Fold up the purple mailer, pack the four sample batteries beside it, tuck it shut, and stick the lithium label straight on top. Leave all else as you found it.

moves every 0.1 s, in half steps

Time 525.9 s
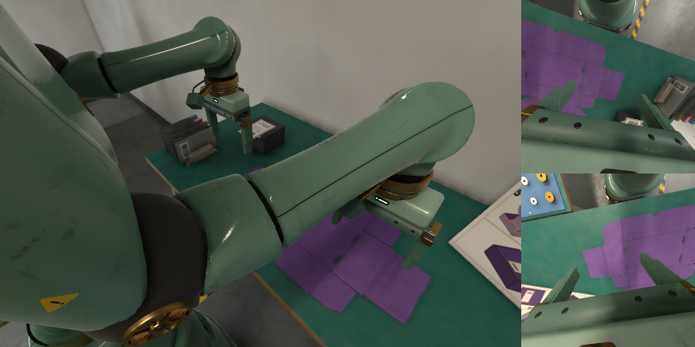C542 R539592308500600500429500570110e477539271 L478589376500600500429500571110e410535352

hold
Re506502490
R500498500e515504476
Re520504469
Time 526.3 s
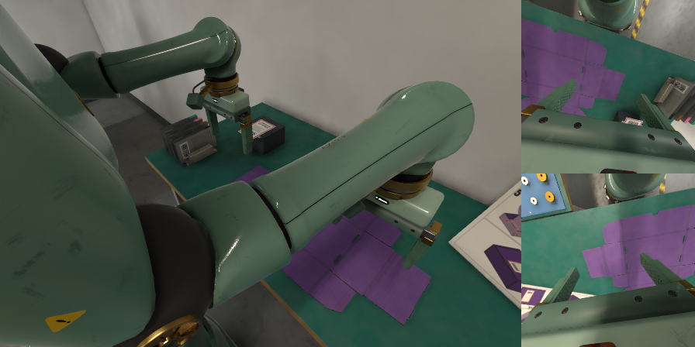C542 R539592308500600500429500570110e478539268 L478589377500600500429500571110e410535352

hold
hold
hold
B500498500
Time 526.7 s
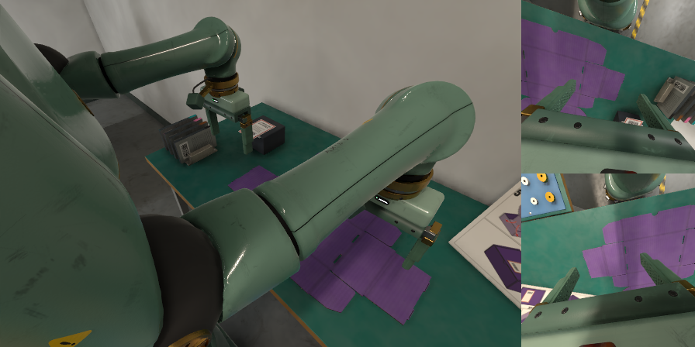C542 R539592308500600500429500570110e480540266 L478589377500600500429500571110e410535352

R500500500 B502490498
B506477496
B509466494
B510459492
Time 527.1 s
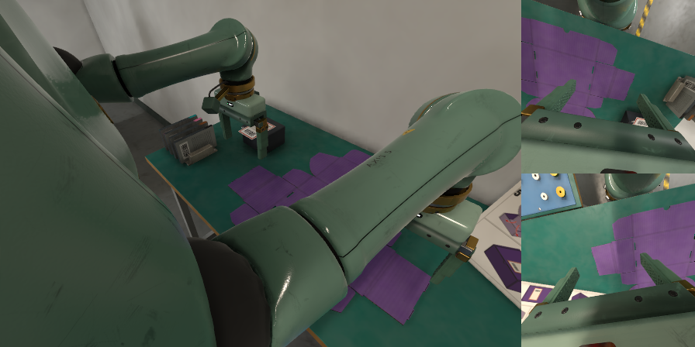C542 R549592300500600500430500571110e487539261 L489589370501600500430500572110e418535348

B510457492
B509461493
L494498501 B507471495
B504485497
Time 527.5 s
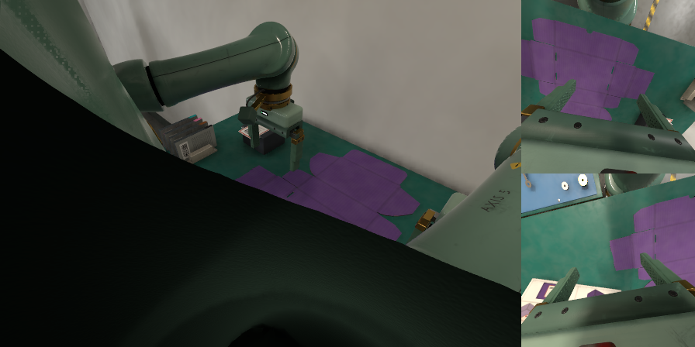C542 R563593290500600500431500572110e501539251 L504589360500600500432500573110e434535339

hold
hold
hold
hold
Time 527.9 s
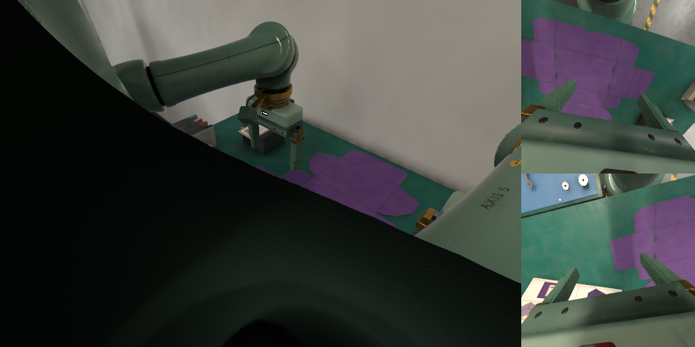C542 R562592290500600500431500572110e502539250 L504589361501600500432500573110e435535338

hold
hold
hold
hold
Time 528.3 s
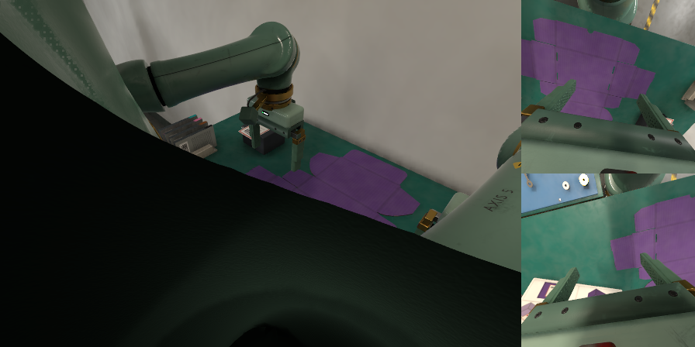C542 R562592290500600500431500572110e502539250 L504589360500600500432500573110e435535338

hold
hold
R500500500500498500500
R498498502500494500500
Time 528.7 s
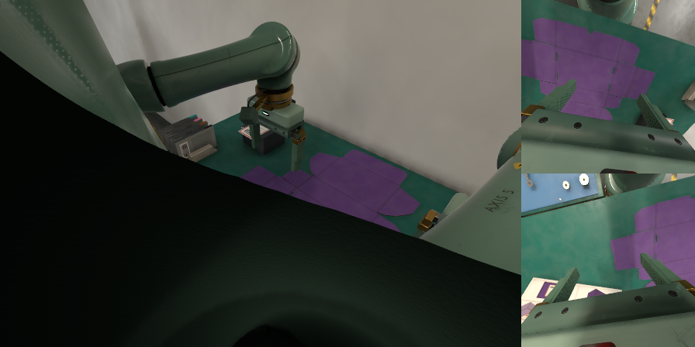C542 R562593290500600500430500572110e502539250 L504589360500600500432500573110e435535338

R498498502500486500500
R498498502500476498500e509502484
R497500503500466498500
R495500503500456498500e516500472
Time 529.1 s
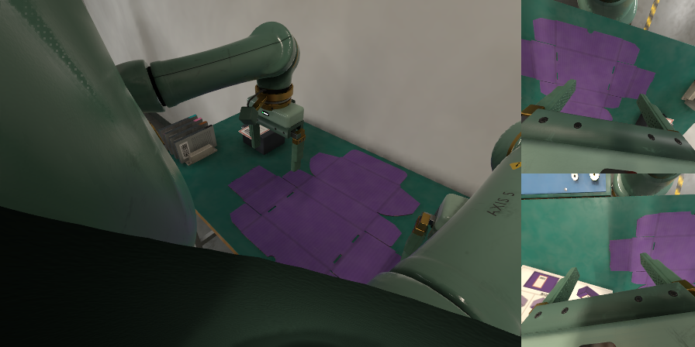C542 R562592291501600500417501555110e503540247 L504589360500600500432500573110e435535338

R494500501497448497500e521500465
R499502496494438491500e521500458
R508504490489430486500e524498453
R523502483483424477500e527494449
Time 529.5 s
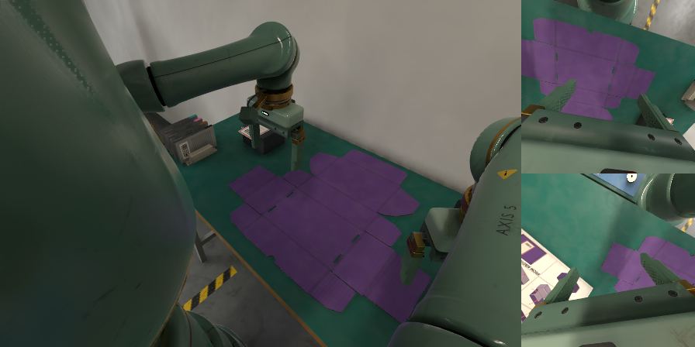C542 R563593289511599495401511509110e508540239 L504589360500600500432500573110e435535338

R544496478477418462500e528492444
R566482483471416447500e529488440
R579464496471416435500e530484442
R582446516474418430500e529484448
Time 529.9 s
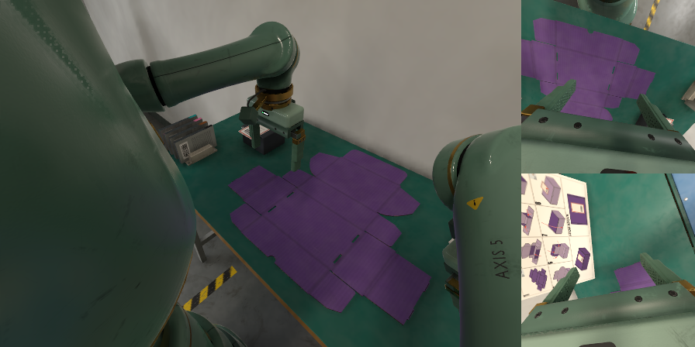C542 R575589287548588493421540453110e515537226 L504589360500600500432500573110e435535338

R571432539477420427500e526482453
R551422560479420427500e525482457
R528416576481418426500e524480462
R500416588482414428500
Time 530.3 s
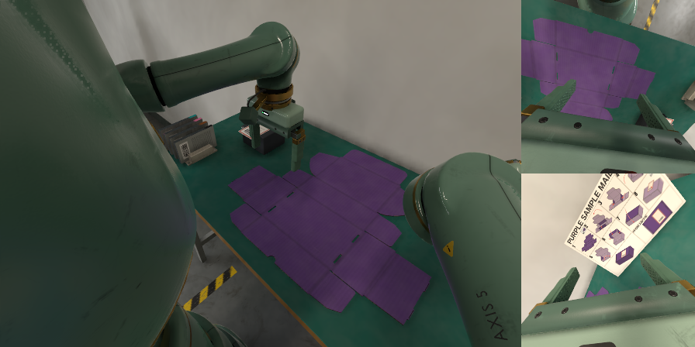C542 R586571301584546529501551414110e521533217 L504589360500600500432500573110e435535338

R471422599480412431500
R445434601481412435500
R422446600479408437500e527480484
R401460595478408441500e526482490
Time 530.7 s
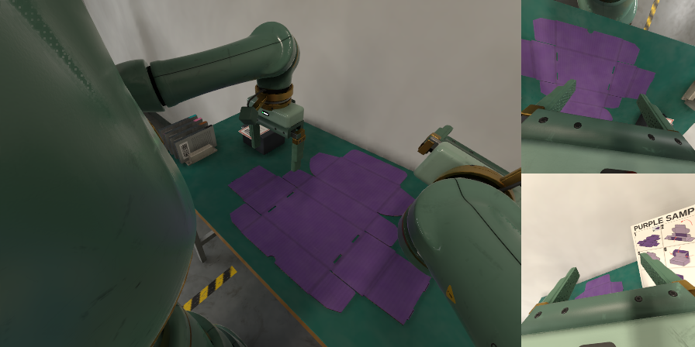C542 R575560320568520570566524429110e526528212 L504589360500600500432500573110e435535338

R385468588479408443500e533482499
R374474576480410447500e536480506
R368478561481410451500e538478512
R365478545481410451500e541476519
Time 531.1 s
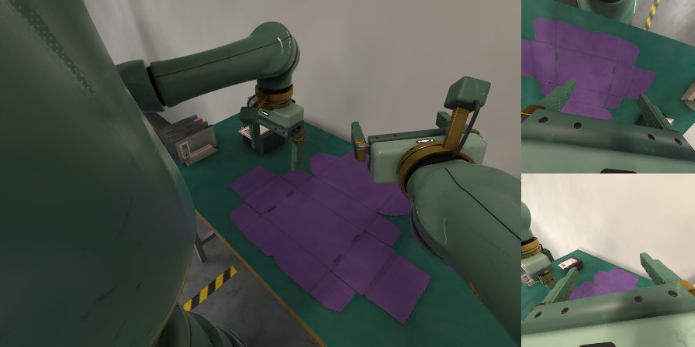C542 R549555336516516597597482486110e534524213 L504589360500600500432500573110e435535338

R370482526481414453500e542474523
R381484507481418453500e541474526
R397492489481420453500e539474528
R418502472479424452500e539470528
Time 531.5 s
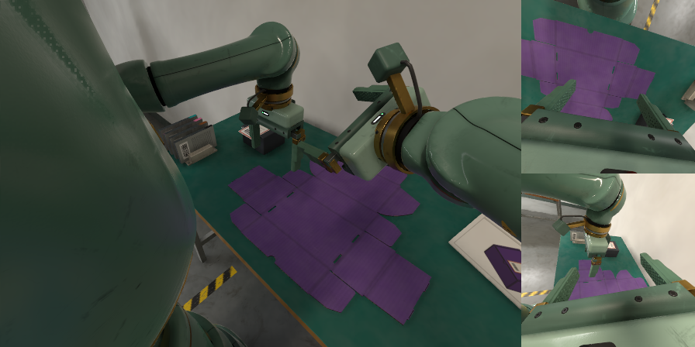C542 R523553337466534588574452547110e543518218 L504589360500600500432500573110e435535338

R439508457479428452500e539468526
R459514446479434452500e536466525
R480518439478438450500e534466523
R502518438478442450500e532466523
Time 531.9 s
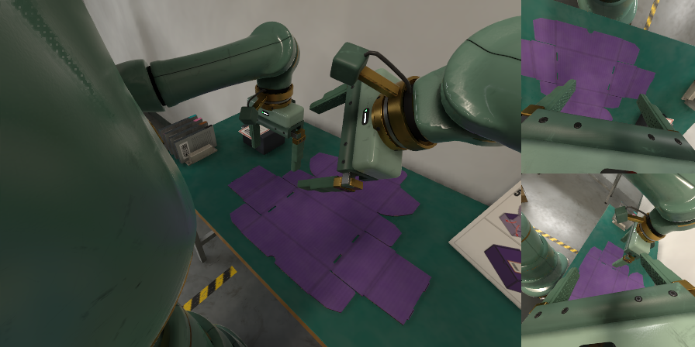C542 R514557325448563558521444580110e550511222 L504589360500600500432500573110e435535338

R519516438479446452500e530466522
R534512441479452453500e525468519
R543508445479458453500e522470517
R550504452480462455500e520472516
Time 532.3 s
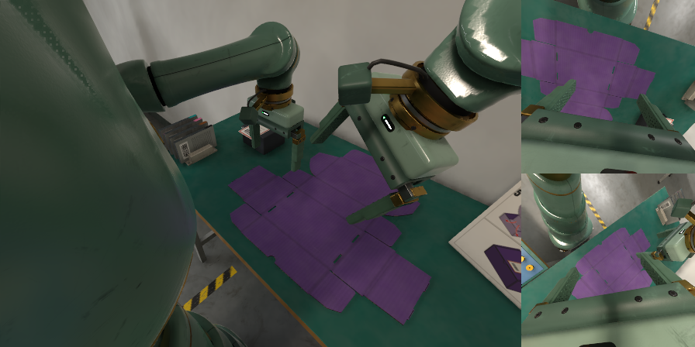C542 R520561312460587528471459587110e556504225 L504589360500600500432500573110e435535338

R554496457480466459500e518474514
R555492463483472463500
R553490470486476466500
R550486474487478470500
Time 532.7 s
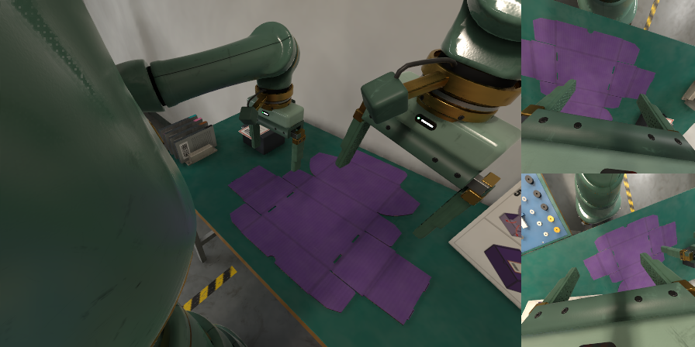C542 R533560302484598508441484580110e559499227 L504589360500600500432500573110e435535338

R543486480488482476500
R536486486491486479500
R528488489494490483500
R521490493495494489500
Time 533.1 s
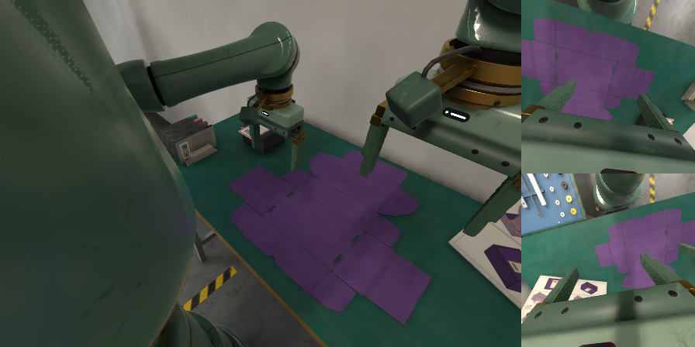C542 R540558299497600501433497574110e561495228 L504589360500600500432500573110e435535338

R511494495496496493500
R504498499
hold
hold
hold
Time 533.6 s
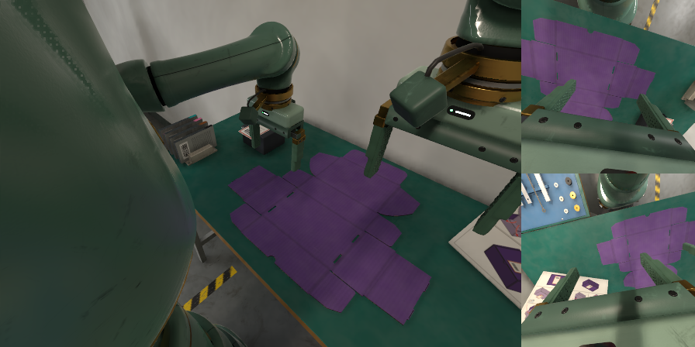C542 R542557298500600500432500573110e561495229 L504589360500600500432500573110e435535338

R498498500502500500460 L468468511500500500473
R498498500502500502460 L437438523500500500460
R498498500500502502460 L424428526500500500460
R498498500500502500460 L430432524500500502475e476510475
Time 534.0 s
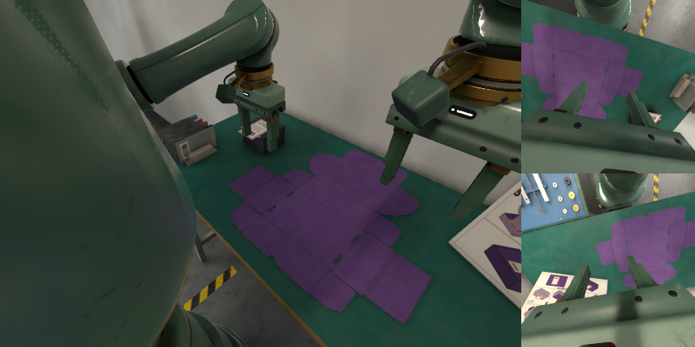C542 R542557298499600500432499573065e561495228 L494578364501600500432501573070e429538334

R500500500500500500460 L456458516e475506516
R500500500500500500465 L485486507e470500556
Le468492577
Le466482586
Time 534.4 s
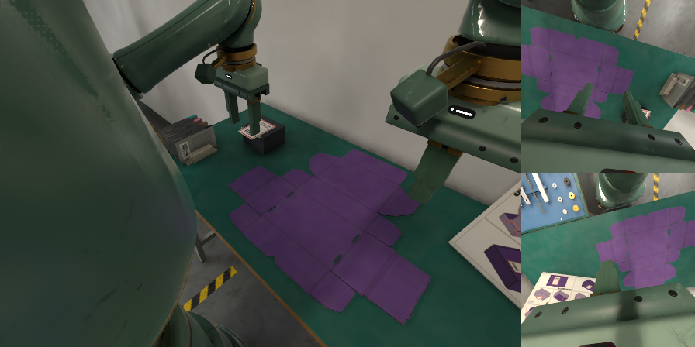C542 R542557298500600500432499574000e561495228 L488573366500600501432500573055e422538343

L498500500e469474589
Le473468590
Le479462587
Le484454584
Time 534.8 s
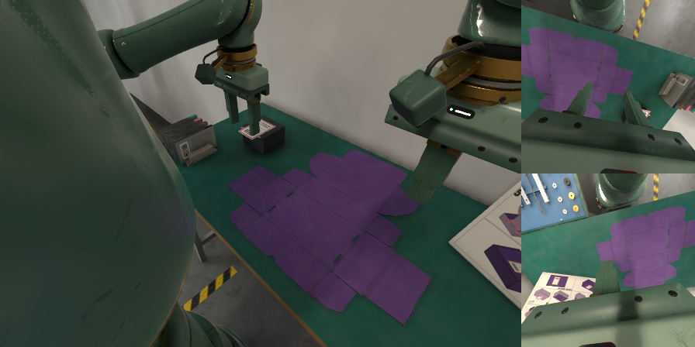C542 R542557298500600500432499574000e561495228 L488573366500600501432499573055e417532362

Le490450580
L481482506498500498473e479452570
L451452517e454456558
L430432524498500500463
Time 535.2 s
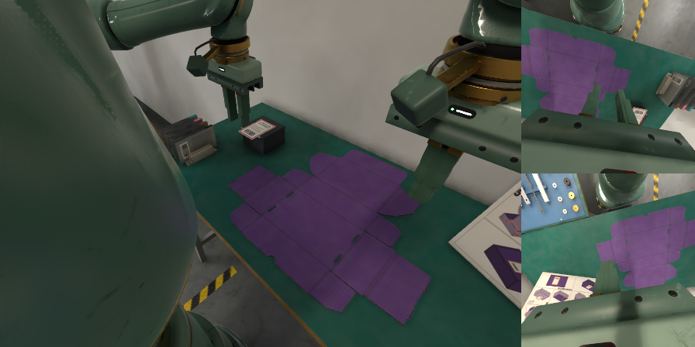C542 R542557298500600500432499574000e561495228 L484568368500600501432500573028e411522376

L426426525
L441442520
L471474509
hold
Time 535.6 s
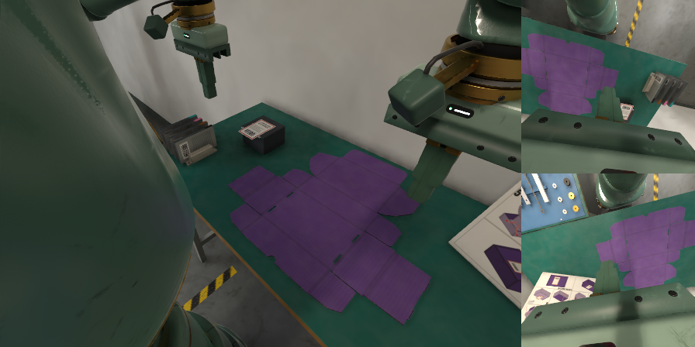C542 R541557298500600500432499574000e561495228 L472557372501600500432500573000e401514384

hold
L500498500
R500502498 L498500500
R500508500e500510500 L498506500e500498508
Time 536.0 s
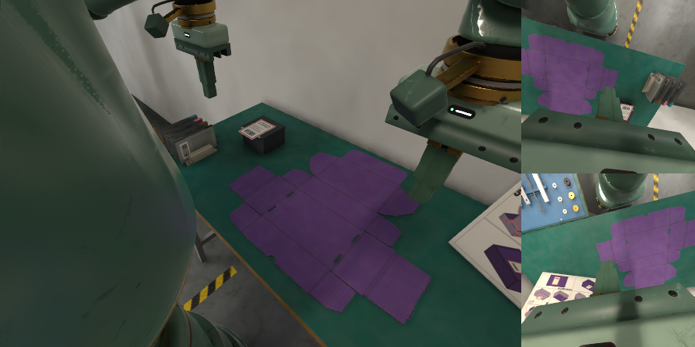C542 R542557298500600500432499574000e561495228 L472557372500600500432500573000e401513384

R500516500e500518502 L500516500e500496518
R498524500e502522502 L500524500e501502520
R500530500e504526501 L500532502e502512516
R500538500e504534501 L500538500e501520514
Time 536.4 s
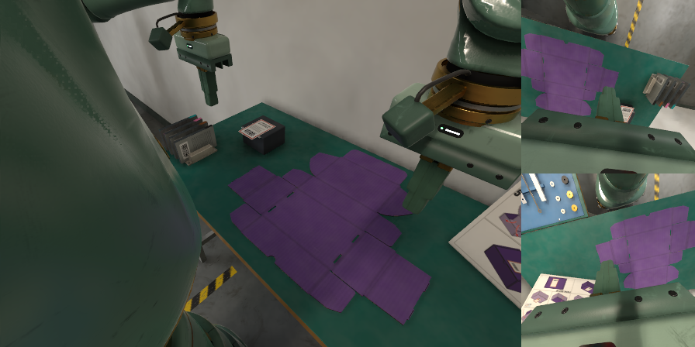C542 R542562298500600500432499574000e562499229 L472562372500600500432500573000e402514388

R500546498e502540502 L498546498e501526512
R500552498e500544502 L500552498e500532508
R500546498e502540502 L500546500e500532508
R500542500e502538502 L500542500e502530508
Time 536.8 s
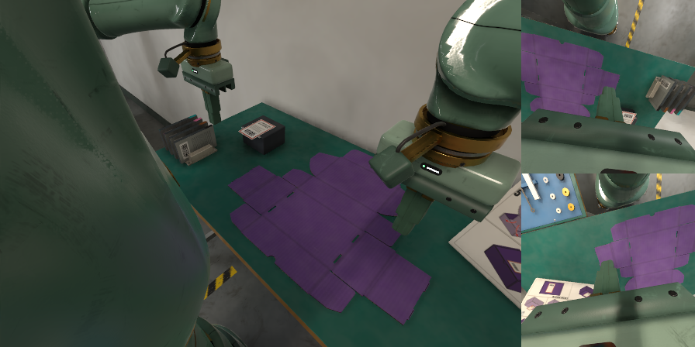C542 R542573298500600500432500574000e562508229 L472573372500600500432500573000e402521390

R500538500e502538502 L500538500e502530508
R498538500e502538502 L500538500e502532508
R500538500e505538503 L500536500e502532508
R500540500e504538501 L498540498e502534508
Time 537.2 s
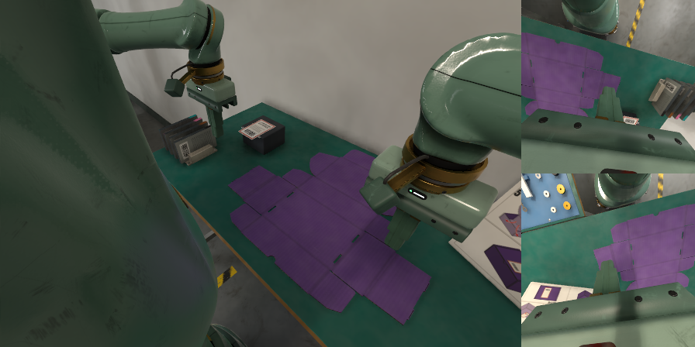C542 R542582298500600500432499574000e563517229 L472582372500600500432500573000e402528391

R500542498e504540501 L500544498e501536506
R498542498e504540501 L500542500e502536508
R498542500e505542503 L500540500e502536508
R500540500e505542503 L500540500e502536508
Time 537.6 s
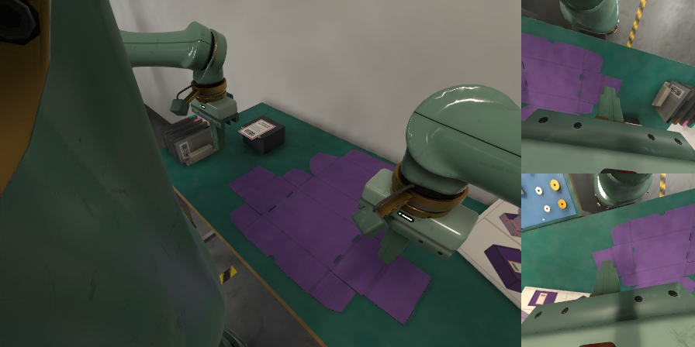C542 R542590298500600500432499573000e564526230 L472590372500600500432500573000e403536393

R500542500e505542503 L500542500e502536508
R500540500e505542503 L498540500e502536508
R500542500e505544503 L498542498e502538508
R500544500e505544503 L500544500e504540507
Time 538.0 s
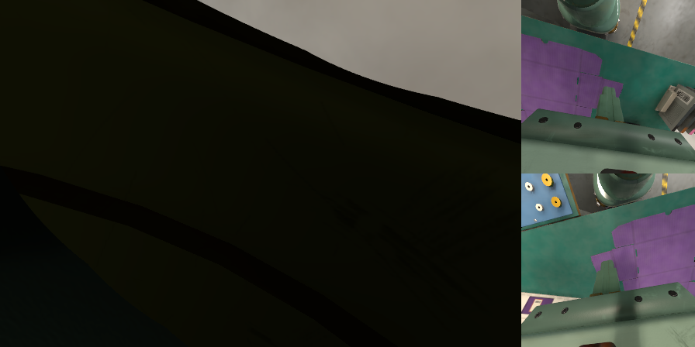C542 R542600298500600500432499574000e565535230 L472600372500600500432500573000e403544395

R498544498e505544503 L500544500e504540507
R500542498e505542503 L500542500e504538507
R500540500e507540503 L500540500e504536507
R500538500e507540505 L500538500e504536507
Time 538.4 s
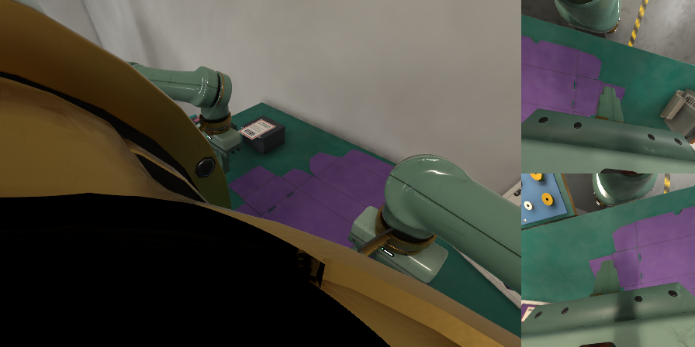C542 R542610298500600500432499573000e566544230 L472610372500600500432500573000e404552396

R500540500e507542503 L500540498e504538507
R500542498e507542503 L500542498e504538507
R500542498e507542505 L500542500e504536509
R500542500e507542505 L500540500e504536509
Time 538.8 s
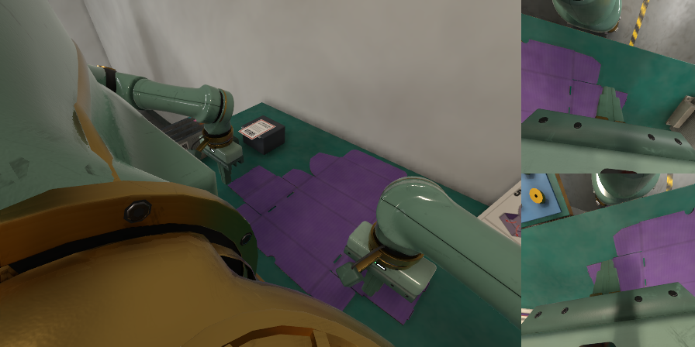C542 R542619298500600500432499574000e568553231 L472619372500600500432500573000e404560398

R500538500e507540505 L500538500e504536509
R498538500e507540505 L498538498e504536509
R498536500e509540504 L498536498e505534511
R500528500e511536504 L500530500e505532513
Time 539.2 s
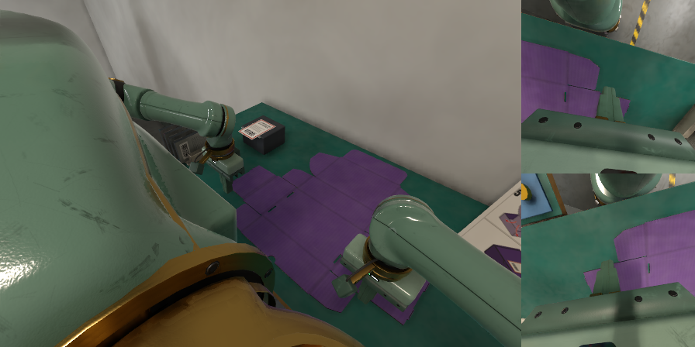C542 R542627298500600501432499574000e569562232 L472627372500600500432500573000e405568400

R500520500e509526502 L500520500e505522511
R500512498e505514503 L500510500e504508507
R500504498 Le503500503
hold
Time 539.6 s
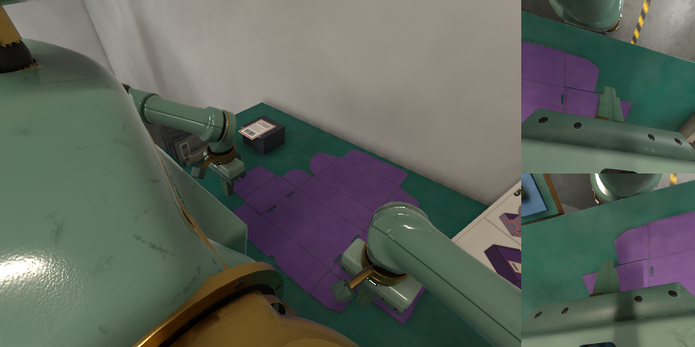C542 R542630298500600501432499574000e571565232 L472630372500600500432500573000e406571402

hold
hold
hold
R498520498 L499522496
R496540499500498498500 L501542494
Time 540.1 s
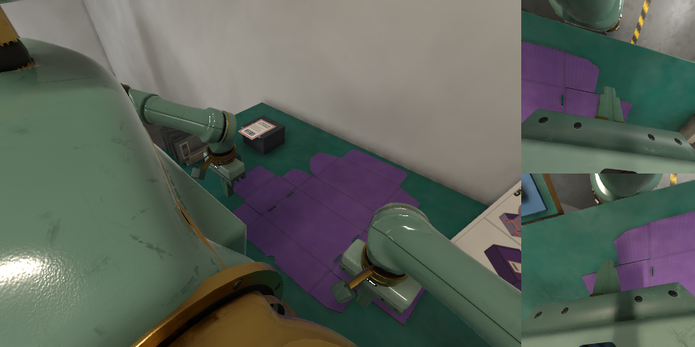C542 R542632298500600501432499573000e570566232 L472632372500600500432500573000e406572402

R496550499 L503550495
R496546499500500500500 L503546495
R496536499 L503536495
R496522501500500500500 L503522495
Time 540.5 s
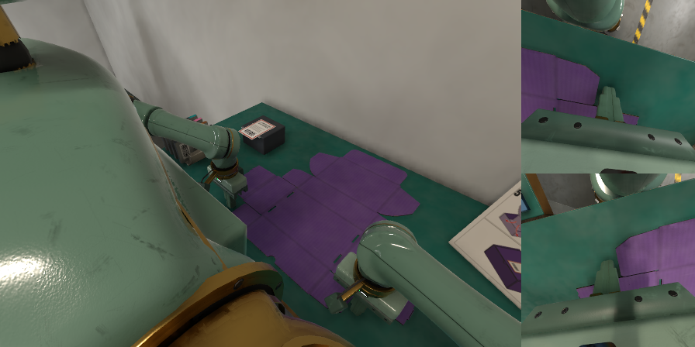C542 R541641298500600500432500573000e568571233 L473641371500600500432500573000e407577399

R498512500 L502510498
hold
hold
R491506506 L506506492
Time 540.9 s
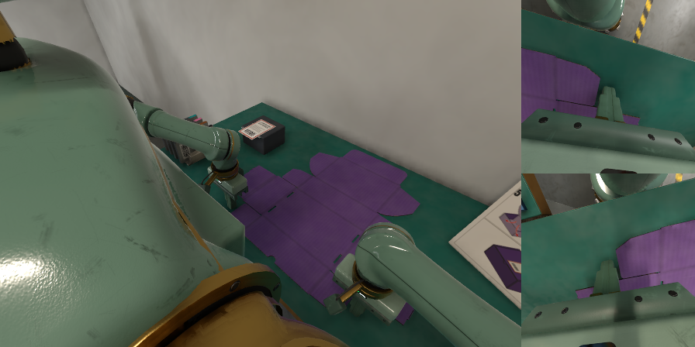C542 R541642298500600500432500573000e568571233 L473642371500600500432500573000e407577399

R486504511 L511504487
R485504514 L515504484
R489502513 L512504489
R492494510 L508496492
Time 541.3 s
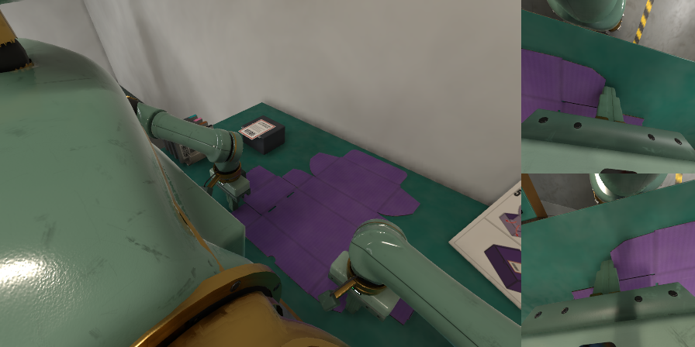C542 R539642300501600499432501573000e568572235 L474642369499600501432499573000e409578399

R492486510 L508486492
R490476509 L510476490
R486468509 L509468488
R485466514 L511468485
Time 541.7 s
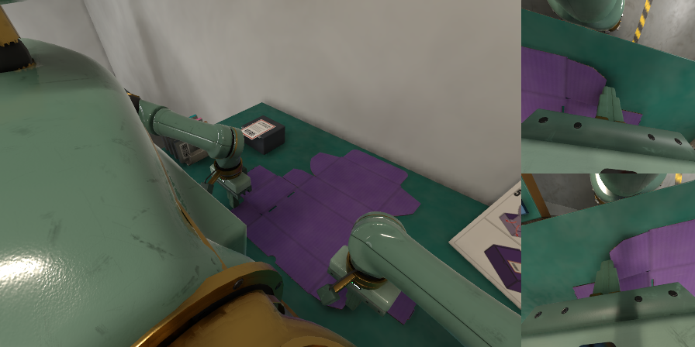C542 R538638300501600499432502573000e569571237 L475638369499600501432498573000e411576400

R485468516 L514468482
R482470519 L517470478
R483476516 L514476480
R503502495 L495502503
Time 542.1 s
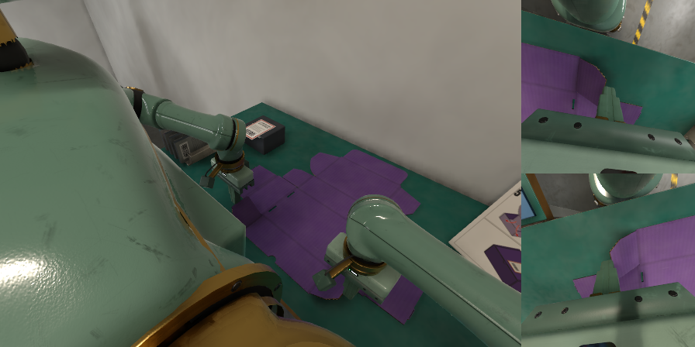C542 R536631303501600499432502573000e570568240 L477631367499600501432498573000e415574401

R524528472 L473528527
R524544472 L475544524
R510546490 L488546509
R494524508 L505524495
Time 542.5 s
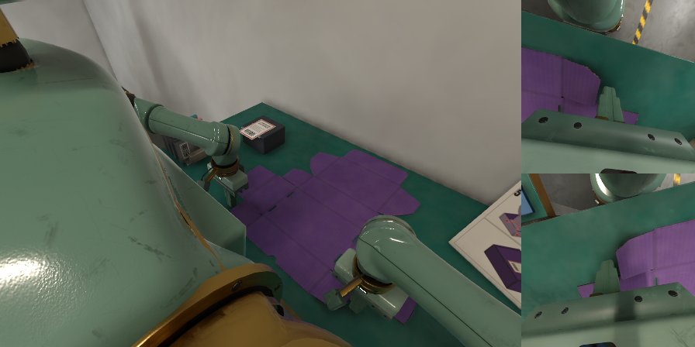C542 R540639298500600500432500573000e569571233 L473639370500600500432500573000e408576400

R482494519 L517494484
R482476519 L518476479
R483470516 L516472480
R480472519 L517472478
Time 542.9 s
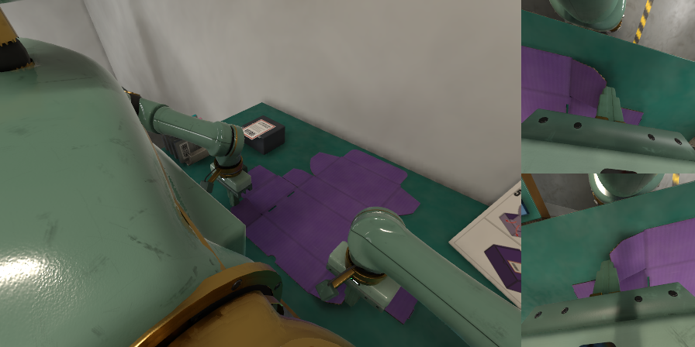C542 R537636302501600499432501573000e569570238 L476636368499600501432499573000e412576400

R476476522 L521474475
R471476527 L528476469
R466478532 L533478464
R461484538 L538484459
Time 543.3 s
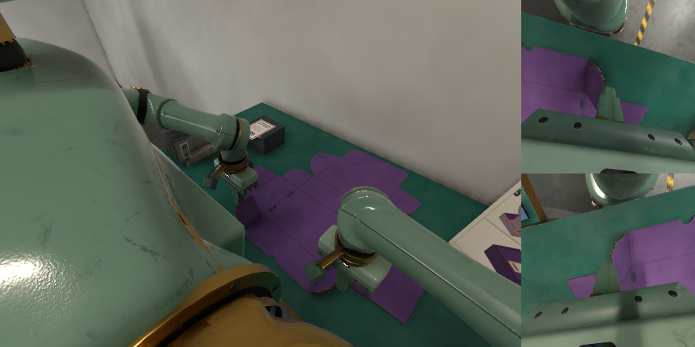C542 R532630307501600499432501573000e570569245 L481629362499600500432499573000e420574401

R464486539502500502500 L536486461
R463492537508500506500 L534492461494500493500
R467502534513500511500 L533504464489500488500
R470512531516500515500 L529514467484500483500e487536480
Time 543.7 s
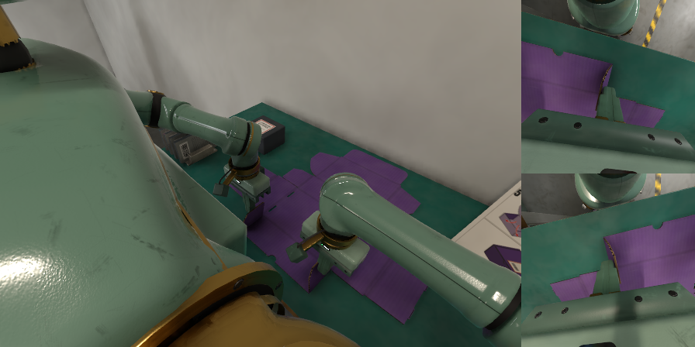C542 R526628314497600503432496573000e569571253 L488628355502600498432503573000e428577399

R472520529518500516500 L528520471479500480500e472542478
R475526526521500518500 L523526474479500480500e464540477
R480528521523500519500 L519530477481500480500
R485530516520500516500 L514530482484500483500
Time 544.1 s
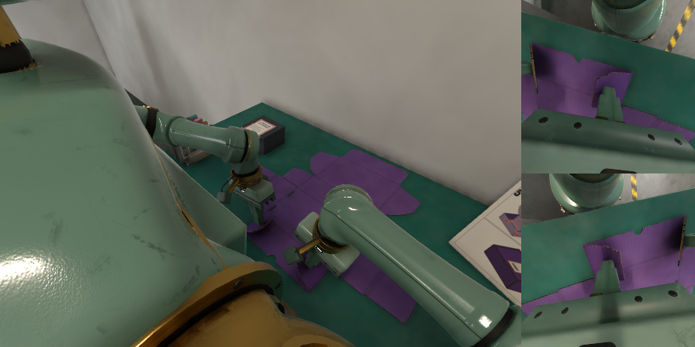C542 R520633320485598516433478571000e565578248 L493633349515597483434523571000e421585394

R490530510515500513500 L510530490487500487500
R494526508508500508500 L505526495492500492500
R497518503502500502500 L502516498
R503496495495500495500 L497494503505500505500
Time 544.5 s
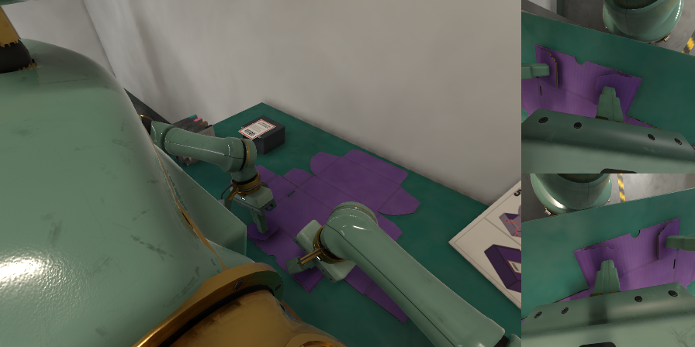C542 R518639323477594525435466569000e563582244 L496639347523594475436534569000e417588391

R511472487487500489500 L488474511511500512500
R520458479482500484500 L480460521518500516500
R526456469479500480500 L472456529521500520500
R534464459477500479500 L463462537523500521500
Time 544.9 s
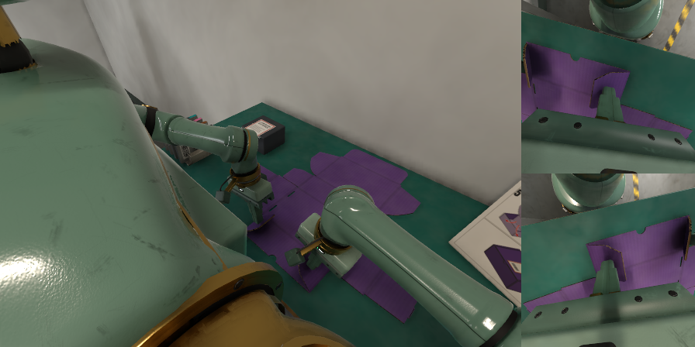C542 R522632318488598513433482572000e567576249 L492632351513598487433519572000e423582396

R540474458477500479500 L460474542523500521500
R526484471485500487500 L474486529514500515500
L490494510
R502500498498500498500
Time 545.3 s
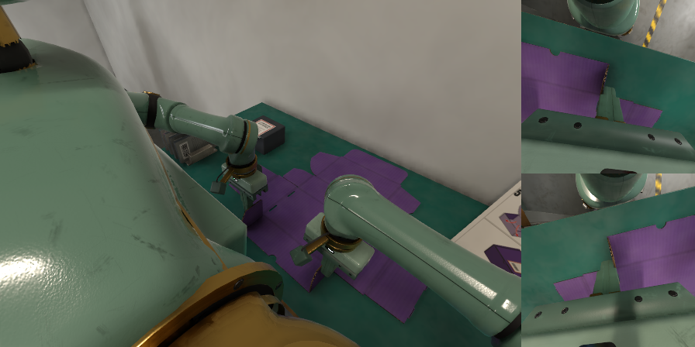C542 R527628312497600503432496573000e569570250 L486628357503600497432504573000e425577399

L498498500
R507500494 L495498507502500502500
R542498478497500497500 L479500542503500503500
R581500461495500495500 L463502580505500503500
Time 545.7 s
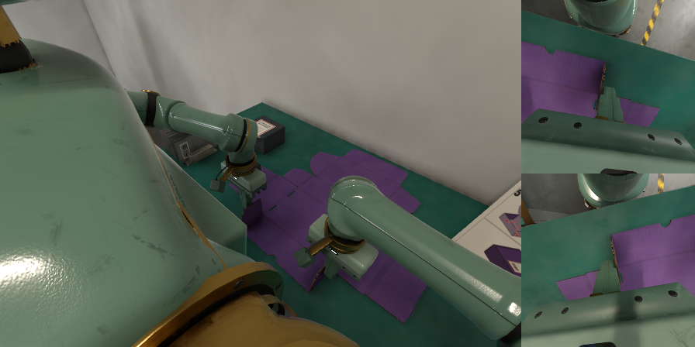C542 R531628310499600502431498573000e570569248 L485628361501600498432502573000e422575400

R602506460e507482424 L464506603503500503500
R608512469e501488432 L476510608
R612514477 L484514610
R612514480 L487516612502500500500
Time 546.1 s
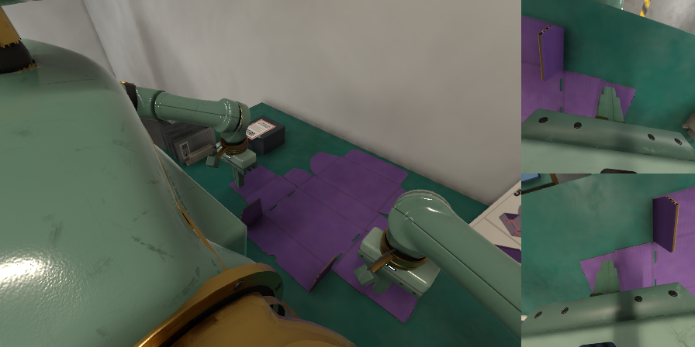C542 R554631303499600500431500573000e571565233 L479630384500600499432501573000e409570403

R608516479 L484518610
R604522480 L485520606
R581536486 L492534582
R552548494 L499550551
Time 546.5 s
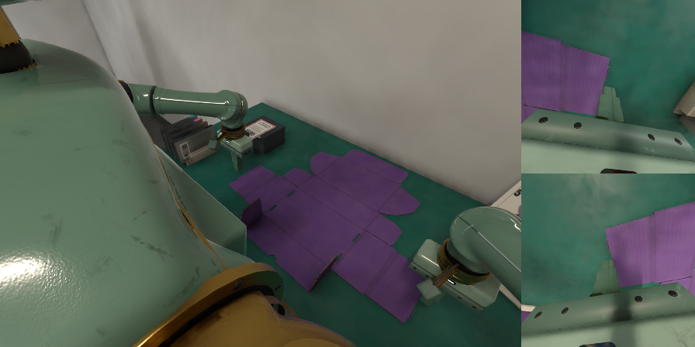C542 R574635300499600500432500573000e570565229 L477634404500600499432500573000e405569403

R521542501 L503542520
R500526508 L506526499
R487512513 L513512485
R483504516 L516506482
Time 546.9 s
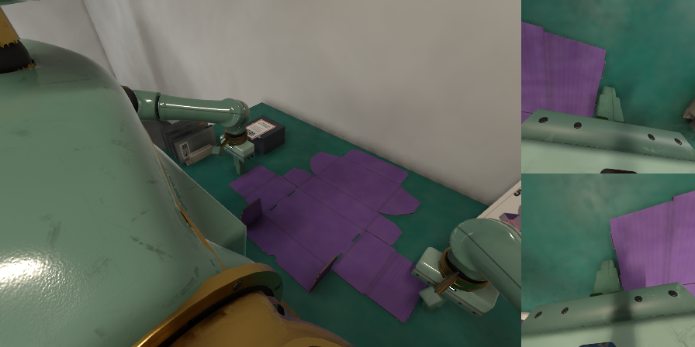C542 R578642300500600500432500573000e570568231 L477642408500600500432500573000e407572402

R485504514 L511506487
hold
L506506490
hold
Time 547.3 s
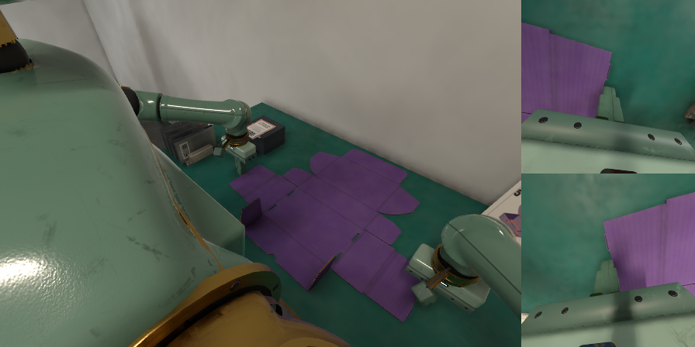C542 R576642302500600500431500573000e570568232 L478642407499600501432499573000e408573402

R500504500 L505504495
R508496492 L497498505
R517492486500502500500 L489492515
R510498491 L492498512
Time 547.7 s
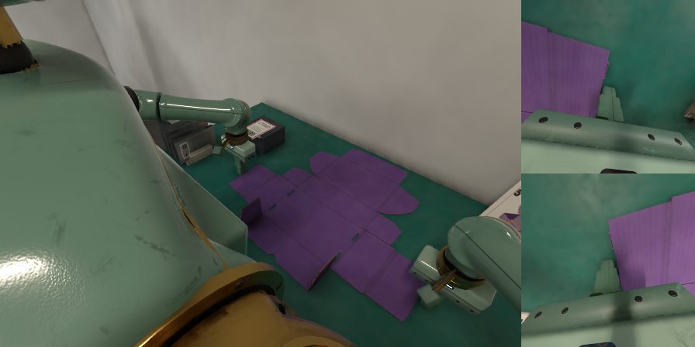C542 R578642301500600500432500573000e570567231 L478641408500600500432500573000e407572402

R496508501 L502508500
R488510511 L511510487
R485506516 L514506482
R487506515 L513508485
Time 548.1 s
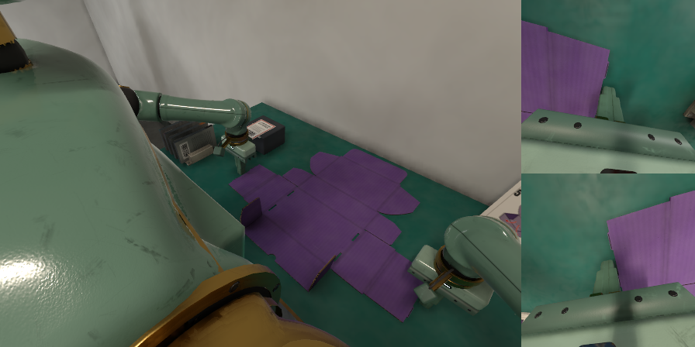C542 R577642301501600499432501573000e570568232 L479642408500600501432499573000e408573402

hold
hold
hold
R495498505 L506498492
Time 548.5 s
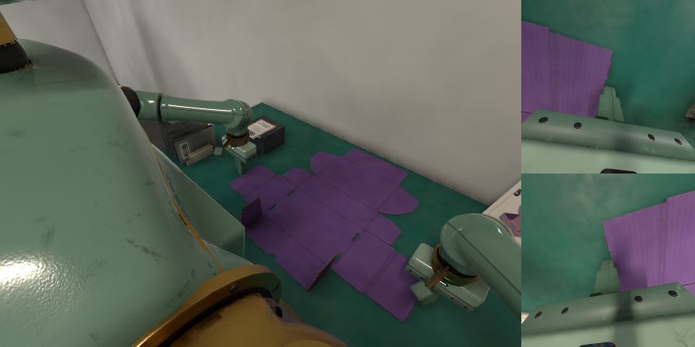C542 R576642302501600499432501573000e570568233 L479642407499600501432499573000e408573402

R495488505 L507490494
R495480505 L507482496
R493478506 L505478493
R492476508 L506474490
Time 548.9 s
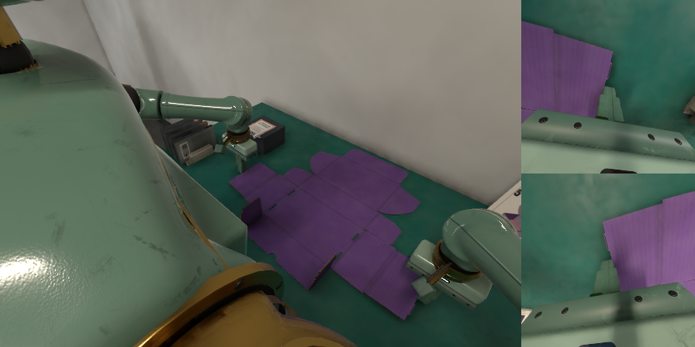C542 R576639302501600499432501573000e570567233 L479639407499600501432499573000e408572402

R490472510 L510472490
R487468513 L513468487
R483466516 L516466482e509496502
R478464521 L519464477
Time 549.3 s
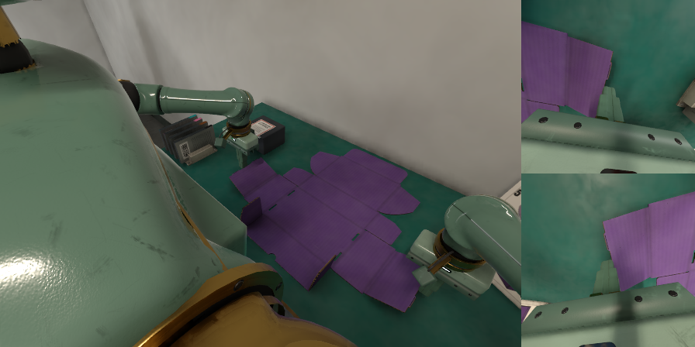C542 R575633304501600499432502574000e571564233 L481632406499600501432498573000e409569403

R473464527 L524466472
R469468534 L531468466
R465474537 L534474461
R462484541 L540482458
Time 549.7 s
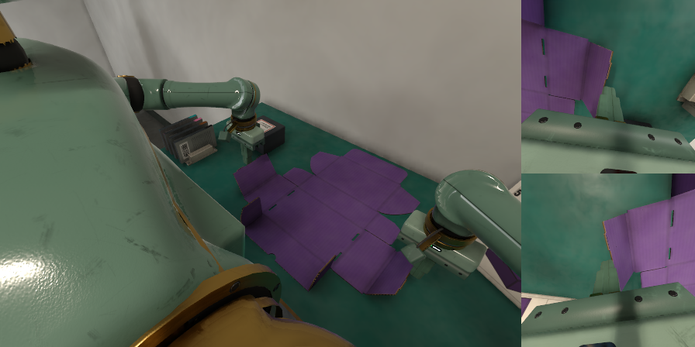C542 R569625310501600499432501574000e573562238 L486625400499600501432499573000e414567404

R461492544 L541490456
R462502541 L540502458
R467502536 L535506463
R471506527 L526508469
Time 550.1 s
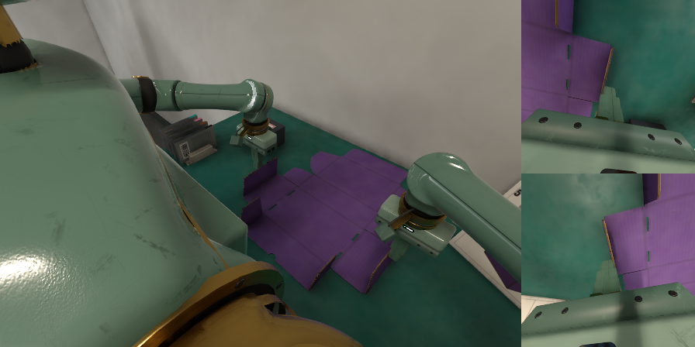C542 R562624318500600499432501573000e572563247 L494624392499600500432499573000e422569404

R481510517 L516510480
R506506492 L493504506
R531498466 L468498532
R544502451 L453502548
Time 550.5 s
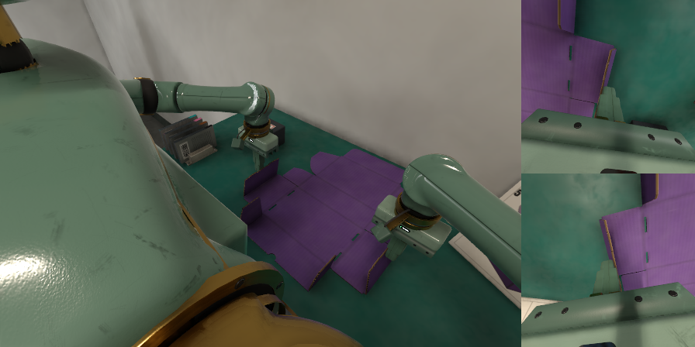C542 R563625317500600500432501573000e572563246 L493625393500600500432500573000e421569404

R546510449 L452510550
R529510467 L468510532
hold
hold
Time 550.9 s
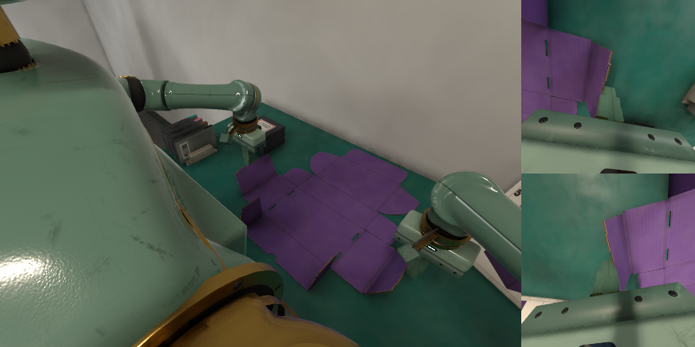C542 R569627310500600500432500573000e572563238 L486627400500600500432500573000e414568404

R500498500
hold
hold
R531478491 L495478532
R561462490 L494462563
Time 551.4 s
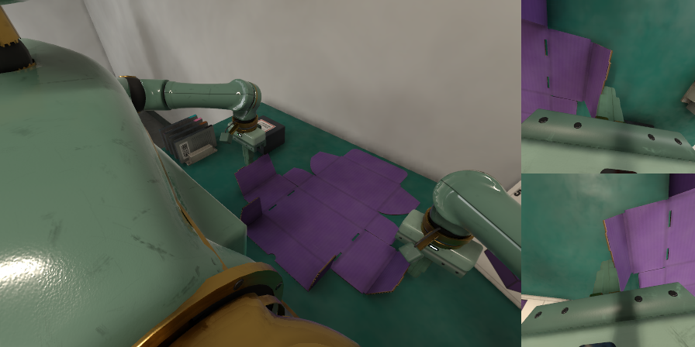C542 R572625309500600500432500573000e573561237 L486625402500600500432500574000e413567405

R571476523 L526476570
R565502561 L566502563
R552522584 L589522547
R535534589 L593532528
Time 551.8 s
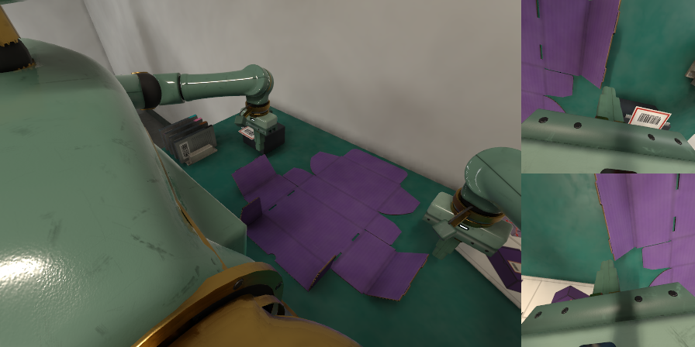C542 R586624320499600499432500573000e573562249 L497624415499600499432500573000e426566404

R501544584 L585544495
R472554576 L572554467
R467562555 L551564464
R477566532 L532564476
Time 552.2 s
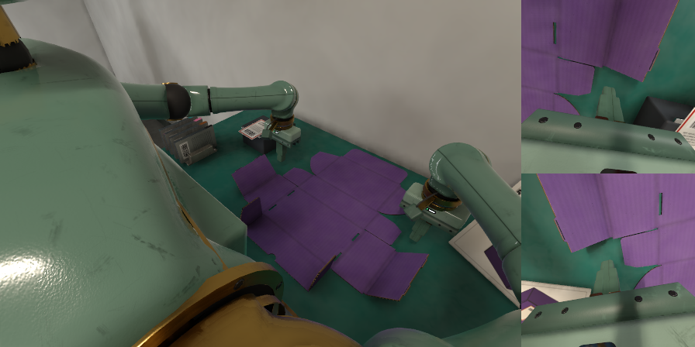C542 R583635335499600499432500573000e567568266 L513635412499600499432500573000e442572397

R486550518 L517548484
R488528511 L511528487
R486512511 L511514485
R481506517 L514508480
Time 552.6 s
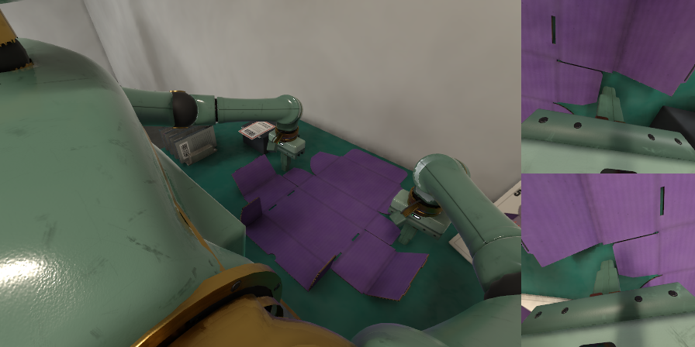C542 R581642338501600499432501573000e564571270 L515642409500600501432499573000e446575394

R485508516 L512508483
hold
hold
R492496508 L510498490
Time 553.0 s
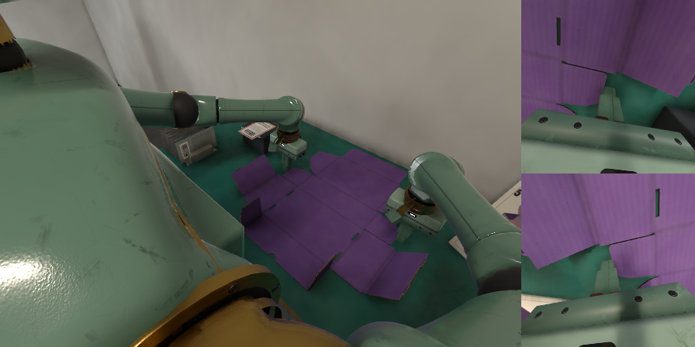C542 R580642339501600499432502573000e564571271 L516642409499600502432498573000e447575394

R494486508 L510486490
R492474508 L509476488
R486468509 L509468486
R482466512 L512466483
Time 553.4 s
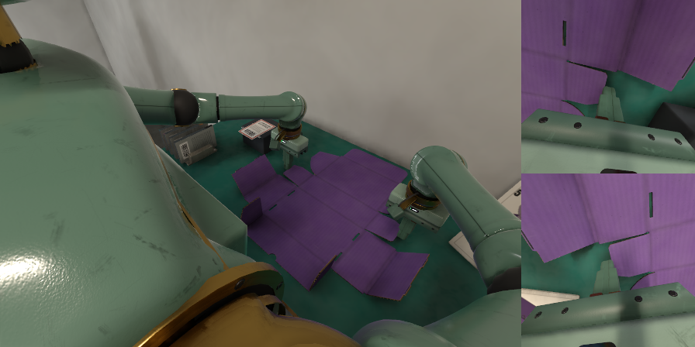C542 R580639339501600499432502573000e565569270 L517639408499600501432498573000e446573395

R483468516 L514468482
R480470519 L518472479
R481478517 L516478482
R501502496 L496500501
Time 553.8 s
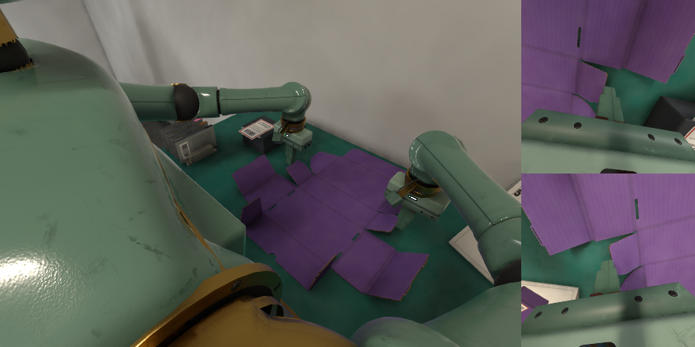C542 R578631342501600499432502574000e566566271 L519631406499600501432498574000e448571395

R521528475 L477528524
R523546474 L475546524
R509548488 L490546509
R493524506 L504524491
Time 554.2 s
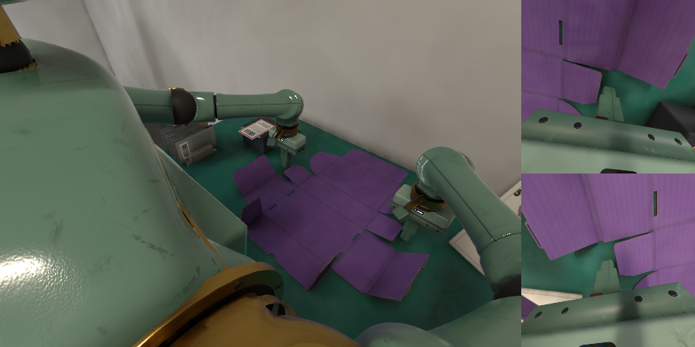C542 R581638338500600499432501573000e565570269 L515638409500600500432500573000e445574395

R482494519 L516494482
R480474519 L518476479
R481470517 L516470480
R478474519 L519472477
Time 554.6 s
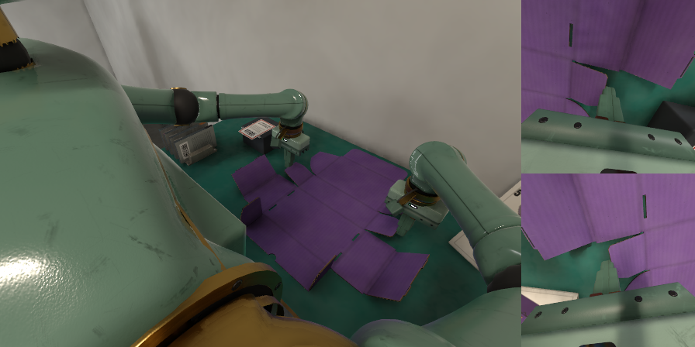C542 R579636341501600499432502573000e565569271 L518636407499600501432499573000e447573395

R475476524 L523476474
R470476529 L528476469
R465480535 L535478463
R460486540 L540486458
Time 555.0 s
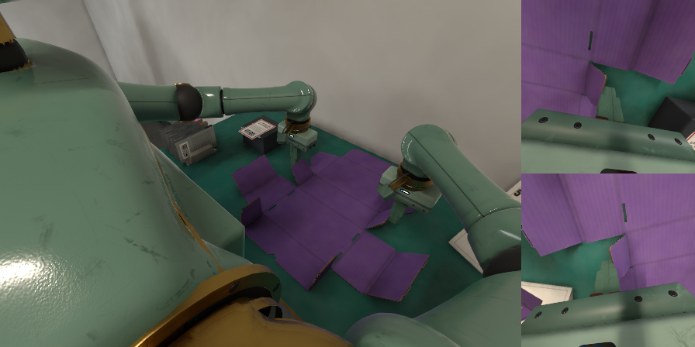C542 R574630346501600499432501573000e564566275 L523630401499600500432499574000e451570394

R464484539502500502500 L536484461498500498500
R465492537508500506500 L532490462494500493500
R465502535513500511500 L532502462489500488500
R468512532516500515500 L531514466484500485500
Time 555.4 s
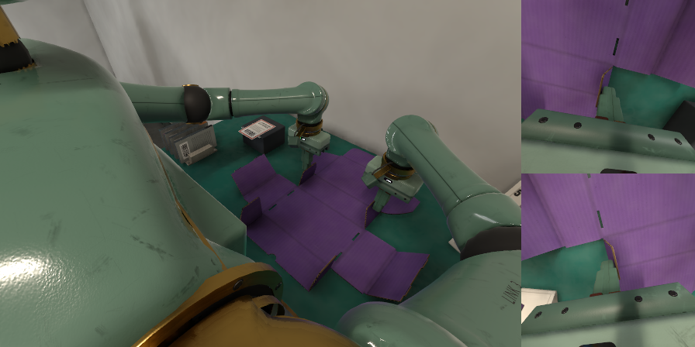C542 R566629354496600504432494573000e562567280 L530629393504600496432505573000e456571391

R472520529520500516500 L528520469481500482500
R477526526522500517500 L523526474479500480500
R480528521521500518500 L520528479479500480500
R483530516518500516500 L514530482481500482500
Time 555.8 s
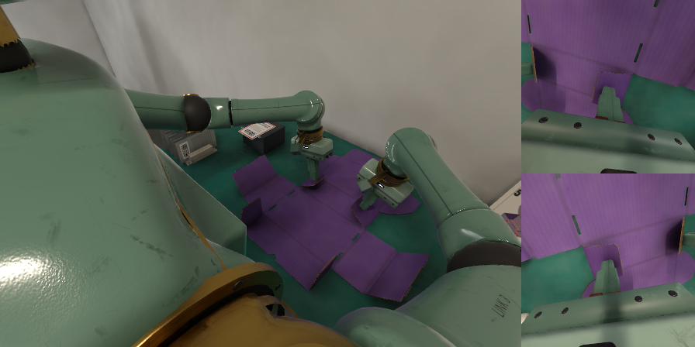C542 R561634360483597518434475571000e559572279 L536634387517597481435525571000e455576388

R488530511515500513500 L509530488487500487500
R493524506508500508500 L506526492494500493500
R497516503 L503516495
R503494495495502495500 L497494503505500505500
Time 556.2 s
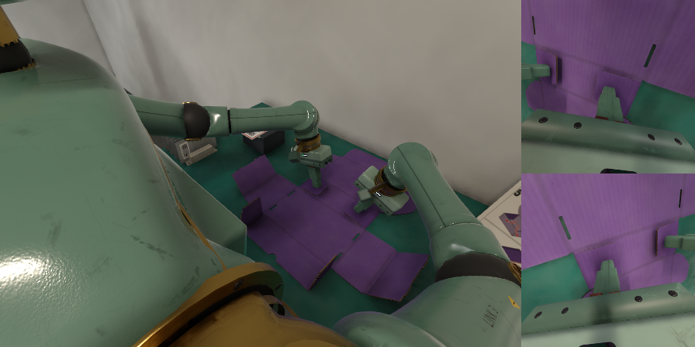C542 R559639362476594525436466569000e557576278 L537639386523594475436534569000e454579386

R509474488489500488500 L488474511510500510500
R520460479482500484500 L480458519518500516500
R526456469477500481500 L471456527523500521500
R534462461476500477500 L464462539523500521500
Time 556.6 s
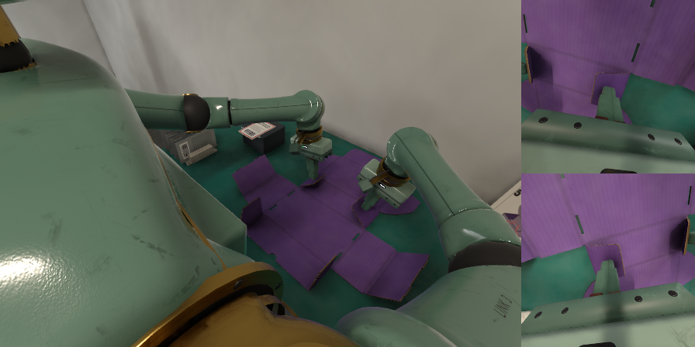C542 R563632358488598513433482572000e560570279 L533632389512598487434518573000e455574389

R537474457477500479500 L460474542521500520500
R526486471485500487500 L474486529513500513500
R510494490 L488494511
R502498498
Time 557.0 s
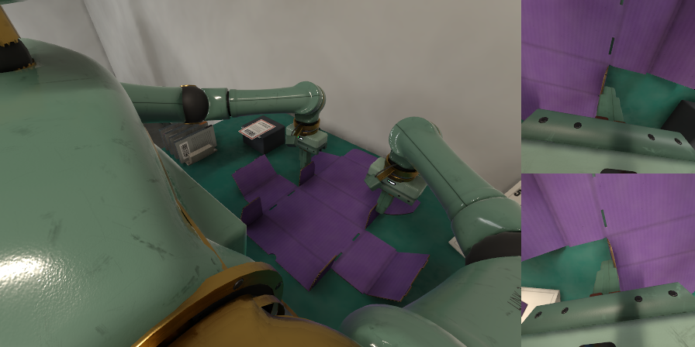C542 R569628352498600503432497573000e563567278 L528628396503600497432504574000e454571392

hold
L500498500
hold
R495500479500500498510 L497484503500500502510
R491500443500500492508 L492458510498500502506
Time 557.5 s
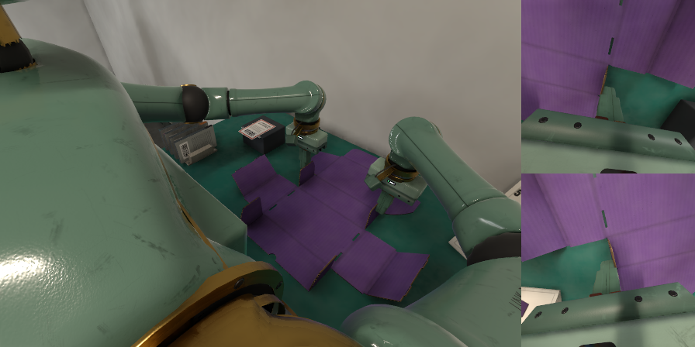C542 R569628351498600502432497573000e563567277 L528628396503600497432504574000e454570392

R473502426505500485514 L500456508494500510531
R444504435512500481500 L514480499487500524500
R424508448516500482522 L521510491483500526500
R419510451516500482500 L511534493491500514500
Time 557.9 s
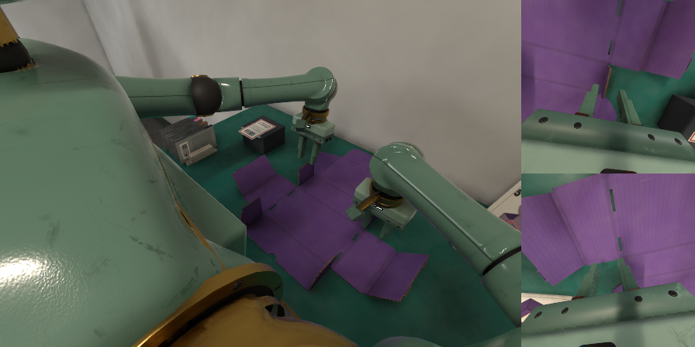C542 R558629336512599510432500573033e568569260 L530623396489599489432501573034e465564387

R415510450514500482500 L501546496
R414512448515500484500 L496550499
R418514447513500487500 L498540500
R428512447508500492500 L500522500
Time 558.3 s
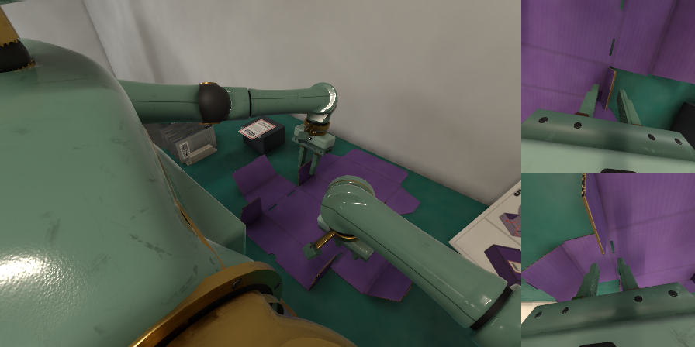C542 R540632325524595522432500573033e567575253 L530632396487598488432500573034e468566382

R435506449503500495500 L502508500
R442504452
R456502461
R476502475 L500498500500500500500
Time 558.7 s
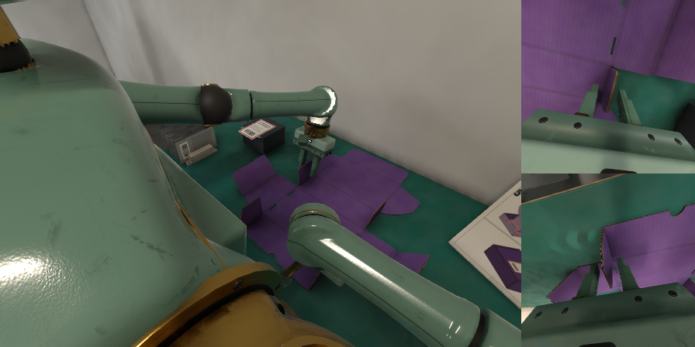C542 R528633315526594524432500573033e564579250 L530634396487599488432500573034e469567382

R491500490
hold
R498500500
hold
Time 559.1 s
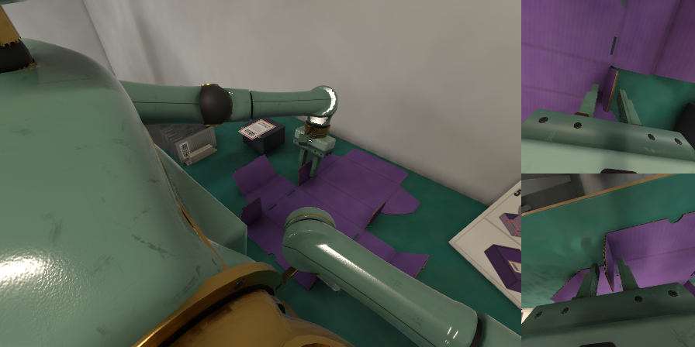C542 R527633314526594523432500573033e564580250 L530633396487598488432500574034e469567382

hold
R493500504500500500495 L503500495500500500495
R487500507 L505500493
R489498505500500500495 L505498495500500500495
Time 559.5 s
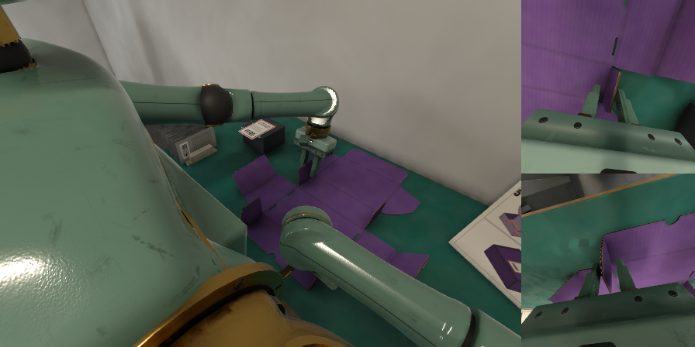C542 R526633315525594523432500574028e563581251 L531634395487598488432500574029e470567381

L502498498
R500498500500500500495 L500498498500500500495
R500500500
R500500500500500500495 L500500500500500500495
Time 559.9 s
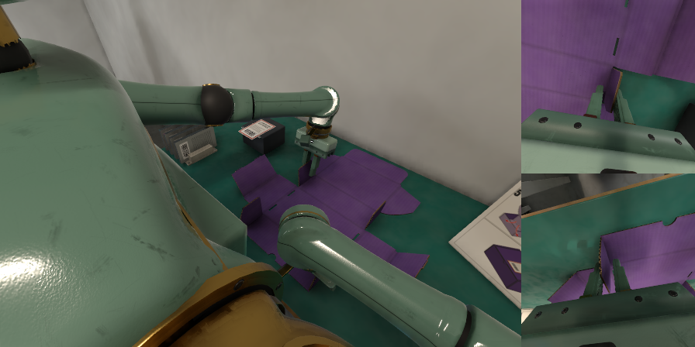C542 R525633315525594523432500574018e563581252 L531633395487598488432500574019e470566381

hold
R500498498500500500496 L500498500500500500495
hold
R498500500500500500497 L500500498500500500497
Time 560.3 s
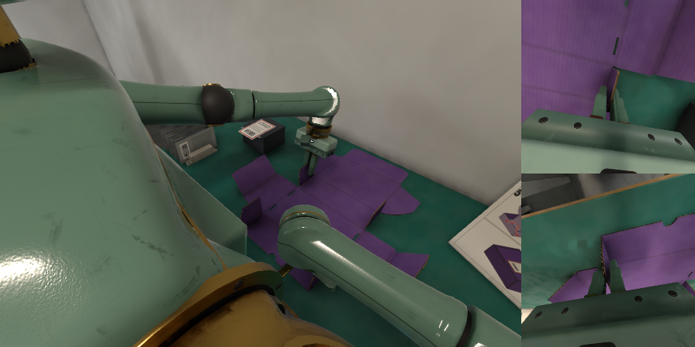C542 R525633315525594523432500574008e563581252 L531633395487598488432500574008e470566380

L500500498
R498500500500500500497 L500500498500500500497
hold
hold
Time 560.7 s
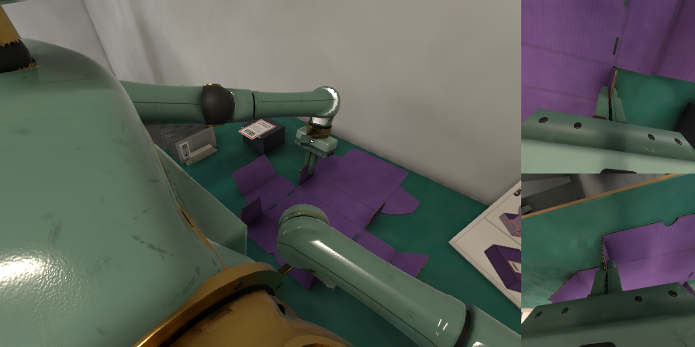C542 R525633315526594523432501574002e563581252 L531633395487598489433499574002e470566380

R498500500500500502504 L500500498500500498504
R500498502494500508500 L500498498503500495500
R503494505487500515500 L497496497508498490500
R506492507481500523500 L495492497513498485500
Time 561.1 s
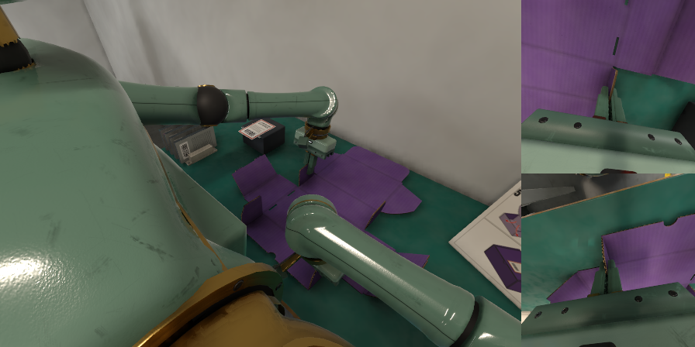C542 R526632316519597516432501573002e564579253 L531633395492599493433499574002e466568383

R508490508479500525500 L493492495516500480500
R510490510478500528500 L490490494519500477500
R511490512478500528500 L488490492523500474500
R512490516483502522500 L488490491525500474500
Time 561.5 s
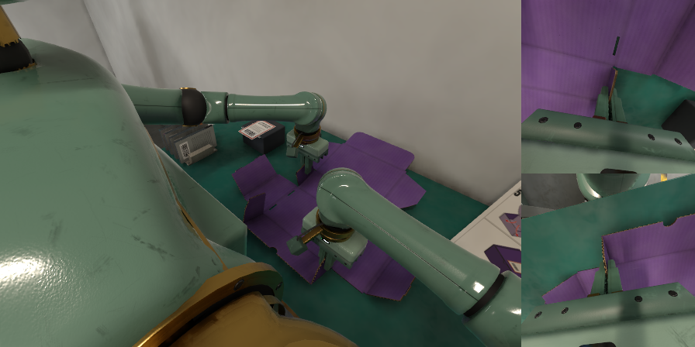C542 R528630317501600500432501573003e567574256 L529631394507599507432499574002e453572392

R515490519487502515500 L487492489525500474500
R522492524494502508500 L489492488522502472500
R529494530 L491494486521502475500
R538498539 L491496479521500483500
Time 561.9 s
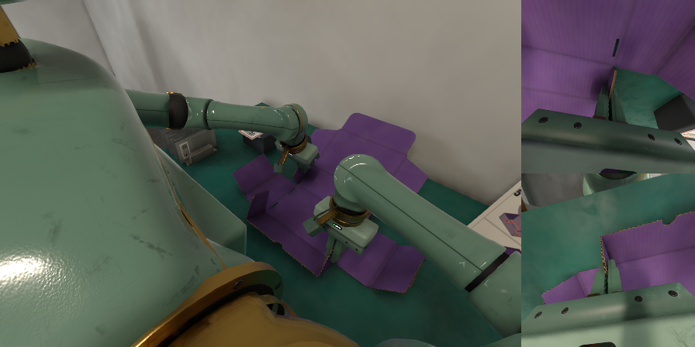C542 R533629322492599490431502572003e567571260 L527628393528591530430498571003e442576395

R541502544507504496504 L491498471518498490500
R544506547509506496504 L492502465511496495504
R544516547 L494506466506492499500
R541522546 L497512468502490500500
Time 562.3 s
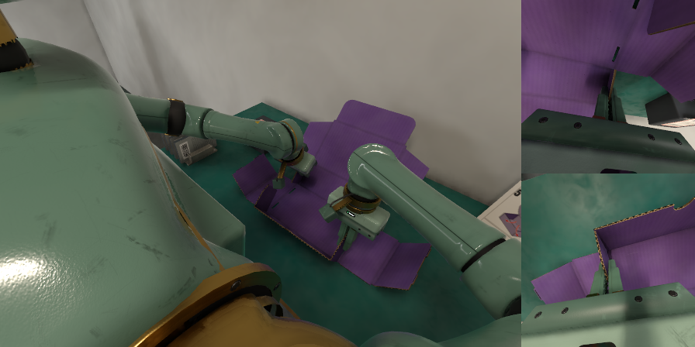C542 R541631330492599491431501573004e566571264 L525628390529584545424492564003e441579393

R538526542507506496504 L497518470496488499500
R533524538 L500526471491488496500
R530520534 L500532473488490492500
R525516529 L500538475486494491500
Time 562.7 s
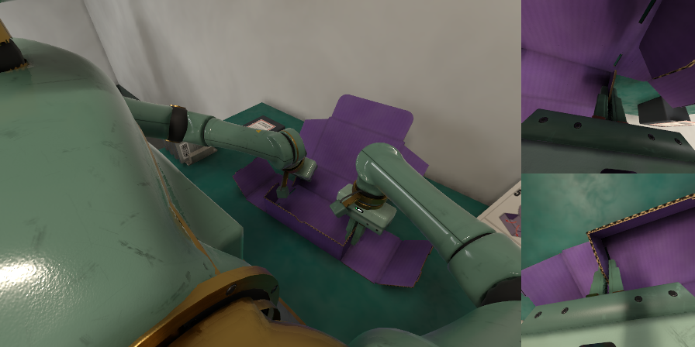C542 R548635335493599491432502573005e564572269 L524629388528582551417494555004e443582390

R518512525507506496504 L503544479484498491504
R513508522 L504546483484502491504
R510506518 L505548485484504491504
R508506517 L505546487484506493504
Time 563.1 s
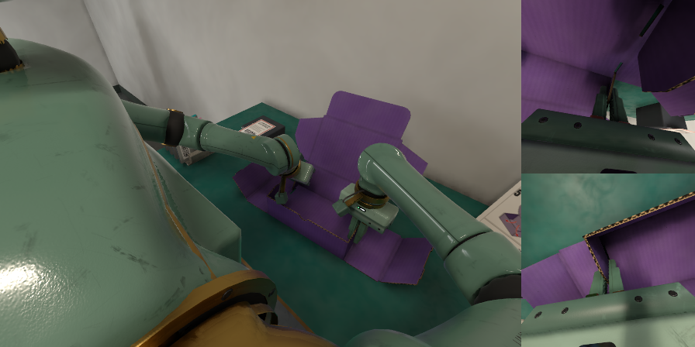C542 R549636336494599492432502574006e563573270 L523631386531581550416500554007e441584389

L508542490485506495504
hold
L509526494489504498500
hold
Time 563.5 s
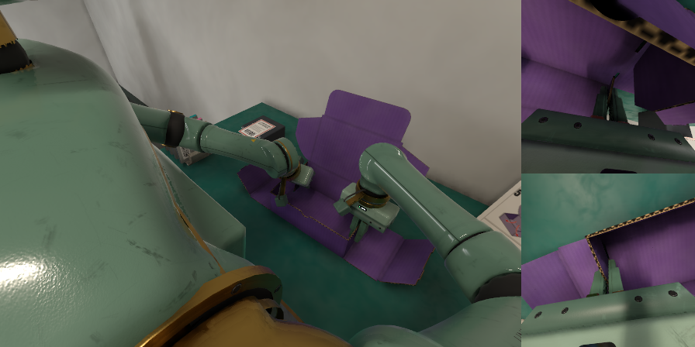C542 R550636337494600493433501574005e563573270 L524634386533581548416502555006e440585389

hold
L503518493490502500504
R499502506502504502500 L503518493491502498500
R499504506498502502500 L500522492498502492500
R501506506497500505500 L496526491508502488500
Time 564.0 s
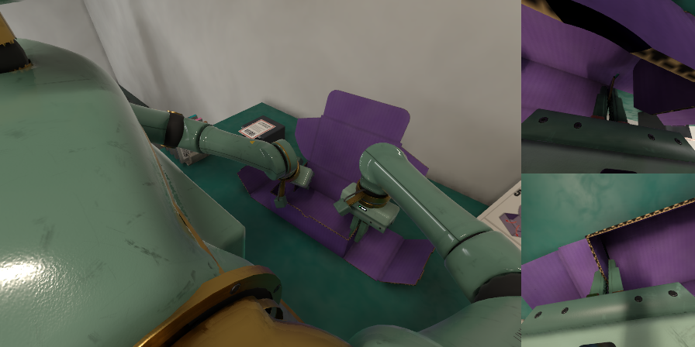C542 R550636337493599492432501574005e563573270 L523634385535579550416502555006e439586389

R501508504495500505500 L493526489511502485500
R501508504495500503530 L495522489509502486500e483512496
R501502504 L495522489507502484504
R500488502500502500500 L496522493505500487500
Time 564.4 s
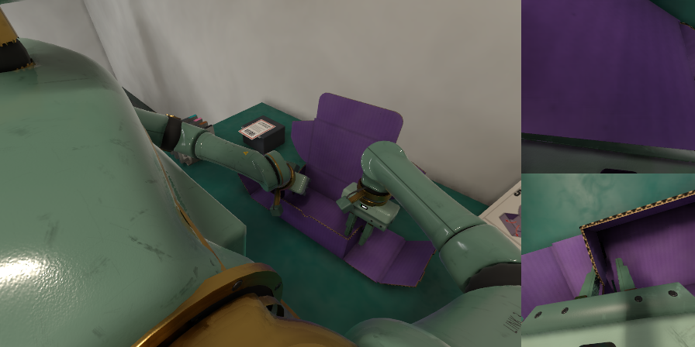C542 R550637338490599488432502573034e562573273 L522635384540574554418503557003e437587389

R502448500 L497522497506496490504
R504414499
R507402496505500503500
R516408488510500506496
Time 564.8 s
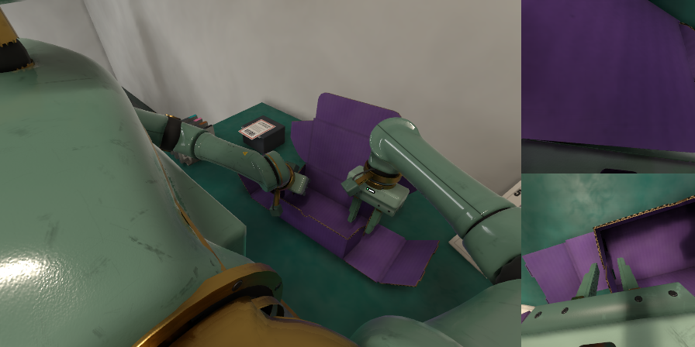C542 R551622337490599490432500573034e567564271 L522635384540574554418503557003e437588388

R535438475517500512500
R550470466524498517496
R559490460529498520500e512526407
R559500460529500520497
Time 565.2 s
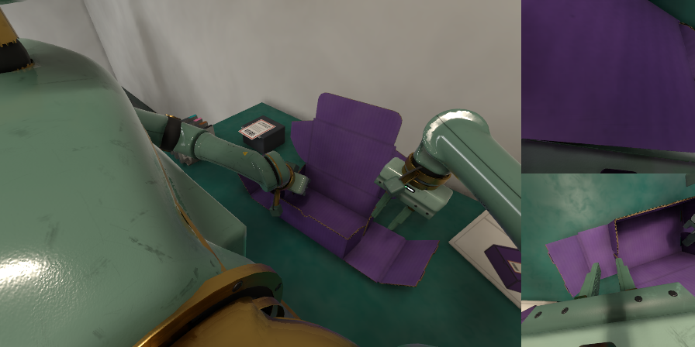C542 R560613331478597507433480571028e571564255 L522635384540574554418503557003e437588388

R557504462529500520500
R557502462531498520500
R557504462531498520500
R555506463529500520496
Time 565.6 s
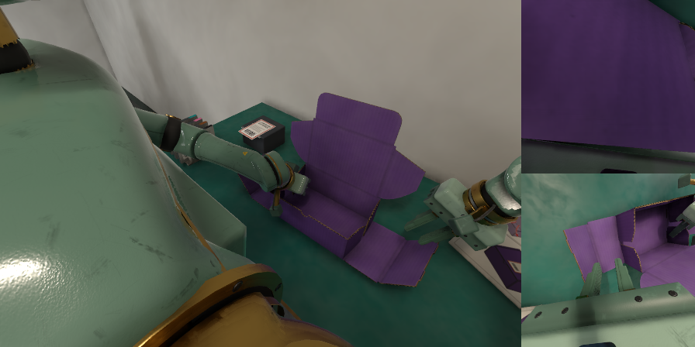C542 R571613323466590526436458564025e570568238 L522635384540574554418503557003e437588388

R550516466529500520500
R544526469529500520500
R535546475527500520500
R527562482526500523500
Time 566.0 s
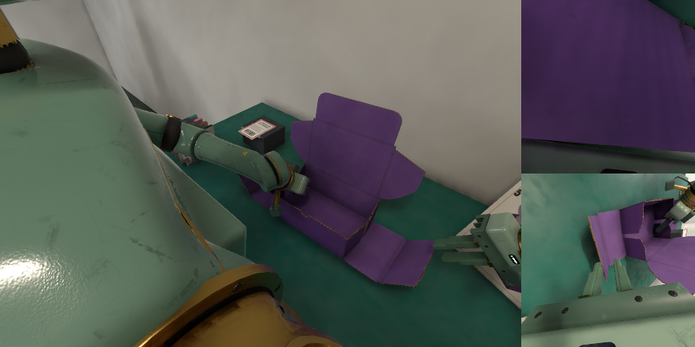C542 R582620316451574546446433551021e567573232 L522635384540574554418503557003e437588388

R518576488524500523500
R510578491521500520500
R503556497513500513500
R500524500
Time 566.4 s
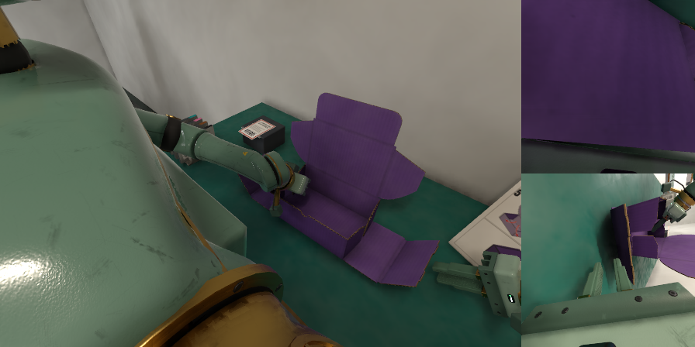C542 R585634313440558556458418539021e563581240 L522635384540574554418503557003e437588388

R500506500500500500500
R500502500
hold
hold
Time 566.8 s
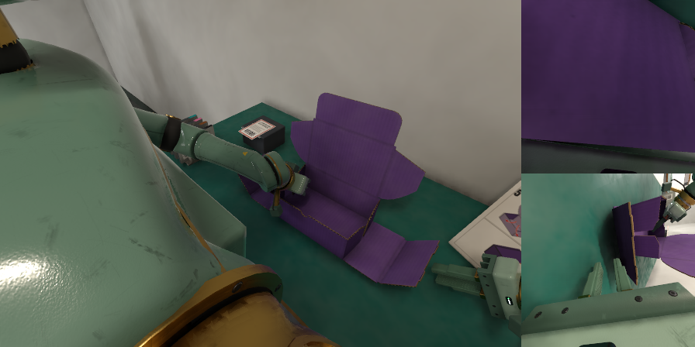C542 R585635313440557556458418539021e563581240 L522635384540574554418503557003e437588388

hold
R460506522500502500507 L498522498508498492490
R423508542500504500523 L500522498511498493500
R421494551503504503500
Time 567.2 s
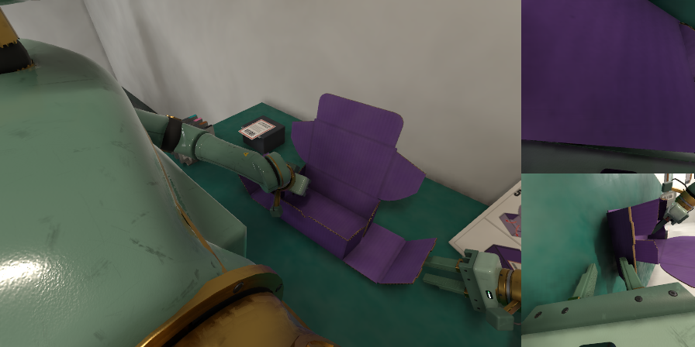C542 R577635317442558557458418540044e561584236 L522635383539574555418501557002e438588388

R434484552506500507510
R451472546505500505500
R460470540503500505503
R467466534
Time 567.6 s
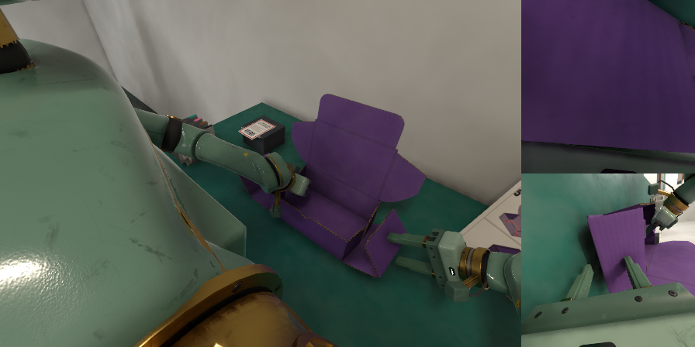C542 R566630327440554559462416538057e560586236 L523635383539574555418501558002e437588388

R468468532502498502503
R468472532500498498500
R468476532497500497500
R467482534494500493500 L498522500506496490500
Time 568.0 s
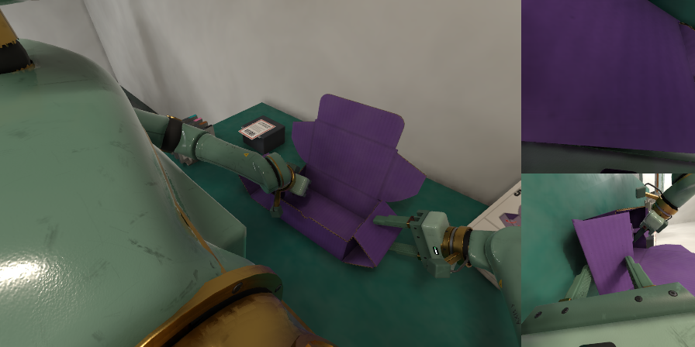C542 R559624334440555559460416538060e560585237 L523635383539574555418500557002e438588388

R465490535489500488500
R466494532482500484500
R470498529479500480500
R478502521476500477500
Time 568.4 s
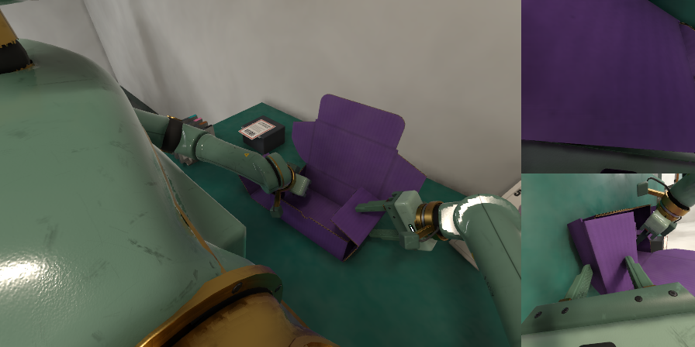C542 R553622340446566553453425546060e562582242 L522635383538574555418500557002e438588388

R485504516476500475500
R492504510474500475500
R495506505474500475497
R497508503473498473500
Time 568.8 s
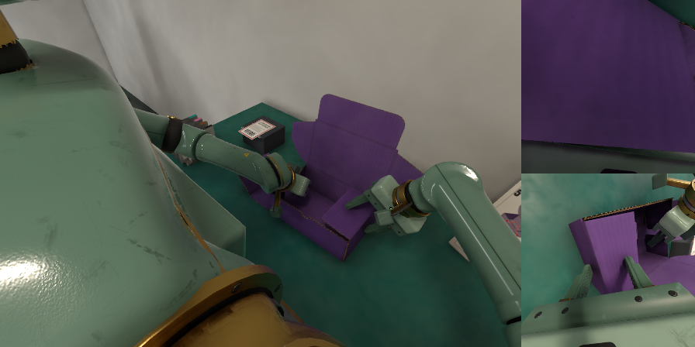C542 R550623343463585537439448560057e566577250 L522635383538574555418500557002e438588388

R498510502473498473497
R498512502476500475500
R498516502478500474495
R500518502479500472500
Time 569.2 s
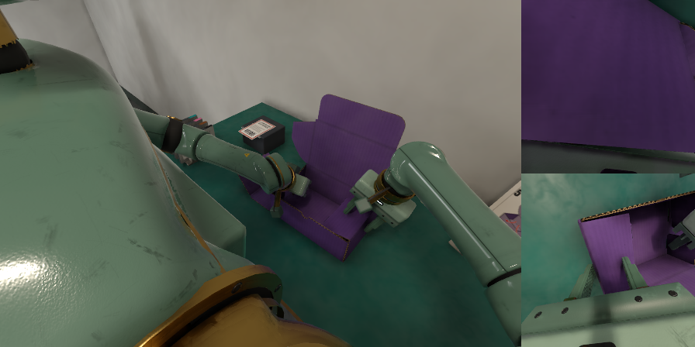C542 R550626343481596519431473567050e567573260 L522635383538574556418500557002e438588388

R500520502485500471494
R504524501492502467500
R505528503501502467490
R509528502509502467491
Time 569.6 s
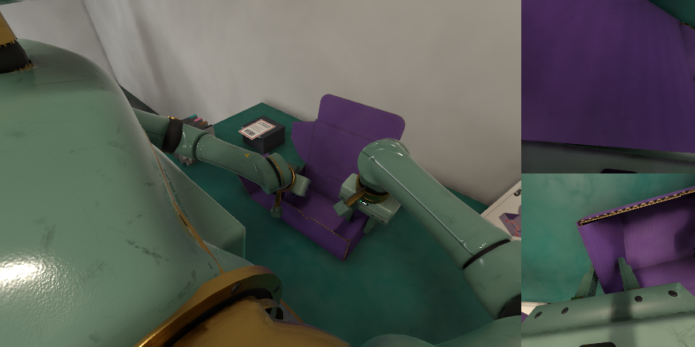C542 R552629342503599512428494569036e566572265 L522635384538574556417499556002e438588387

R505532503516502472490 L500522498
R510530500519502475491
R511528495518500481480 L500520498506498488518
R514524491512500489500 L500516498
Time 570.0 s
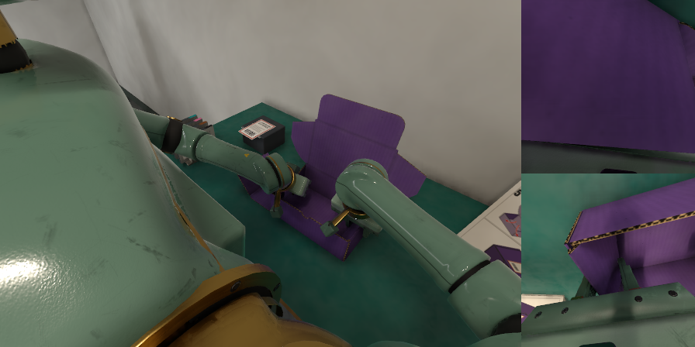C542 R553635343525594525428500570035e564577261 L522635384538574556417500556004e438588387

R514520489503500495473 L500504498
R512512491500500498500 L498464500e493496506
L499420504504498491500e497486513
R502504498 L494398510499500494500e491476523
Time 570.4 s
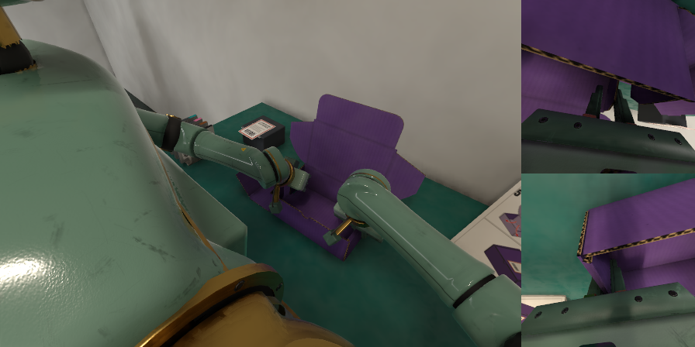C542 R555636341526593527428500569010e564578258 L522627383540572556417502556020e437587389

R502500498 L484408512489504496500e480470529
L472440521479510499500
L463472527471514498500
R500498500500500500500 L457492528467514499500
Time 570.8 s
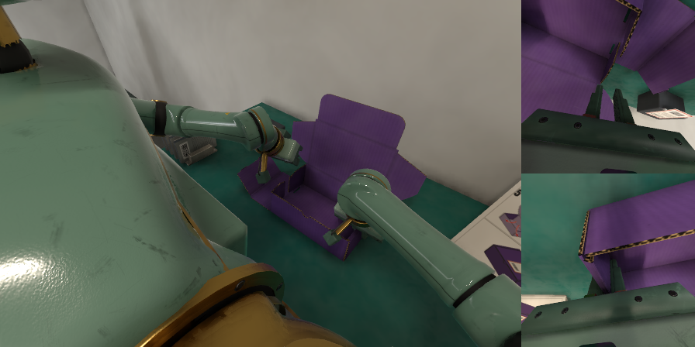C542 R555636341526593527428501570009e564578258 L516613387545579542422513561020e428580397

R502498500 L457498528467514499500
R502500500 L459502528467514499500
R502500502 L459502526465516500500
R502500502 L459502526465516500500
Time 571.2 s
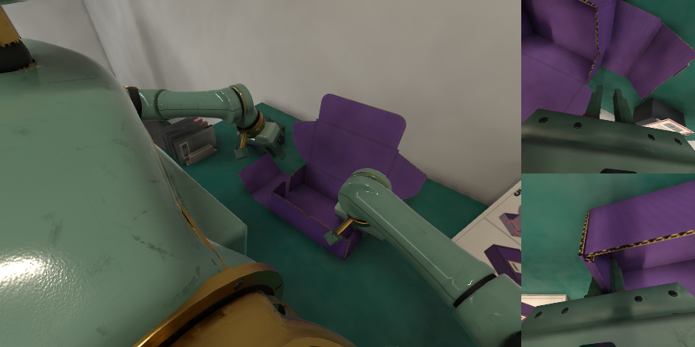C542 R556636341526593527428501569009e564577258 L507613392548586516428528564020e411573402

R504500501 L459500528465514498500
R504500501500498500500 L459500528467514497500
R502498502 L459502526467514497500
R502498502 L458504524467514497500
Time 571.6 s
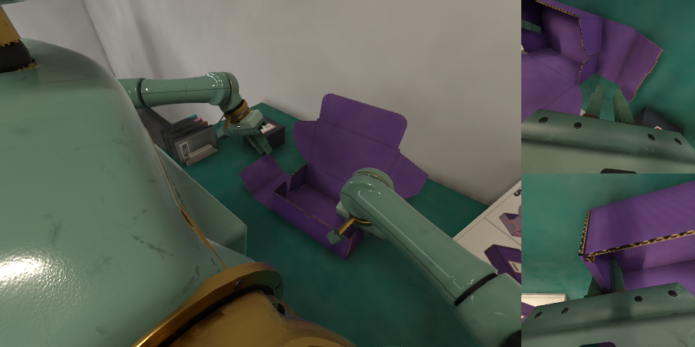C542 R557636342526593527427501569009e564577258 L498614398549586489436545562020e399567403

R502500502 L459506526467514497500
R502500502 L460514523466514495500
R502500502 L464522523466512493500
L469538517466510487500
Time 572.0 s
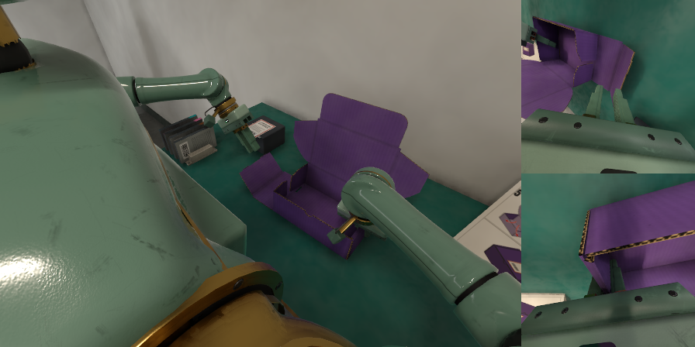C542 R557636342526593527427501569009e564577258 L490617403550578463443562554020e394566402

R502500500500498500500 L475556516469508482500
R502502500 L482576512473506480500
R502506500 L489582507479502478500
L495558503486500485500
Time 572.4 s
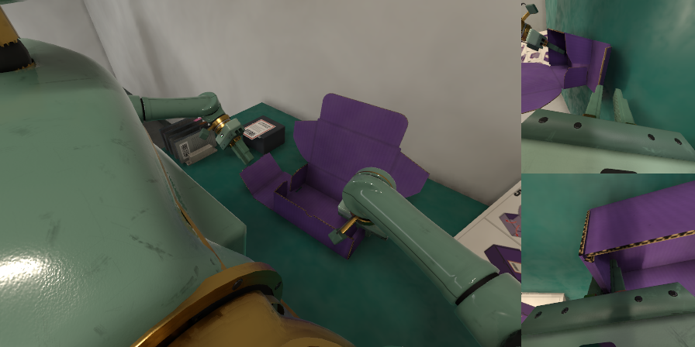C542 R558636342526593527427501568009e564577258 L486631406558560445456580541020e397576397

L498526500494500493500
L500508500
hold
hold
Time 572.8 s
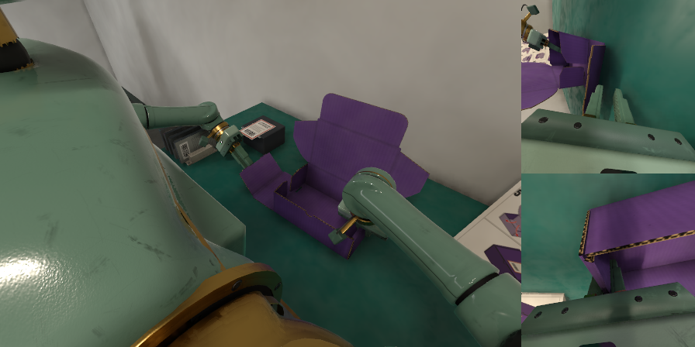C542 R558637342526593527427501568009e564577258 L486635407560557444459582539020e398579396

L536504469500500500508
L568506439500500500524
L571494434498500498500
L560484441495500495510
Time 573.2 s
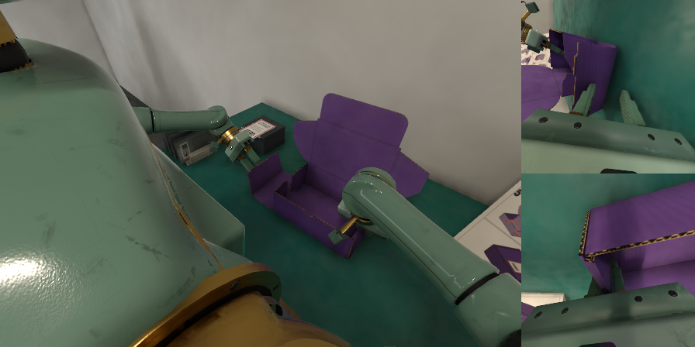C542 R558637342526593527427501568009e564577258 L496635397560556443459583539044e402582395

L547472456495500495500
L542470462497500495503
L536466467e510492506
L532468470
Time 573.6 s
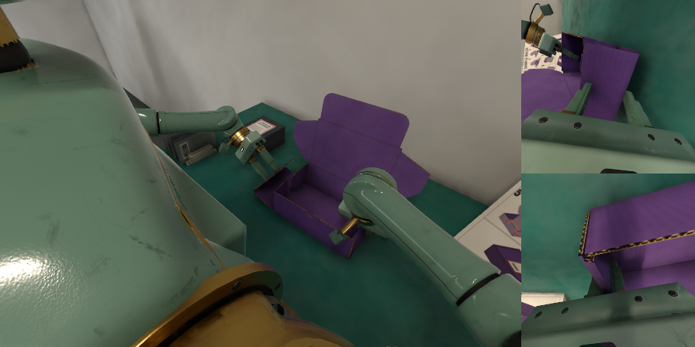C542 R558637342526593527427501568009e564577258 L505629389562554442461584537058e405582396

L536470467500500500500
L535476465501500504504
L534482468506500507500
L534486470511500512500
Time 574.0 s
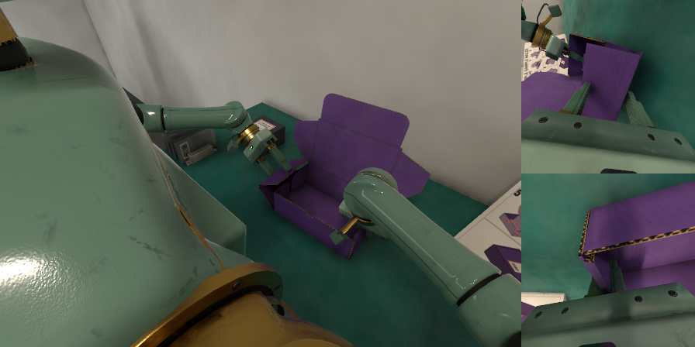C542 R558637342526593527427501568009e564577258 L511624383561555443459583538062e409580397

L534492470517500519500
L530498471519502522500
L522502479522502524500
L513504487524500525497
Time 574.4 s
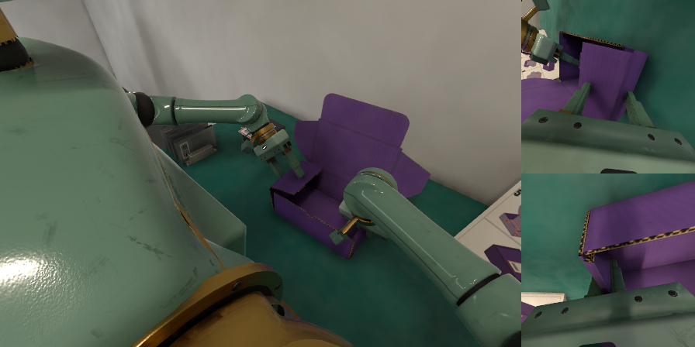C542 R558637342526593527427501568009e564577258 L518623376550572452447569550062e418576400

L508504492525500527500
L505506497525500527500
L502508500527500527500
L500508500527500527495
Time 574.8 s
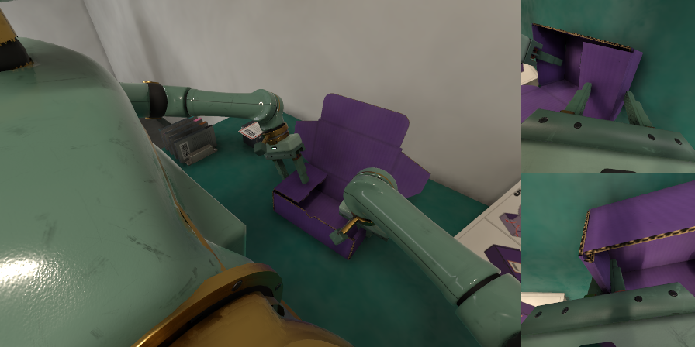C542 R558637342526593527427501568009e564577258 L519624375534589468436546561059e429570402

L502510498525500527500
L502514498524500525495
L500518502528500522500
L497520505530498516494
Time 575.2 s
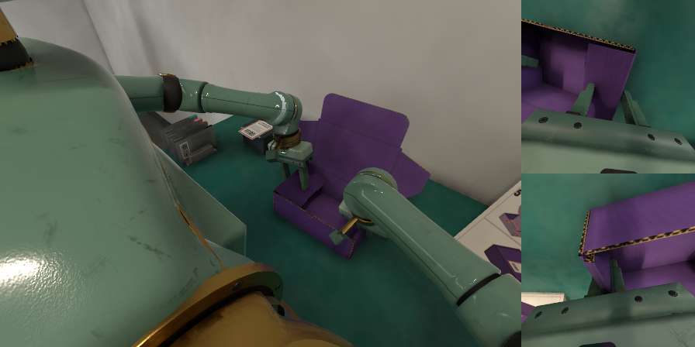C542 R558637342526593527427501568009e564577258 L520627375517598487429521567049e440566401

L497520507533498509500
L500522508534498505492
L498524511534498494500
R496506501 L498528511532498487490
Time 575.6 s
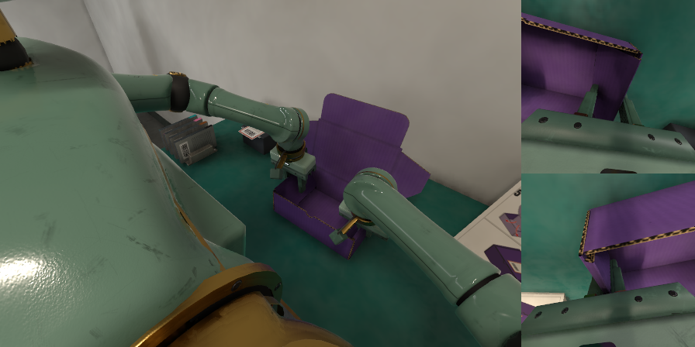C542 R558637342526593527427501568009e564577258 L519630377513599509427503569036e445566399

L494528512527498482500
L496530511520500481490
L492528512512500489490
L490524510503500497495
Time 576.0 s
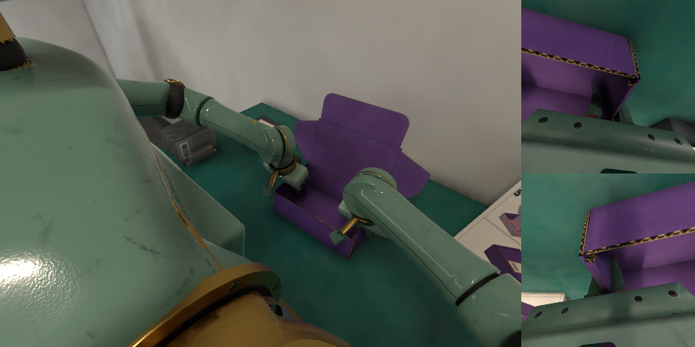C542 R558637342526593527427501568009e564577258 L518635379526593527427500569017e442570398

L492516508500500502491
hold
hold
hold
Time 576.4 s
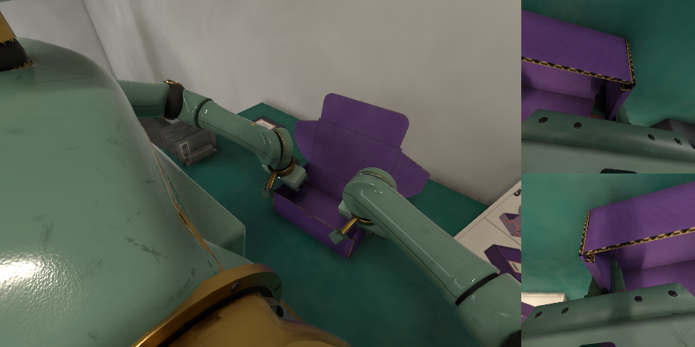C542 R558637342526593527427501568009e564577258 L518636380526593527428500569009e441570399

R498510500 L497514503500498500497
R498516500 L497520503
R498524500 L497528503
R498532500 L497536503
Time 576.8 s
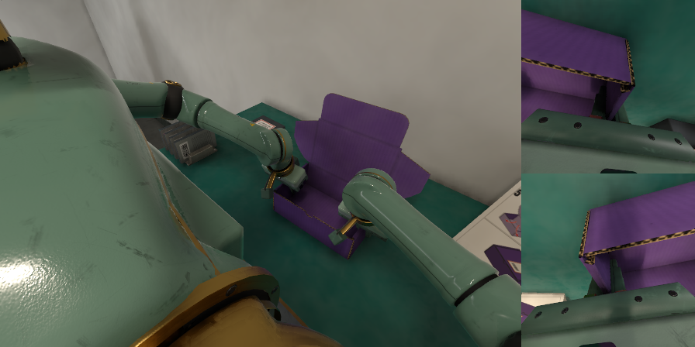C542 R558637342527592527427501568009e564577258 L518636380527592528428500569009e441570398

R498538500 L497544503498498502500
R498540500 L497550503497498503507
R498536500 L496546501
R498534500 L496540501
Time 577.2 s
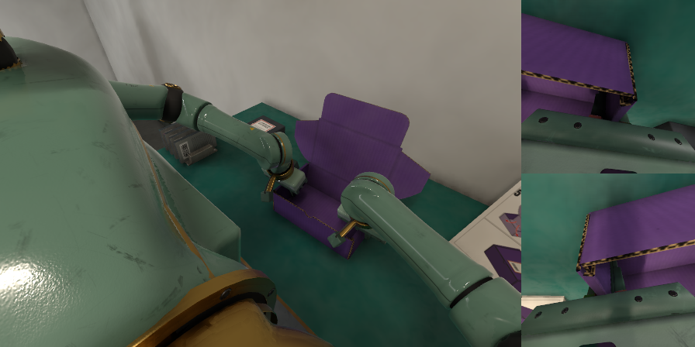C542 R558639342527593527427501569010e563578259 L518639380526593527428500569010e441572398

hold
hold
hold
hold
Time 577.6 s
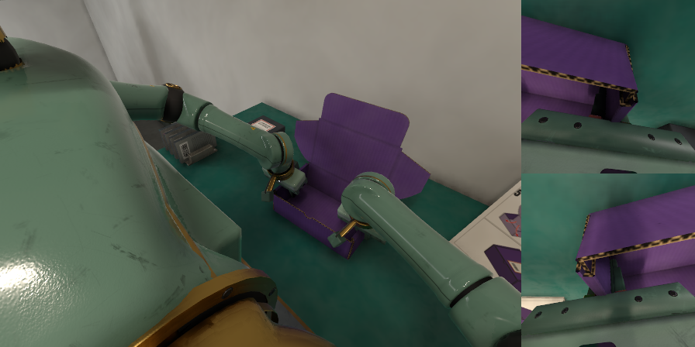C542 R558639342526593527427501569009e563578259 L517639379525593526428500569009e441572398

hold
hold
hold
R500536502502498500504 L499534504502498500510
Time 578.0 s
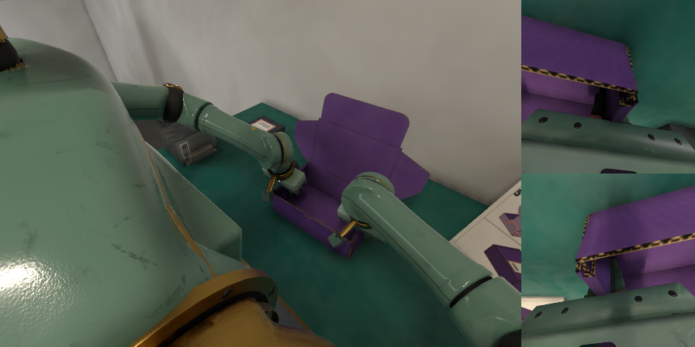C542 R558639342526593527427501569009e563578259 L517639379525593526427500569009e441572398

R500540502 L499538504
R500540500500500500500 L499538506
R502540502 L499538506
hold
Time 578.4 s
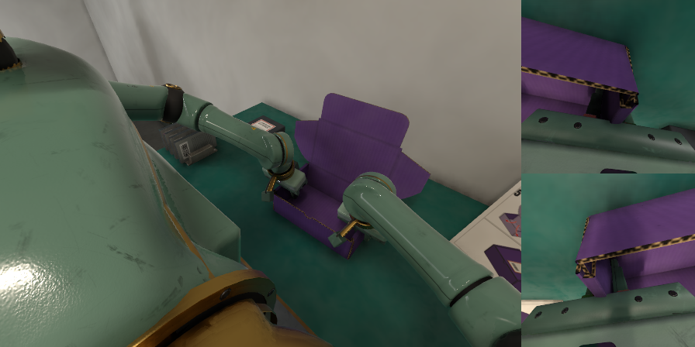C542 R557640342523594526427500568013e563578259 L517640379525594525427501569019e441572397

R505538503503500495487 L500538508505500497481
L502538508
hold
R503538505505500495500 L502538508505498497500
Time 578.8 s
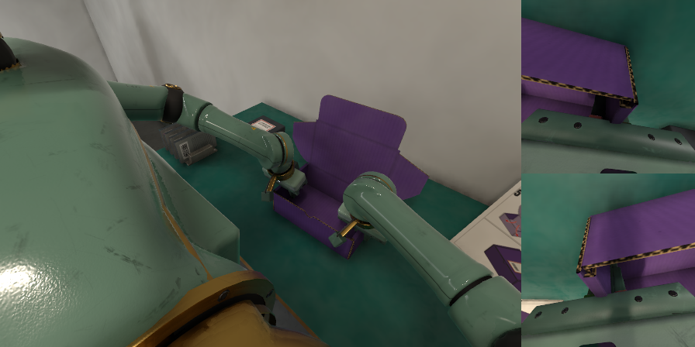C542 R557640342524594525427501568009e563578259 L517640379524594525428500569009e441572397

hold
hold
R503538505507500494504 L502538508505498497504
hold
R503538503
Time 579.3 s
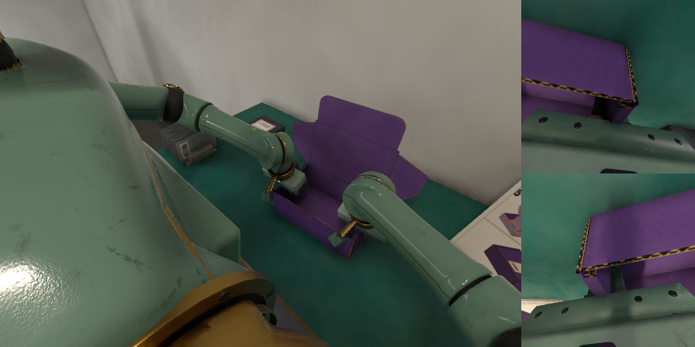C542 R557640342524594525427501568009e563578259 L517640379524594526428500569009e441572397

hold
R503538503505500497510 L501538506503498495510
R503538503505500497505 L502538508503498495505
R505540503 L500540508505498497500
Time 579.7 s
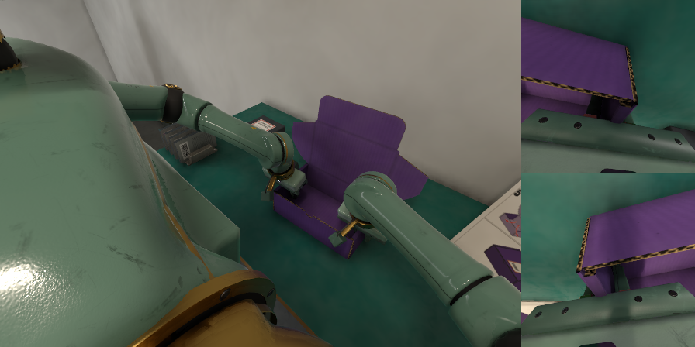C542 R557640342523594525427500568014e563578259 L517640379525594524428501569015e441572398

R505540503
hold
hold
hold
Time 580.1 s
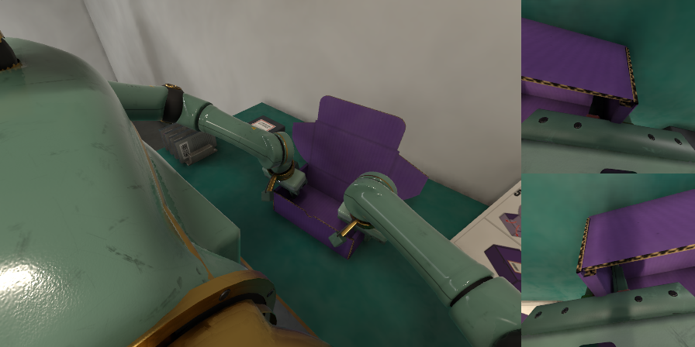C542 R557640342523594526427499568014e563578259 L517640379524594524428501569014e441572397

R505514503505502493510 L500528508507498496496
R504484501 L500520508
R502438498 L502518508
R498394492505498495500 L502518508
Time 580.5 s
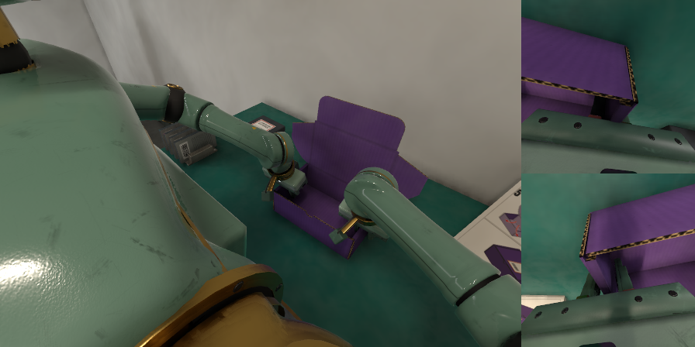C542 R557637342524594526427500568024e565576258 L517640379524594525427500569010e441572398

R501382487505492497500
R512390483510484498500 L499520506
R533420474522464497503
R550456466532444497504
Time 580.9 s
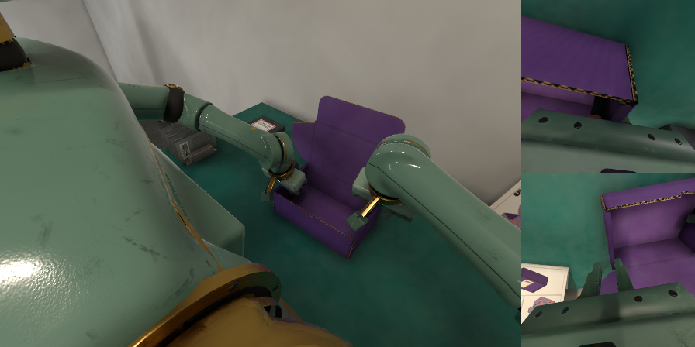C542 R560611337522590538418495557027e571567247 L517639379525593526427500569010e441572398

R557474464536436496500
R558482468536438496500
R556488477534444496500
R554490484534448496500
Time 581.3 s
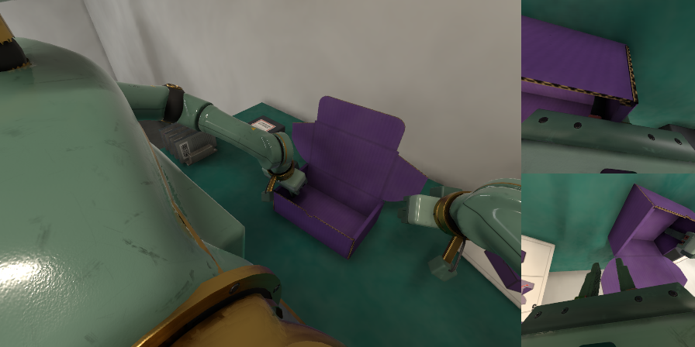C542 R571607330500576565402488513028e569562222 L517639379525593526427500569010e441572398

R558490495532450497503 L499520504502500500500
R570492519532448497500e491544525
R573494541534446496500
R562498558530452497500 L499520506
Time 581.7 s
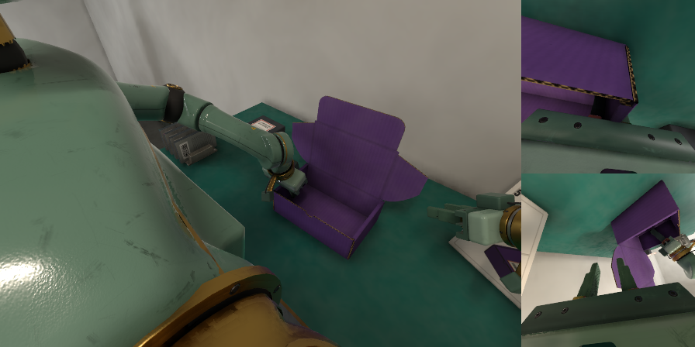C542 R585605333473559576404492472031e568569227 L517639379525593526427500569010e441572398

R552496568526462496500
R530502575520468497500
R480504583512478497500
R448504578505488497500
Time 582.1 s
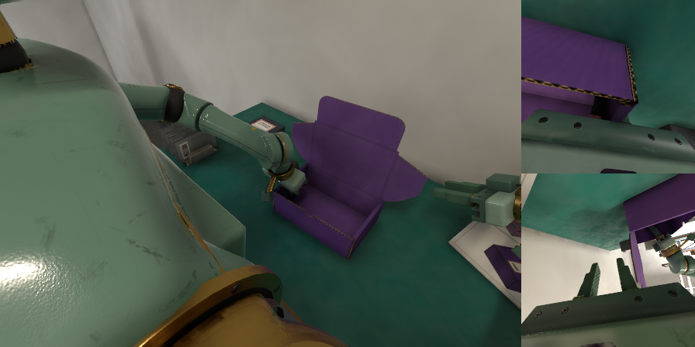C542 R590604348455547576414499449031e568573252 L517639379525593526427500569010e441572398

R461504546
hold
hold
hold
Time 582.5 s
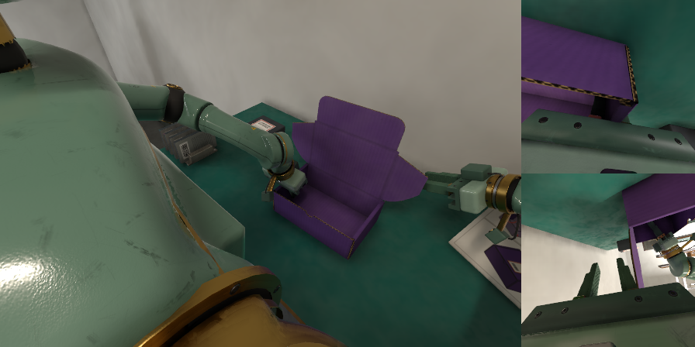C542 R585605354454547575415501447031e567574255 L517639379525593526427500569010e441572398

hold
hold
R501504504
hold
hold
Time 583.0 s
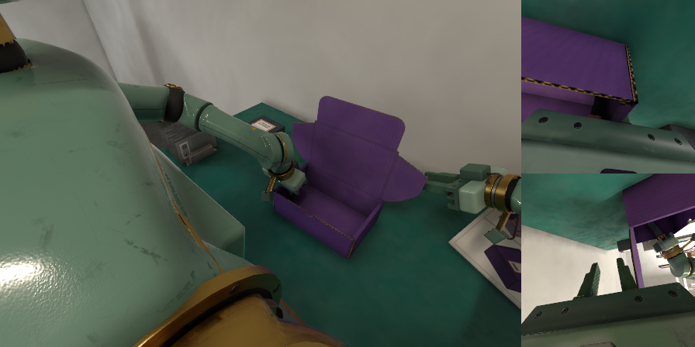C542 R585605354454547575415501448031e567574256 L517639379525593526427500569010e441572398

R502502502
hold
R500502502500500502509
R491502486
R475502465500496500516
R471500462500492500500
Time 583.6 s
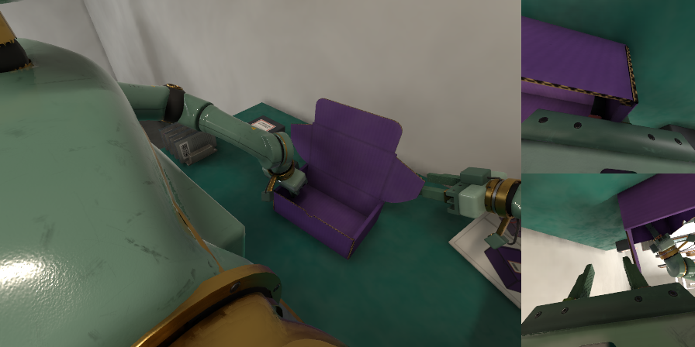C542 R584605352454547575415500447052e567575250 L517639379525593526427500569010e441572398

R471502474500488500513
R473502490500486500500e503496493
R469500501500486500507
R467500510500486500500
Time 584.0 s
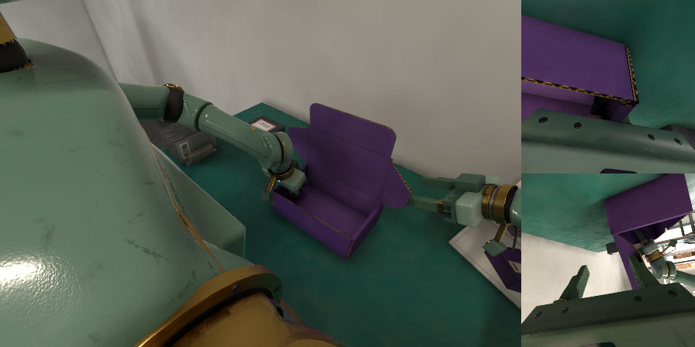C542 R577605347447547571420501440072e567575247 L517639379526593525428501569011e440572398

R463502517498484500500
R462502521498484502500
R460502522500486502500
R460502523500488500500
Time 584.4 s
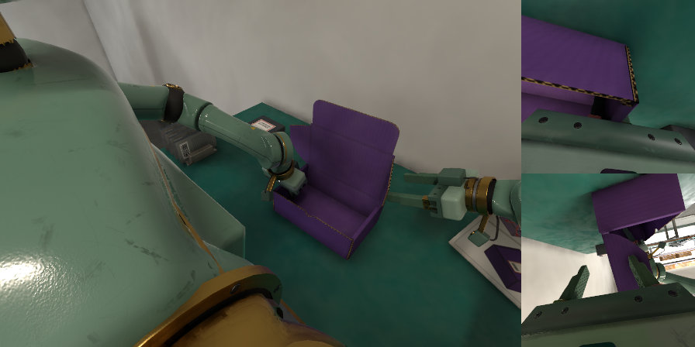C542 R569605350439547564428500431072e566576252 L517639379526593525428501569011e440572398

R462500523500490500486
R467500524500494500500
R472502529500498500483
R479502532
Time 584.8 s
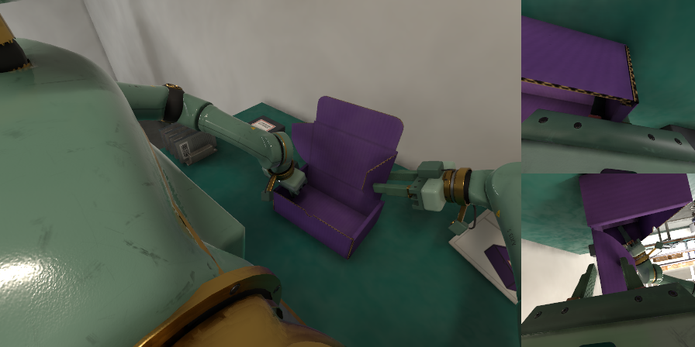C542 R562605354436547561432501427044e565577257 L517639379525593526428501569011e440572398

R482502531500502500481
R490502527
R496502526500500500492
R499502523
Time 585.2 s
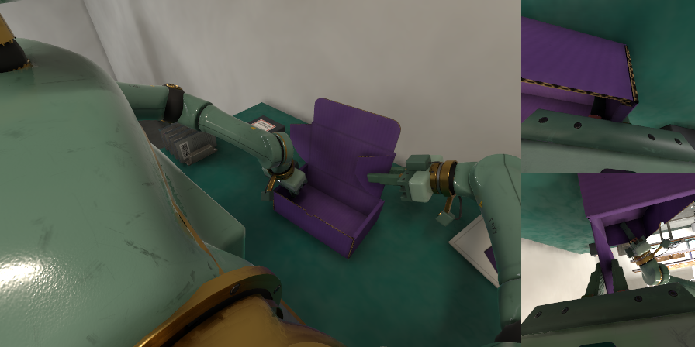C542 R559605360436547561431501427014e564577261 L517639380525593526428501569010e440572398

R500500516
R502502510
hold
hold
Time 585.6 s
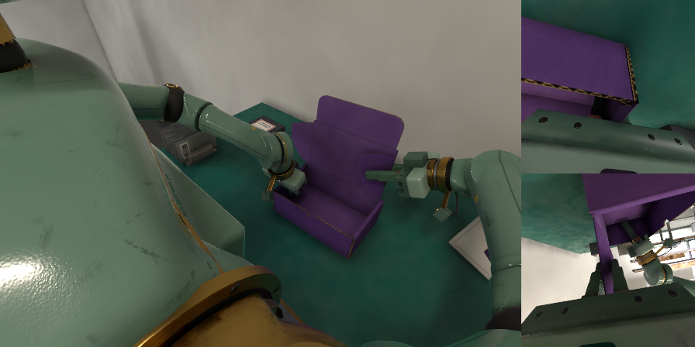C542 R559605362436547561431501427014e563576264 L517639380525593526428500569010e441572398

R500500502498500500493
R500500502498500500493
R501500504500500500495
hold
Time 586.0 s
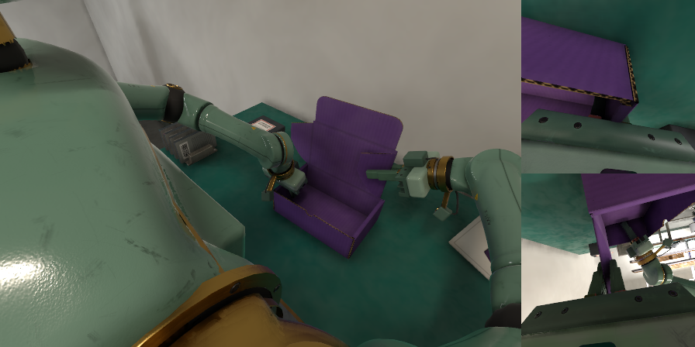C542 R559605362435547560432500427009e563576264 L517639380525593526428500569010e441572398

hold
hold
R503502503500504502532
R503502497
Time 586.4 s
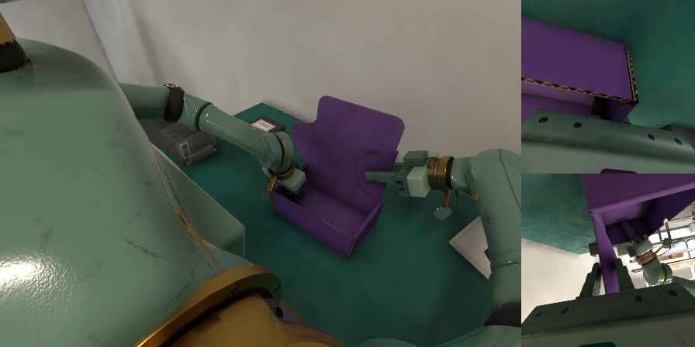C542 R559605362435547560432500427039e563576264 L517639379525593526428500569010e441572398

R506502488502502500536
R511502475
R518502463500502500504
R526500459
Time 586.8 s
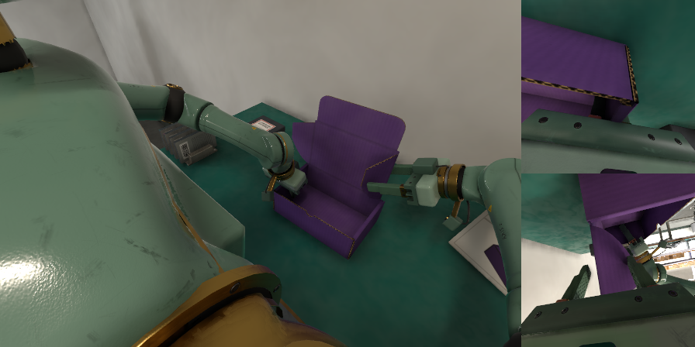C542 R562605356436547561431501428066e564577258 L517639379525593526427500569010e441572398

R529502465
R522502479
Re505492497
hold
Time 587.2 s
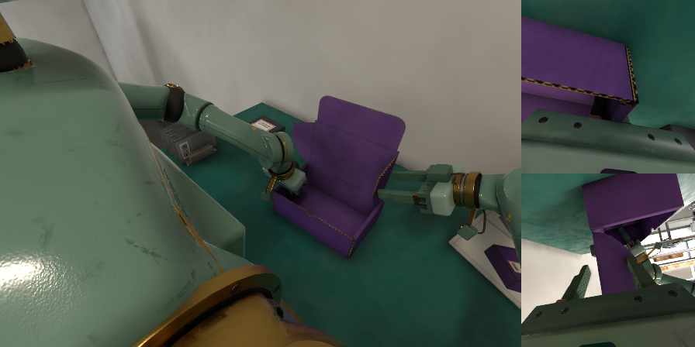C542 R565605352436547561431501428066e566576255 L517639379525593526427500569010e441572398

hold
R514502462490498490500
R523504429481498480503
R501512432470500468500
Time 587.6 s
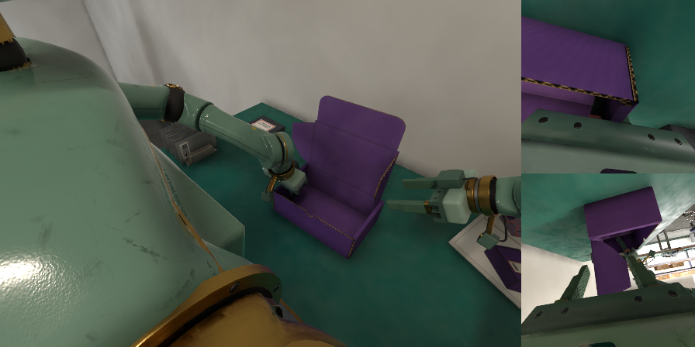C542 R568606342442559556431501427069e568573248 L517639379525593526427500569010e441572398

R471524453458500458500
R453532466452500453500
R453540472457500454500
R459556491470500468500
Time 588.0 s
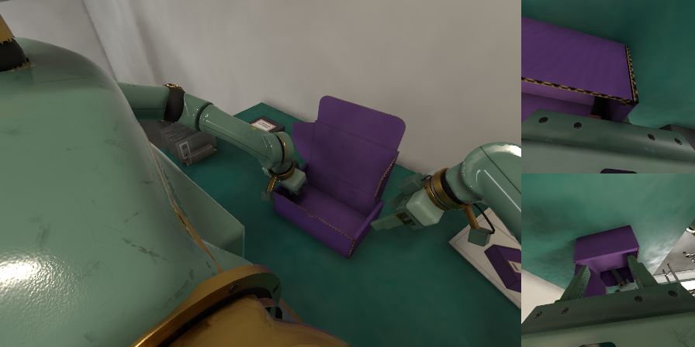C542 R559612335464586535431501428069e571566244 L517639380525593526427500569010e441572398

R466566512486500485500
R478554513
R495528505498498500500
R500516502
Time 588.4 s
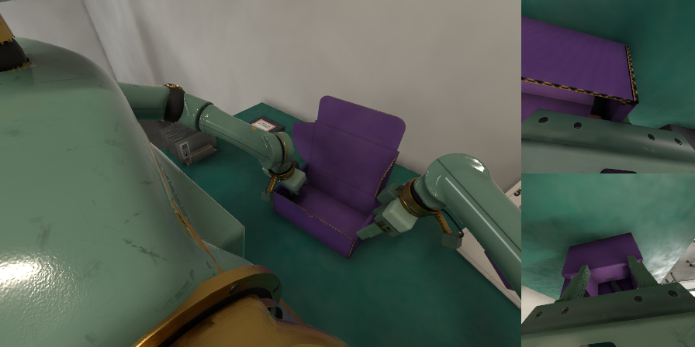C542 R555622337469590529432500427069e569570248 L517639379525593526427500569010e441572398

R502518502
R502518500
hold
hold
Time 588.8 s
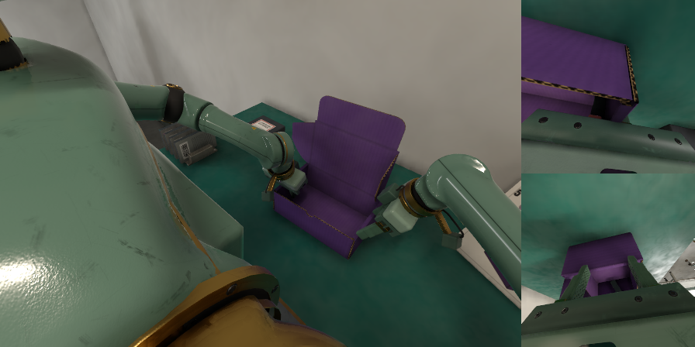C542 R555622337468590530432500427069e569570248 L517639380525593526427500569010e441572398

L499506504503500497514
L499486504e497490507
L496440501e498466517
L493394497e496446526
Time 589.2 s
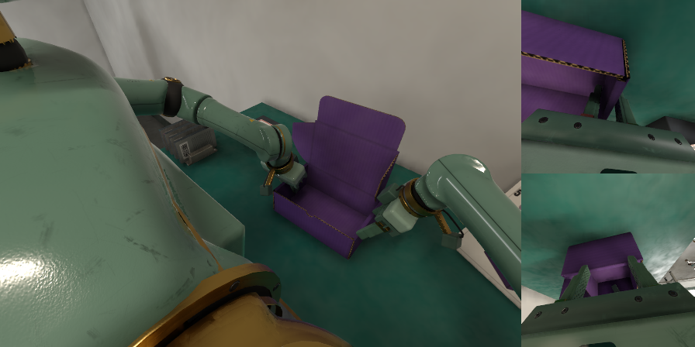C542 R555622337468590530432500427069e569570248 L517634380526593527427500569024e441569399

L489376496e496434528
L480382503498500502500
L453414527495500505500
L423454550492502508500
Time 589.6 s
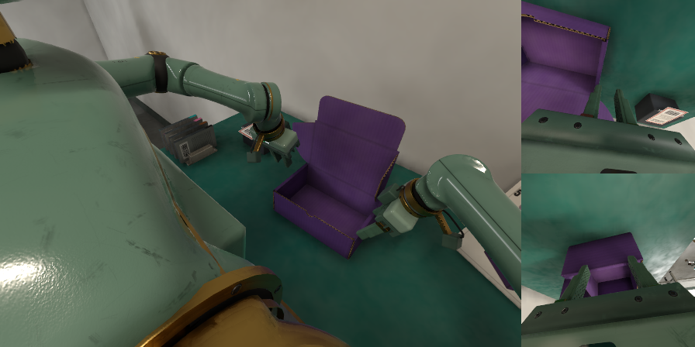C542 R555622337468590530432500427069e569570248 L509609383525593526428500569024e436555406

L403482567488502511500
L398498575489504513503
L398504575489504513500
L400506572488504511500
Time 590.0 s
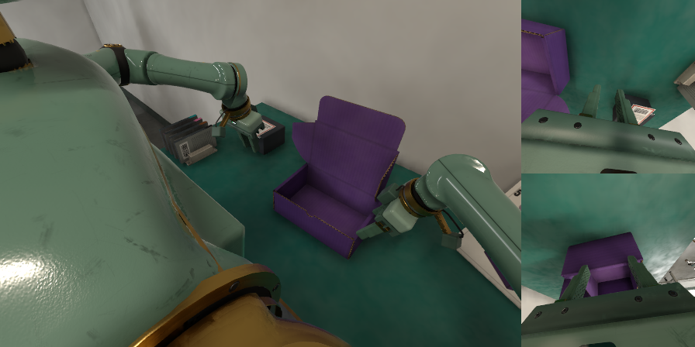C542 R555622337468590530432500427069e569570248 L487609399517597518430500571027e411551409

L398506575488502511500
L396506575489502513500
L400506574491502512500
L400506574490502510503
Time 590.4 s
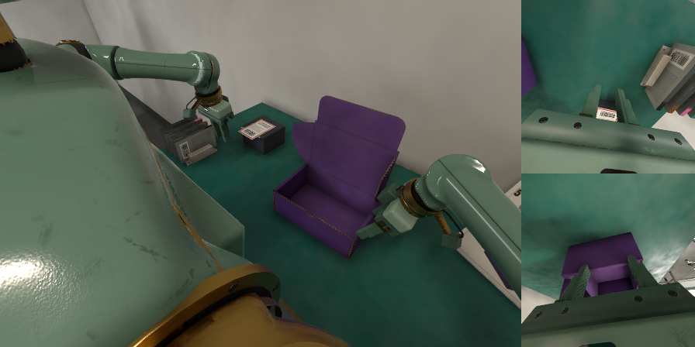C542 R555622337468590530432500427069e569570248 L464610415510599510431500572027e390547405

L400506574490504510500
L400506572490504510500
L403506571491502512500
L412504565492502510500
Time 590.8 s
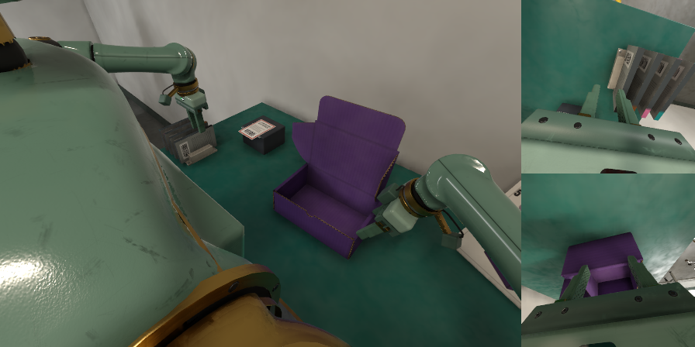C542 R555622337468590530432500427069e569570248 L445611429503600503433500574030e378543400

L446502541495502507500
L477502517
L495502505498500502500
hold
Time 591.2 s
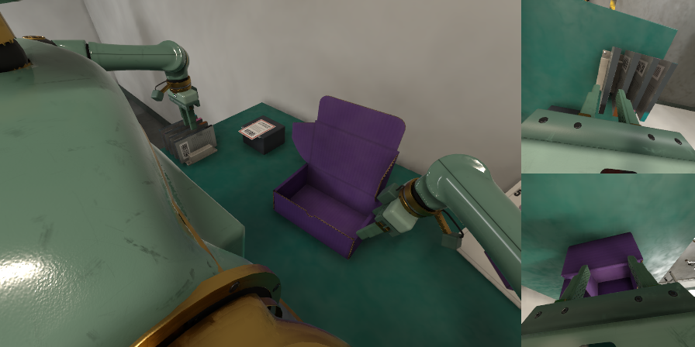C542 R555622337468590530432500427069e569570248 L437611434500600500433500574030e376542399

R502518500
hold
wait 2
L504500501
hold
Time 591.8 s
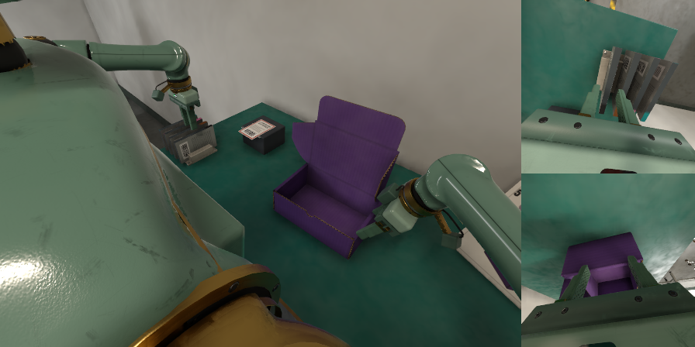C542 R555622337468590530432500427069e569570248 L438611434500600500433500574030e376543399

hold
L502502502
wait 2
L502526502
L504550501500502500500
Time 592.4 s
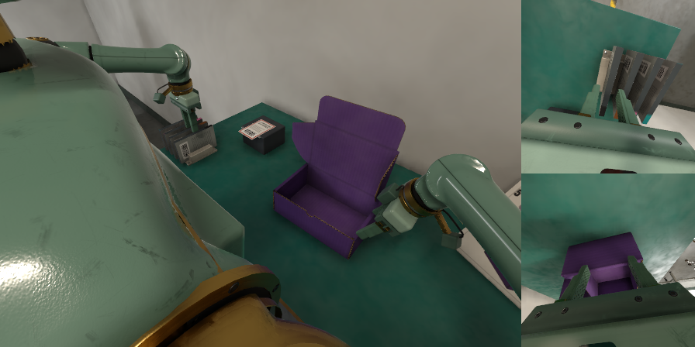C542 R555622337468590530432500427069e569570248 L438614434500600500433500574030e377543400

L504556501
L504546501
L502530502
L502514500
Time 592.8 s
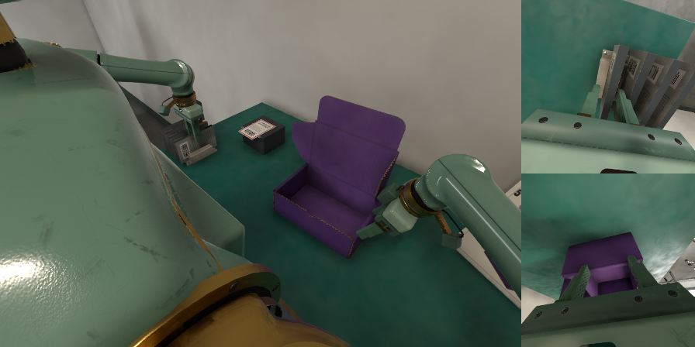C542 R555622337468590530432500427069e569570248 L438624435500600500434500575030e379546401

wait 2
L500500502
hold
L500500502500500500494
L501500504
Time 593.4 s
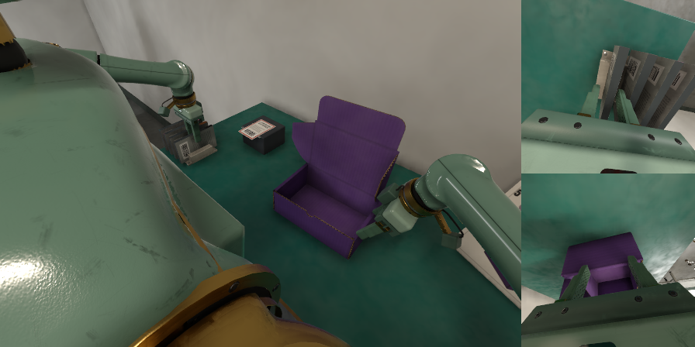C542 R555622337468590530432500427069e569570248 L438624434500600500434500575030e379546400

L499500504500500500476
hold
hold
hold
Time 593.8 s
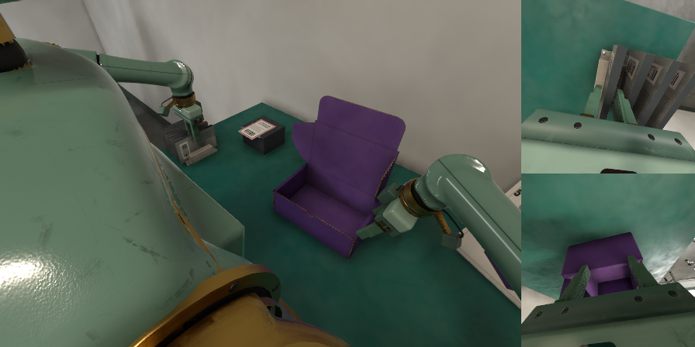C542 R555622337468590530432500427069e569570248 L438624435500600500434500575013e378546400

hold
hold
L502494502
L502456502
L504414499
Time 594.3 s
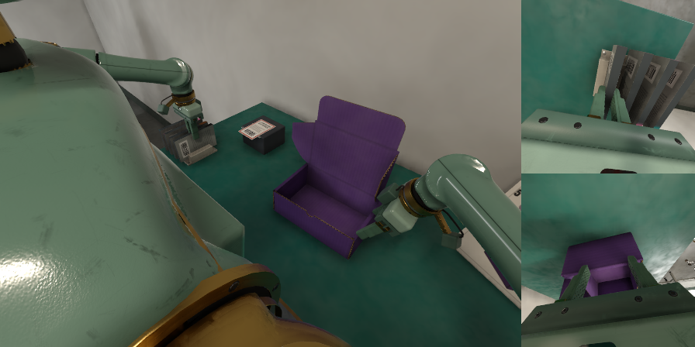C542 R555622337468590530432500427069e569570248 L438620435500600500434500575012e378545400

L510398491500508502500
L523408483502516502500
L537436473504524501500
L546466467504532501500
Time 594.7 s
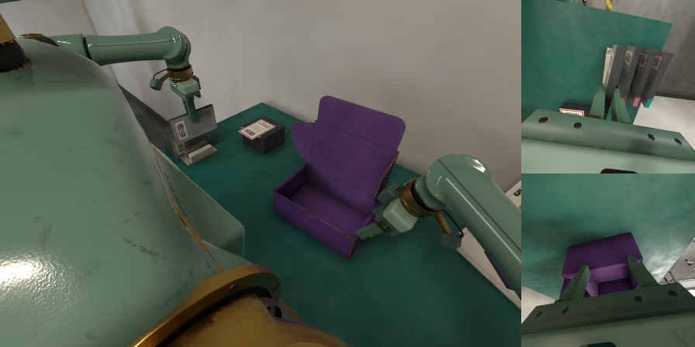C542 R555622337468590530432500427069e569570248 L442601431500600503442498582012e377541400

L551486462506536501500
L553494461506536501500e524500513
L550498460506536499500
L550498460506538499500
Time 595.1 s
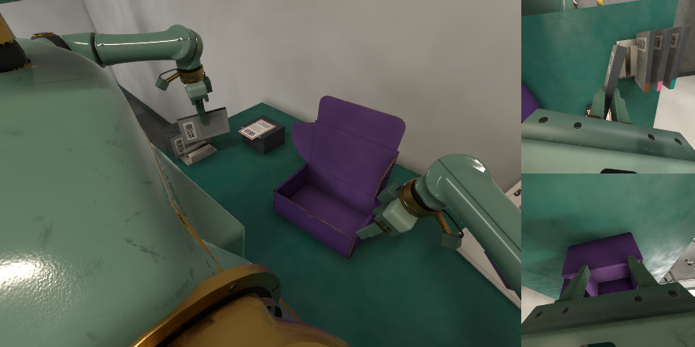C542 R555622337468590530432500427069e569570248 L453599423501600507467494594012e382542402

L550498460506538501500
L551498462506536501500
L551498462506536499500
L550500460506536499500
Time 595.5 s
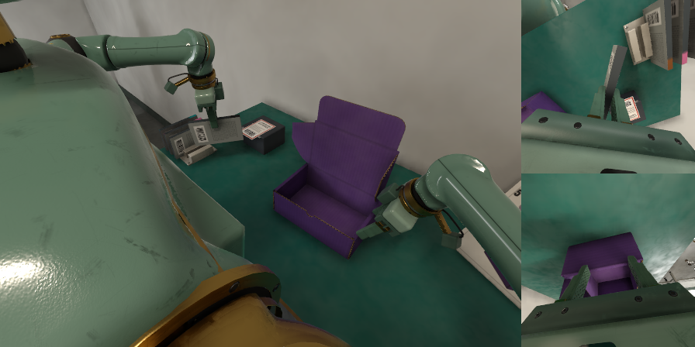C542 R555622337468590530432500427069e569570248 L463599414504599511494489599012e389544405

L550500460506536501500
L550498460506536501500
L551498462506536501500
L551498462506536501500
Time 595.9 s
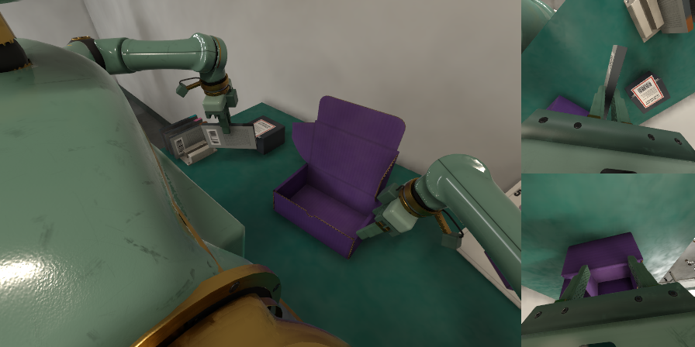C542 R555622337468590530432500427069e569570248 L474599405508599515521484596012e398546408

L552498459506536499500
L554498459506536499500
L560500456506536499500
L567500452508534498500
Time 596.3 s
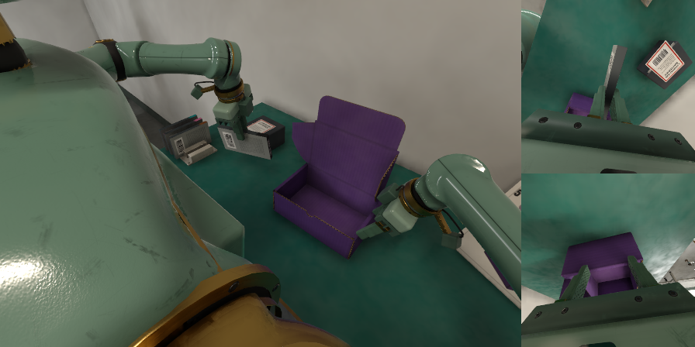C542 R555622337468590530432500427069e569570248 L484598396512598517544480588012e410549409

L579500449510532498500
L586500447510530498500
L592500446509522496500
L595500448508514492500
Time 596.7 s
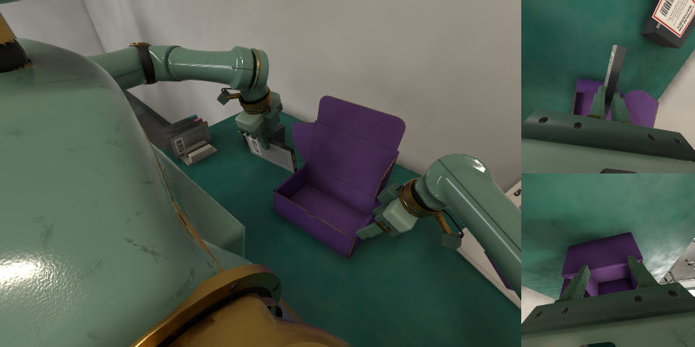C542 R555622337468590530432500427069e569570248 L503598383518596521563473572012e431551408

L598500451508508492500
L598502453508502492500
L596502453508500492500
L596504455508500490500
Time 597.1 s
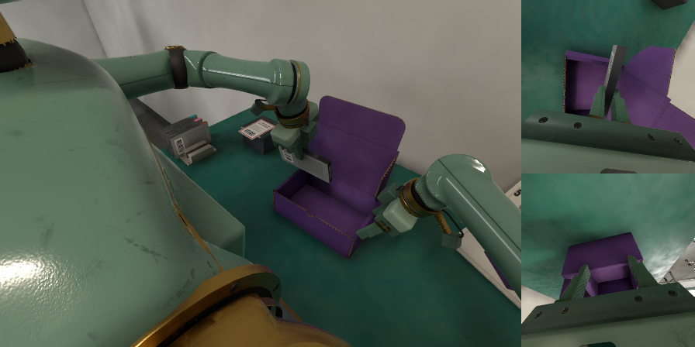C542 R555622337468590530432500427069e569570248 L524599372524594526564465568012e452552400

L593518460508500490500
L583538467506500492500
L558564483
L531584501501500496500
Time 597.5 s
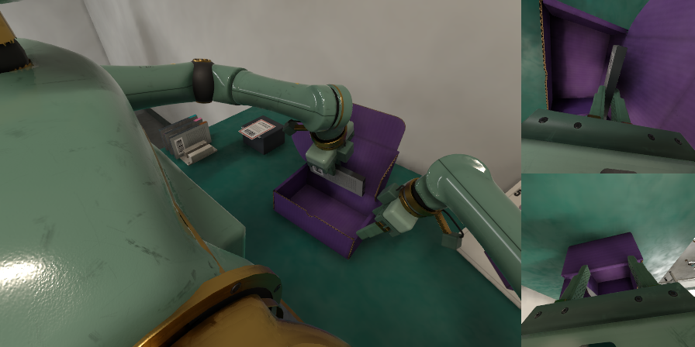C542 R555622337468590530432500427069e569570248 L541607365528591530563459566012e466557389

L515594511
L507592513
L504564509
L499534504500498500518
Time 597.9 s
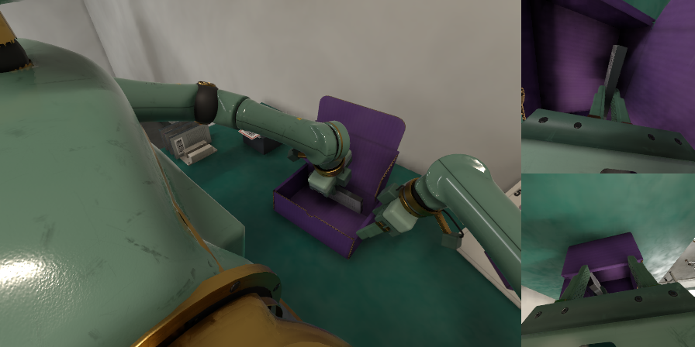C542 R555622337468590530432500427069e569570248 L543623366529591530562458566012e465567385

L490518494497498503500
L482520484492500508518
L481528480485500514500
L481536480481500517518
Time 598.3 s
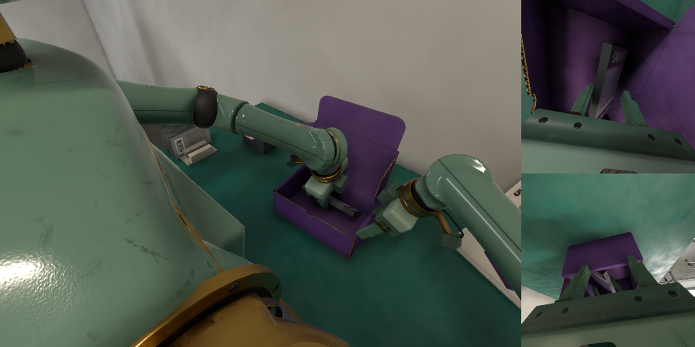C542 R555622337468590530432500427069e569570248 L540629363524594525564466568048e464569385

L483544481480500519500
L484544483482500519500
L491528490488500511500
hold
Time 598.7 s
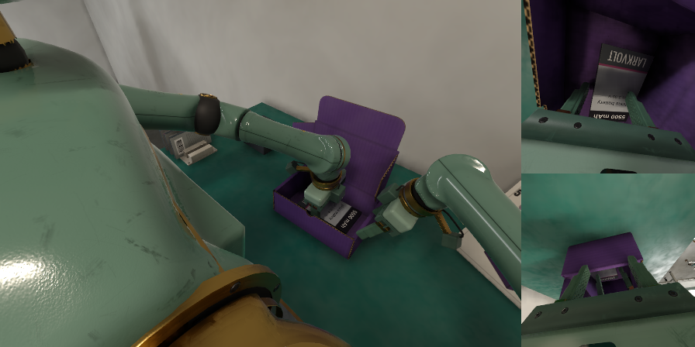C542 R555622337468590530432500427069e569570248 L537637360512598513568482571066e465572382

hold
hold
L500446500
L498392500
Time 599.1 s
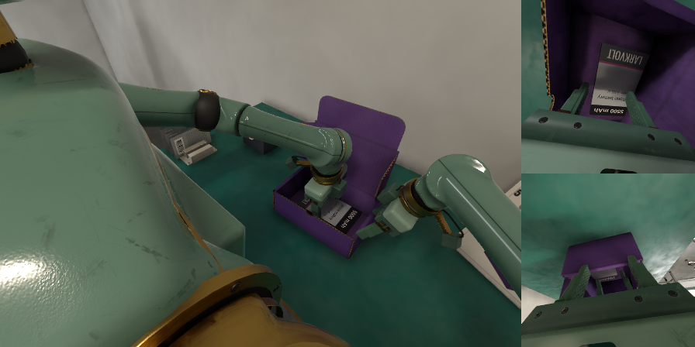C542 R555622337468590530432500427069e569570248 L537629359513598513568482572066e465570383

L491372506498496500500
L477382517498492502491
L448416543498486502500
L419454568496478501484
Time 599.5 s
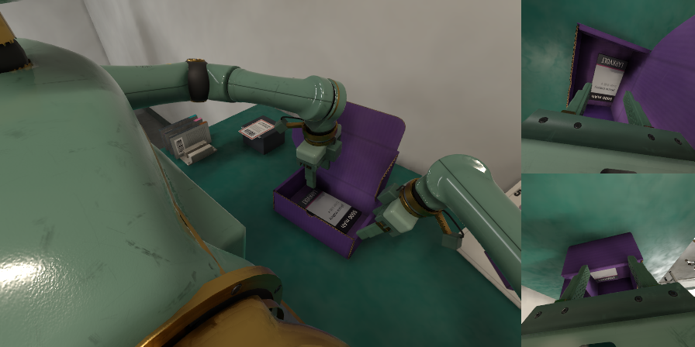C542 R555622337468590530432500427069e569570248 L529608366512598513562483577050e461556393

L404482582496474501500
L398494585497472503493
L398498585497470503500
L398500585494470501496
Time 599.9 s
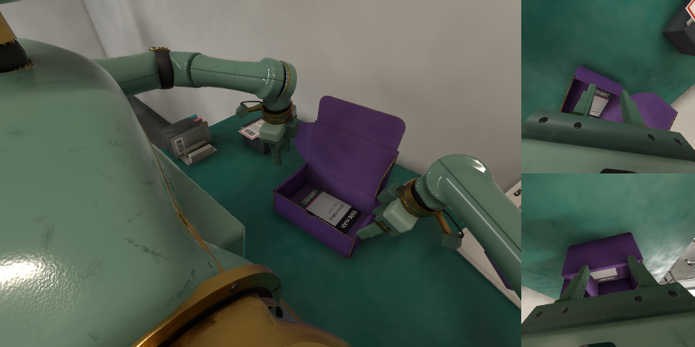C542 R555622337468590530432500427069e569570248 L510606381509599512547485587043e439553405

L396500583494466501500
L396502581495460503500
L396502581495456503500
L396502581494452501496
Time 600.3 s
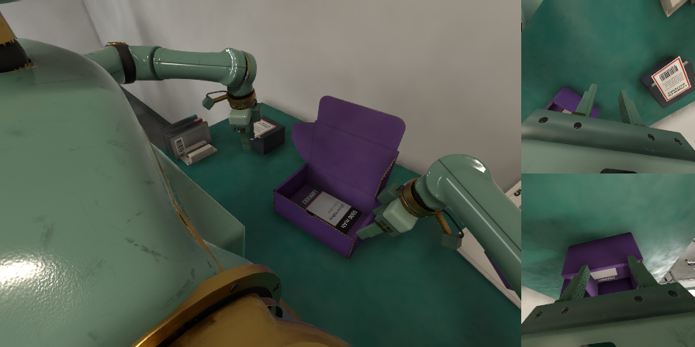C542 R555622337468590530432500427069e569570248 L485606401505599510516489598035e414550409

L394502582494448501500
L395502579492450502500
L399502579492450502500
L399502579494450501497
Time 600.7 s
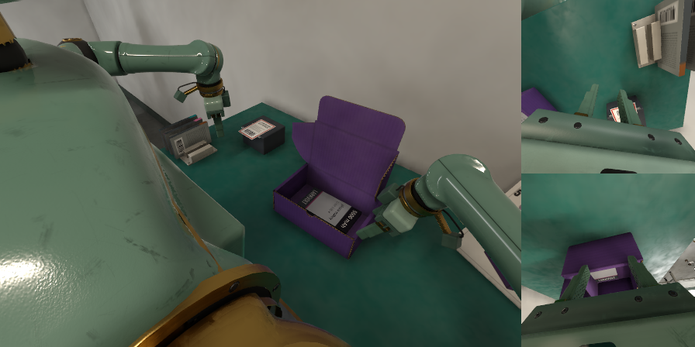C542 R555622337468590530432500427069e569570248 L462607419502600506478495597032e392546406

L397502579494450501500
L399502579494450501500
L399504579494450501500
L404510573494454501500
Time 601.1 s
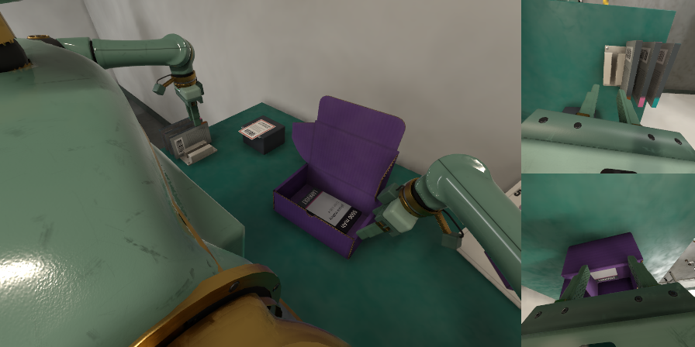C542 R555622337468590530432500427069e569570248 L440607436500600501443499582032e378542401

L432536552496468501500
L465564528498482500497
L491572512500494502497
L498564502502500502500
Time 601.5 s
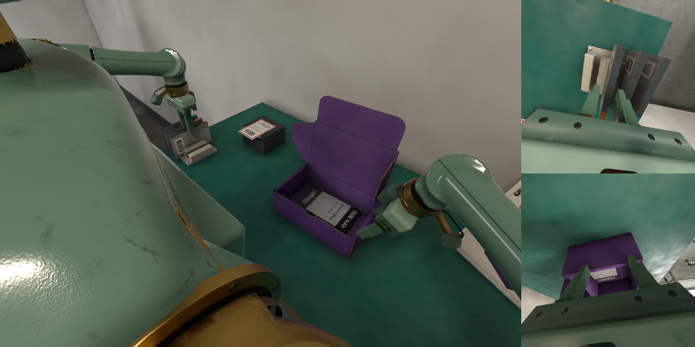C542 R555622337468590530432500427069e569570248 L432620442500600499434500575029e377544400

L502542500
L504518499
L504506499
L502502500500500500500
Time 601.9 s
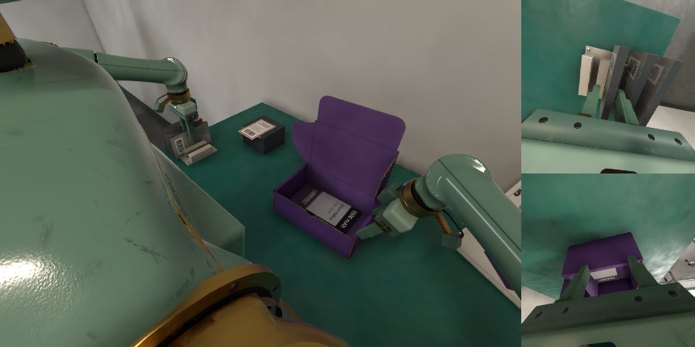C542 R555622337468590530432500427069e569570248 L432624441500600500434500575029e378546400

hold
hold
L501500504500500500495
L501500504500500500477
hold
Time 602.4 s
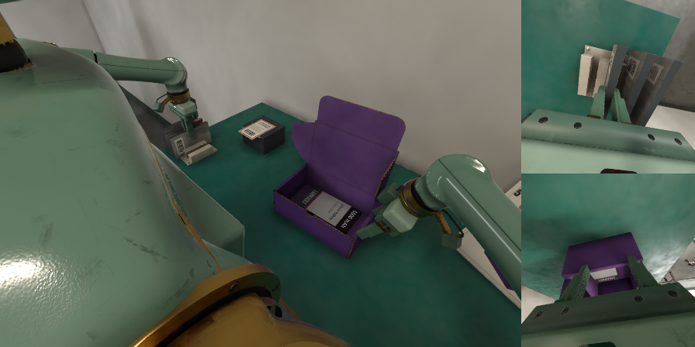C542 R555622337468590530432500427069e569570248 L432624442500600500434500575012e378546400

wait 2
L502492502
L502452502
L504410499
L514398489500508500500
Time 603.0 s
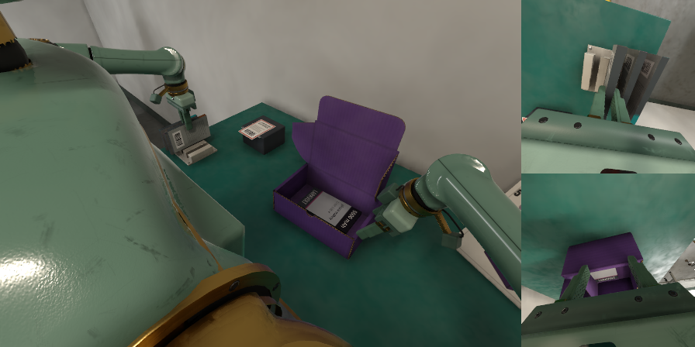C542 R555622337468590530432500427069e569570248 L433614442500600500434500575012e376543399

L526408478502518502500
L543438465504528501500
L554468457504534501500
L559488454506538501500
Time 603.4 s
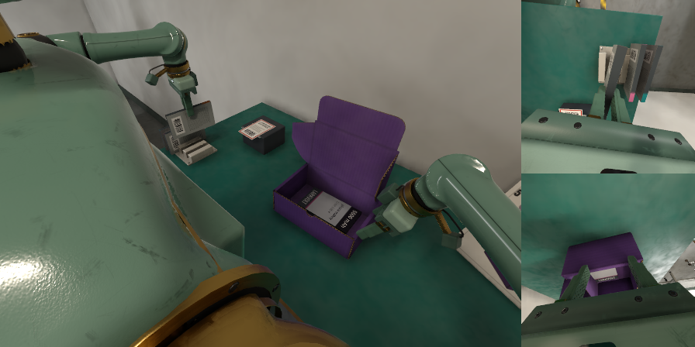C542 R555622337468590530432500427069e569570248 L440600434500600504449497586012e376541399

L559496454506538499500
L559498452506538499500
L559498452506538501500
L559498454506538501500
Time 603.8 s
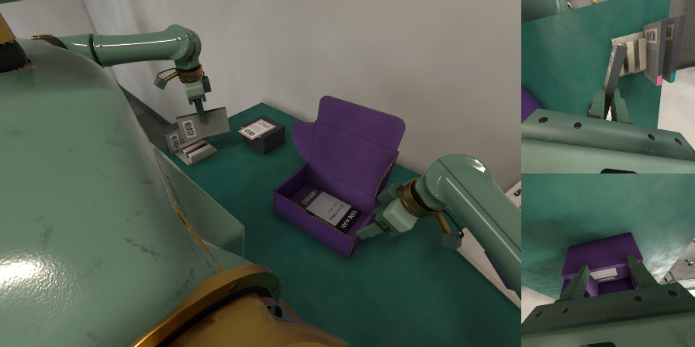C542 R555622337468590530432500427069e569570248 L453599424502600509476492597012e381543402

L559498454506538501500e535502517
L557500454506538501500e537502516
L559498454506538501500e545510516
L559500452506538499500
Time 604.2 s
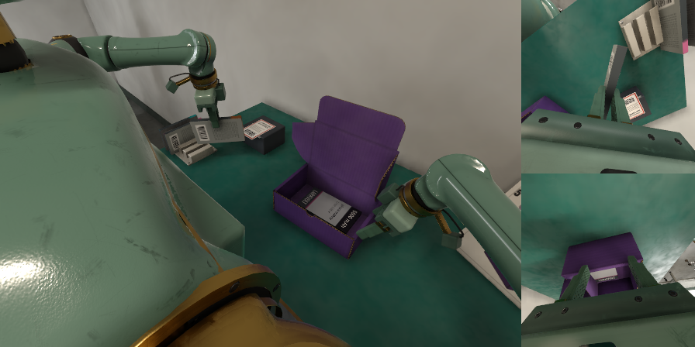C542 R555622337468590530432500427069e569570248 L465599413505599513504487599012e390544406

L559500452506538499500
L557498454506538499500
L559498454506538501500
L561498451506538501500
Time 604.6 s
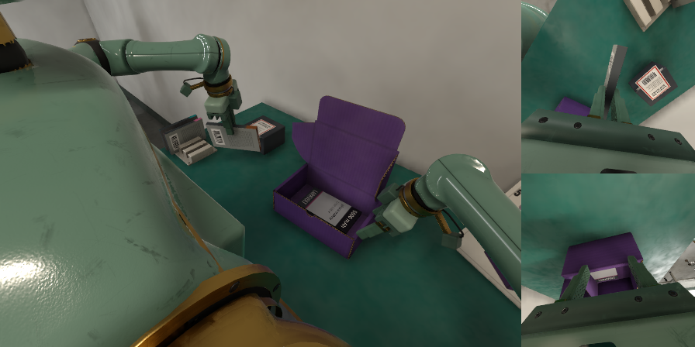C542 R555622337468590530432500427069e569570248 L477598403509598516533482593012e401547408

L565498450508538498500
L574498446508536498500
L583500442508534498500
L589500443509530496500
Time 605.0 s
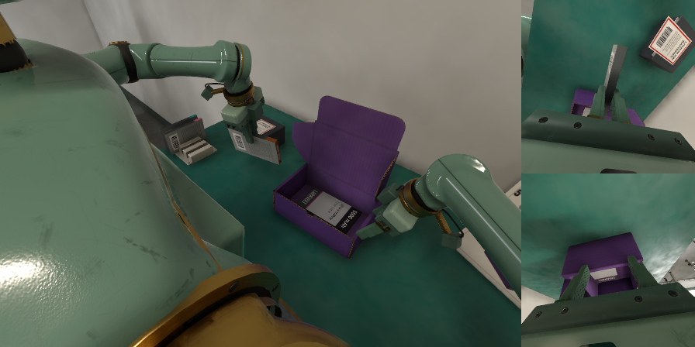C542 R555622337468590530432500427069e569570248 L493598391515597518556476579012e419550409

L593500442509524494500
L598502445509514494500
L601502448510508491500
L601502450510504491500
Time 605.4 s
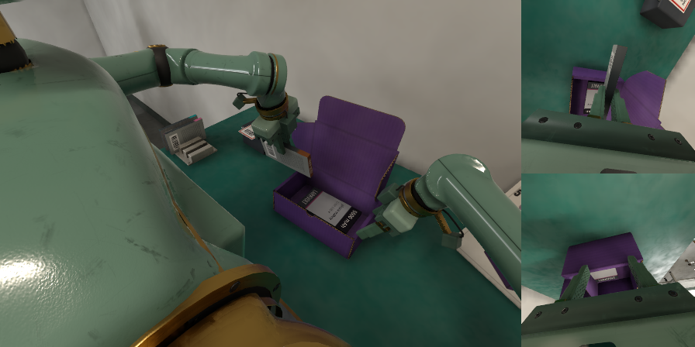C542 R555622337468590530432500427069e569570248 L514598378521595523565468569012e441552405

L601502450508500490500
L603506450508498490500
L598516455508500490500e583522442
L577544468506500492500
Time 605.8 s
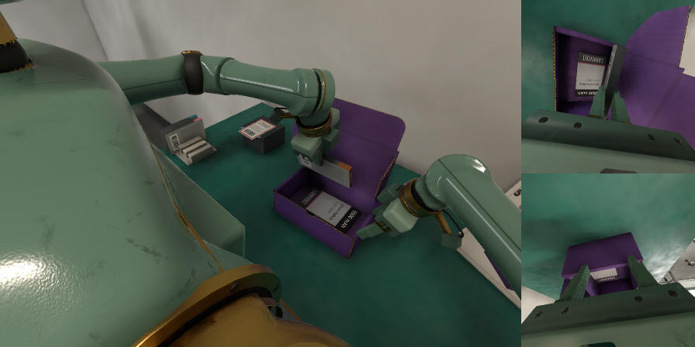C542 R555622337468590530432500427069e569570248 L535600367527592529563460567012e462554394

L550574486
L527592500
L512596508
L504566507
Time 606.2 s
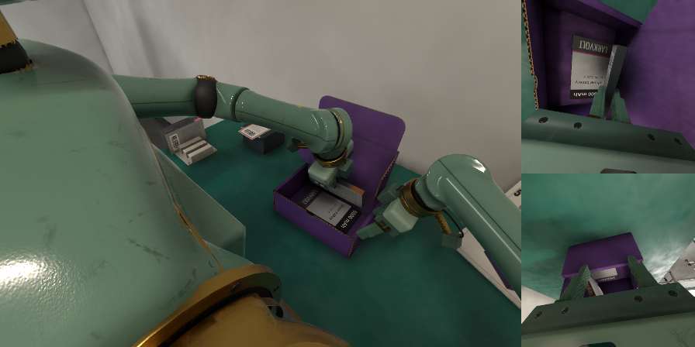C542 R555622337468590530432500427069e570570248 L543618365528591531562458566012e465565386

L498536502500500500518
L490522494497500503500
L482520484492500508519
L479526480485500514500
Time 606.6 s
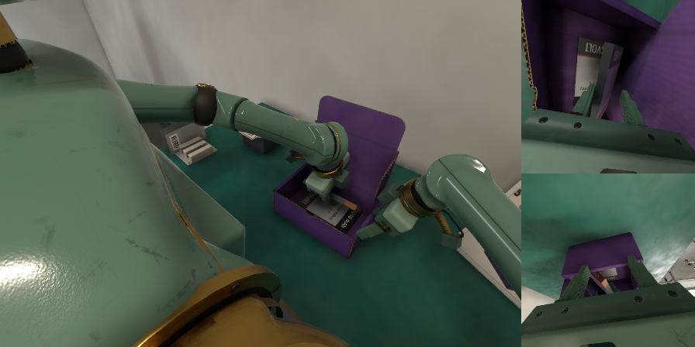C542 R555622337468590530432500427069e569570248 L541624364526592528563462567048e464568386

L481536480481500517518
L481544482480500519500
L484544483479500517500
L491528490486498511500
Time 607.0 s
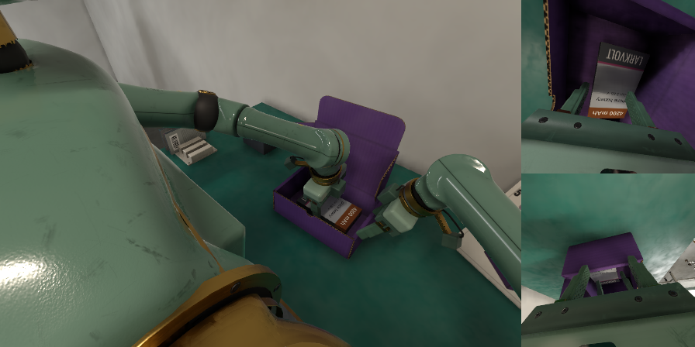C542 R555622337468590530432500427069e570570248 L536632359514598514567480571066e464572383

hold
L500500502500500500500
hold
L500492500
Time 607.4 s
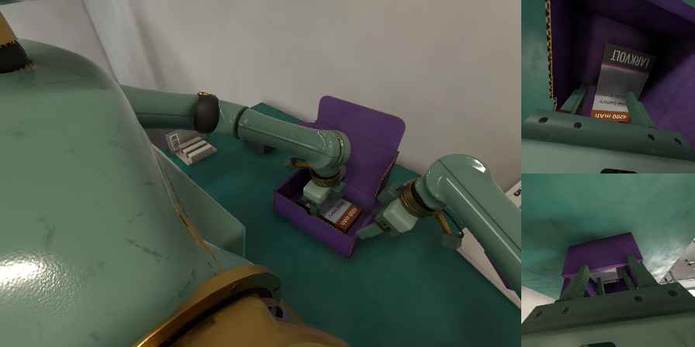C542 R555622337468590530432500427069e569570248 L536633359512598513567483572066e464572383

L500444500
L497394503500500500496
L481380515500494500500
L460394532498488502493
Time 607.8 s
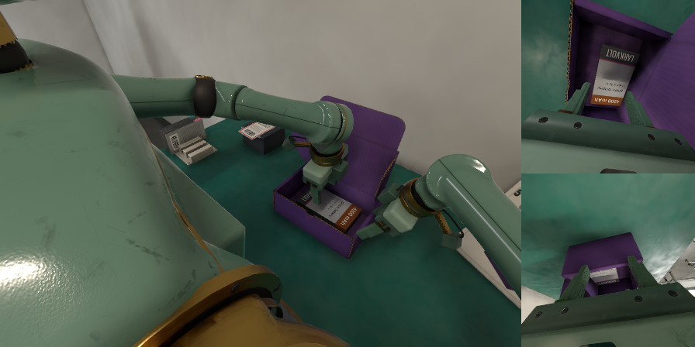C542 R555622337468590530432500427069e569570248 L534615360513598513566482573062e464562389

L431434559497482503500
L410470580496476501492
L399492589496472501500
L397500589495470503494
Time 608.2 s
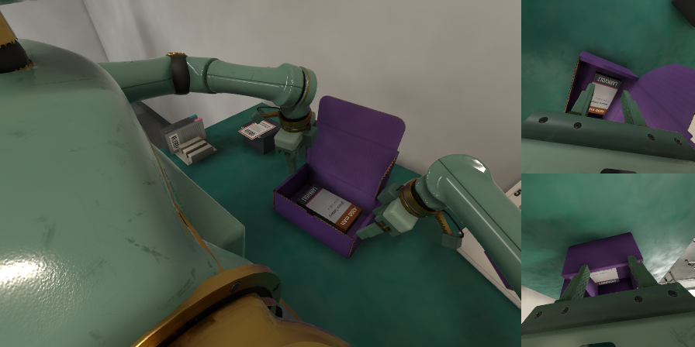C542 R555622337468590530432500427069e570570248 L516606375511599513553484583047e446555402

L397502587495468503500
L395502588495466503497
L394502586494462501500
L395502588494458501500
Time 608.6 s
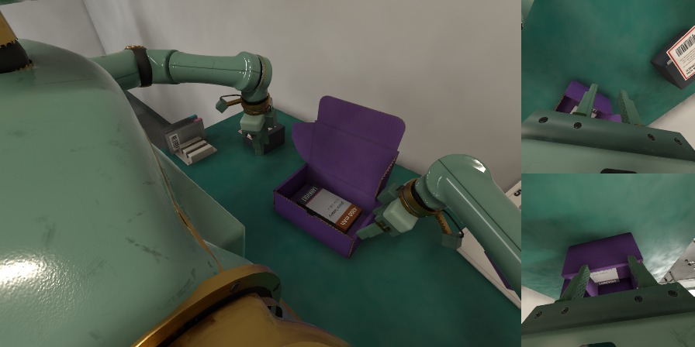C542 R555622337468590530432500427069e570570248 L494606394507599511530488594038e421552409

L394502586494456501500
L394502586495454503497
L394502584495452503500
L394502584494452501500
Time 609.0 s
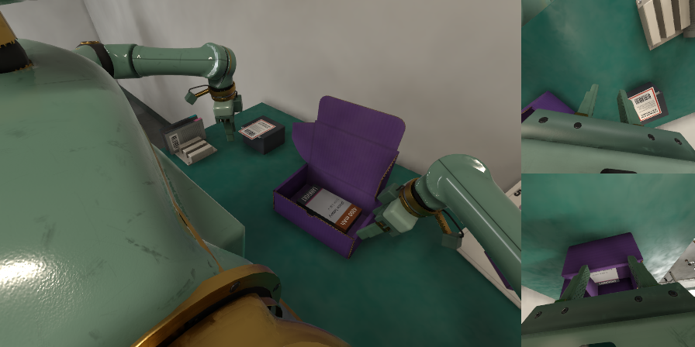C542 R555622337468590530432500427069e570570248 L474606410504600509501491600035e397548408

L394502584494454501500
L396502583494454501497
L398500583494454501500
L396502583494454501500
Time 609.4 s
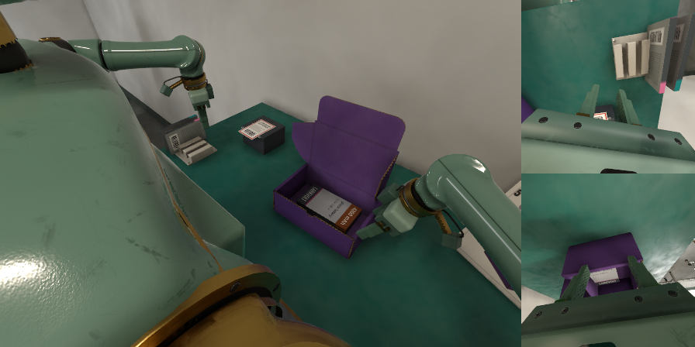C542 R555622337468590530432500427069e570570248 L448607431501600504462497593032e381544402

L396504583494454501500
L403508578496456501500
L432536554498468500500
L462564531500484500500
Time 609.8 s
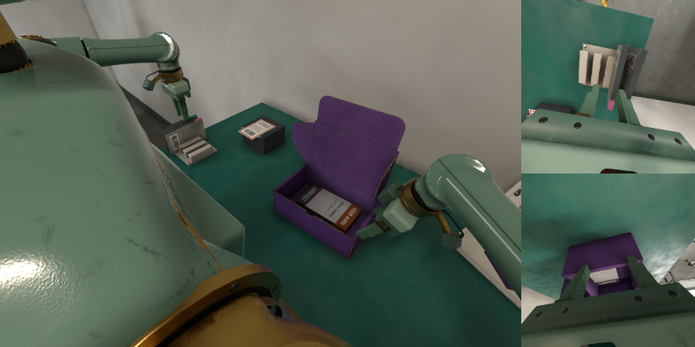C542 R555622337468590530432500427069e570570248 L428610446500600500436500577032e375542399

L487572513500494500500
L501566504
L504542501
L504520499
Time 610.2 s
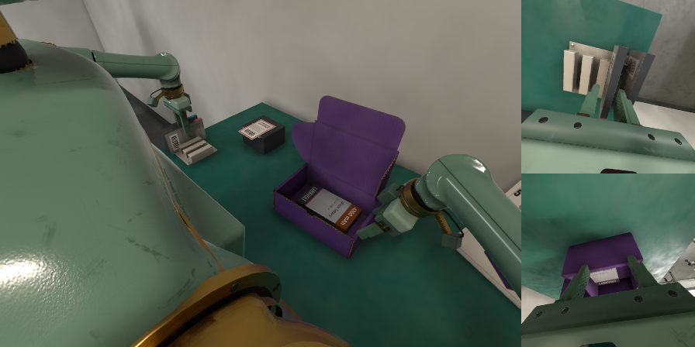C542 R555622337468590530432500427069e570570248 L426623448500600499434501575032e377546400

hold
hold
hold
L500500502500500502492
L499500504500500502474
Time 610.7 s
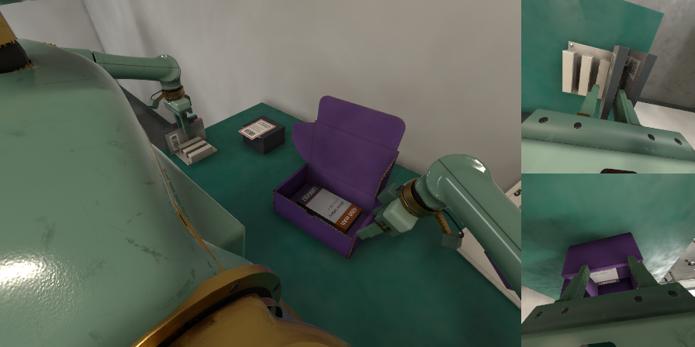C542 R555622337468590530432500427069e570570248 L426624448500600500434500575032e377546400

L500500502500500500500
hold
hold
hold
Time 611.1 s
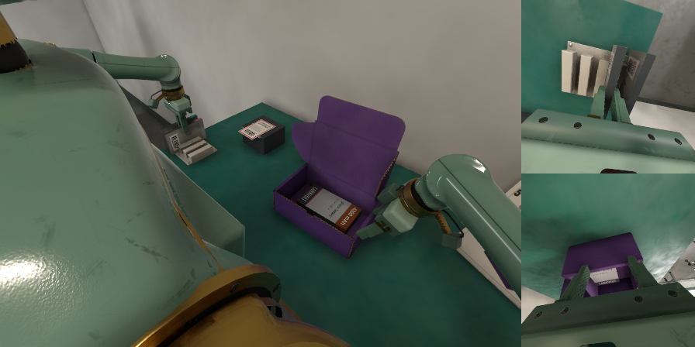C542 R555622337468590530432500427069e570570248 L426624448500600500434500575012e377546400

hold
L502494502
L502454502
L504412499500502500500
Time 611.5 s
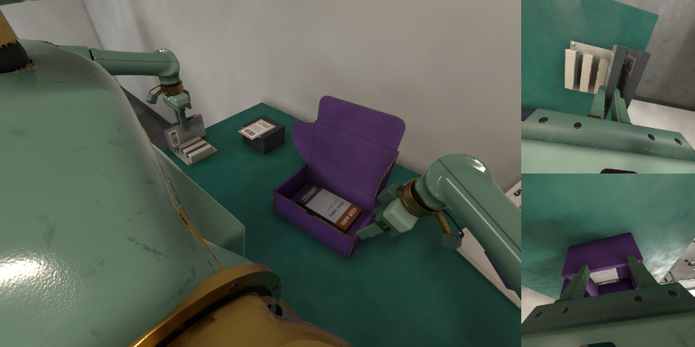C542 R555622337468590530432500427069e570570248 L426617448500600500434500575012e376545400

L514396489500508500500
L528406477502516500500
L545436463504526501500
L557470454504534501500
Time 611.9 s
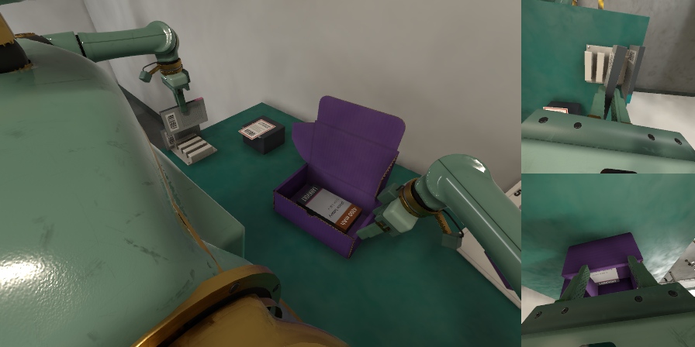C542 R555622337468590530432500427069e570570248 L433600442501600503446497584012e374541398

L564490448504538501500
L564496446506538501500
L564498446506538501500
L564498448506538501500
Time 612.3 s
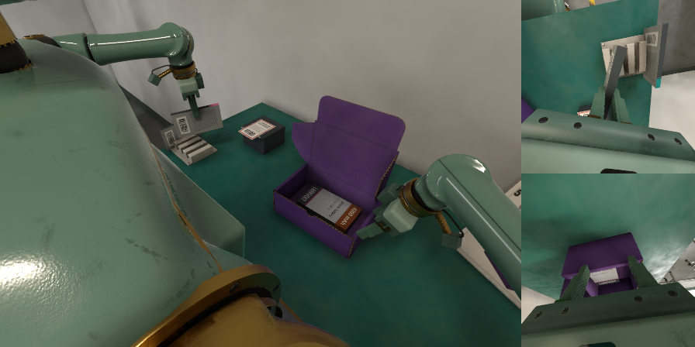C542 R555622337468590530432500427069e570570248 L447599430501600508472493596012e377542400

L564498448506536499500
L564498448506538499500e530502516
L564500446506538501500e535506517
L562498449506536501500e543514517
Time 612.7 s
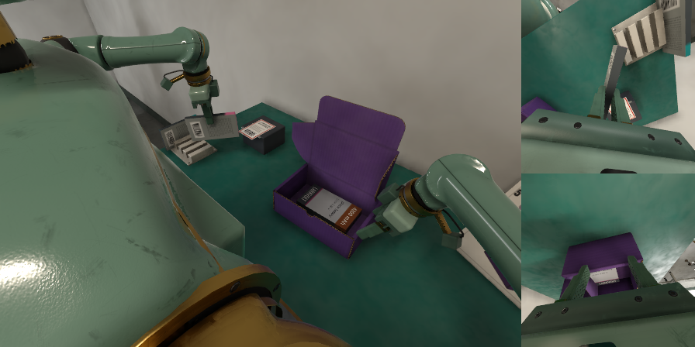C542 R555622337468590530432500427069e569570248 L458599420504599512496488599012e384544404

L562500449506538499500e547514516
L562498449506538499500
L564498446506538501500
L564500446506538501500
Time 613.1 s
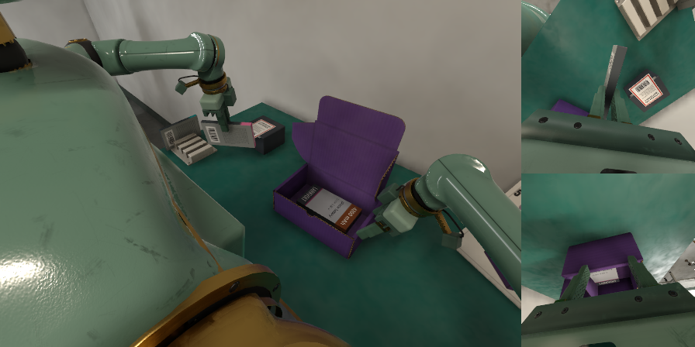C542 R555622337468590530432500427069e569570248 L473599407508598516528483594012e395547407

L566498448506538499500
L568498446506536499500
L573498442508536498500
L583500440508536498500
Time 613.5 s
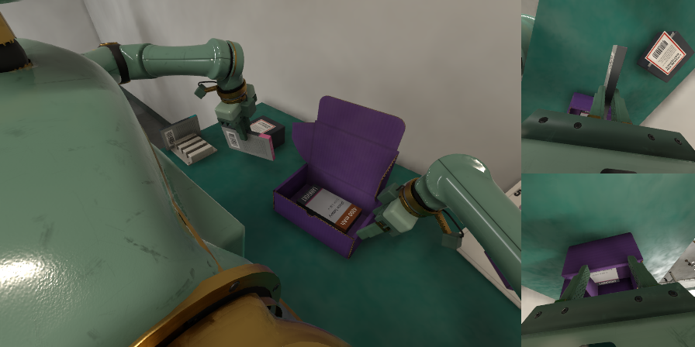C542 R555622337468590530432500427069e569570248 L486598396513598517550478584012e410550409

L589500441508530498500
L593500440509524496500
L596500443511518493500
L596502445508510492500
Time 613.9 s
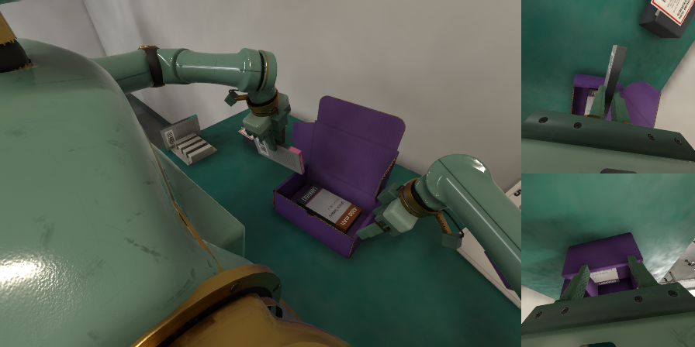C542 R555622337468590530432500427069e569570248 L508598381520596522565470570012e433552407

L599502449508504492500
L599502451508502492500
L599502451508500490500
L598508453508500490500e586516445
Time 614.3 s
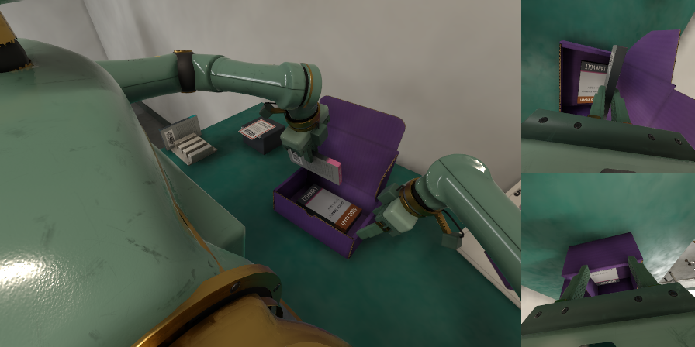C542 R555622337468590530432500427069e569570248 L530599370526593528564462567012e454553398

L586532462506500492500e568532446
L566558473505500493500
L538582487
L515588501501498496500
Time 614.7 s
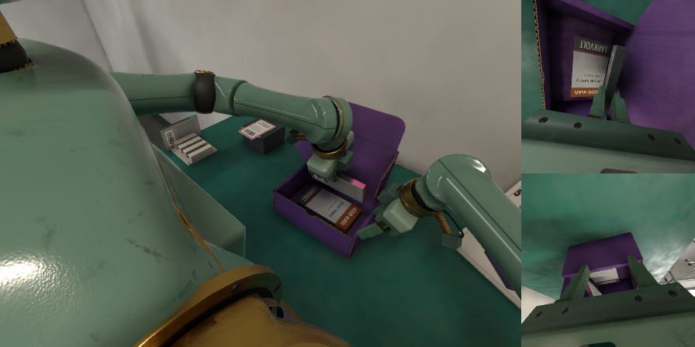C542 R555622337468590530432500427069e569570248 L542612364528591530562458566012e465561388

L503566505
L498536502500500500518
L488520494497500505500
L482520484492500508527
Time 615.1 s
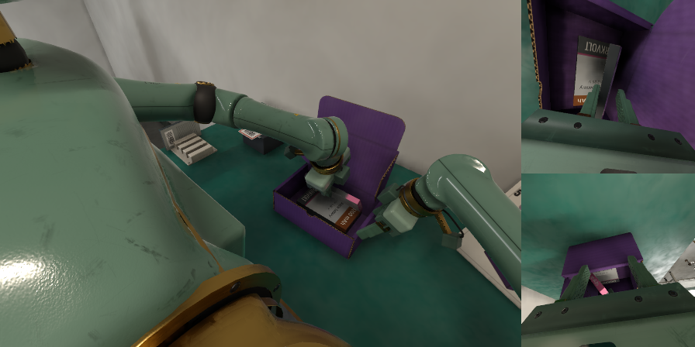C542 R555622337468590530432500427069e569570248 L540620363527592529563460567044e464567386

L479528480485500514500
L481536480481500517518
L483542481480500519500
L484542485480500519500
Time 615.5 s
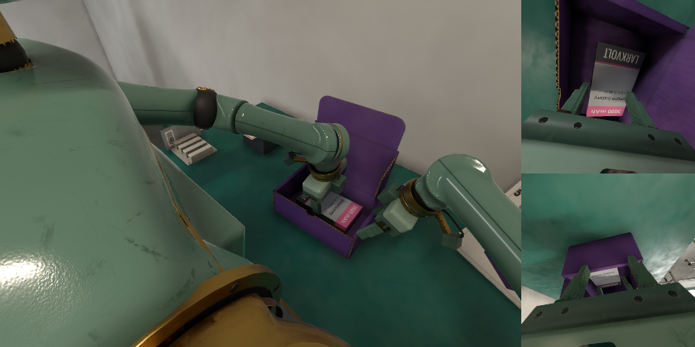C542 R555622337468590530432500427069e569570248 L536628359515597516567478571066e464570385

L490528490486500511500
hold
hold
L502500502
L502492502
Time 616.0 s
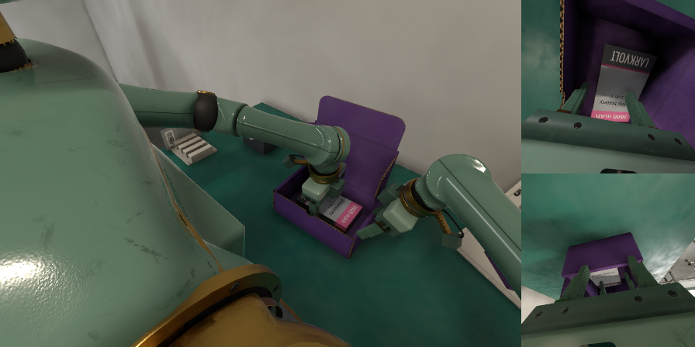C542 R555622337468590530432500427069e569570248 L535630358512598513568483572066e464571384

L500448500
L495400503500498500496
L476390520498492500500
L452408542498486500493
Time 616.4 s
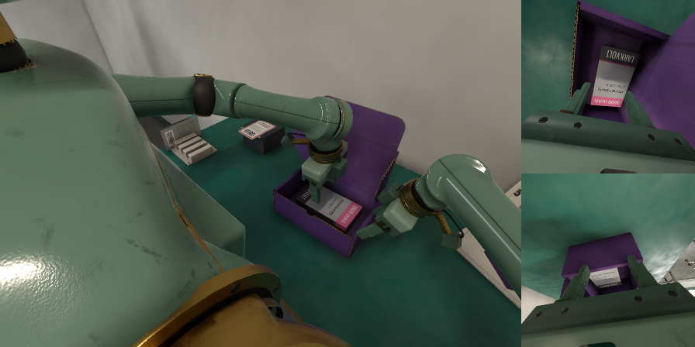C542 R555622337468590530432500427069e569570248 L533613359512598513566482573062e463561389

L428448564497480503500
L412480580497476503493
L403496588497472503500
L403498588496472501494
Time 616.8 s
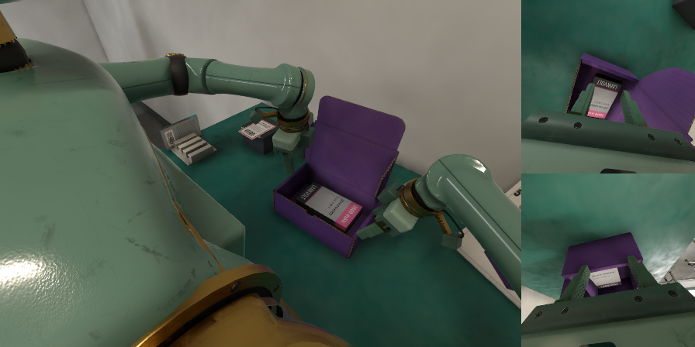C542 R555622337468590530432500427069e569570248 L515606375510599512552484584048e446555402

L405500587496470501500e387496536
L403500586495468503497e387496526
L401502586495466503500
L402502584496464501500
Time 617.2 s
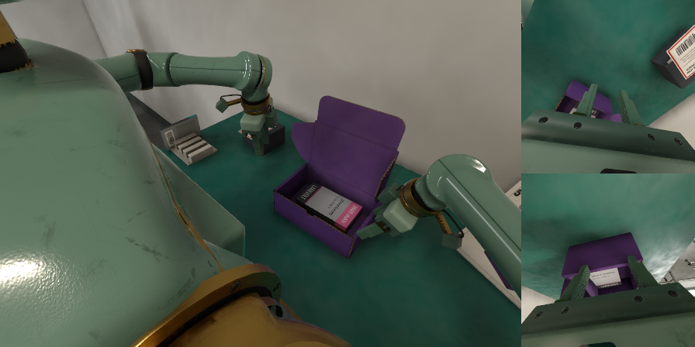C542 R555622337468590530432500427069e569570248 L494606394507599511532487594039e421554409

L400502582496462501500
L400502582494460501500
L400502582494458501500
L402502582494458501496
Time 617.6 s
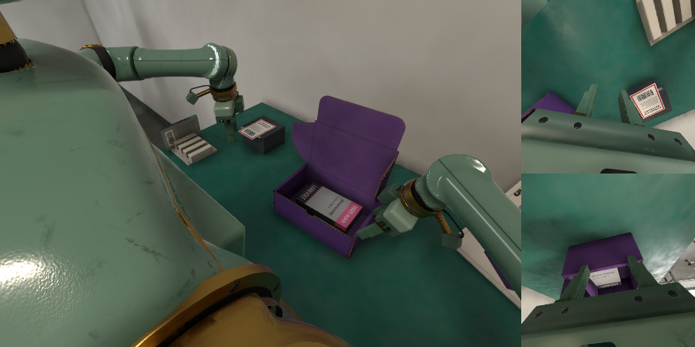C542 R555622337468590530432500427069e569570248 L473606412504600509502491600039e398550407

L403502580494460501500
L401500580494460501500
L401502580496460501500
L402502582496460501497
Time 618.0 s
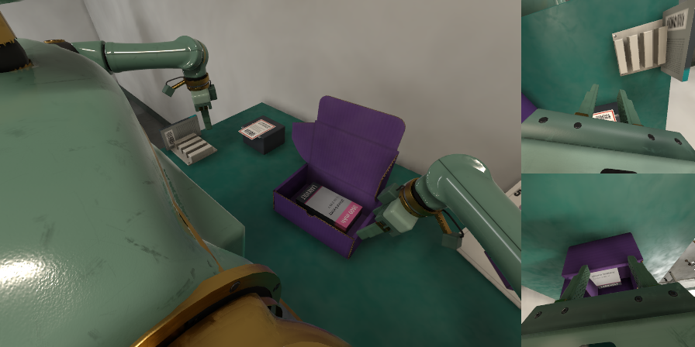C542 R555622337468590530432500427069e569570248 L451607429502600505472495596035e382545402

L404500582494460501500
L404500582494460501500
L403504580496460501500
L408512574496462501500
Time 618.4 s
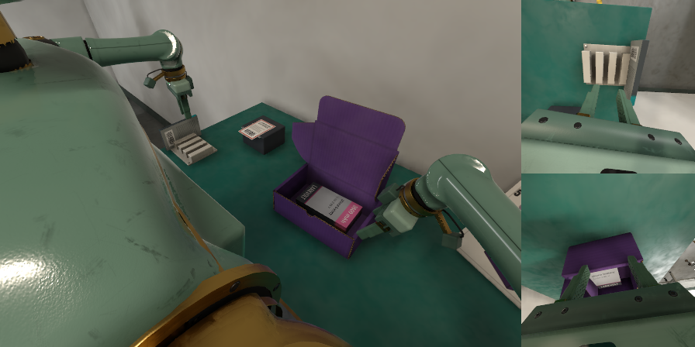C542 R555622337468590530432500427069e569570248 L430607447501600501445500583032e376543399

L436536554498472502500
L469562528500486502500
L490572510
L499564504
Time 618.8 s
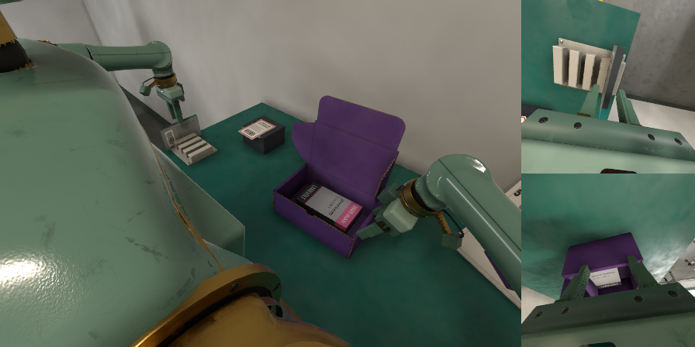C542 R555622337468590530432500427069e569570248 L420616455500600500434500575032e377545400

L504542501
L504520499
L504508499500500500500
hold
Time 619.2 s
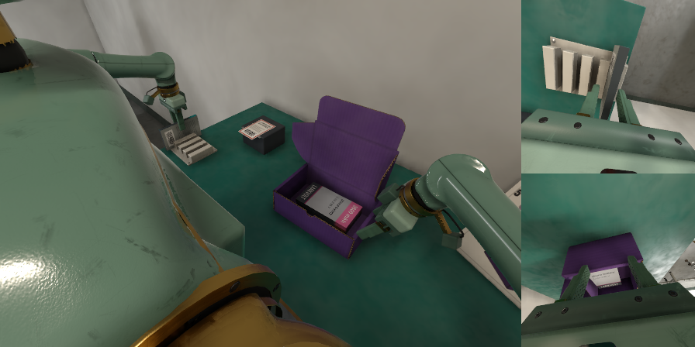C542 R555622337468590530432500427069e569570248 L421624455500600500434500575032e378547400

hold
L502500500
L500500500500500500493
L498500502
L499500504
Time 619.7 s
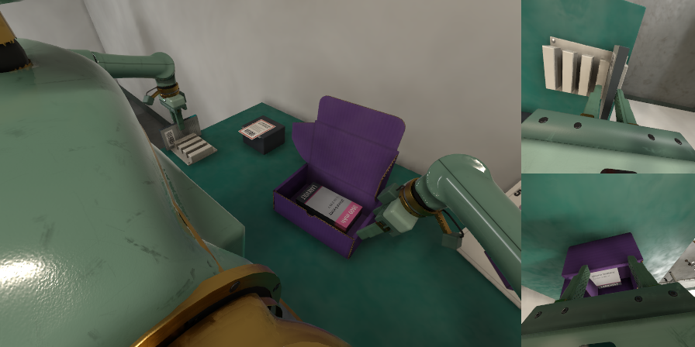C542 R555622337468590530432500427069e569570248 L420624455500600500434500575025e378547400

L501500504
hold
hold
L502500502500500500482
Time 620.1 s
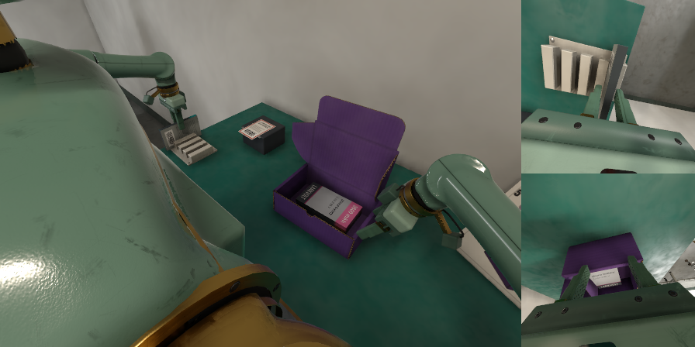C542 R555622337468590530432500427069e569570248 L420624455500600500434500575022e378547400

hold
hold
hold
L500492500
L500454500
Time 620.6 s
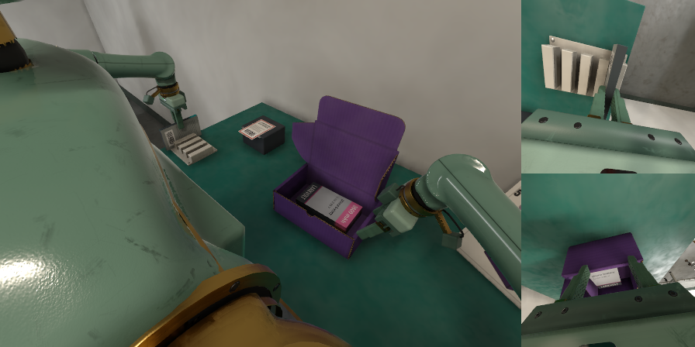C542 R555622337468590530432500427069e569570248 L420623455500600500434500575012e378547400

L504414499
L514398489500506500500
L528404477502516502500
L544436461504526501500
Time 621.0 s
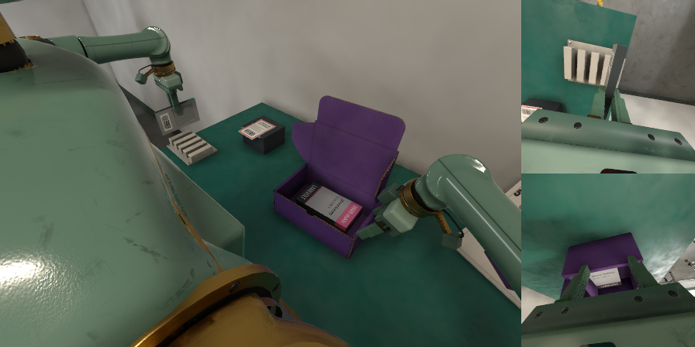C542 R555622337468590530432500427069e569570248 L423604453500600502438499578012e374542399

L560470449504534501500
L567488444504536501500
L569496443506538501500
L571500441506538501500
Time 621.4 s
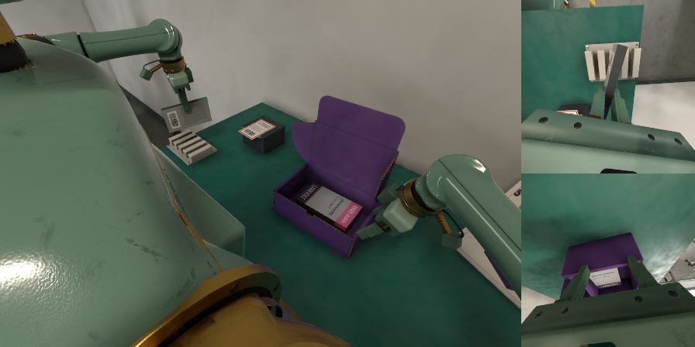C542 R555622337468590530432500427069e569570248 L435599443501600506457495590012e375542399

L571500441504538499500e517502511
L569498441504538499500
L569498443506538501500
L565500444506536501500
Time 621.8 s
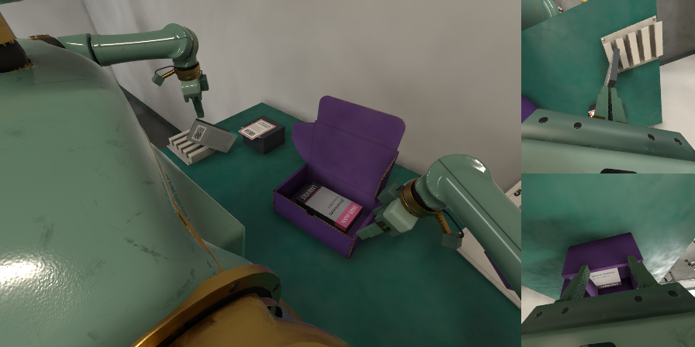C542 R555622337468590530432500427069e569570248 L451599428503599511488490599003e380543402

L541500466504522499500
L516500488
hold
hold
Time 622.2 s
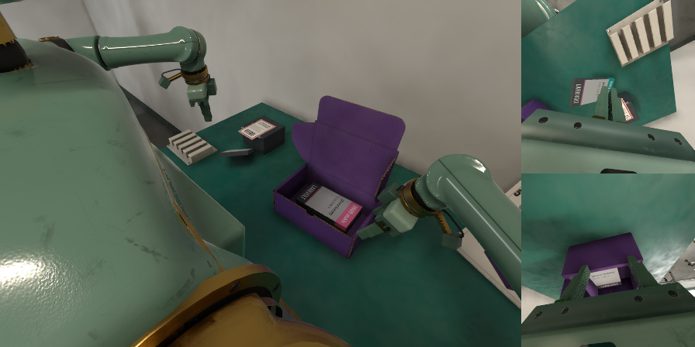C542 R555622337468590530432500427069e569570248 L456599423505599512498488599003e383544403

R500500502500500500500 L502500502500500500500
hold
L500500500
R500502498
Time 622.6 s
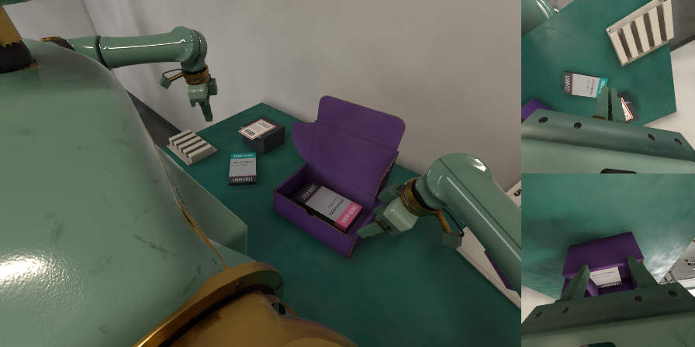C542 R555622337468590530432500427069e570570248 L457599423505599512498488599003e383544403

hold
R500504498 L503504497500508502517
R501506496498500498500 L516520490498534502500
R501510494497500497500 L529536485497558505526
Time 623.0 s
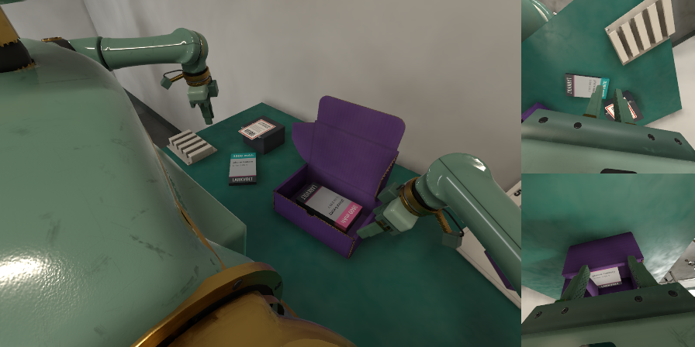C542 R555622337468590529432500427069e570570248 L458601422505599511509488599020e384545403

R501514496 L535544482497566507500
R501518496 L535542482497568505517
L535542482497568505500
L535542482499566504517
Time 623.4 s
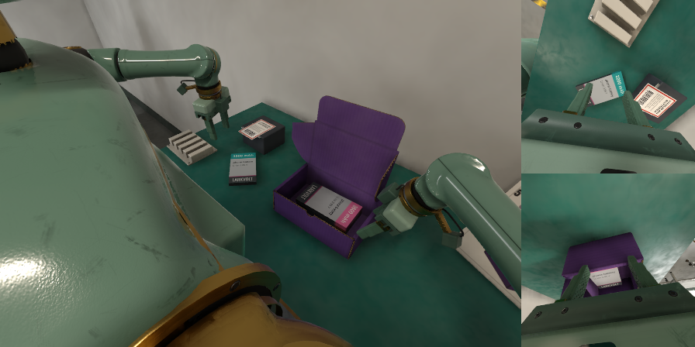C542 R555622337469590529431500427069e570570248 L465610418505600506556492582055e391551405

L535542482499568504500
L533542482497568505517
L533542482497568507500
L535544482497566507517
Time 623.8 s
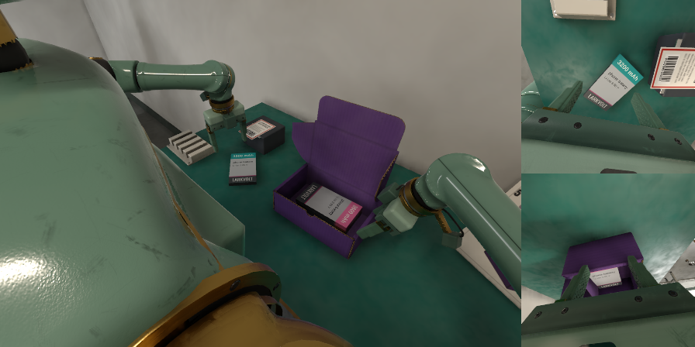C542 R555622337468590530431500427069e570570248 L472620414503600502590496544089e399557406

L535550482499566504500
L529560485498558502500
L518574490498538502500
L509576496500518502500
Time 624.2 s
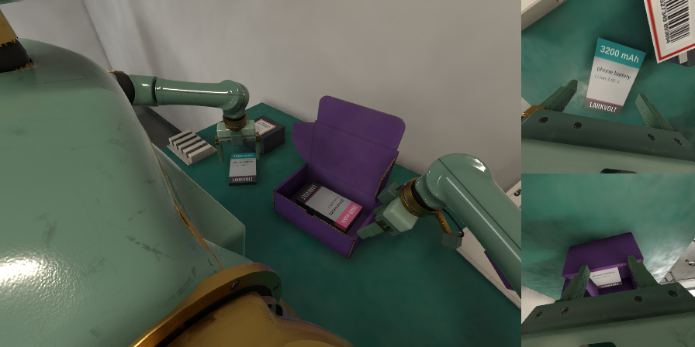C542 R555622337468590530431500427069e570570248 L478633411500600500600500504106e407566405

L504554499
L502530500
L500512500
hold
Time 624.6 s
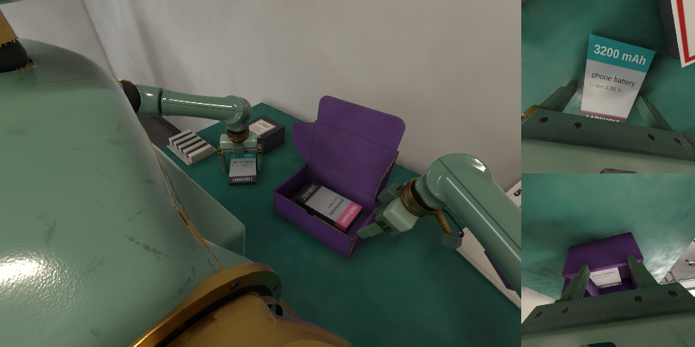C542 R555622337468590530431500427069e570570248 L479641411500600500600500501106e409570403

hold
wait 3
L500498500
hold
hold
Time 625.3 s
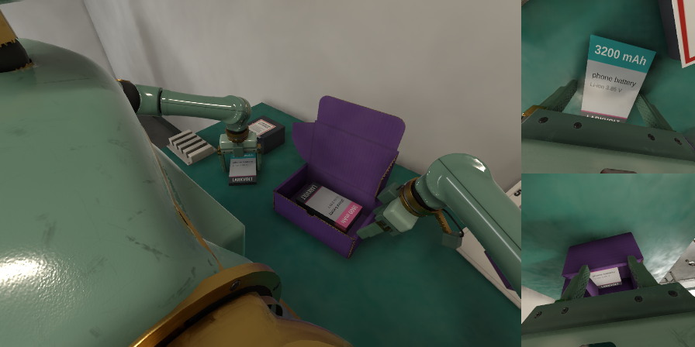C542 R555622337468590530431500427069e570570248 L479641411500600500600500502106e409569403

L502500500500500500494
L504500501500500500472
hold
hold
hold
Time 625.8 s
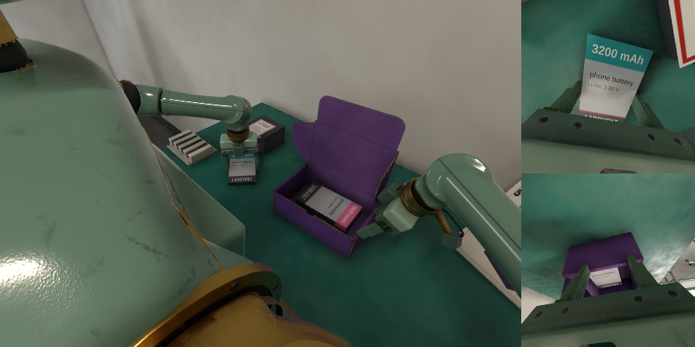C542 R555622337468590530431500427069e570570248 L479641411500600500600500502087e409569403

L501496496
L502474481
L505448466
L509432459500490500500
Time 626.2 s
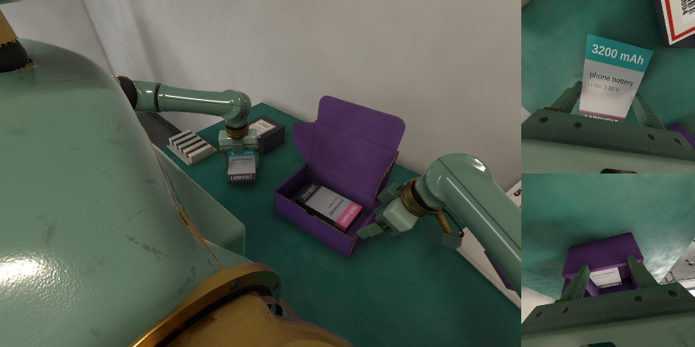C542 R555622337468590530431500427069e570570248 L479633406500600501600500503087e408567404

L516424455498478500500
L528420459498460500500
L540420460498444500500
L554432459498436502500
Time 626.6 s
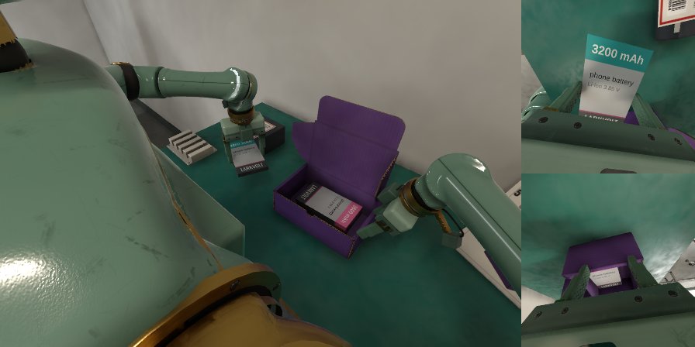C542 R555622337468590530431500427069e570570248 L486617397501600500593499536087e412560407

L569446453498436502500
L584466448500442500500
L595482441500452500500
L598492436500468500500
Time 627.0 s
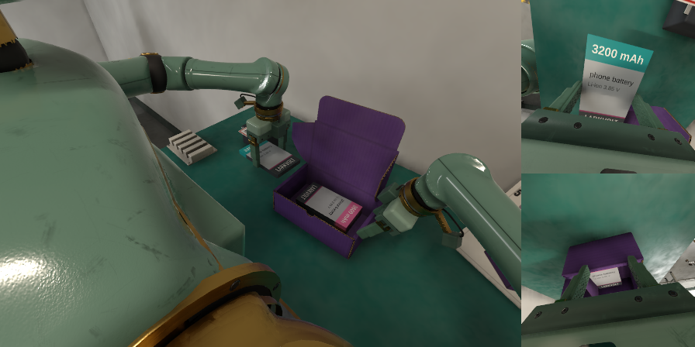C542 R555622337468590530431500427069e570570248 L501611387499600500574500567087e432556406

L596496435500482498500
L595500431500492498500
L595500429
L595502429
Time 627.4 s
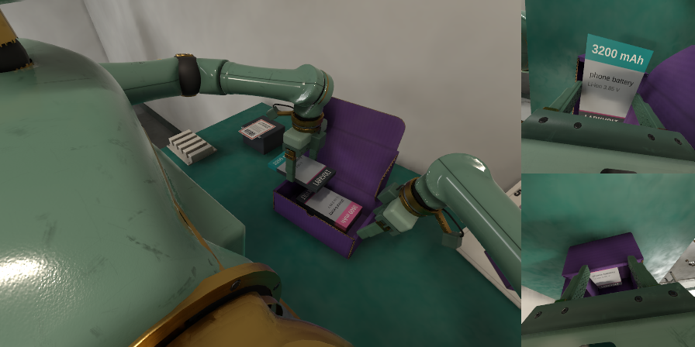C542 R555622337468590530431500427069e570570248 L524610370499600500568500573087e455555398

L590508434
L568532449
L546560469
L524580488
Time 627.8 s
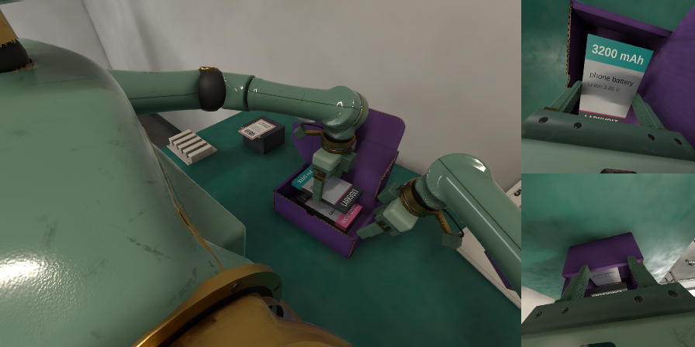C542 R555622337468590530431500427069e570570248 L537619361499600500568500573087e469559385

L510582500
L502560502
L500534502500502498510
L498516502500500500509
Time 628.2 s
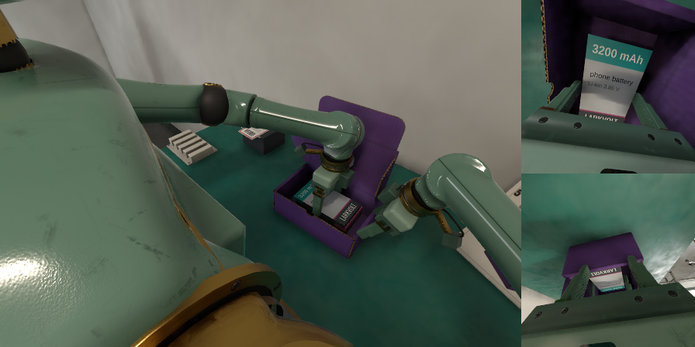C542 R555622337468590530431500427069e570570248 L538630361500600500569500573097e469566382

L498506502500500500500
hold
hold
hold
L500452498
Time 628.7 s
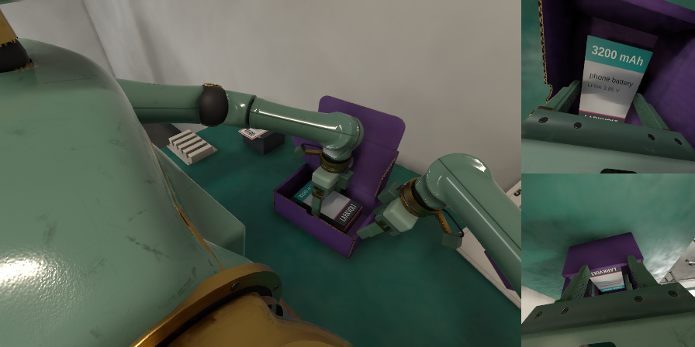C542 R555622337468590530431500427069e570570248 L538630361500600500568500573096e469566382

L498402500500500500494
L486388511497498495500
L470406529491496488487
L450438552483494477500
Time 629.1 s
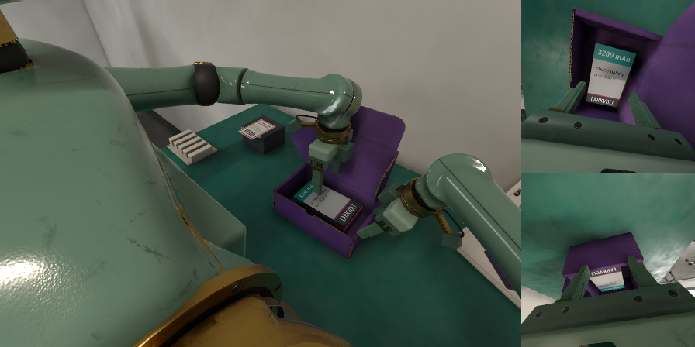C542 R555622337468590530431500427069e570570248 L535610364505600498567498574077e464556391

L434468569477492470486
R499518496 L427488576474492469500
L426496579476492467486
L426498579476492467500
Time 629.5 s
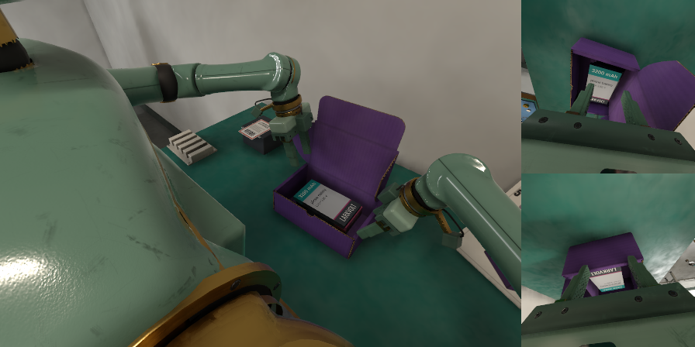C542 R555622337468590530431500427069e570570248 L522605377526595483563497578050e434562404

L426498581476492467486
L431498584474490465500
L442498587473490463495
L481496595472490459500
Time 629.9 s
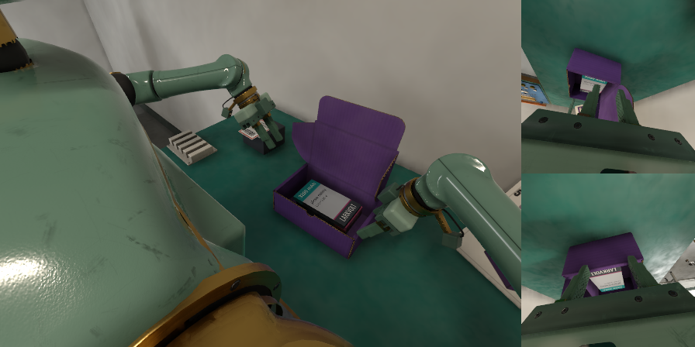C542 R555622337468590530431500427069e570570248 L506605397554578467556497583030e405566404

L526496597472488459500
L563500588473488461500
L585500567476490467500
L592502510485494479500
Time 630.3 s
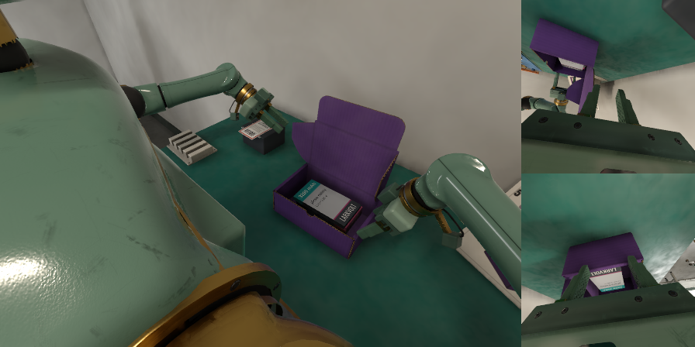C542 R555622337469590530431500427069e570570248 L516604416575552459549500587030e413574401

L587502458493496489500
L554502457
L520500481
hold
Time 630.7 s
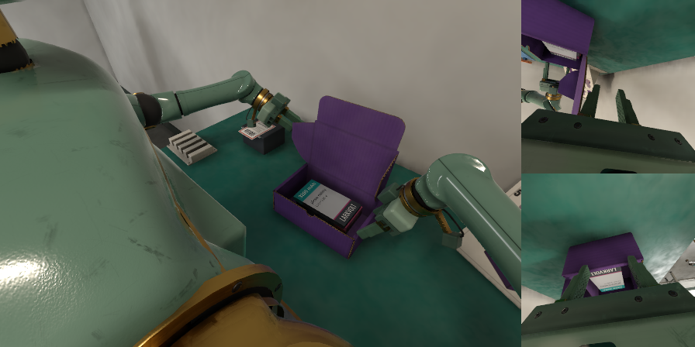C542 R555622337468590530431500427069e570570248 L528604410578547459547500588030e420577399

L502500498
hold
hold
hold
L502502498
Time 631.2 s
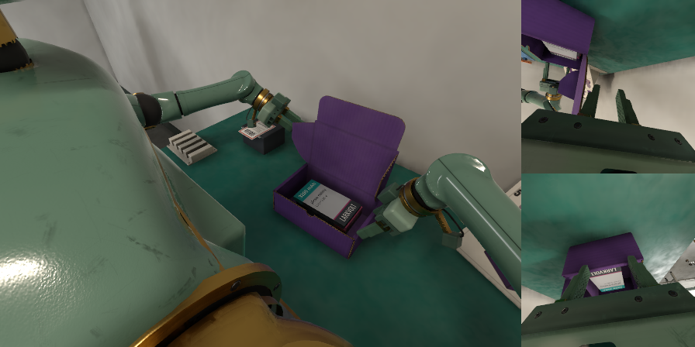C542 R555622337468590530431500427069e570570248 L528604409578547459547500588030e420577399

hold
hold
hold
L480500484500502500510
L462500468500504500522
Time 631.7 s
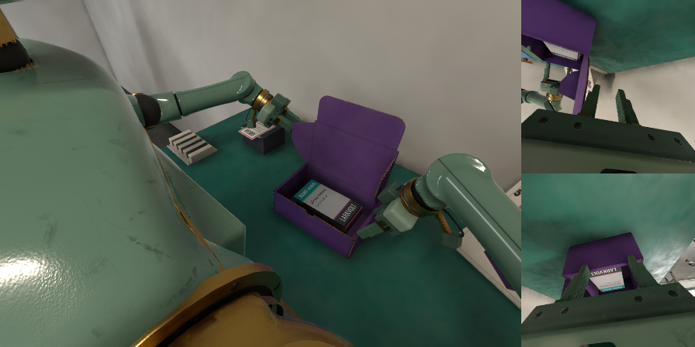C542 R555622337468590530431500427069e570570248 L528604409578547458547500588030e418578399

L464500467500508500500
L481500471500514500513
L495500470498516500500
L507500466498514500508
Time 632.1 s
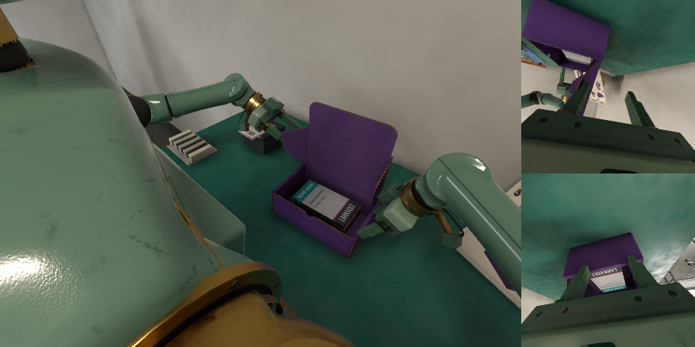C542 R555622337468590529431499427069e570570248 L521605401574547452554500584065e414578399

L514500464500514500500
L520500463500514500500
L524500462500514500500
L526500459500514500500
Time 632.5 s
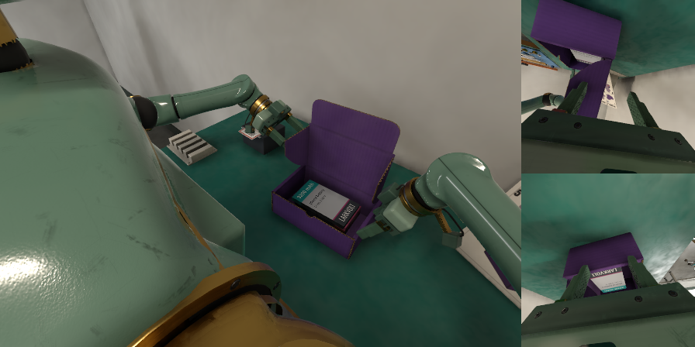C542 R555622337468590529431499427069e570570248 L523605395569547446562500579073e418579398

L526500461500512500500
L525500464500508500486
L526500469500504500500
L531500474500502500469
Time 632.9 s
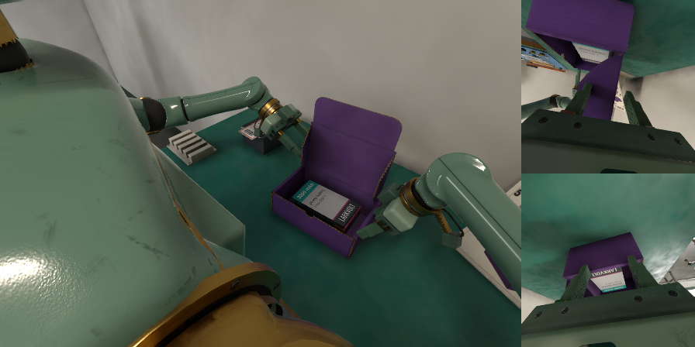C542 R555622337468590529431499427069e570570248 L529605386565547440568500573059e424580397

L532500480
L530500487500500500482
L525500492
L522500497500498500492
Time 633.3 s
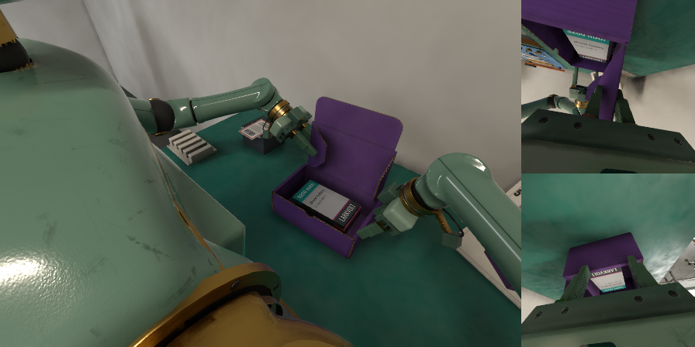C542 R555622337468590529431499427069e570570248 L535604383564547439569500573022e430580396

L520500499
L515502501
L509502502
hold
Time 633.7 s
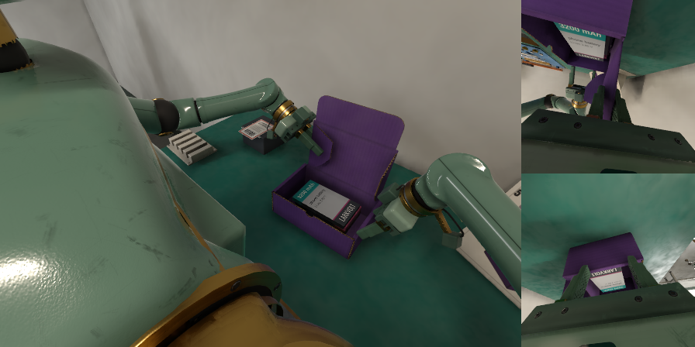C542 R555622337468590529431499427069e570570248 L538605383564547440568500573014e433580395

hold
L502500500500500500493
L502500500500500500493
L502500502
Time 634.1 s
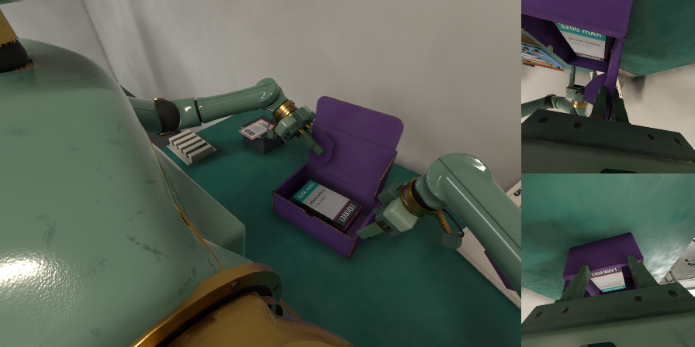C542 R555622337468590529431499427069e570570248 L538605383564547439569500572009e433580395

hold
hold
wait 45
L500500502500498500531
L495500503e487496505
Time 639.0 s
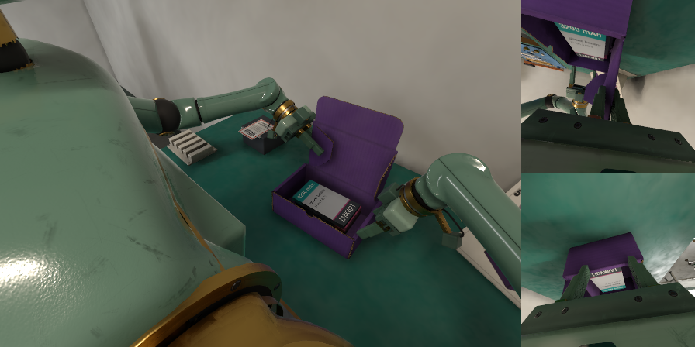C542 R555622337468590529431499427069e570570248 L538604383564547439569500572027e433580395

L485500506500498500536
L469500509
L458502514500500500503
L458502522
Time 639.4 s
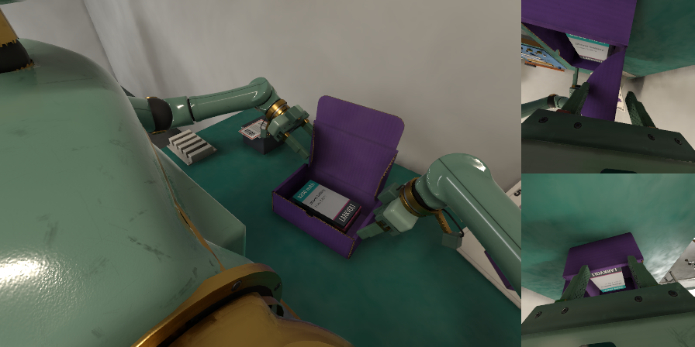C542 R555622337468590529431499427069e570570248 L531605385564547440568500573066e427580397

L465500525
L481500515
hold
hold
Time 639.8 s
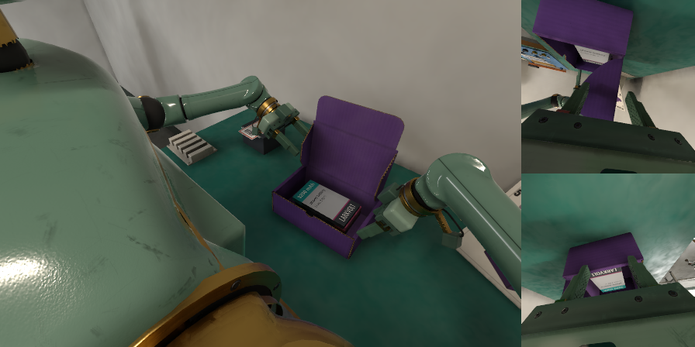C542 R555622337468590529431499427069e570570248 L526605389564547440569500573066e423579398

hold
hold
L471482525505500505500
L447458545511500512497
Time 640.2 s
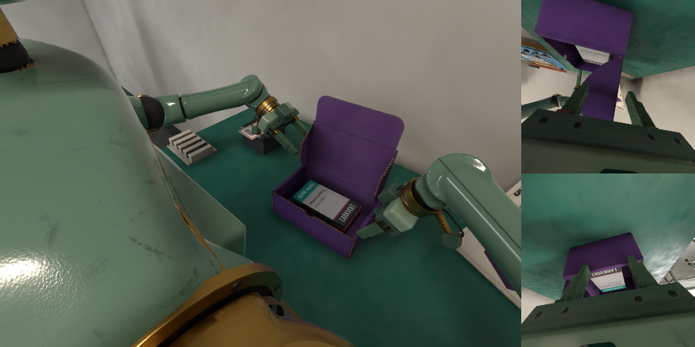C542 R555622337468590529431499427069e570570248 L524603390564549440568500573066e421578399

L463432535522500526500
L499414515531502538500
L519404504539502544500
L526406498539502546493
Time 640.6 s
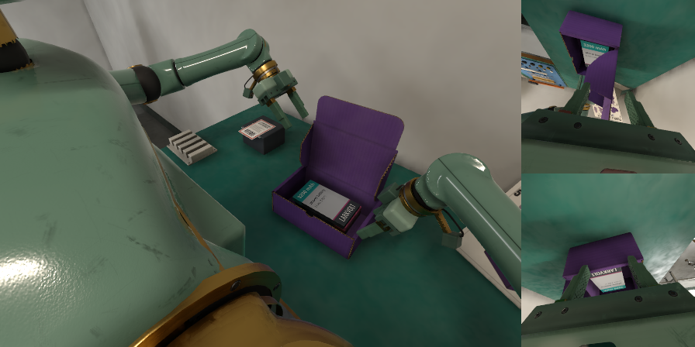C542 R555622337468590529431499427069e570570248 L522586395548574454569501573063e425560407

L543426482539500546500
L561446463541500546495
L574472446538502542500
L578492439533502538495
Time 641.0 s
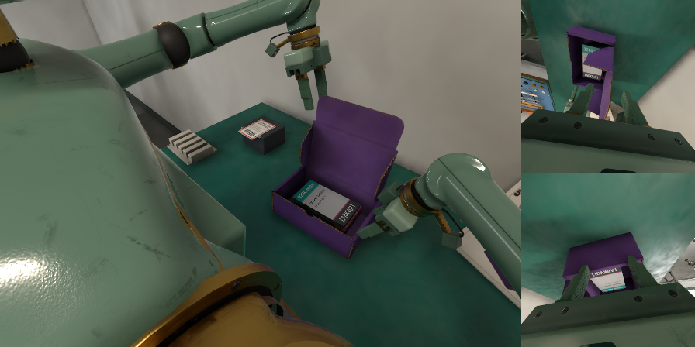C542 R555622337468590529431499427069e570570248 L533574388519596479569502573051e452538402

L581502434530502534500
L574502438528500531500
L546502461519500518500
L517502486
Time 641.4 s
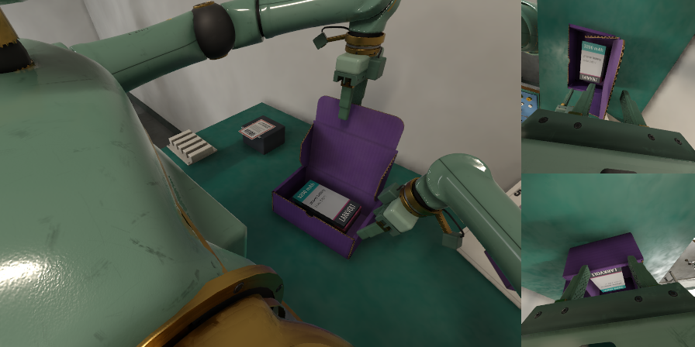C542 R555622337468590529431499427069e570570248 L547574377498600498568503573046e476529381

hold
L500502500500500500500
hold
hold
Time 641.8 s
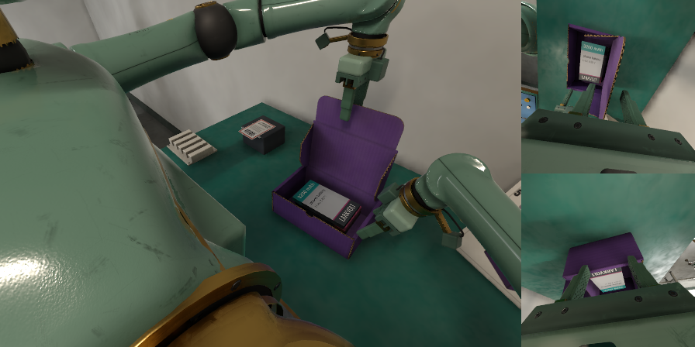C542 R555622337468590529431499427069e570570248 L547574376498600498568503573046e477529381

hold
L495502503498498500474
R499518496 L491502504498496500460
L493500504498498500460
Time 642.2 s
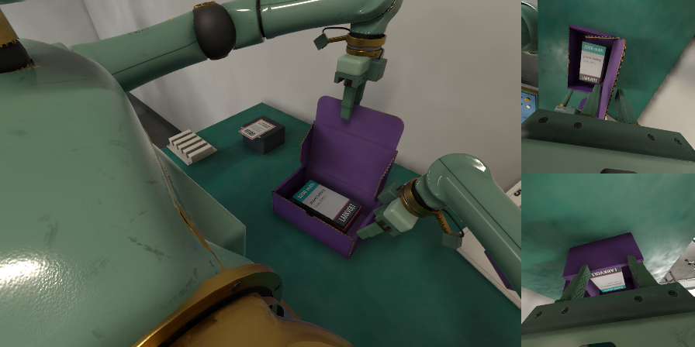C542 R555622337468590529431499427069e570570248 L546574377498600498567503574013e476529382

L498500500500500500488
hold
L502500502504500499500
L511504512517498486500
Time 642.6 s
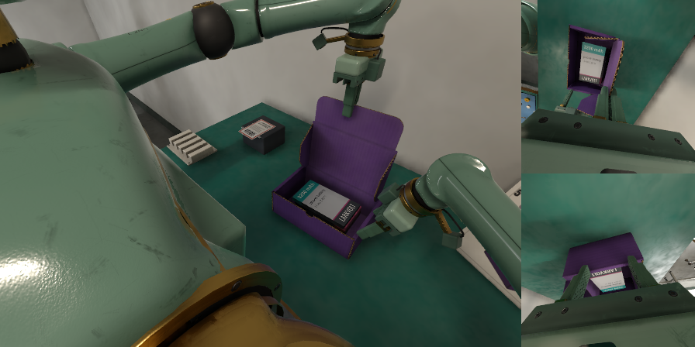C542 R555622337468590529431499427069e570570248 L546574377499600498567502574002e475530382

L520508524533498472500
L528518533538498467500
L534530539540498468500
L526536533541498466500
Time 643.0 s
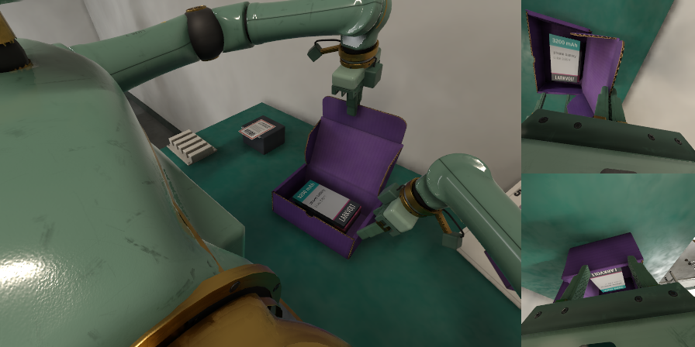C542 R555622337468590529431499427069e569570248 L551576382518596519565474571002e470533388

L515540521545498463500
L507544515547498463500
L505546511549496462500
L505550511549496462500
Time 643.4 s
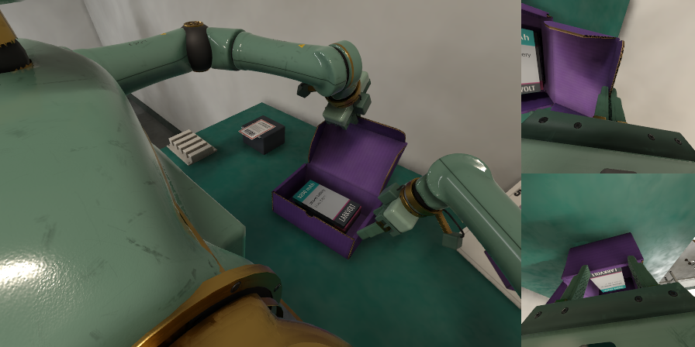C542 R555622337468590529431499427069e570570248 L554583386546574549550433555002e465540393

L505550511545496463500e504550491
L502542510538496471500e508544488
L501534506530496477500
L499530504528496477500
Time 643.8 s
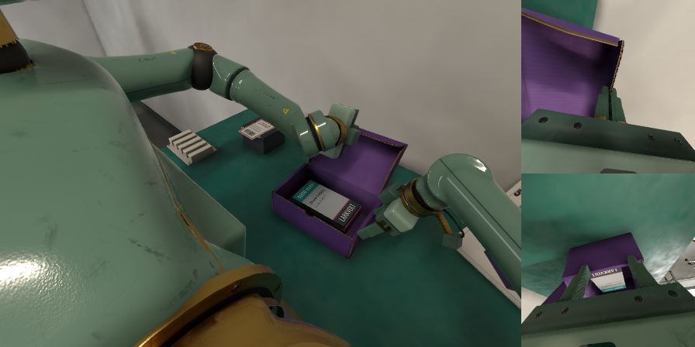C542 R555622337468590529431499427069e570570248 L556591387563537568525407528002e465550391

L499530504528496477500
L500542508535496472500
R500518498 L500552508536496471504
L491540496509496496500e505530485
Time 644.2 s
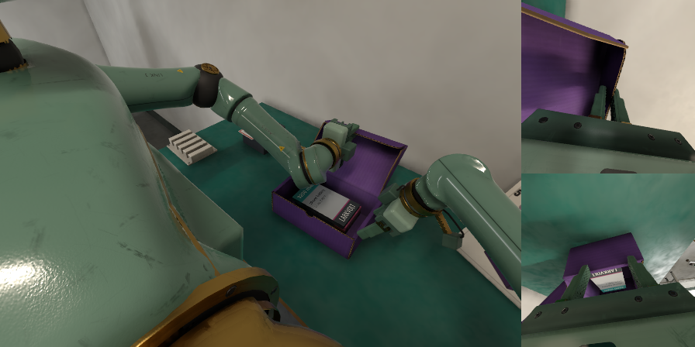C542 R555622337468590530431500428068e569570248 L557592388567504574502400503013e467559387

R503502503500500500500 L502498502493500506496e497490507
R503502503
L503500503
hold
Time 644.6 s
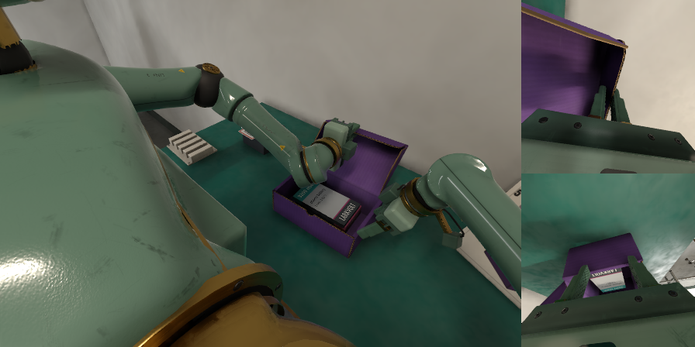C542 R555622337468590529431499428069e570570248 L557591388568508573505400506011e467558388

hold
R500502500
R500504500500498498500 L498502498492500508500
R500506502499496496500 L492498494478500519503
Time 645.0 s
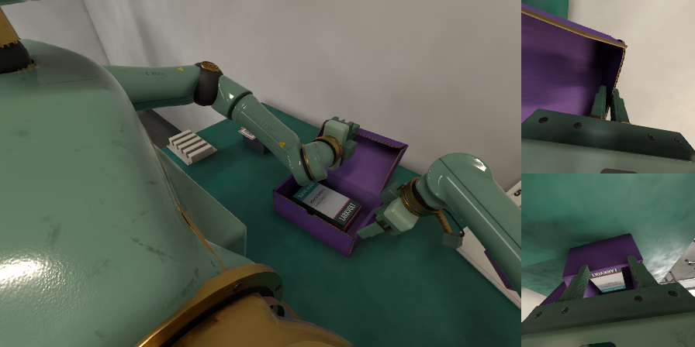C542 R555622337468590529432499427069e570570249 L557591388567514573509401511013e466557389

R500510502501496496500 L490494490469500528500
R500514502 L490492490468500530500e497460513
R500518502 L490484490466498530505
R502518500499500496500 L489470486464498533500
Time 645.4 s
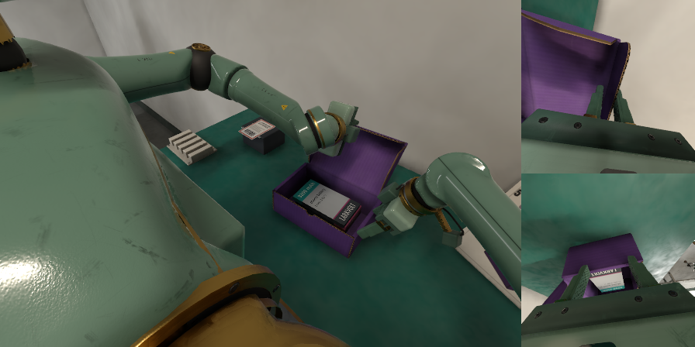C542 R555622337468590529433500426069e569570249 L554589386561542567528409531019e465549392

L488462484462500533505
L488458484462502533500
L483448481466500530504
L478432474471500525500e502434500
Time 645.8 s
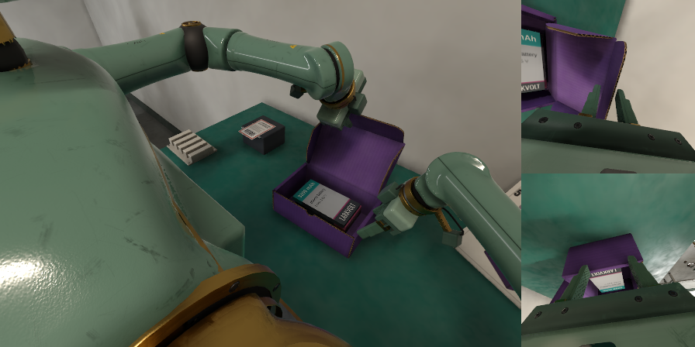C542 R555622337468590529433500426069e569570249 L550577381546573551549432554028e464539394

L485428481473500525512
L502434498471500527500
L523456519469500528520
L542480540469500528500
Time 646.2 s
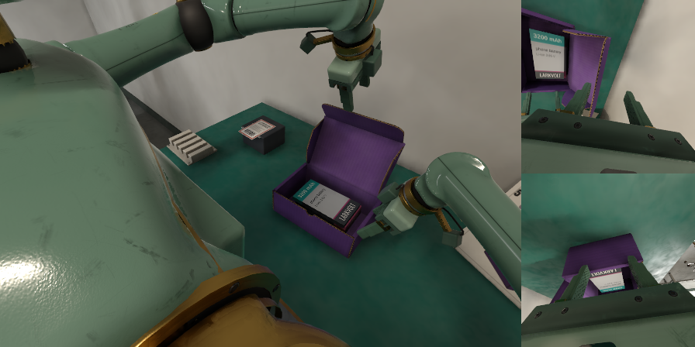C542 R555622337468590529433500426069e569570249 L552565382530590533560456566060e467528391

L545498543474500522500
L526504525
hold
hold
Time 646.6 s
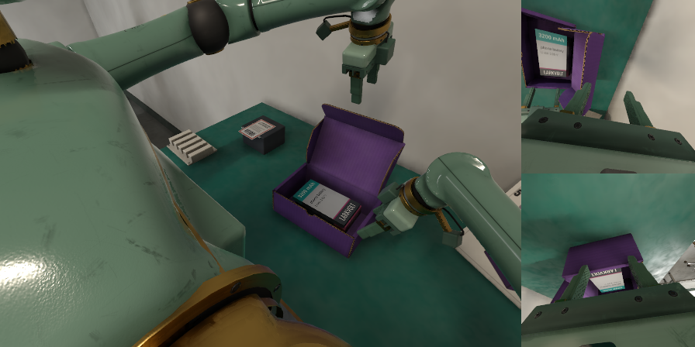C542 R555622337468590529433500426069e569570249 L556565386523594525563466569060e474528384

hold
L502502502500500500500
L503504503
L507532511
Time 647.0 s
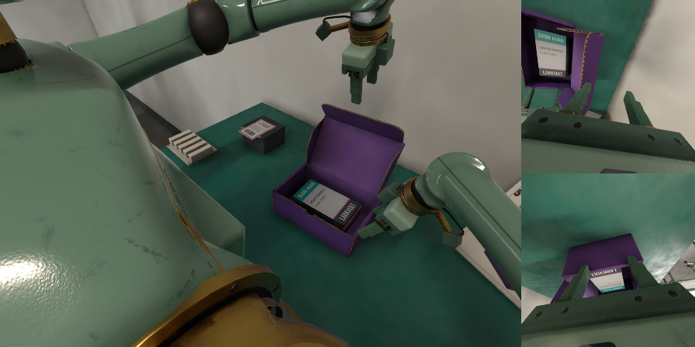C542 R555622337468590529433500426069e569570249 L556566387523594525563466569060e473528384

L513568520
L496562499
L467526464
L451508446
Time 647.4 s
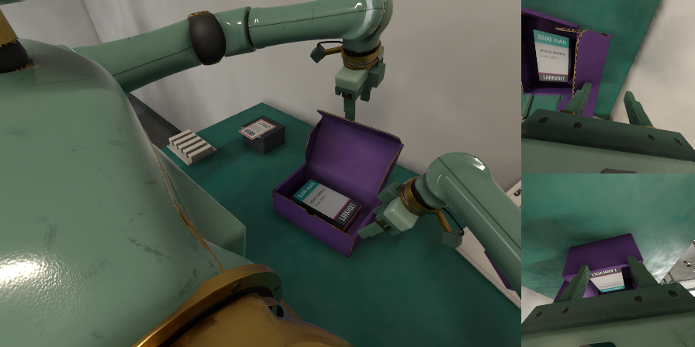C542 R555622337468590529433500426069e569570249 L553576383524594525563465569060e471534387

L448512444
L448526444
L448536442
L450546444502498500500
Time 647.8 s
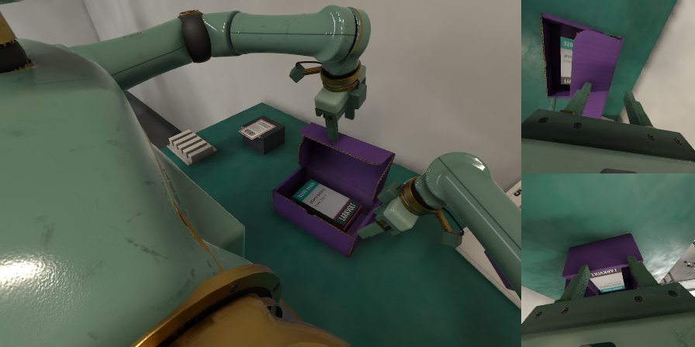C542 R555622337468590529433500426069e569570249 L541581371524594526563465569060e466534393

L455554447503498497500
L460558452505500495500
L464562459509500494500
L472562467511500493500
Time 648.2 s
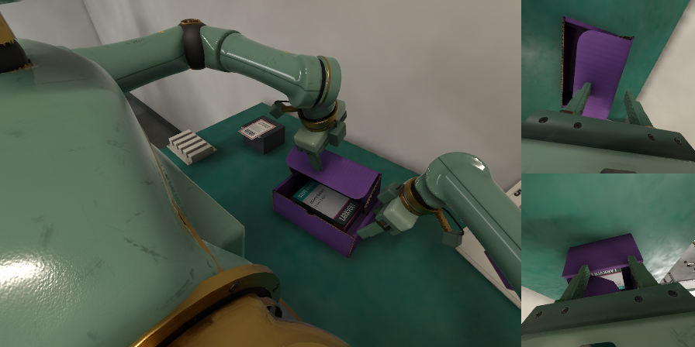C542 R555622337468590529433500426069e569570249 L532594361528591531561458567060e464538394

L478560474510500491500
L486554485508500492500
L491552490507500494500
L495550495502500500500
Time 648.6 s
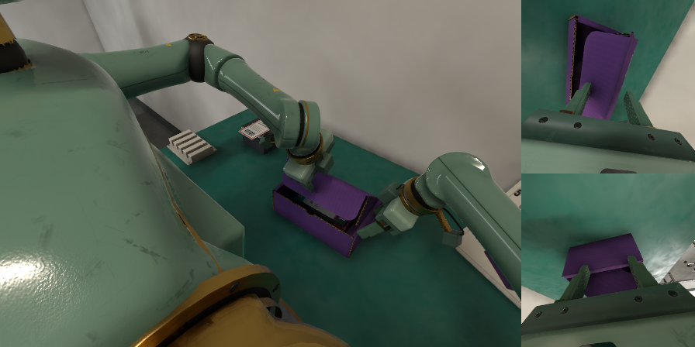C542 R555622337468590529433500426069e569570249 L529605357533587536559451565060e465545393

L498546500498500502500
L500532502497500505500
L503514503498500502500
hold
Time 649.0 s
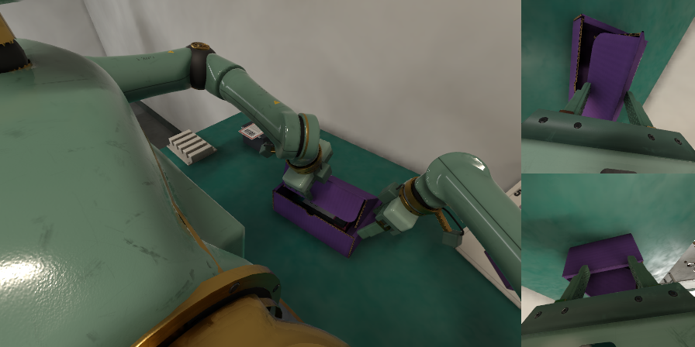C542 R555622337468590529432500426069e569570249 L529610357532588535559453565061e465549392

L503502503
L503502503
L497514497497500503500
L490528490495502505500
L490532490493502506500
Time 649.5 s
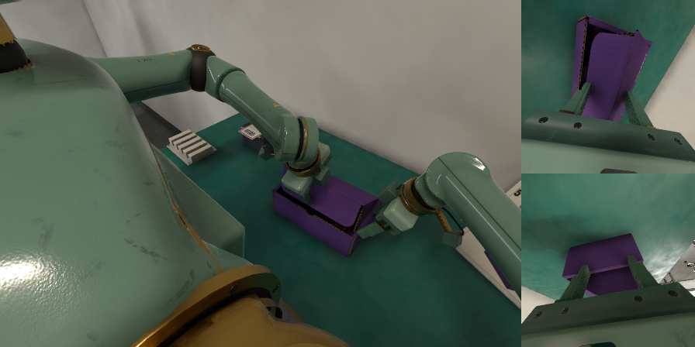C542 R555622337468590529432500426069e569570249 L528611356531589534560455566061e464550392

L492526494491502506500
L490524492492500508500
L484522485492500508500
L486524485494500508500
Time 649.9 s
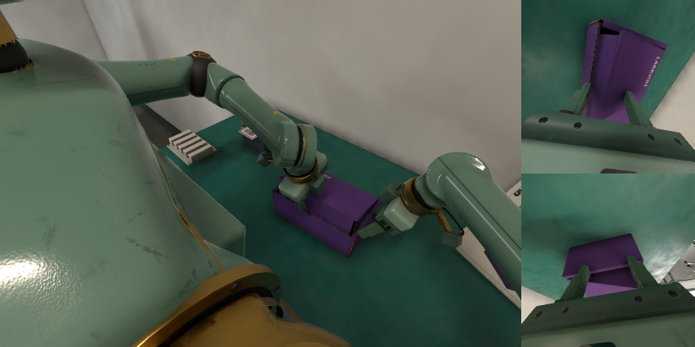C542 R555622337468590529433500426069e569570249 L525617354527592529563461567060e464553392

L491528490494500508500
L497528497492500508500
L502526500491500506500
L502520502
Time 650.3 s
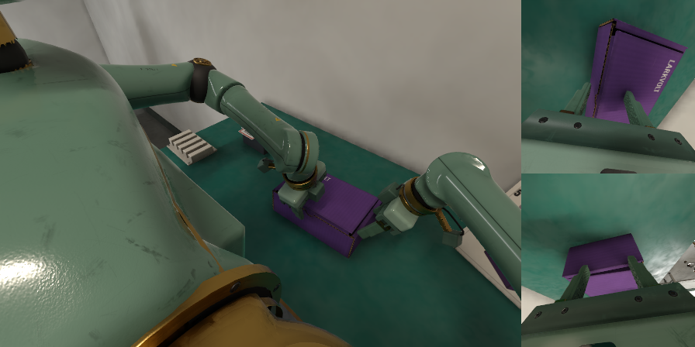C542 R555622337468590529433500426069e569570249 L524623352522595523565468569060e463557391

L500516502498500502500
L500510502
hold
hold
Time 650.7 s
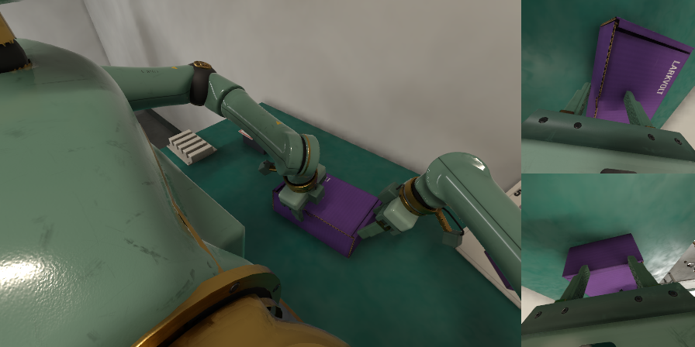C542 R555622337468590529433500426069e569570249 L524624352521595523565469569060e463558391

L497456505
L491412512500500500496
L474416537506500492500
L455448562513502487492e435472548
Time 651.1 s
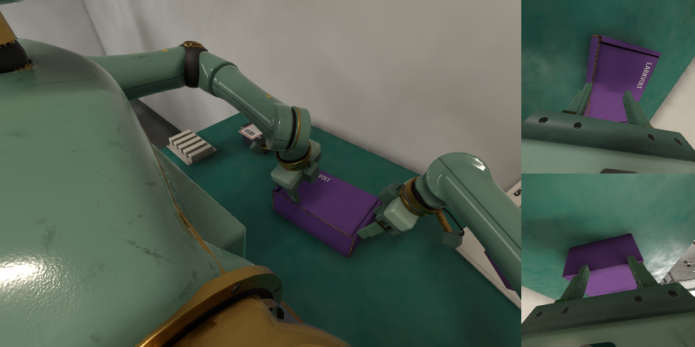C542 R555622337468590529433500426069e569570249 L520610357525593526564464568052e460549396

L441478583519502483500
L433498593520502481495
L431508594522502479500
L431508594524504478495
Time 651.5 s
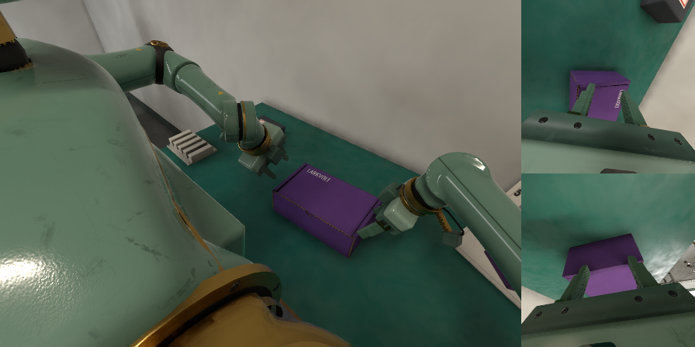C542 R555622337468590529433500426069e569570249 L505610377540583538558445560042e437550406

L431510594524504478500
L433510593522502479495
L433508593522502479500
L432508596524502478496e365490486
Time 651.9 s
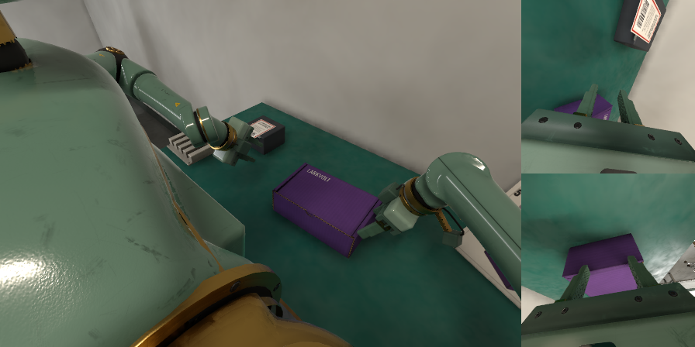C542 R555622337468590529433500426069e569570249 L491611397553569550549427548033e407552409

L432508596524502478500e375484475
L433508593524504478495e390484468
L433508593523504476500
L439512592521502477500
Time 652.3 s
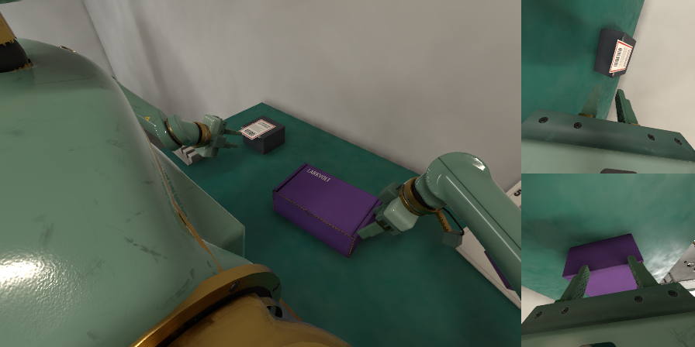C542 R555622337468590529433500426069e569570249 L476614418564549559536413534028e383549402

L466530584517502484500
L496548571510502491500
L508538545505500495500
L506516519
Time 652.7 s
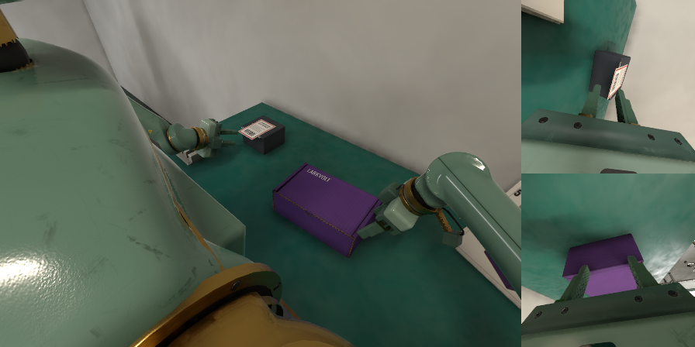C542 R555622337468590529433500426069e569570249 L474621430568541561530409528028e381551401

L505504505
hold
L502500502500500500500
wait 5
L503500503
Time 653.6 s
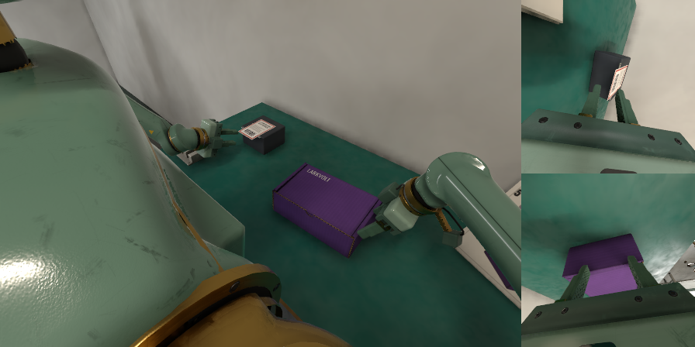C542 R555622337468590529433500426069e569570249 L474621430568541561530409528028e382552401

hold
L500500502
hold
hold
L524502517
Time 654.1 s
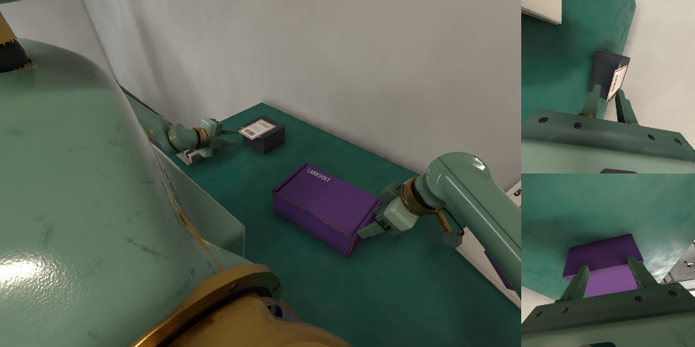C542 R555622337468590529433500426069e569570249 L474621431568541561530409528028e382552401

L547504534
L547504536e543506517
L535502527
L521502518
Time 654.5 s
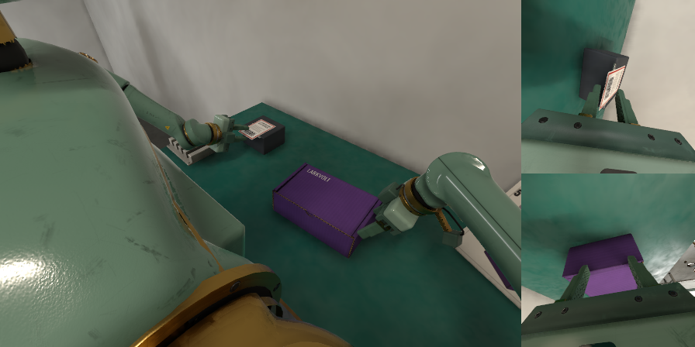C542 R555622337468590529433500426069e569570249 L483622438568541561530409527028e390553404

L509502510
hold
L502500500
L502500500500500500472
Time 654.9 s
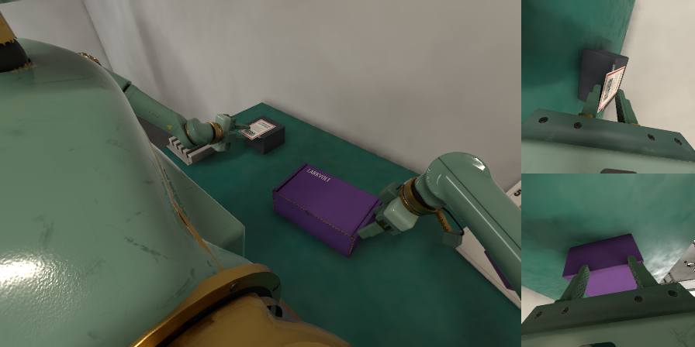C542 R555622337468590529433500426069e569570249 L484622438568541561530409528023e391553405

hold
hold
hold
hold
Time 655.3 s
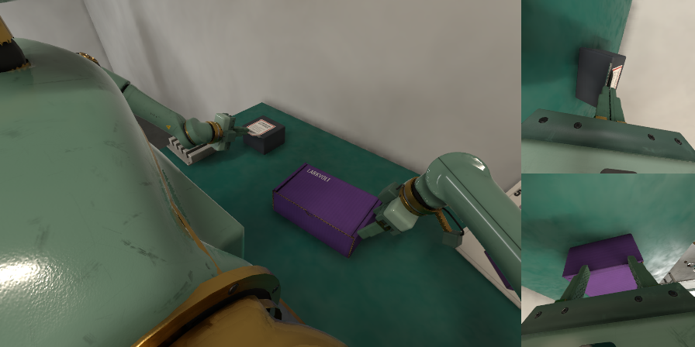C542 R555622337468590529432500426069e569570249 L484621438568539562529408526000e390553404

hold
L492506494
L479498482
L463480465
L453460457
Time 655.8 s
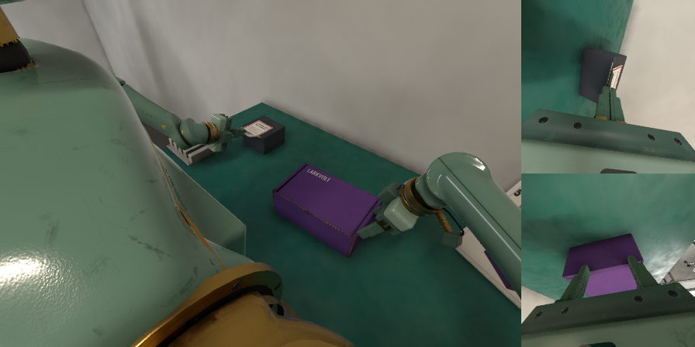C542 R555623337468590529432500426069e569570249 L480619434568540561530408527000e386552403

L455444457
L463434453
L506444445500498500500
L555462436
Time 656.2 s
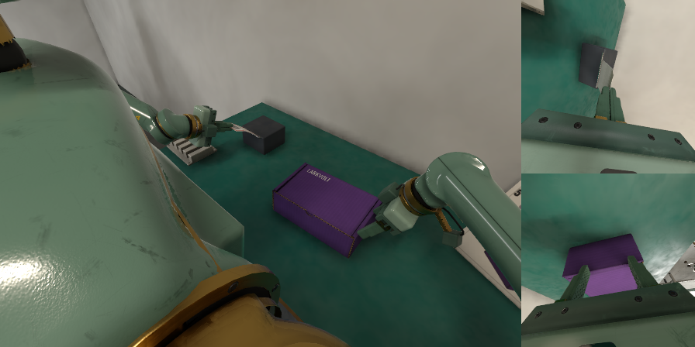C542 R555622337469590529432500426069e569570249 L474606424567541562530409528000e376546399

L587482433500498500500e589526541
L595494433500496500500
L595500429
L587502423500498500500
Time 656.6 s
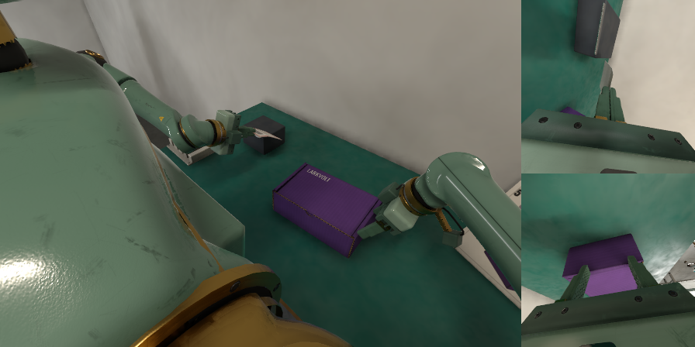C542 R555623337468590529432500426069e569570249 L490604411566541563529409528000e397554406

L581502416500498500500e619558501
L578502412500496500500e621562489
L576500409e617566473
L571502408500498500500e609570457
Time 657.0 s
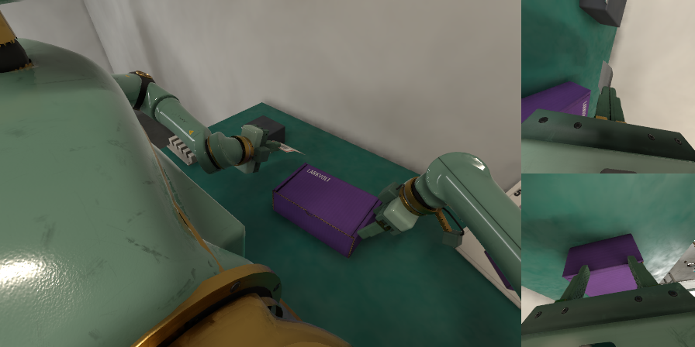C542 R555623337468590529432500426069e569570249 L509604389565541564529409529000e423568404

L569502406500498500500e602570444
L568502404500496500500e599568432
L567500407e593560423
L567502407500498500500e585552415
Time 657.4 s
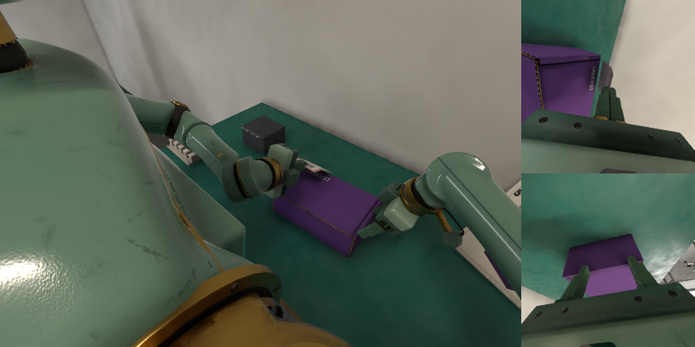C542 R555623337468590529432500426069e569570249 L522604371563541566528409530000e445582390

L568502404500498500500e581542408
L563502410500498500500e574528411
L539500446
L512500483
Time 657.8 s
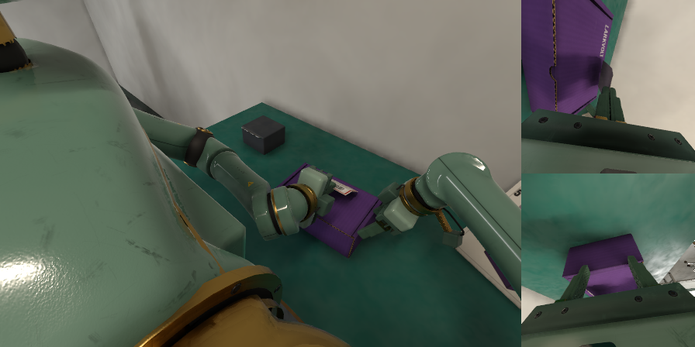C542 R555623337468590529432500426069e569570249 L536604351562541567528409530000e459589372

hold
hold
hold
hold
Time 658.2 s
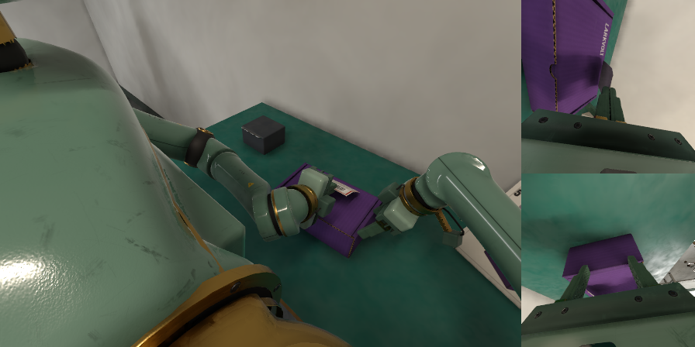C542 R555623337468590529432500426069e569570249 L536605351562541567528409530000e459589373

L502518502
L502536502
L497542497
L492542494
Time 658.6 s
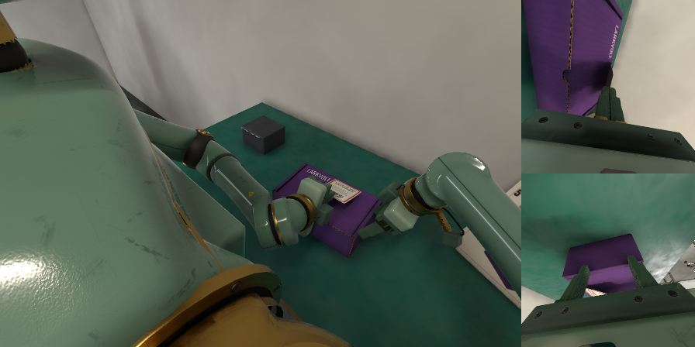C542 R555623337468590529432500426069e569570249 L535612350562541567527409530000e458589372

L491538490
L492534492
L494528493e499504496
L495522495500500500514e502500498
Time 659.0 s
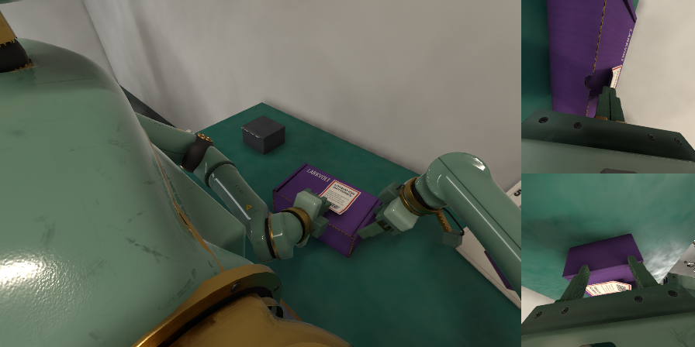C542 R555623337468590529433500426069e569570249 L534618349562541567527409530001e457591371

L498506498
L498494498
L484492485
L473490471
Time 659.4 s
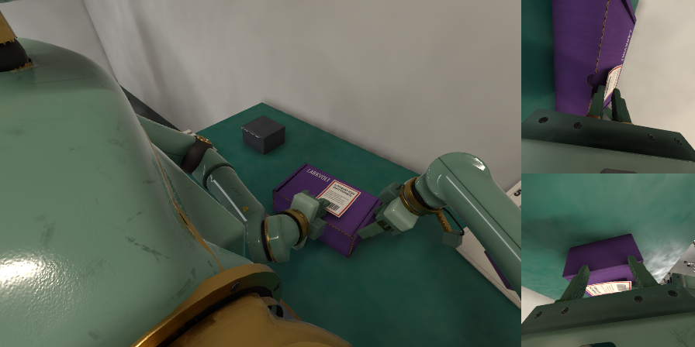C542 R555623337468590529433500426069e569570249 L532617346562541567527409530014e457592370

L481494478
L494498493
hold
hold
L524484525494500508486
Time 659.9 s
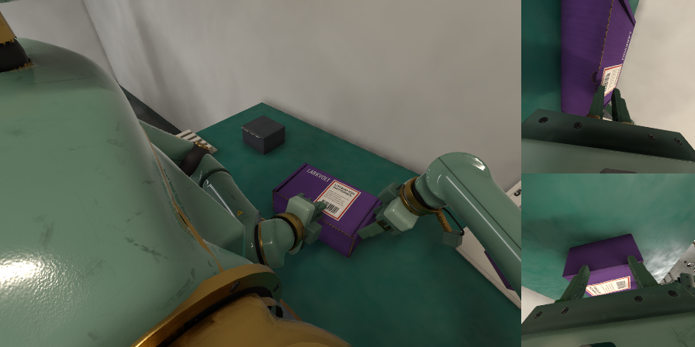C542 R555623337468590529433500426069e569570249 L530616344562541567527409530014e455595368

L547472551485500514500e527454537
L563484570480500519500e532436550
R500518500 L571506578478500519500e531430546
L571528578479500517500e526440535
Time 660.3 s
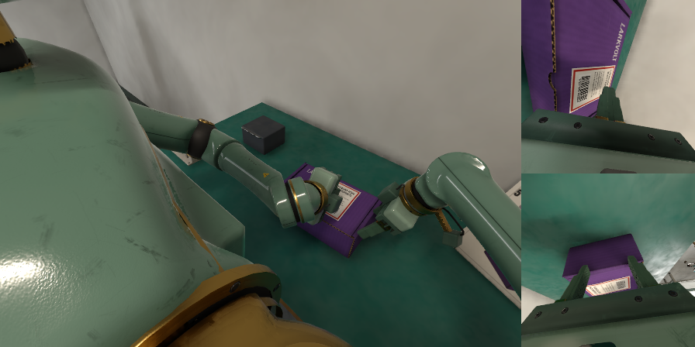C542 R555623337468590529432500426069e569570249 L542614358556556561538417541000e461583377

L561542568483500514500e521456520
R500520500 L536532541
L514512515
hold
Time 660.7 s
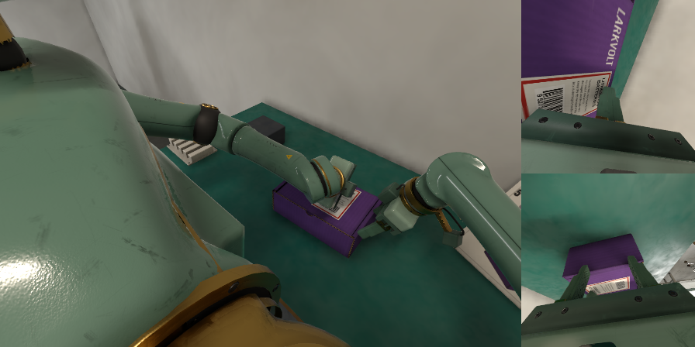C542 R555623337468590529432500426069e569570249 L551619367552564557543423547000e464577379

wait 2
L500508502
L500510502
L492510494
L484510485
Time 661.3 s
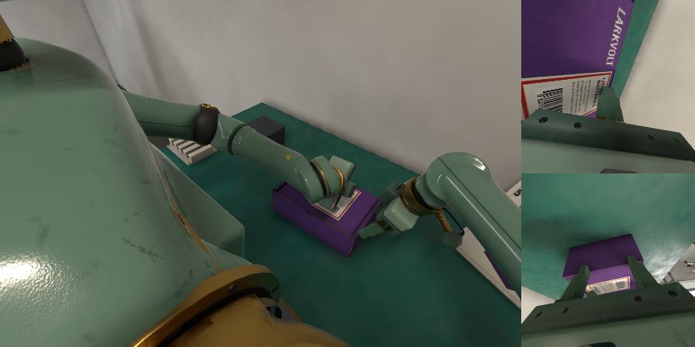C542 R555623337468590529432500426069e569570249 L550619366552563557543423547000e464577379

L475510473
L467510464
L464510459
L462510459
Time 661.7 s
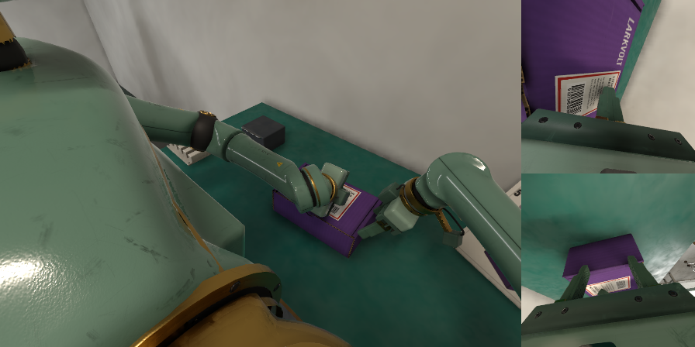C542 R555623337468590529432500426069e569570249 L545620361553563557542422547000e462581377

L462510458
L462508459
L464508461
L470506466
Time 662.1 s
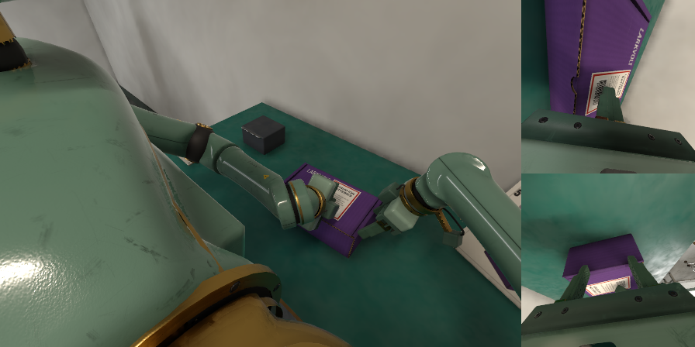C542 R555623337468590529433500426069e569570249 L538620353553563557542422547000e459588374

L475506471
L478506476
L486506485
hold
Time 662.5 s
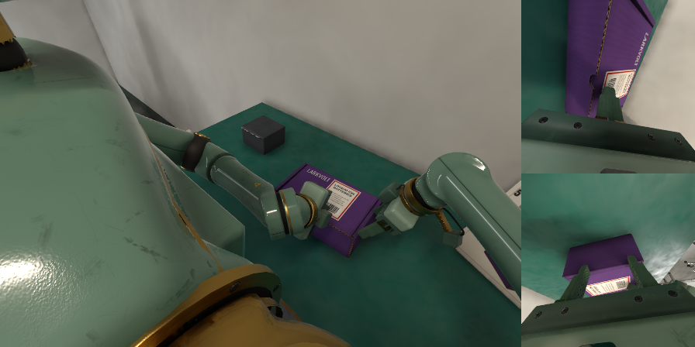C542 R555623337468590529433500426069e569570249 L533620348552563557543423547000e457591371

hold
L500504498498502502500
hold
hold
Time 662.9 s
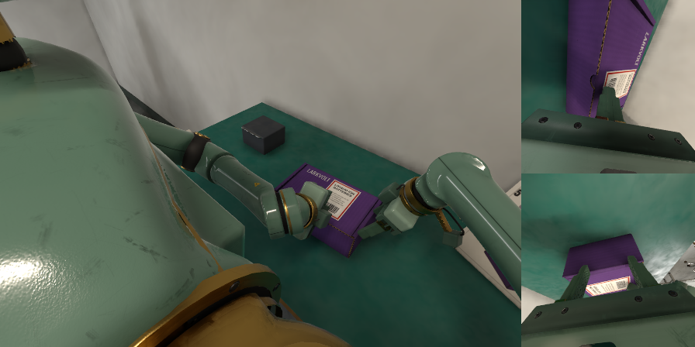C542 R555623337468590529433500426069e569570249 L533620348552564556543423547000e457591372

R502482498 L489470517497500503510
R506448490499500496506 L477440536495500505520
R521430475 L457444555490500510500e464492541
R536438453500500500506 L439466565483498516517e447488553
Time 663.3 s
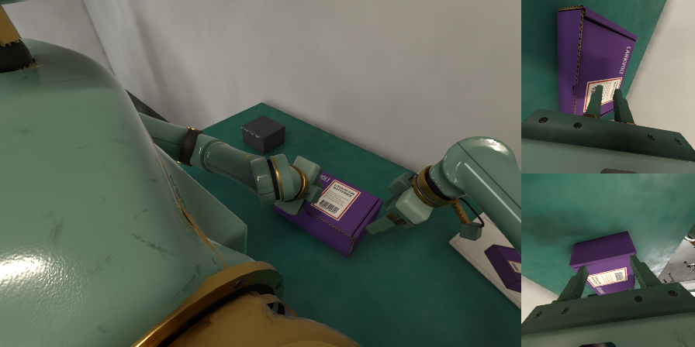C542 R559612333470591529432501426080e572565246 L526611357549570552548429551034e452591377

R546448442 L434480570480498519500
R547456444 L433484573480498519516
R528474463 L431486573480500519500
R509490488 L433486573480500519517
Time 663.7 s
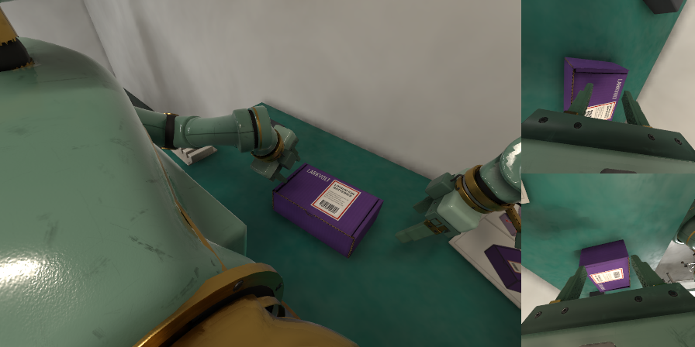C542 R566605324469591529432500426080e573559236 L512607372538583540557445561067e438587389

R500498500500500500500 L431486573480498521500
R500500500 L436486568482498519500
L458490542488500511500
L485496516495500505500
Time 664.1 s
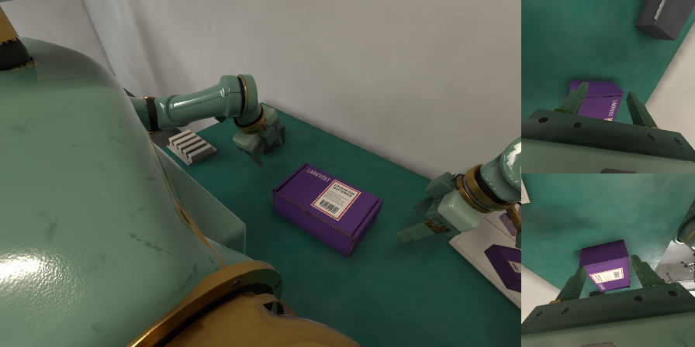C542 R566605324470591529432501426080e573559236 L502605384529591530562458567070e425579397

hold
L500500500
hold
hold
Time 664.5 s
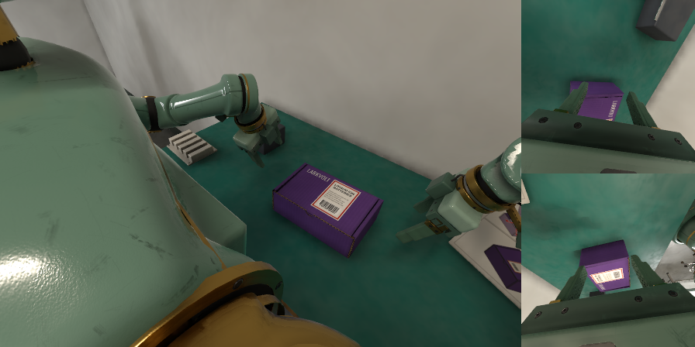C542 R566605324469591529432501426080e573559236 L502605384528591530562459567070e425579398

R498498498 L498500498
R498498498 L498500498
R498498498
hold
hold
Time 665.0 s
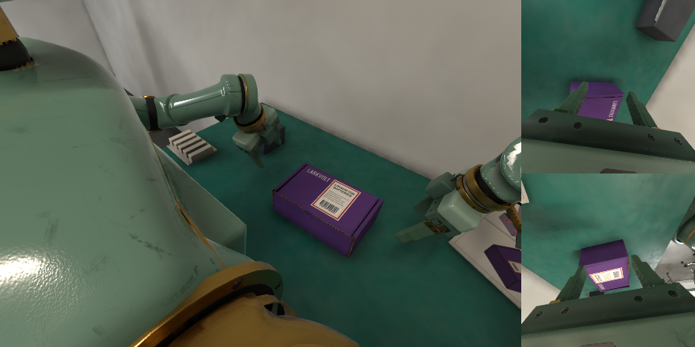C542 R566605324469591529432501426080e573559236 L502605384528591530562459567070e425579398

hold
hold
hold
hold
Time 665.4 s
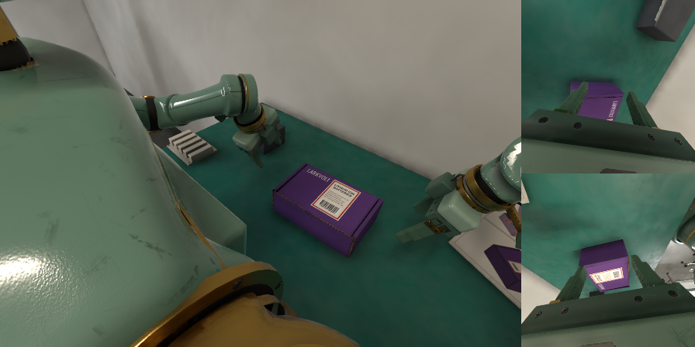C542 R566605324469591529432501426080e573559236 L502605384528591530562459567070e425579398

hold
hold
hold
hold
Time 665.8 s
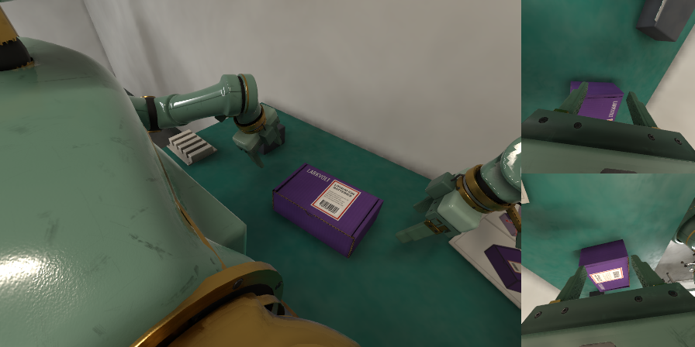C542 R566605324469591529432501426080e573559236 L502605384528591530562459567070e425579398

done
